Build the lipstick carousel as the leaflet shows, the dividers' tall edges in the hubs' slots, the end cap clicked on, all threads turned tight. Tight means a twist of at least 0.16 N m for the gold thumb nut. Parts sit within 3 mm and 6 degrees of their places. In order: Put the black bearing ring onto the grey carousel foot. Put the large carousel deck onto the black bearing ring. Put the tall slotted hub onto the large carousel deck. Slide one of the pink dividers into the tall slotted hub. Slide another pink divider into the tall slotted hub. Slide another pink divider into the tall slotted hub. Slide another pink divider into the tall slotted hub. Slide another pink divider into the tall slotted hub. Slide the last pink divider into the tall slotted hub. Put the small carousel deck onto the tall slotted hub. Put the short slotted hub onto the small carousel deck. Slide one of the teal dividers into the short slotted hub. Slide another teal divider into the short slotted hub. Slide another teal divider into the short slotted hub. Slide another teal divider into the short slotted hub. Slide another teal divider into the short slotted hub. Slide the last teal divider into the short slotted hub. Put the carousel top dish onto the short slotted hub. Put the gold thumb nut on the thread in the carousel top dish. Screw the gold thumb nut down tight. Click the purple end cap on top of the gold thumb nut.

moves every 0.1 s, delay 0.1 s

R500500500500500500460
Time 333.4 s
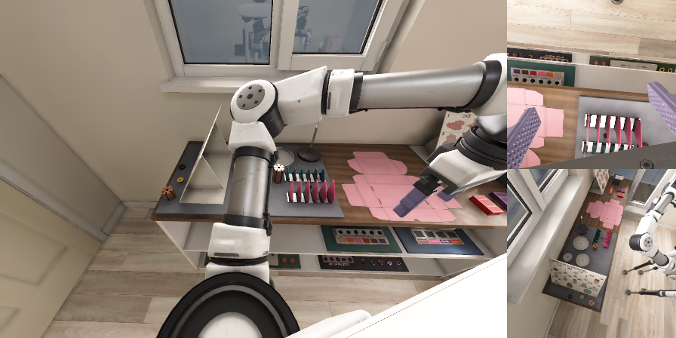C545 R581574299500600499405500469110e499539328

R495500502499498500460
R488501505498496500460
R475502511497492499460
R461504517495487498470
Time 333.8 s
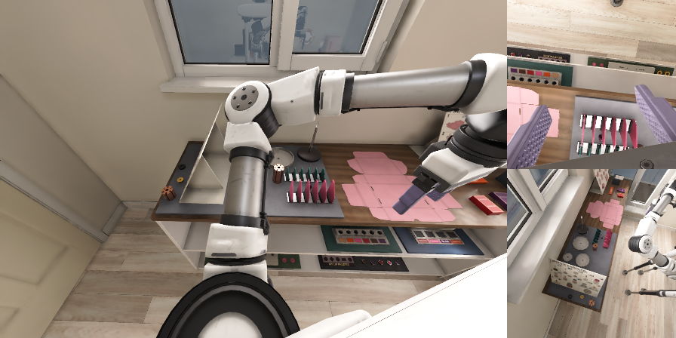C545 R576574302501600497407500464072e492540329

R450505521494483497500
R446505523493481496500
R446504524493481496500
R446504525494481496500
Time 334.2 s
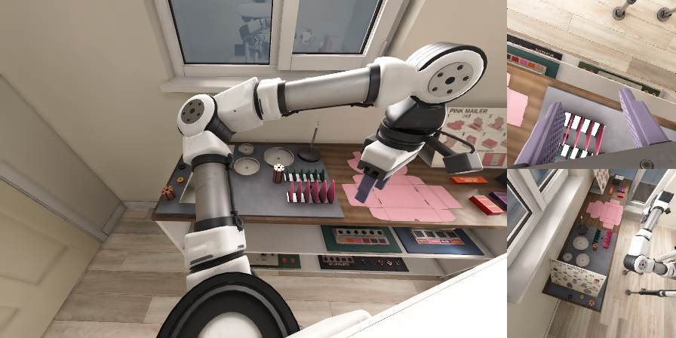C545 R554576311509599489419500441056e465548328

R446505525494481496500
R445505524494481495500e434517470
R446505525495481495500e436511462
R446504525496481494500e445515461
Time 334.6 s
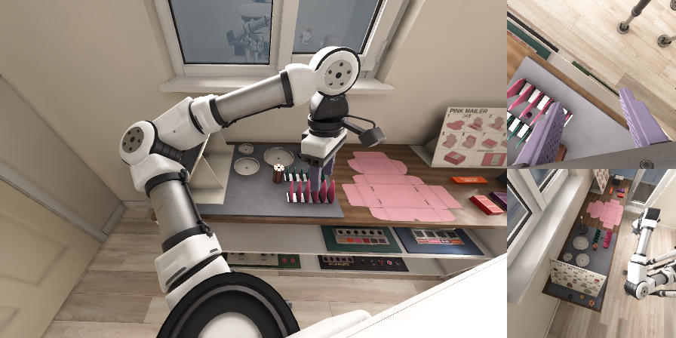C545 R531578322520597485439500421056e437556317

R447504525496481494500e452523463
R447505526496481494500
R446505527497481494500
R446504527497481493500
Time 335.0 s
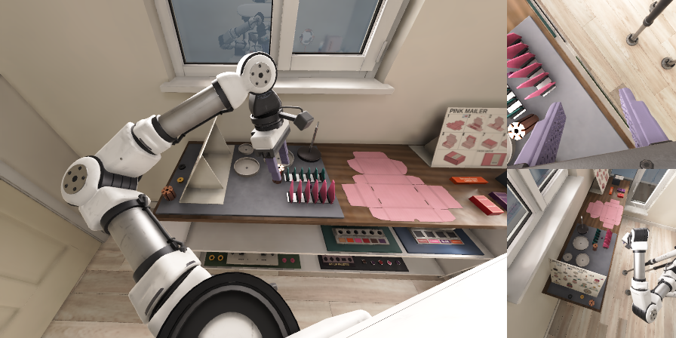C545 R508580333533593487463500407056e419567301

R447504527498481493500
R447504528499481493500
R446504528499481493500
R446504528499481493500
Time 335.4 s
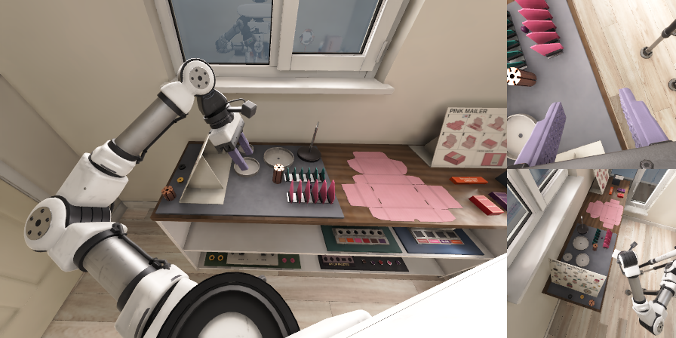C545 R486582344546589496490500400056e409576287

R446505528500481493500
R446504529501480493500
R445504529501480493500
R445504529502481493500
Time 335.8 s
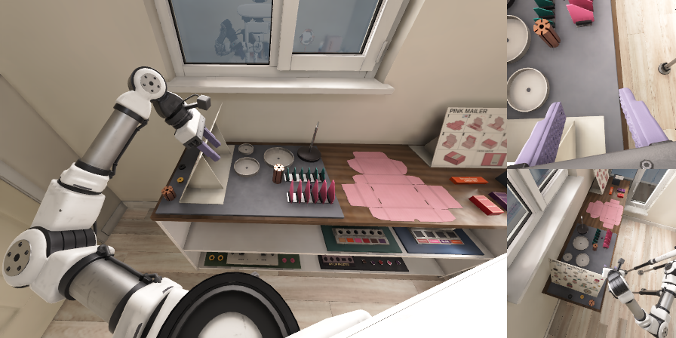C545 R462583356555583510519500402056e405583277

R446507530503481493500
R448512531503481493500
R453522531503483494500
R460533531503485495500
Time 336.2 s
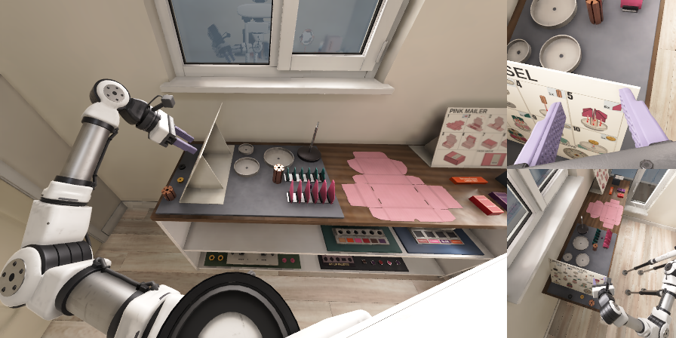C545 R440589369558576528544500410056e404588273

R466541531503486496500
R470545531503487496500
R471547531503488497500
R471547531504488497500
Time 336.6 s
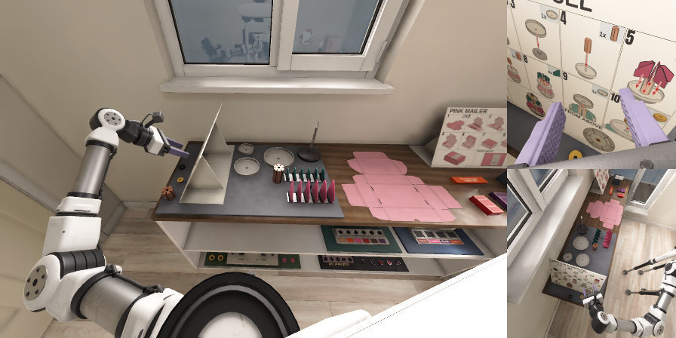C545 R426607381556571542560499420056e406599274

R471547530504488497500
R472547530504488497500
R472546531504488497500
R471546531504487497500
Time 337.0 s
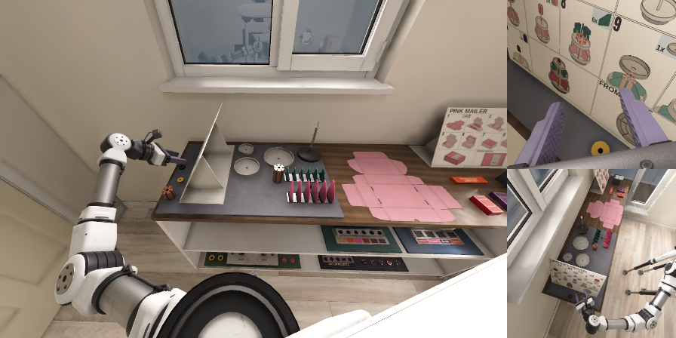C545 R413627393551566555573500432056e410608277

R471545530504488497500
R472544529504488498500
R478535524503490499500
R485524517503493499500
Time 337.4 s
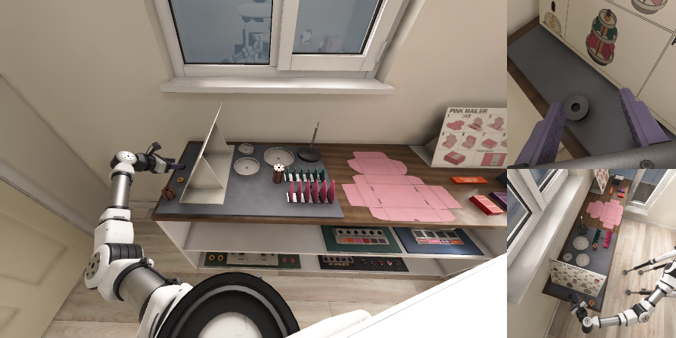C545 R401645404544562565583499445056e415613284

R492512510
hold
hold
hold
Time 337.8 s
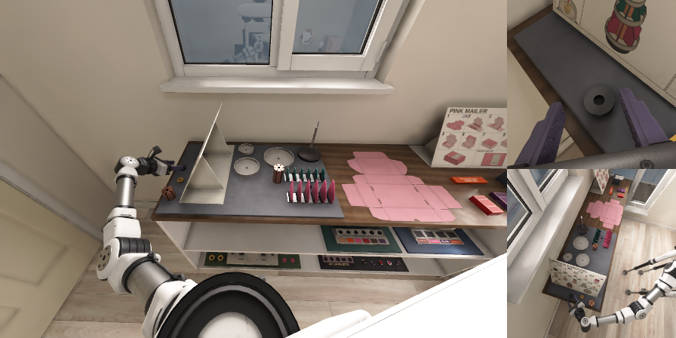C545 R399648407542560568585500447056e417614287

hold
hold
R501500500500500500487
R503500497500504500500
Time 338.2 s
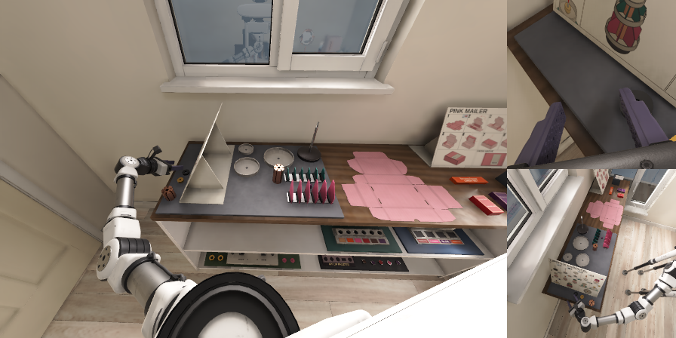C545 R399648407542560568585500447056e417614287

R506500493500509500500
R510500487500517500500
R513500482500522500500
R512499484500520500500
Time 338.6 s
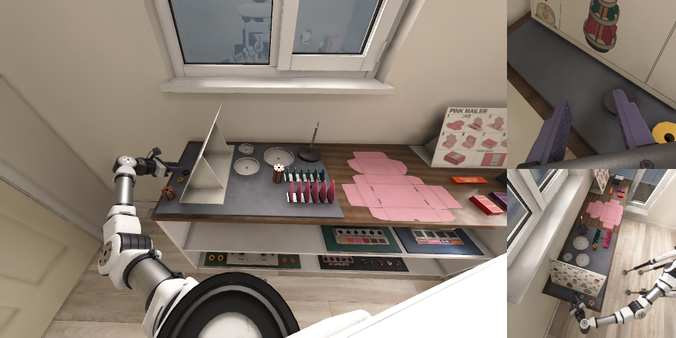C545 R403648402556560557572500430043e418611291

R509499488500514500500
R504499494500507500500
hold
hold
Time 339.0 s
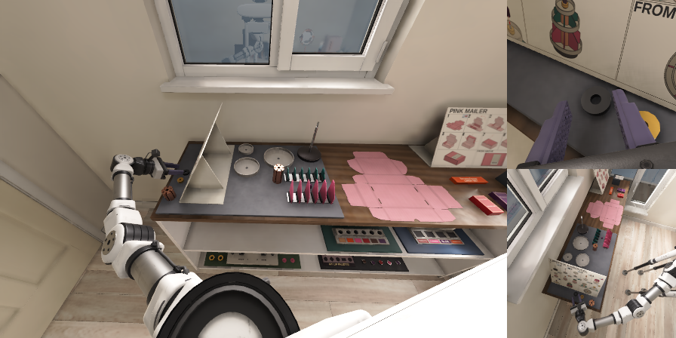C545 R406648399563560550562501422043e418608294

R506508503
R512514506499500500500
R513515508
R510511507
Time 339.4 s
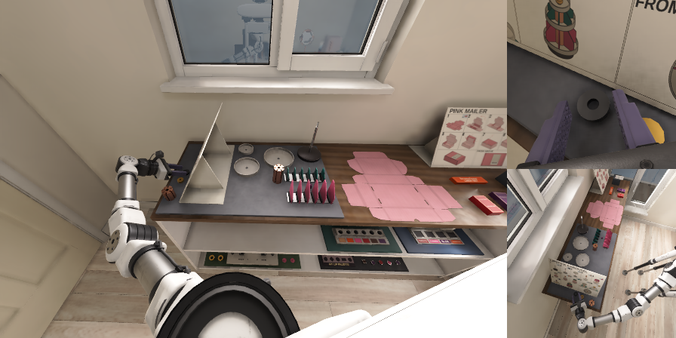C545 R409652401563560549562500421043e420610295

R506506504
hold
hold
R499500500500500500460
R500500500500500500460
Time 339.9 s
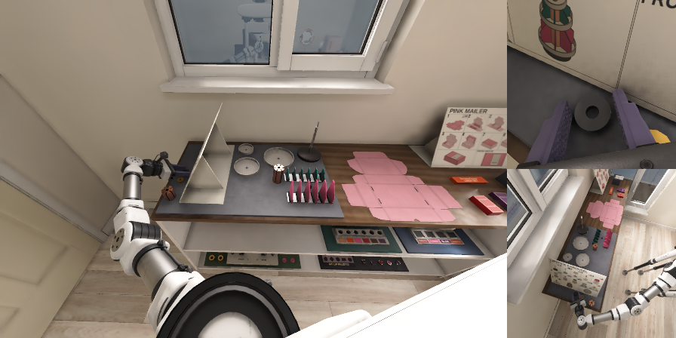C545 R411654402563560549562500421043e421611296

R500500500500500500460
R500500500500500500462
hold
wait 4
R500492500
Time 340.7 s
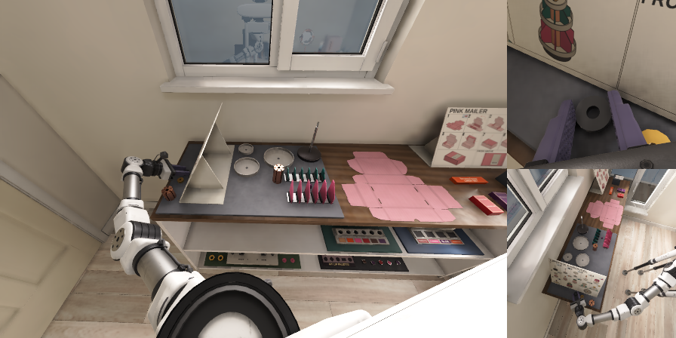C545 R411654402563560549562500421034e421611296

R500481500
R499464500
R500451500
R500442500
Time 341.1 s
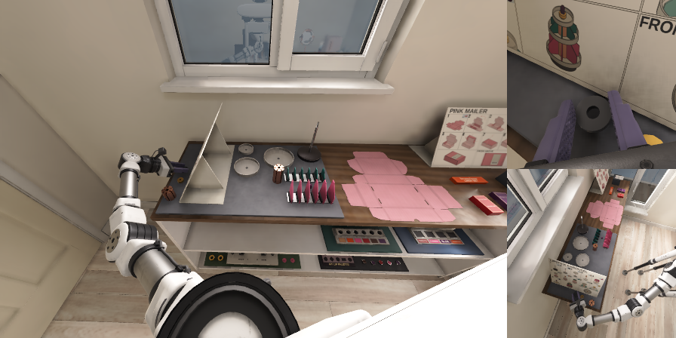C545 R411643402563560549562500422034e418607294

R500439500
R500438500
R500438500
R500437500
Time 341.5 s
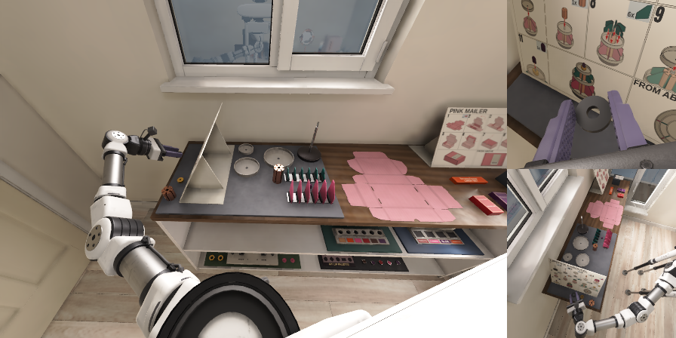C545 R411617402563560549562500421034e414595294

R500438500
R501438500
R505441501500499500500
R521452504500496500500
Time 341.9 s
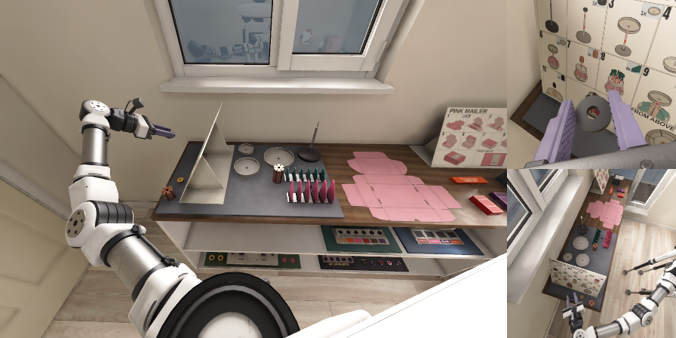C545 R411591402563560549562500421034e415581297

R539467506500494500500
R552485507501492500500
R558498508501491499500
R560505508501491499500
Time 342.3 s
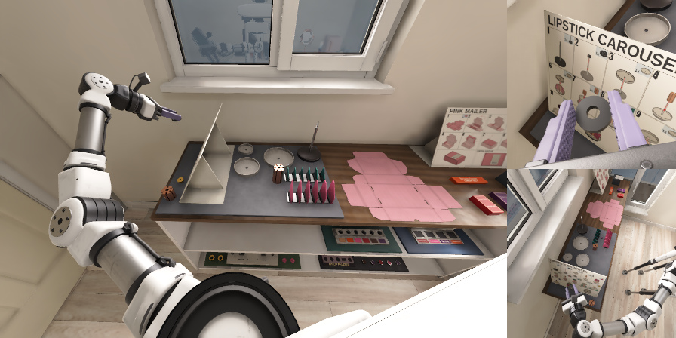C545 R428579404557561555569500428034e411583291

R561506509500491499500
R561505509500491500500
R561505508500491500500e503501505
R560505508500491500500e506497511
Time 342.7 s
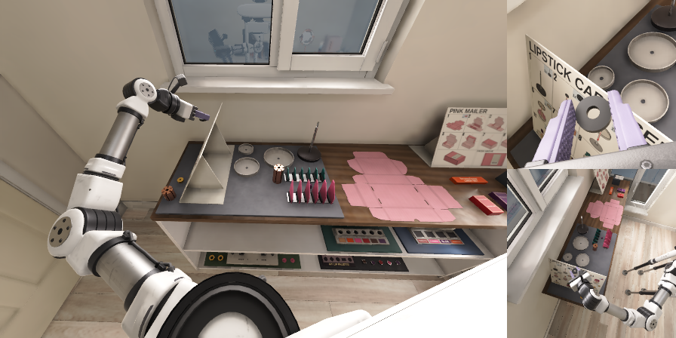C545 R453582408549561562578500438034e412585291

R560505508500491499500
R560504508501491499500
R560505508500491499500
R560505508500491500500
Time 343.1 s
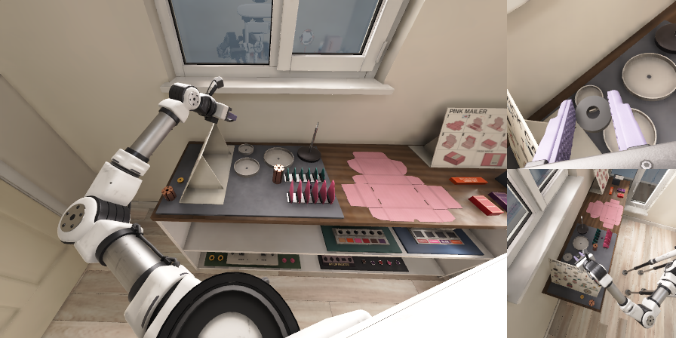C545 R479584412541560569586500449034e416581299

R560505508500491500500
R560505507500491500500
R559505508500490500500
R559505508500490500500
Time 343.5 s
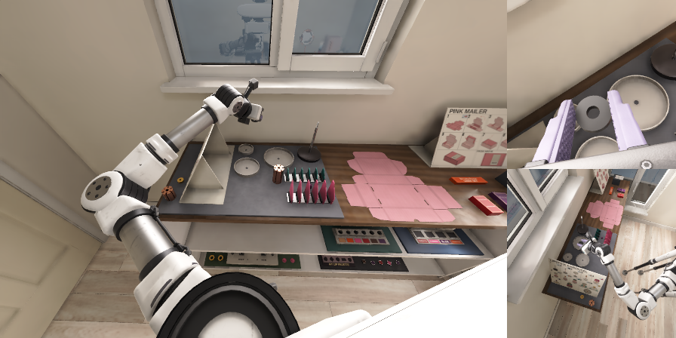C545 R504586415531560573592500461034e427574312

R559505508500491499500
R559505508500491499500
R559505508500490500500
R560505508500490500500
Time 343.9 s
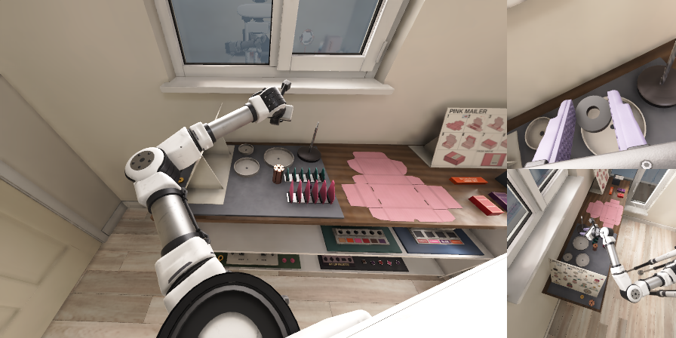C545 R529588419521560577596499474034e446571326

R560504508501491500500
R559505507501491500500
R558506507500491500500
R556510507500491500500
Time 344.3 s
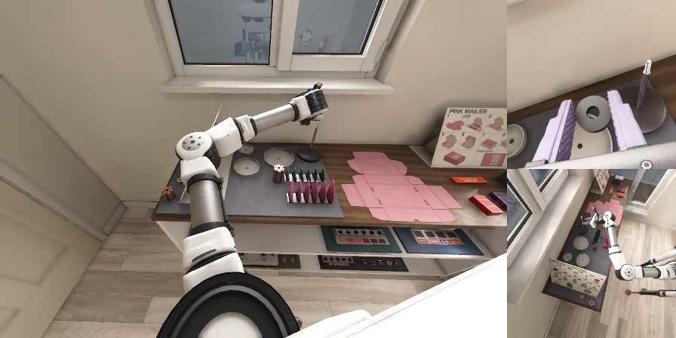C545 R554591422510560579599500487034e473569336

R550513506500492500500
R533517504
R515517502500498500500
R502511501
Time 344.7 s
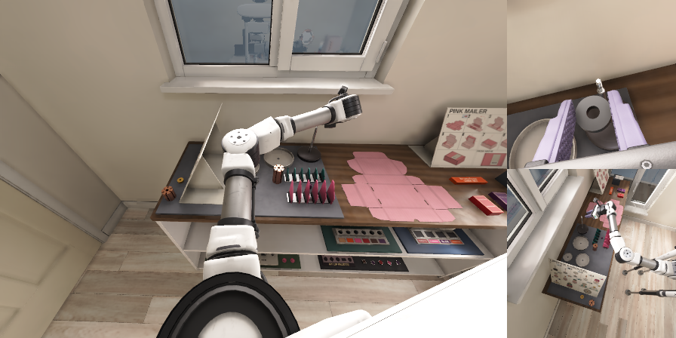C545 R572596424503560580600500497034e490571338

R500504500
hold
hold
R500501508
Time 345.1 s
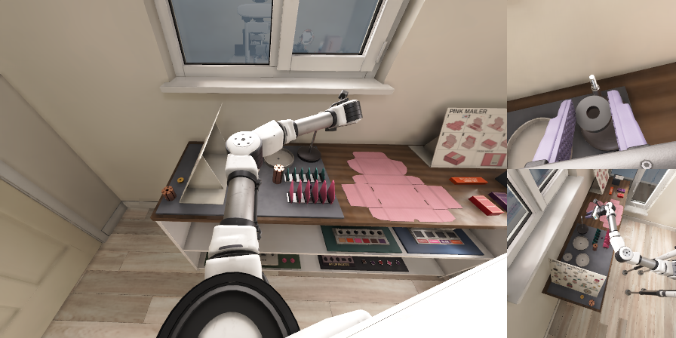C545 R572598424503560580600500497034e490572338

R501501517
R503502528
R503503533
R502505526
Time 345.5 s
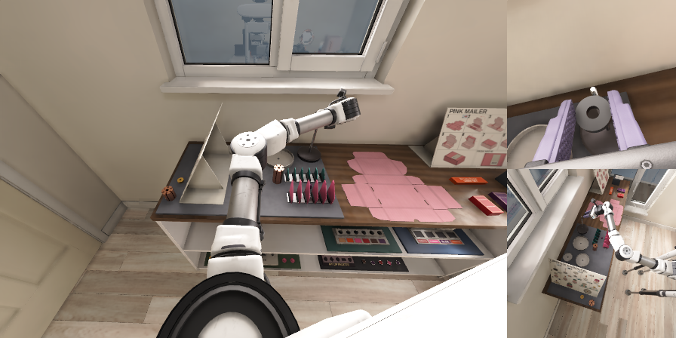C545 R573599433502561579600500497034e498573337

R501507514
R501509506
R501510502
R500514500
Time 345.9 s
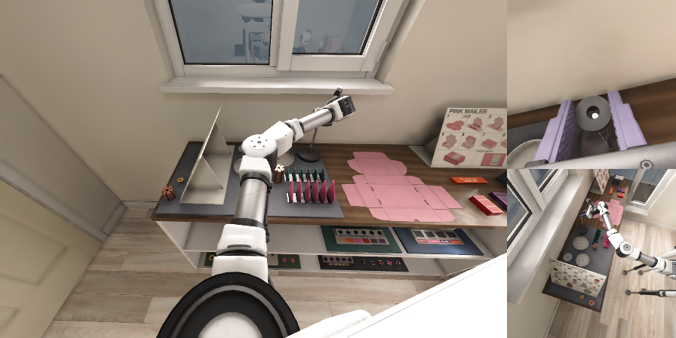C545 R574602439503560580600500497034e501575337

R500517500
R500517500
R500516500
R500518499
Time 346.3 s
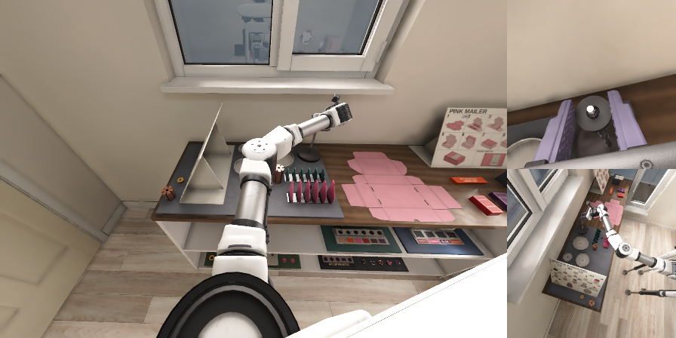C545 R574609439503560580600500497034e500578337

R500527500
R500533501
R500535500
R501538500
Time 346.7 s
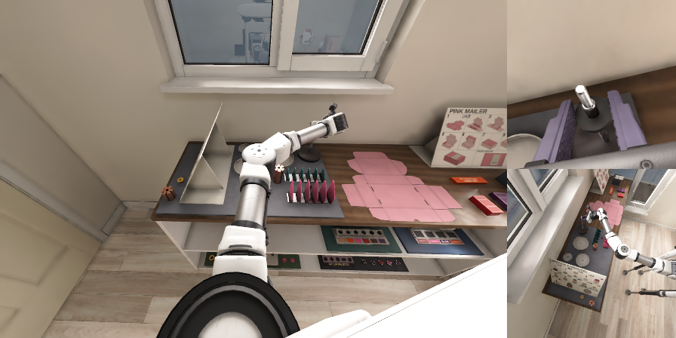C545 R573620439502560580600500497034e500584337

R501539500
R500539500
R500538500
R500536500
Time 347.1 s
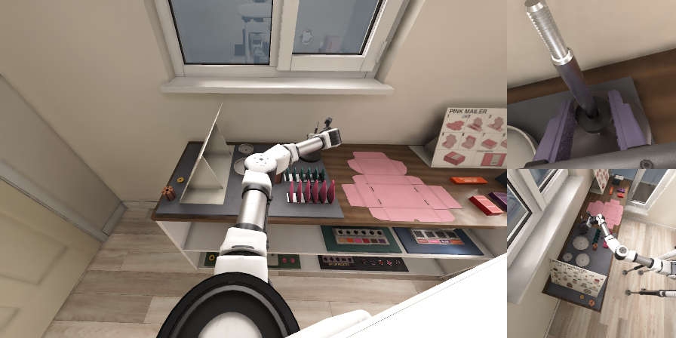C545 R574636439502560580600500497034e502592336

R500533500
R501524500
R500515500
R500507499
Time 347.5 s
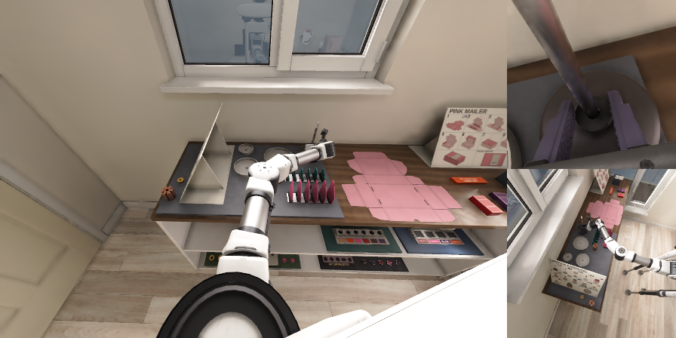C545 R574648439502560580600500497034e504597335

hold
hold
R500503500499500500516
hold
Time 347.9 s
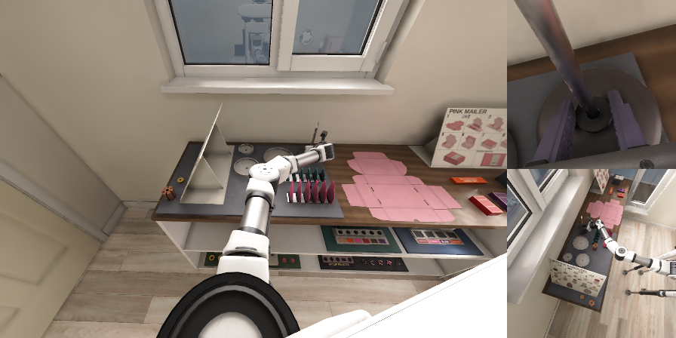C545 R574648439503559580600500497034e503598335

hold
hold
hold
hold
hold
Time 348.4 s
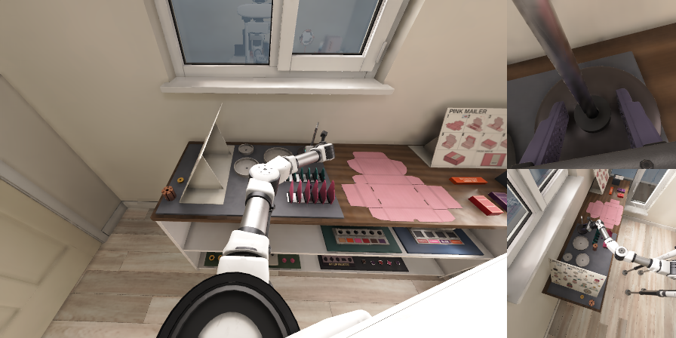C545 R574649439503560580600500497050e504598335

hold
R499497494
R498491486
R497482477
R494476469e470486505
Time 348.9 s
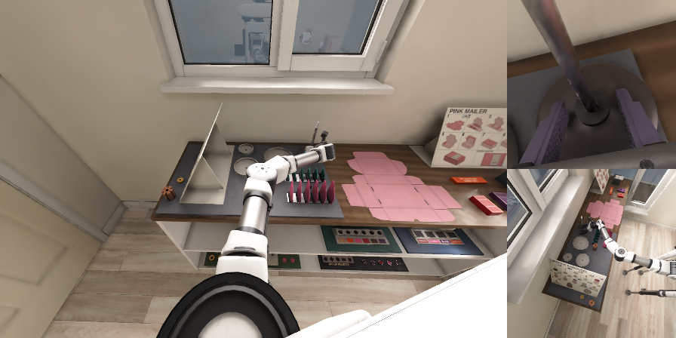C545 R573646435503560580600500497050e498596336

R489472463
R484472463
R486477471
R491486481
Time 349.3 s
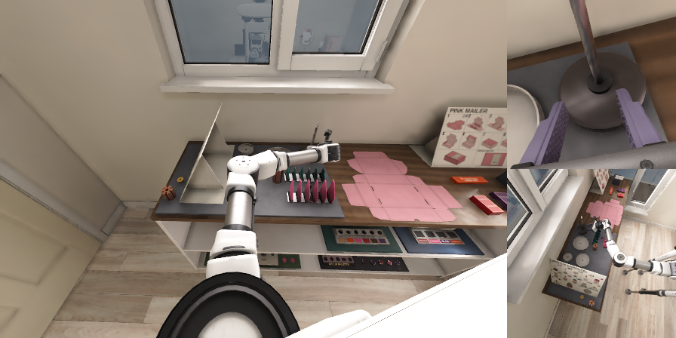C545 R569635420503560580600500497050e484590337

R496493491
hold
hold
hold
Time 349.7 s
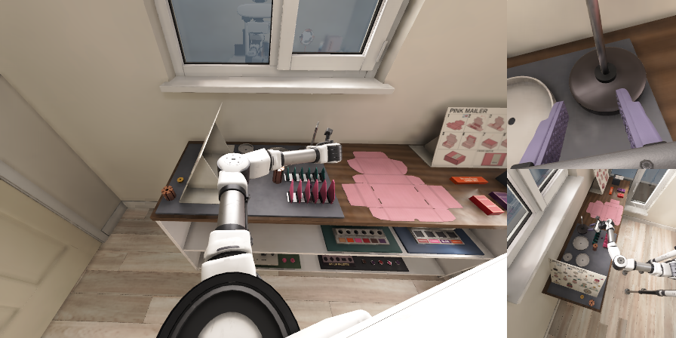C545 R567632417503560580600500497050e482589337

B501498497
B503492488
B505483475
B507474462
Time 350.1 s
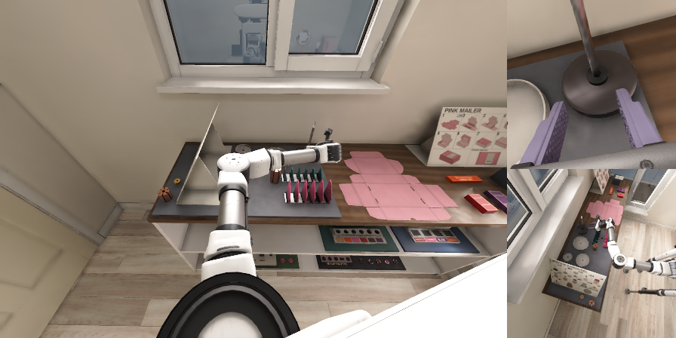C545 R567632417503560580600500497050e482589337

B509468452
B510464446
B511461443
B510462444
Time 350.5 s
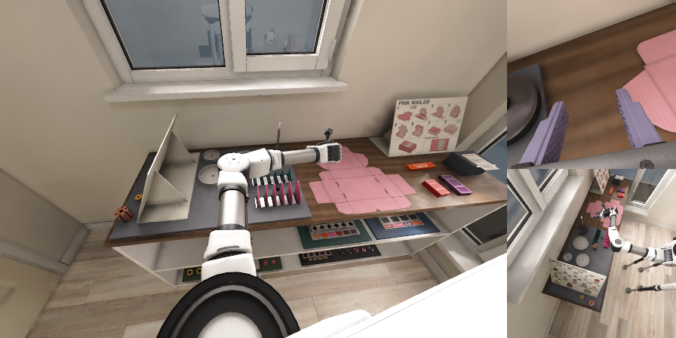C545 R567632417503560580600500497050e482589337

B510465448
B508470455
B507477466
B504486479
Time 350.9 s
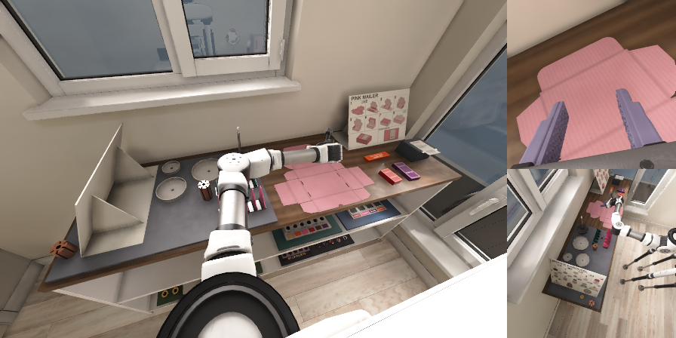C545 R567632416502560580600500497050e482589337

B502495491
hold
hold
hold
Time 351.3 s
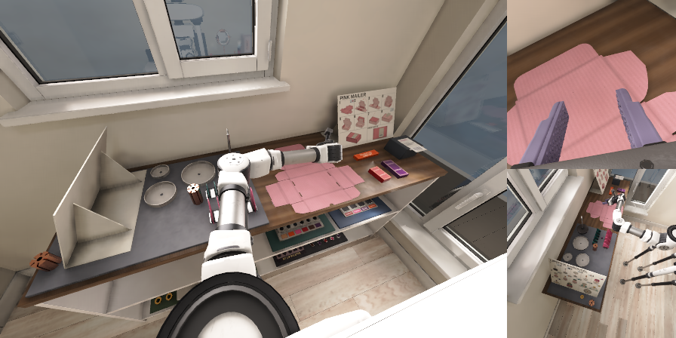C545 R567632417502560580600500497050e482589337

hold
hold
hold
R492501497498500500476
R482502493496501500500
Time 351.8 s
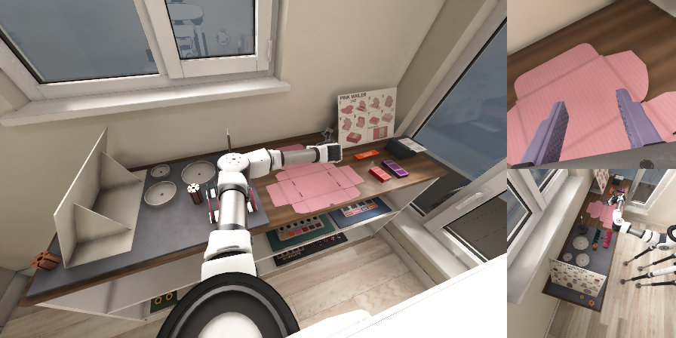C545 R567632416503560580600500497050e481589337

R467503487493501500500
R454505481490502501500
R445506478487503501500
R442506477486503501500
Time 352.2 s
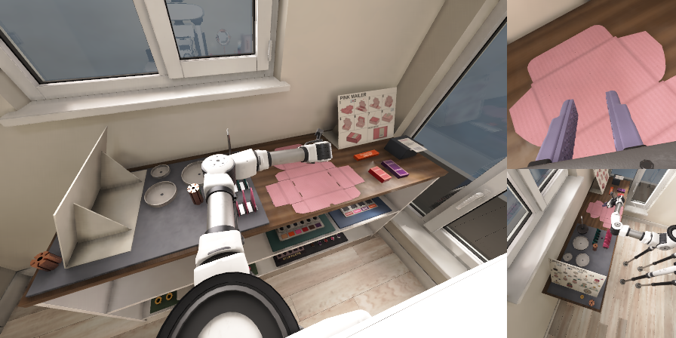C545 R551634410504569572600500495026e463589333

R442506476486502501500
R442506476486503501500e450492476
R441506476486503501500e454494474
R440506477486503502500e457494472
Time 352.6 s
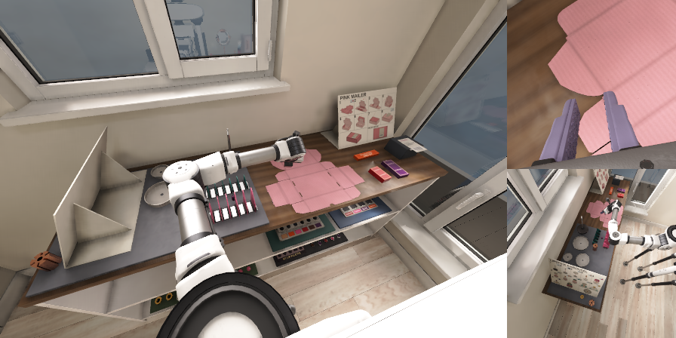C545 R527636400506582557600500490026e441587323

R440506481486502502500e462495472
R439505486486502502500e466495472
R438505493486503502500
R437505498486503502500
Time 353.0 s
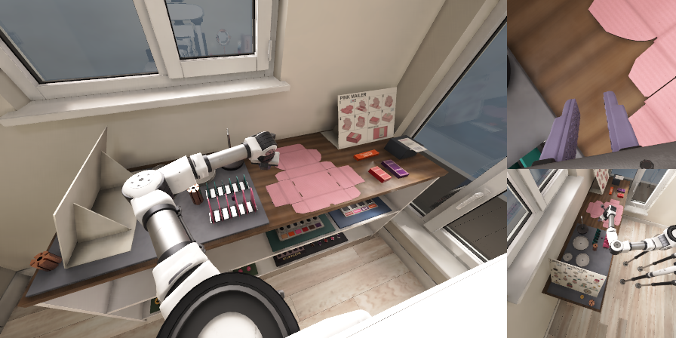C545 R502639393505591540599500487026e427585312

R437506500486503503500
R437505500487503503500
R437505500487502503500
R437505500487502503500
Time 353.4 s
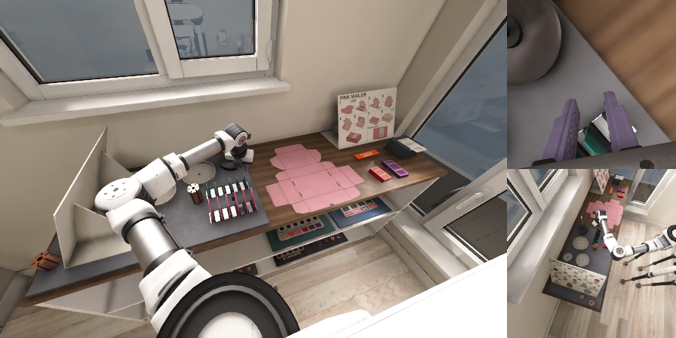C545 R475641393504598521598500482026e421583305

R440505500487503503500
R444504500488503503500
R458502500491502502500
R473501501495501502500
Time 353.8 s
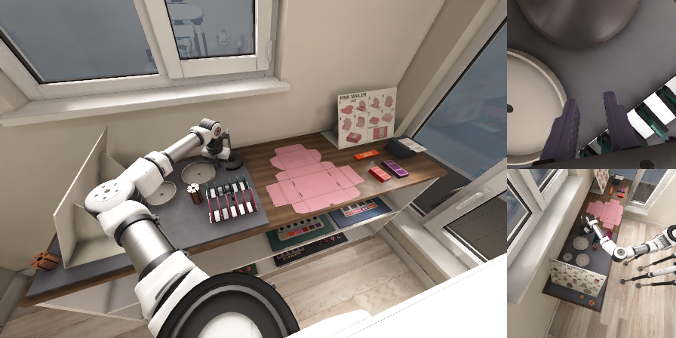C545 R451643392501600503598500479026e421581305

R488501500498500501500
hold
R500500500
hold
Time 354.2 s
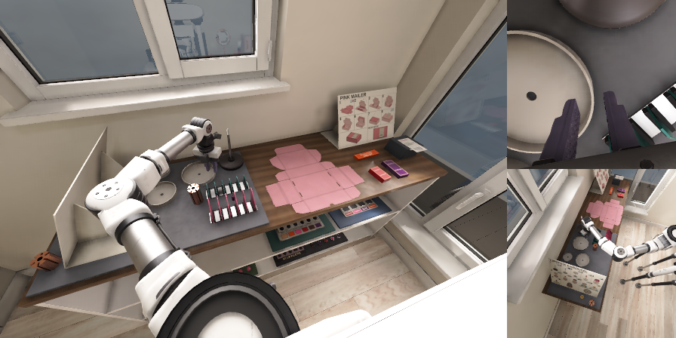C545 R446643392500600501598500478026e421581305

R500501501
R500507502
R501514503
R501520502e503512504
R501523501e502515501
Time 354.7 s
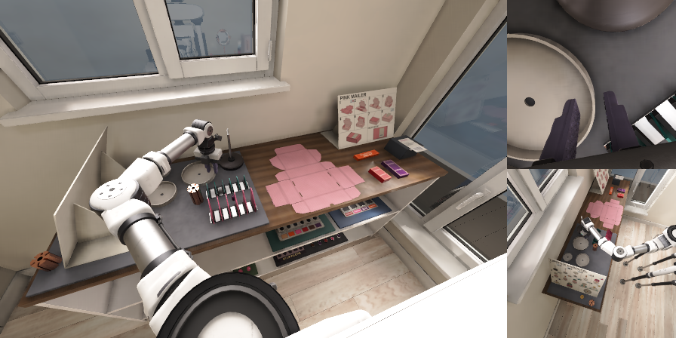C545 R446648393500600500598500478026e422583306

R500519500
R500512500500500500500
R500506500
hold
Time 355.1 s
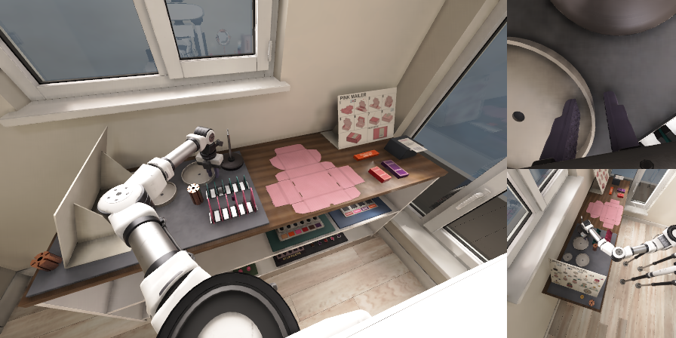C545 R447654393500600500598500478026e422587306

hold
R500500500500500500474
hold
hold
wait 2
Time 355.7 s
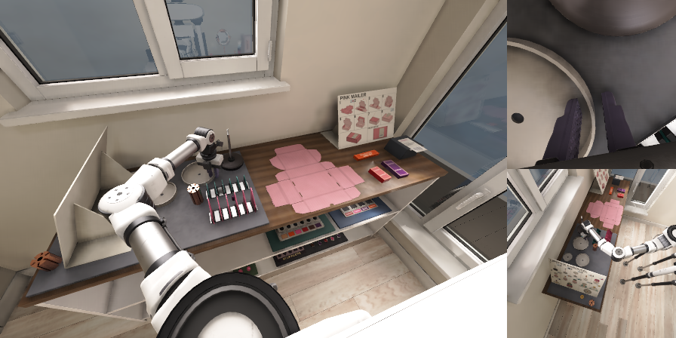C545 R447654393500600500598500478008e422587306

hold
hold
hold
R500491501
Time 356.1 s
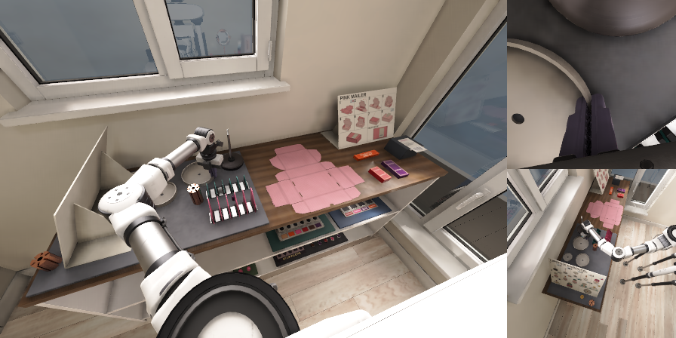C545 R447654393500600500598500478003e422587307

R501479502
R504461506
R507447510500500501500
R510439515
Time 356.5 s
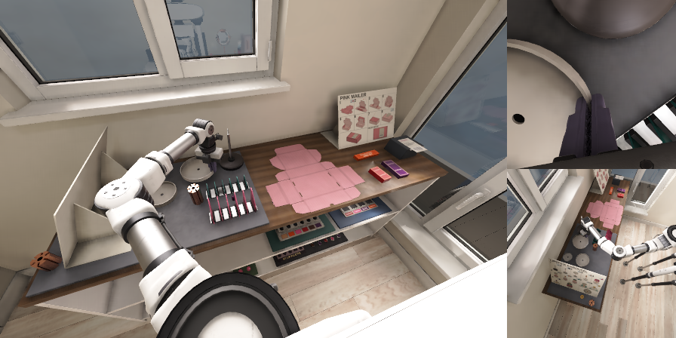C545 R448639396500600500598500479003e424580308

R512438518
R516441524
R520445529
R523450532
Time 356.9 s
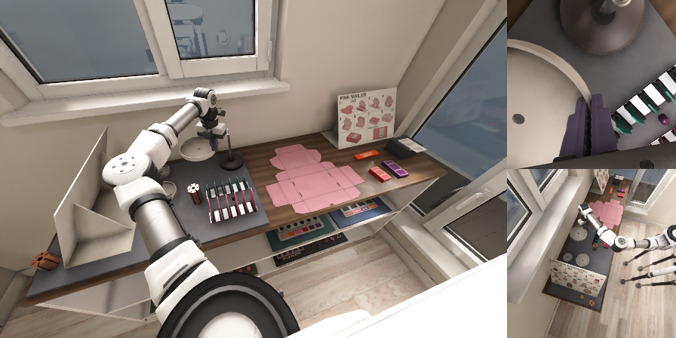C545 R455614405500600500598500478003e435567318

R522455532
R517465525
R511477516
R504489507
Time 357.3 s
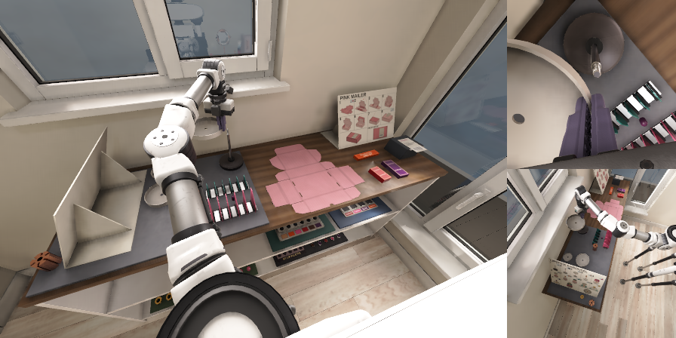C545 R462600415501600500598499478003e453560327

R501496503
hold
hold
hold
hold
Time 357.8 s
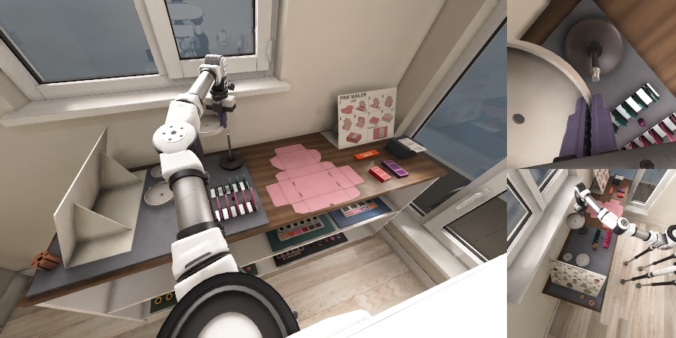C545 R463599416500600500598500478003e454560328

R499500500
R499501500500500501500
hold
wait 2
R508499500
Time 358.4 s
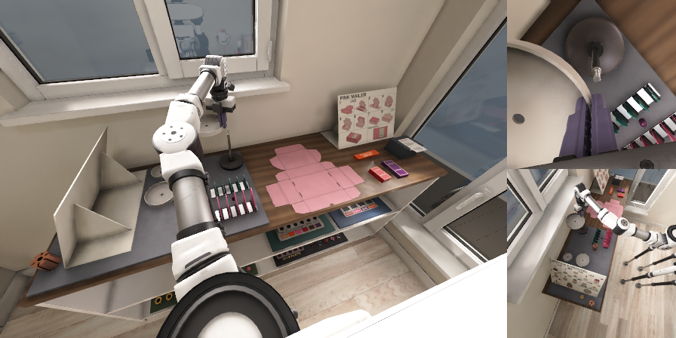C545 R463599416500600500598500478003e454560328

R519499500
R533499500
R542500499
R543501499
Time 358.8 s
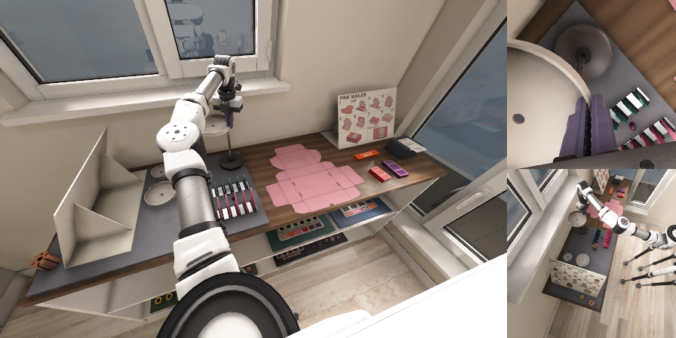C545 R475599416500600500598500478003e457559329

R537501499
R523504499
R510508500
R502510500
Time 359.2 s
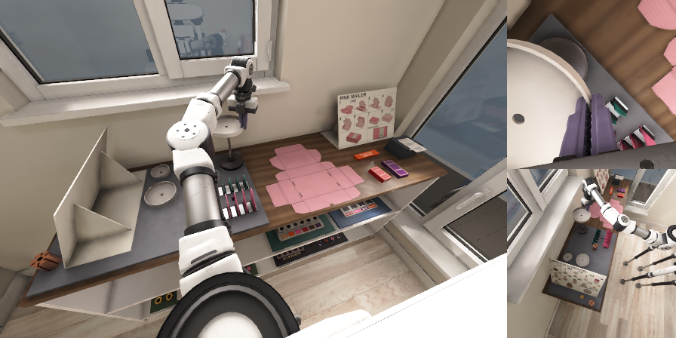C545 R485601416500600500598500478003e461560331

R500511500
R499515500
R499518500
R500518500
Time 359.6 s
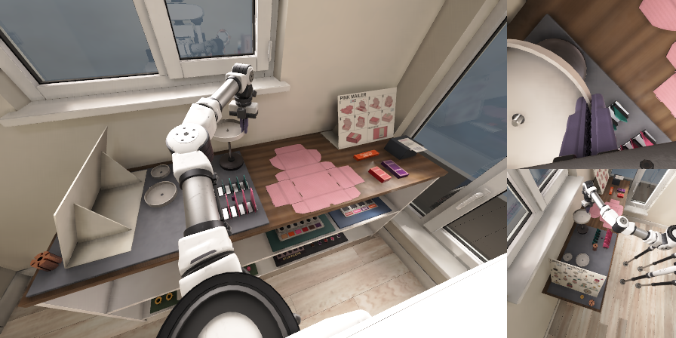C545 R485607416500600500598500478003e459563331

R500517500
R500524500
R500533499
R500539499
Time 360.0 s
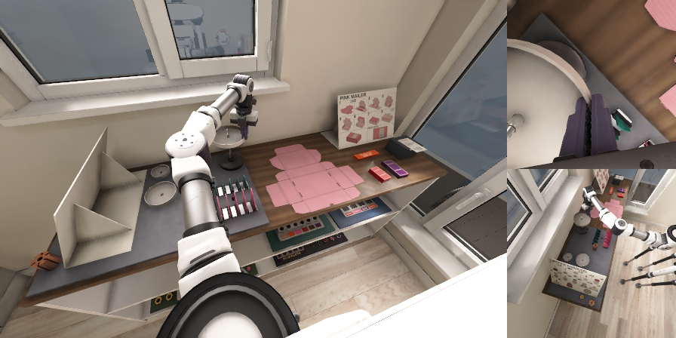C545 R485618416500600500598500478003e457568331

R500540500
R500539500
R500539500
R500538500500500500500
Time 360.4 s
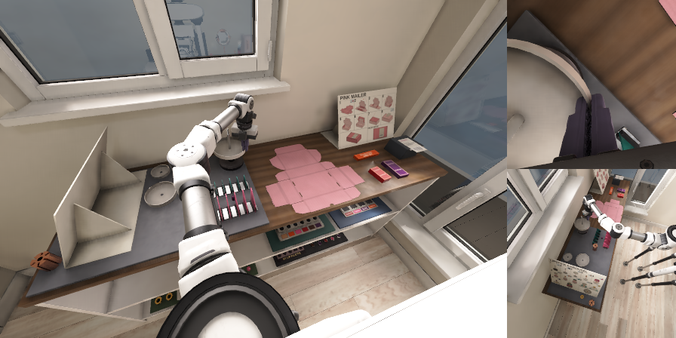C545 R485635416500600500598500478003e455577331

R500535500
R500526500
R500516499
R500506500
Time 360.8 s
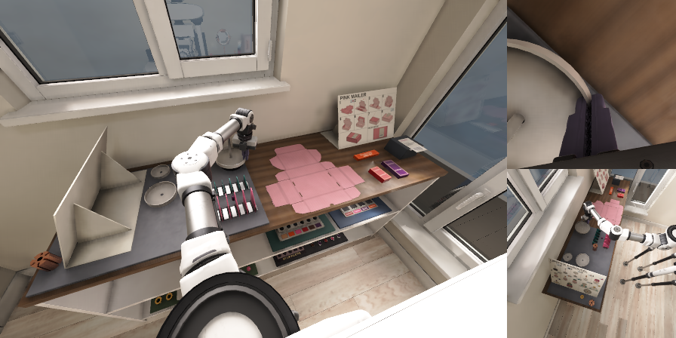C545 R485646416500600500598500478003e455583331

hold
hold
R500501500500500499523
hold
hold
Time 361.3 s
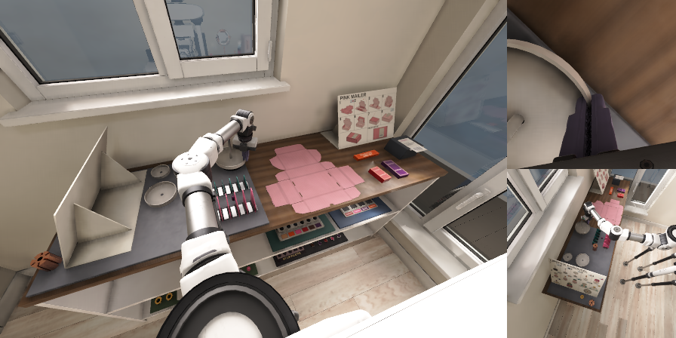C545 R485646416500600500598500478003e455583331

hold
hold
hold
hold
hold
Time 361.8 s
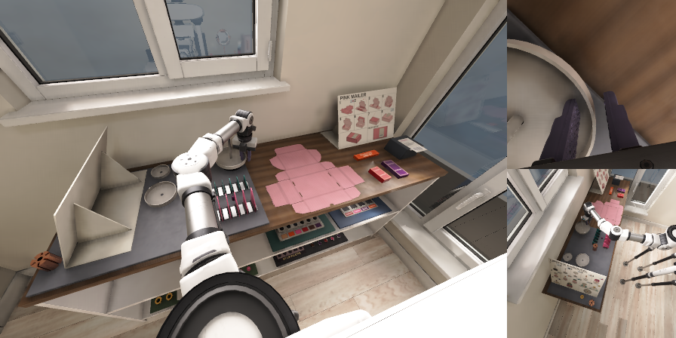C545 R485647416500600500598500478026e455583331

hold
hold
R501500500
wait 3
R500491499
R499481496500500500540
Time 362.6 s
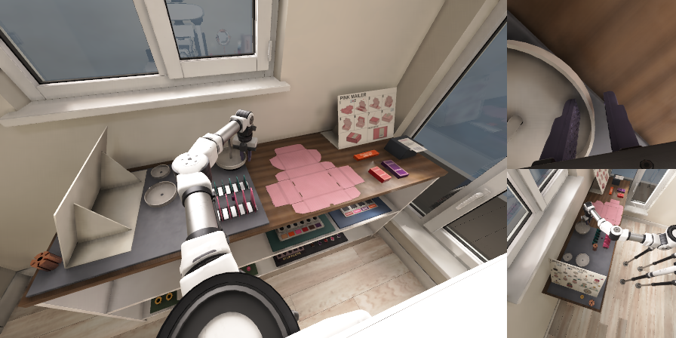C545 R486647416500600500598500478026e455582331

R497471482503501500540e470489486
R494466467506502499540
R491464455508503498540
R488465451509503497535
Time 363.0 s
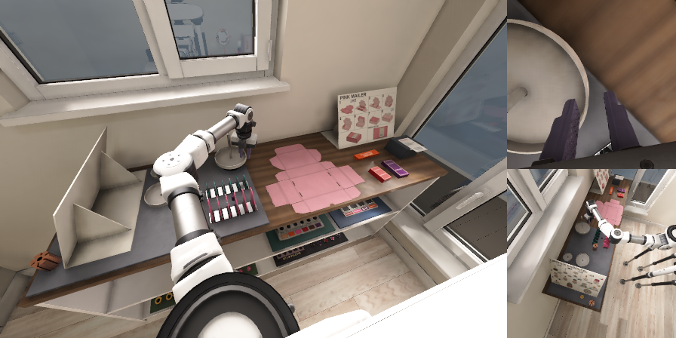C545 R484634407501600506597501476040e438576321

R480474451510504496500
R470484452511504496500
R461494455511504496500
R455501459511504496500
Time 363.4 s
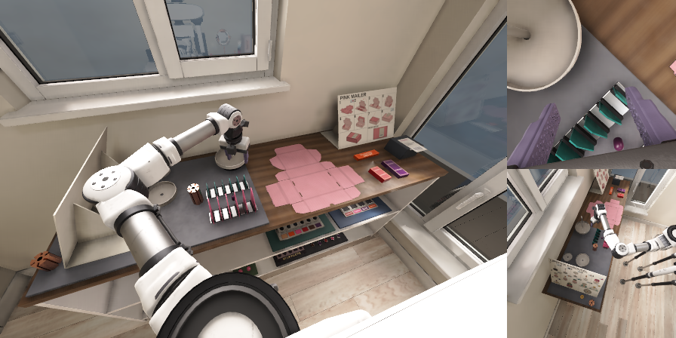C545 R474625386506597522596501471068e415575297

R453505462511504495500
R453506462511504495500e470528423
R453505462512504495500
R454505462512504495500
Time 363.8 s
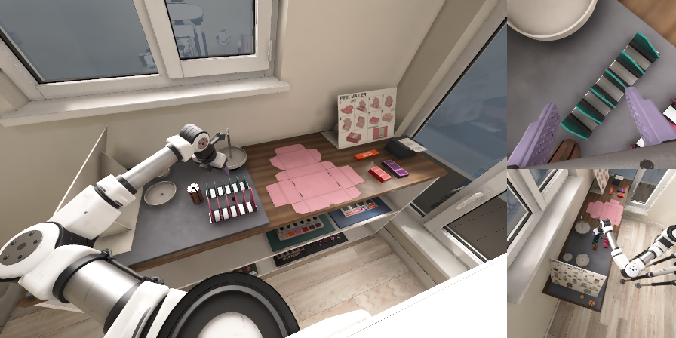C545 R454627370514592537594500466068e402586265

R455505463511504496500
R458505466510504496500
R468503475507503497500
R480502484504502498500
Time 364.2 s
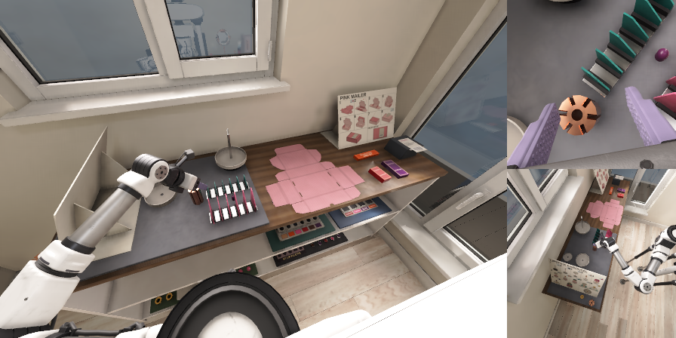C545 R436629355521583551592500460068e402596237

R491501493502501499500
R497501497
hold
hold
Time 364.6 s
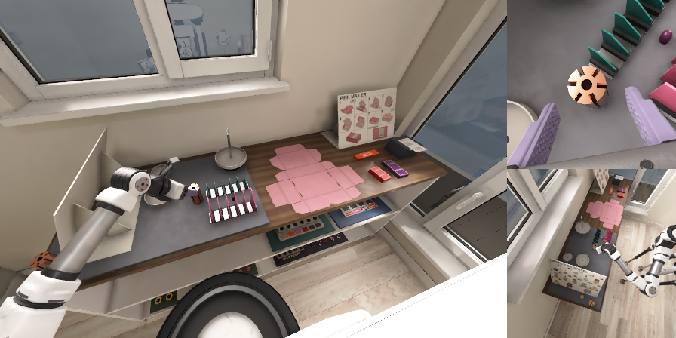C545 R432629352523582553591500459068e403598234

R500507506
R501515511
R504522515
R506524516500499500500
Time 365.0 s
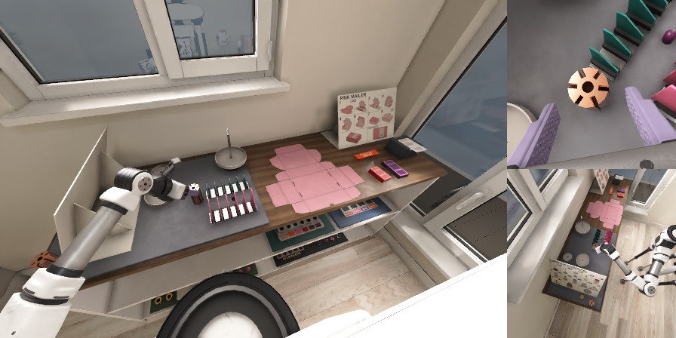C545 R433633355523582553591500459068e403600237

R506520513
R504514509
R502507504
hold
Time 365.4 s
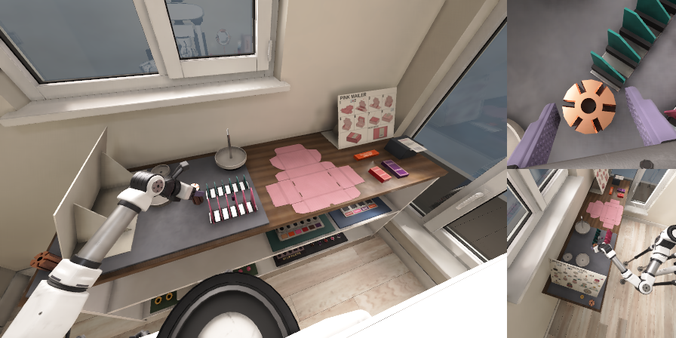C545 R435641360523582553592500460068e404603241

hold
R499499500500500500460
R500500500500500500460
R500500500500500500460
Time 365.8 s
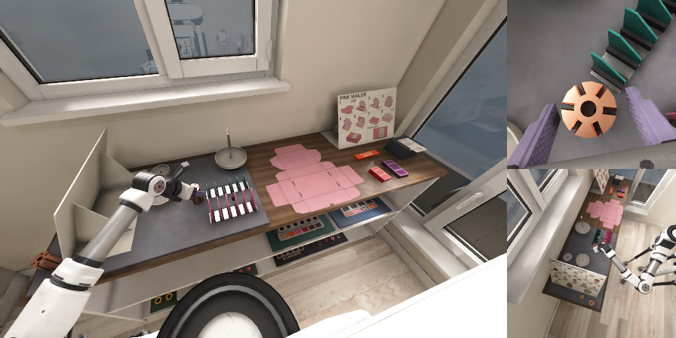C545 R435641360523582553592500460058e404603241

R500500500500500500460
R500500500500500500460
R500500500500500500490
R500500500500500500490
R500500500500500500490
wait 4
R500491500
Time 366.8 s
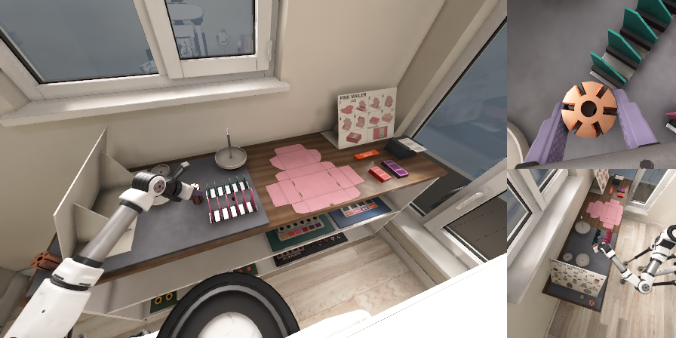C545 R435641360523582553592500460045e404603241

R500482500
R501471502500499500500
R504463507500497500500
R510457518500491500500
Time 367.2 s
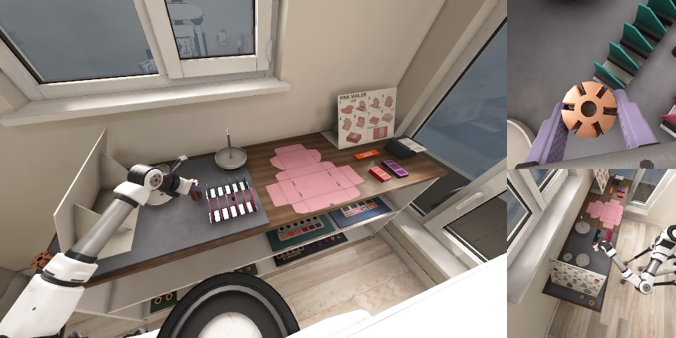C545 R435630361522582553592500462045e402597243

R518455529500485500500
R523458538500480500500e499467551
R525461542500478500500
R526463544501477500500
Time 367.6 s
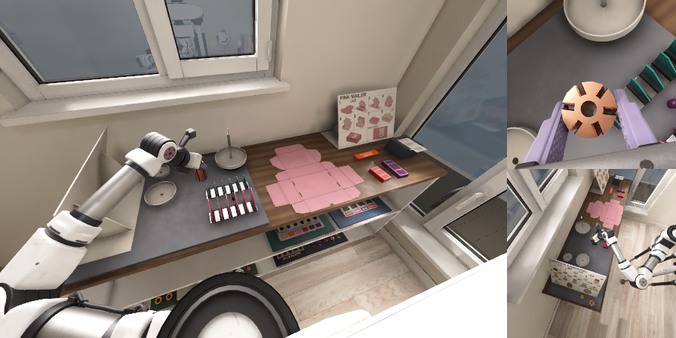C545 R444612376507582556599500487045e402583263

R526463544501477500500
R526463543500477500500
R526463542500477500500
R525464541501477500500
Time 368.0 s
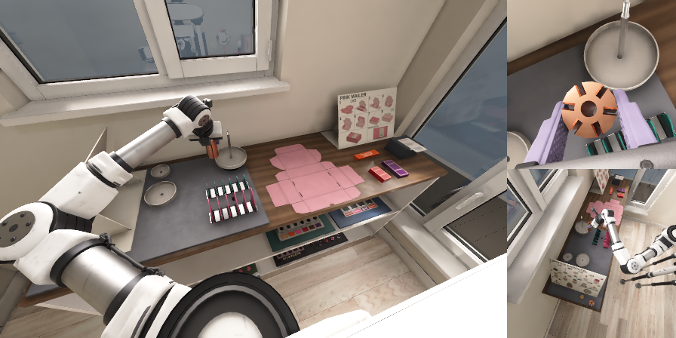C545 R455596394489582556598500520045e411567289

R523467538501479500500
R518475529501484500500
R512484518501490501500
R504492508500495501500
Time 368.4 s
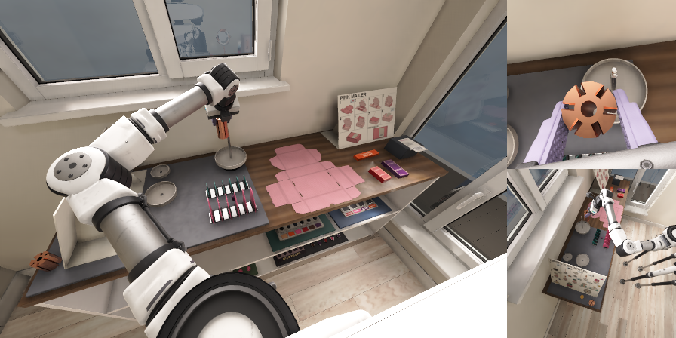C545 R463585406475582552590500543045e425557305

hold
R500500500
R500500500
R500500501
R501500509
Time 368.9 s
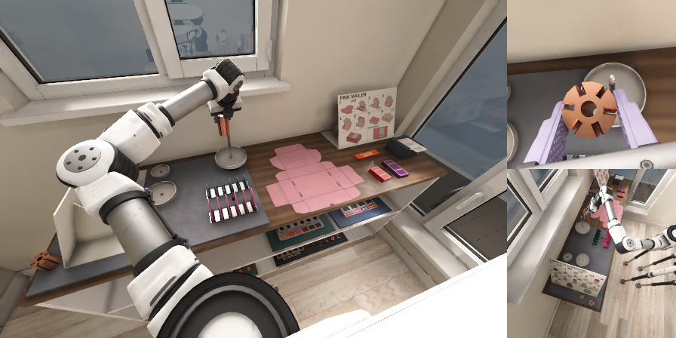C545 R464585407474582551590500544045e426557307

R502500518
R503501529501500500500
R503501534
R502504526
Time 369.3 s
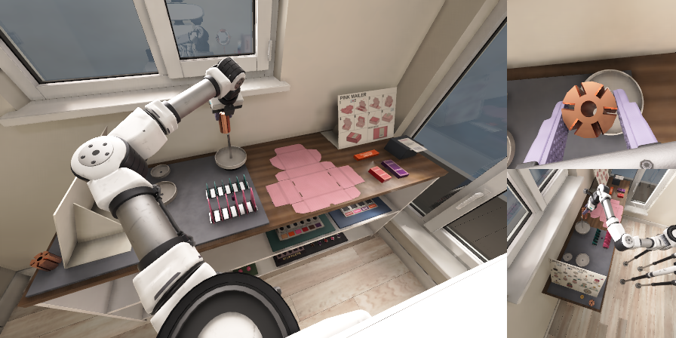C545 R465585416474582552590500544045e433557313

R501507513
R501509504
R500510501
R500515500
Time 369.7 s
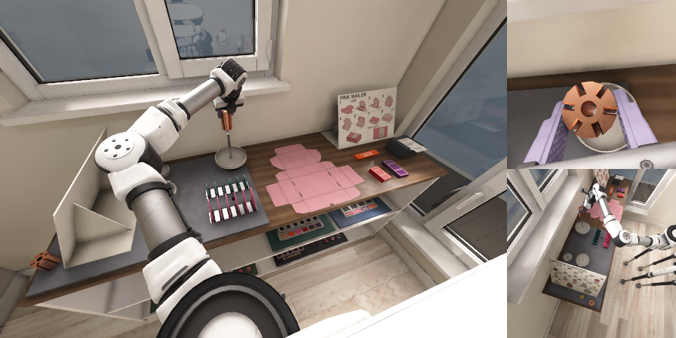C545 R465588422474581552590500544045e434559315

R500519499
R500518499
R500516500
R500522500
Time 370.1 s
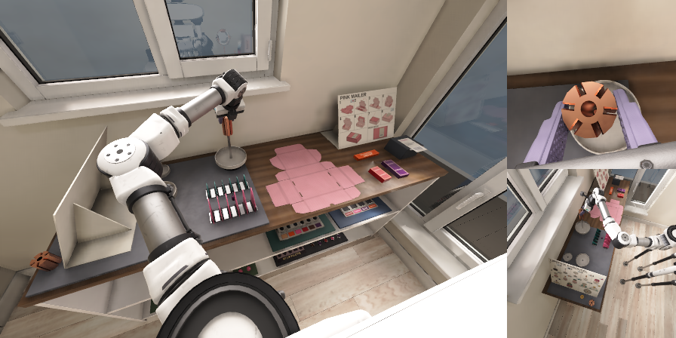C545 R465595421474581552590500544045e433563315

R501531500
R500537500
R500540499
R501540499
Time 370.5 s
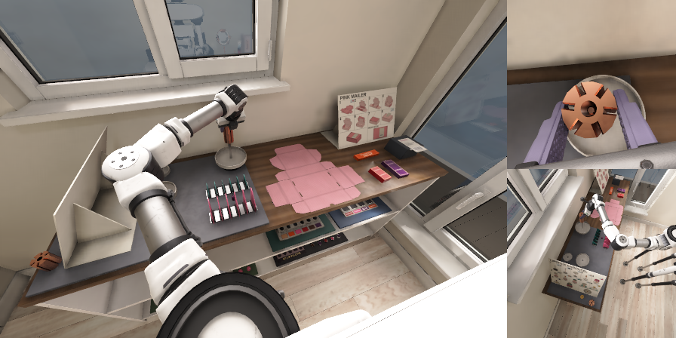C545 R465609422474581552590500545045e431570315

R501540500
R501538500
R501535499
R501526499
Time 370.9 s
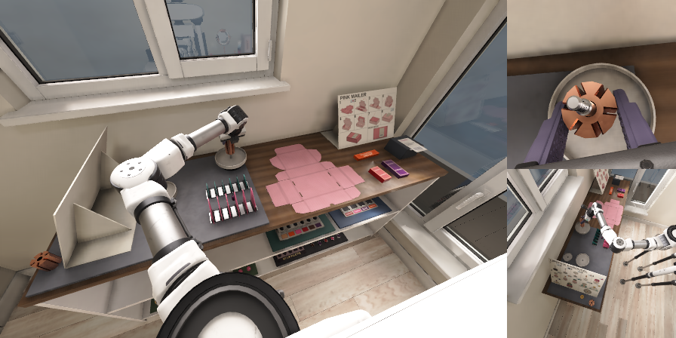C545 R465625422474581552590500545045e431578315

R501516500
R501507500
hold
hold
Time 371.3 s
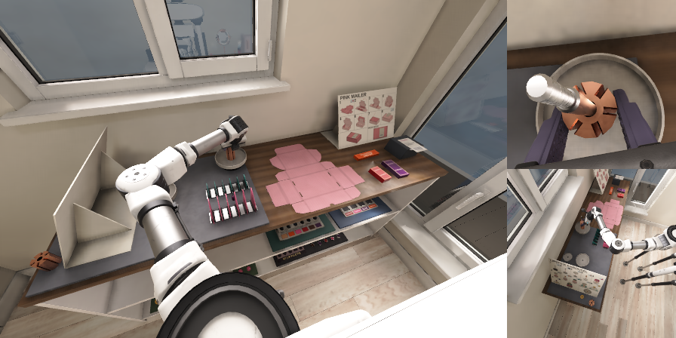C545 R465632422474581552589500545045e431580316

R501500500500500500515
hold
hold
hold
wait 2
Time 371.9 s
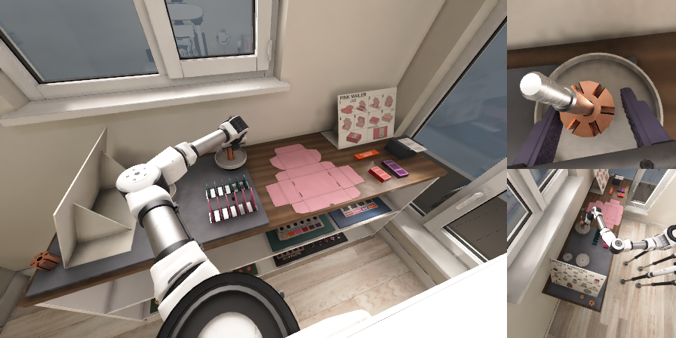C545 R465632422474581552589500545060e431580316

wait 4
R502494496
R504487491499500499462
R507480483499501499500
R509477474498501499500
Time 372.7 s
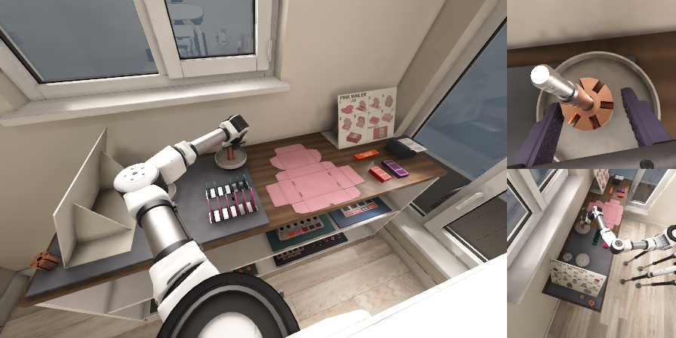C545 R466628419475582551590500544060e429578314

R513485460495502498500
R515497448491503496500
R516503442489503495500
R516504441488503495500
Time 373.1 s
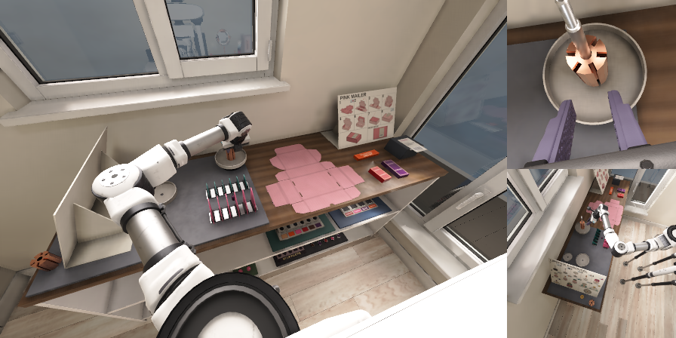C545 R472623401480587546591500541022e422575307

R516504441487504495500
R516504440487504495500
R516505440488504495500
R516504441488504496500e488508484
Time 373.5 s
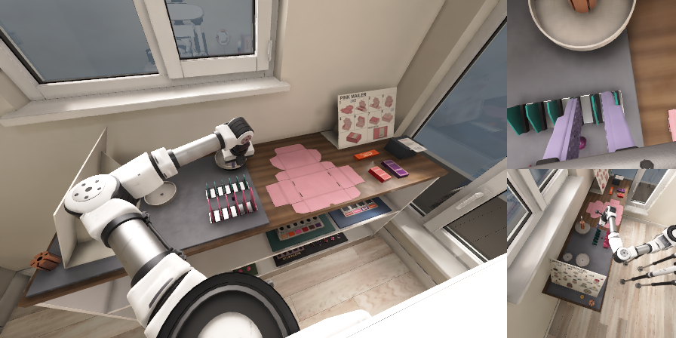C545 R479625377488594531593500536022e416575299

R515504443488504496500
R514504448489503496500
R510502461491502497500
R506501475494501498500
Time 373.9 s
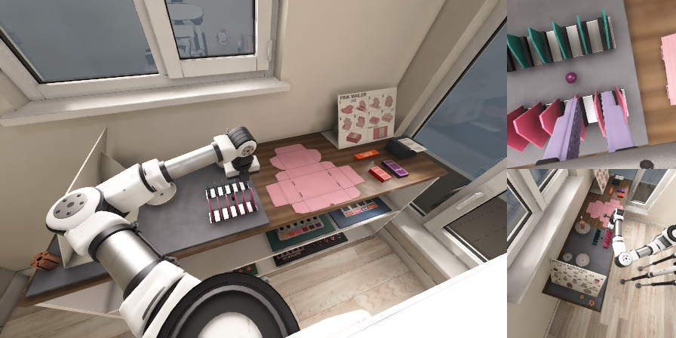C545 R485626354495598517595500531022e413577294

R503501488
hold
hold
hold
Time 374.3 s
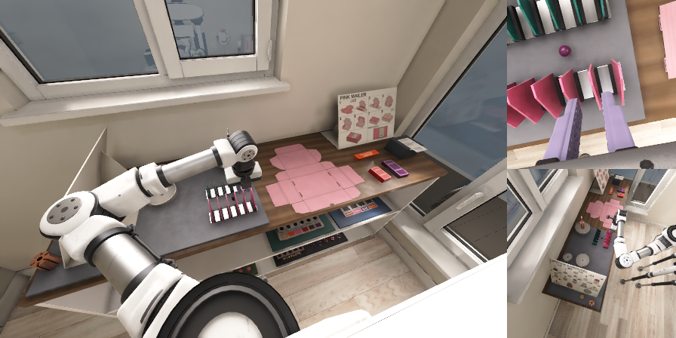C545 R486626350496599514595500531022e412578293

R501506500
R502513500
R502520500
R502524501
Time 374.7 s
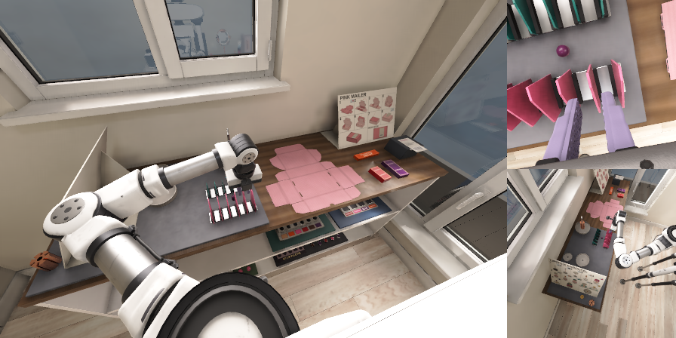C545 R486631350496599514595500531022e413580293

R501525501
R500523501
R500517501
R500511501
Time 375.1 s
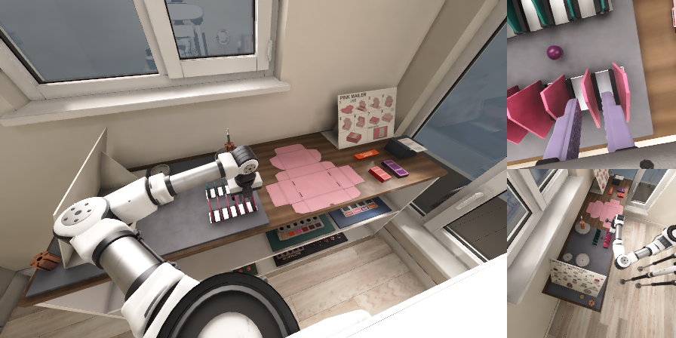C545 R487641350496599514595500531022e413584294

R499506501
hold
R500500500
R501499500500500500478
hold
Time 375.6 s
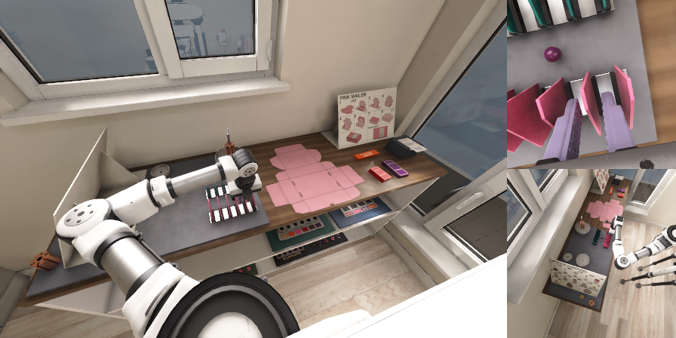C545 R486642350496599514595500531022e413585294

R500500500
hold
hold
hold
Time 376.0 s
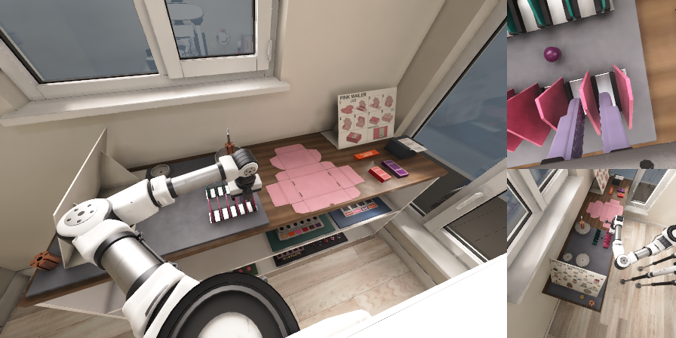C545 R486642350496599514595500531003e413585294

hold
hold
R500491500
R499482503
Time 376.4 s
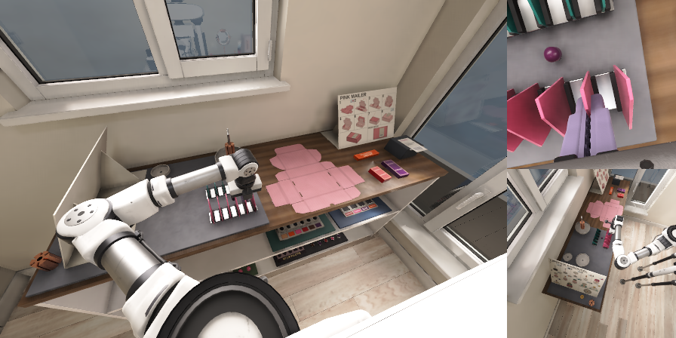C545 R486641350496599514595500531002e413584294

R496474517500497500500
R492470533500494500500
R489466546500492500500
R488465552500492500500
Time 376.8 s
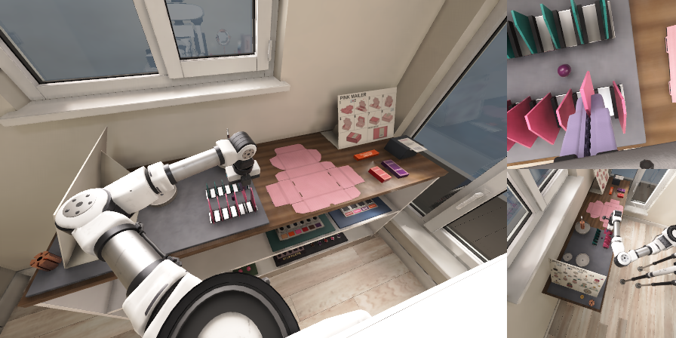C545 R484629362495599513593500538002e416578299

R487466555500491500500e520483525
R487469557500490501500e523485527
R486475559501490501500
R486481561501490501500
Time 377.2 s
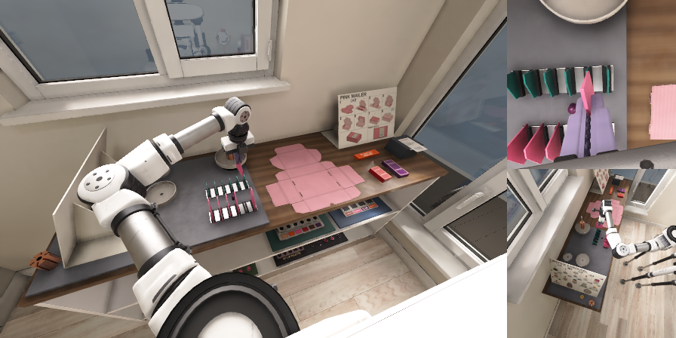C545 R478616386493599511587500550002e426571310

R486487561501490501500
R486489558501490501500
R489492544501493501500
R493494529501496500500
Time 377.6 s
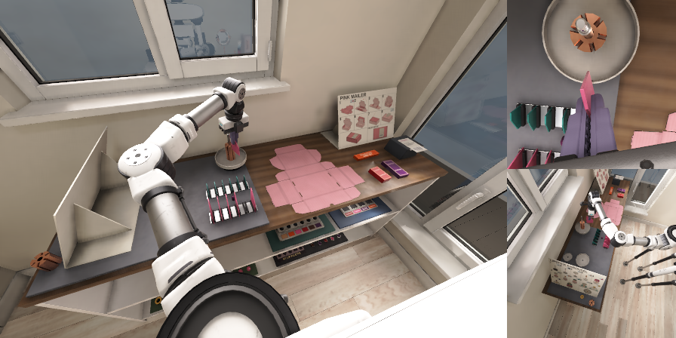C545 R473610408492599510579500561002e440567322

R496498514501498500500
hold
hold
hold
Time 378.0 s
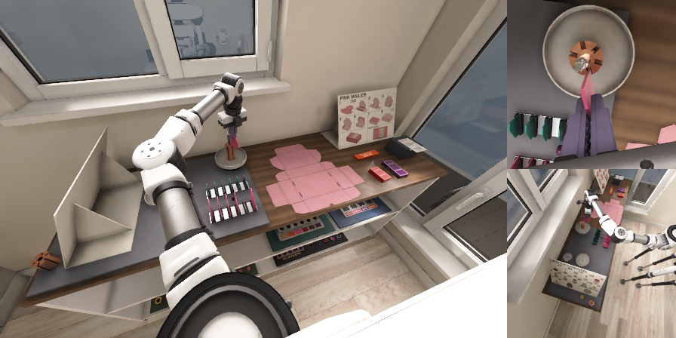C545 R472610412492599511578500562002e443567323

R501505500500499501500
R501509500
R501511500
R500513500
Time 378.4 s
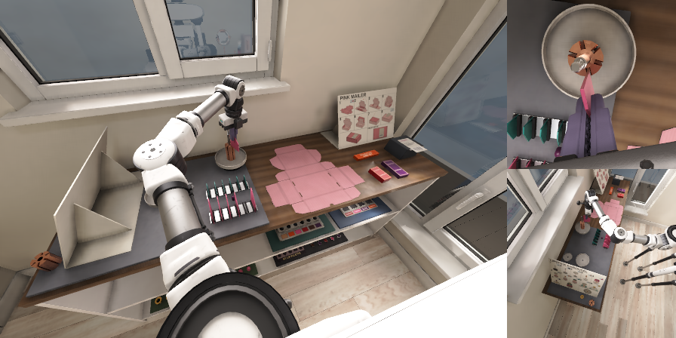C545 R472613412491599511578500563002e443568323

R500520501501500500500
R500528501
R499533501
R498532501
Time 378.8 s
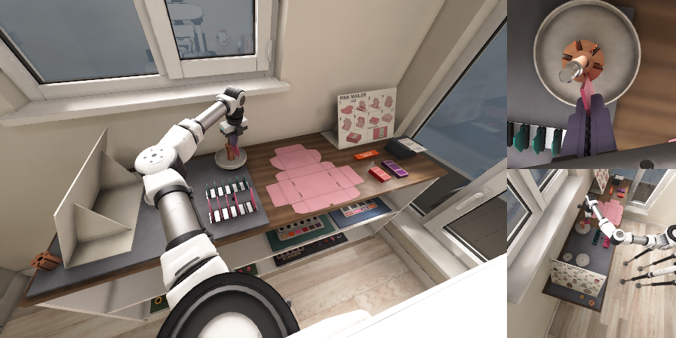C545 R472624412491599512578500563002e441574323

R499526501
R500519501
R500515500
R501513499
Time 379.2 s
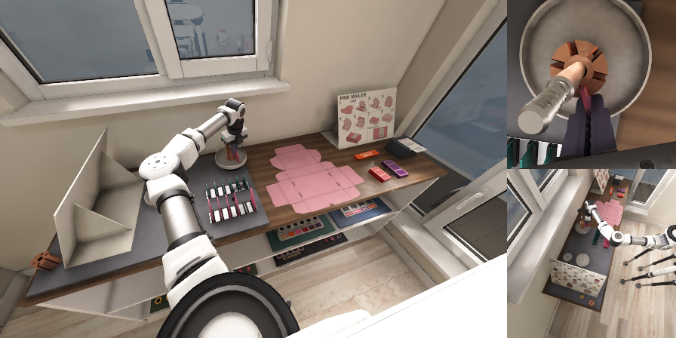C545 R472633413491599512578500563002e441578323

R500508500
hold
R500500500
hold
R500500500500500500520
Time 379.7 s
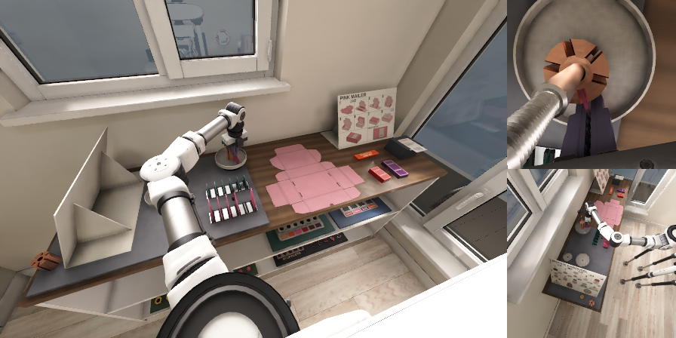C545 R472635413491599512578500563002e441579323

hold
hold
hold
hold
hold
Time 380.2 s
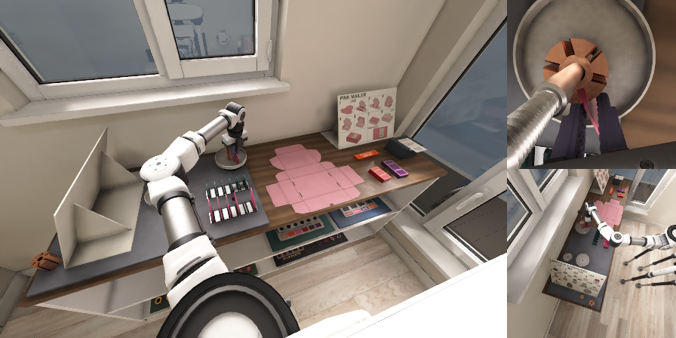C545 R472635413491599512578500563022e441579323

hold
hold
R501491499
R502482496
R505475488500502500500
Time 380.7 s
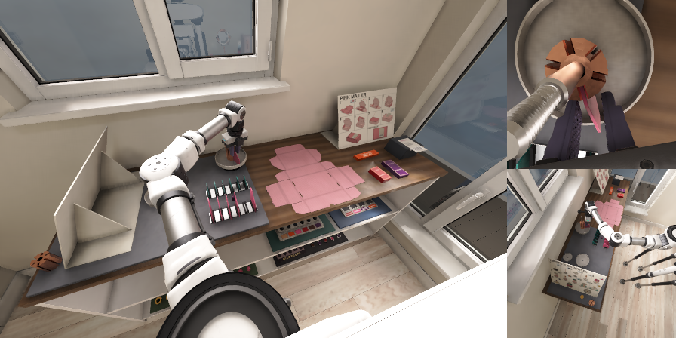C545 R472631412491599512578500563022e441577323

R509474477500504500500e485491489
R516483461499507500500
R520496447499509499500
R522503441500510499500
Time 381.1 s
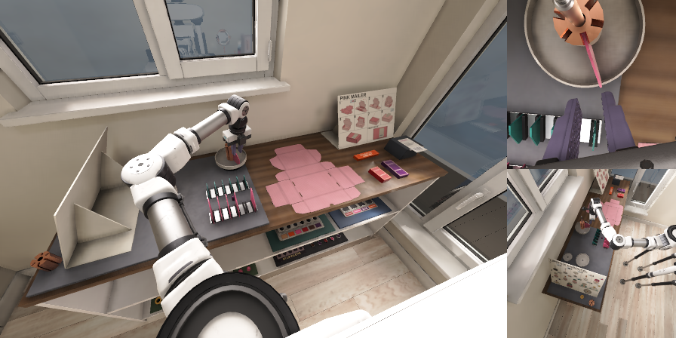C545 R478625397492599512583500556022e432575316

R522503439500511499500
R522503439499511500500
R522504439498511500500
R522504441499511500500e485507483
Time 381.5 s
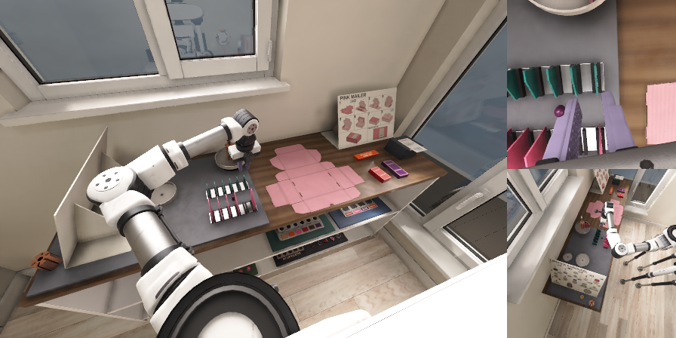C545 R487626372494599514591500542022e422575306

R521503446499510499500e487506485
R516502459499508499500e493504491
R510502473499505500500
R505502487
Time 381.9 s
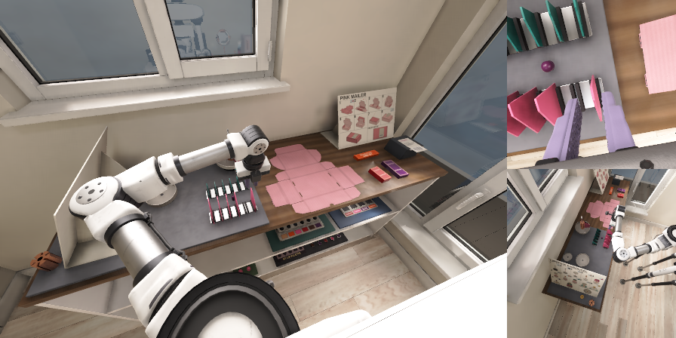C545 R494627354495599514595500531022e418577302

hold
R500500500
hold
R500500500
R501505499
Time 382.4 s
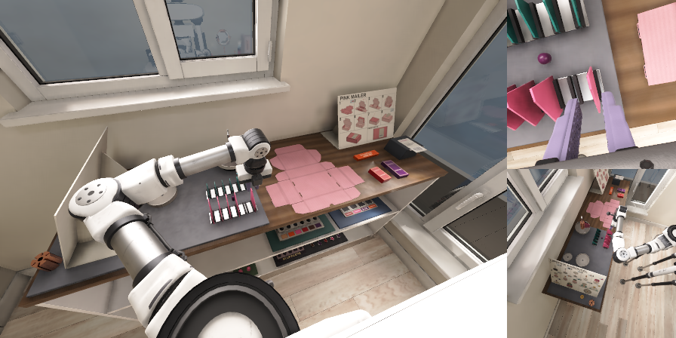C545 R494627353495599514595500531022e418577302

R501512499
R501520499
R500525499
R501526498
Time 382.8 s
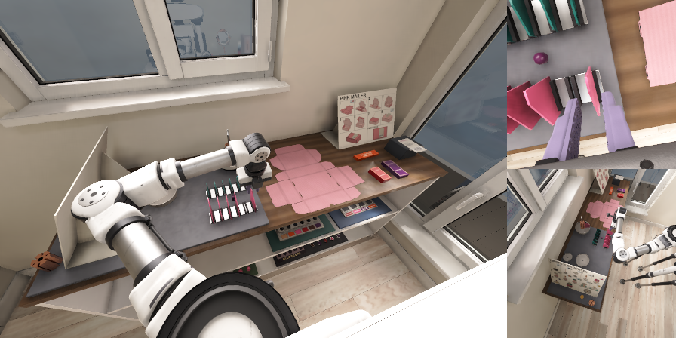C545 R495633353495599513595500531022e418581302

R500523499
R500517500
R500511501
R500505501
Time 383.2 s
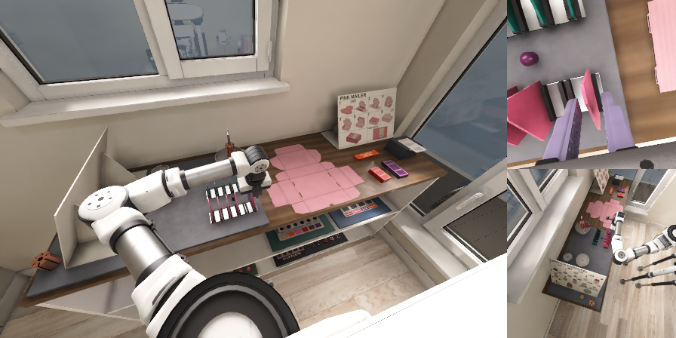C545 R495642353495599514595500531022e418585302

R500502500
hold
R500500500500500500478
hold
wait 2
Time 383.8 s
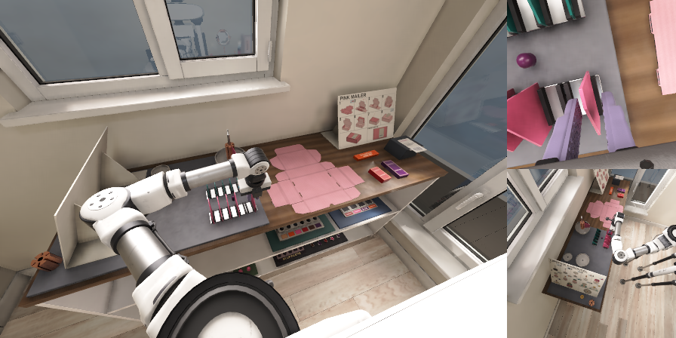C545 R495643353495599514595500531022e418585302

hold
hold
hold
hold
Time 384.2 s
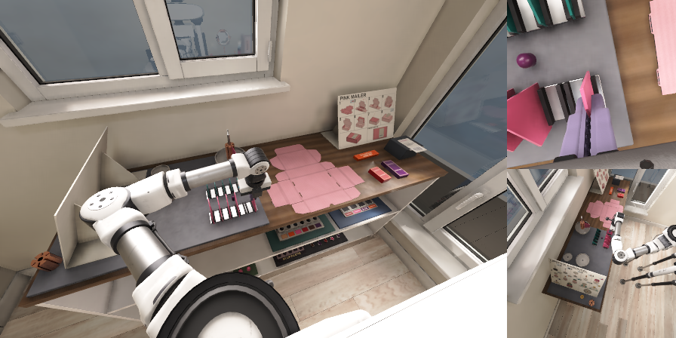C545 R495643353495599514595500531002e418585302

R500493500
R499485502
R494477511500503500500
R487474523500507500500
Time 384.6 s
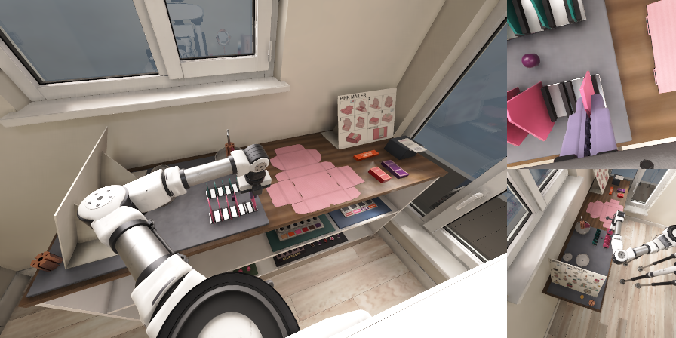C545 R494637355495599514596500529002e418582302

R481471534499511500500
R477469541500513500500
R476469544500514500500e504490505
R476470544500514500500
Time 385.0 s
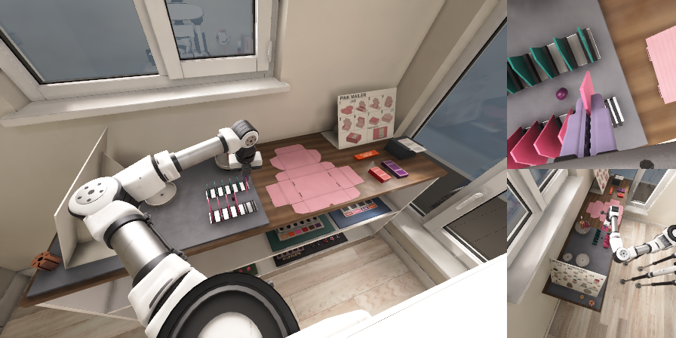C545 R485624371498599513599500512002e419576303

R475474546500514500500
R474477548501515500500
R473483549501516500500
R472487550501516501500
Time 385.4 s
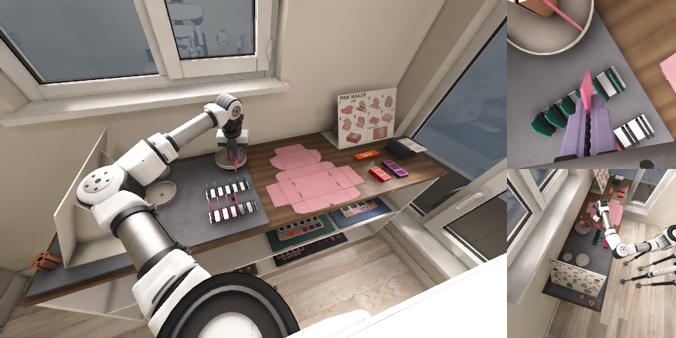C545 R474614390502599513599499490002e424572308

R473490549501516501500
R476491545501514501500
R482494533501511501500
R488496521501507501500
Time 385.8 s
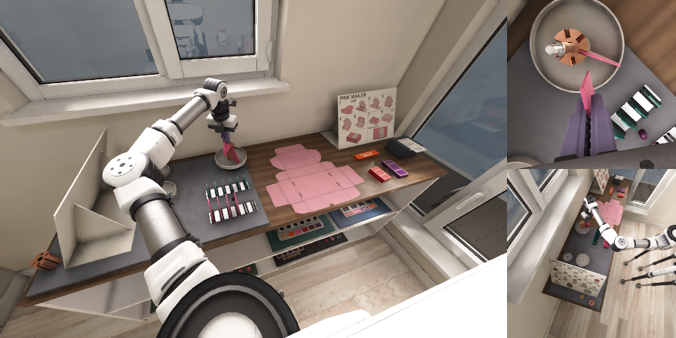C545 R464610408504599513596500470002e433570316

R494499510
R499500504500501500500
hold
hold
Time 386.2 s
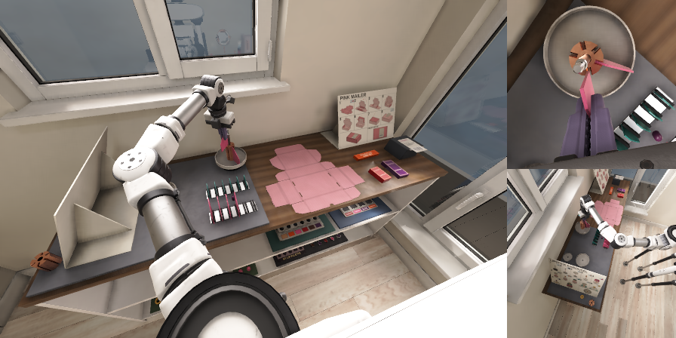C545 R463610411505599513595500467002e435569318

R499504499500502500500
R499509498501503500500
R499512499
R500513500500501500500
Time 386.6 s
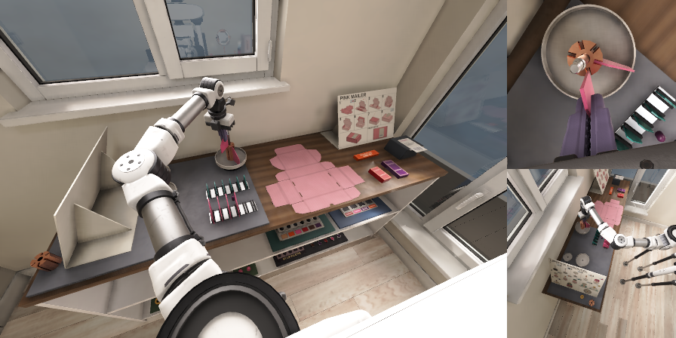C545 R462613410505599514594500465002e433571317

R501520501
R501528502
R501533502
R501532501
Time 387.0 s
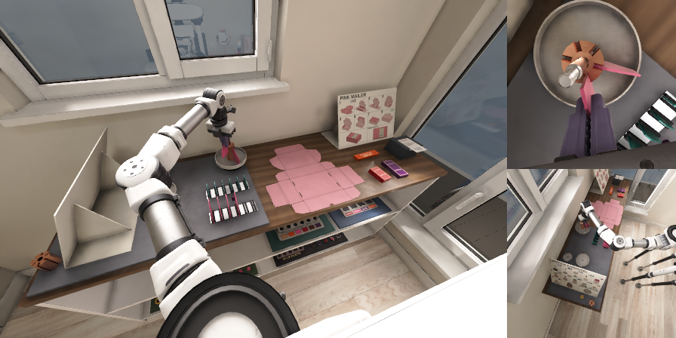C545 R463624411505599513594500465002e433576317

R500526501
R500519501
R500515500
R501513499
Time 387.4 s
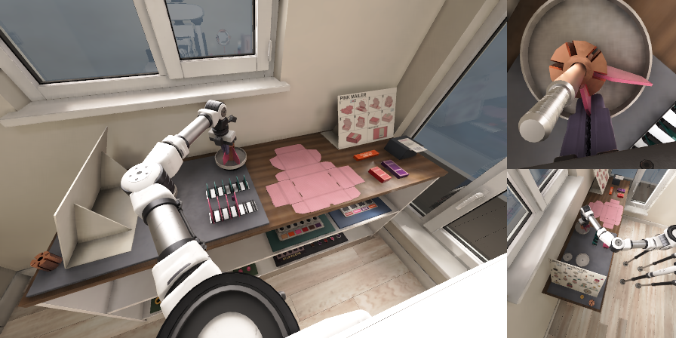C545 R463633411505599513594500465002e433581317

R500508500
R500503500
hold
hold
R500500500500500500520
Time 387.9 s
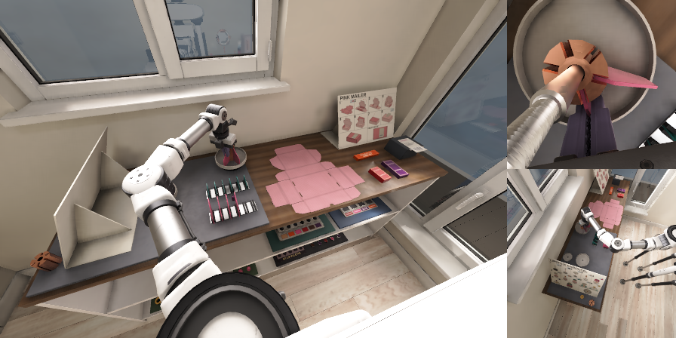C545 R463635411505599513594500465002e433582317

hold
hold
hold
hold
hold
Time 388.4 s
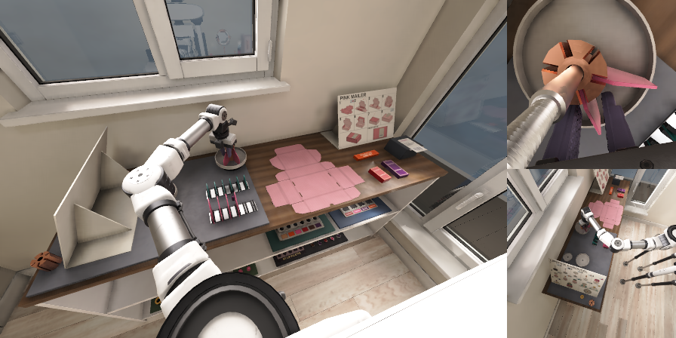C545 R463635411505599513594500465022e433582317

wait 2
R500491499e499498499
R500481496e497495497
R501472486500497500500
R503468474500493500500
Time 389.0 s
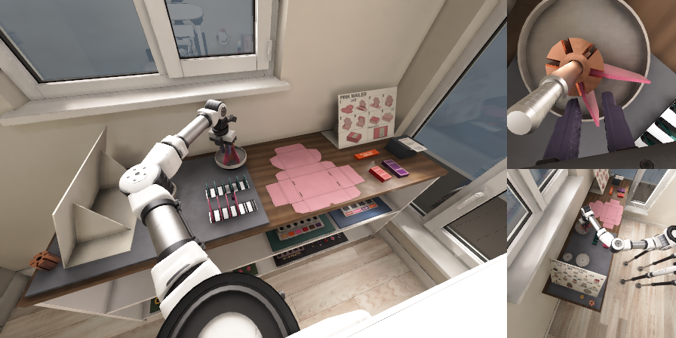C545 R463628409505599514594500466022e431579315

R509474457500487500500
R514484444500483500500
R517491437499481499500
R517495436499480499500
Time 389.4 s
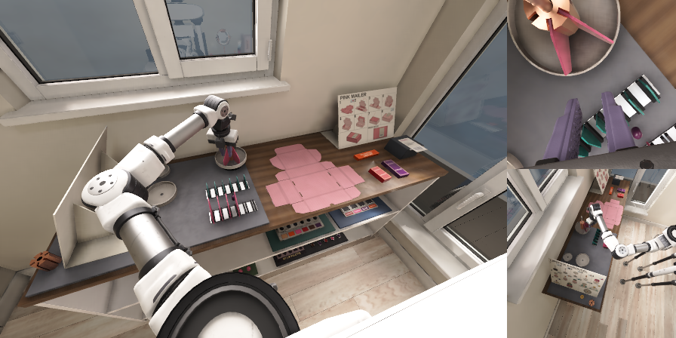C545 R468620388501599515599500487022e419575303

R517503436499480499500
R517510436499480500500e481506471
R516515438499480500500e485508475
R515516443499482499500e488507478
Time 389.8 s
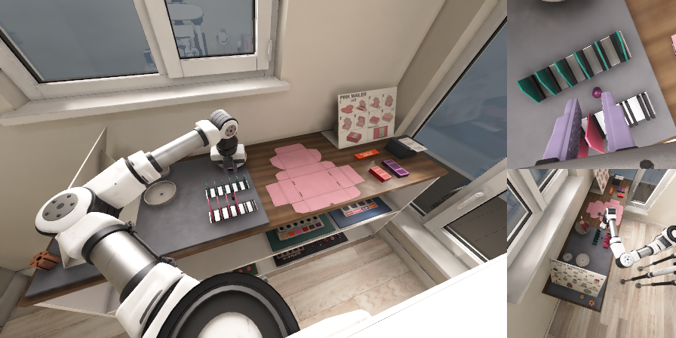C545 R475622361497599515599500516022e411575291

R512513457499486499500e492504485
R508509471499491499500e495505493
R504505486
R501502495499499500500
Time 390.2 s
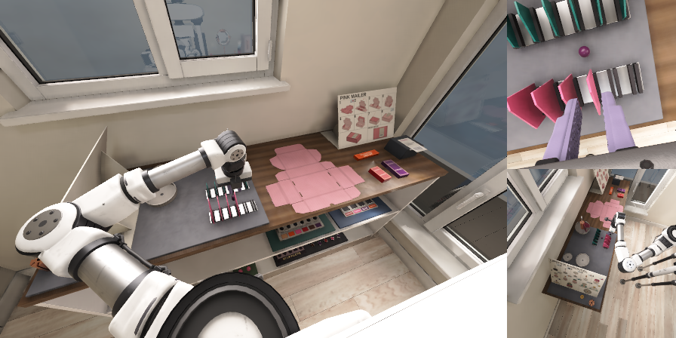C545 R478626348496599514595500530022e409577286

hold
hold
R501506500
R501513500
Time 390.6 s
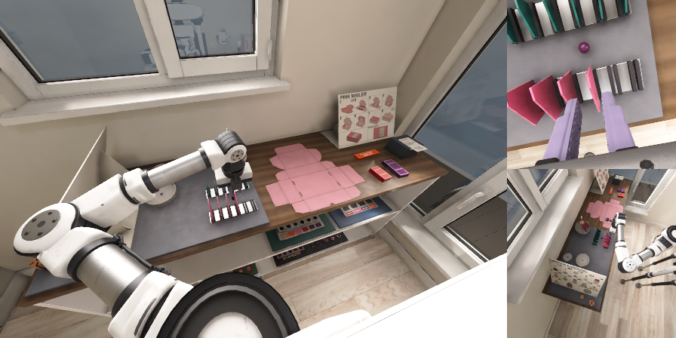C545 R478627348496599513595500530022e409577286

R501520499
R500525499
R500525499
R500522499500499500500
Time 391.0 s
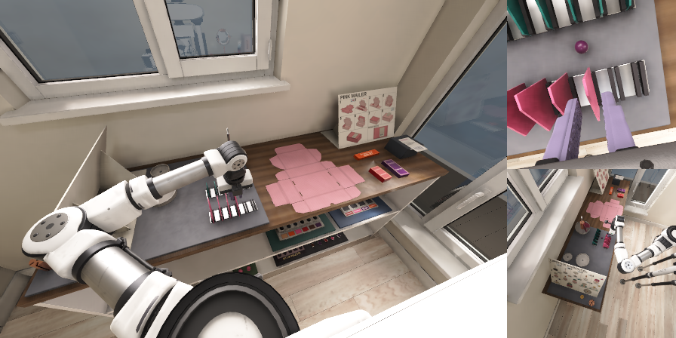C545 R478636348495599513595500530022e409582286

R501517500
R500511501
R499506501
hold
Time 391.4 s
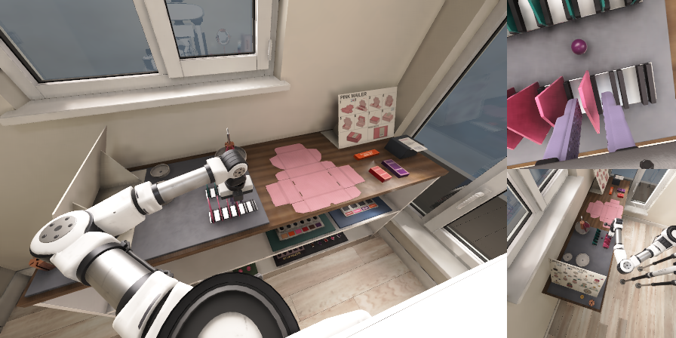C545 R478641348495599513595500531022e409584286

R500500500
R501499500500500500478
hold
R500500500
hold
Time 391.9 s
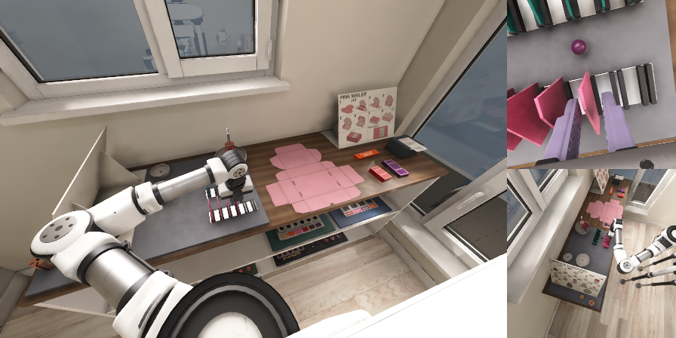C545 R478641348495599513595500531022e409584286

hold
hold
hold
hold
R500493500
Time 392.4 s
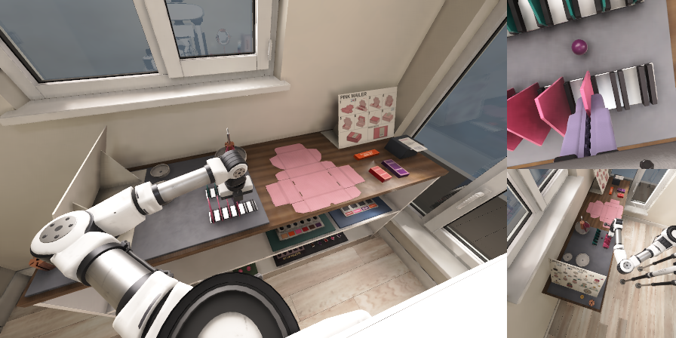C545 R478641348495599513595500531002e409584286

R499485502500502499500
R496477512500508500500
R492474525500516500500
R489471537500524500500
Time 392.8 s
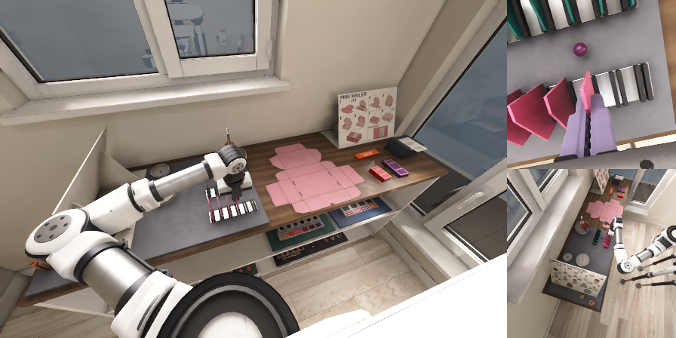C545 R477634351497599514597500524002e409580287

R486470544500529500500
R485469547500532500500
R485469548501532500500
R485469548501532500500
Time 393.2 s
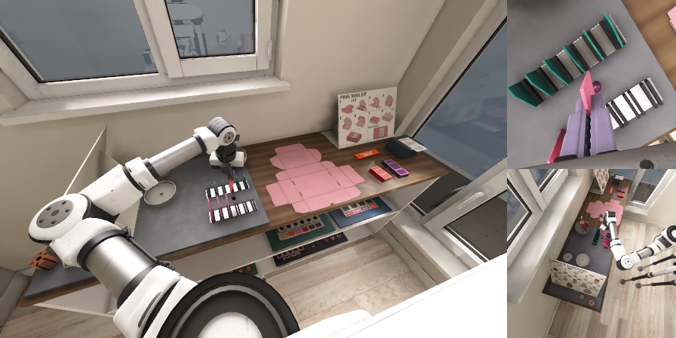C545 R472621369503599513598499481002e413574294

R484469547501532501500
R484469547500532501500
R484472548500533501500
R484479551501535500500
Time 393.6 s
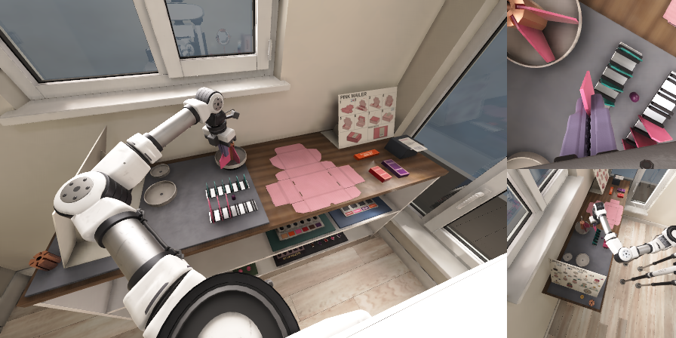C545 R465608389509599510580499440002e422569306

R483489552501535500500
R483502550501533501500
R485512545501531502500
R489515533500523501500
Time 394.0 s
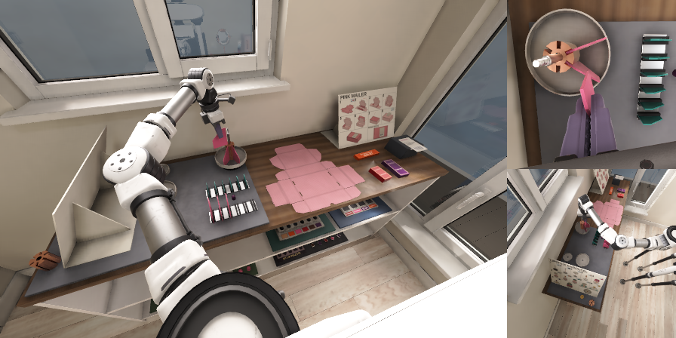C545 R458605410514599506542499409002e440567321

R492511522500515501500
R495506511501508501500
hold
hold
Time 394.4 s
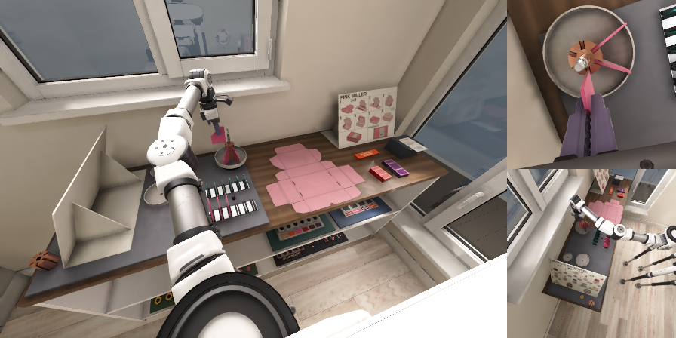C545 R456609418514599503523500403002e449568327

hold
R500505500500502500500
R500509501500505500500
R500511501
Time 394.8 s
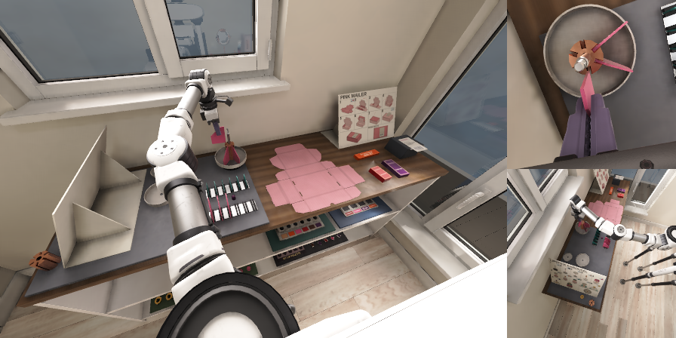C545 R456610418514599503521500402002e449569327

R501513500
R501521500
R501529500
R502533501
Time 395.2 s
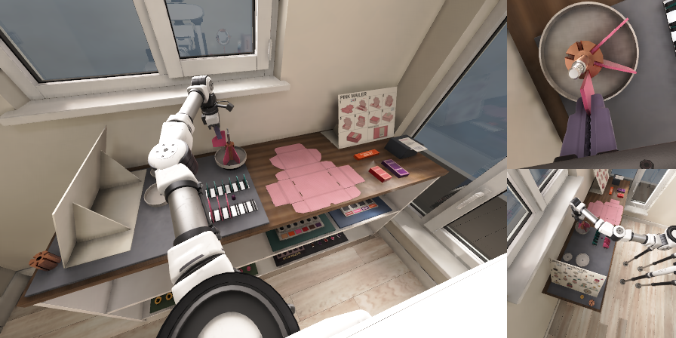C545 R456617418514599503519500402002e447573327

R502532501
R501525501
R501519500
R500515500
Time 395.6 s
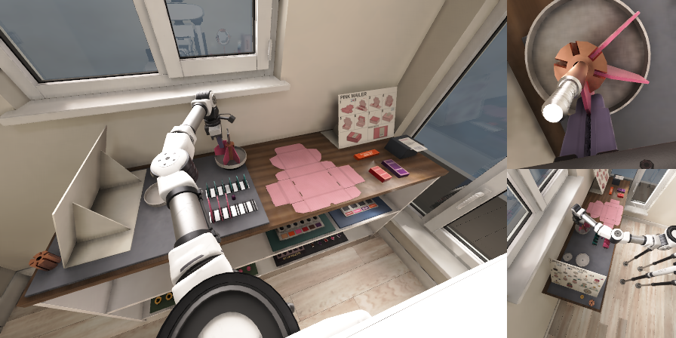C545 R456629418514599503519500402002e447579326

R500513500
R500508500
hold
hold
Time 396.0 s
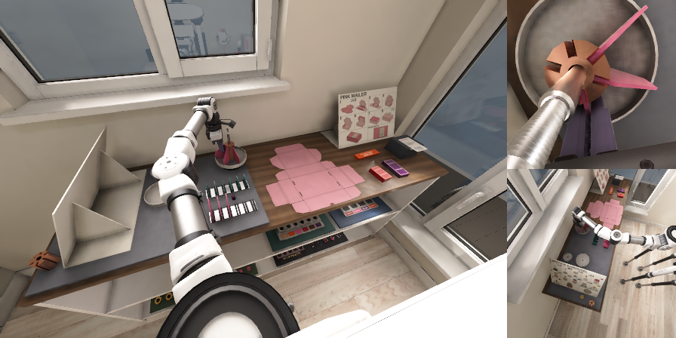C545 R457634418514599503519500402002e446580326

R500500500500500500520
hold
hold
hold
hold
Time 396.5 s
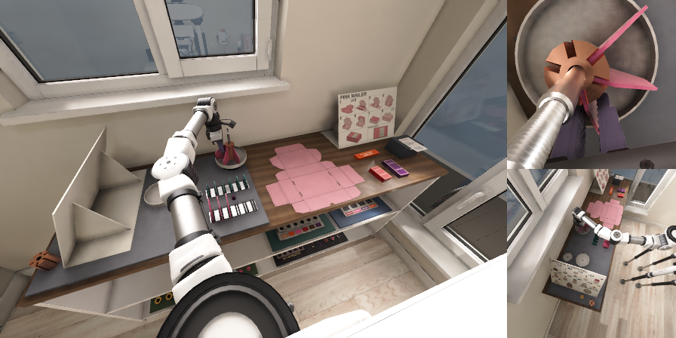C545 R457634418514599503519500402022e446580326

hold
hold
hold
R499491500
R498481498500499500500
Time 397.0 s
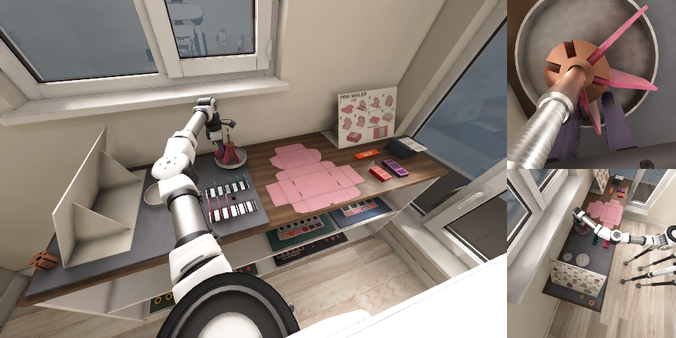C545 R456633418514599503519500402022e446580326

R498471490500494500500
R500467480500488500500
R504472468500479500500
R508481458500472500500e455500464
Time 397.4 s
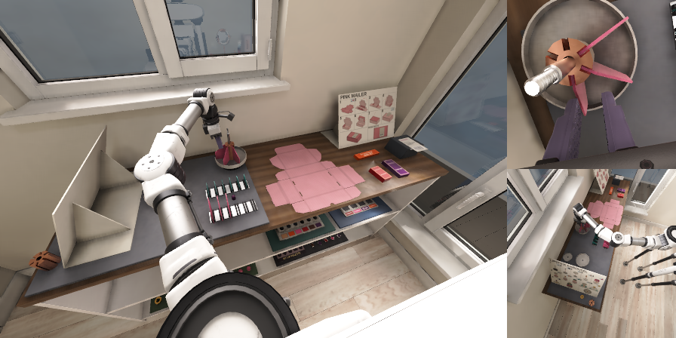C545 R457620411513599506535501406022e435575319

R511490449500466499500
R513497443500461499500
R513504438499459499500
R514508437499458499500
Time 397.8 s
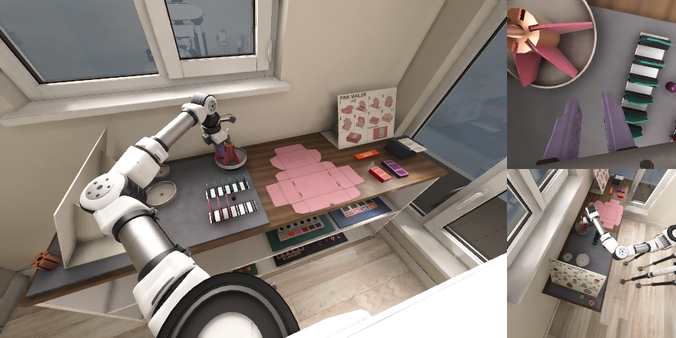C545 R461619388508599512578501438022e418577301

R514511437499458499500
R513512438499458499500
R513511439499459499500e483505468
R513511440499460499500
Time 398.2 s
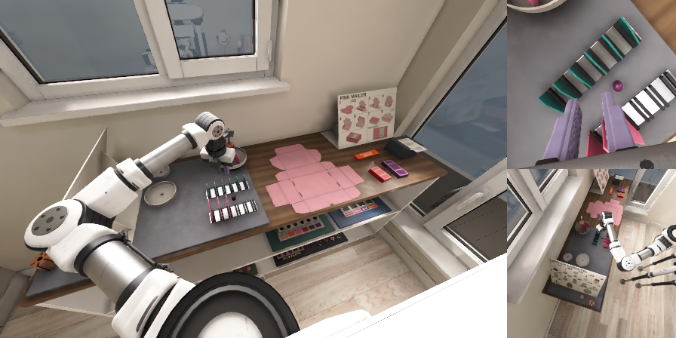C545 R467624362501599514600500493022e408579285

R511510449499466499500
R507507464499476500500
R504504480499487500500
R502502492500495500500
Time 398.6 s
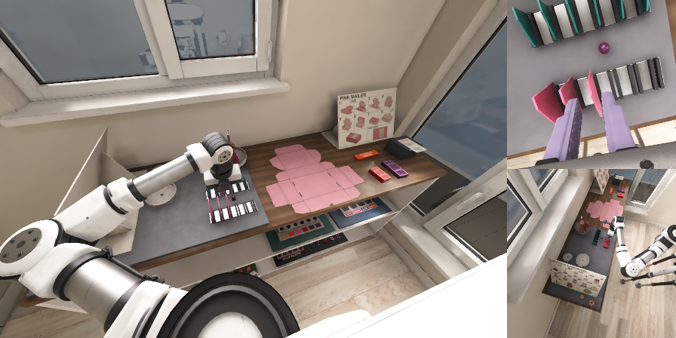C545 R470627346496599514596500529022e405579278

hold
hold
hold
R500506500
R500512499499499500500
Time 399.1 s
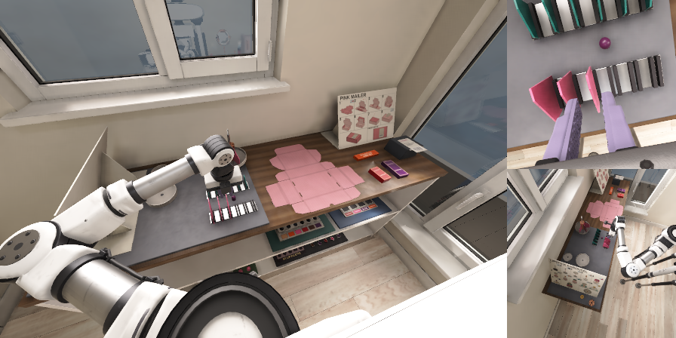C545 R470627345496599514595500530022e405580278

R500520498
R501525499
R501526499
R500523500
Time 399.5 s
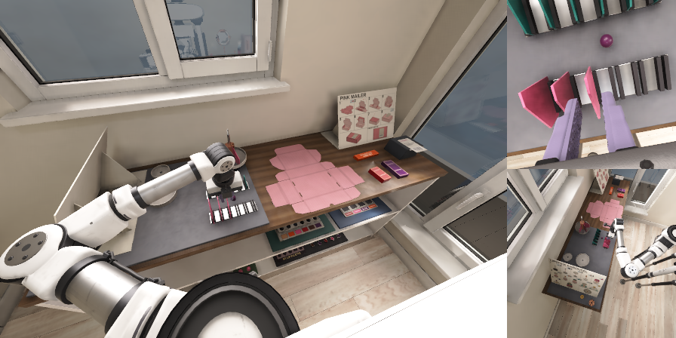C545 R470636345495599513595500531022e405584278

R500517501
R500511501
hold
hold
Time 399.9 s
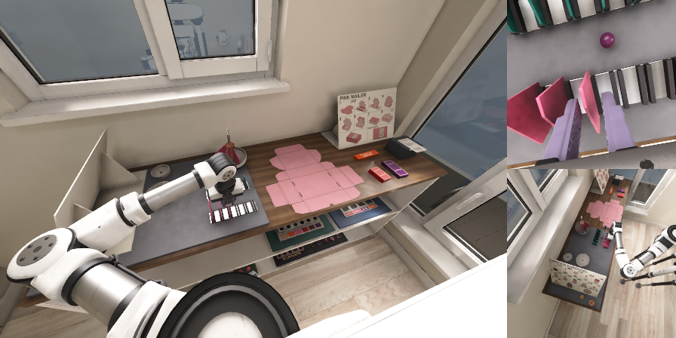C545 R470643345495599513595500531022e406587278

R500500500501500500478
hold
hold
hold
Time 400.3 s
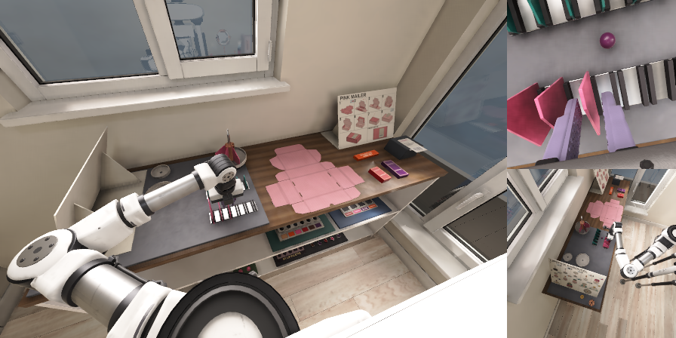C545 R470643345495599514595500531017e405587277

hold
hold
hold
hold
R500492500
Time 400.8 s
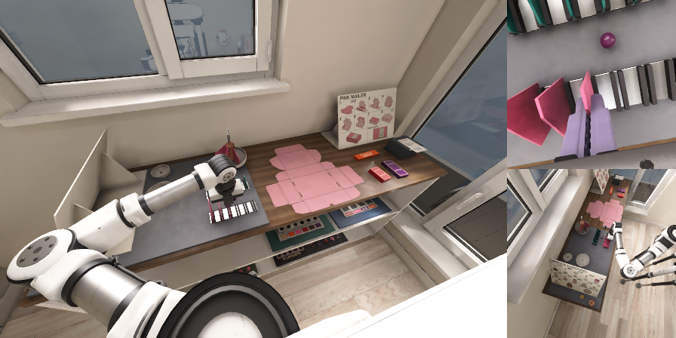C545 R470643345495599514595500531002e405587277

R500484503500499499500
R500477514500493500500
R501474528499485500500
R503472541499478500500
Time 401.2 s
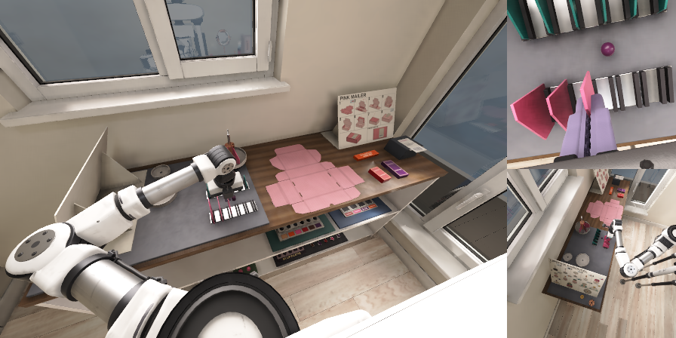C545 R470634351494599513591500541002e407582283

R503470548500474500500
R503469551501473500500e525484543
R503469552501473500500
R503470552500473501500
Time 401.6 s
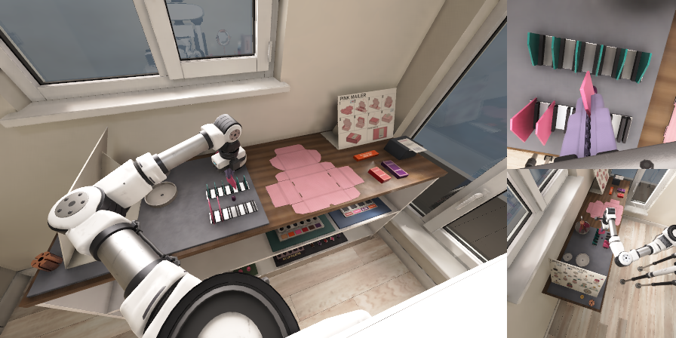C545 R472622372491599509569500572002e417576300

R503470551500472501500e535471538
R503469551501472501500e538465534
R503470552501472501500
R503477555501471501500
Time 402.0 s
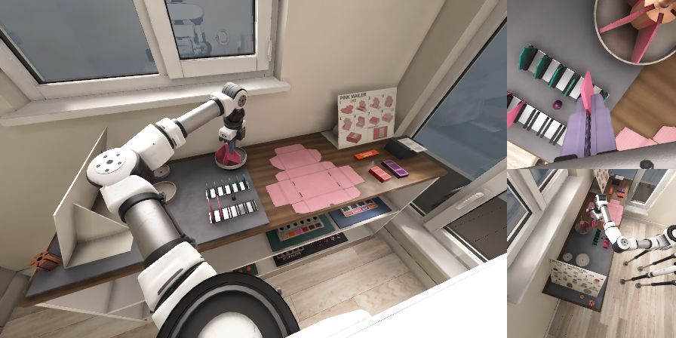C545 R473608393487599504535501594002e433563315

R504489557501470501500
R503502553501473501500
R503511547501476501500
R501514537501481501500
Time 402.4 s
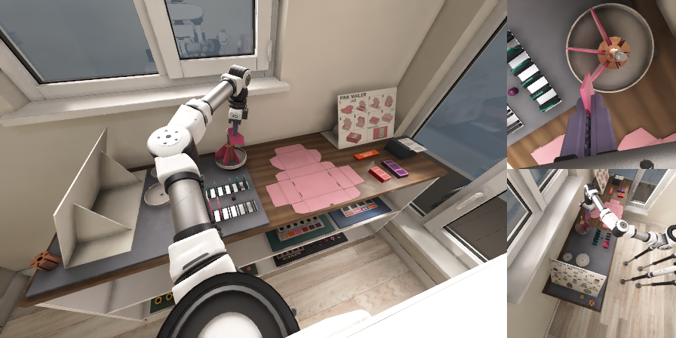C545 R475606415487599498495501600002e458562330

R501512526501486501500
R499508515501492501500
R499504506501497501500
hold
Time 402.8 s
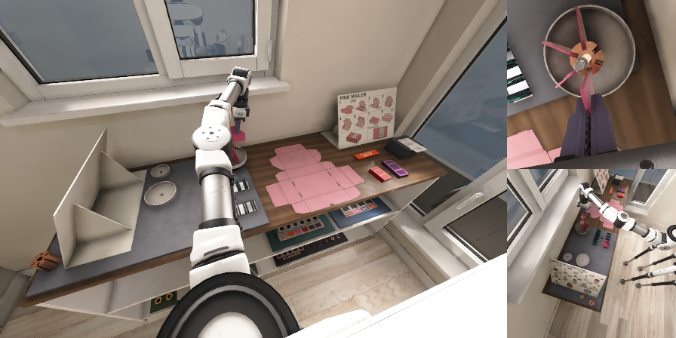C545 R476610422487599497481500598002e472565335

hold
hold
R501504500500501500500
R502507499500503500500
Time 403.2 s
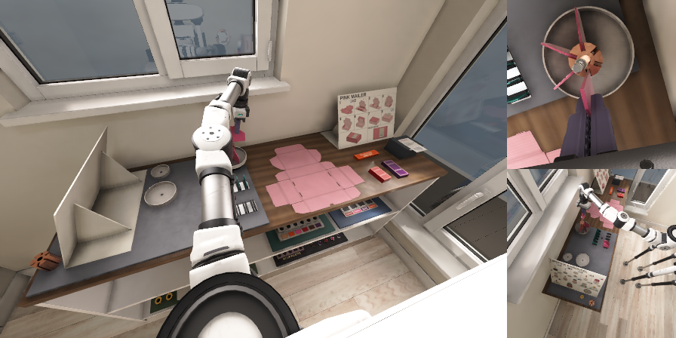C545 R476610422486599498482500598002e471565335

R502510499
R501511499
R500514500
R499517500
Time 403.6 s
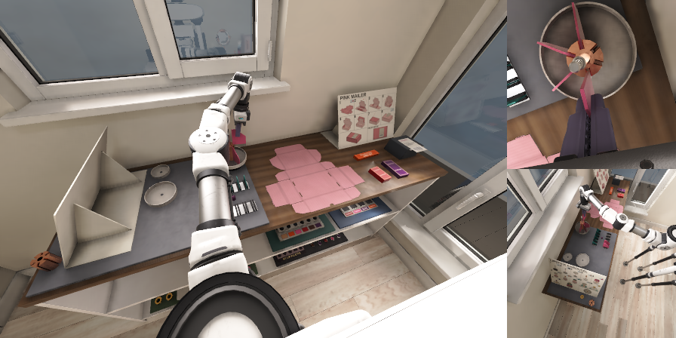C545 R476615422486599498484500599002e469567335

R499524500
R499529499
R499529499
R498525499
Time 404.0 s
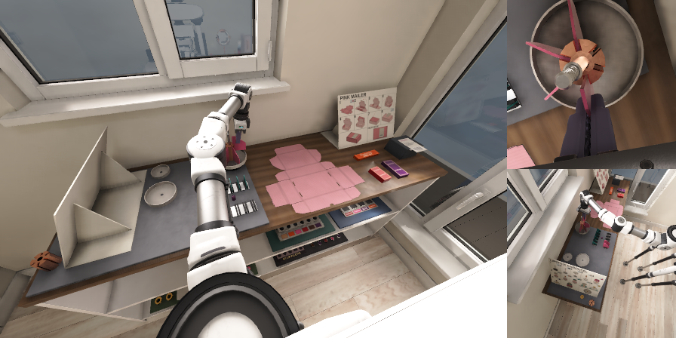C545 R476626421486599498484500599002e466573334

R499519500
R500515500
R501513500
R500511500
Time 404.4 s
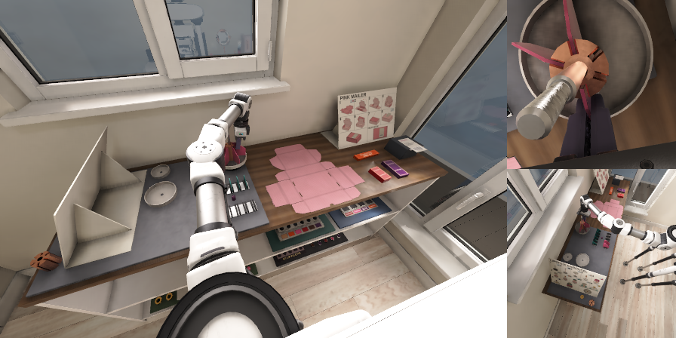C545 R476633421486599498484500599002e465576334

R500506500
hold
hold
R500500498500506500500
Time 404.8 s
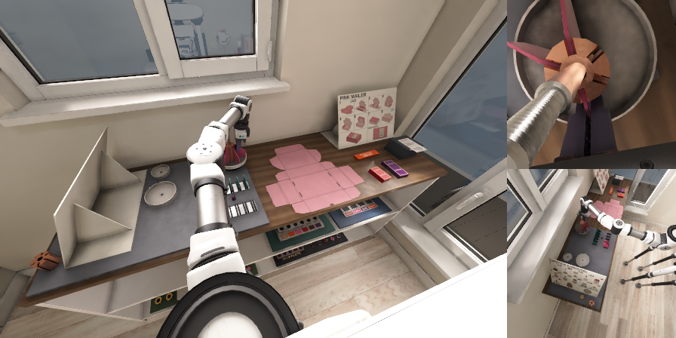C545 R476635421486599498484500599002e465577334

R500500495500514500500
R499500491500526500500
R499500488500536500500
R497500486499541500500
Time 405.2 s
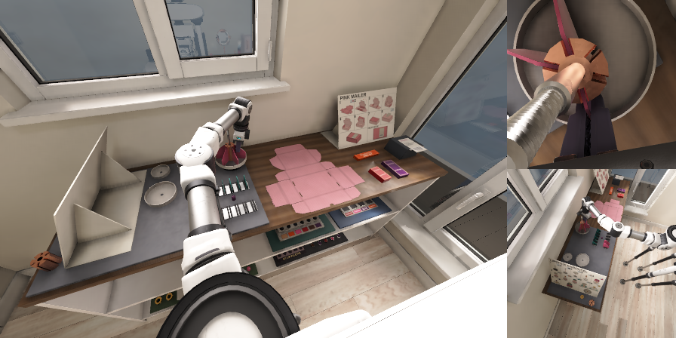C545 R475635418486599503519499598002e455576331

R495500487499542500500
R493500488499542500500
R491500489500542499500
R490500490500542499500
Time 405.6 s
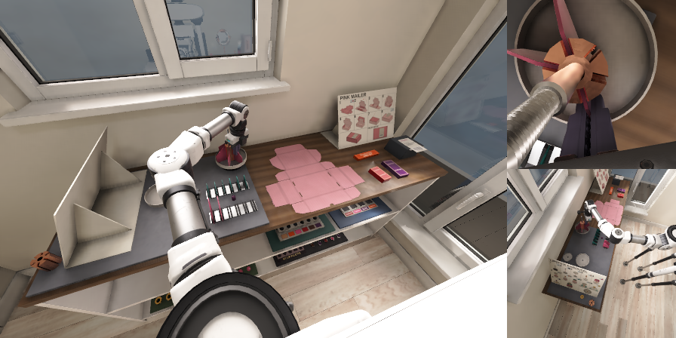C545 R473635413490599511572500569002e442575324

R488500492499543500500
R487500495499543500500
R486500497500543500500
R486500499500542500500
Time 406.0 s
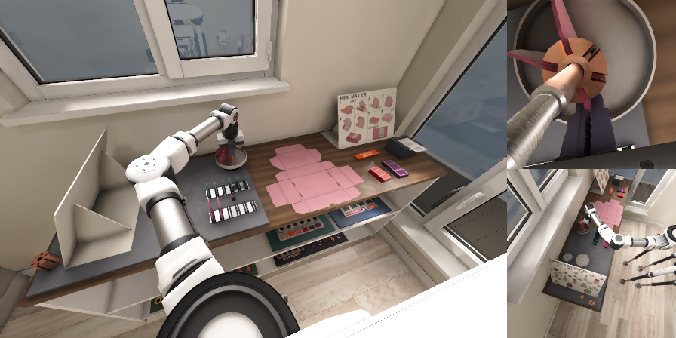C545 R467635411498599514599500514002e435576318

R487500500500542500500
R487501503500543500500
R487501505500543500500
R488501507500542501500
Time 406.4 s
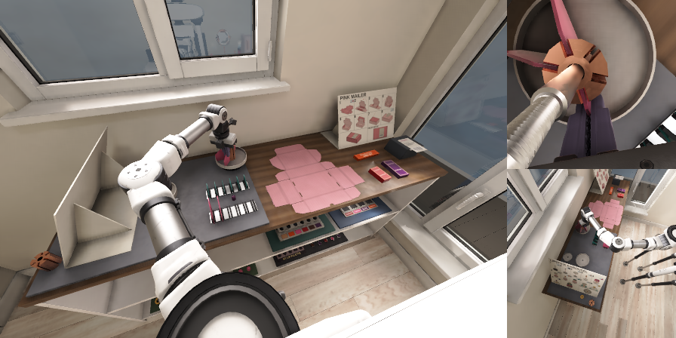C545 R462635412507599513589499454002e433578317

R489500508500540501500
R493500507500531501500
R496500505500521500500
R498500503500511500500
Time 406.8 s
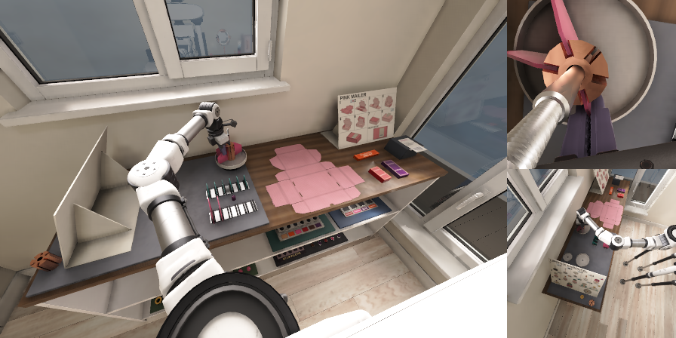C545 R458635414512599509560500420002e437579320

R499500501500503500500
R501500499500495501500
R502500497500490500500
R502500498500492500500
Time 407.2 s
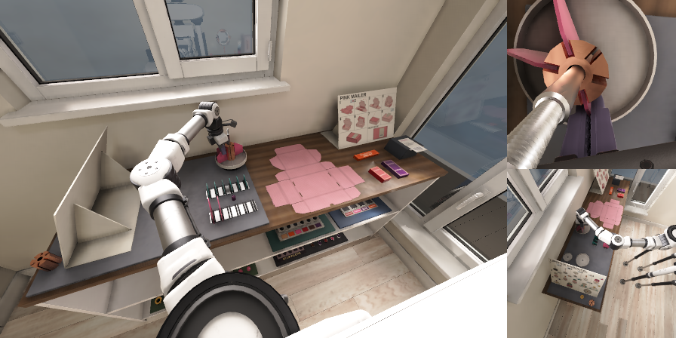C545 R459635414511599509563500422002e436579320

hold
hold
R500500500500501500520
hold
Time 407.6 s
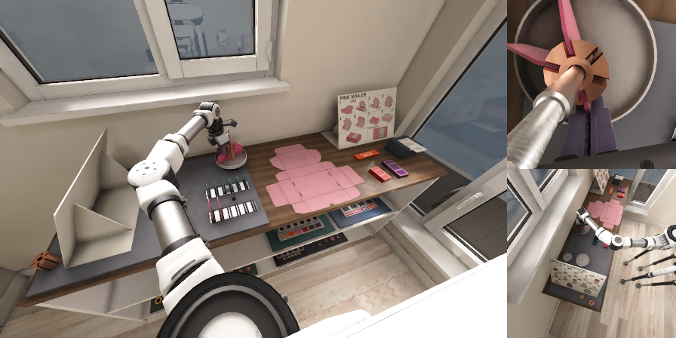C545 R459635414511599509564500424002e436579320

R500500500500500500500
hold
hold
hold
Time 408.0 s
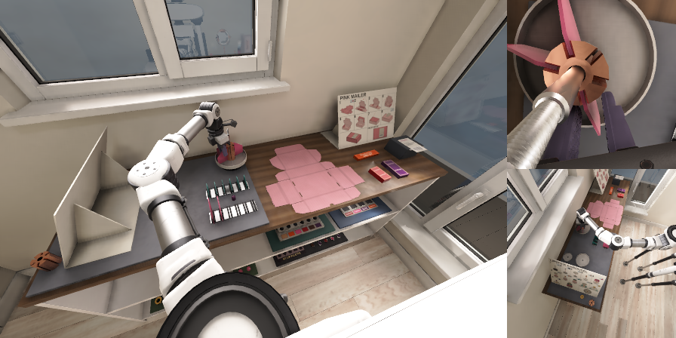C545 R459635414511599509564500424022e436579320

hold
hold
hold
R499492499
R498483497
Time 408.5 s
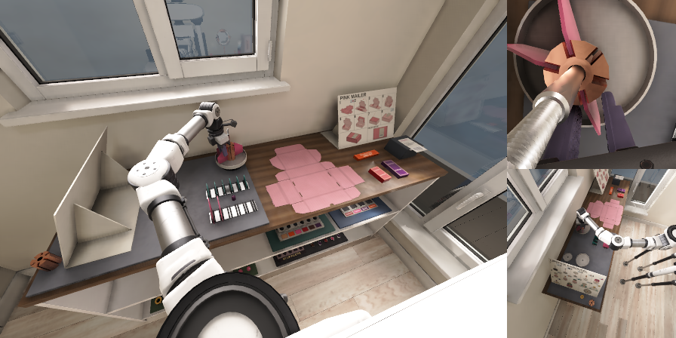C545 R458634414511599509564500424022e436578319

R498472491500497500500e491490492
R499467482500492500500
R500470465500483500500
R502478450500476500500
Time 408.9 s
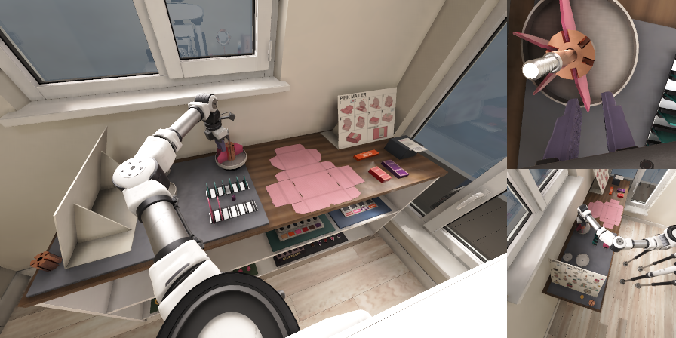C545 R458622406509599511573500432022e428573313

R503490441500472500500
R504499438499470499500
R504506438499470499500
R504509438499470499500
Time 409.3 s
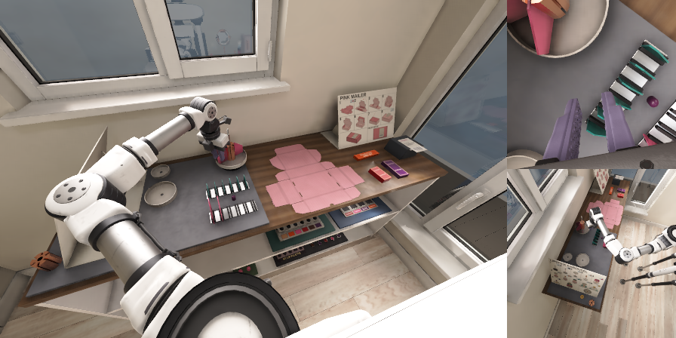C545 R459620381504599514595501468022e413570294

R504511438499470499500
R504512439499470499500
R505512441499472500500e485500462
R504510445499474500500
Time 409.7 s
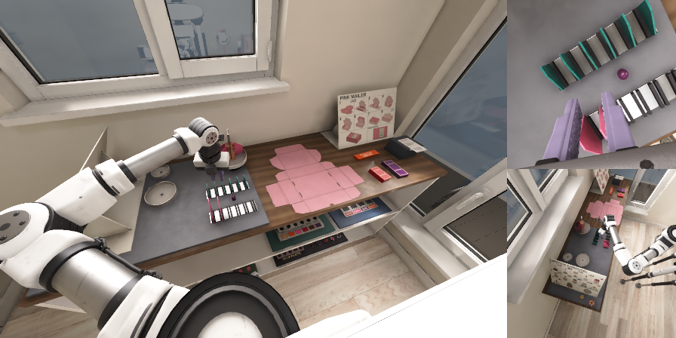C545 R461624356498599514600500510022e406568277

R503508459499480500500
R502505474499487499500
R501503487500494499500
R500501496500498500500
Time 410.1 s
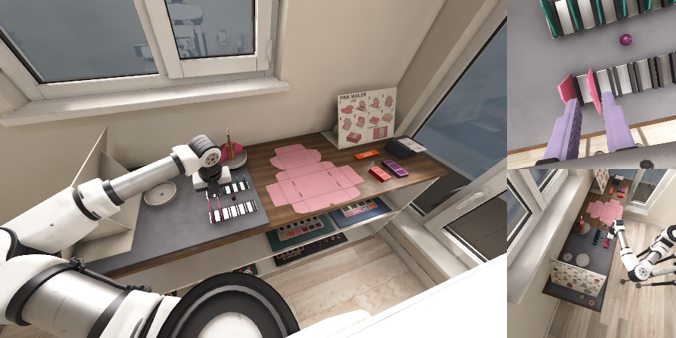C545 R462626343496599514595500530022e403568268

R500500500
hold
R500501500
R500506500
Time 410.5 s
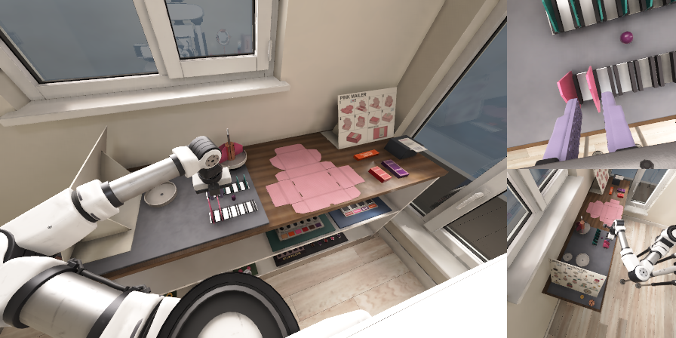C545 R462627343495599513595500530022e403568269

R501512499
R501520499
R501525499
R500525499
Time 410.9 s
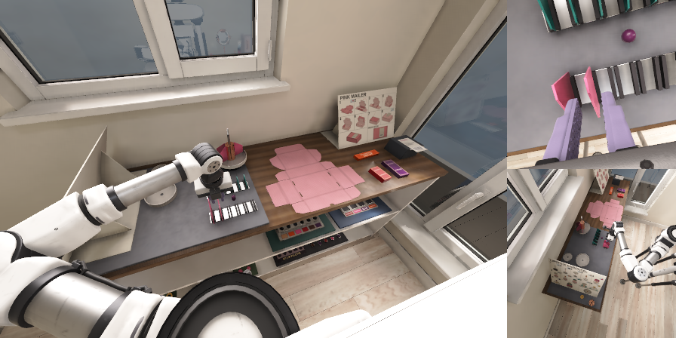C545 R462634343495599513595500531022e403571269

R501522499
R500517500500499500500
R500511501
R500505501
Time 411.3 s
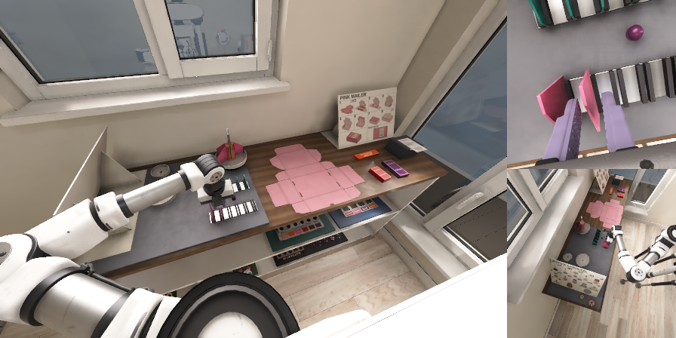C545 R462642343495599513595500531022e403575270

hold
R500500500
R500500500500500500478
hold
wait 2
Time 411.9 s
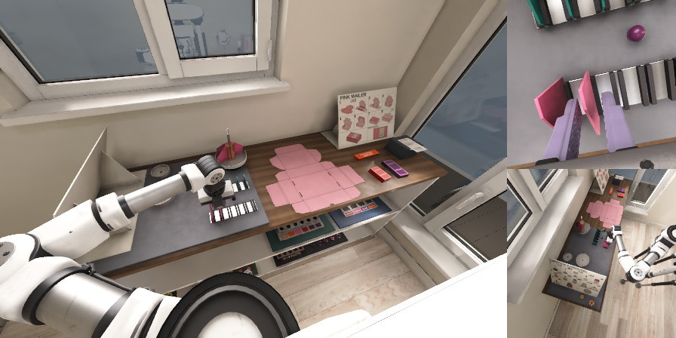C545 R462642343495599513595500531010e403575270

hold
hold
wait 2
R500493500
R500484502
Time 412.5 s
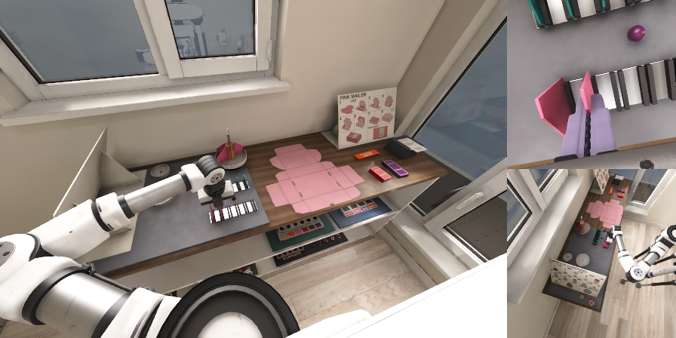C545 R462642343495599513595500531002e403575270

R501477513500501499500
R502474527500502500500
R502472540
R503470548500502500500
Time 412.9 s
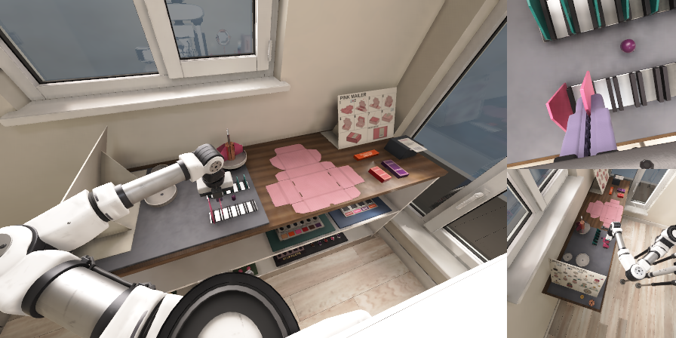C545 R463632350496599513595500530002e406570277

R504469551500502500500
R504470552501503500500
R504474554
R504477555500502501500
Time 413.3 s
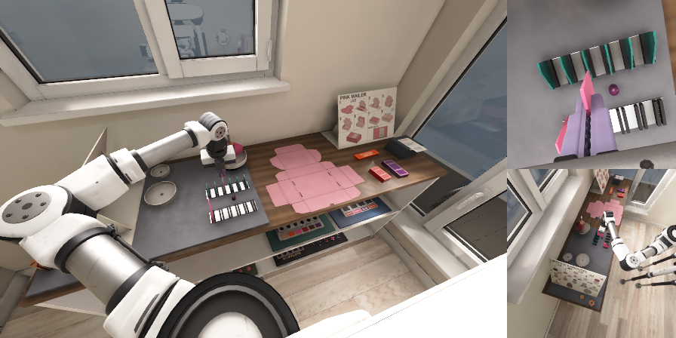C545 R464619372497599513596500526002e414564293

R504483557500503501500
R504487558501503500500
R504490557501503500500
R504491552
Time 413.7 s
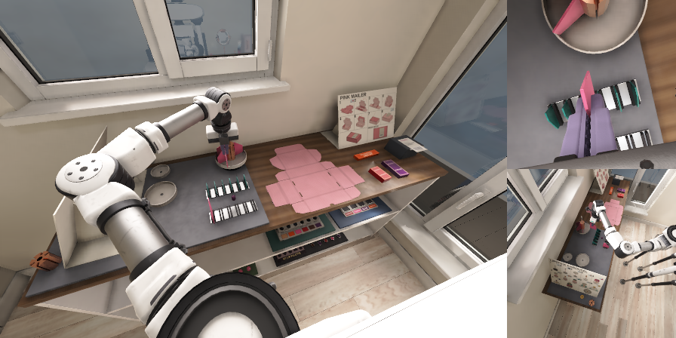C545 R466612395498599513597499523002e428563310

R503494539501502501500
R501497524
R499499511
R499500504
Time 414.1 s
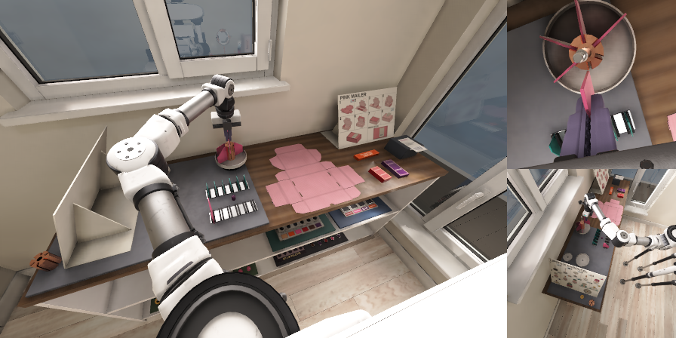C545 R468609410497599513598500520002e437562318

hold
hold
R501505499
R502509499
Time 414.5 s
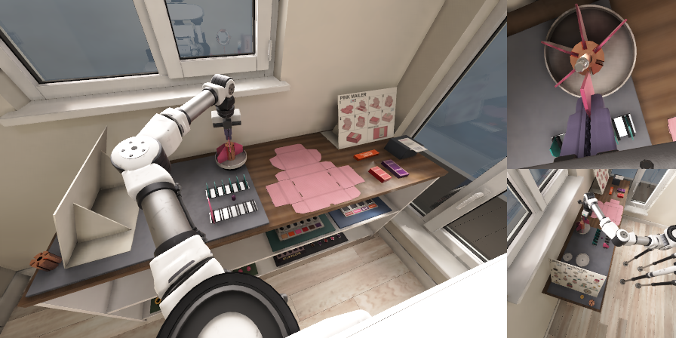C545 R468610410497599514598500520002e437563318

R502511500
R501513501
R500520501
R500528501
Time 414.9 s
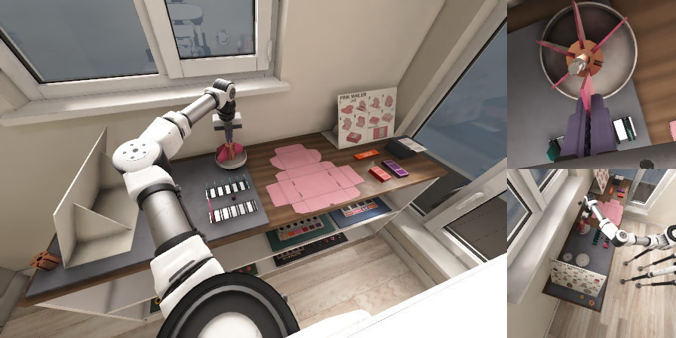C545 R468615410497599514598500521002e436566319

R500533501
R500532502e498521501
R500527501e498517500
R500519501
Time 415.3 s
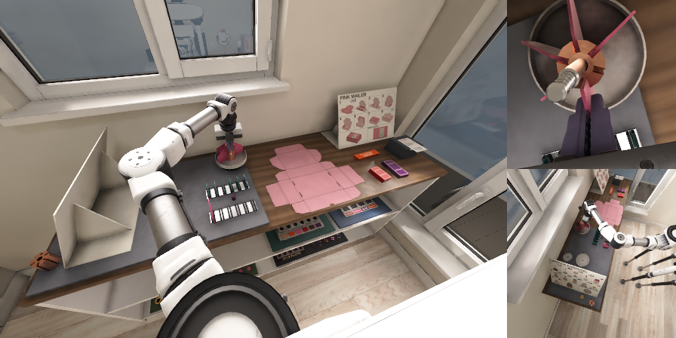C545 R468628411497599513598500521002e436573319

R500515500
R500513499
R500508500
R500503500
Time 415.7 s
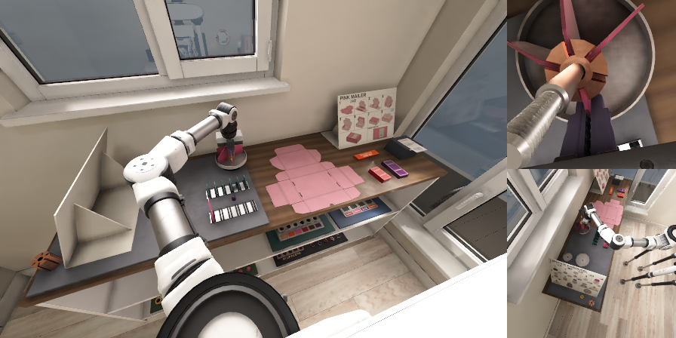C545 R468635411497599514598500521002e435576319

hold
hold
R500500500500500500520
hold
hold
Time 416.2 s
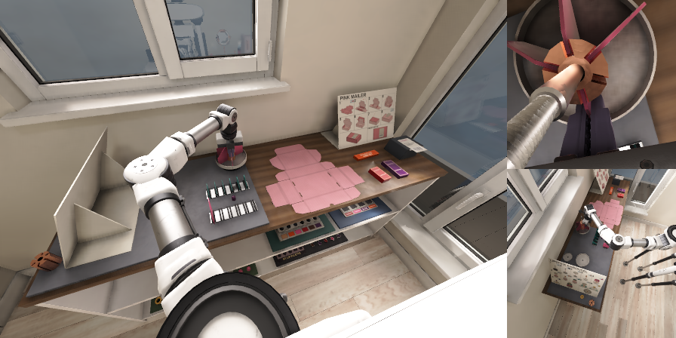C545 R468635411497599514598500521003e435576319

hold
hold
hold
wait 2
R500492499
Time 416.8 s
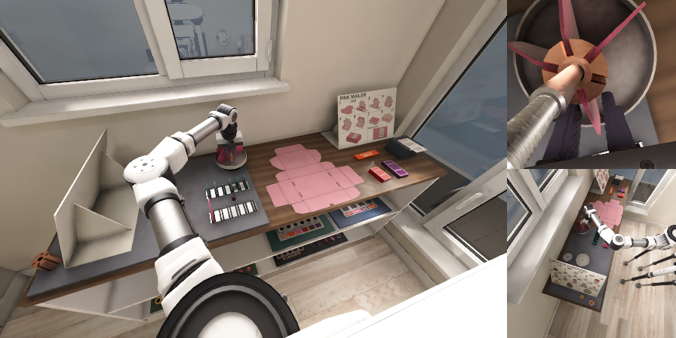C545 R468635411497599514598500521022e435576319

R500484496
R499475489
R497473480500499500500
R493482463
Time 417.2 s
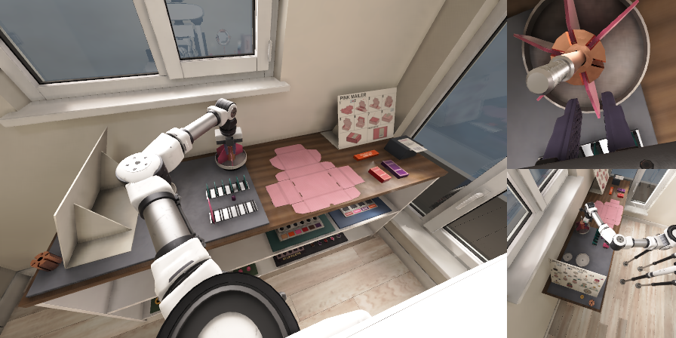C545 R468626406497599514598500521022e432571316

R490495449499498500500
R488501441499497499500
R488502440500497499500
R487503440500497500500
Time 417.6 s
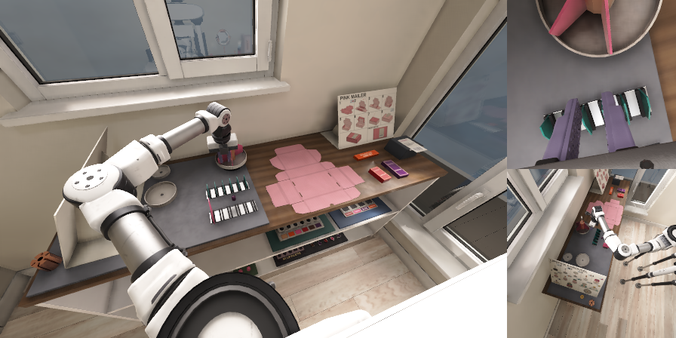C545 R463625383497599514597500524022e417569299

R487503440
R488503440499498500500e476502452
R488503440499497499500
R488503443499497499500
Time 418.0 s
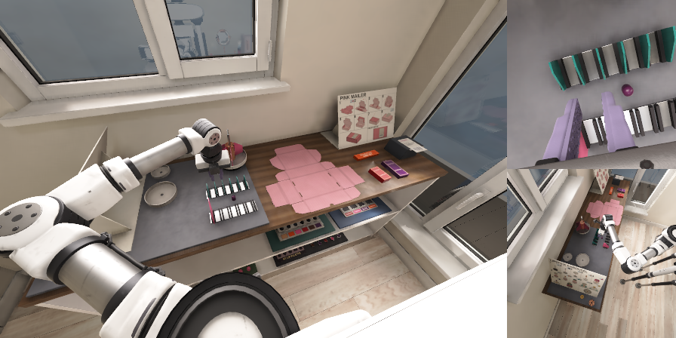C545 R458626358496599514596500528022e406569278

R489502447499498500500
R492502460499498500500
R495501475
R498501489
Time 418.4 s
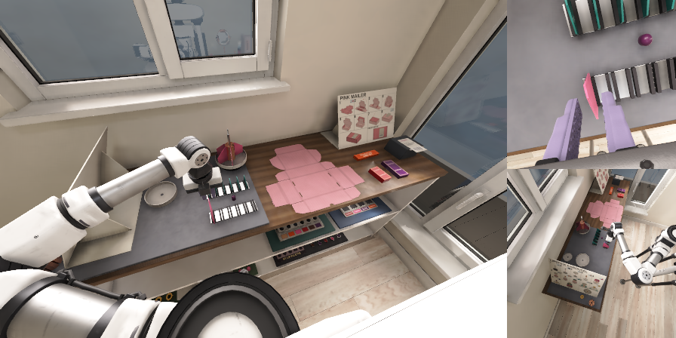C545 R454627341496599513595500531022e402569262

hold
hold
R500500500
R500501500
R500506499
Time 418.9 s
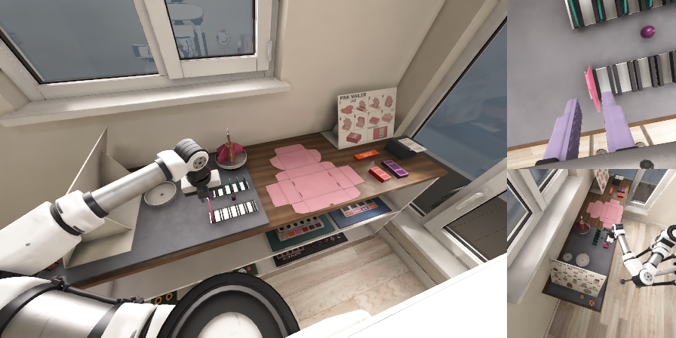C545 R454627340496599513595500531022e402569261

R500512499
R500519499
R500525498500499500500
R501526499
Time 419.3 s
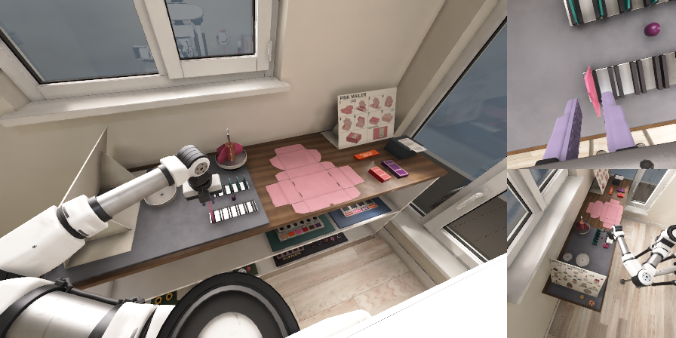C545 R454634340496599513595500531022e401572261

R501523500
R500517500
R500511500
R500505501
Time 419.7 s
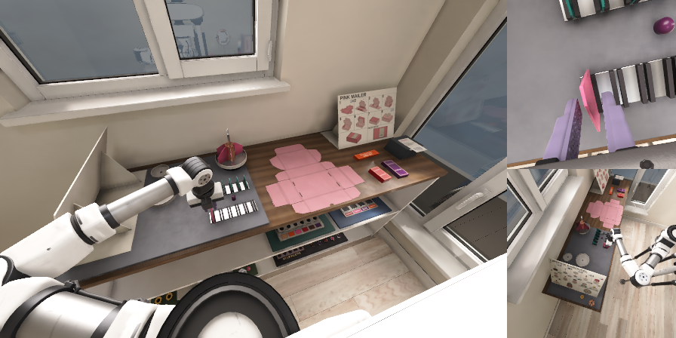C545 R454642340495599513595500531022e401576261

hold
R500500500
R500500500501500500478
hold
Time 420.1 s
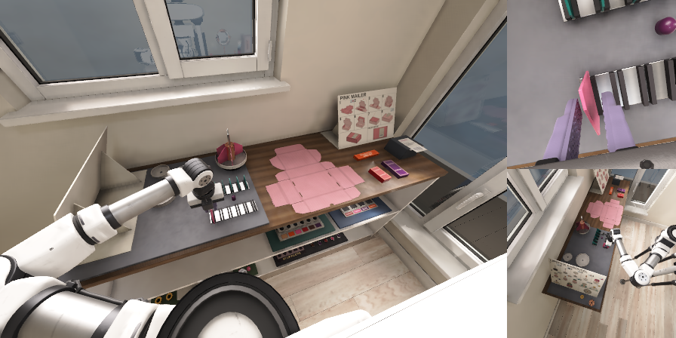C545 R454643340495599513595500531022e401576261

R500500500500500500500
hold
hold
hold
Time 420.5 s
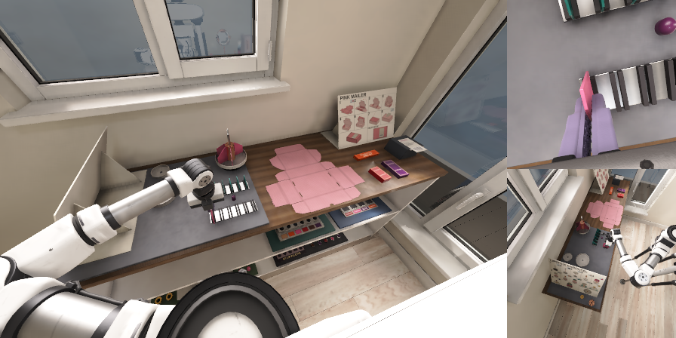C545 R454643340495599513595500531003e401576261

hold
hold
R500492500
R501484502500499500500
R507478514500494500500
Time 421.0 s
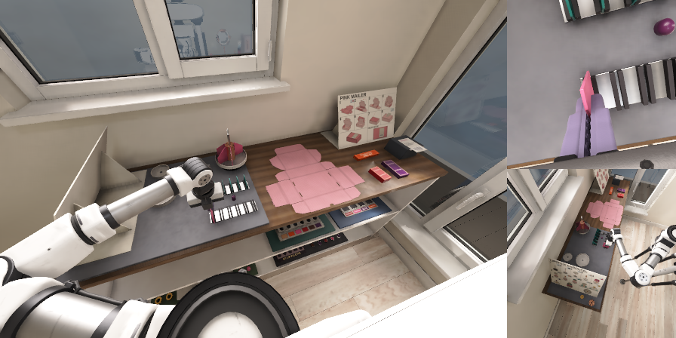C545 R454639340495599513595500532002e401574262

R514476529500489500500
R520476541500485500500
R523476547500482500500
R525475550500480500500
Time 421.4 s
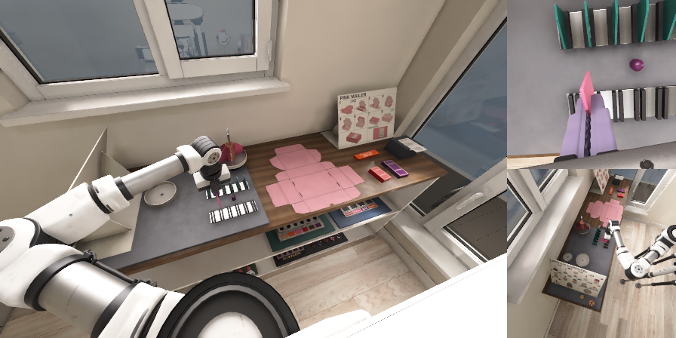C545 R462629355493599512586500551002e407569280

R525475550500480500500
R526475550501481500500
R525475550501481500500
R524475551501481501500
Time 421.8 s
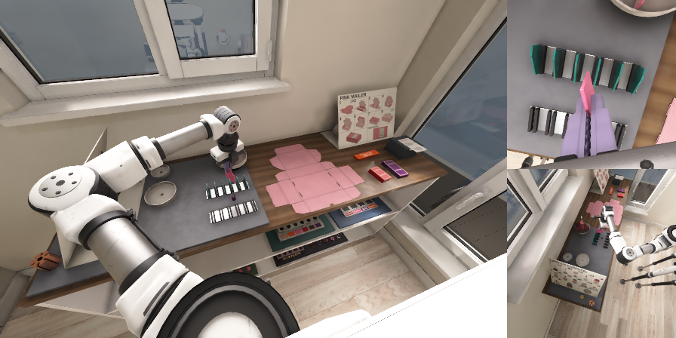C545 R473618377490599509568500573002e420563302

R523477551500480501500
R516481554500480500500
R506487558501480500500
R495494558501481501500
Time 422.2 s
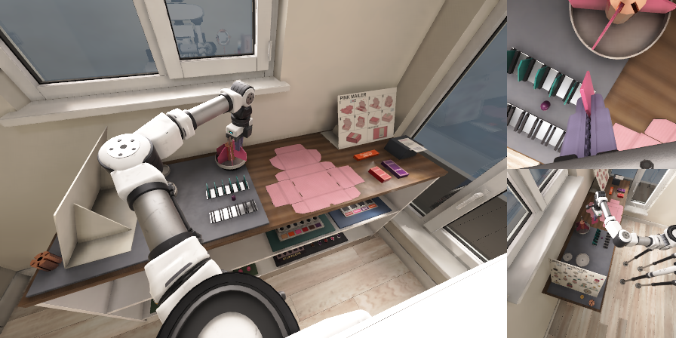C545 R480610399488599505544500590002e439559320

R488499554501483501500
R488502540501488501500
R491502525501492501500
R494502512
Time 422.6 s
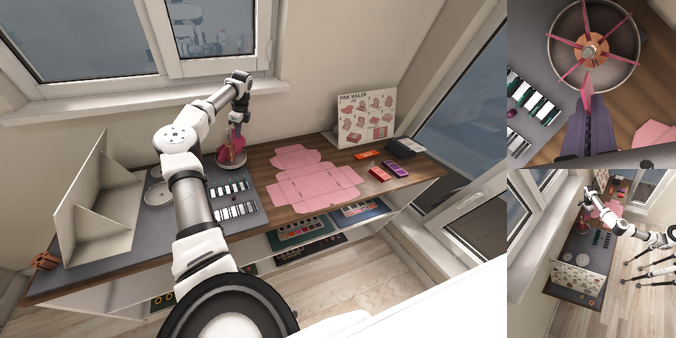C545 R476610416487599503526501597002e456561329

R496501504
hold
hold
hold
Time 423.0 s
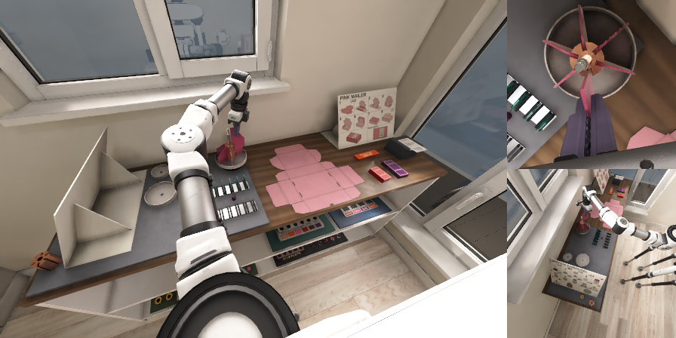C545 R475610417486599503526500597002e457562330

hold
R501504499500503500500
R502507499500505499500
R502510499
R501510500
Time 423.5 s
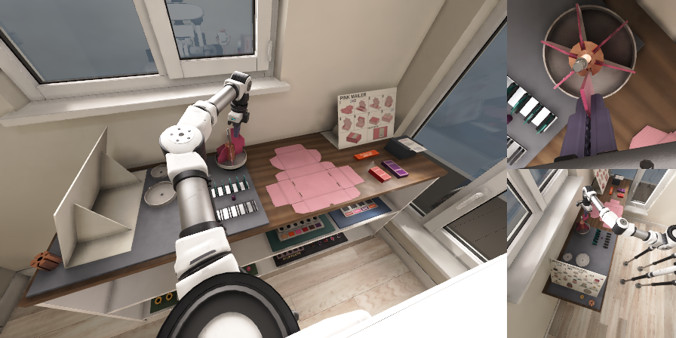C545 R476612417487599504530500596002e455563329

R500514500
R499519500
R499525500
R498528500
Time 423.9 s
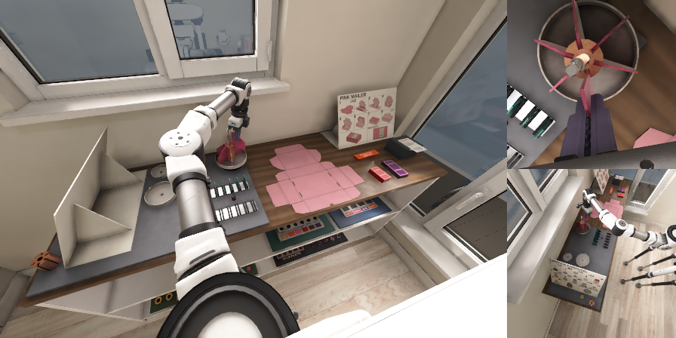C545 R476618417487599504530500595002e454566329

R498528500
R498525500
R500520499500501500500
R500515499
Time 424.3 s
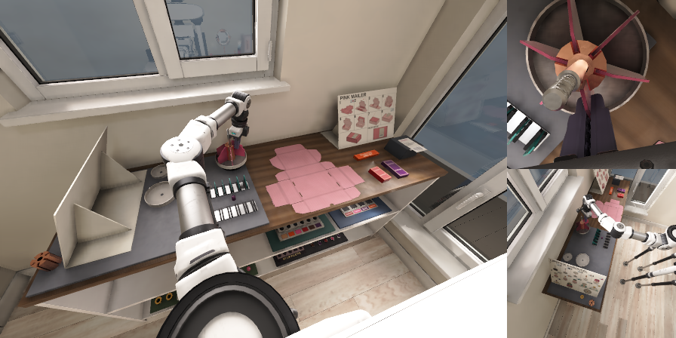C545 R475630417487599504530500595002e453571329

R500512500
R500511500
hold
R501502500
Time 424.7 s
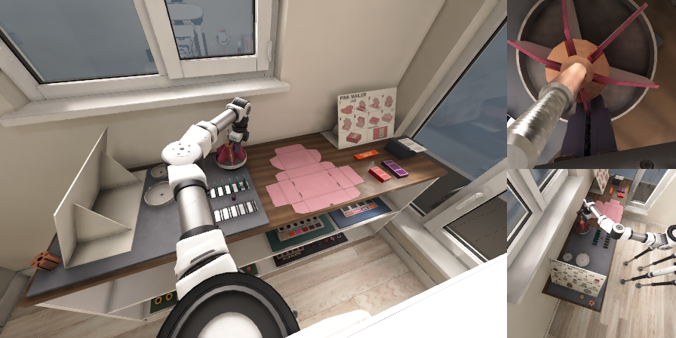C545 R475635417487599504530500595002e453573329

R500500500
hold
R500500500500500500520
hold
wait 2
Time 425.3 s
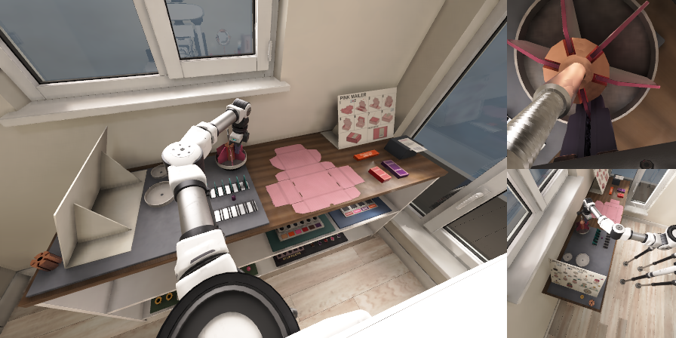C545 R475635417487599504530500595002e453574329

hold
hold
hold
hold
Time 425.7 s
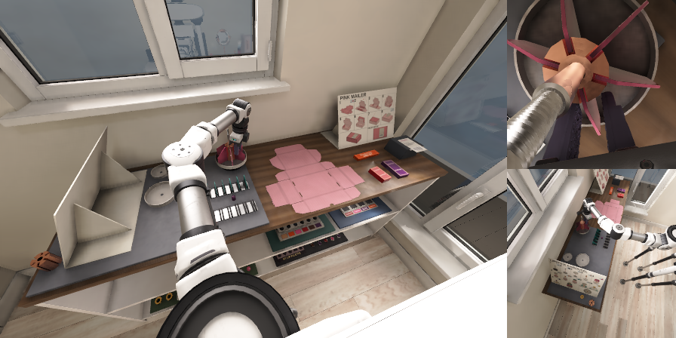C545 R475635417487599504530500595022e453574329

R501492500
R501483499500500500504
R499472494e493488495
R494466486500499501500e484484489
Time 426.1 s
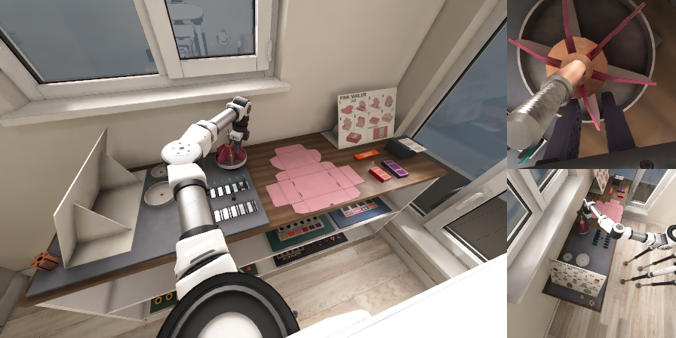C545 R476630417487599504531500595022e452571329

R483467473e468482479
R472474461500498502500
R462484457501498502500
R456493460500498502500
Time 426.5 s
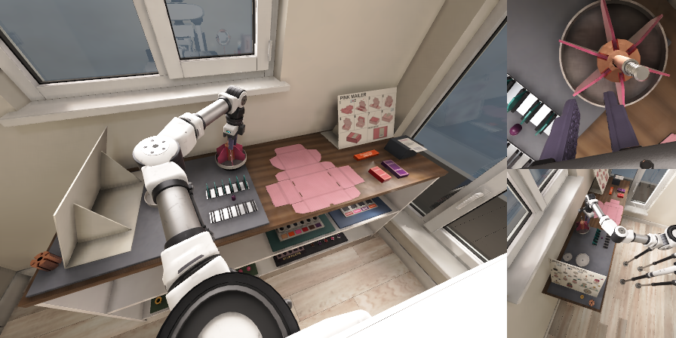C545 R467618404484599505529500596026e436563318

R450505470500498502500
R447516479
R445523484500499501500
R445525485500498502500
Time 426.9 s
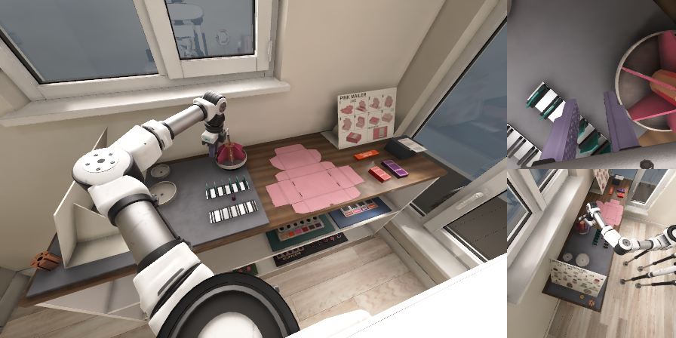C545 R446621393482598506527500596026e422564304

R446525486500498503500
R446525487500498503500
R445525487501498502500
R445524487501499502500
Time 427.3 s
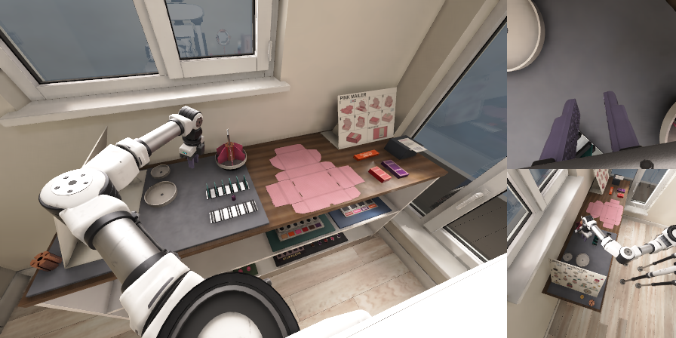C545 R423631387478597505524500597026e414569295

R448523487500499502500
R452522489500498502500
R464517492
R477510494501499501500
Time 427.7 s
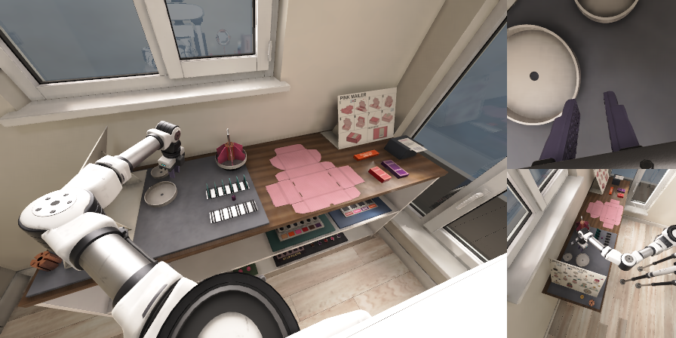C545 R402641382476597505522500598026e410573289

R490504498501500501500
R497501499
hold
hold
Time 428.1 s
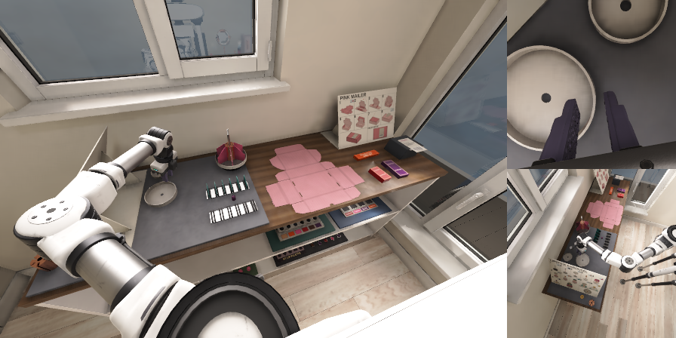C545 R398643380475597506522500598026e410574288

R499506501
R498513502
R496519503
R495521502
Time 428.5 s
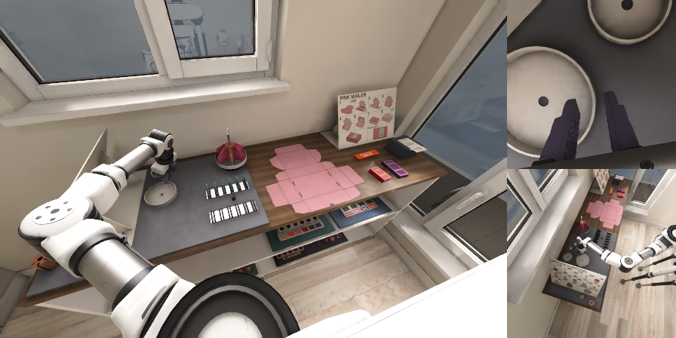C545 R397647381475597506522500598026e410577289

R496518501
R498512501
R499506501
hold
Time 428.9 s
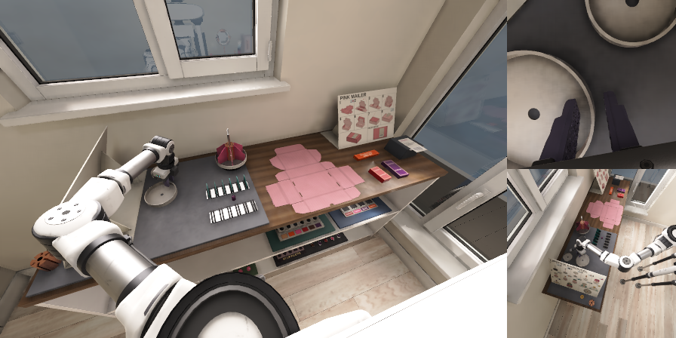C545 R395653382475597506522500598026e410580289

hold
R500500500500500500474
hold
hold
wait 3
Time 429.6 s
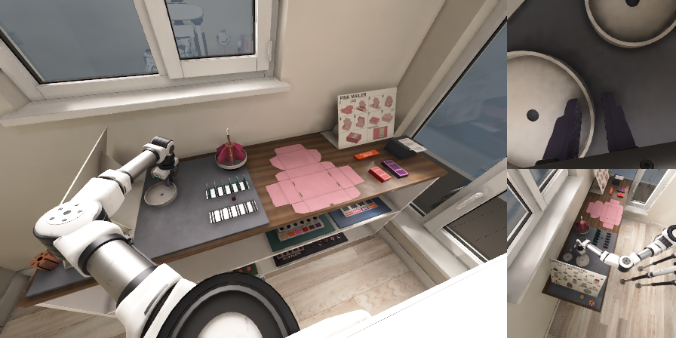C545 R395653382475597506522500598008e410580290

hold
hold
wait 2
R502492501500501500500
R506484502500503500500
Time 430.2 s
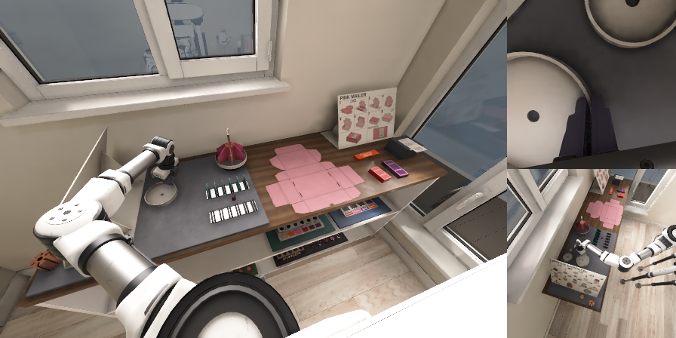C545 R396652382475597506522500597003e410579289

R519476508500510500500
R533472515500517500500
R543467519499521500500
R546466520499522500500
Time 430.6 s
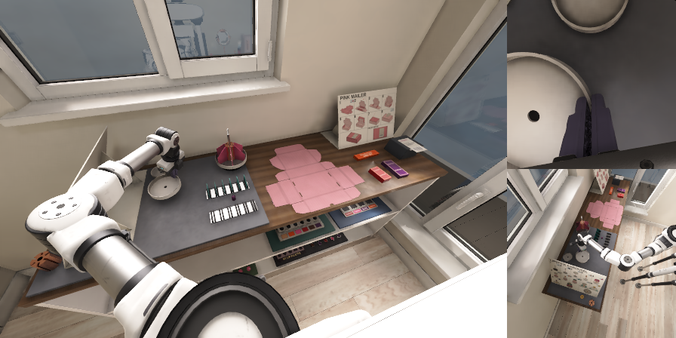C545 R408641387477597511542500591003e412573291

R547465520500523500500
R546466520500523500500
R546466520500523500500e512489516
R546466521500523500500
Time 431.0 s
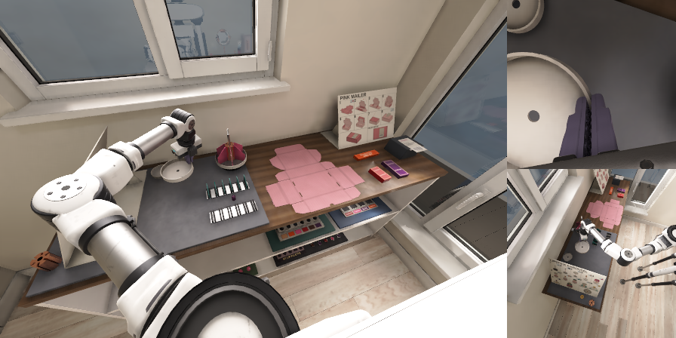C545 R427626396481597518570500572003e416567298

R547465520500523500500
R547465520500523500500
R546465520500523500500
R546466520500523500500
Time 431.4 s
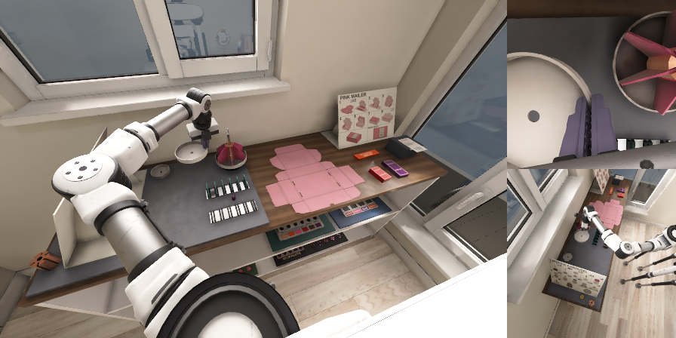C545 R447611404488597523590500544003e424561306

R545467519500522500500
R541470517500520500500
R531477513500515500500
R519486508500509500500
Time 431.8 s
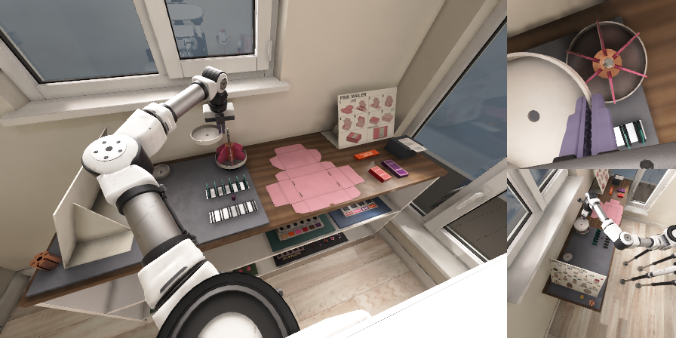C545 R464599411496597525599500517003e433557314

R509494504500504500500
R502498501
hold
hold
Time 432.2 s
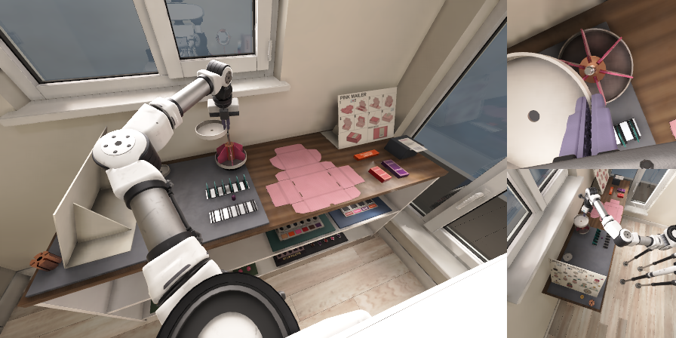C545 R466597412497597525599500513003e435556315

R507500505
R515500511
R527501518
R532502522
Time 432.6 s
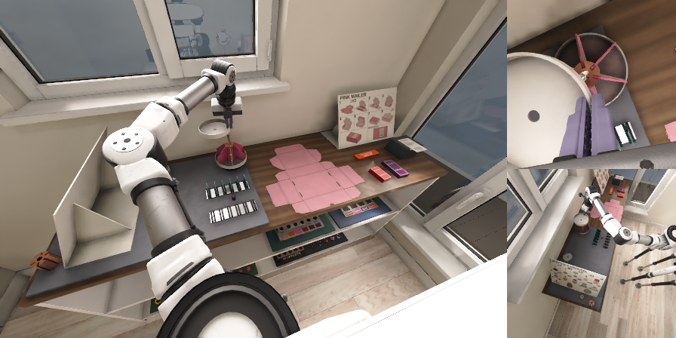C545 R472597416497597525599500513003e440556319

R529503519
R520504513
R510506507
R503509503
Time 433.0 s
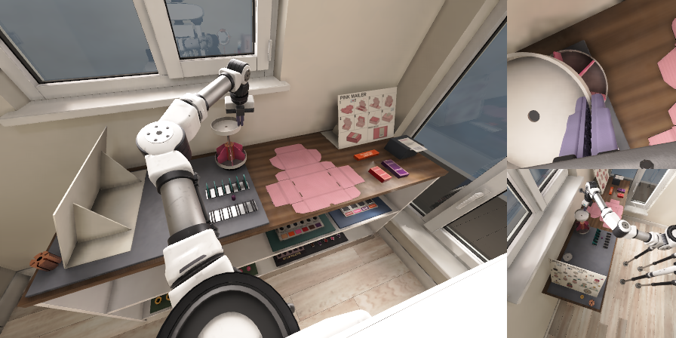C545 R481599422497597525599500513003e449558325

R500512500
R500515499
R500516500
R500517500
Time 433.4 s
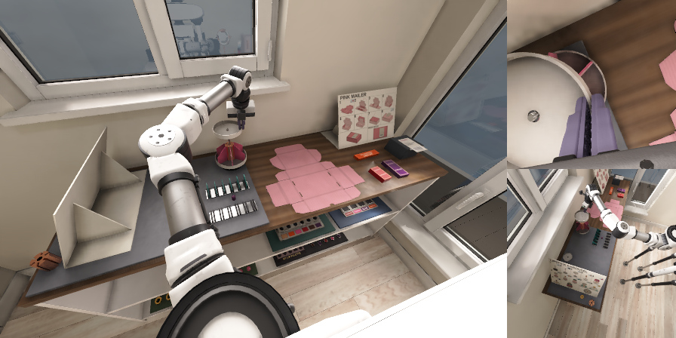C545 R482605423497597525599500514003e448561325

R500518500
R500521500
R500527500
R500531499
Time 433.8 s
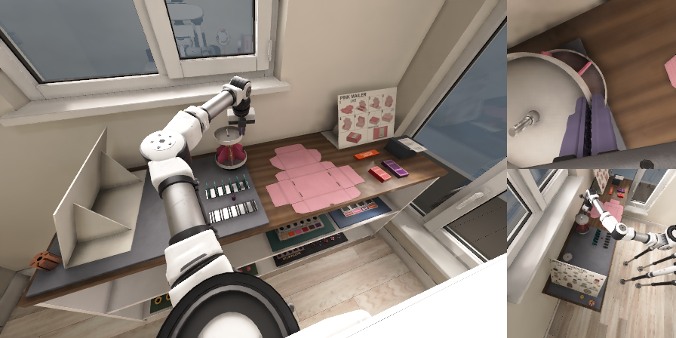C545 R482615423497597525599500513003e447565325

R500525499
R500516499
R500506500
R500502500
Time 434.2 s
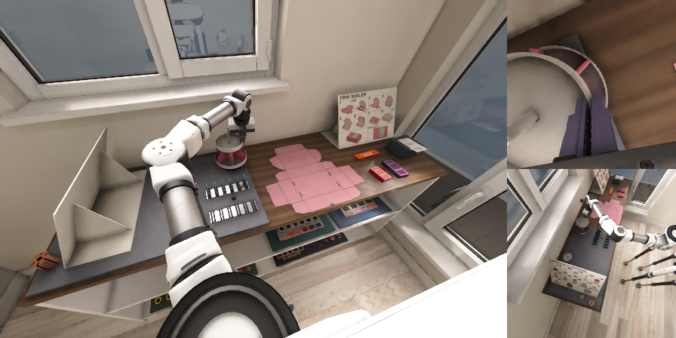C545 R482622422496597526599500513003e446568325

hold
hold
R500501500500500500523
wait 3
R500500500
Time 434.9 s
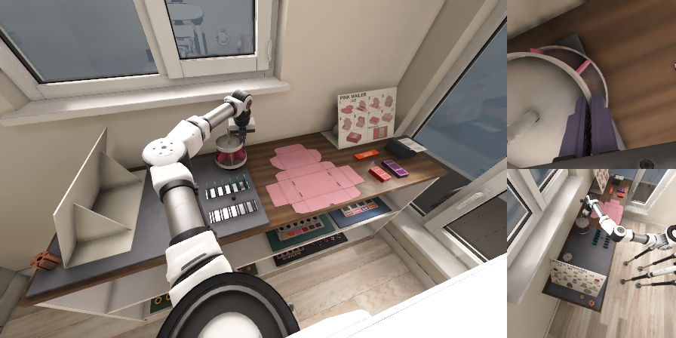C545 R482623422496597526599500513017e446568325

hold
hold
hold
R500492498
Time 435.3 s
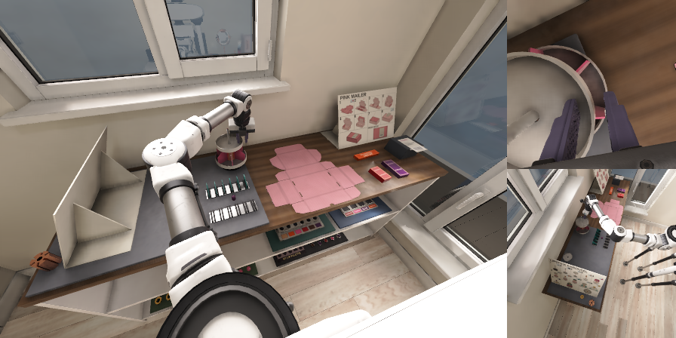C545 R482622422496597526599500514026e446568325

R499482495
R495470490
R491463487
R488459485
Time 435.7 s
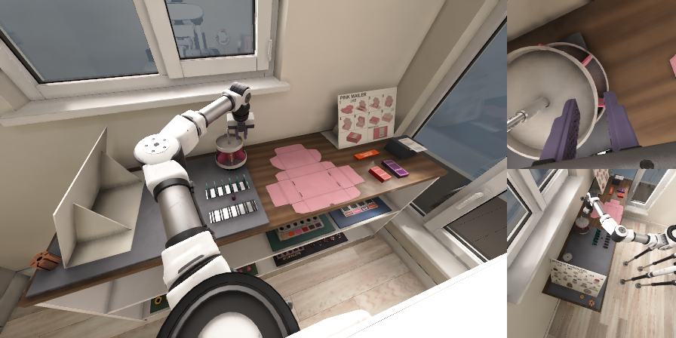C545 R480611419496597526599500513026e443563322

R487460484500500500540
R485462483500500500540
R481465481499500500540
R476474478499500500540
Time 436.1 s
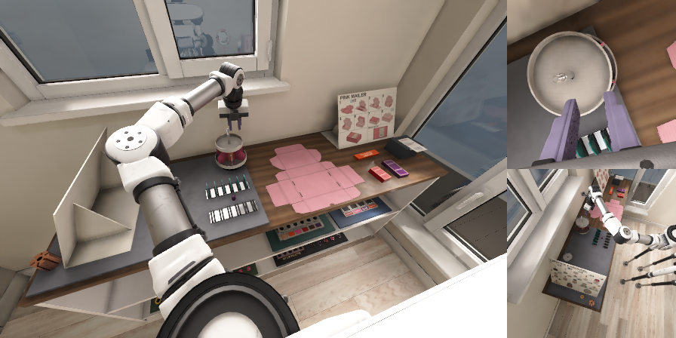C545 R473595411496597526599500513034e437554316

R470483474500500500534
R466489472e470499471
R466490471e472500471
R467491472
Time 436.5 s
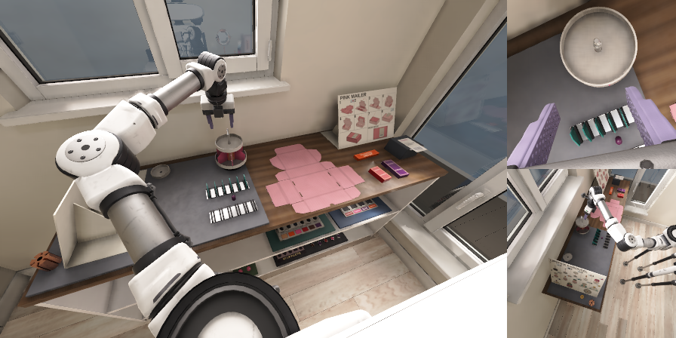C545 R460589400496596526599500513068e426552304

R467491472
R466490472
R466490472
R466490472
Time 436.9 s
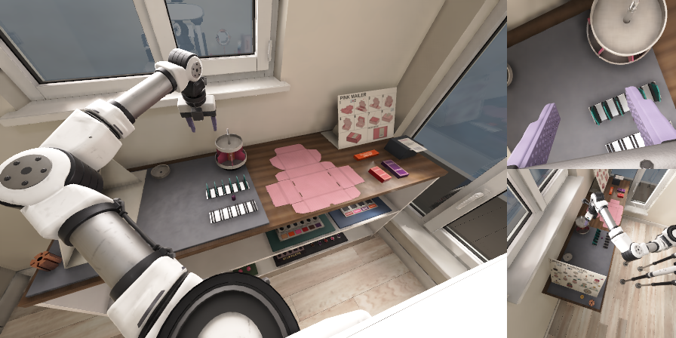C545 R446585388496596526599500513068e416551291

R467490471
R466490471
R466491472
R467493471499501499500
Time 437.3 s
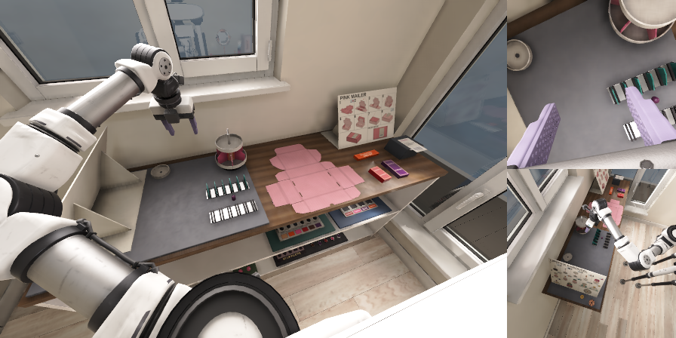C545 R432581376496596526599500513068e410551277

R467496470
R467498469499502500500
R468500469498502500500
R468501469498502500500
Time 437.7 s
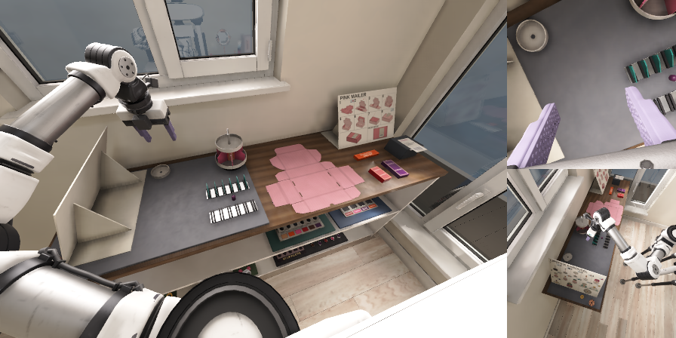C545 R418580363498597525599500511068e406553264

R468501469498502500500
R468500468499502500500
R468500468499502500500
R468500468499502500500
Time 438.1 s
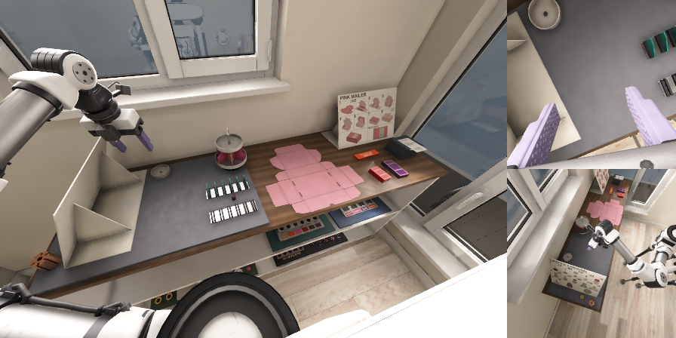C545 R404580349498597524600500508068e403555251

R467500469498502500500
R467500469498502500500
R468501469499502500500e499509478
R468501469499502500500
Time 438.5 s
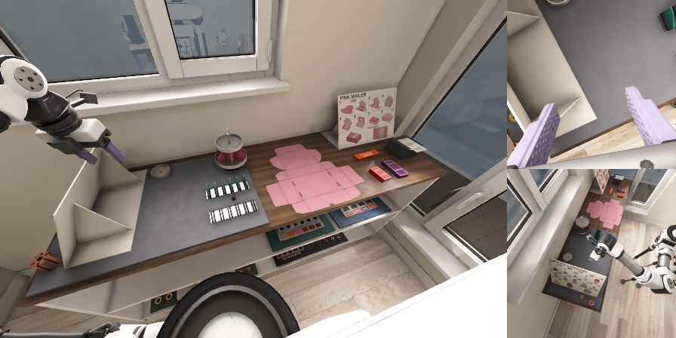C545 R390580336499598522600500505068e403558241

R468501468498503500500e503498478
R468500468e506489476
R468500468499502500500
R467500469499502500500
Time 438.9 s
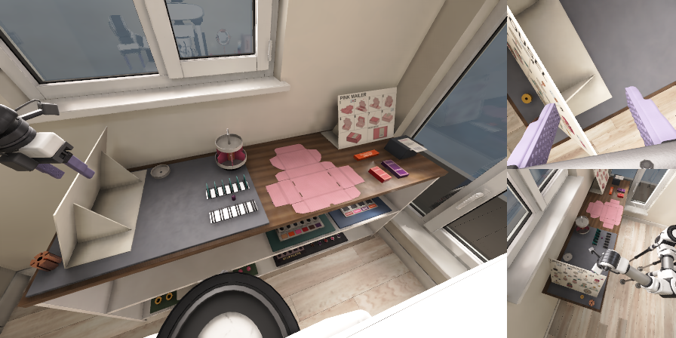C545 R377580323500598520600500501068e404557231

R467501469498502500500
R467500469498502500500
R468500468499502500500
R468503469499502501500e502499491
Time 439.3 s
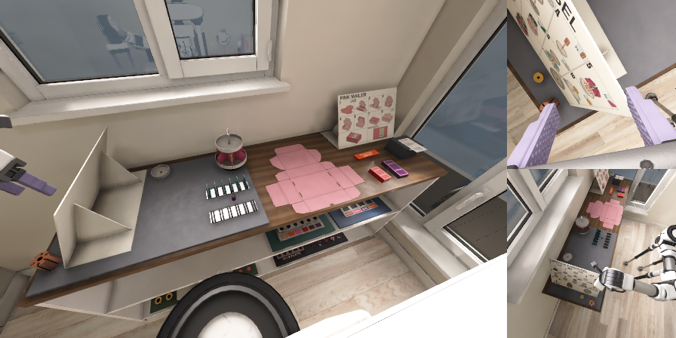C545 R363581309501598519600499498068e405558227

R468508471499502501500e504493491
R472519480e501499495
R476531487e498511496
R479539493
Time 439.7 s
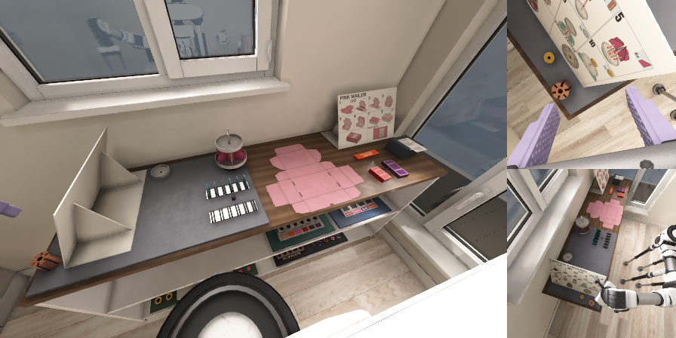C545 R351588300501598518600500496068e406558224

R480540494
R481540495
R481540495
R481540495
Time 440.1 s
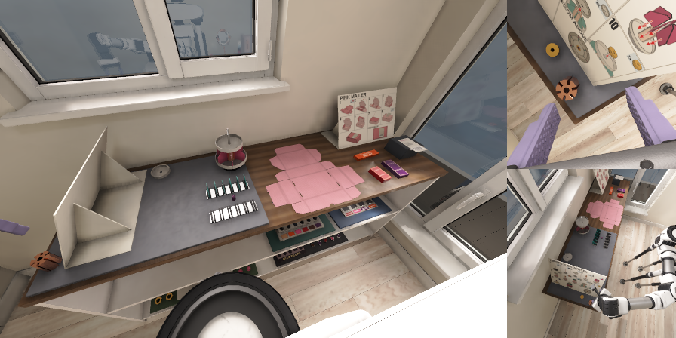C545 R343605298501598518600500496068e404567224

R481540495500500500500
R481540494
R481540494
R480540494
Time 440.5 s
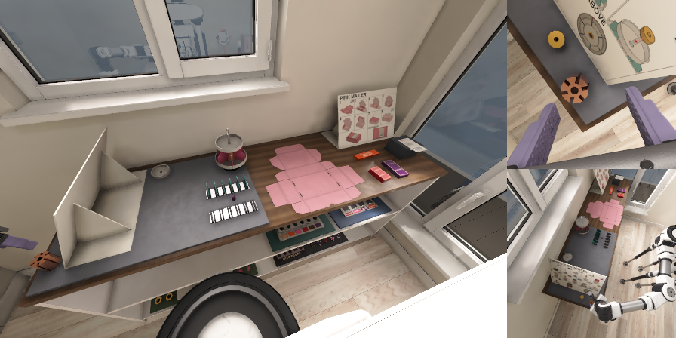C545 R335622295501598518600500496068e403575227

R481539495
R485531496
R490522497
R494511498
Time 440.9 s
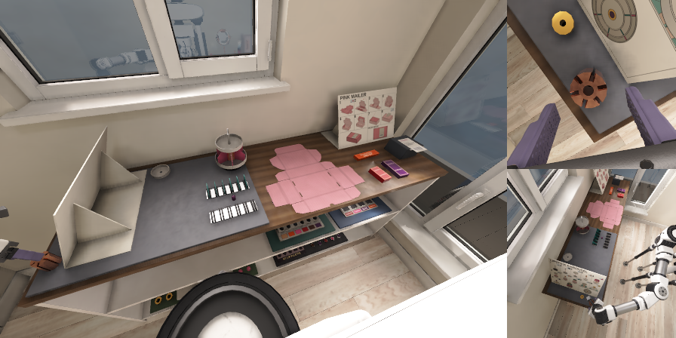C545 R328636293501598518600500496068e402582231

hold
hold
hold
R501507501
R501516503
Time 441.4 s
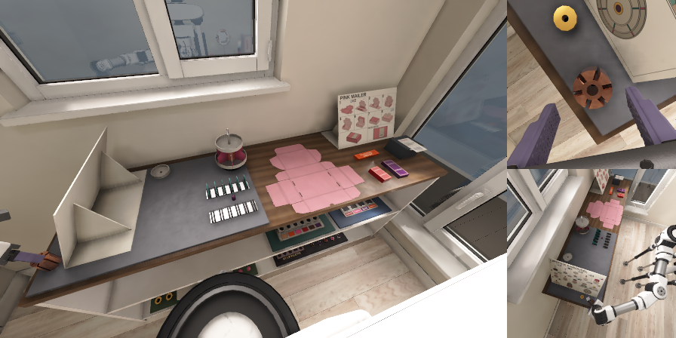C545 R328637293501598518600500496068e402583231

R501524505
R501525505
R501522504
R500514502
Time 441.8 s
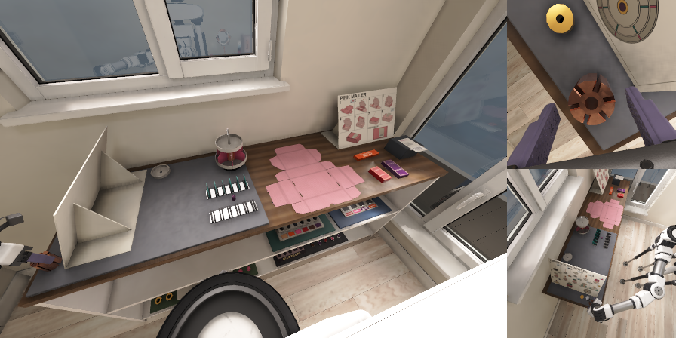C545 R328646295501598517600500496068e402587233

R500507501
hold
hold
R500500500500500500460
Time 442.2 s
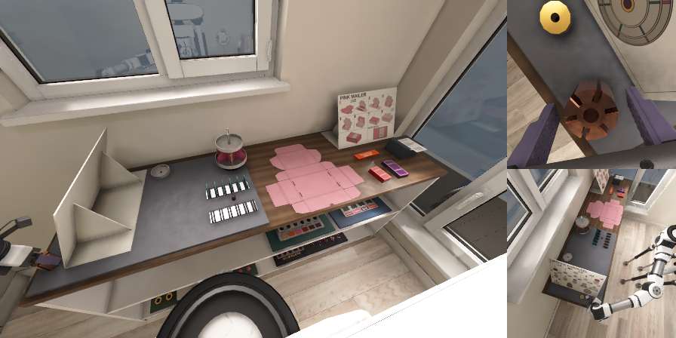C545 R328649295501598518600500496068e402588233

R500500500500500500460
R500500500500500500460
R500499500500500500460
R500499500500500500460
R500500500500500500490
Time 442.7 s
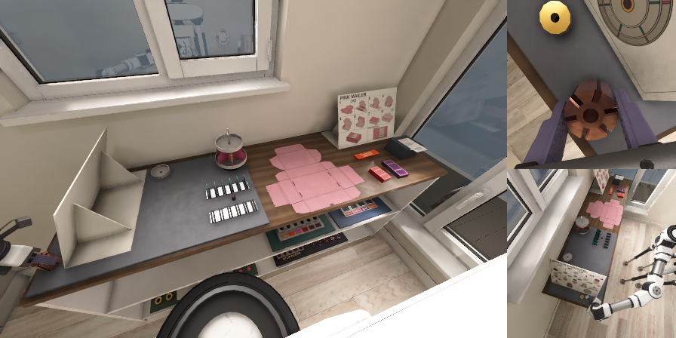C545 R328649295501598518600500496045e402588233

R500500500500500500490
R500500500500500500490
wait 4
R501491500
R502481501
R505469502
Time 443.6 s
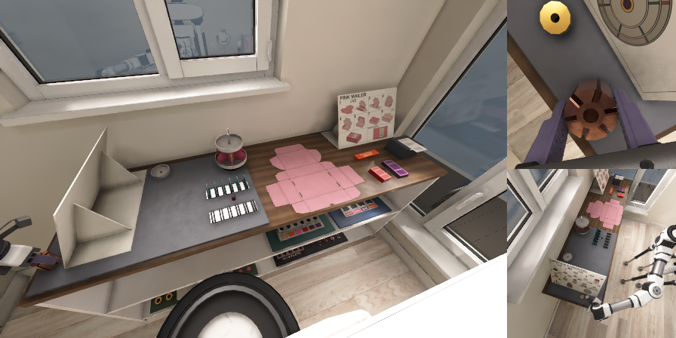C545 R328647295500598518600500496045e402586233

R507461503
R508456504
R509456504
R509456504
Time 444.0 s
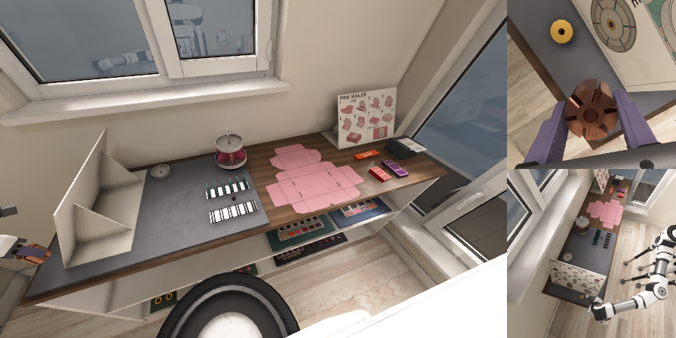C545 R331630297500598518600500496045e402578230

R509456504
R509456504
R509457504
R509457504
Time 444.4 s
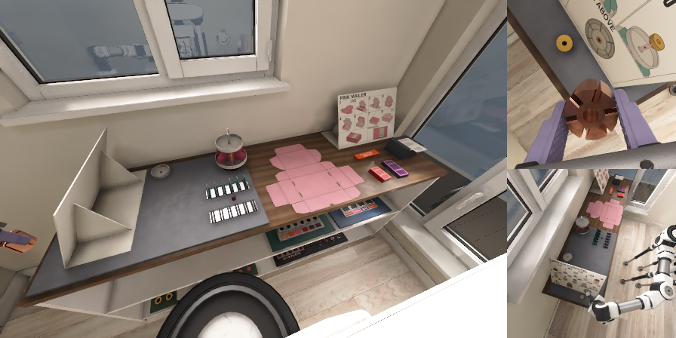C545 R335612299500598518600500496045e402568230

R509456505
R509456505
R509457505
R511461510
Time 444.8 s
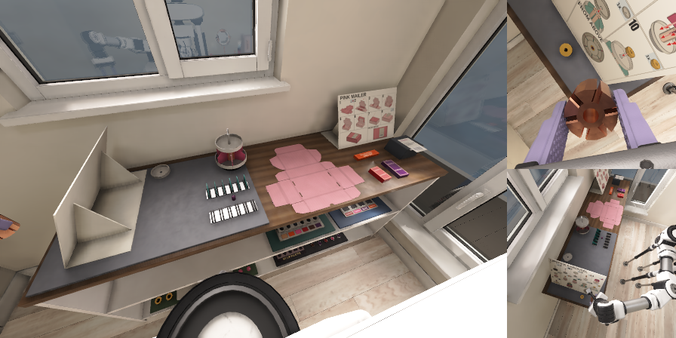C545 R339593301501598518600500496045e404559232

R513467517500501500500
R517480528499502500500
R519491536499503500500
R520497540500503500500
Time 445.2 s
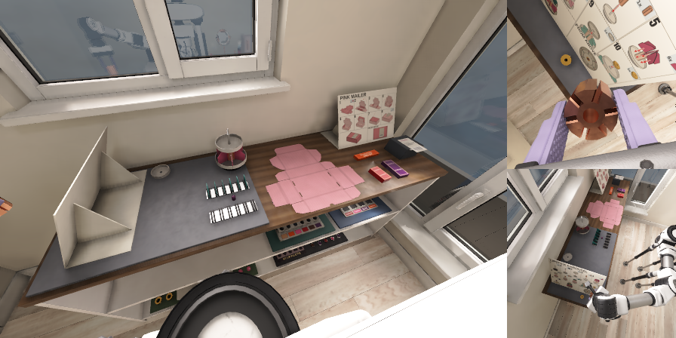C545 R345582310501599517600500494045e404554240

R520497540501503500500
R521496539501503500500
R521496539500503500500
R521497540500503500500
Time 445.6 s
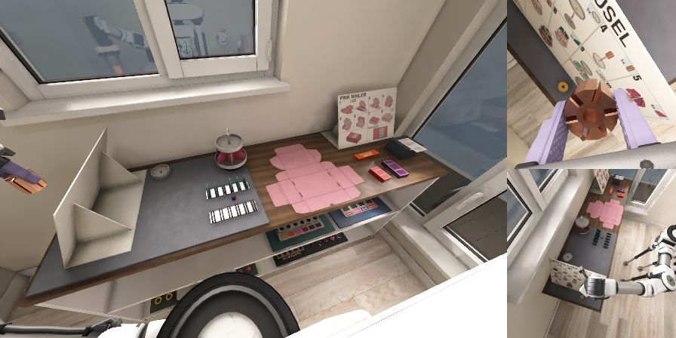C545 R354580326502598518599500490045e404553249

R522498539500503500500
R526499535500503500500
R531499531
R534499529501502500500
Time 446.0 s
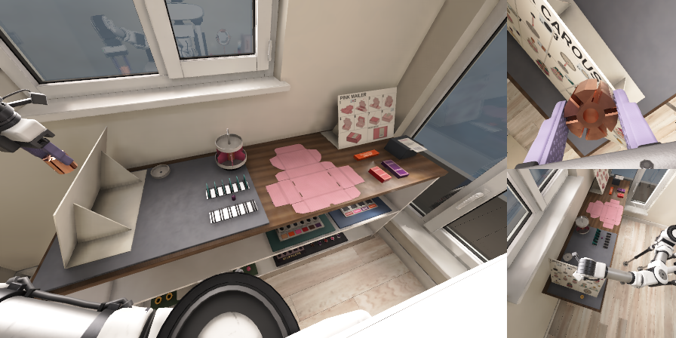C545 R364580342503599517599500485045e405552258

R535499527
R536500527500502500500
R536500526
R536500527500502500500
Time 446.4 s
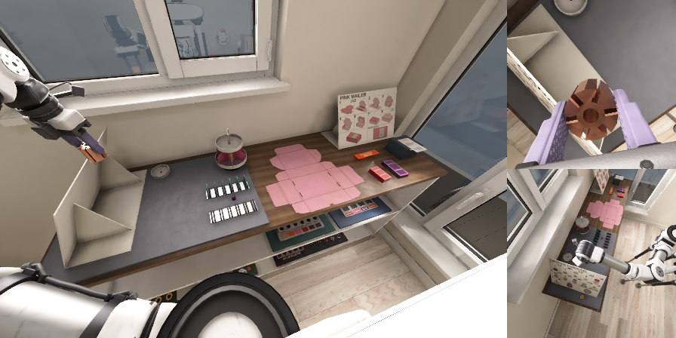C545 R379580354503598517599500483045e406551264

R536500527
R536500527500502500500
R536500526
R535500526500502500500
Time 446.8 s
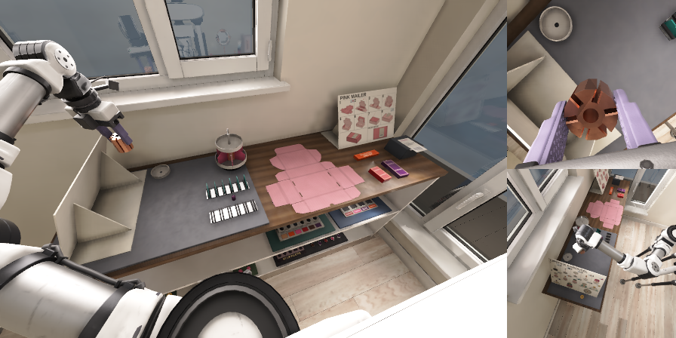C545 R394580365503599517598500481045e409550272

R535501527
R536500527501502499500
R536500527
R536500527500502500500
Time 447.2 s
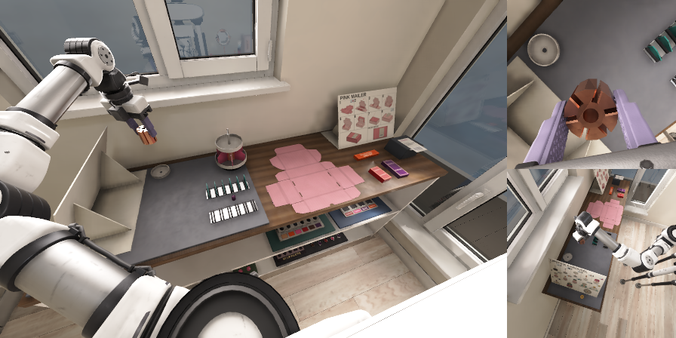C545 R409580376504598517598500478045e412549281

R536500527
R536500527500502500500
R535500527
R535500527501502500500
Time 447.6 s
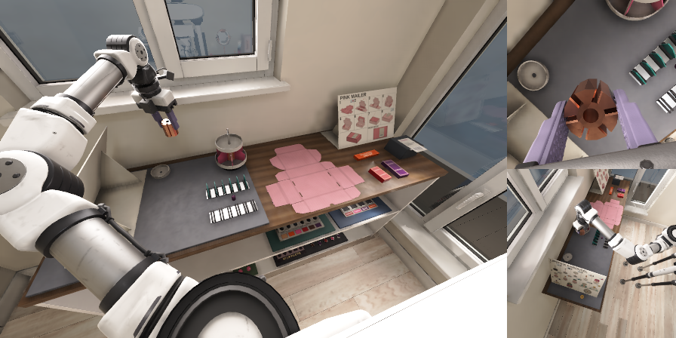C545 R425580388504599517597500476045e419548293

R535500527
R536500526500501500500
R536500527500501500500
R536500527500502500500
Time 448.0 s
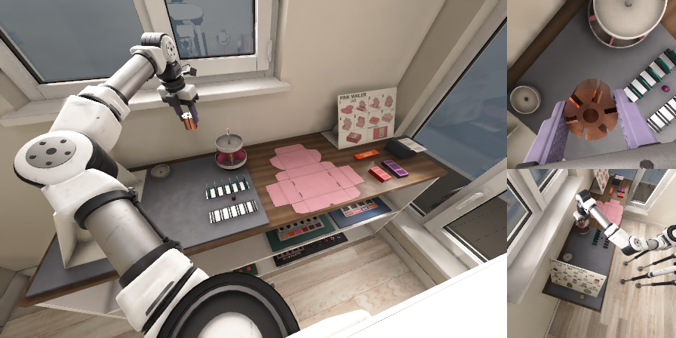C545 R440580399505598517597500474045e428548305

R536501527500502500500
R536501527501502500500
R534504525
R525517518500501501500
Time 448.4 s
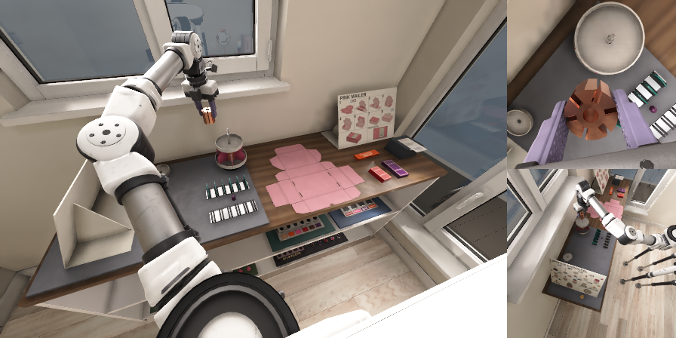C545 R455581410505598517596500471045e440549316

R515529511500501500500
R506531505
R501524501
R500512500
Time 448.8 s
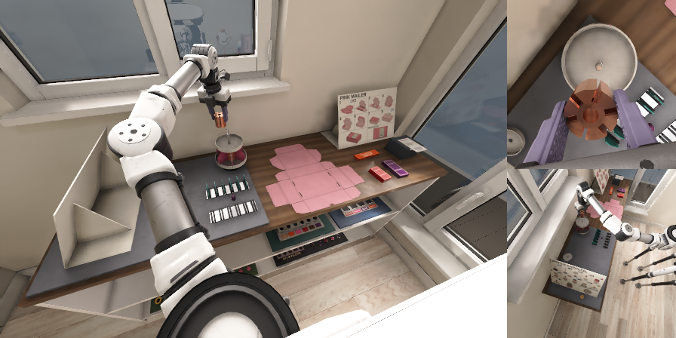C545 R461592415505598517596500471045e440554318

hold
R500500500
hold
R501499501
R506500506
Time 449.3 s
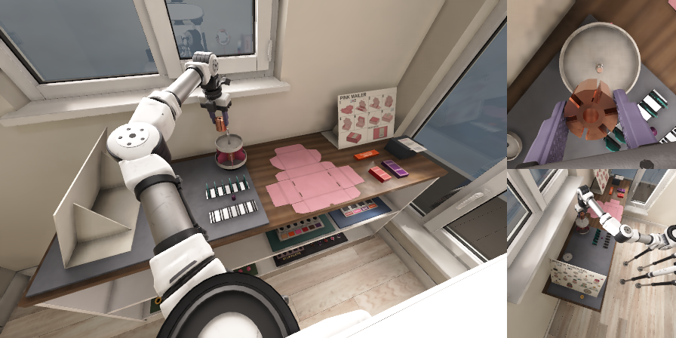C545 R461594415505598517596500471045e440555318

R511501511
R513503513500500501500
R512504512
R507506508
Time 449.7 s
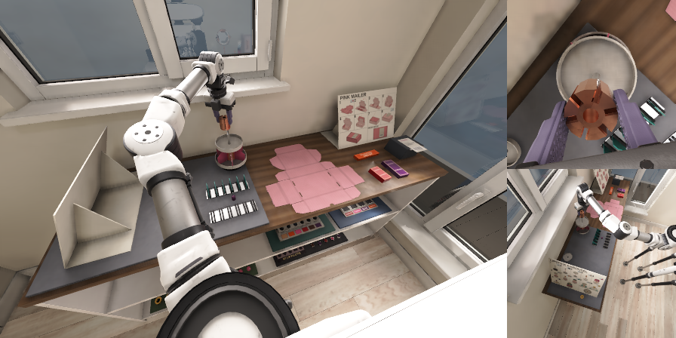C545 R465595420505599516596500470045e447555323

R502509503
R500512500
R499514499
R500516500
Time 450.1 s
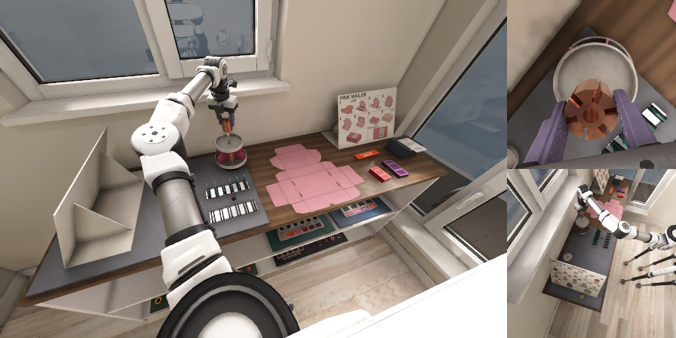C545 R466599420505598517596500471045e446558323

R500517500
R500517500
R500519499
R500525500
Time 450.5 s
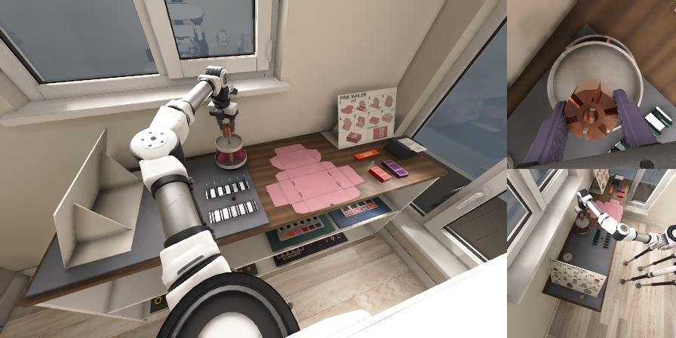C545 R466607420505598517596500471045e444561323

R500530500
R500525500
R500515500
R500506500
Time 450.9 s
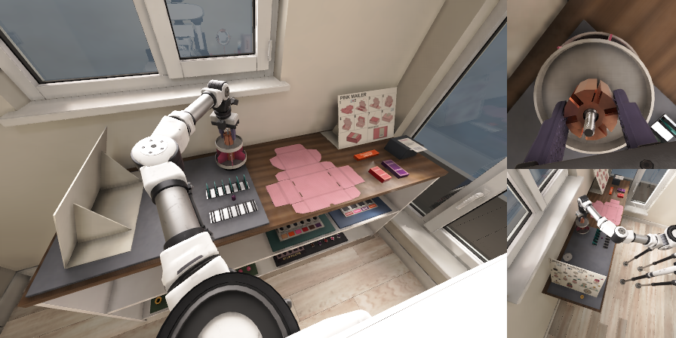C545 R466617421505598517596501471045e443566323

hold
hold
R500500500500500500515
hold
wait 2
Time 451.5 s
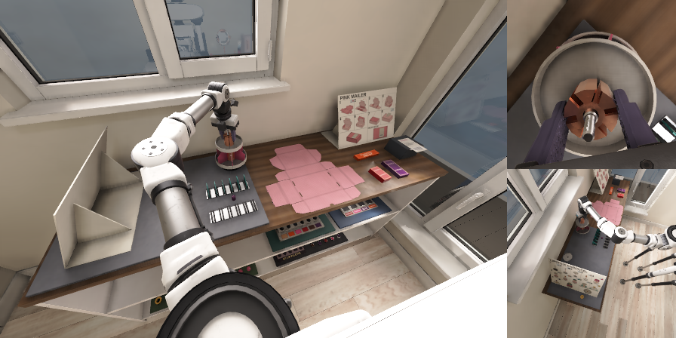C545 R466617421505598517596500471049e442566323

hold
hold
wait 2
R500491498
R499482494
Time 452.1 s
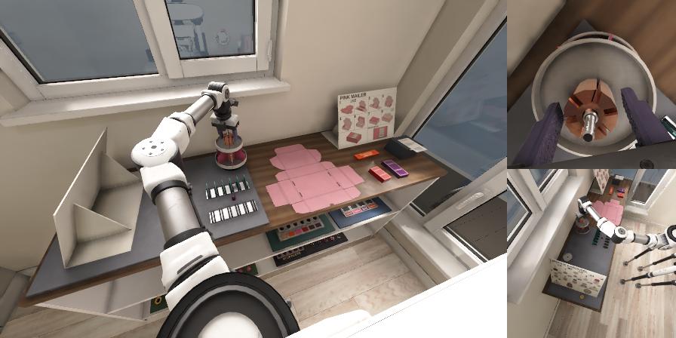C545 R466617421505598517596501471060e442565323

R501478479
R504482463500500499462
R508495449499495499500e462493467
R511511443499489500500
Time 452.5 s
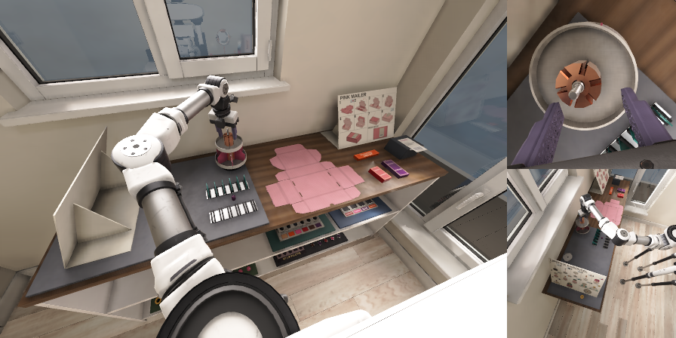C545 R467609410505598517596500471060e431561313

R515530446498481500500
R517542452498473500500
R517548458498469499500
R516546462498470499500
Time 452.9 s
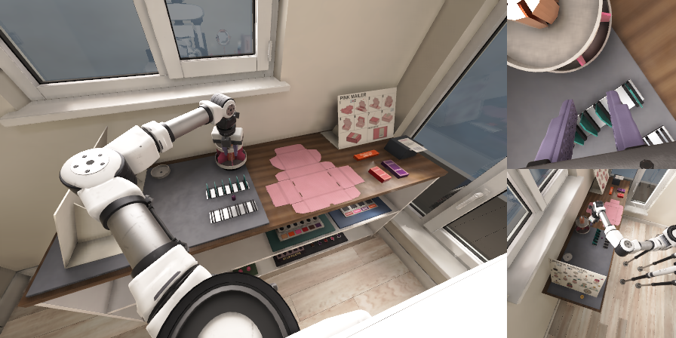C545 R473623388499599516600501502022e422562304

R512535471498477499500
R508523482499485499500
R504511491499492500500
hold
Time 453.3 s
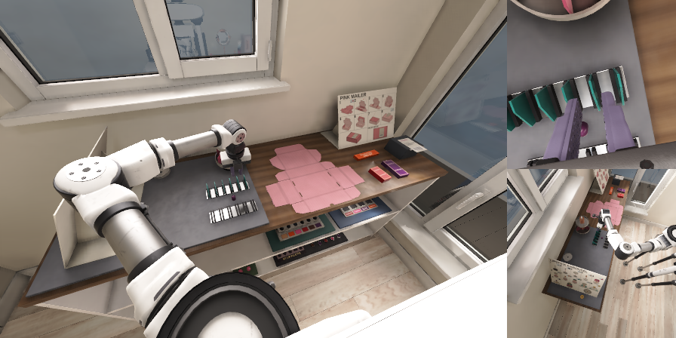C545 R477636378496599514595500531022e421564303

R500500500
hold
hold
hold
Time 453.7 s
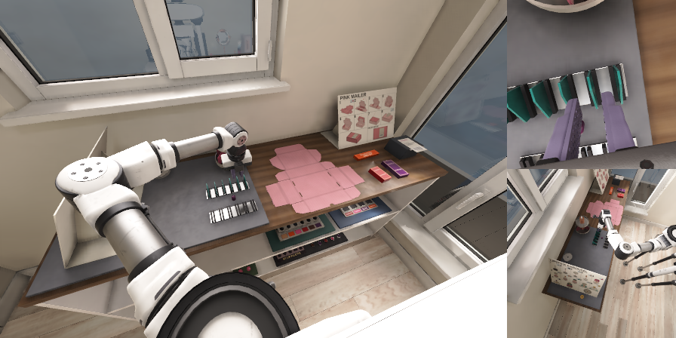C545 R478636378495599513595500532022e421564303

R500508499500501500500
R501518498
R501526498500501500500
R501528498
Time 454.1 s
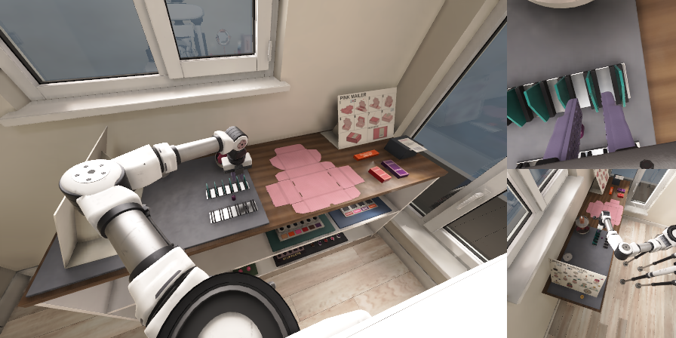C545 R478643377495599513595500531022e421567304

R500523498
R500515500
R500507500
hold
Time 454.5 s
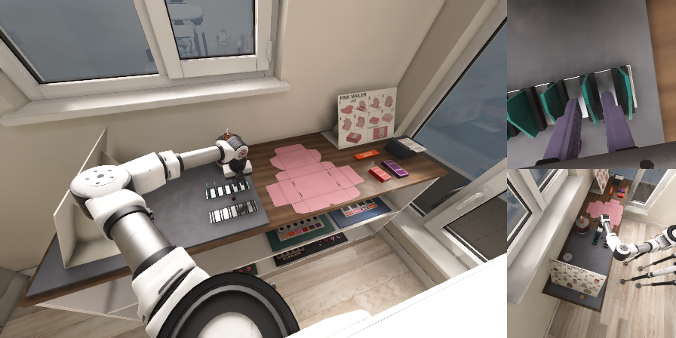C545 R478650377495599513595500531022e421571305

R500500500
R500500500500500500478
hold
hold
hold
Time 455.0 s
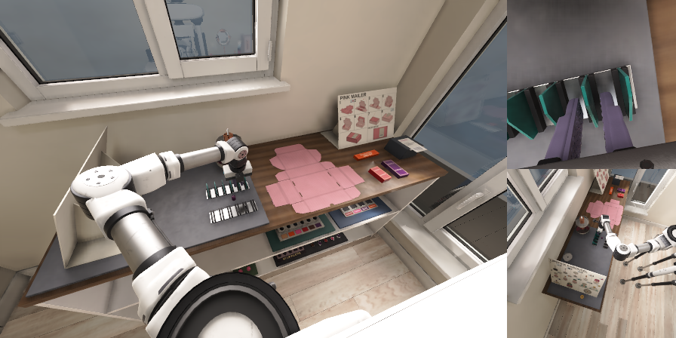C545 R478650377495599513595500531005e421571305

hold
hold
R500493501
R500484502
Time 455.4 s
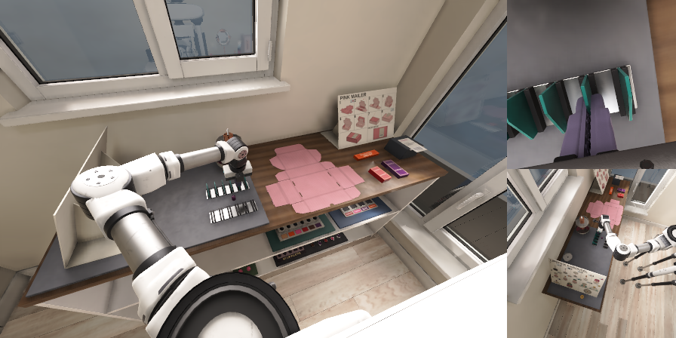C545 R478649377495599513595500531002e421571305

R498474507500501500500
R495466513
R493457521500501500500
R492452525500502500500
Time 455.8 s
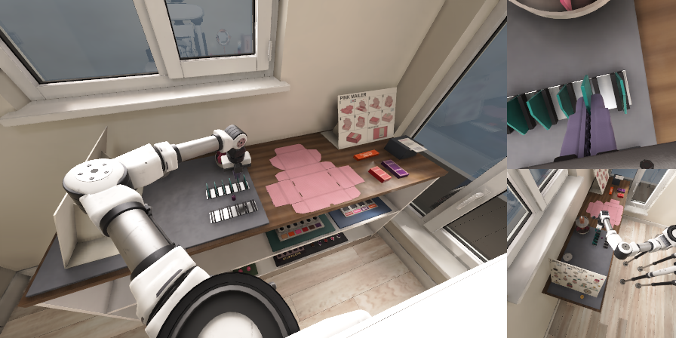C545 R476635382496599513595500530002e422564305

R492450527500503500500
R492450528
R492450529500502500500
R491452530500502500500
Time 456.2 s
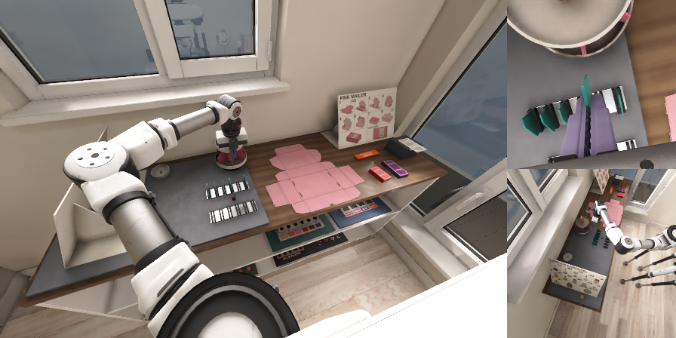C545 R473614394497599513596500527002e428556309

R490463534500503501500
R489476537500503501500
R491492531
R494502521501502500500
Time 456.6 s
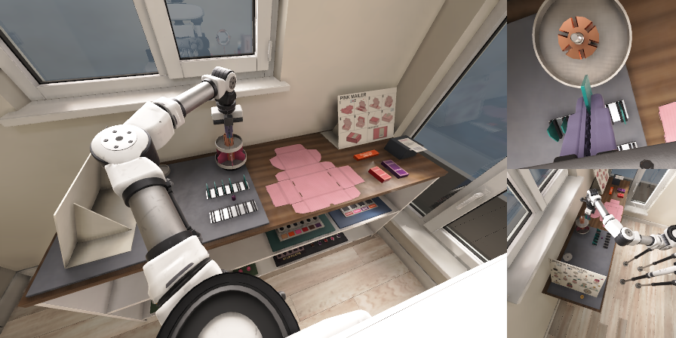C545 R469602407497599513597500523002e438554316

R497505510
hold
hold
R499500500
R499501500
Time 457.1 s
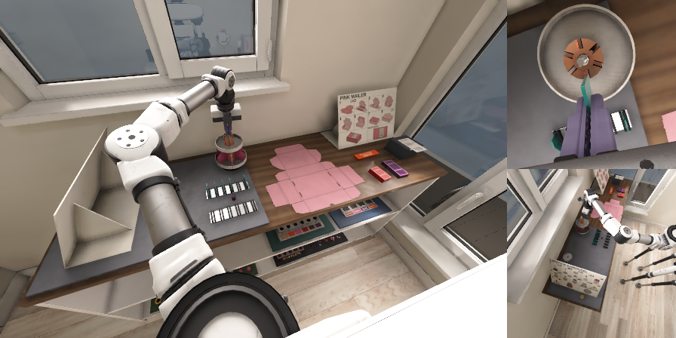C545 R468604410497599514598500522002e439555318

R500505500
R500509500
R500511500
R500512500
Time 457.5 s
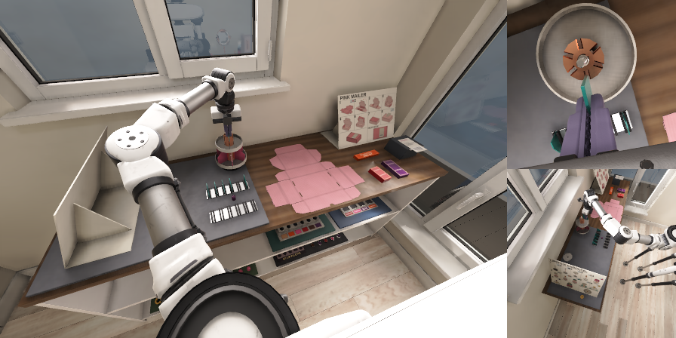C545 R468606410497599514598500522002e438557318

R500516501
R500521502
R500521502
R500517501
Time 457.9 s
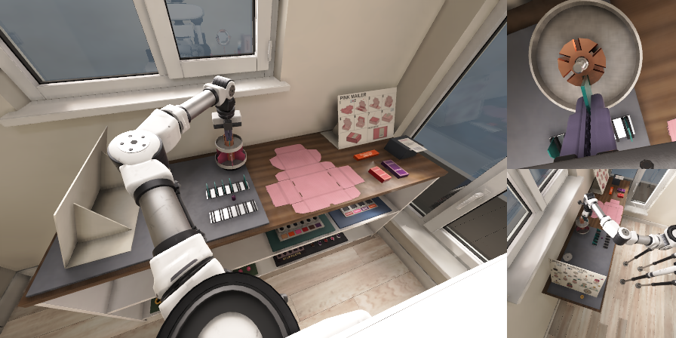C545 R468613410497599514598500522002e438560318

R500514500
R500512500
R500507500
R500503500
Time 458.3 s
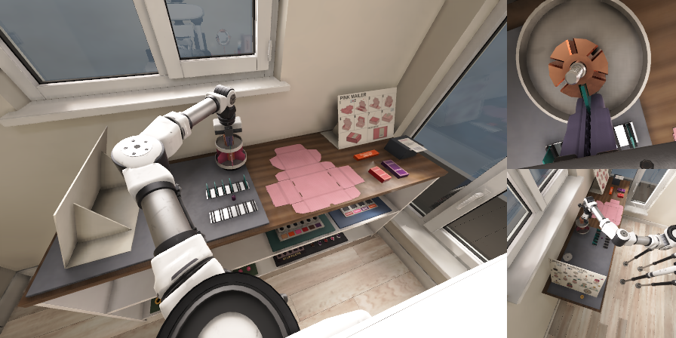C545 R468619411497599514598500522002e437563318

hold
hold
R500500500500500500520
hold
hold
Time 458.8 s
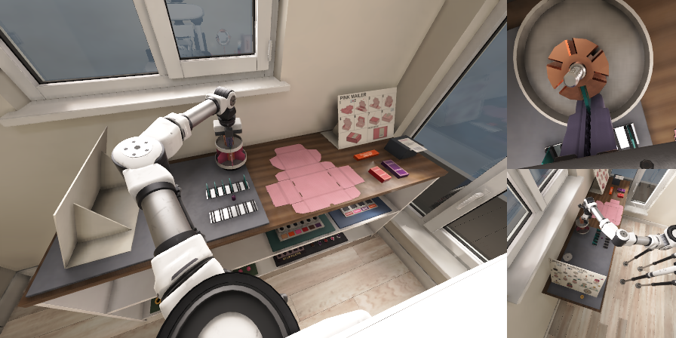C545 R468619411497599514598500522008e437563318

hold
hold
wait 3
R500492499
R502483496
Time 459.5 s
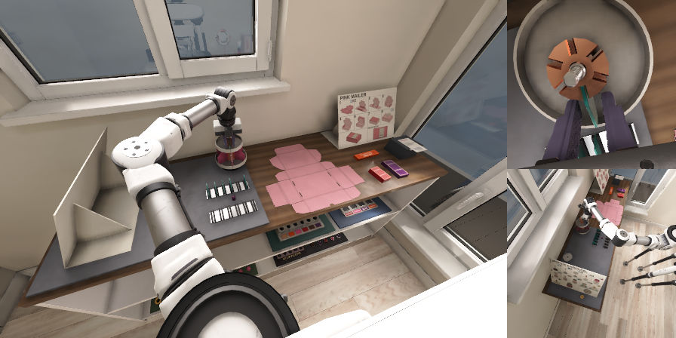C545 R468619411497599514598500522022e437562318

R507477487500499500500
R513478476500497500500
R521490463500496500500e484489483
R526507456500496500500e481497482
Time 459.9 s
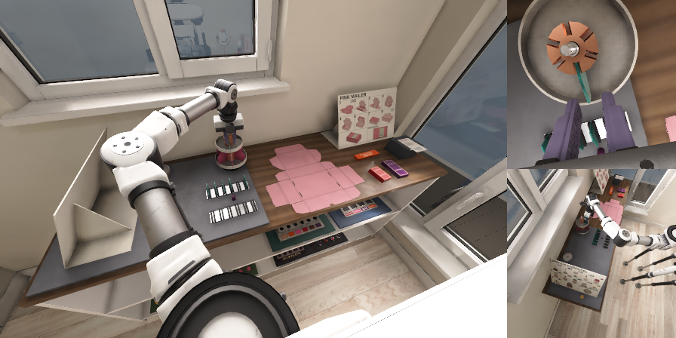C545 R472610403497599514597500524022e433556313

R525528458499496500500
R521542465499496499500
R517548471499497499500
R515545475500498500500
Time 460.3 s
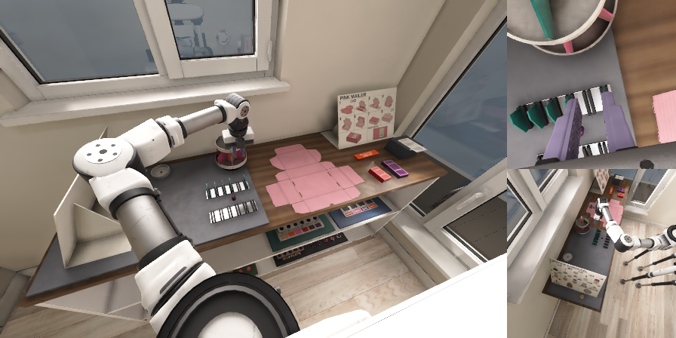C545 R481623387496599513595500530022e427561309

R511534481500498500500
R508522488
R504510495
hold
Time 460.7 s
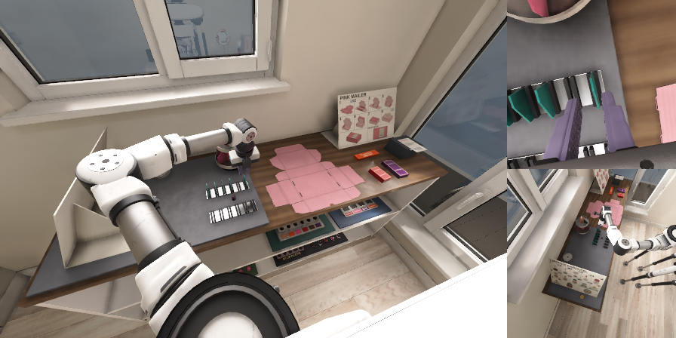C545 R486636380495599513595500532022e426564309

R500500500
hold
R500502500
R500509499
R500517498500501500500
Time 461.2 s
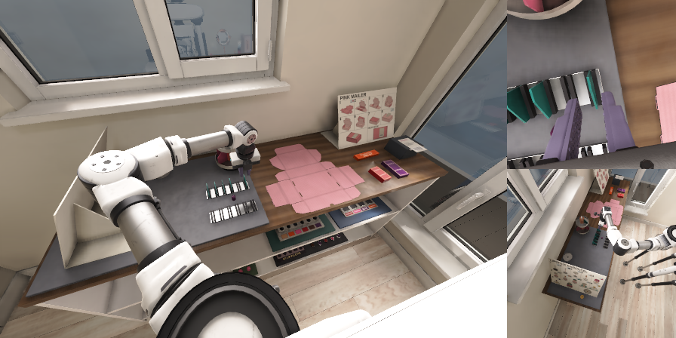C545 R486638380495599513595500532022e426565309

R501524498
R501528498
R501524499
R500516500
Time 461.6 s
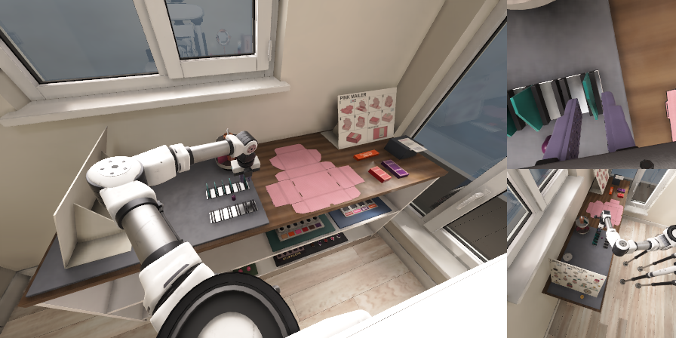C545 R486648379495599513595500531022e426570310

R500507500
hold
hold
R500500500500500500478
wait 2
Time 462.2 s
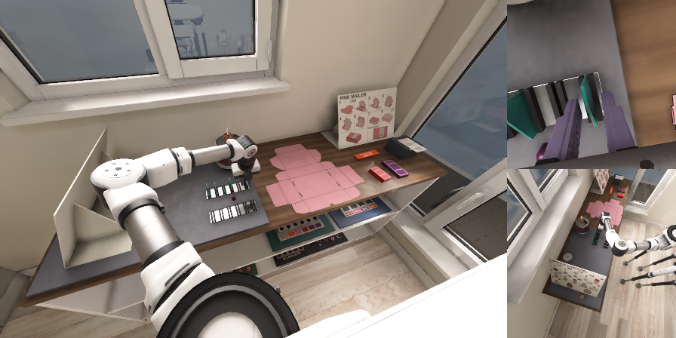C545 R486650380495599513595500531022e426571310

hold
hold
hold
hold
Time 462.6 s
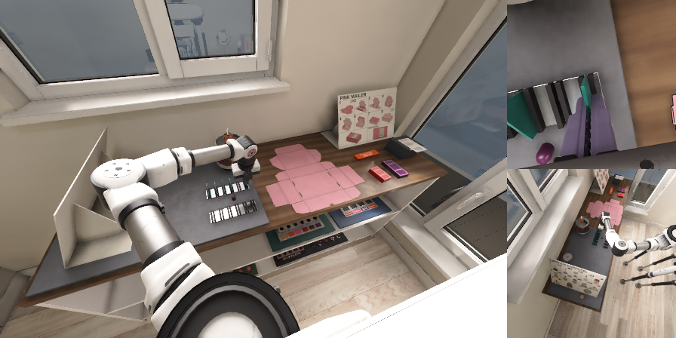C545 R486650380495599513595500531002e426571310

hold
R499492500
R499483502500499500500
R497472509500494500500
R495465517500488500500
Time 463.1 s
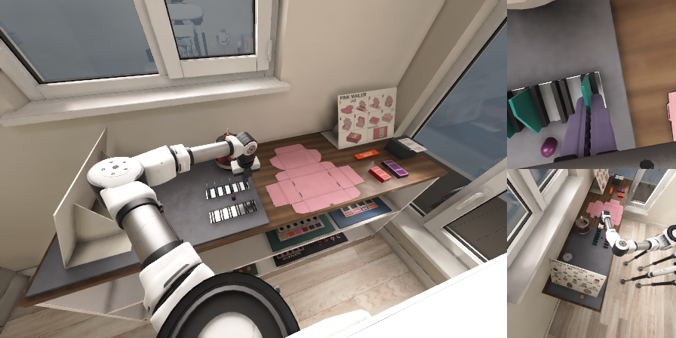C545 R485644381495599513594500534002e426568310

R493457525500482500500
R492452530500479500500
R491449532500477501500
R491450532500477501500
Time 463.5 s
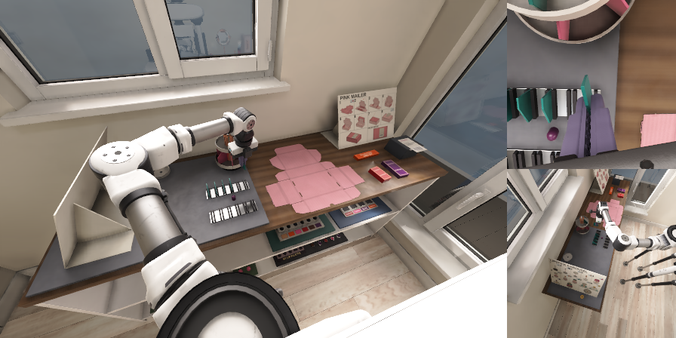C545 R482624392492599511580500560002e433559314

R491451532500476501500
R490453534500475500500
R489464539501472500500
R488478542501470501500
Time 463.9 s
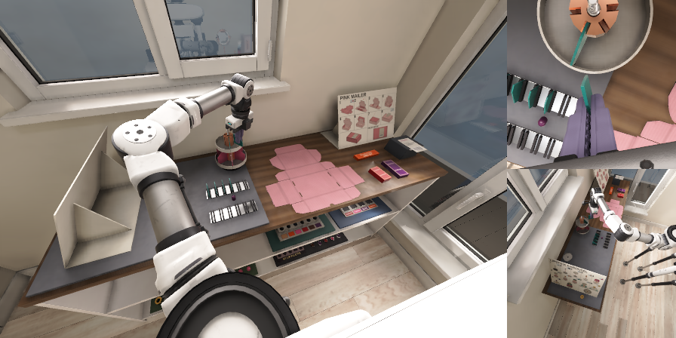C545 R478605407489599507553500585002e446553322

R490494534501475501500
R494503522500484501500
R496505510501492501500
hold
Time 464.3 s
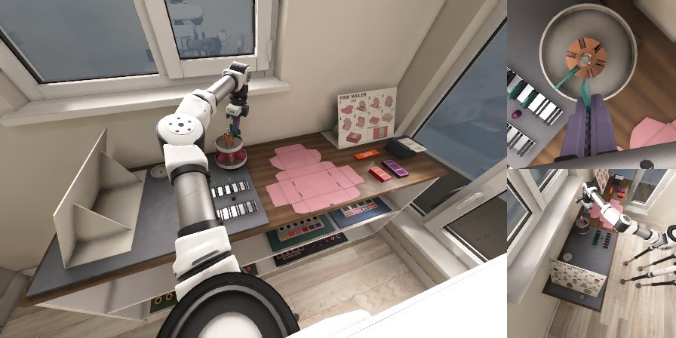C545 R476604417487599504529500596002e458555328

R499501500
hold
R500501501
R501505500500501500500
R502509500
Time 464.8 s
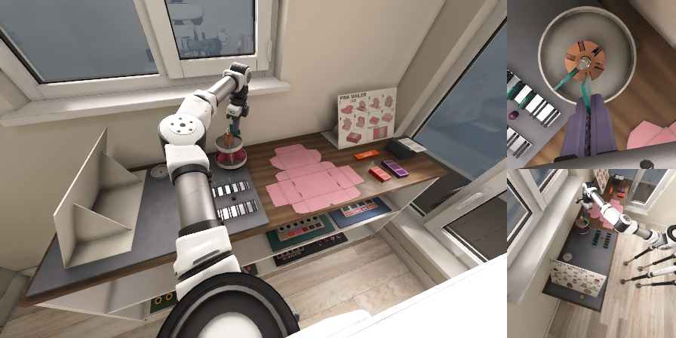C545 R475604417486599504528500596002e458556328

R502511500500501500500
R501511500
R498516500
R497521500
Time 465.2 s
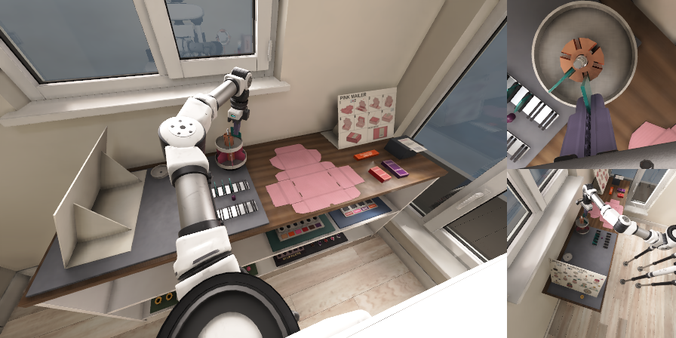C545 R476609417486599505530500596002e456558328

R498521500
R499517500
R500513500
R501512500
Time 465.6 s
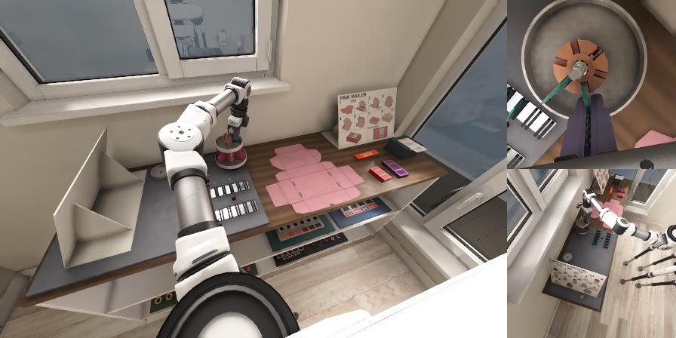C545 R475617417486599504530500596002e455561329

R501508500
R500503500
hold
hold
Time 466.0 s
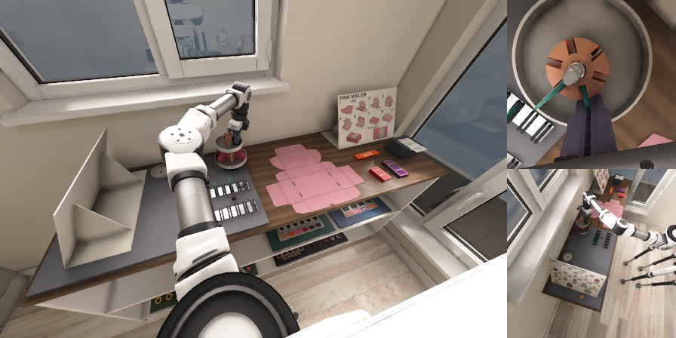C545 R475619417486599505530500596002e455562329

R500500500500500500520
hold
hold
hold
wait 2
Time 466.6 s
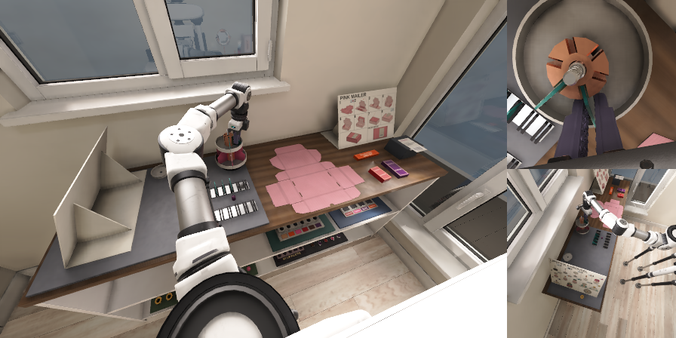C545 R475619417486599505530500596022e455562329

hold
hold
R501492500
R502482499500501500500
R502474494500504500500
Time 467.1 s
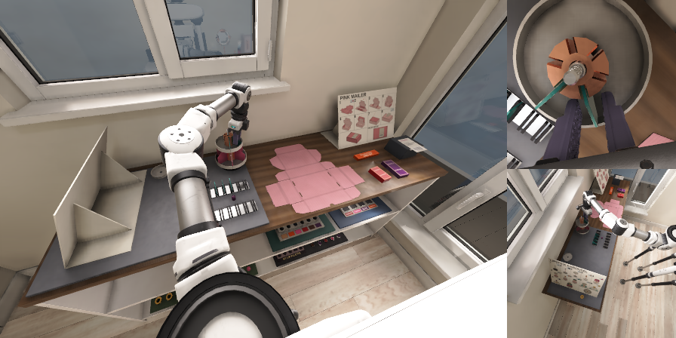C545 R476617417486599505530500596022e455560328

R500472486499508500500
R496477473499516500500
R494488462500524499500
R493510455500529499500
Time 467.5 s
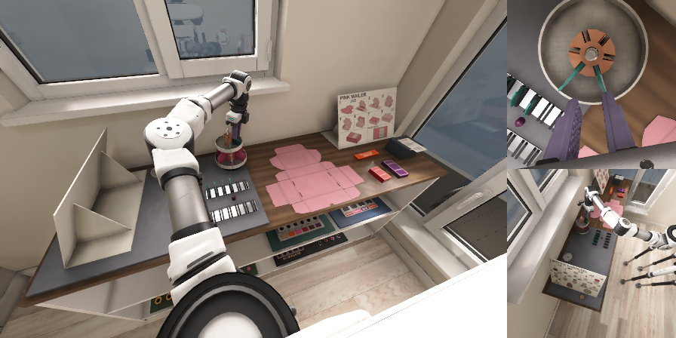C545 R475607409487599507546500589022e444553321

R493529453499530500500
R494542454499529500500
R494545456499528499500
R494545458499527499500e466524471
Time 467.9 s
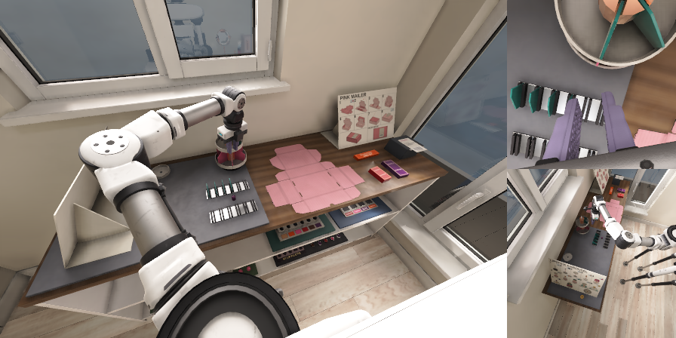C545 R472619390490599511578500562022e426557307

R495541461500525499500e471522472
R497531471500518499500
R498520481499511500500
R499510491499506500500
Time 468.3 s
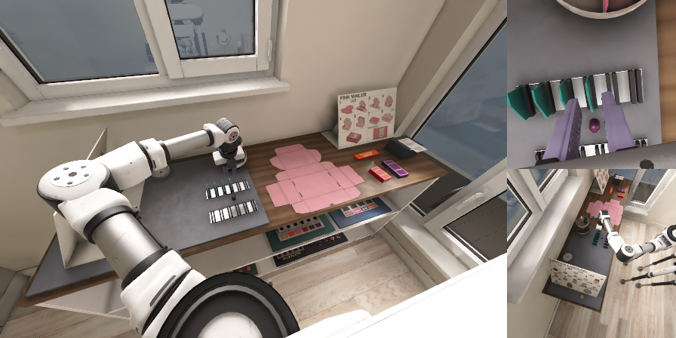C545 R470635376495599514594500535022e417564298

hold
hold
hold
R500508500500500500500
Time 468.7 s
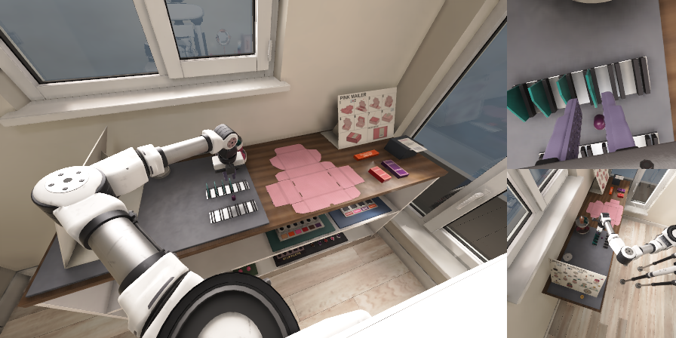C545 R470636375495599513595500532022e417564297

R500517499
R500526498500501500500
R500528498
R500523499
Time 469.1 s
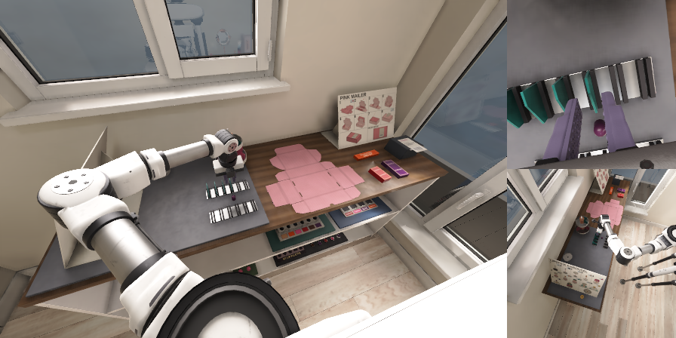C545 R470644374495599513595500531022e416569298

R500515501
R500508501
hold
hold
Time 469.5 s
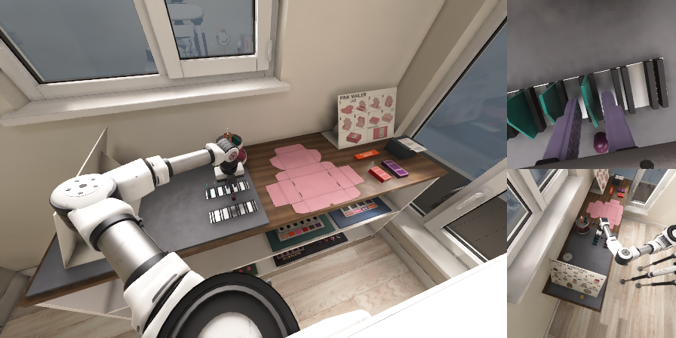C545 R470650374495599513595500531022e417571299

R500499500500500500478
hold
hold
hold
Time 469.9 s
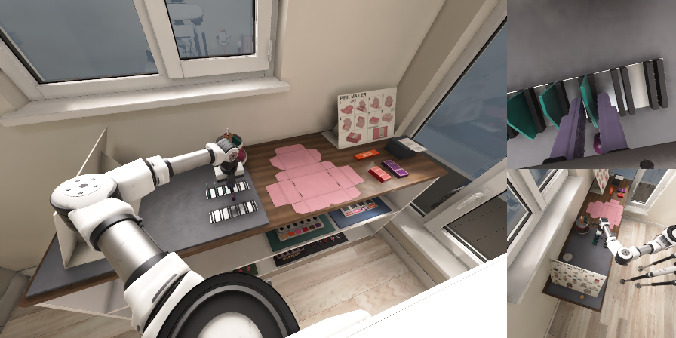C545 R470650374495599513595500531003e417571299

hold
hold
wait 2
R500492500
R499483501500502500500
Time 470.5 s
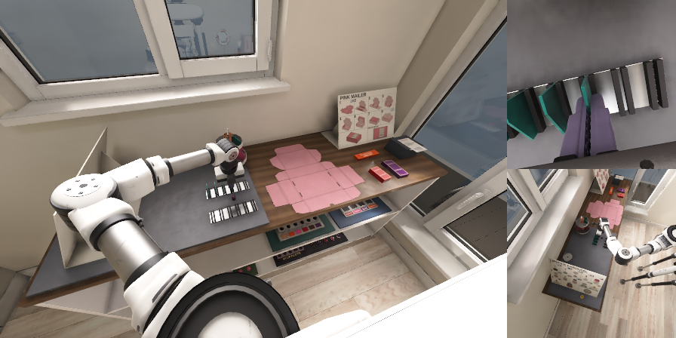C545 R470649374495599513595500531002e417570299

R497471507500512500500
R494462514500523500500
R492453522500534500500
R491448525500541500500
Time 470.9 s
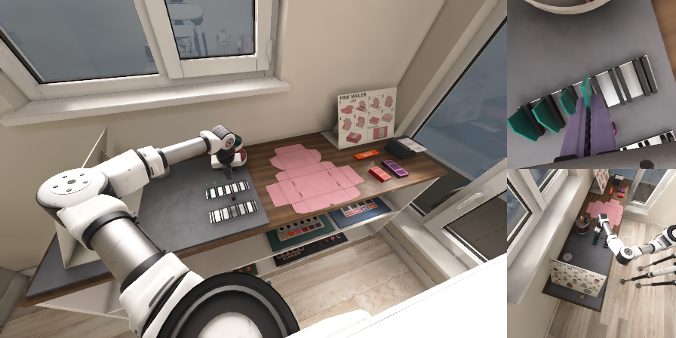C545 R468633380500599514600500501002e417565298

R490445526500544500500
R490447527500544500500
R489452533500540500500
R488459540500534500500
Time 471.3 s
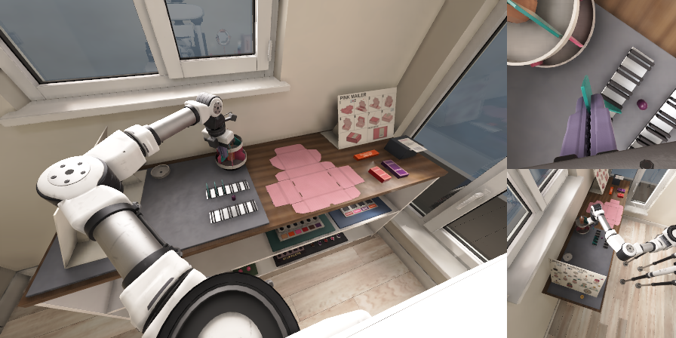C545 R463611392508599511582500443002e422560303

R488473547500523501500
R489488549500511501500
R492497540501504501500
R494501526501501501500
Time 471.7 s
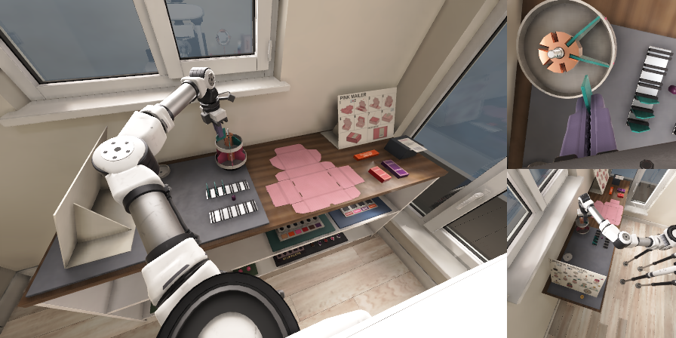C545 R459603410511599509568499427002e436560317

R496501513
hold
hold
hold
R499505500
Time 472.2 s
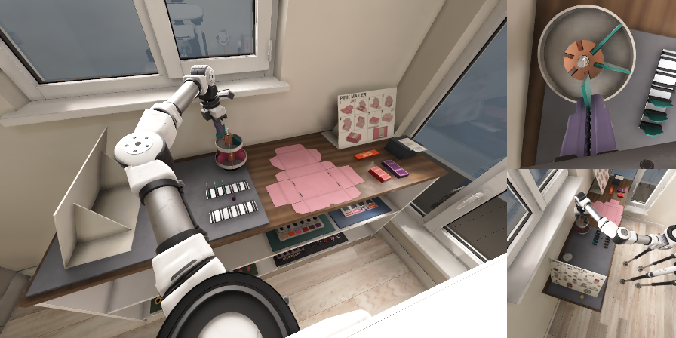C545 R458604413510599509568500426002e439560319

R499509500
R499511500
R500512500
R501517500
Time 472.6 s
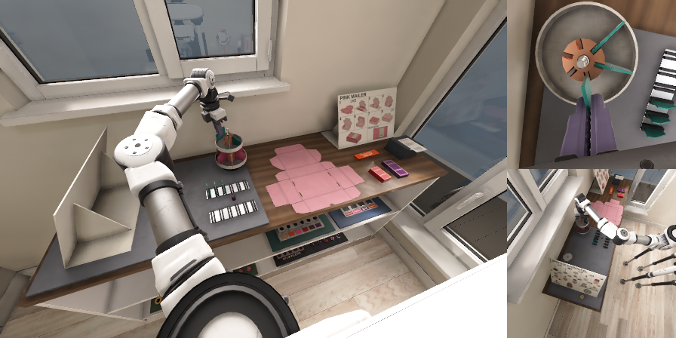C545 R458607413510599509568500427002e438562319

R502521501
R502520502
R501516501
R500514500
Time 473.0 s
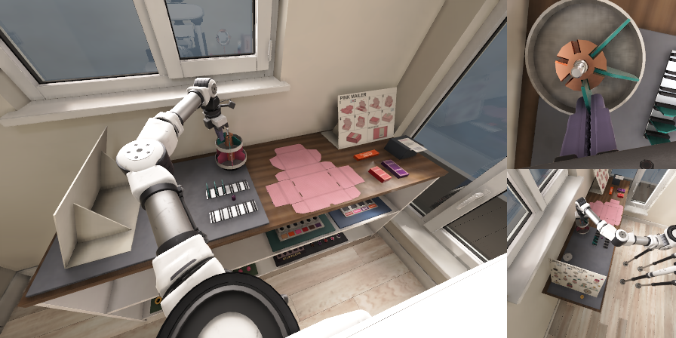C545 R459615414510599509568500427002e437566319

R500513499
R500508500
hold
hold
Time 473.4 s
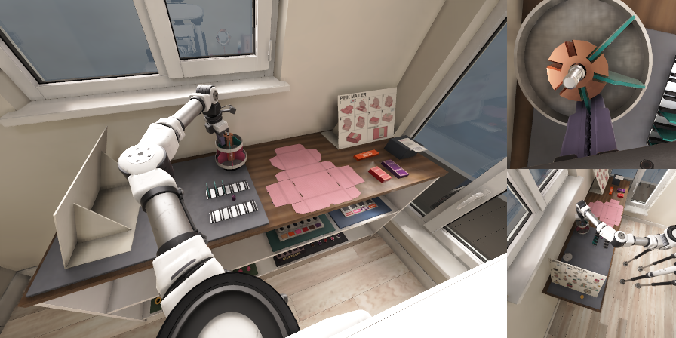C545 R459619414510599509568500427002e437568319

hold
R501500498500493500500
R504500496500484500500
R507500495500473500500
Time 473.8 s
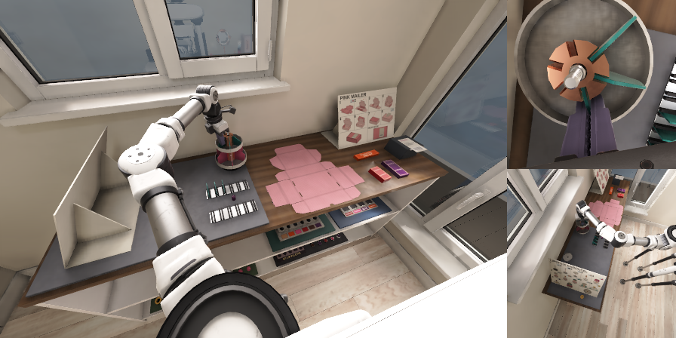C545 R459619413509599510573500432002e436567318

R511500494500463500500
R513500495500457500500
R514500496500456500500
R515500499500456500500
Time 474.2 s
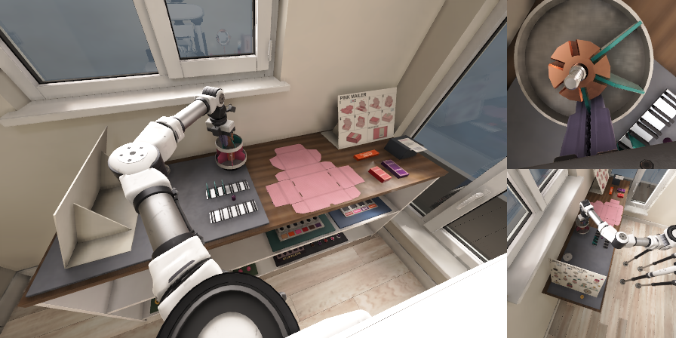C545 R464619411503599513598500479002e435564317

R515500501500455500500
R514500503500455500500
R513500506500455500500
R512500508500455500500
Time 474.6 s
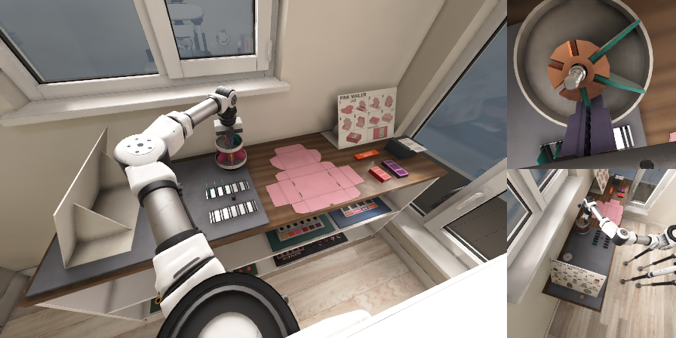C545 R470619412494599512591500542002e441561321

R510500510500455501500
R508500512501456501500
R506500512501458501500
R504500510501467500500
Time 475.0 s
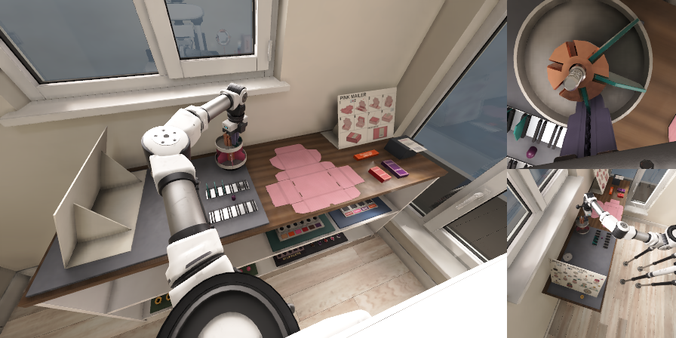C545 R474619416488599506547500588002e453561328

R501501507500478500500
R500501504500489500500
hold
hold
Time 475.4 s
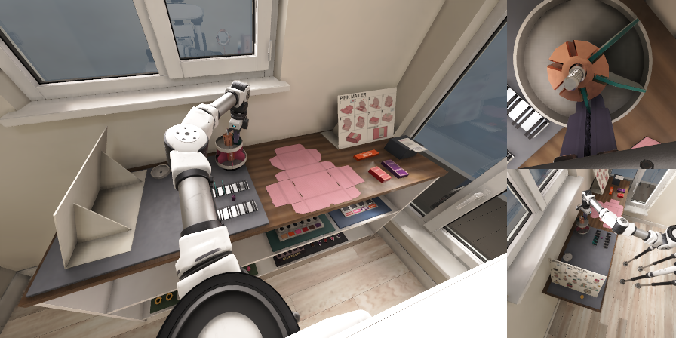C545 R475619418487599503521500598002e457562330

R499500500
hold
R499500498500505500500
R499500497500509500500
R499500496500511500500
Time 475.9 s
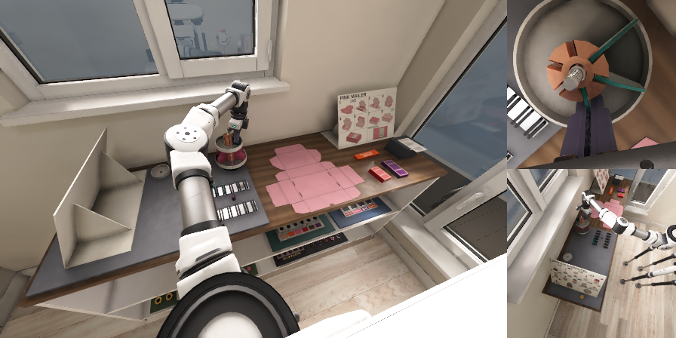C545 R475619418487599503525500597002e456562329

R499500496500511500500
hold
hold
R501500502500495501500
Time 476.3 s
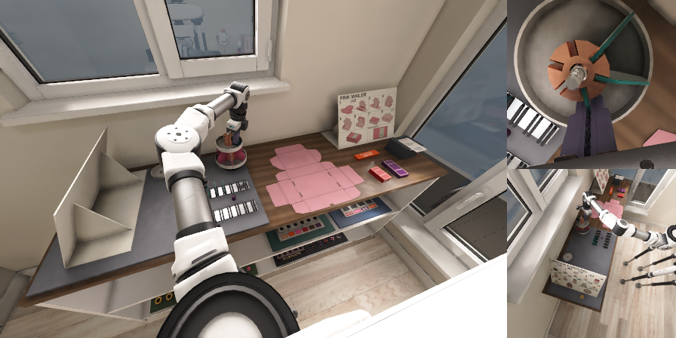C545 R475619417488599505536500593002e454561328

R501500503500491501500
R501500503500493500500
hold
R500500500500501500500
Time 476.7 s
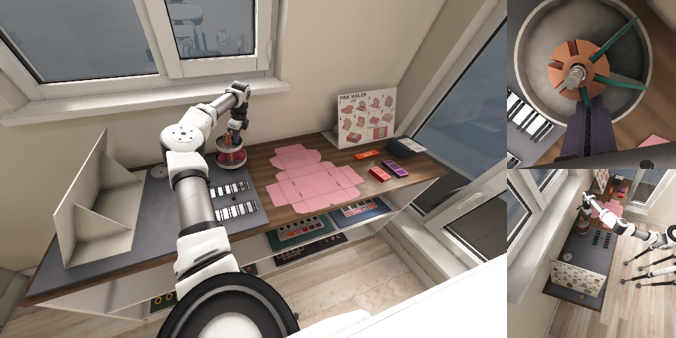C545 R475619418487599504527500596002e456562329

R500500499500503500500
hold
hold
hold
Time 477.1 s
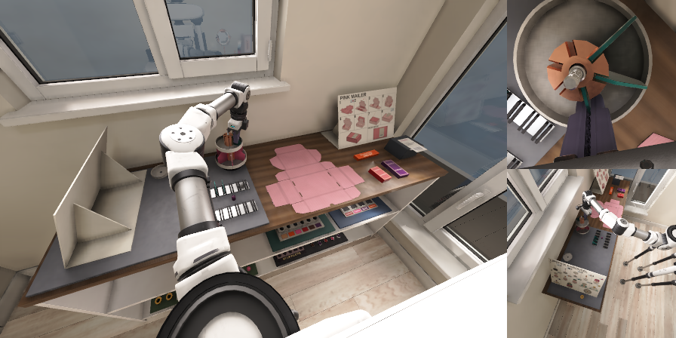C545 R475619417487599504530500595002e455561329

R500500500500500500520
hold
hold
hold
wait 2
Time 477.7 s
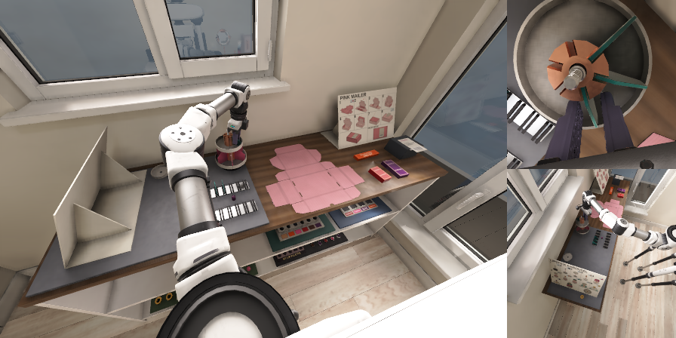C545 R475619417487599504530500595022e455561329

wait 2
R501492499
R501483498500501500500
R500472490500505500500
R496468479500512500500e476482484
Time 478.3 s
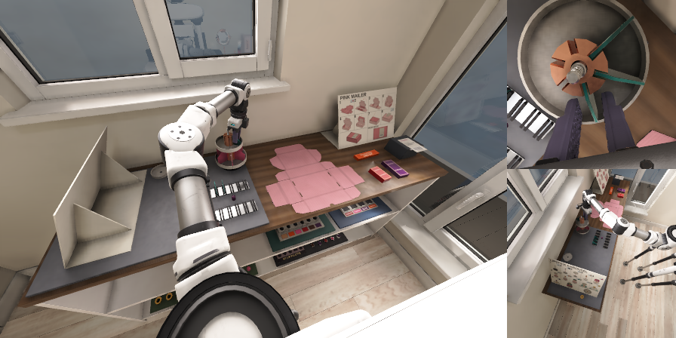C545 R475615417487599504531500595022e454558327

R489478464500521500500
R484496453500528500500
R484518450499529500500
R486533454499528499500
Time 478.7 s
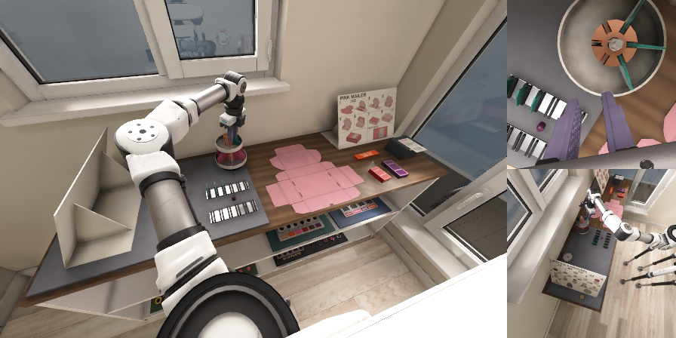C545 R471609401488599509560500580022e434553313

R487542457499527499500
R487543458499525499500
R487542459500524500500
R489538462500522500500
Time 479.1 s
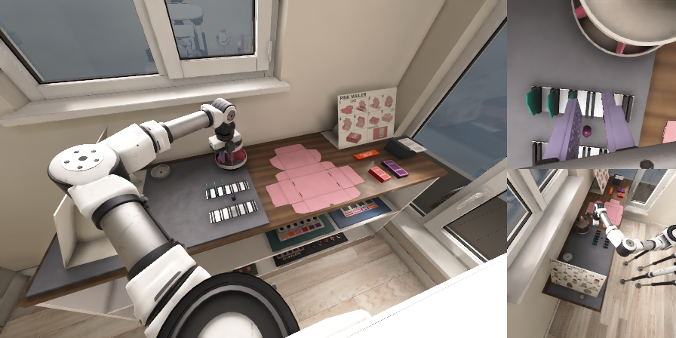C545 R465625383493599512585500552022e419560299

R492528472499517499500
R495518482499511499500
R497509492
R499503497
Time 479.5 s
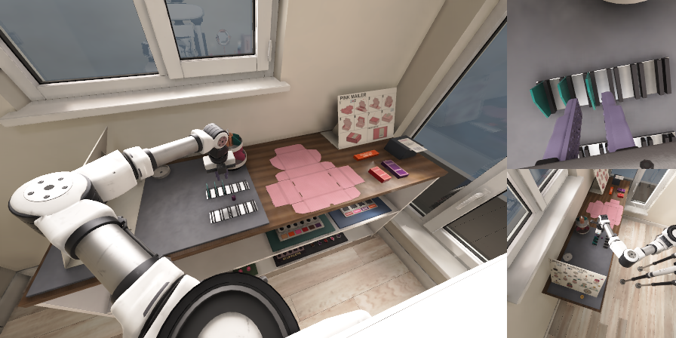C545 R462636372495599513595500532022e413564291

R500500500500500500500
hold
R500501500
R500508499
R501517499500501500500
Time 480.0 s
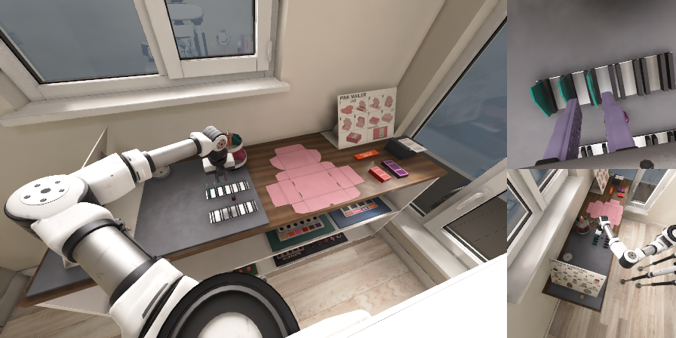C545 R461637372496599513595500532022e413564291

R501525499
R501528499
R500524499
R499515500
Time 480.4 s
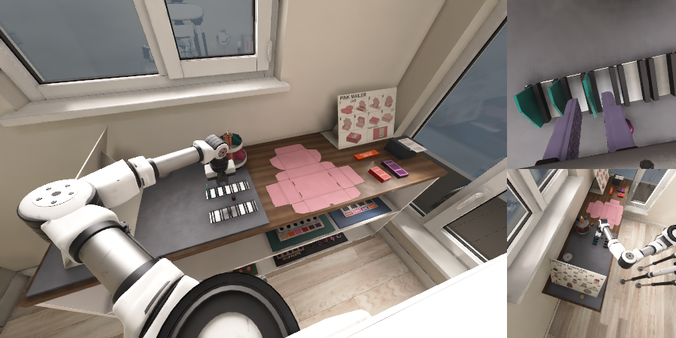C545 R462647372496599513595500531022e413570293

R500507501
R500502500
hold
R500500500500500500478
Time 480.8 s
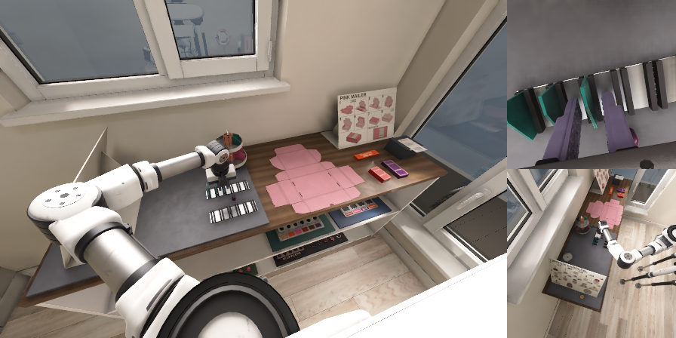C545 R462650372496599513595500531022e413571293

R500500500
hold
hold
hold
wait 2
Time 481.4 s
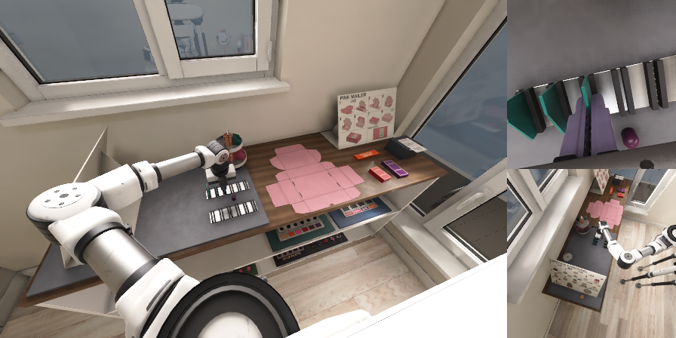C545 R461650372496599513595500531002e413571293

hold
R500492500
R500483502
R501473509500501500500
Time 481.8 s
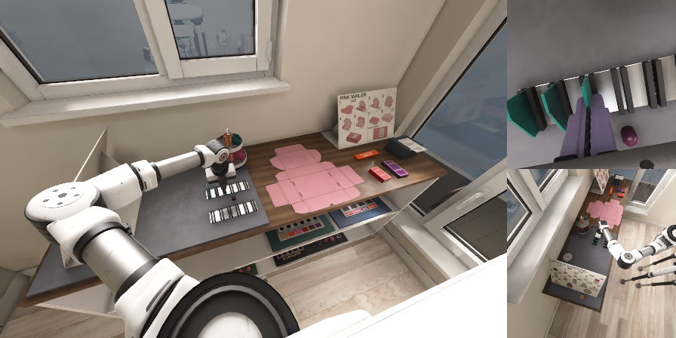C545 R462647372496599513595500531002e413569292

R502465517
R504457525500501500500
R506452530500502500500
R506450532
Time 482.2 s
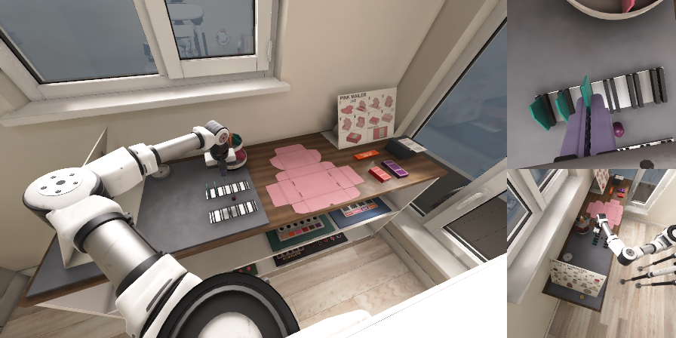C545 R463629381496599514596500529002e417562298

R505450533500502501500
R505450533
R506452534500502500500
R506465539500502500500
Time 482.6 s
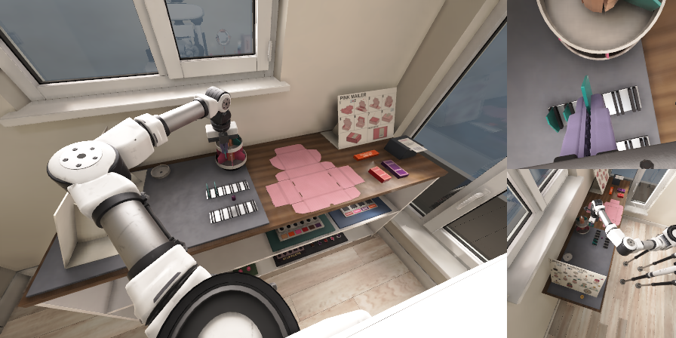C545 R466608395496599513596500527002e427554307

R507479543500502500500
R506494536500502501500
R504503523
R501505511
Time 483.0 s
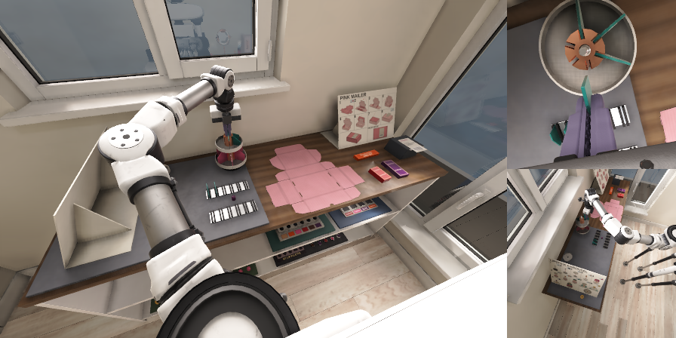C545 R468603409497599513597500524002e439555317

R500503503501500500500
hold
hold
R499504500500501500500
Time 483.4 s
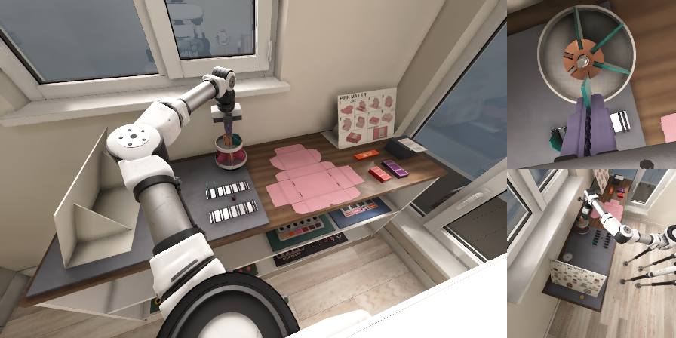C545 R468604410497599514597500524002e439555318

R499509500500502500500
R499511500
R499512500
R499516501
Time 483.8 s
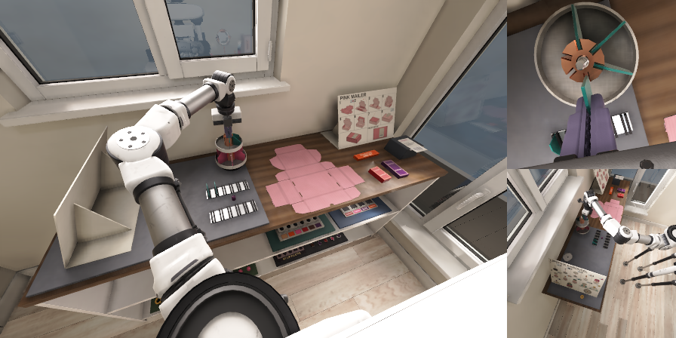C545 R468608410497599514597500522002e438557318

R499521502
R500520502
R500516501
R500514500
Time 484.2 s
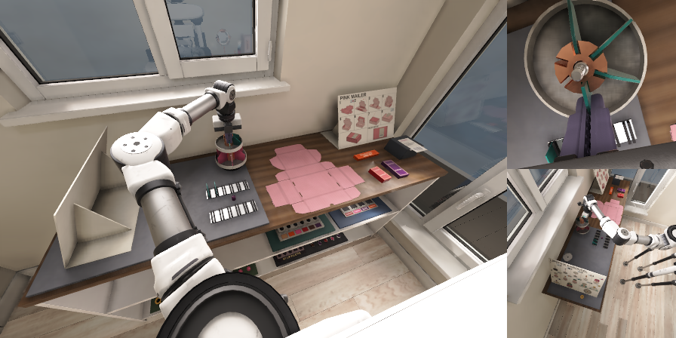C545 R468616411497599514597500522002e438561318

R500513499
hold
R500502500
hold
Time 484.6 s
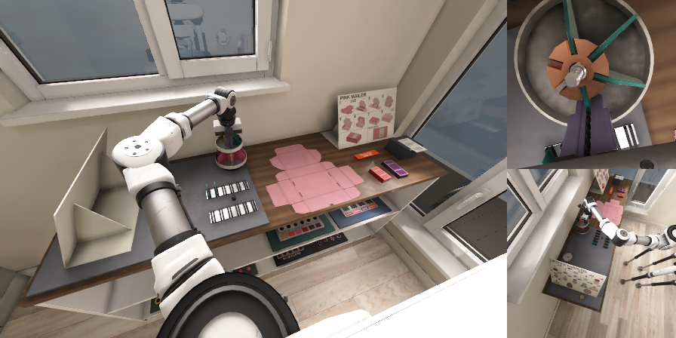C545 R468619411497599514597500522002e437562318

hold
hold
hold
R500500500500500500520
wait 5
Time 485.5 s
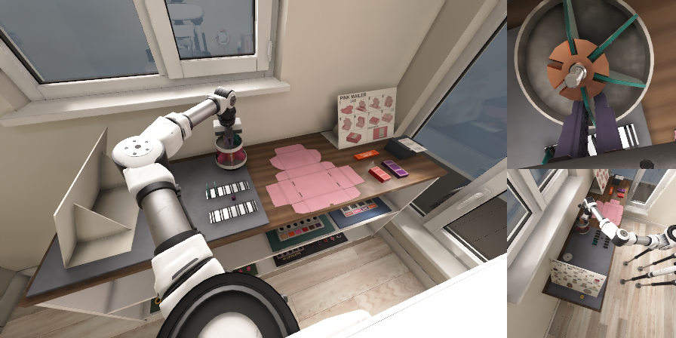C545 R468619411497599514597500522022e437562318

hold
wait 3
R500491499
R500481495
R495476481500499500500
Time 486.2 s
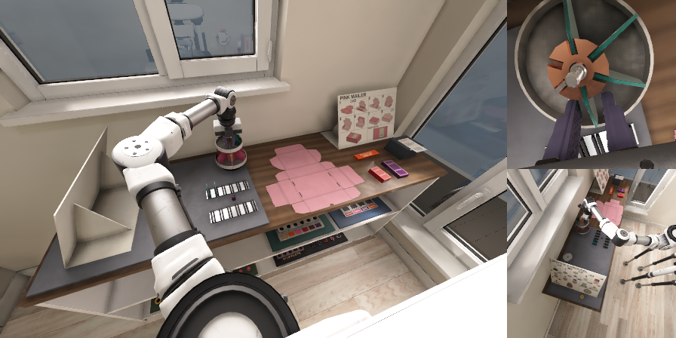C545 R468617410497599514597500522022e437560318

R489479466500498500500
R482490452500497500500e463492462
R480505444500496500500e460497455
R480526446499496499500
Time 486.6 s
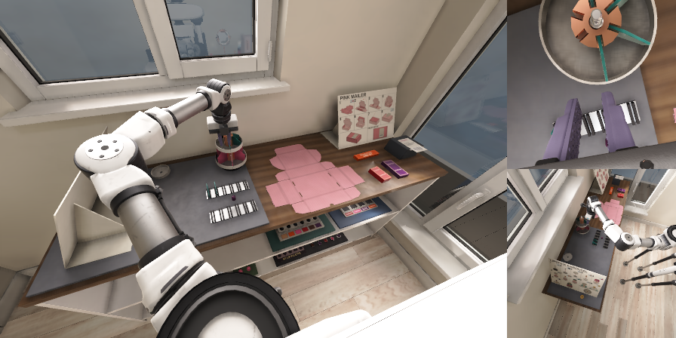C545 R463611395496599514597500525022e423556303

R483541453499496499500
R486549459499497499500
R488547464500497500500
R491536473
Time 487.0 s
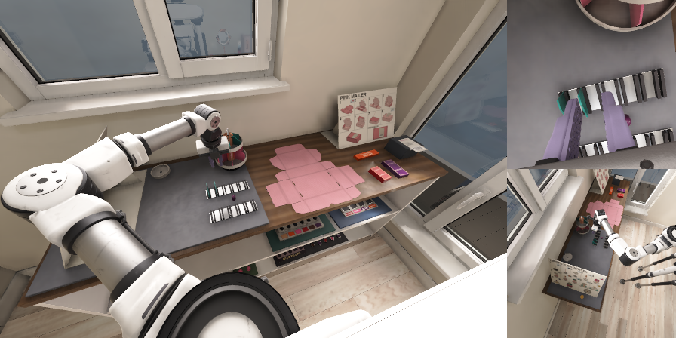C545 R456627376496599514595500530022e412562289

R494523483
R497511492
R499504497
hold
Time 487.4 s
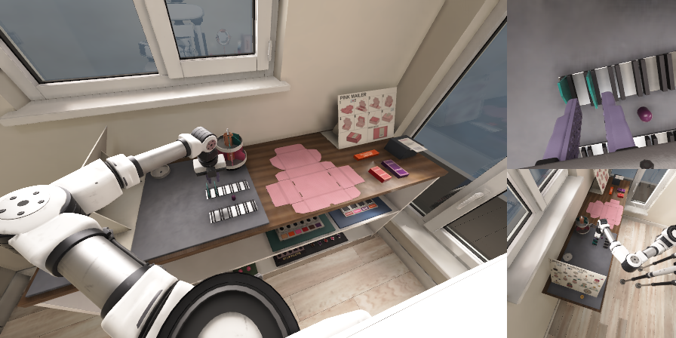C545 R453636370495599514595500532022e410564285

hold
R500509500
R501518499
R501526498
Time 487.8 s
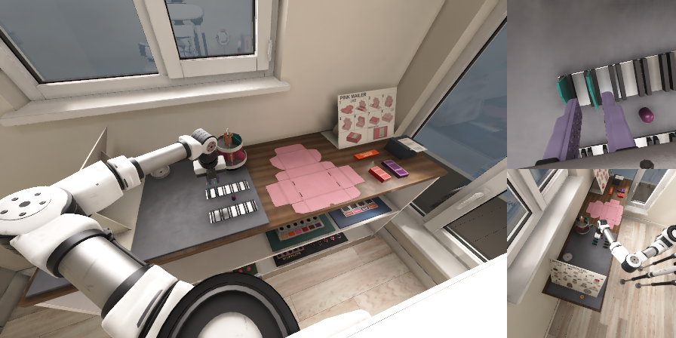C545 R453640369495599513595500532022e410566286

R501528498
R500523499
R500515501500501500500
R500508501
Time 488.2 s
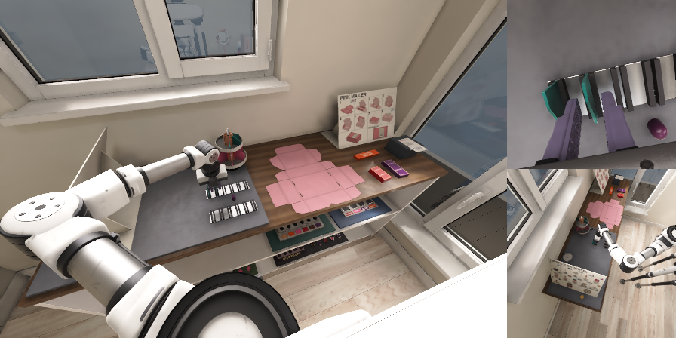C545 R453649369495599513595500531022e410570287

hold
hold
R500499500500500500478
hold
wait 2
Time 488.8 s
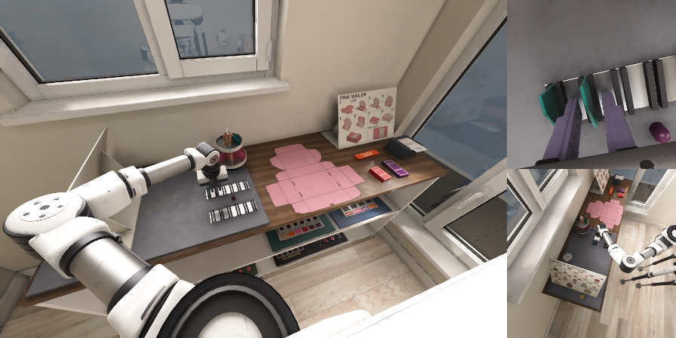C545 R453650369495599513595500531016e410571287

hold
hold
hold
hold
R500492500
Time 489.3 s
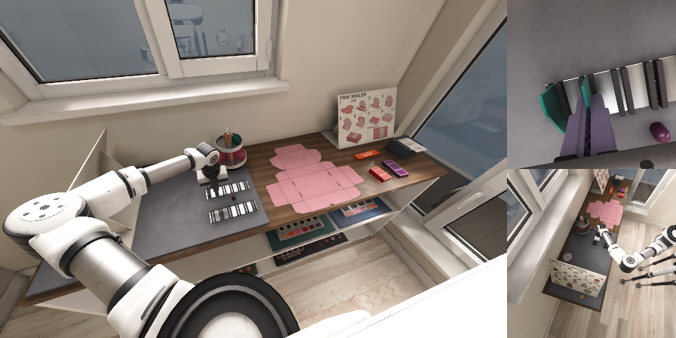C545 R453650369495599513595500531002e410571287

R500482501500502500500
R503470509500512500500
R506461519500524500500
R509453527500534500500
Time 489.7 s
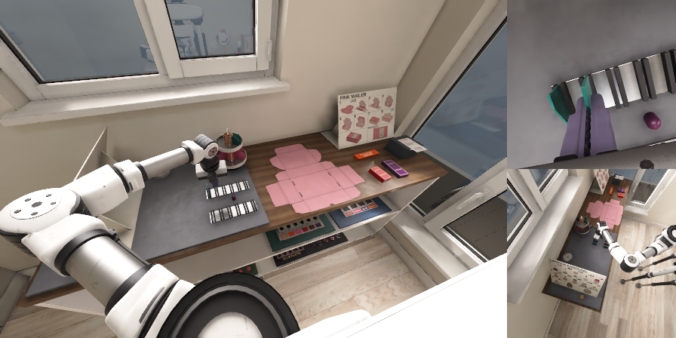C545 R455638373498599514599500514002e411566288

R510449531500540500500
R511447532500543500500
R511448533500543500500
R508452538500540500500
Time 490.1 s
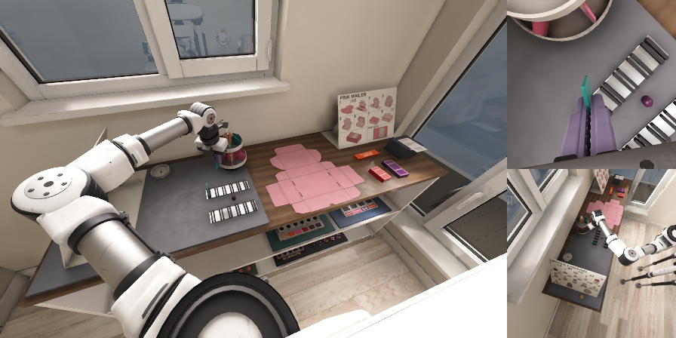C545 R459616386506599513590500456002e417561297

R505459544500534500500
R499473550500523501500
R494487552500512501500
R492497542
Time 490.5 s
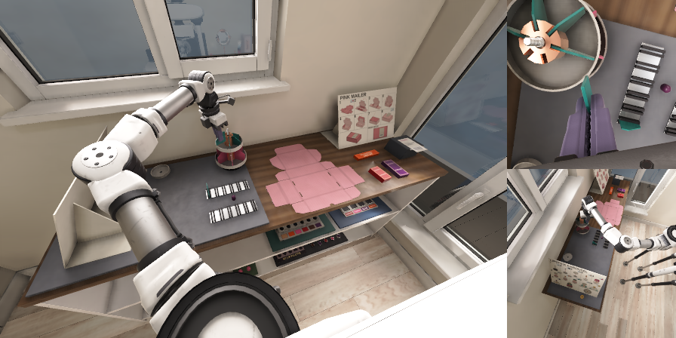C545 R460603406511599509568499427002e432559314

R494501528
R496501513
R498501504
hold
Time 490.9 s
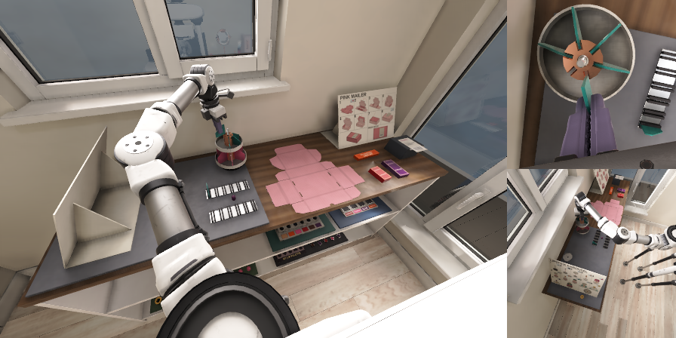C545 R458603413510599509568500427002e439560320

hold
hold
R500505500
R500509500
R499511500
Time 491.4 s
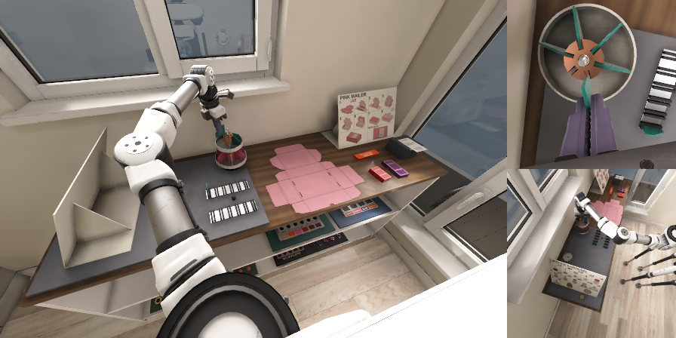C545 R458605413510599509568500427002e439561319

R500511500
R501516501
R502521502
R502521502
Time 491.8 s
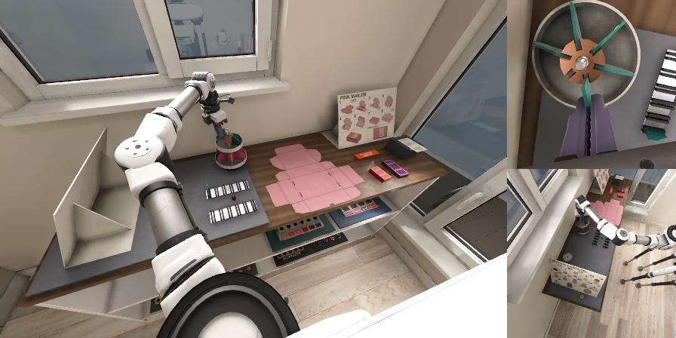C545 R458611413510599509568500427002e438564320

R501517501
R500514500
R500512499
R500508500
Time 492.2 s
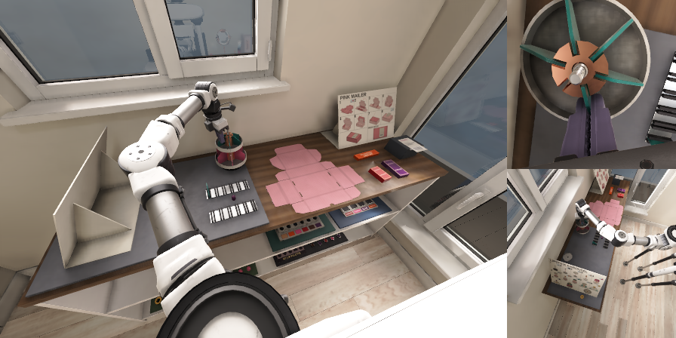C545 R459618414510599509568500427002e437567320

hold
hold
hold
R501500498500494500500
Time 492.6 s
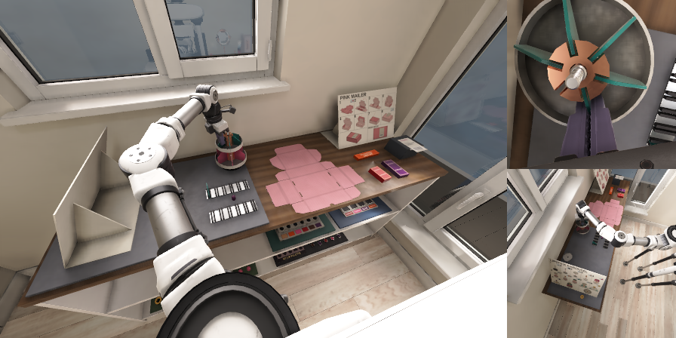C545 R459619414510599509568500427002e437568320

R504500496500485500500
R507500495501472500500
R511500494500462500500
R513500494500457500500
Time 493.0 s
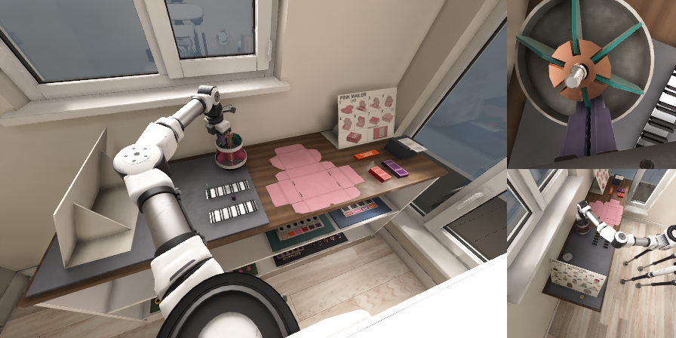C545 R461619412507599513586500449002e435566317

R514500496500456500500
R514500499500456500500
R514500501500455500500
R514500504500455500500
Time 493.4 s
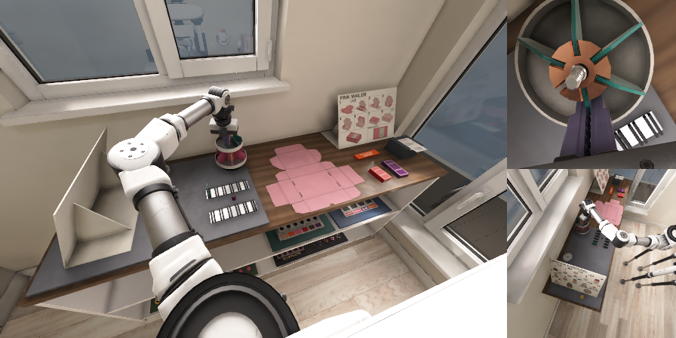C545 R466619411498599514599500511002e437562318

R513500506500455500500
R512500508501455500500
R510500510501455501500
R508500512500456501500
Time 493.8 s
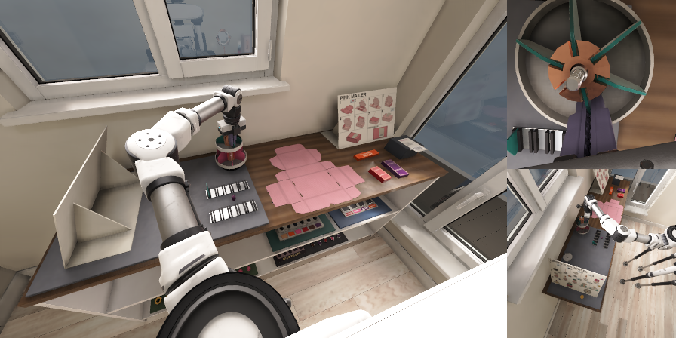C545 R472619413491599510572500569002e446560324

R506500513500458501500
R503500510501467501500
R501500507501478500500
R500500504501489500500
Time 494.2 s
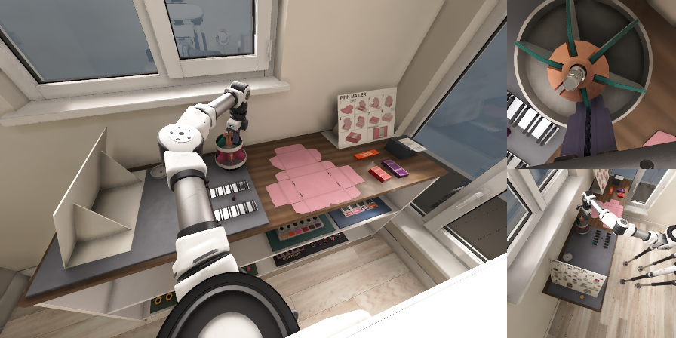C545 R475619418486599503527500596002e457561329

hold
hold
R499500499500505500500
R499500497500509500500
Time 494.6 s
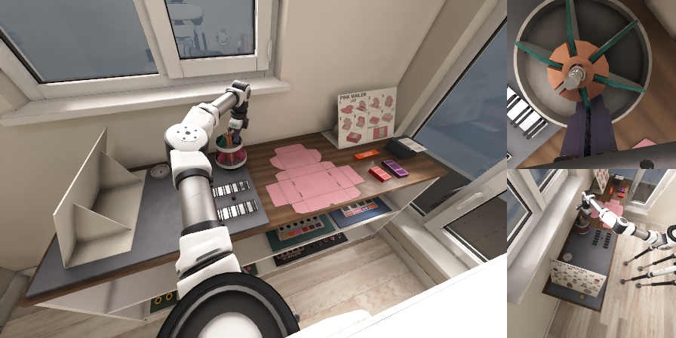C545 R475619418486599503521500598002e457561330

R499500496500512500500
R499500496500511501500
R499500498500507500500
R500500499500502500500
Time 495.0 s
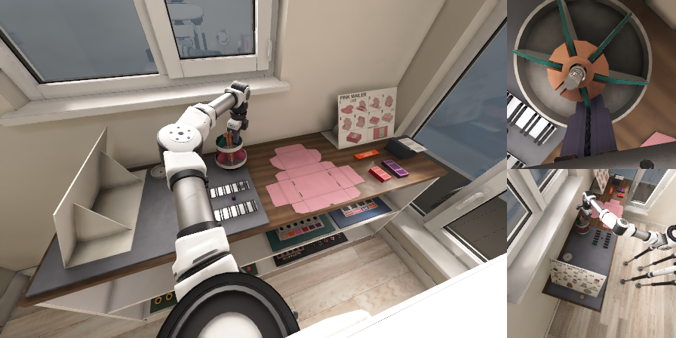C545 R475619417486599505535500594002e454561328

R501500501500495500500
R501500503500490500500
hold
hold
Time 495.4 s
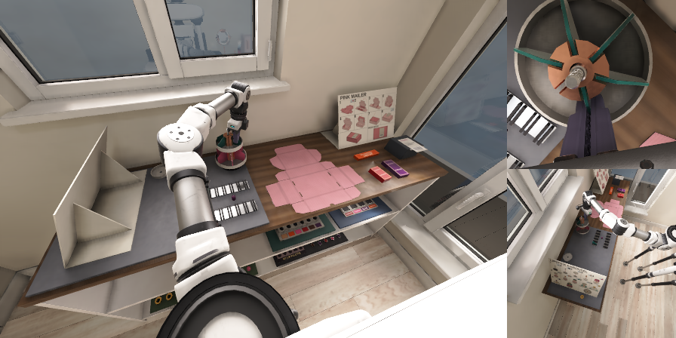C545 R475619418487599504528500596002e456561329

R500500500500501501500
R500500499500502500500
R500500499500502500500
R500500500
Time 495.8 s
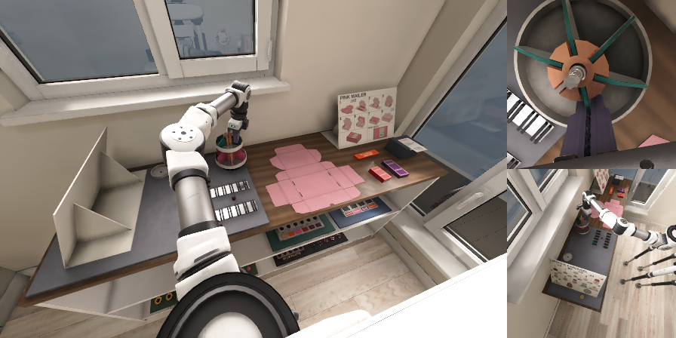C545 R475619417487599504529500596002e455561329

hold
hold
R500500500500500500520
hold
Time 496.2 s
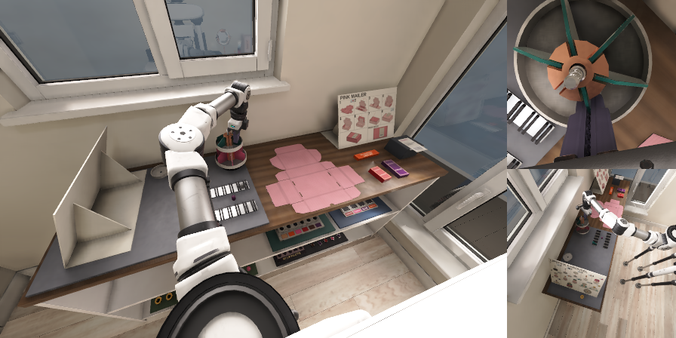C545 R475619417486599504530500595002e455561329

hold
hold
hold
hold
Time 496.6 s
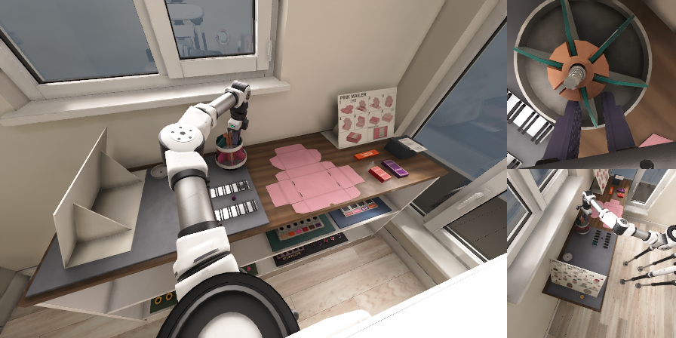C545 R475619417486599504530500595022e455561329

hold
R501493500
R501484498500501500500
R498473491500504500500
R492468482500509500500
R482474469500516500500e460482473
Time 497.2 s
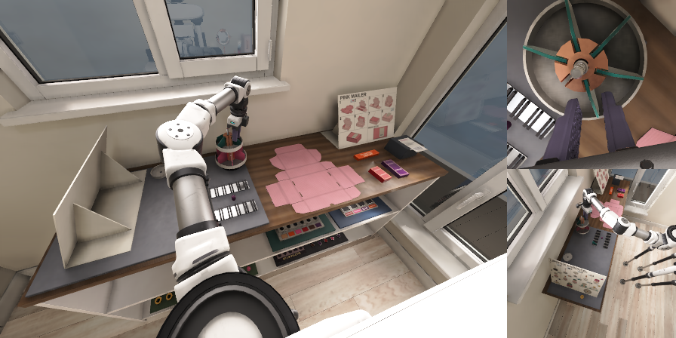C545 R474611415487599505534500594022e451555325

R475486458499522500500
R471505454499524500500
R473522455499524499500
R475533458499523499500
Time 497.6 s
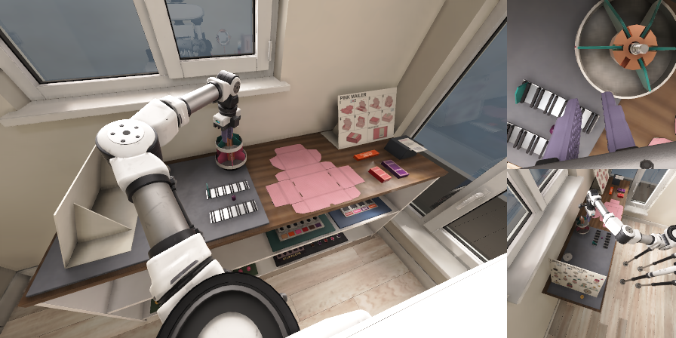C545 R464608398488599509561500579022e430552309

R475537459499522499500
R475537460500522499500
R476536460500522499500
R478535462499521500500
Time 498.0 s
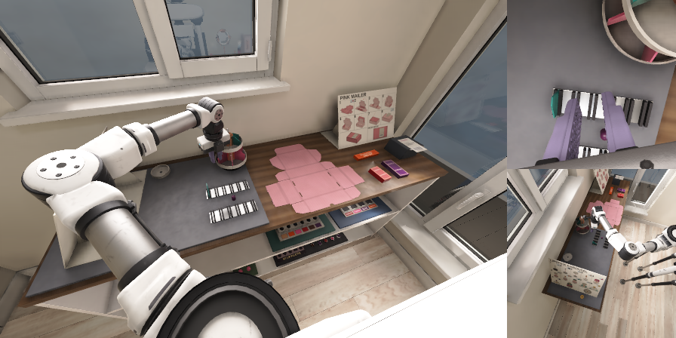C545 R454623381492599512583500556022e415559292

R480532465499518500500
R485524474500514500500
R490515483500509500500
R495507492
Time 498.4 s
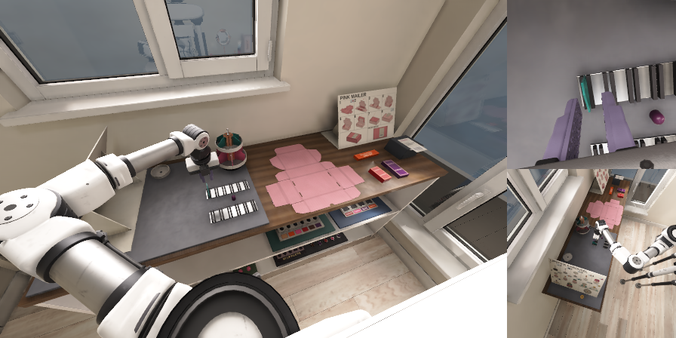C545 R446635368495599514594500534022e408564280

hold
R500500500
hold
R500501500
R500508500500501500500
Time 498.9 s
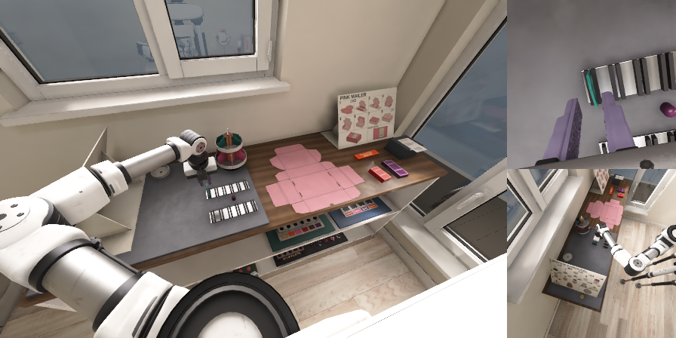C545 R445636367495599513595500532022e407564280

R500517499
R501525498
R501528498
R501524499
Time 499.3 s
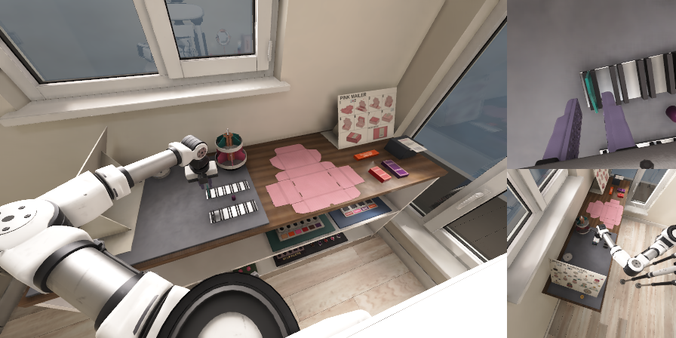C545 R445644366495599513595500532022e407568280

R500516501
R500508501
hold
hold
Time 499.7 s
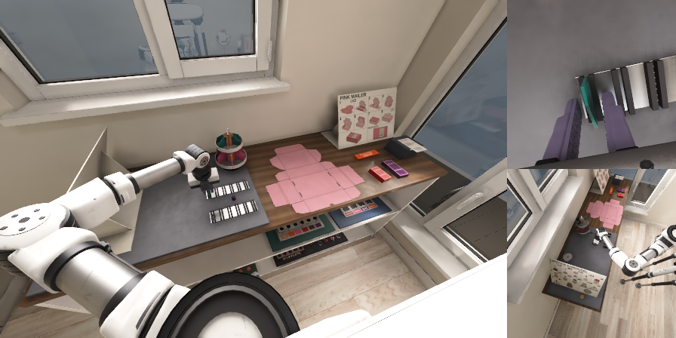C545 R445650367495599513595500532022e407571281

R500500500500500500478
hold
hold
hold
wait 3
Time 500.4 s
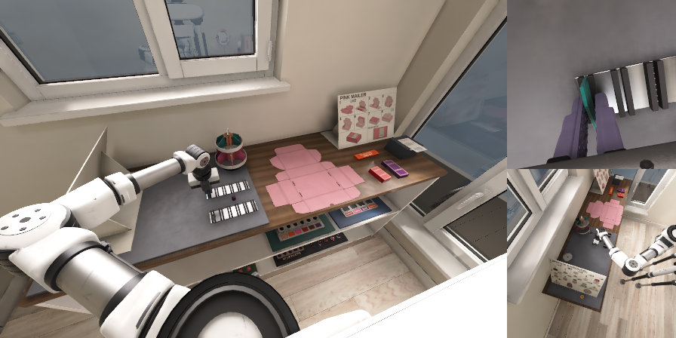C545 R445650367495599513595500532003e407571281

hold
hold
hold
R500491500
R501481502
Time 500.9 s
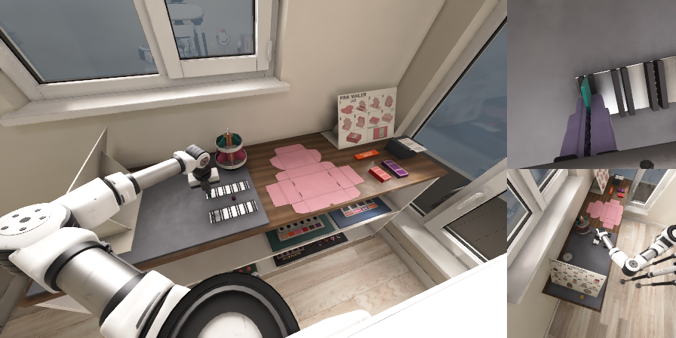C545 R445649367495599513595500532002e407570281

R504469509500501500500
R509461519
R513454527500502500500
R516450531500502500500
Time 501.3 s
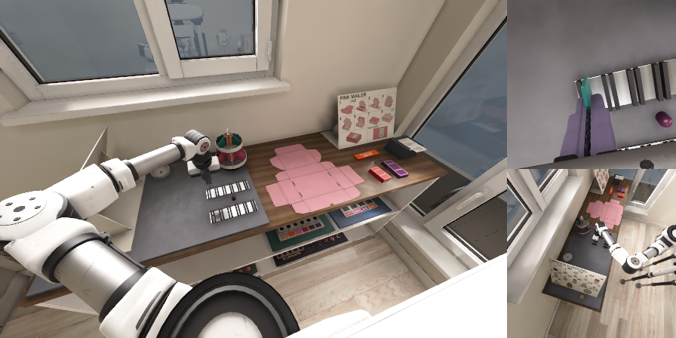C545 R449633373496599514595500530002e410563286

R517448533500502500500
R517450535500502500500
R520457540500503500500
R523465545500503500500
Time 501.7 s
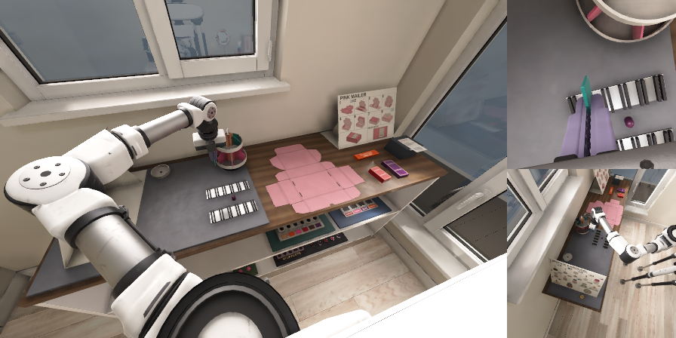C545 R457613388497599513596500527002e420555299

R526475550500503501500
R525484549500503501500
R519491538
R512495525501501500500
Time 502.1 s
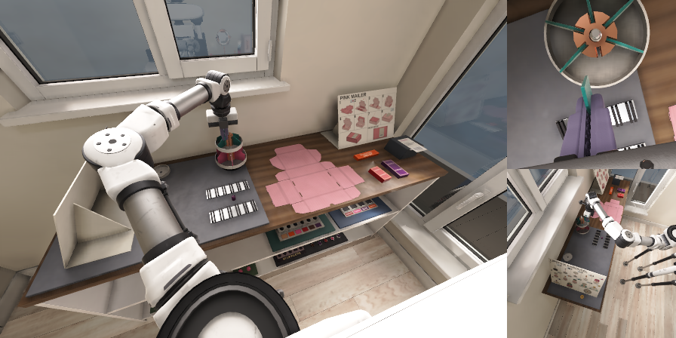C545 R467604407497599513597500523002e436554316

R505498512
hold
hold
hold
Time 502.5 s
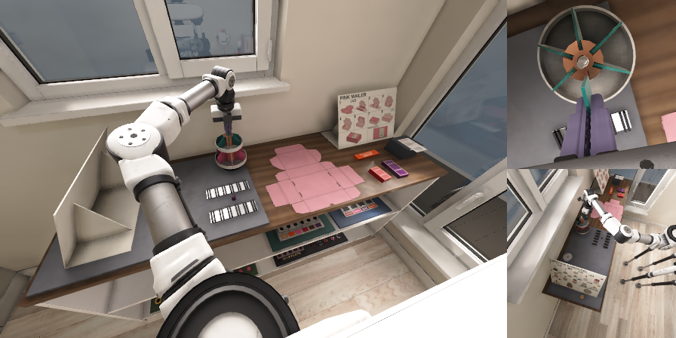C545 R468604410497599513597500522002e439555318

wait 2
R499505500
R499509499
R499511499
R500511500
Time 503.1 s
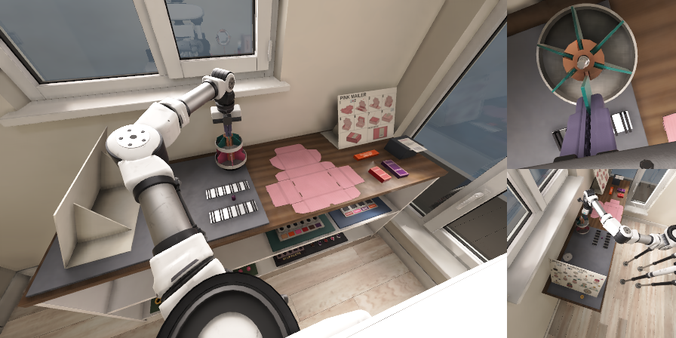C545 R468606410497599513597500522002e438556318

R500516502
R500521503
R500521502
R500517501
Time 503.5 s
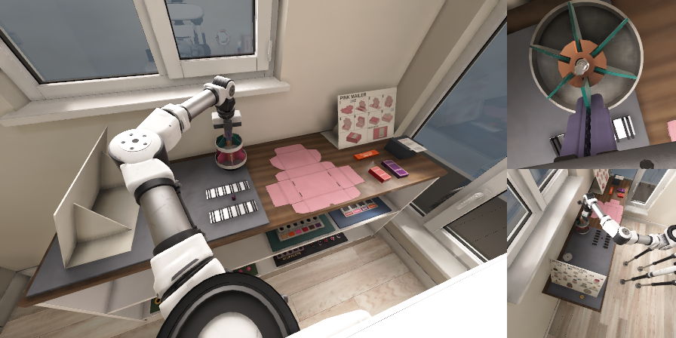C545 R468614411497599513597500522002e438560318

R500513500
R500512499
R500508499
R500503500
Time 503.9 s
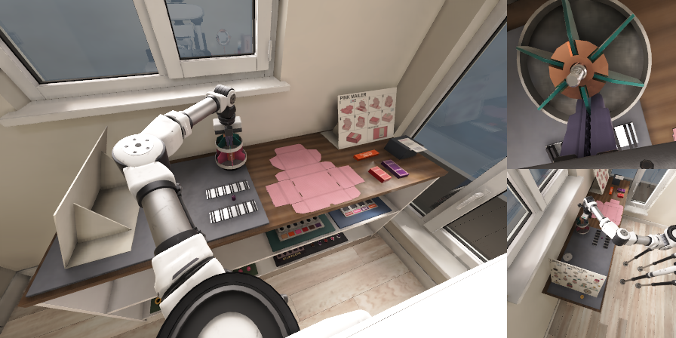C545 R468619411497599513597500522002e437562318

hold
hold
R500500500500500500520
hold
hold
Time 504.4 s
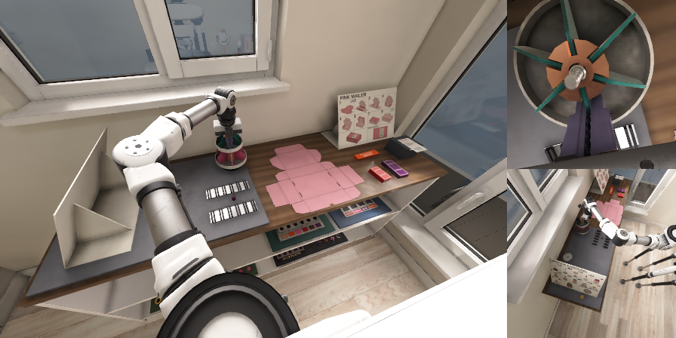C545 R468619411497599513597500522010e437562319

hold
hold
hold
hold
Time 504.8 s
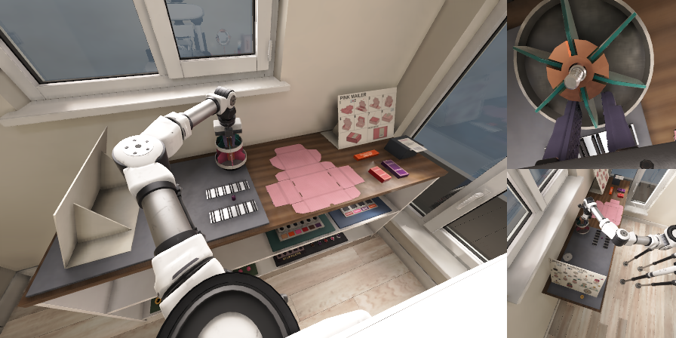C545 R468619411497599513597500522022e437562319

hold
hold
hold
R500492499
R499484497500500500504
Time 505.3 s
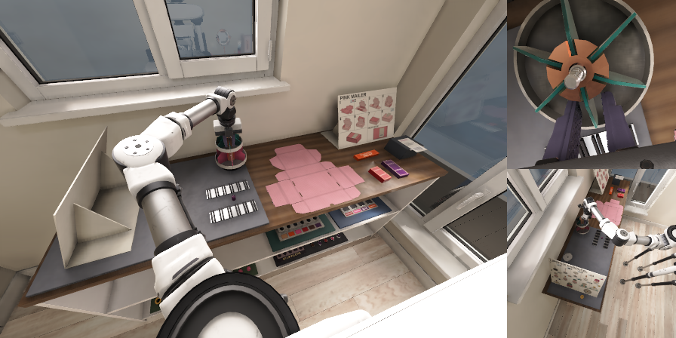C545 R468618411497599513597500522022e437562318

R492476491
R484473483501501500500
R470475475
R459483470502502500500
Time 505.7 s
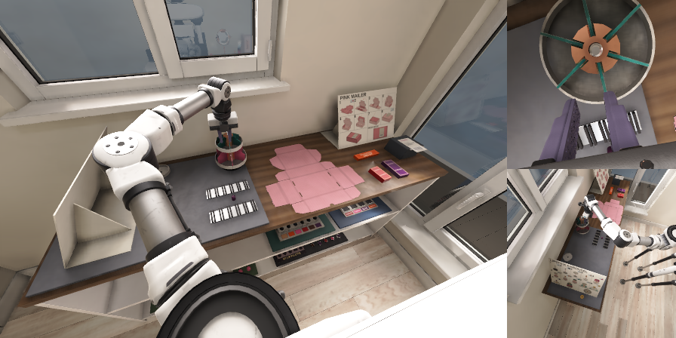C545 R461608404497599515598500521026e431556311

R451496473502502500500e466500463
R448508481502502500500e471509469
R448520492502502501500
R449527500502502501500
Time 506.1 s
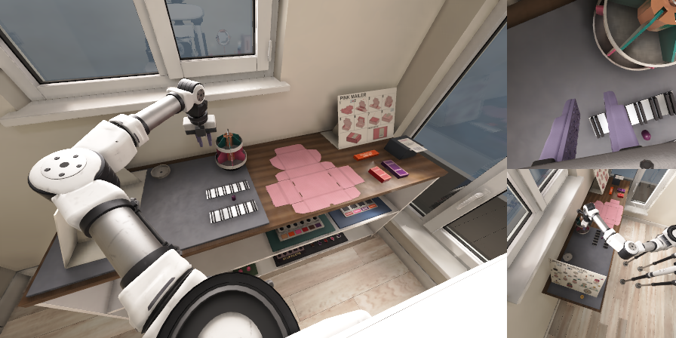C545 R440610396497598518598500518026e419558298

R450532503
R451532504502501500500
R451532505503502500500
R450532505
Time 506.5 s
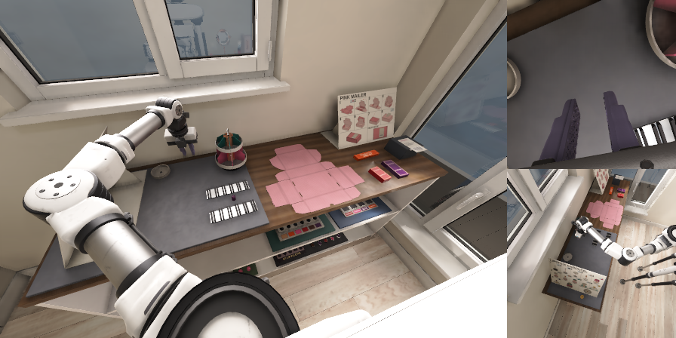C545 R419624397497598521599499516026e414567295

R450532505502501501500
R451531504502501501500
R453530504503502501500
R457527504
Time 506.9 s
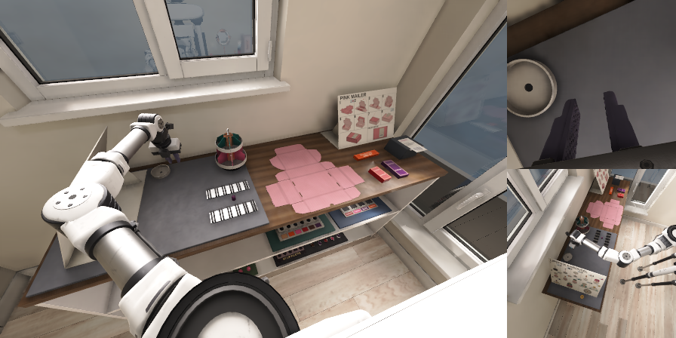C545 R398637399497597524599500514026e414576296

R468521503502501501500
R480513502
R490505501
hold
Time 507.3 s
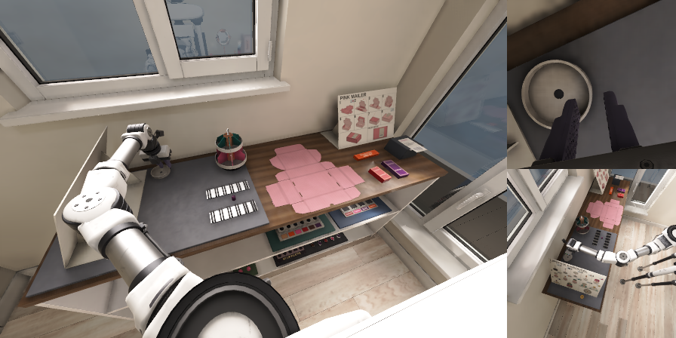C545 R388643400497597526599500513026e416581298

hold
hold
R500506502
R500513503
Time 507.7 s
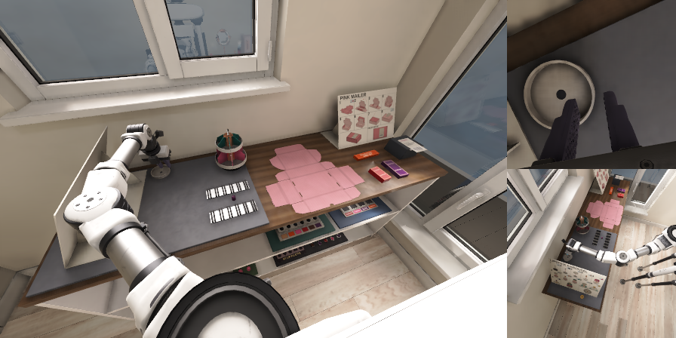C545 R388644400496597526599500513026e416581299

R501520505
R500521505
R500518504
R500512503
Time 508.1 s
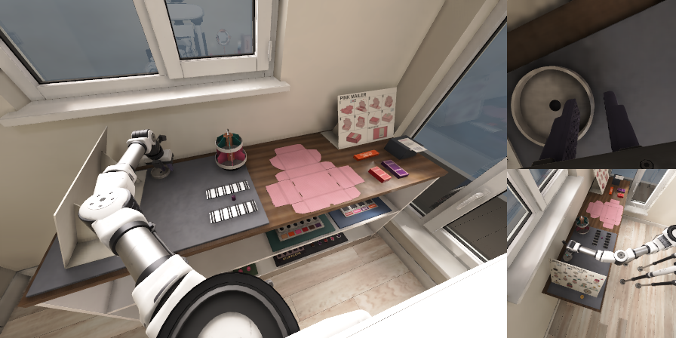C545 R388652402496597526599500513026e418586302

R500506502
hold
hold
R500500500500500500474
hold
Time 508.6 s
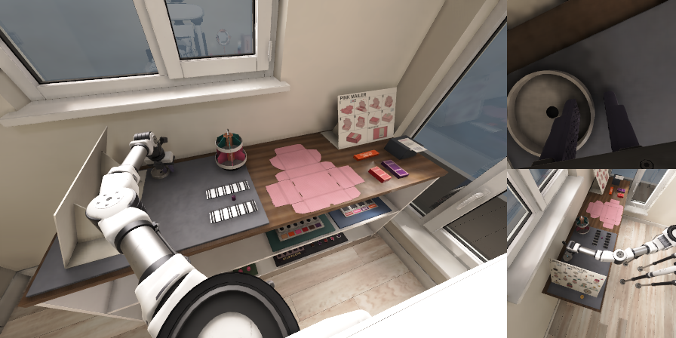C545 R388654403496597526599500513026e419587303

hold
hold
hold
hold
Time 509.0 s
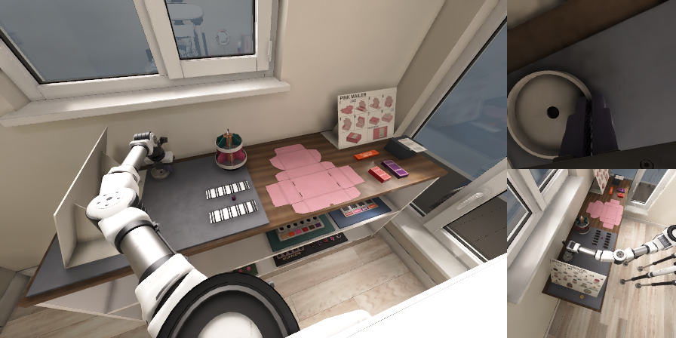C545 R388654403496597526599500513004e419587303

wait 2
R503492500
R508484501
R522475503
R537471505
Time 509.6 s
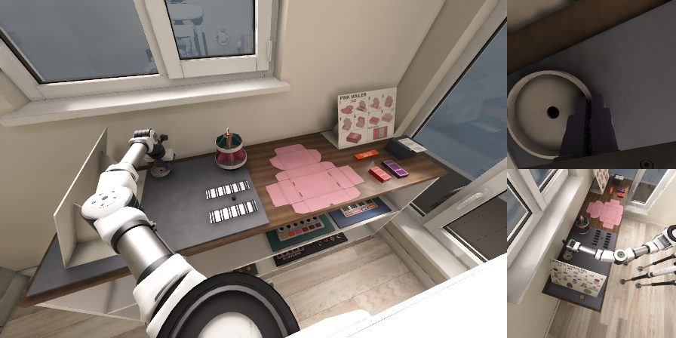C545 R392648403496597526599500513004e418583301

R547467507
R550466508
R550465508
R551465507
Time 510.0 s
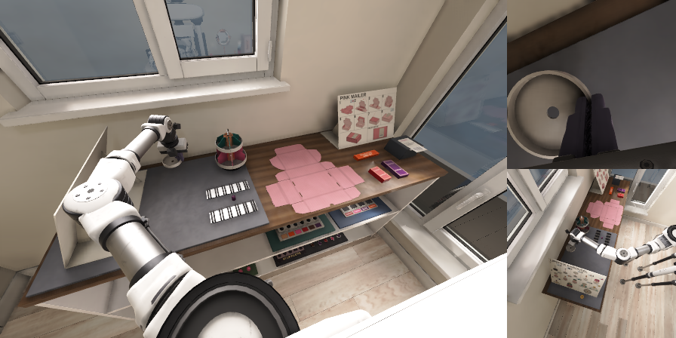C545 R412634406496597526599501513004e418574301

R551465508
R551466508
R550466508
R550466508
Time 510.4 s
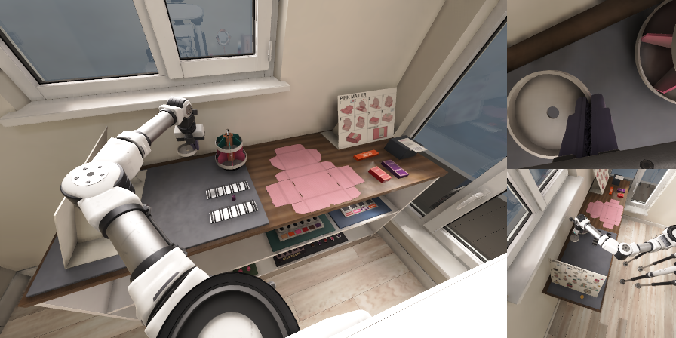C545 R434619410496597526599500513004e422565305

R550465508
R550465508
R548467508
R545470507
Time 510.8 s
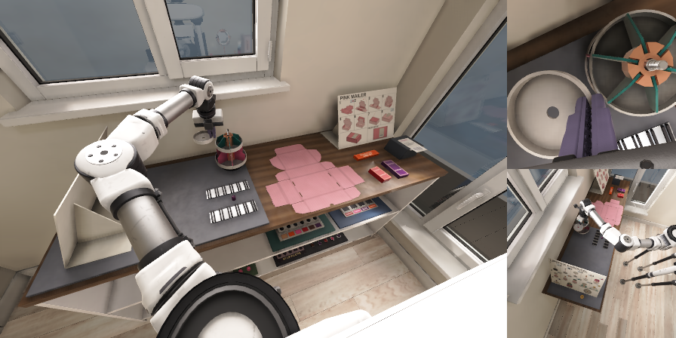C545 R455605413496597526599500513004e431557312

R534477505
R521485503
R509493502
hold
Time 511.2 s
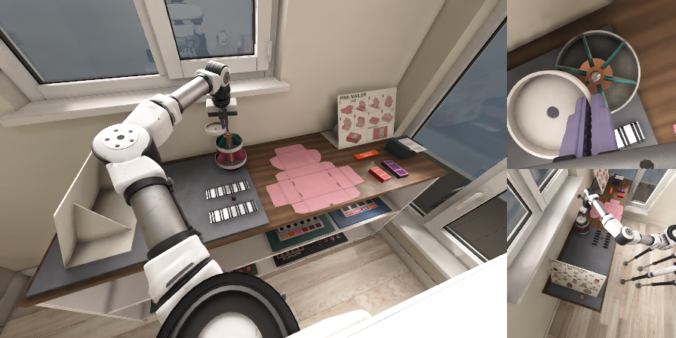C545 R465598414497597526599500513004e437553315

hold
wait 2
R507501504
R515501510
R524502516
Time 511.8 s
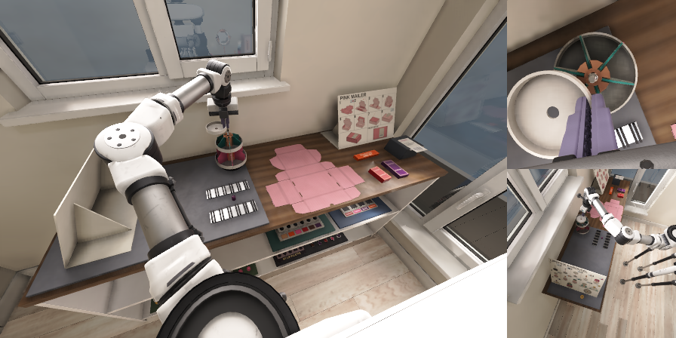C545 R467598416497597526599500513004e439553318

R526503518
R519506513
R509508506
R502510502
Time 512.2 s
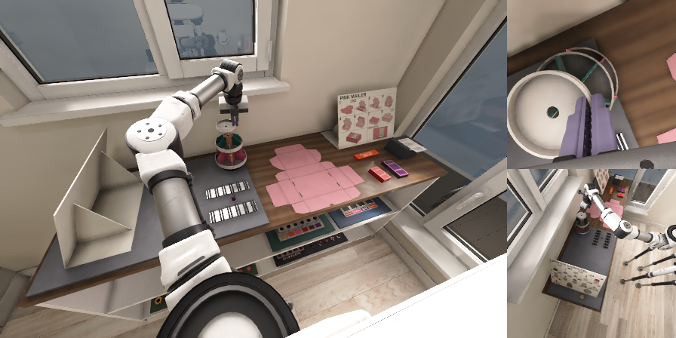C545 R476599422497597525599500513004e447555323

R501511500
R500515500
R500518499
R500517499
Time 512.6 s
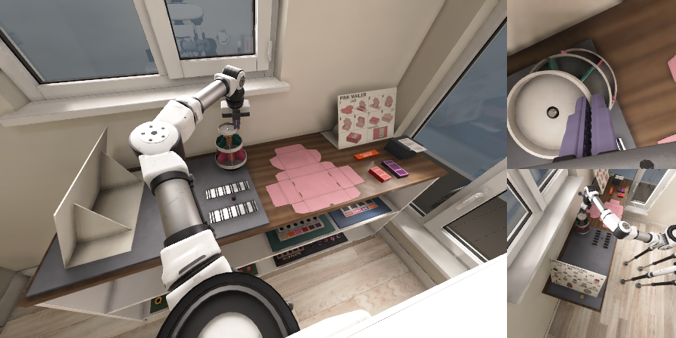C545 R476605422497597526599500513004e446558323

R500512500
R499506500
hold
hold
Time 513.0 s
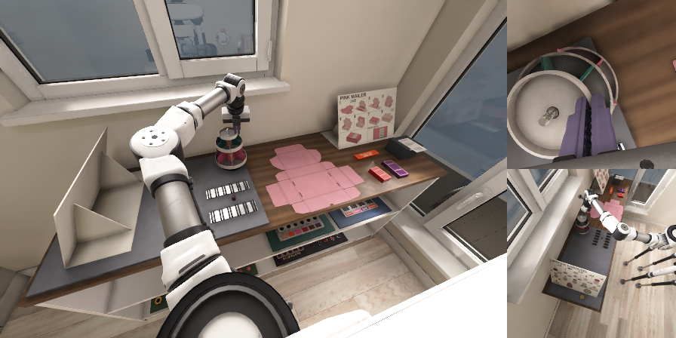C545 R476609422497597526599500513004e445559323

hold
R500500500500500500523
hold
hold
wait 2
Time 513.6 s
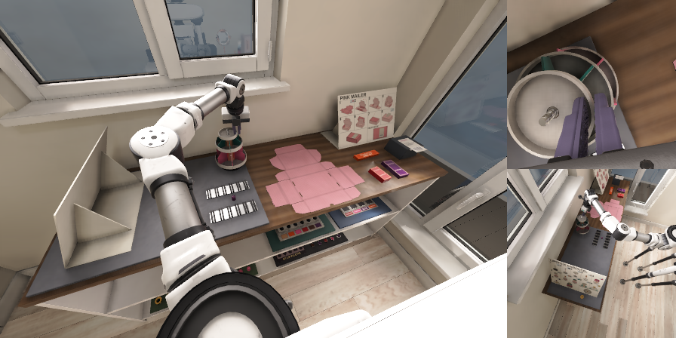C545 R476610422497597526599500513023e445559323

hold
hold
hold
R501490497
R501480491
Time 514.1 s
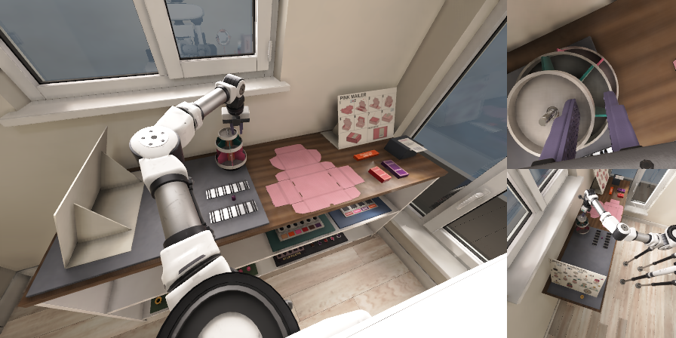C545 R476608421497597526599500513027e445559323

R502471475
R503468462
R502473463
R502482474
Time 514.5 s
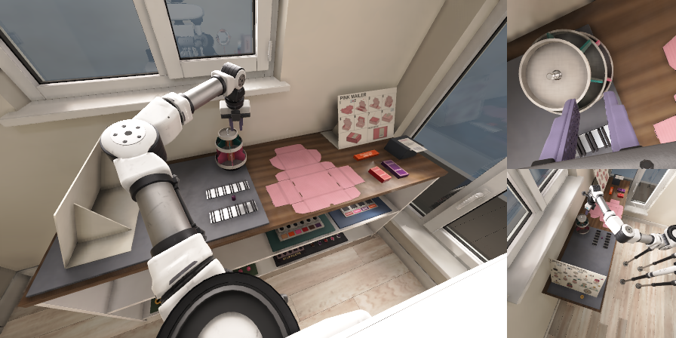C545 R477596409496596526599500513027e437550315

R501493487
hold
R500500499
hold
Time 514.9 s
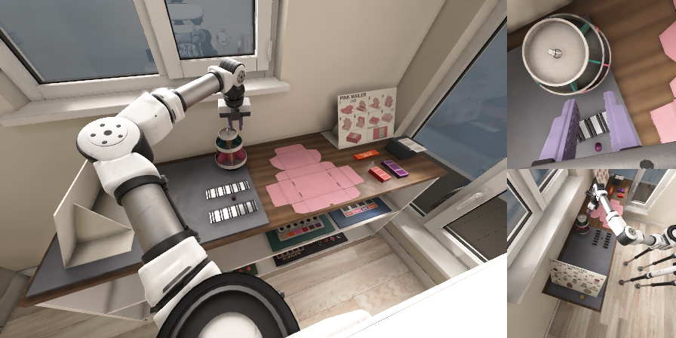C545 R478594405497597526599500513027e435549312

B500501500
B505506500
B514515500
B523524500
B529530501
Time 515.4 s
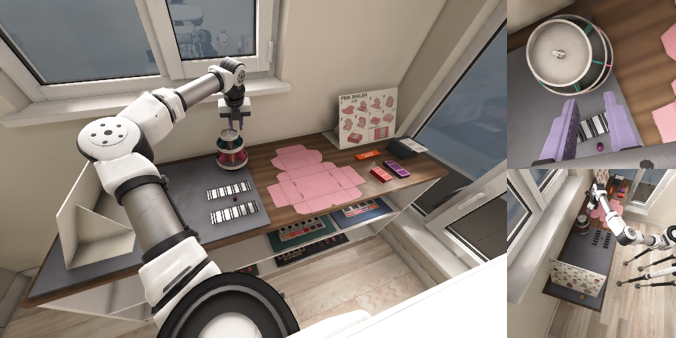C545 R477594405496597526599500513027e433549314

B530531501
B526527500
B518520500
B508509500
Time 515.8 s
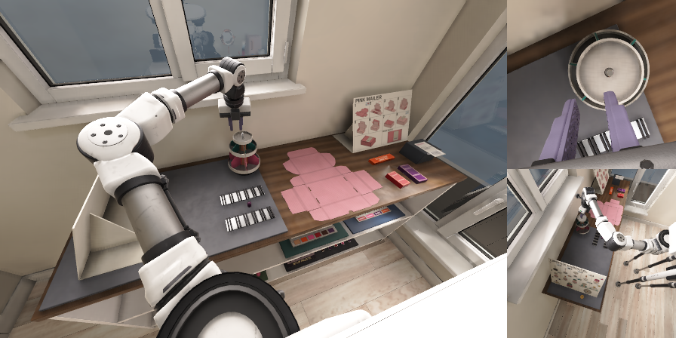C545 R478594405497597525599500513027e435549312

hold
hold
hold
hold
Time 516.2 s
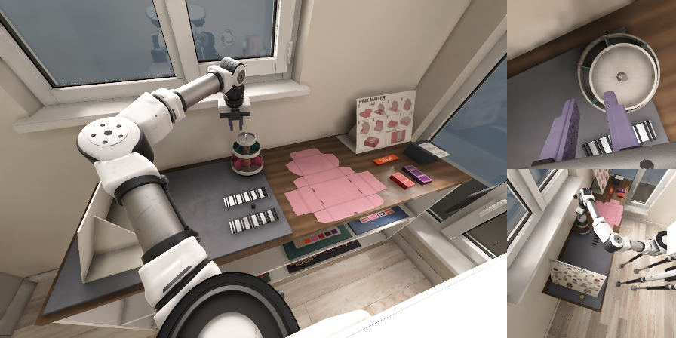C545 R478594405497597526599500513027e435549312

hold
hold
R497494496
R492486490
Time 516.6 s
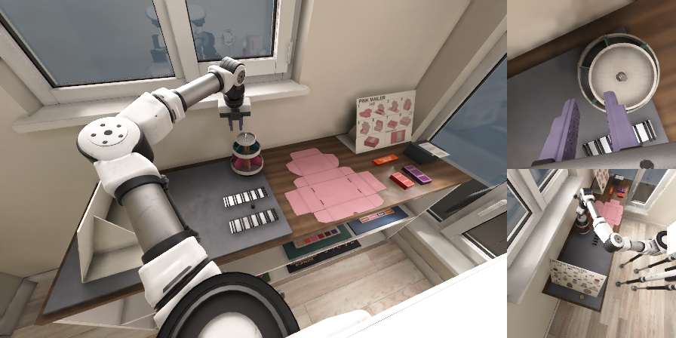C545 R478594405497597526599500513027e435548312

R487476484e488495487
R483471479500500500524e484499484
R477474477e481498479
R471480475
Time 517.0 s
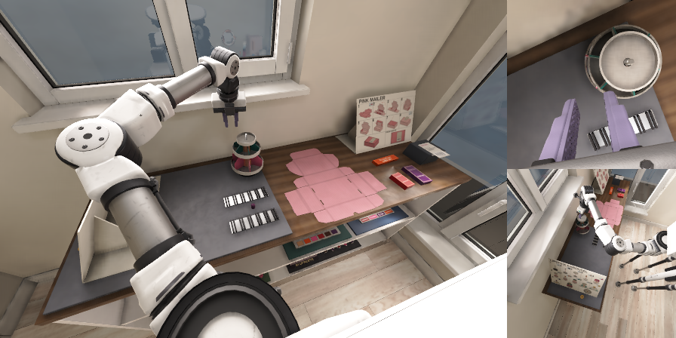C545 R472584398497597526599500513027e429547305

R467487475
R465493475
R464496475
R463496475
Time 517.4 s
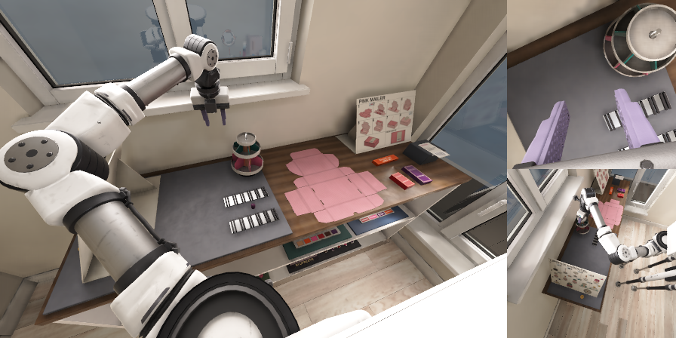C545 R458579387497597526599500513051e419546292

R463496475
R464496475
R464497475499498500500
R464498474499495500500
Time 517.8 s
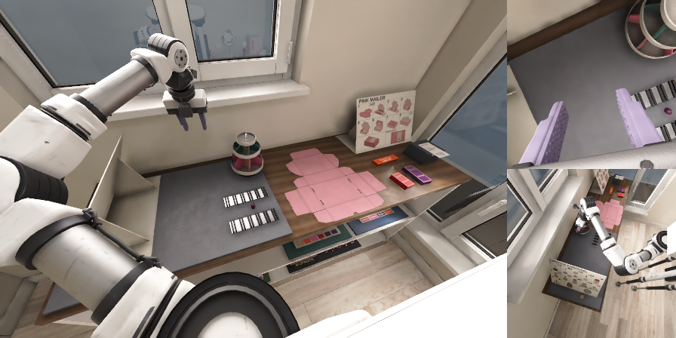C545 R442577377497597526599500513051e412547279

R464500472498489500500
R465503470497482499500
R466505470496478499500
R466506469496476499500
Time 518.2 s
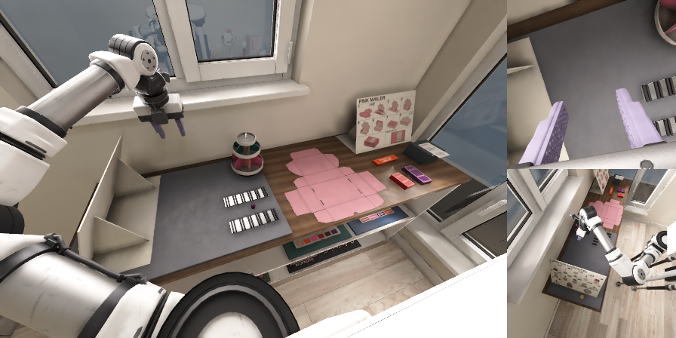C545 R427578365493597522595500532051e409546267

R466506469496475498500e495501475
R467505469496476498500
R467505470497476498500
R467505469497476497500
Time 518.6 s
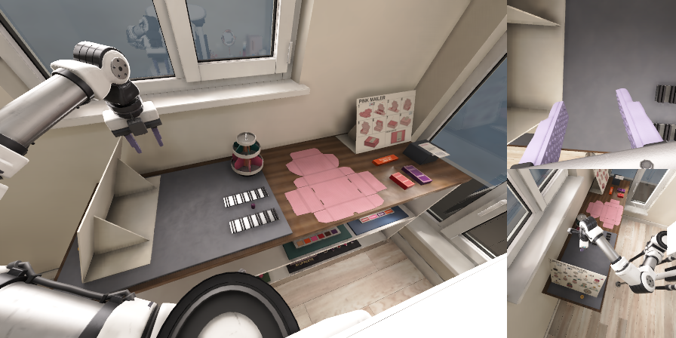C545 R413580352489599513578500563051e407546256

R468506469497476497500
R468506469497476497500
R467505470498476497500
R467505470498476497500
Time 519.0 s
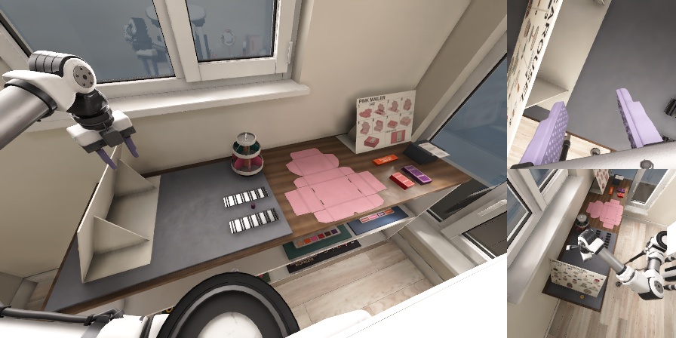C545 R399583339491599506551499586051e407546246

R468506470498476496500
R468506470498476496500
R468505470499476496500
R468506470499476497500
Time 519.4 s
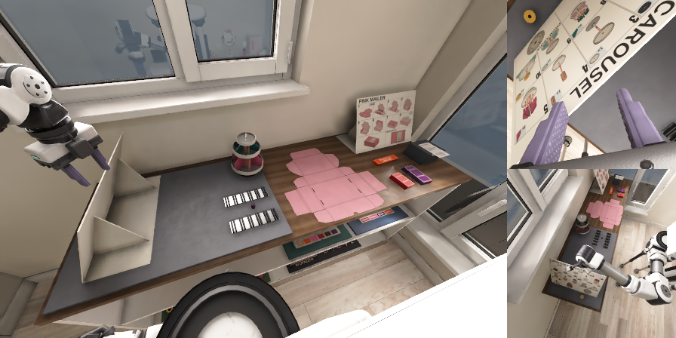C545 R386585326495600501518500598051e407546238

R469509472500478497500
R470515476500481497500
R474525483500488498500
R478534490
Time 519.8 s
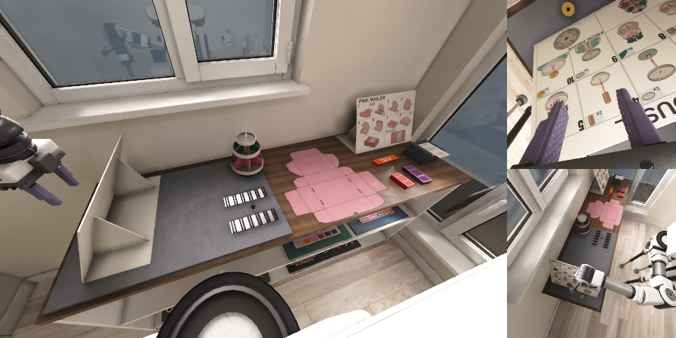C545 R373590315500600500488500599051e406550232

R481539495
R482540496
R482540496
R481540495
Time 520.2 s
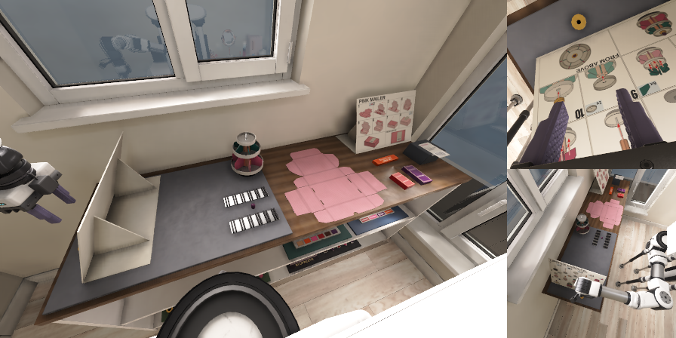C545 R364606312500600500486500599051e404558232

R481540496
R482540496
R482539495
R481539495
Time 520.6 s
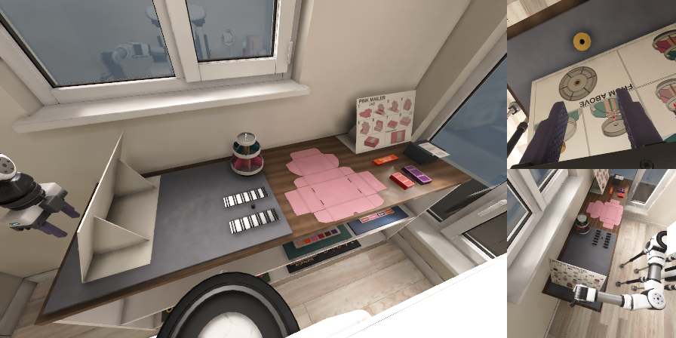C545 R356623310500600500486500599051e402567233

R481540495
R482539496
R486531497
R490521497
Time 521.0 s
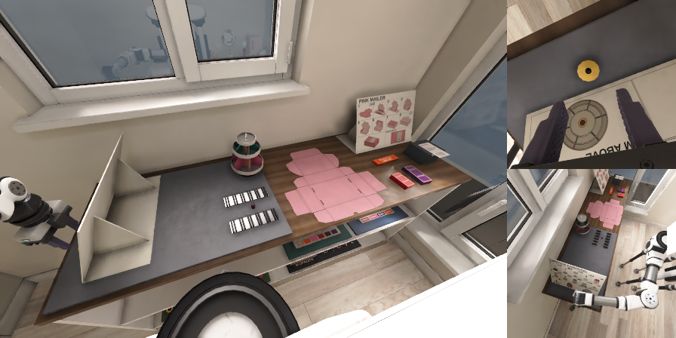C545 R349640308500600500486500599051e401575235

R494511498
hold
hold
hold
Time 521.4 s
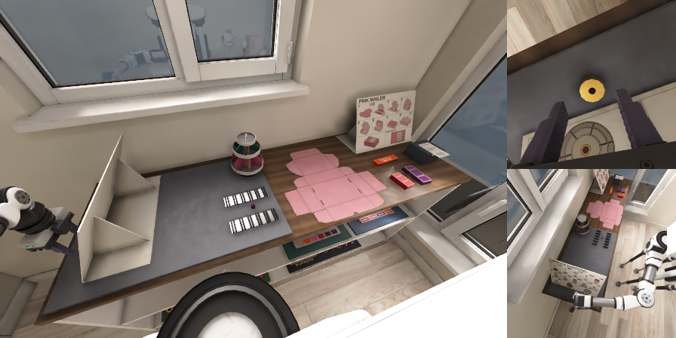C545 R347644308500600500486500599051e401577236

hold
R500506500500498500500
R501514500500496500500
R501521501
R500523501500498500500e501516500
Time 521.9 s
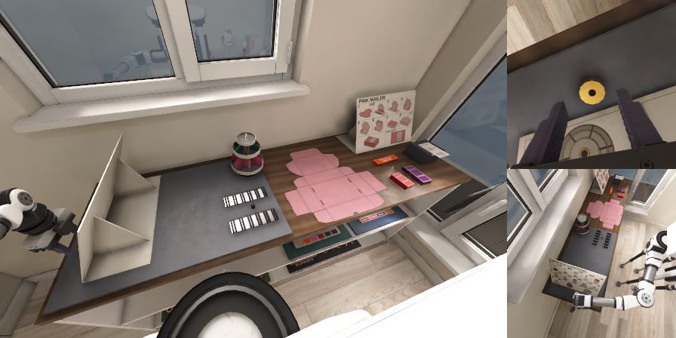C545 R347647308500600500483500598051e401579236

R500519500500498500500e500513501
R500513500
hold
hold
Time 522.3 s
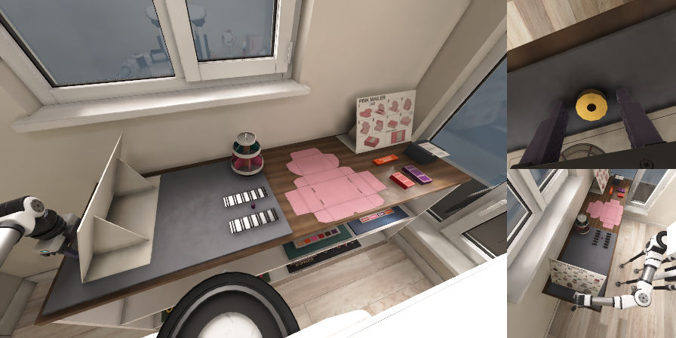C545 R347654308500600500481500598051e401583237

R500500500
R500500500500500500460
R500500500500500500460
R500500500500500500460
hold
R500500500500500500460
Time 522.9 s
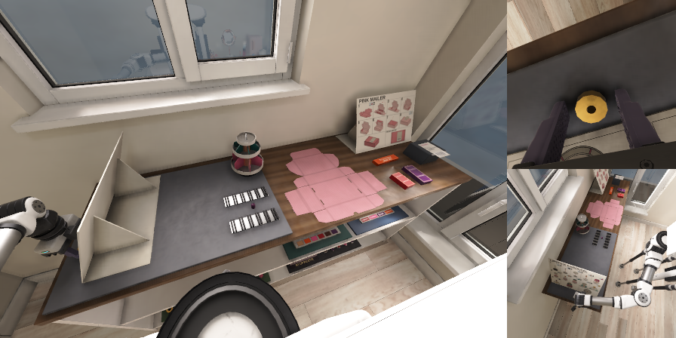C545 R347654308500600500481500598034e401583237

R500500500500500500466
hold
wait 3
R501492500
R502482501
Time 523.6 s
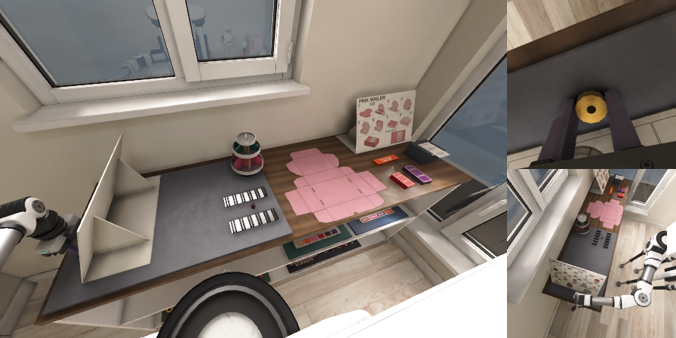C545 R347654308500600500481500598028e401582236

R504469502
R507461503
R508457503
R508457503
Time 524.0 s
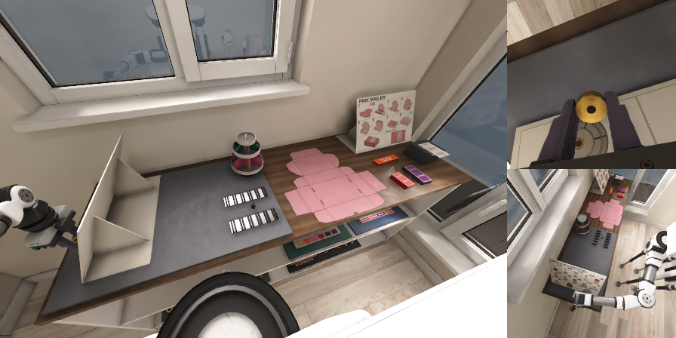C545 R349638309499600500481500598028e401574235

R508458503
R509457503
R509457503
R508457504
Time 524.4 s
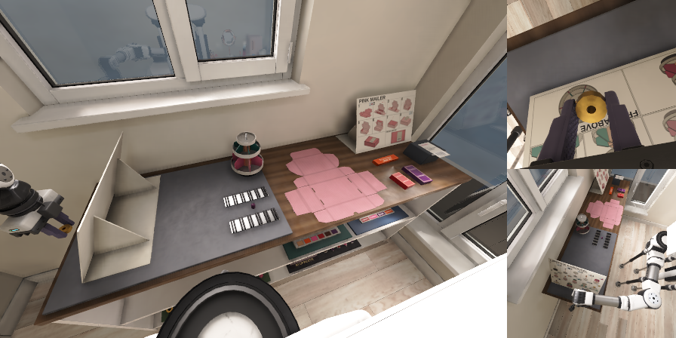C545 R353620310500600500481500598028e402565234

R508458504
R509457504
R509457503
R509458504
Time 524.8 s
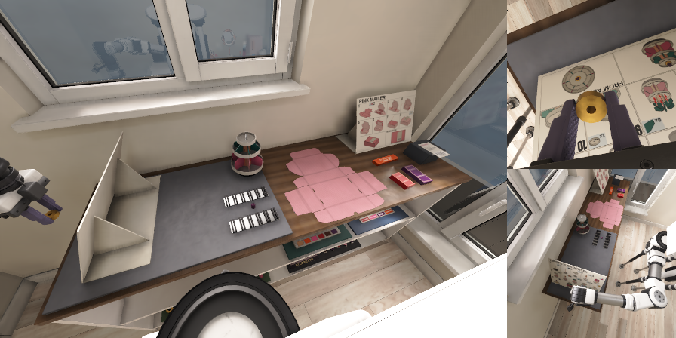C545 R357602312500600500481500598028e404556236

R510460507
R514464512500499500500
R520475521500497500500
R525486528500496500500
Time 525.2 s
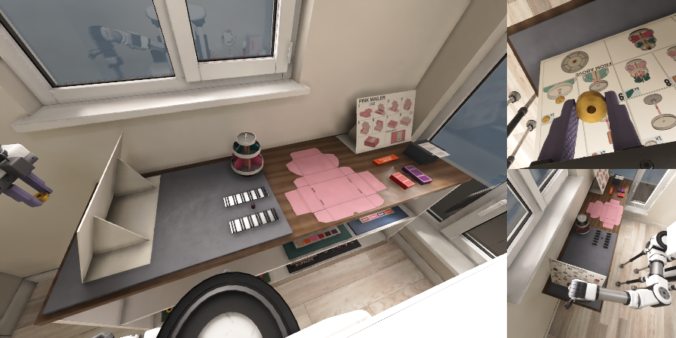C545 R363588317500600500479499598028e406548240

R528493532500496500500
R528494533500496500500e500497521
R528494533500496500500
R528494533500496500500
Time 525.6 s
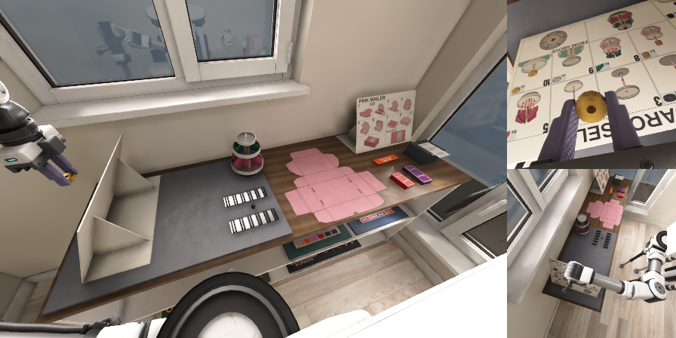C545 R375585331500600500473500596028e406546248

R528494533500496500500
R529494532500496500500
R531496530500496500500
R534497527501497500500
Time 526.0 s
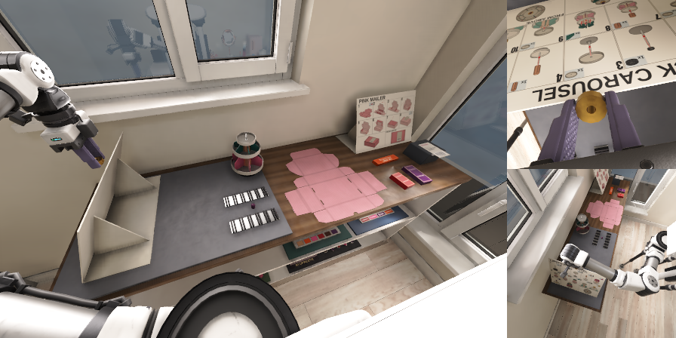C545 R387583344500600500468500595028e408544259

R536498525501498500500
R537499524500498500500
R537500524500498499500
R537499524500498499500
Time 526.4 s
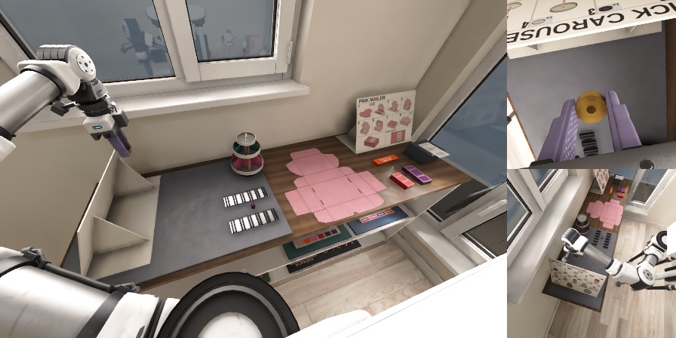C545 R403582355500600500465500594028e410542266

R537499523500498500500
R537499523500498500500
R537499523500498500500
R537499523500498500500
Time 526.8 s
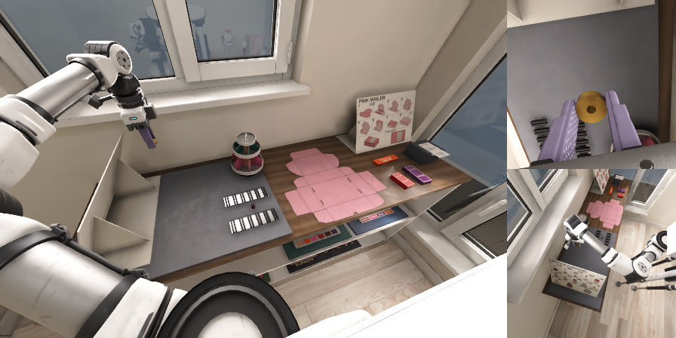C545 R418582365500600500462500592028e414540276

R537500523500498500500
R536499524501498500500
R536499524501498500500
R537499524500498500500
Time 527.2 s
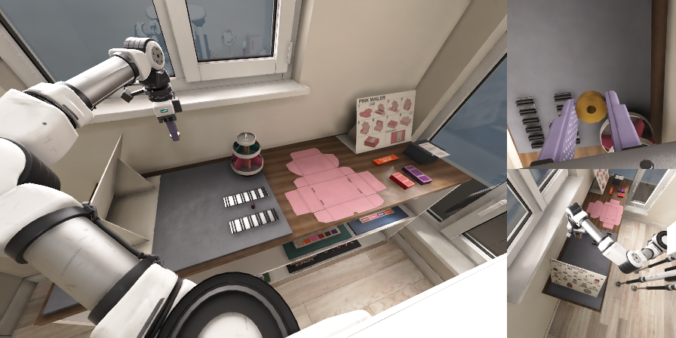C545 R434582375500600500459500591028e420539287

R537500523500498500500
R537499524500498500500e517503528
R537499524500498500500
R537500524501497500500
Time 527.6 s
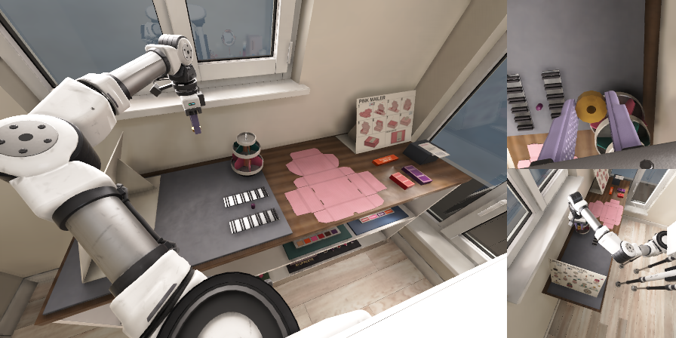C545 R450582385500600500456500590028e428540299

R537500523
R537499523500498500500
R537498524500498500500
R537499524500498500500
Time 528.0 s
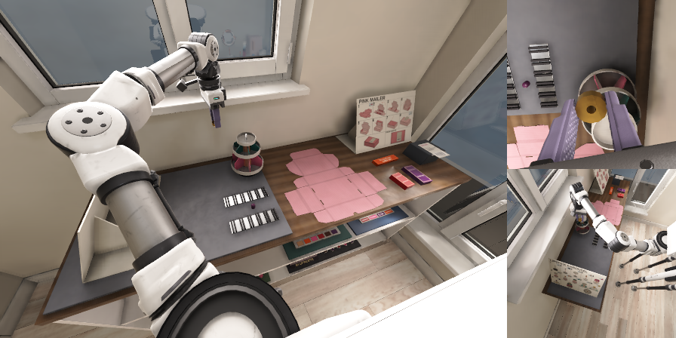C545 R465581395500600500453500588028e438540310

R537499523501498500500
R537500523501498500500
R537500524500498500500
R536501524500498500500
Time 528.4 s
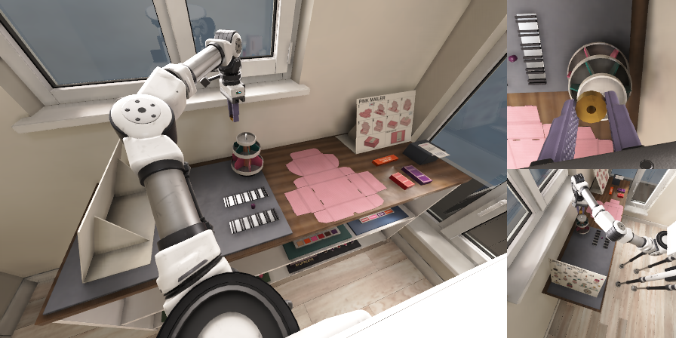C545 R481581405500600500451500587028e453542321

R533508521501498500500
R527517517501498500500
R515529510
R505537504
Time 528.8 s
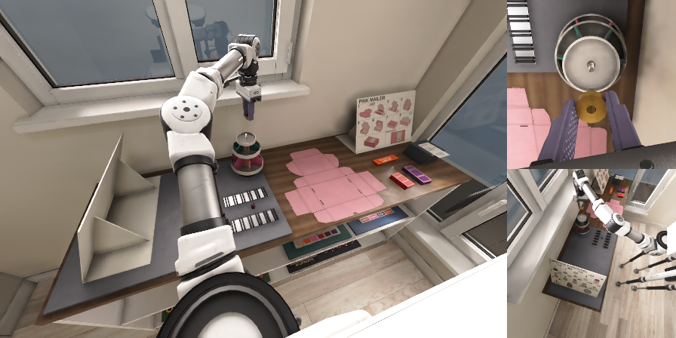C545 R492588412500600500448500586028e463547328

R499534500
R500524499
R500512499
hold
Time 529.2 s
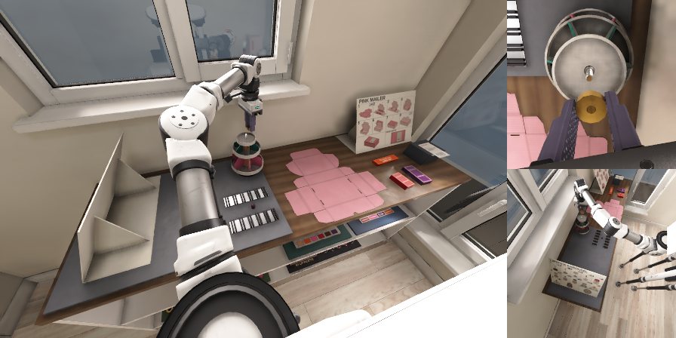C545 R492599412500600501448500586028e460551328

hold
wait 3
R501499500
hold
hold
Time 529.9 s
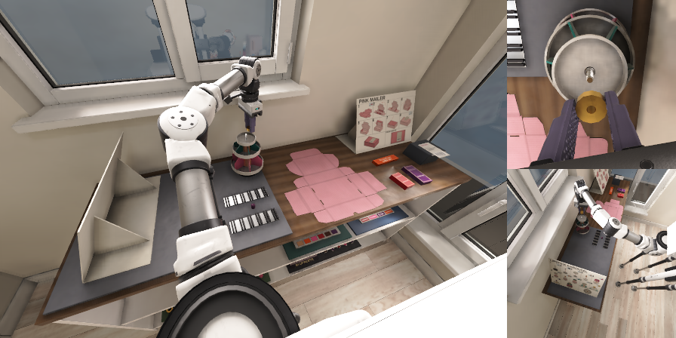C545 R492599412500600501448500586028e460551328

hold
R494501498
R488503495
R488506495
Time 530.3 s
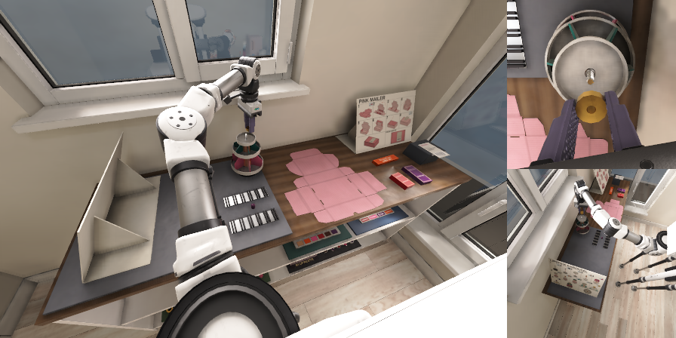C545 R490599411500600501448499586028e457551327

R493508497
R498509499
R499510500
R500511500
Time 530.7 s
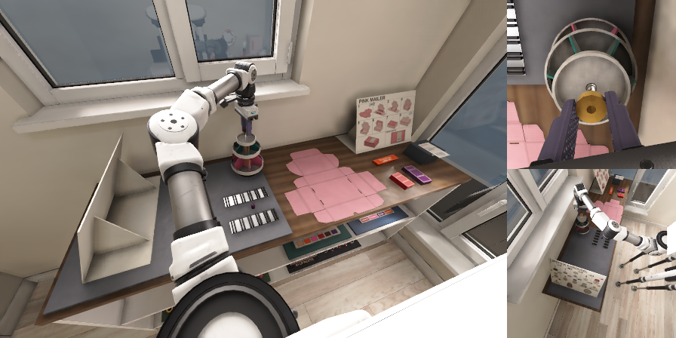C545 R488603410500600501448499586028e455552326

R501512500
R501512500
R501510500
R501506500
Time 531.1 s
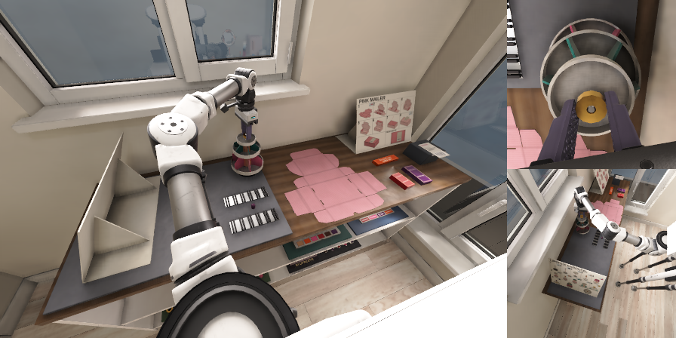C545 R488608410500600501448500586029e454554326

hold
hold
hold
hold
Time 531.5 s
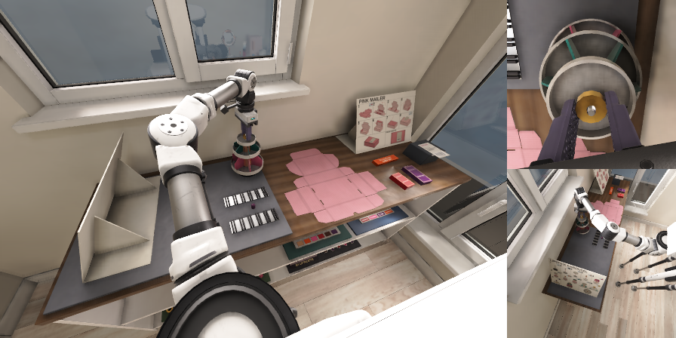C545 R488608410500600501448500586028e454554326

R501501500500500500511
hold
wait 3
R500500500
R499500500497500505500
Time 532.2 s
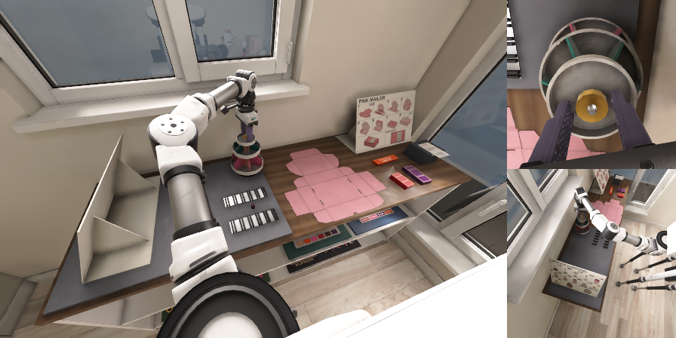C545 R488608410500600500448500586039e454554326

R499498500491500514500
R500496500490500517461
R501496500494500511500
hold
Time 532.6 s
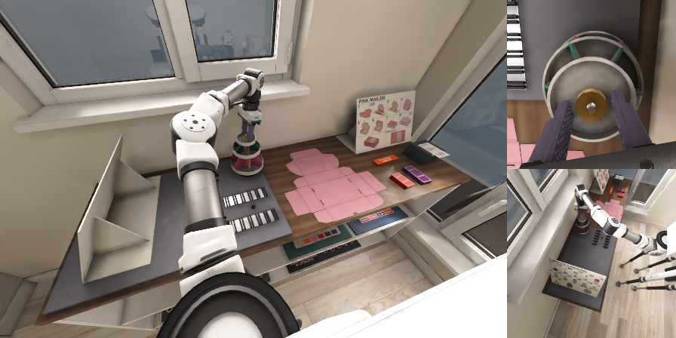C545 R488607410483598490448500586039e467555331

hold
hold
hold
R500501500500508500500
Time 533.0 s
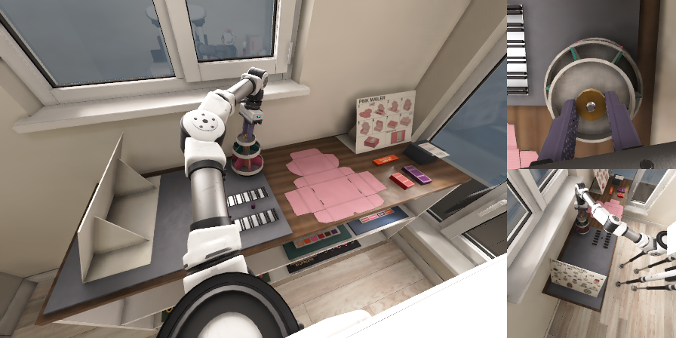C545 R488607410482598490448500586029e467555331

R500501500500524500500
R500501500499540500500
R500501500499551500500
R500501500499556500500
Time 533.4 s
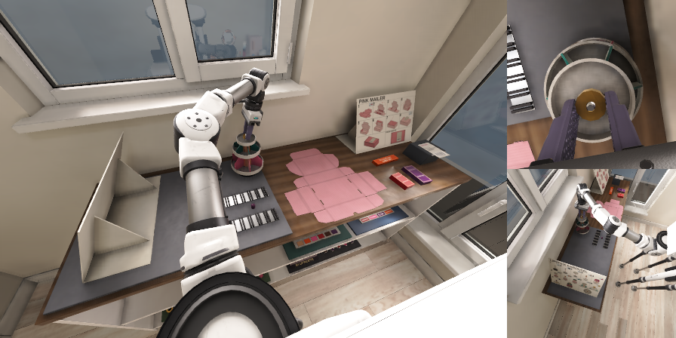C545 R488607410479598498487500599028e461552329

R500501501499557500500
R500501501499557499500
R501501501499557500500
R501501501499558500500
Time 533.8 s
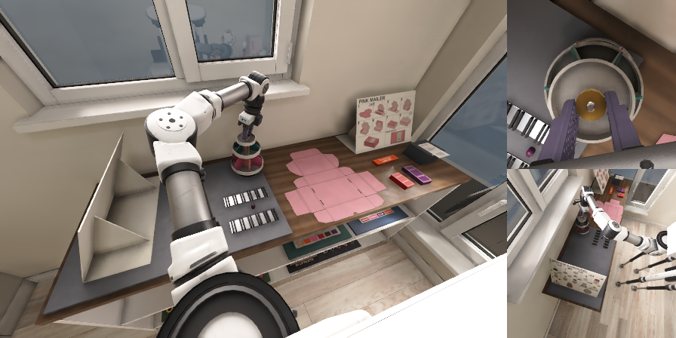C545 R488607410484598514564500577028e450551324

R501501501499558500500
R502501501499558500500
R502501501499558500500
R502501501499558500500
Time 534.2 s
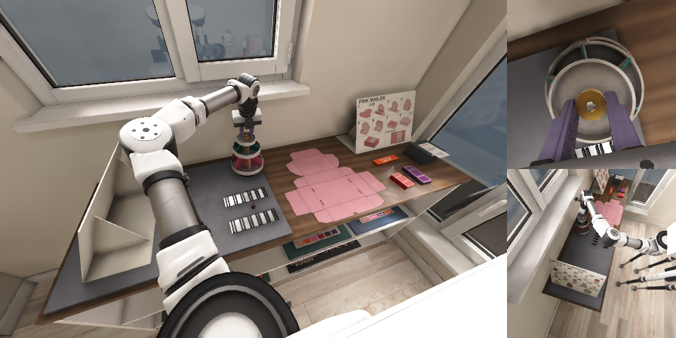C545 R488607410499598521600500503028e442555320

R502501501499558500500
R502501501499558500500
R502501501499558499500
R503500501500558499500
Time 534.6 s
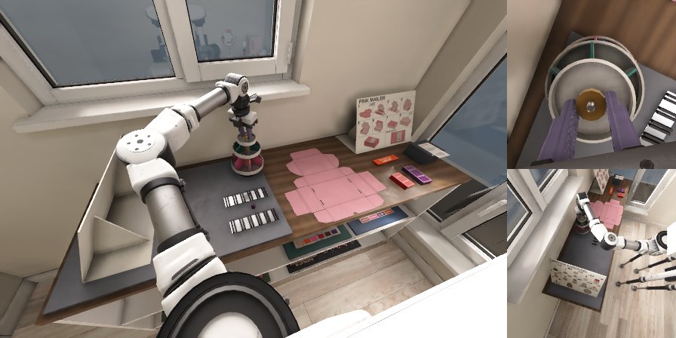C545 R488607410514598514569501428028e441562321

R503500501500558499500
R503500501499558500500
R503500500499558500500
R503500500499557500500
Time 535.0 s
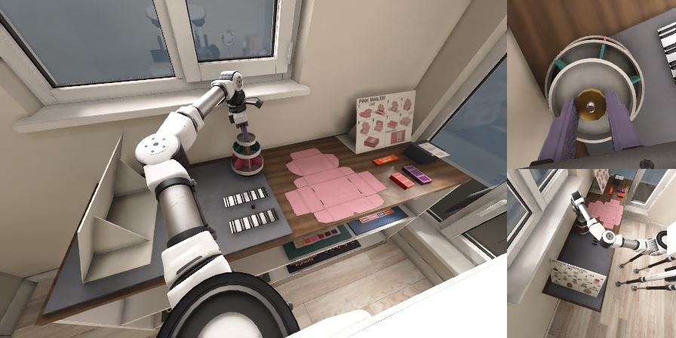C545 R488607410520598499492500400028e450565327

R502500500499557499500
R502500500499558500500
R502500500499558500500
R502500500499555500500
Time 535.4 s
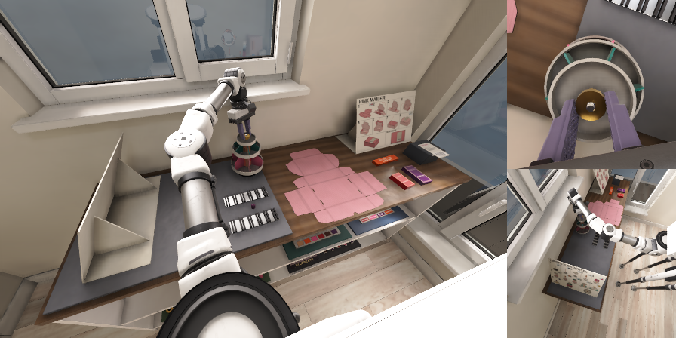C545 R488607410513598484421501439028e463565333

R502500500499550501500
R502500500499537501500
R502500500499519501500
hold
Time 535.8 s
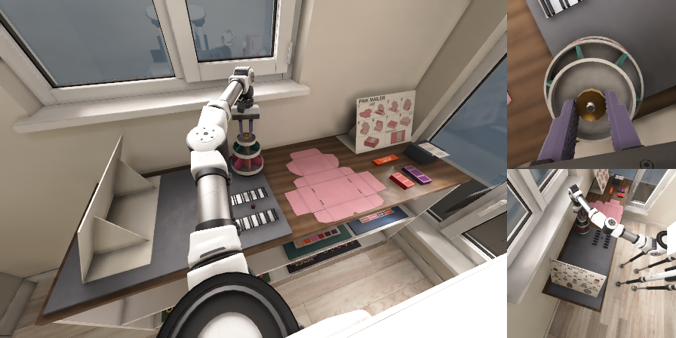C545 R488608410501598480400500496028e470564334

hold
R501500500500500500511
hold
hold
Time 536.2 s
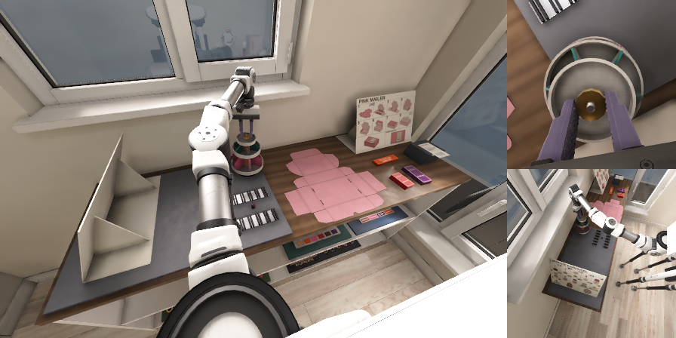C545 R488608410501598480400501499030e470564334

R501500500499499501500
R500500499499497501500
R500500499500484500500
R500500500501467500500
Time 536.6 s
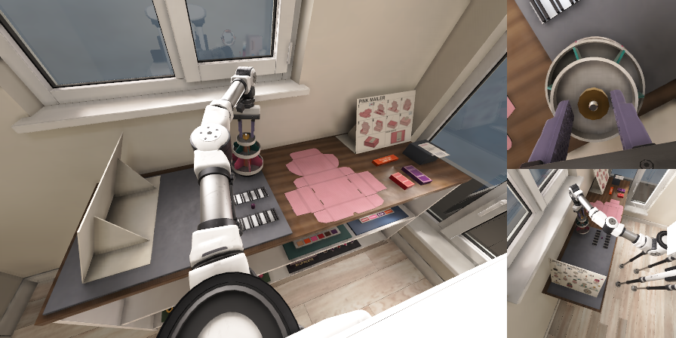C545 R488608410501598479400500495039e470564334

R500500500500453500500
R501500500500446500500
R500500500501443500500
R500500500501442500500
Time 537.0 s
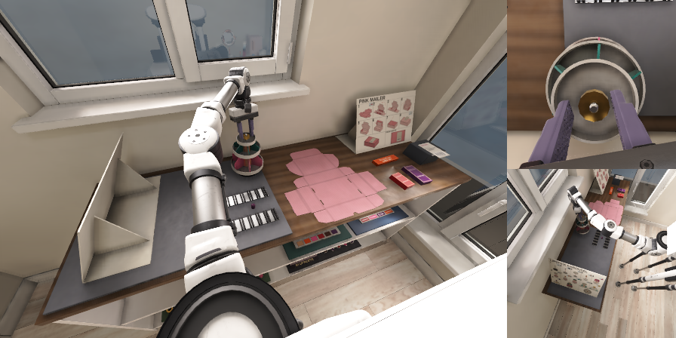C545 R488608410513598485426499433039e459565331

R500500500501442499500
R501500500500442499500
R500500500500442499500
R500500500500442500500
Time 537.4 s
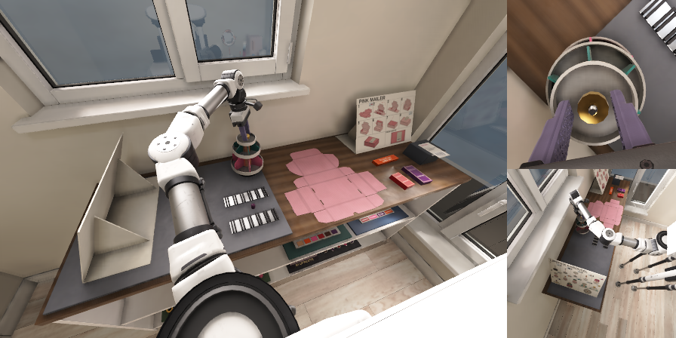C545 R488608410520598500500500400039e446565325

R500500500500442500500
R500500500501442500500
R500500500501442499500
R499500500500442499500
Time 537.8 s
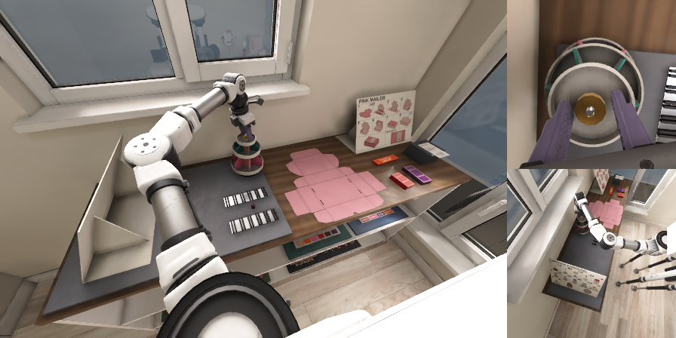C545 R488608410513598516575501433039e440560320

R499500501500442500500
R500500500500443500500
R500500500501442500500
R499500500500442500500
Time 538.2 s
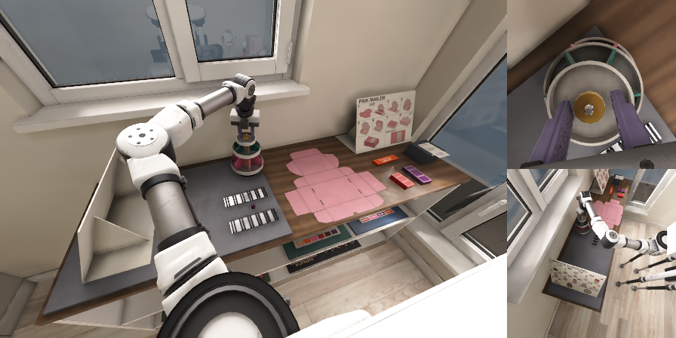C545 R488608410498598521599500510039e444554321

R499500500500442500500
R500500500500442500500
R500500500501442501500
R499499500501442501500
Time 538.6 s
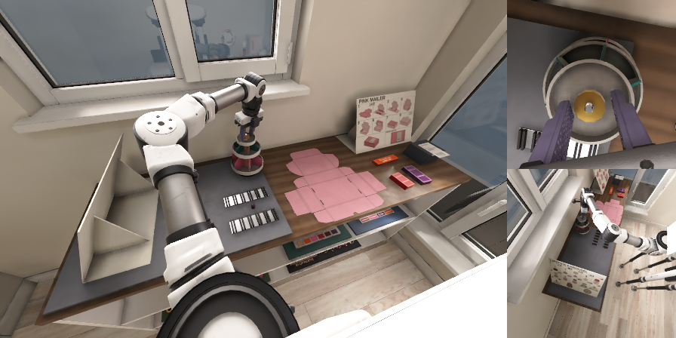C545 R488608410483598512558500581039e454551325

R500500500500442500500
R500500500500443500500
R500501499500448501500
R500500499501456501461
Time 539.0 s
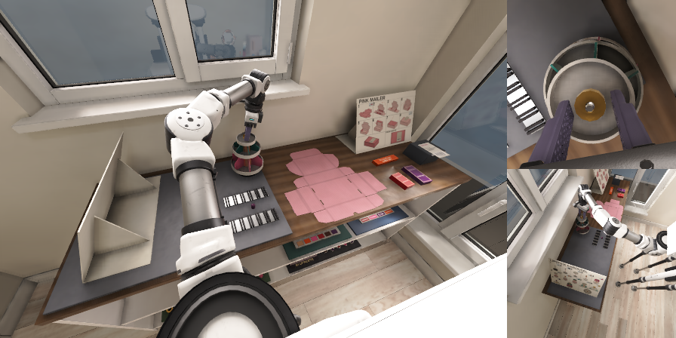C545 R488607410480598496479500598039e465553330

R500500500501472500500
R500500500500489500500
hold
hold
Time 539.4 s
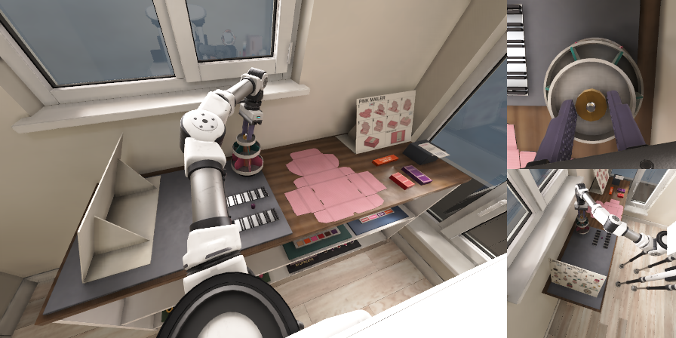C545 R488607410482598489448500586029e468555331

hold
R500500500500502500500
R500500500500516500500
R500500500500533500500
R500500500500546500500
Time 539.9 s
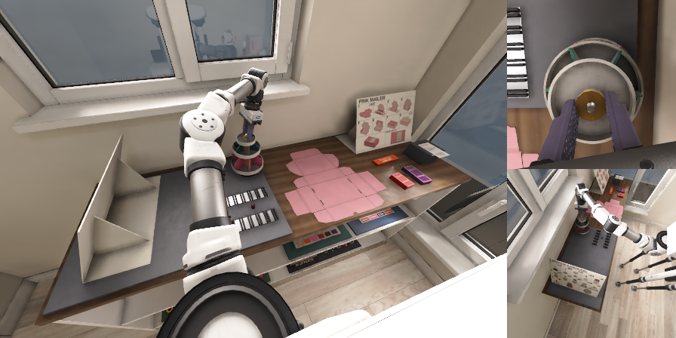C545 R488607410481598492462500593028e465553330

R500500500499553500500
R500500501499557500500
R501500501499558500500
R501500501499558500500
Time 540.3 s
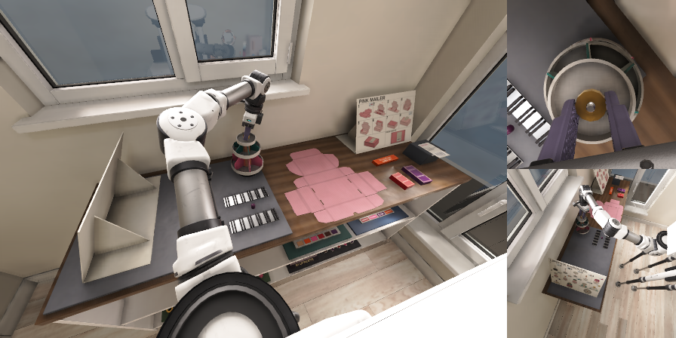C545 R488608410480598508538500593028e454551325

R501500501499557500500
R501500501499558500500
R501500501499558500500
R502500501499558500500
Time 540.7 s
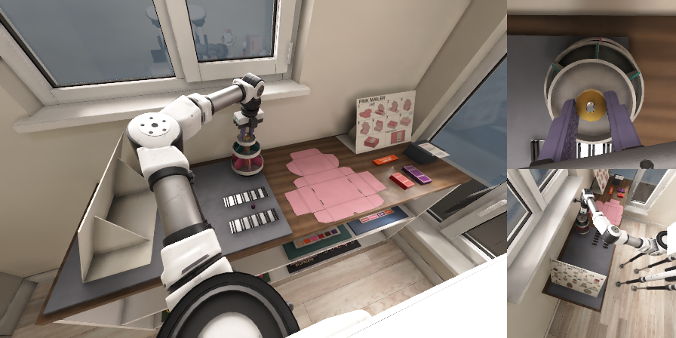C545 R488608410493598520594500534028e444553321

R502500501499558500500
R502500501499558500500
R502500501499557500500
R502500501499557500500
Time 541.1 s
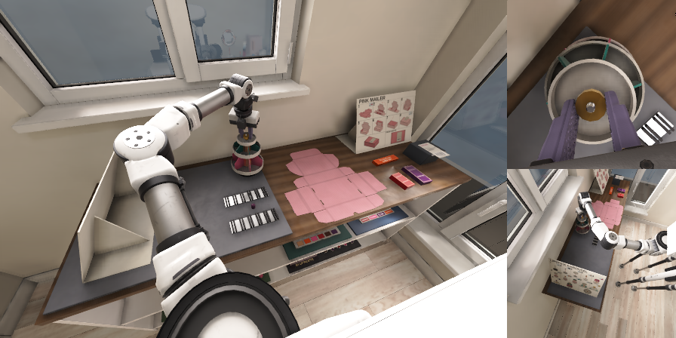C545 R488608410509598518588501453028e440559320

R502500501500558499500
R502500500500558499500
R503500500499558500500
R503500500499558500500
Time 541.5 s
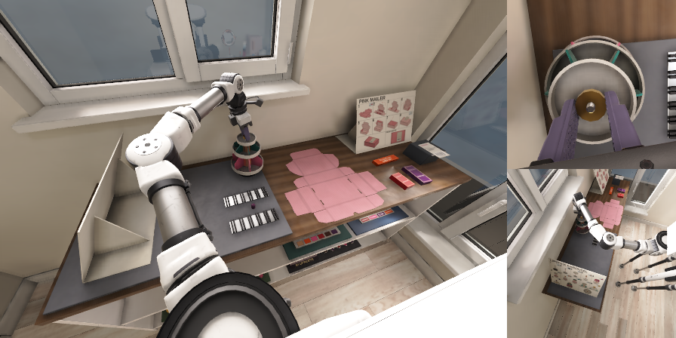C545 R488608410520598505524500403028e445564324

R503500500499558500500
R502500500499558499500
R502500500499558500500
R502500500499558500500
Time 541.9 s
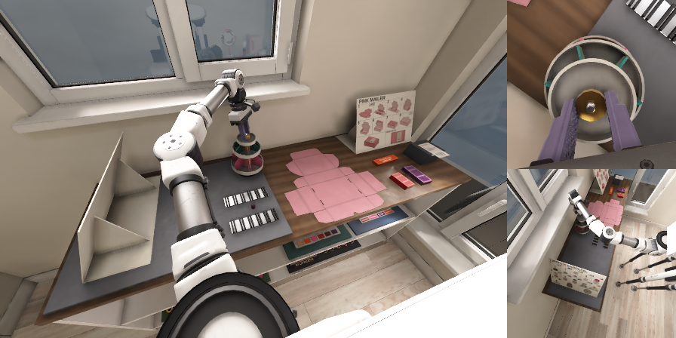C545 R488608410517598489444500417028e458565331

R502500500499557500500
R502499500499552500500
R502499500499545500500
R502499500499528501500
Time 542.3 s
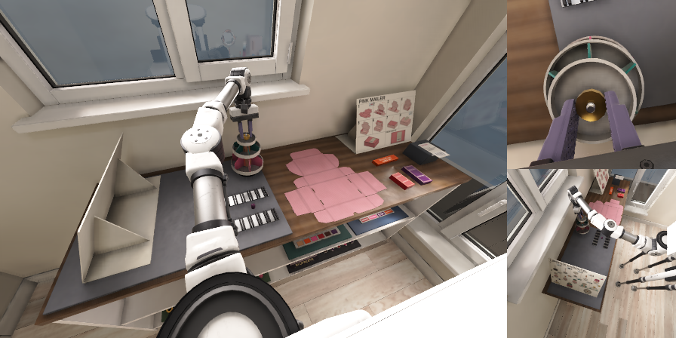C545 R488608410504598480402500481028e469565334

R501499500499511501500
hold
hold
R501499500500500500511
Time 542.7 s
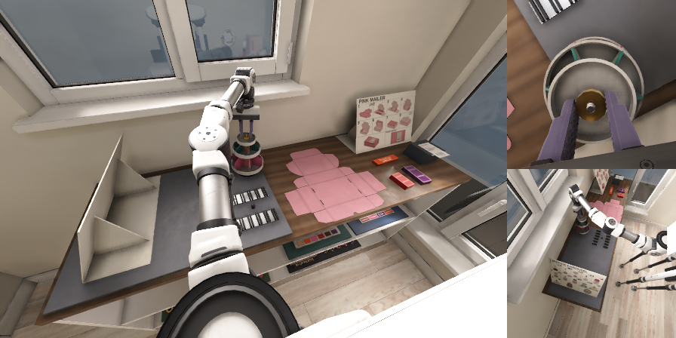C545 R488608410500598479400500498028e470565334

hold
hold
hold
R501500500500497501500
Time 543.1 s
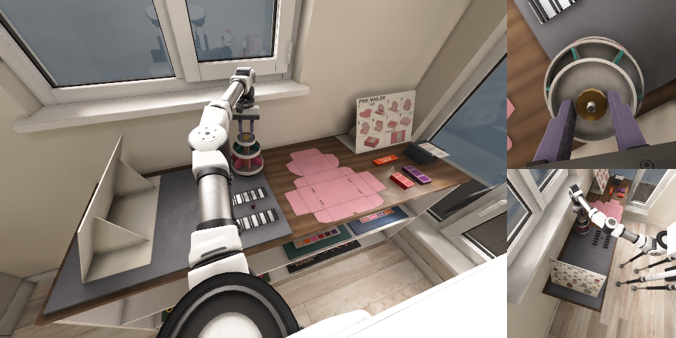C545 R488608410501598480400500499039e470564334

R500501499500484500500
R500501499500467500500
R499500500500453500500
R501500500500446500500
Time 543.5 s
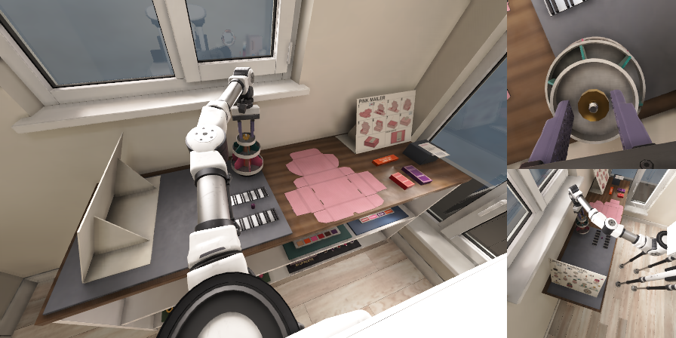C545 R488608410506598481405500468039e466565333

R501500500500443500500
R500500500501442500500
R500500500501442499500
R500500500501442499500
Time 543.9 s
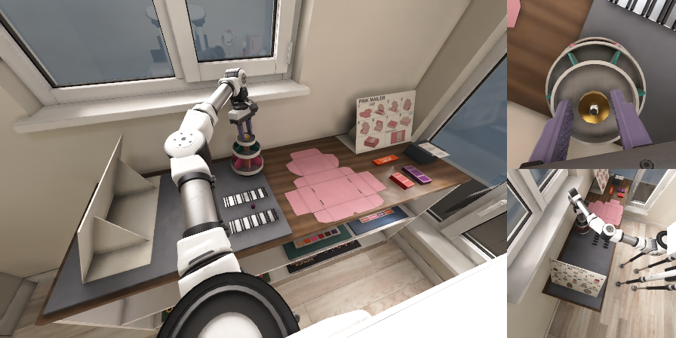C545 R488608410518598492459500409039e452566328

R501500500500442499500
R500499500500442500500
R500500500500442500500
R500500500500442500500
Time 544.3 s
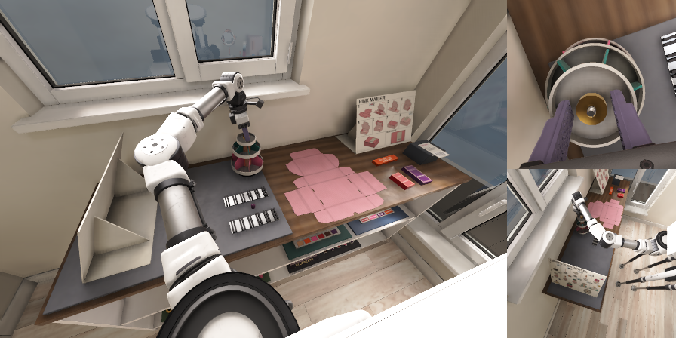C545 R488608410518598509541500409039e442563322

R500500501500442499500
R499500501501442499500
R499500500501442500500
R499500500500442500500
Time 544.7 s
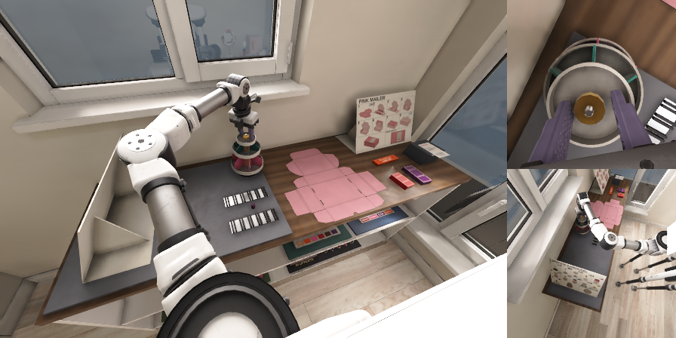C545 R488608410506598520595500469039e441557320

R500500500500442500500
R500500500500442500500
R499500500500442500500
R499500500500442500500
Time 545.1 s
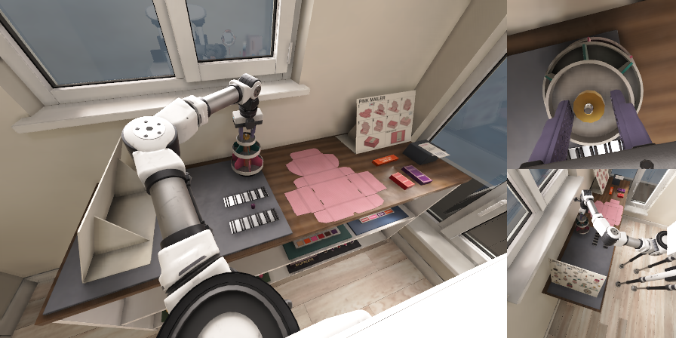C545 R488608410490598518586500550039e449552323

R499500500501442501500
R500500500501443501500
R500500499500443500500
R500500499500443500500
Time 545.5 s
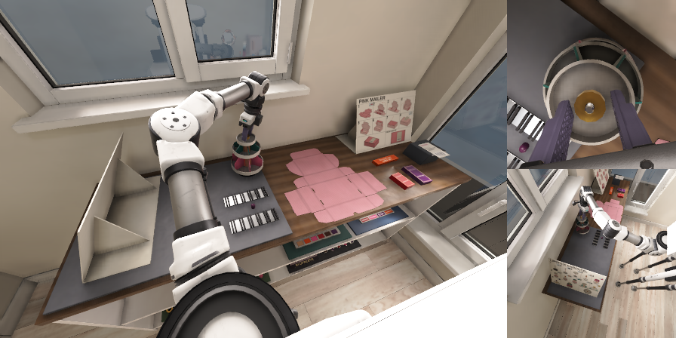C545 R488608410480598505521500598039e460552328

R500500500500447501500
R501500500501455501461
R500500500501472500500
R499500500500489500500
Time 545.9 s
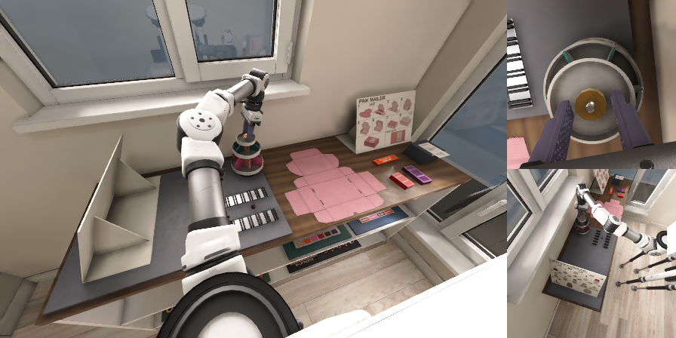C545 R488608410482598490452500588039e467554331

R500500500
hold
hold
R500500500500502500500
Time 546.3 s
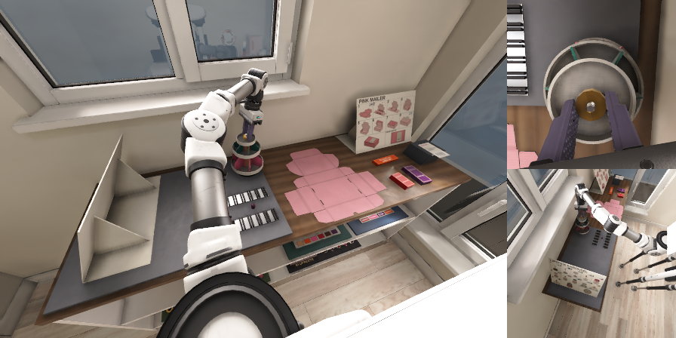C545 R488608410482598489448500585029e468555331

R500500500500516500500
R500500500500533500500
R500500500500547500500
R500500500499554500500
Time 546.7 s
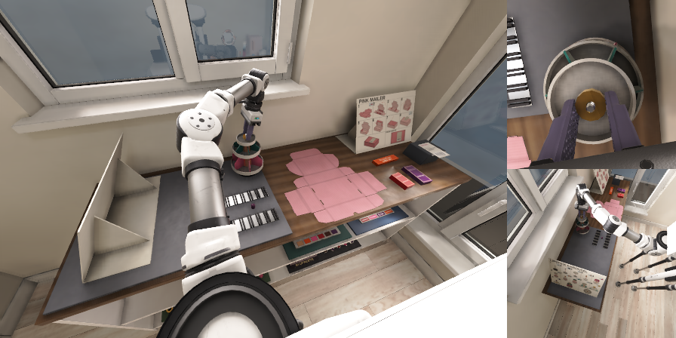C545 R488608410480598496477500597028e463552329

R500500501499557500500
R500500501499557499500
R500500501499557499500
R501500501499558500500
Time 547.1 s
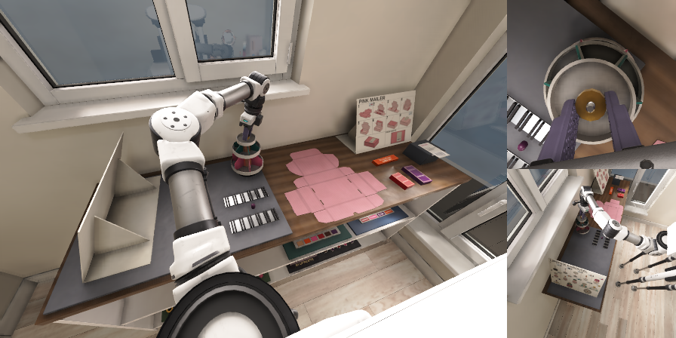C545 R488608410483598512556500583029e452551324

R501500501500558500500
R502500501500558500500
R502500501499558500500e482518494
R502500501499558500500
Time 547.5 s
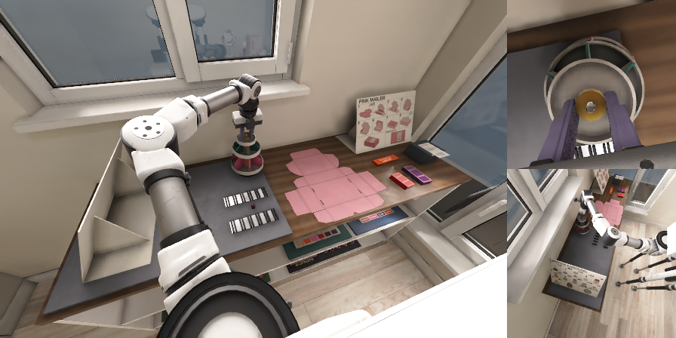C545 R488608410497598521599500514028e442555320

R502500501499557500500
R502500501500558500500
R502500501500558499500
R502500501499558499500
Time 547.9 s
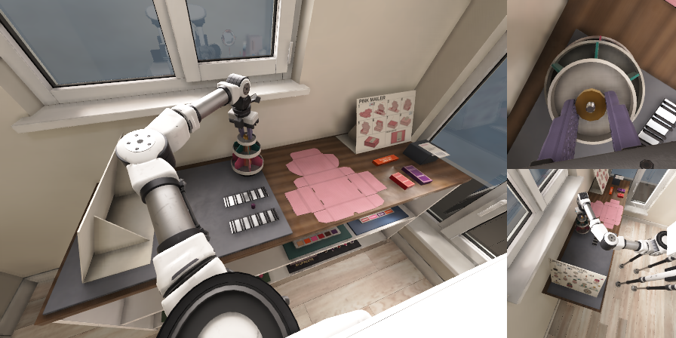C545 R488608410513598516576501435028e440562321

R503500501499558500500
R503500501500558500500
R503500500500558499500
R502500500499558499500
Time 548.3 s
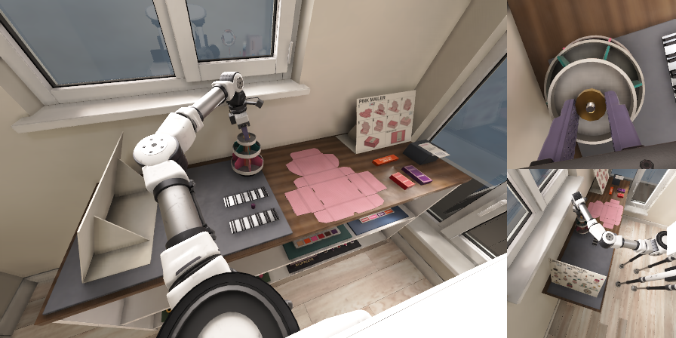C545 R488608410520598501503500400028e448566326

R503500500499558500500
R503500500499557500500
R502500500499558500500
R502500499499557500500
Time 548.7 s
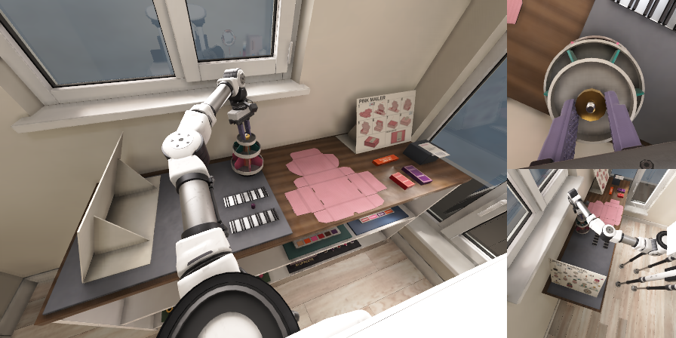C545 R488608410514598485428500431028e462566332

R502500499499552500500
R502499500499545500500
R502499500499529501500
hold
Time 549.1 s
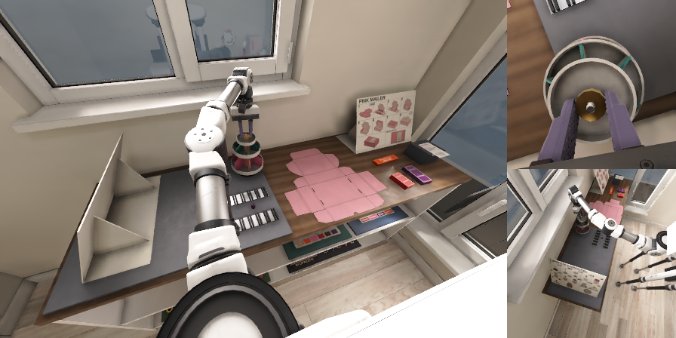C545 R488608410502598480400500494028e470565334

hold
hold
R501500499500500500511
hold
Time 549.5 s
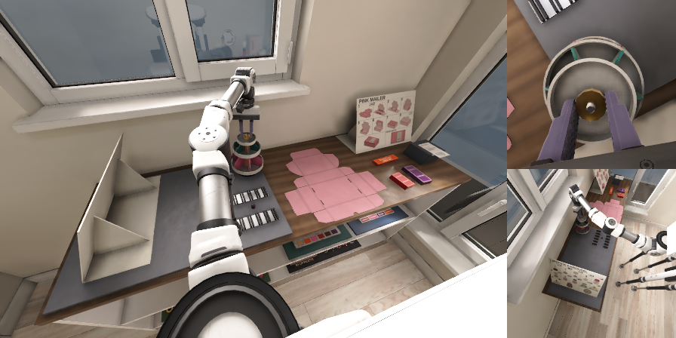C545 R488608410500598480400500499028e470565334

hold
R502499500499499501500
hold
hold
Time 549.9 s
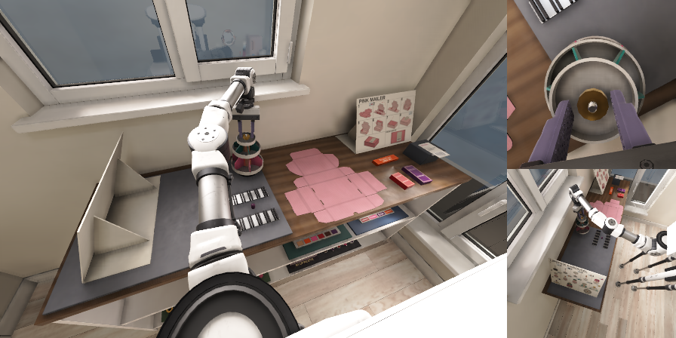C545 R488608410500598479400500499039e471565335

R499501499500492500500
R499500499500475500500
R500500500500460500500
R501500500501449500500
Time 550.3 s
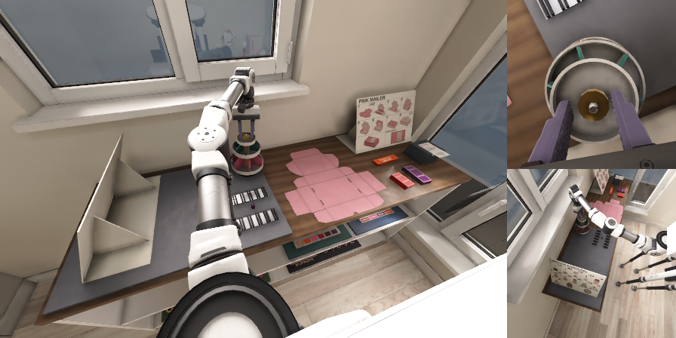C545 R488608410505598480403500475039e467565334

R501501500501444500500
R500500500500442500500
R500500500500442499500
R500500500501442499500
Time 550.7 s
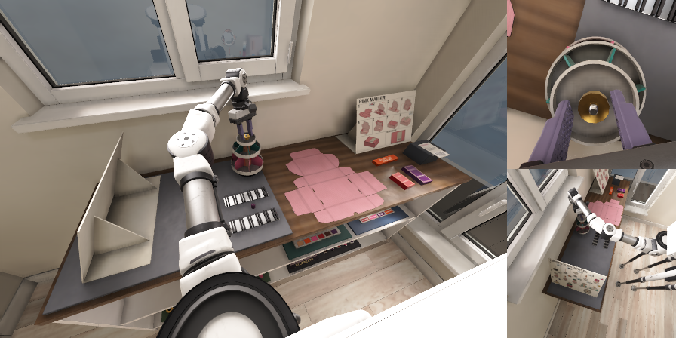C545 R488608410517598490450500413039e454566329

R500500500501442500500
R501499500500442500500
R500499501500442499500
R500500500500442499500
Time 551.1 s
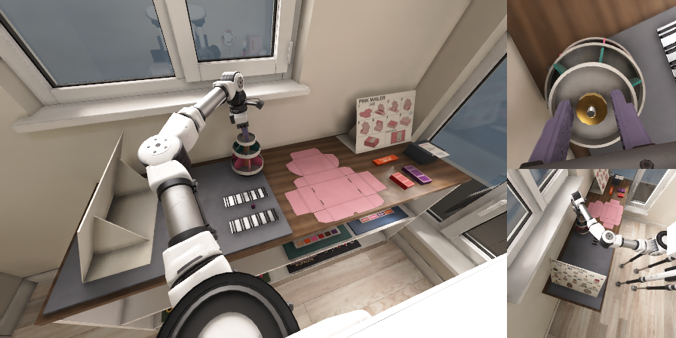C545 R488608410519598506531500405039e443564323

R500501500500442500500
R500500500500443500500
R499500500501442500500
R499500500501442500500
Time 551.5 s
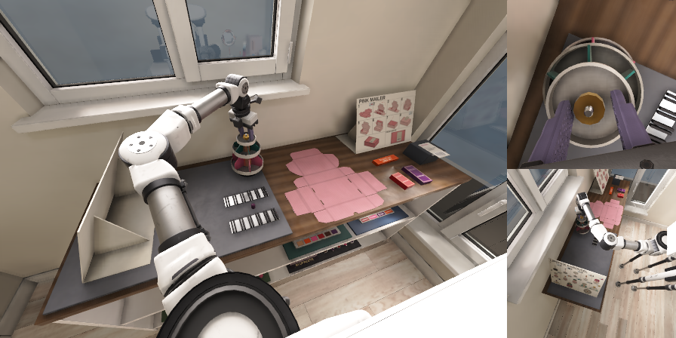C545 R488608410508598519591500459039e441558320

R499500500500442500500
R500500500500442500500
R500500500500442500500
R499500500501442500500
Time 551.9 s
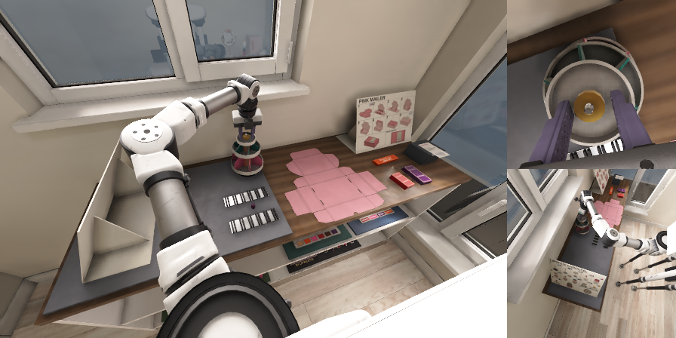C545 R488608410491598519591500541039e447553322

R499500500501442500500
R499500500500442500500
R500500500500442500500
R500500500500443501500
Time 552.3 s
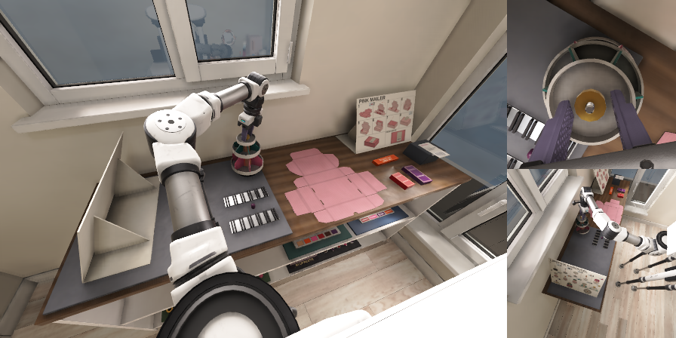C545 R488608410481598506530500595039e458552327

R500500500500445501500
R500500500500451501500
R500500499500463500461
R500500499501481500500
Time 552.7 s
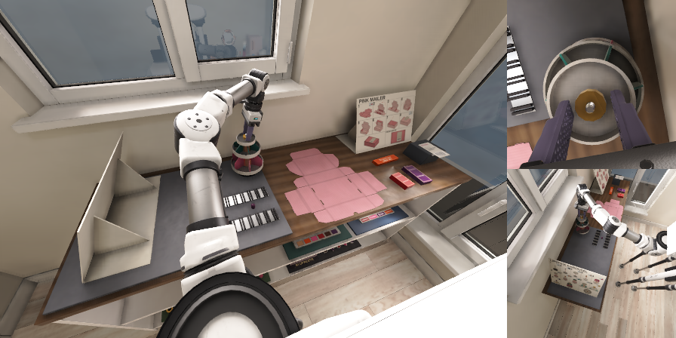C545 R488608410481598491457500590039e467555331

hold
hold
hold
hold
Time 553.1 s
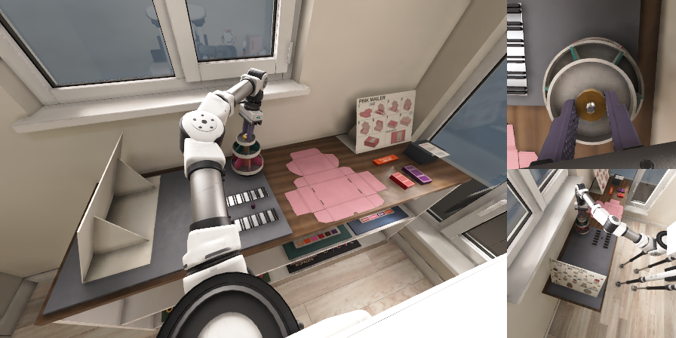C545 R488608410482598490448500585029e467555331

R500500500500508500500
R500500500500525500500
R500500500499541500500
R500500500499551500500
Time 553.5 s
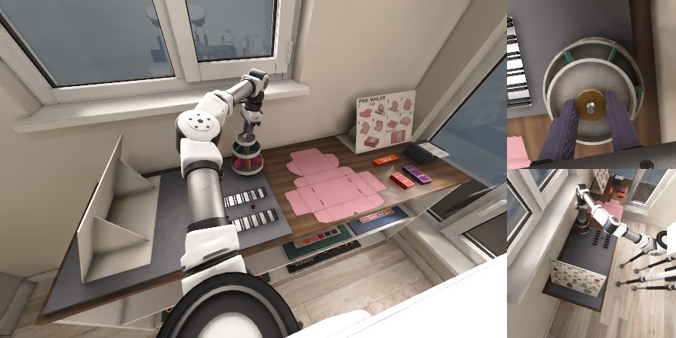C545 R488608410480598496478500598028e463553330

R500500500500555500500
R500500501499557500500
R500500501499558500500
R501500501499558500500
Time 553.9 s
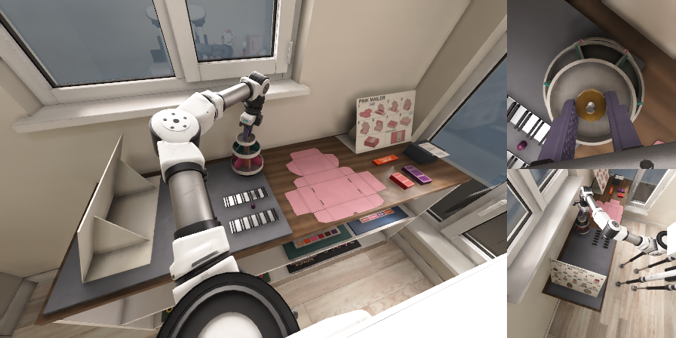C545 R488608410483598512556500583028e453551325

R501500501499558500500
R501500501499558500500
R502500501499558500500
R502500501499557500500
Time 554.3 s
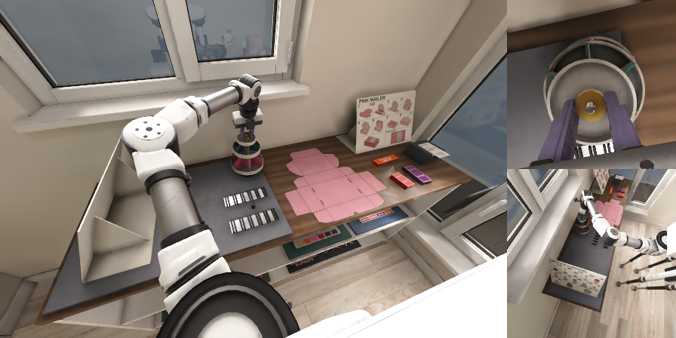C545 R488608410497598521599500514028e443554321

R502500501500557500500
R502500501500558499500
R502499501499558499500
R503499501500558500500
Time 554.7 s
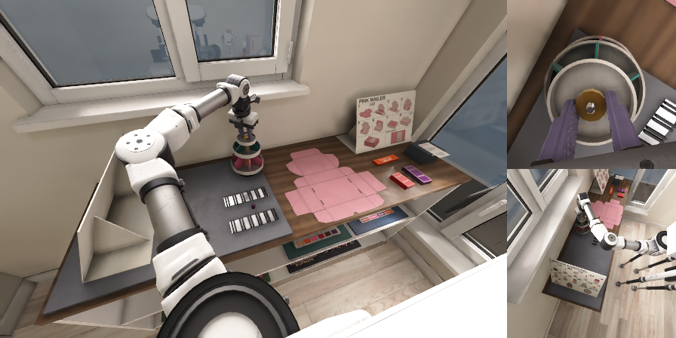C545 R488608410513598516577500436028e440561320

R503499501500558500500
R503499500499558499500
R503499500499558499500
R503499500499558499500
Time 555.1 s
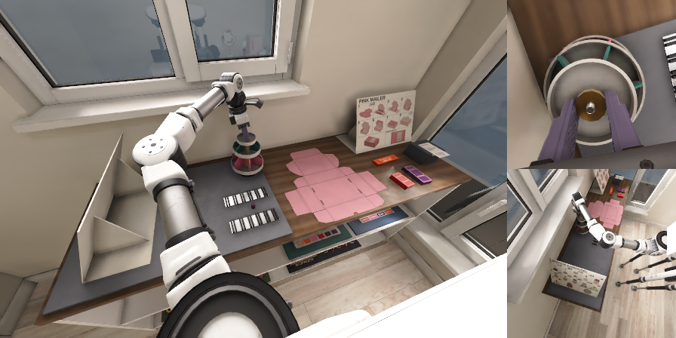C545 R488608410520598501503500400028e447565325

R503499500499558500500
R502499500499558500500
R502499500499558500500
R502499499499558500500
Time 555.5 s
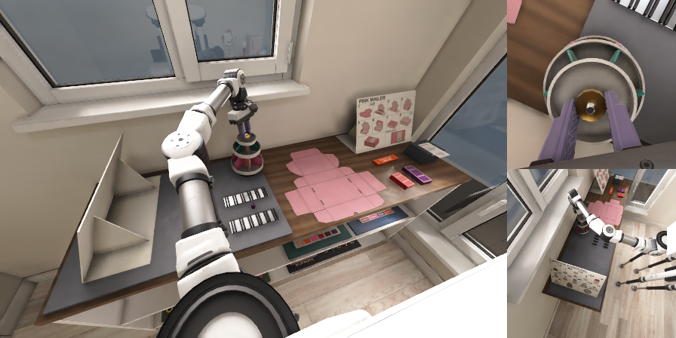C545 R488608410514598486428500431028e460566331

R502499499499555500500
R502499499499550500500
R502499500499537501500
R502499500499519501500
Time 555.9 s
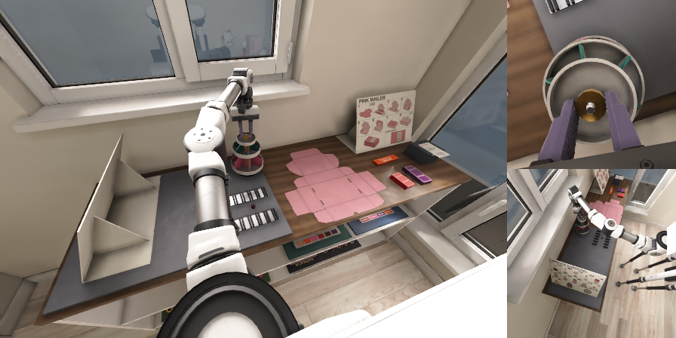C545 R488608410502598480400500493028e469565334

hold
hold
R501499499499500500511
hold
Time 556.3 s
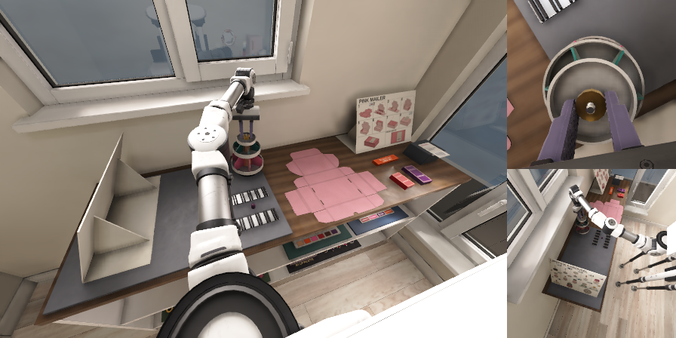C545 R488608410501598480400500499028e470565334

hold
hold
R500500500500497501500
R500500500500484501500
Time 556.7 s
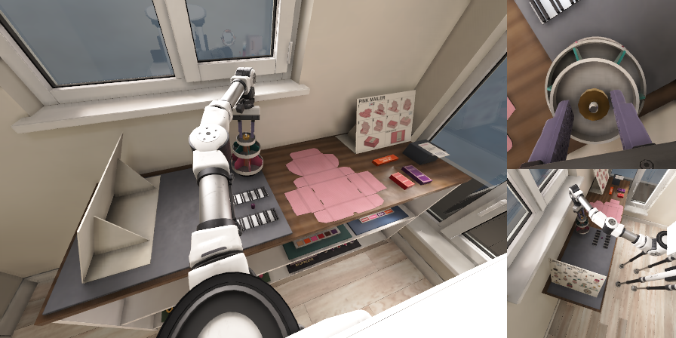C545 R488608410501598479400500497039e470565334

R500500500500468500500
R500501500500455500500
R500501500501448500500
R500500500501444500500
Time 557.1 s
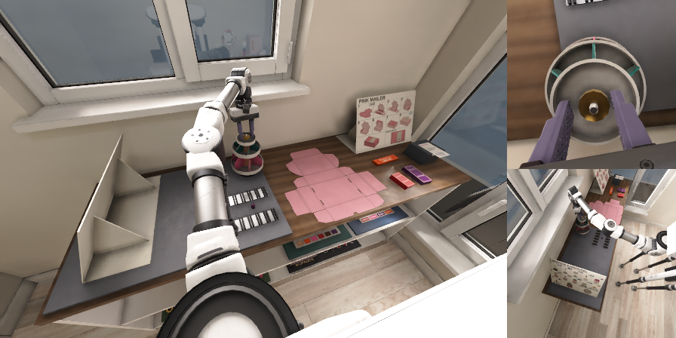C545 R488608410511598483418499443039e463565333

R500499500501443499500
R501499500500443499500
R501500500500443499500
R501500500500443500500
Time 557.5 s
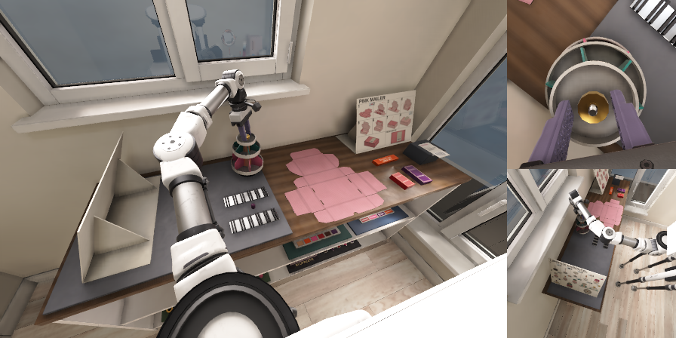C545 R488608410520598497487500401039e449566327

R500500500500443500500
R499500500500444500500
R499500500501444500500
R500500500501443500500
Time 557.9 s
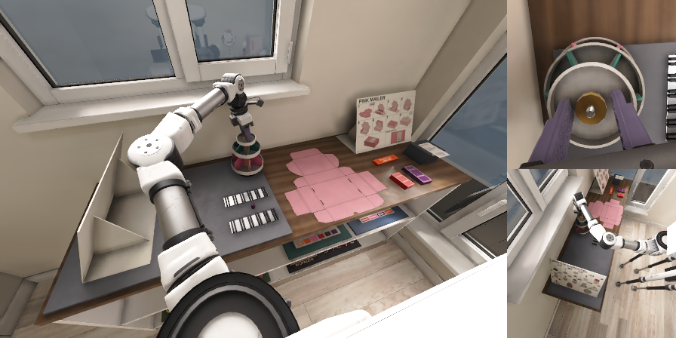C545 R488608410515598513563500422039e441562321

R500500500500443499500
R500500500500443499500
R499500500500443500500
R499500500500443500500
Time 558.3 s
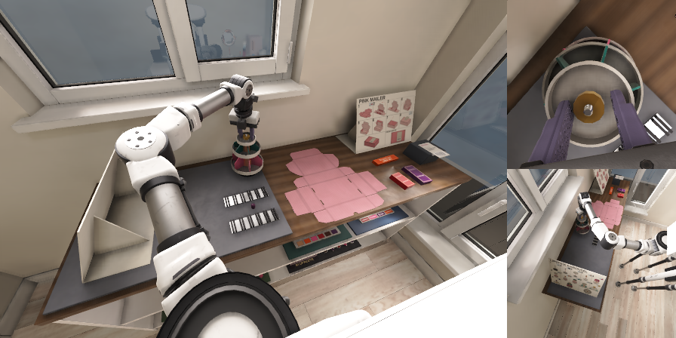C545 R488608410501598521600500494039e442556320

R500500500501444500500
R500500500501444500500
R500500500500443500500
R499500500500443500500
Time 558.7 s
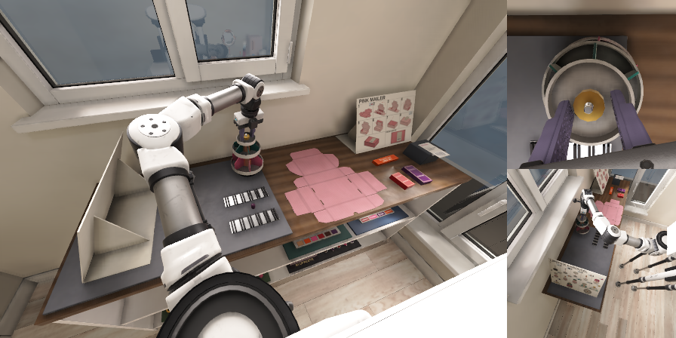C545 R488608410486598515573500569039e450552324

R499500500500444501500
R499500500500449501500
R500500500500456500461
R500500500500473500500
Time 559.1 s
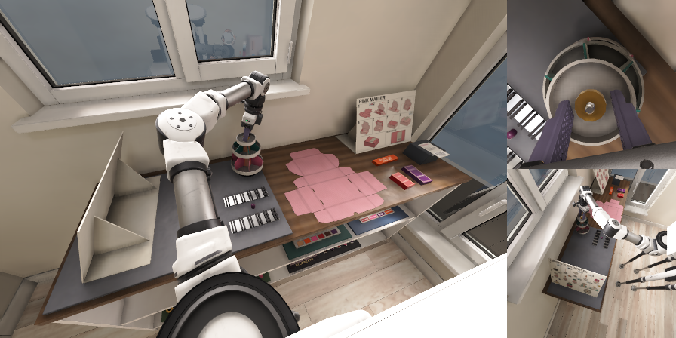C545 R488608410479598501507500600039e460552328

R500500500500489500500
hold
R500500500500502501500
R500500500500516500500
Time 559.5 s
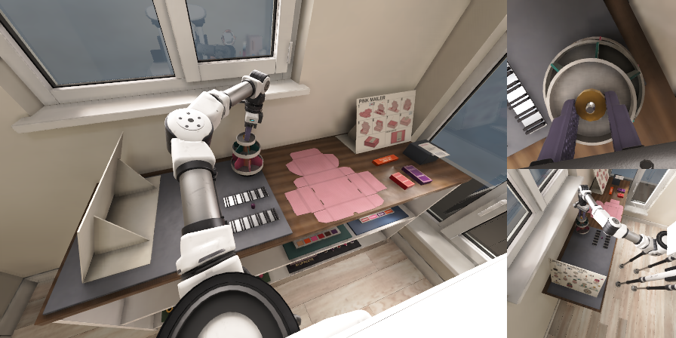C545 R488608410479598499498500600029e461553329

R500500500500533500500
R500500501500546500500
R500500501500553499500
R501500501500556499500
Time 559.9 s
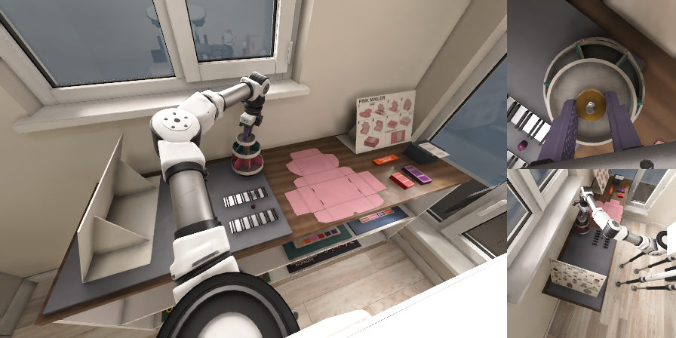C545 R488608410482598511555500583028e453551325

R501500501500557500500
R501501501500558500500
R502501501499558500500
R502501501499557500500
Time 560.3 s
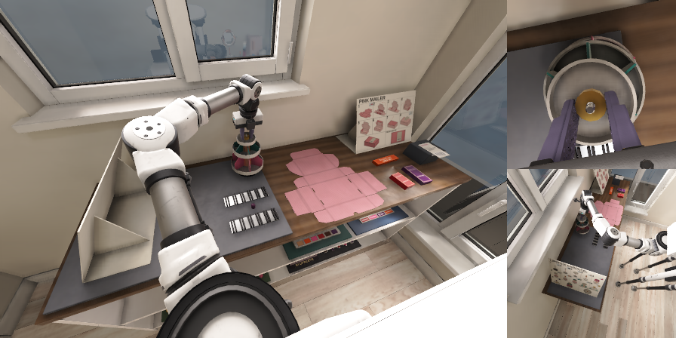C545 R488608410496598521599500516028e444554321

R502501501499557500500
R502501501500558499500
R503501501500558499500
R503501501500557499500
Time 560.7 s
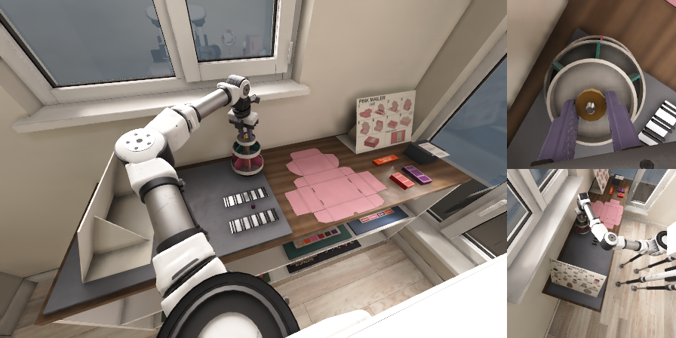C545 R487608410512598516578501438028e440561320

R503501501499557500500
R503501501499557500500
R503501500499558500500
R503501500499558499500
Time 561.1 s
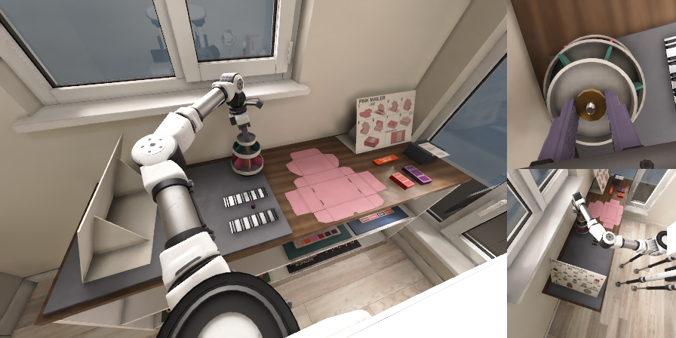C545 R487608410520598502507500400028e446565325

R503501500499558499500
R503501500499557499500
R503501500499556500500
R503501500499552500500
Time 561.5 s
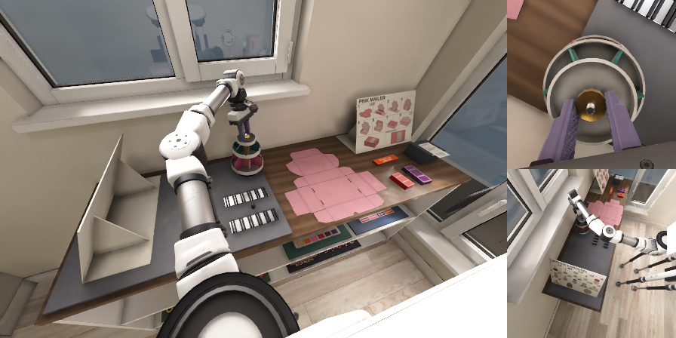C545 R487609410515598487432500427028e459566331

R503501500499545500500
R503501500499529500500
R502501500
hold
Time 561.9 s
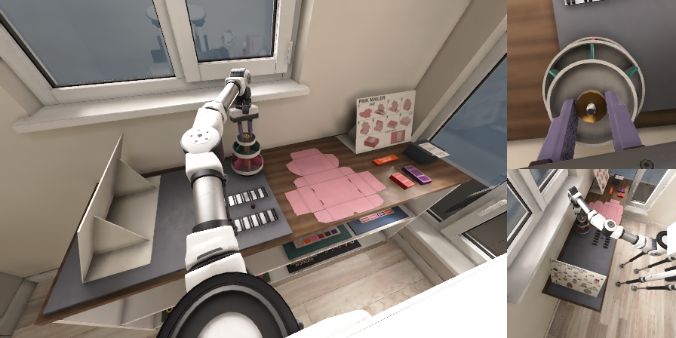C545 R488609410508598481408500461029e466565334

hold
R502501500500502500511
hold
hold
hold
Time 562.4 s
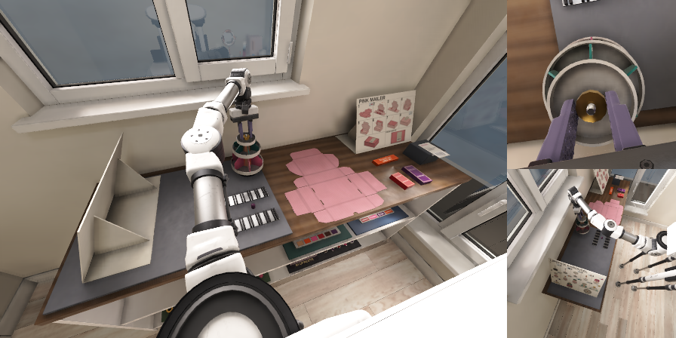C545 R488609410507598481407500463040e466565333

hold
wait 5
R500501500
hold
hold
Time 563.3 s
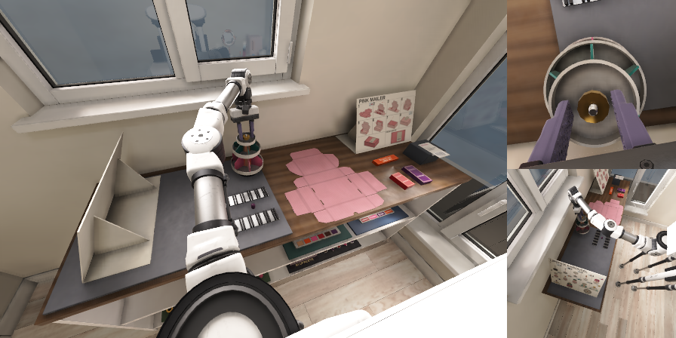C545 R488609410507598481407500463040e466566334

hold
R499492501
R500486500500499500497
R507484489502499500500
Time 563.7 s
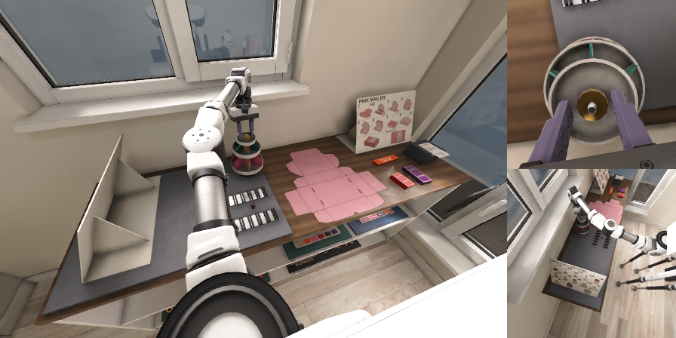C545 R488606410508598481407500462040e467564334

R514486477503499501500e463488484
R519488465503498501500e458483480
R524490456503498501500e459485477
R525495450504498501500
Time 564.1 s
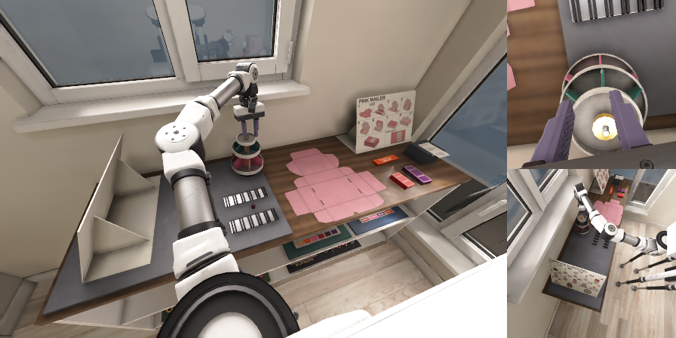C545 R495601397506599486408500460037e451558326

R523503447505498501500
R515516449504497501500
R504531455503498501500
R496542461502498501500
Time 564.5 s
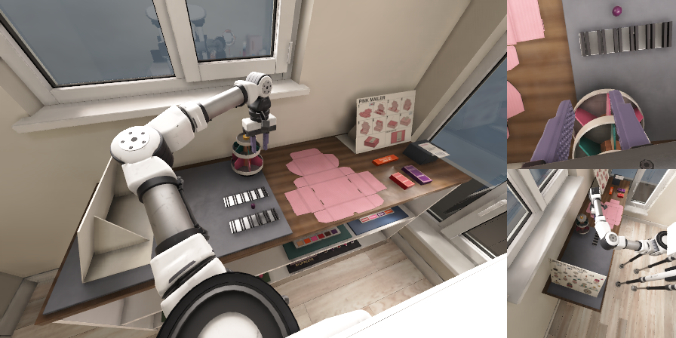C545 R502607377503600493409500458037e436558317

R493546464502498501500
R492547465502499501500
R491546465503499501500
R491545467503499501500
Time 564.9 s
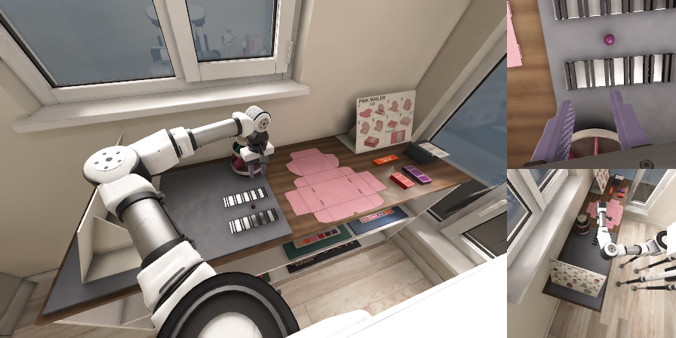C545 R498627362501600497410500456037e426565309

R492543469502499501500
R493535474501499501500
R495524481501499500500
R497513490
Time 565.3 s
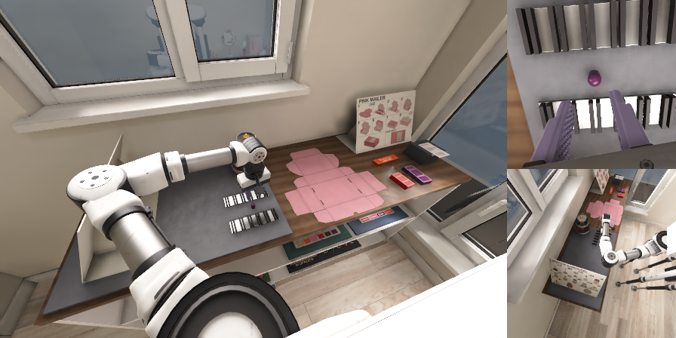C545 R495642351500600500411500454037e420571303

R499506496
hold
hold
hold
R500507501
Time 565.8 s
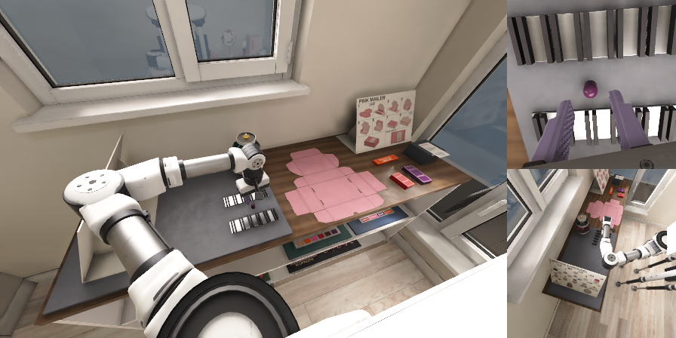C545 R495643350500600500411500454037e419572303

R501515502
R501522502
R500524501
R500520500
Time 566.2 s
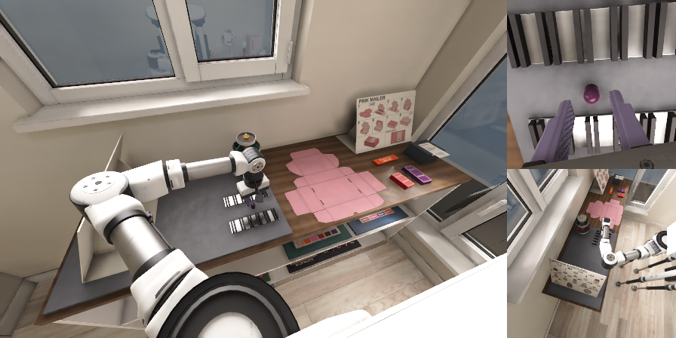C545 R495650351500600500411500454037e420576304

R500513500
R500506500
hold
hold
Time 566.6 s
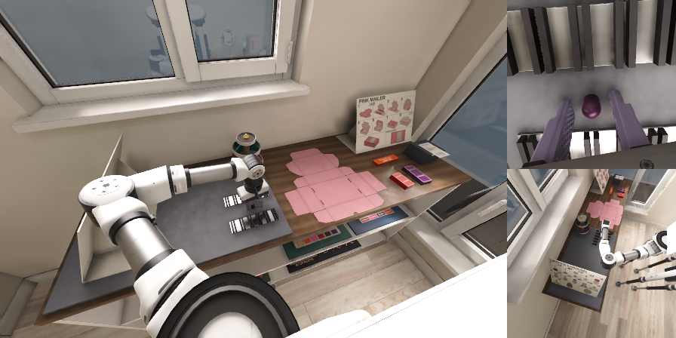C545 R495655351500600500411500454037e420578304

R500500500500500500463
hold
hold
hold
hold
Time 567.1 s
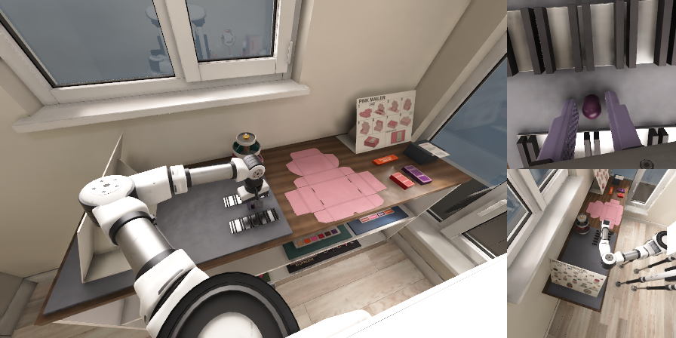C545 R495655351500600500411500454018e420578304

hold
hold
hold
R500492503
R499482507
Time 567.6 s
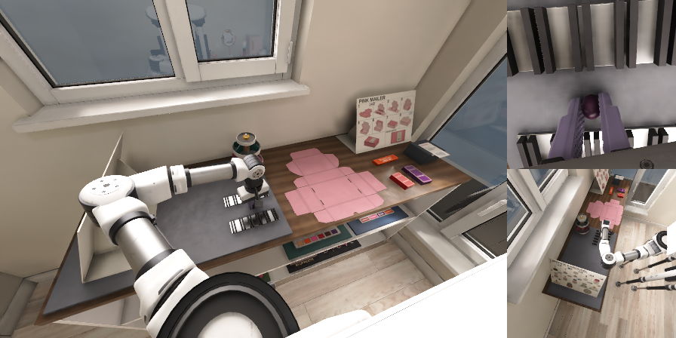C545 R495654351500600500411500454017e420577304

R497469519
R495460531
R494454539
R494453541500500501500
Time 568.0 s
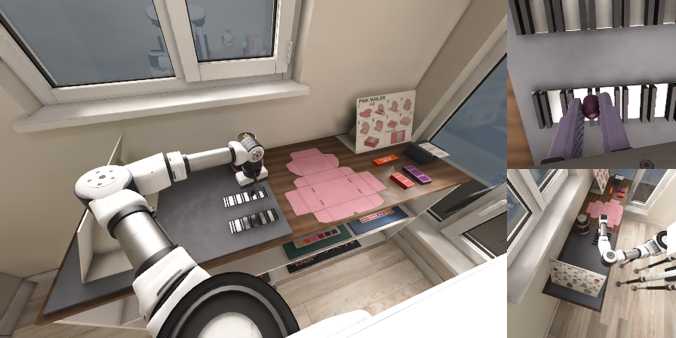C545 R493638363500600500411500454017e423570307

R493452542
R494451542
R494451542
R494452542
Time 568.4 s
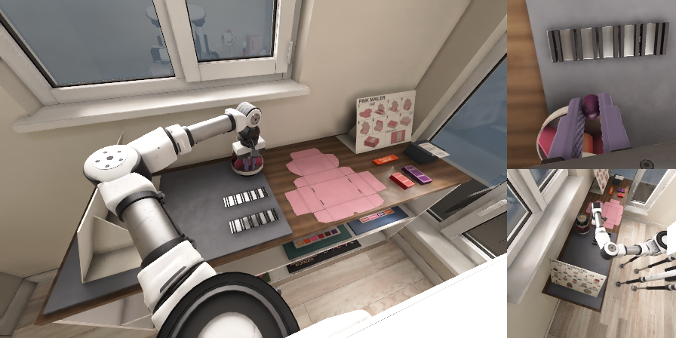C545 R491617380500600500411500454017e431561313

R493454543
R493458546
R493470551
R492484553
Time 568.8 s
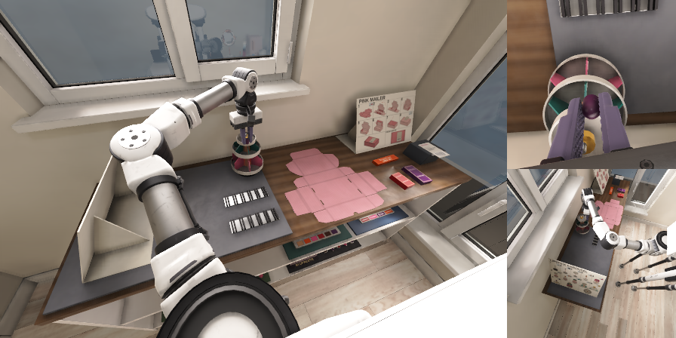C545 R488600399501600499411500454017e445555322

R493495543
R495501528
R497502513
R498502505
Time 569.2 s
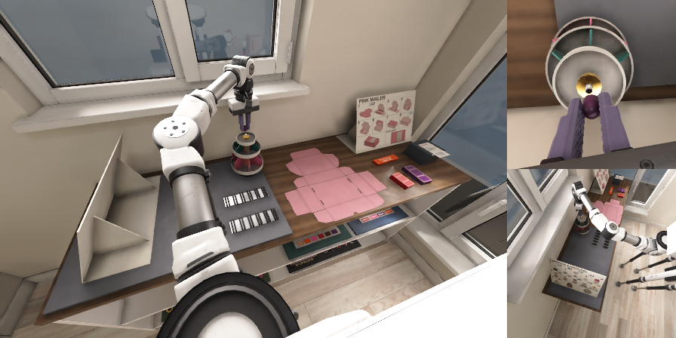C545 R486599412500600500411500454017e457557328

hold
R500501500
hold
hold
R503503496
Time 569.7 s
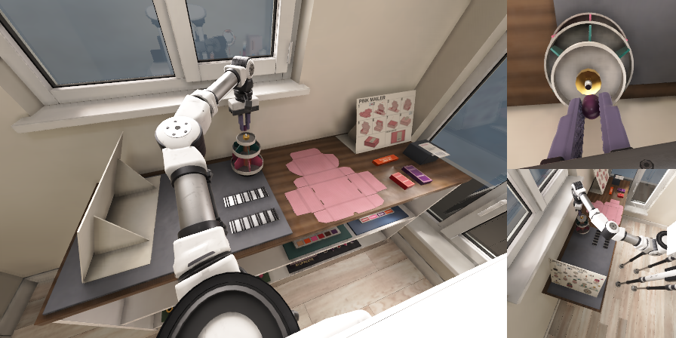C545 R486599412500600500411500454017e457557328

R505507492
R504509493
R502510497
R501512499
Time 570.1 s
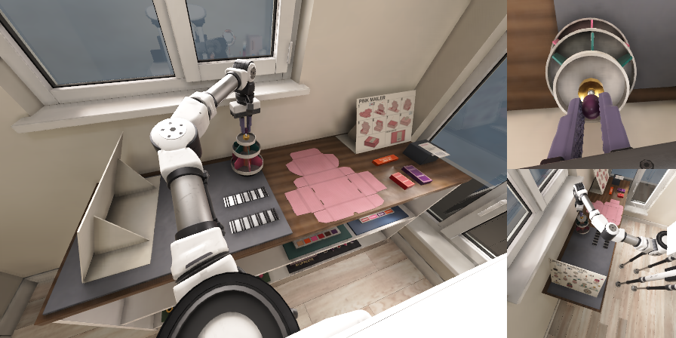C545 R487602410500600500411500454017e454558327

R500514500
R500514500
R500515500
R500516500
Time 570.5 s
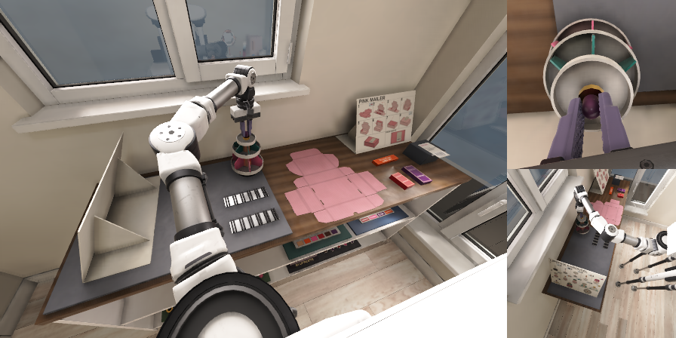C545 R488605410500600501411501454017e453559328

hold
hold
hold
R500510500
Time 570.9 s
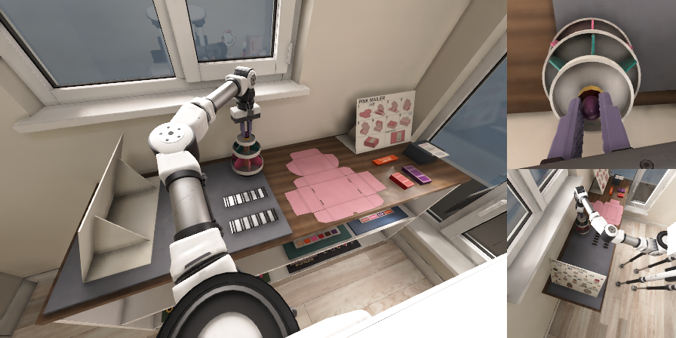C545 R487606410500600501411501454017e453560328

R500506500
R500503500
R500499500
hold
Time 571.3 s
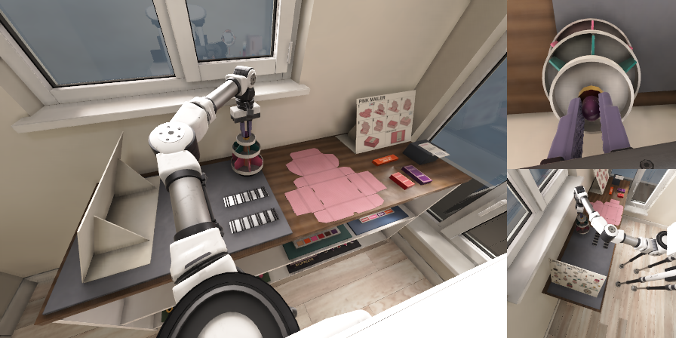C545 R487605410500600500411500454017e453559327

hold
hold
R500499500500500500515
hold
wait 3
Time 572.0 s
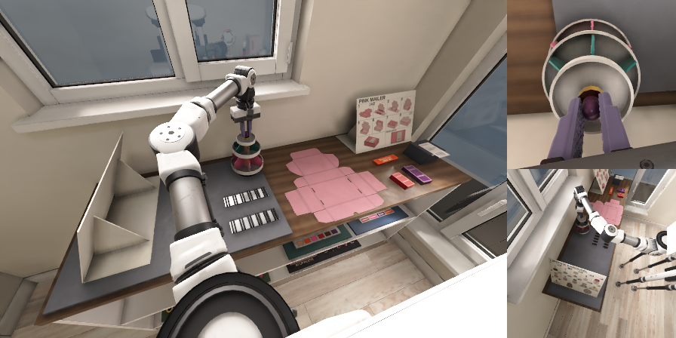C545 R487605410500600500411500454028e453559327

hold
hold
R500500500
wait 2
R500492500
R501482498500499500528
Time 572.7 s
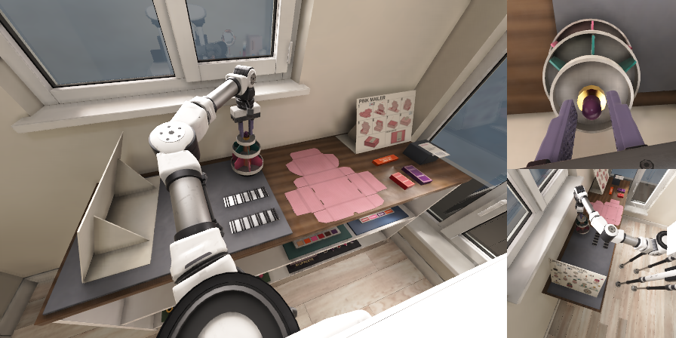C545 R487604410500600500411500454032e453559327

R505473486
R509469471500500500500
R512470459
R514474456
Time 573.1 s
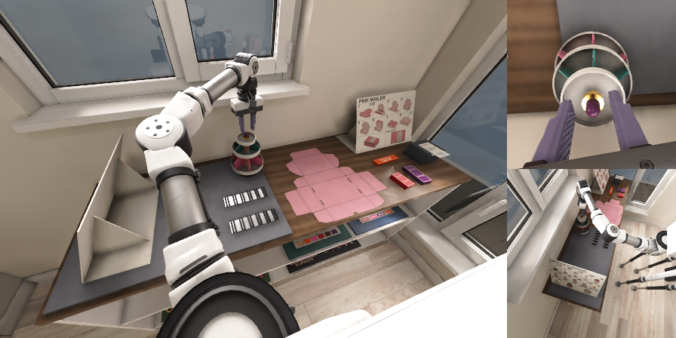C545 R491592399500600500411500454050e448552322

R511481464
R507489476
R503495488
hold
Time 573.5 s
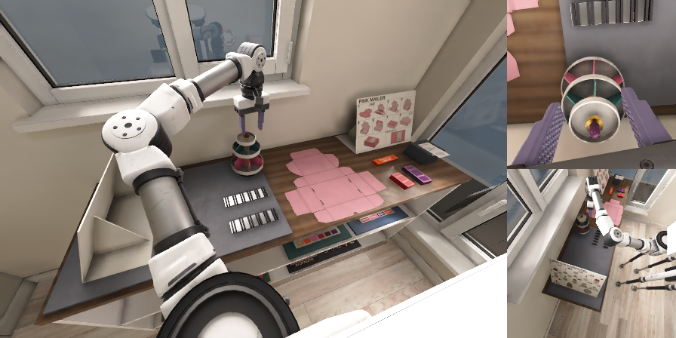C545 R494586389500600500411500454060e442548317

hold
hold
R501500500
hold
hold
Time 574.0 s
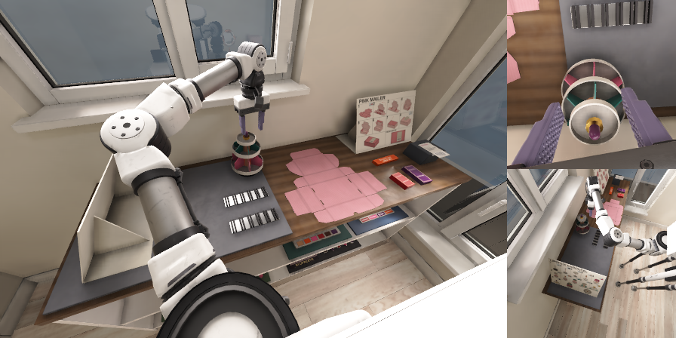C545 R494586388500600500411500454060e442548317

hold
hold
hold
hold
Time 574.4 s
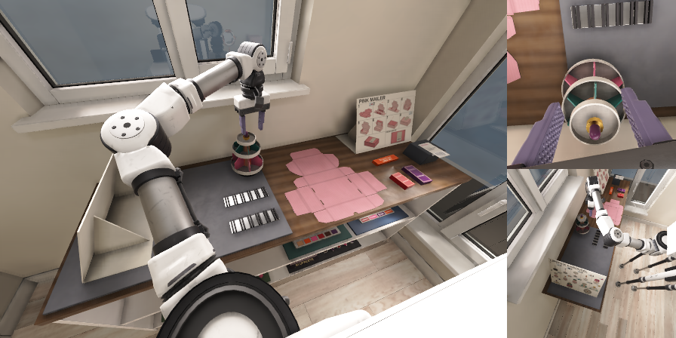C545 R494586388500600500411500454060e442548317

hold
hold
hold
hold
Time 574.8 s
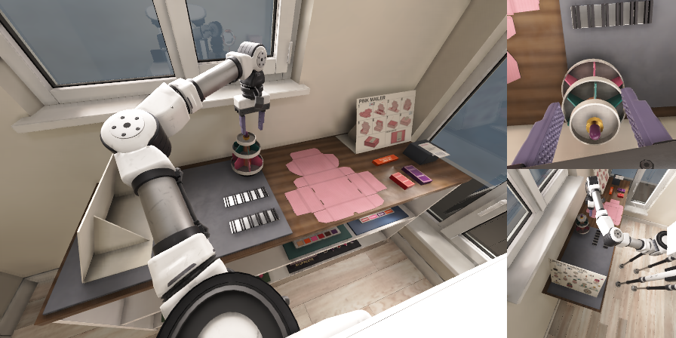C545 R494586388500600500411500454060e442548317

done
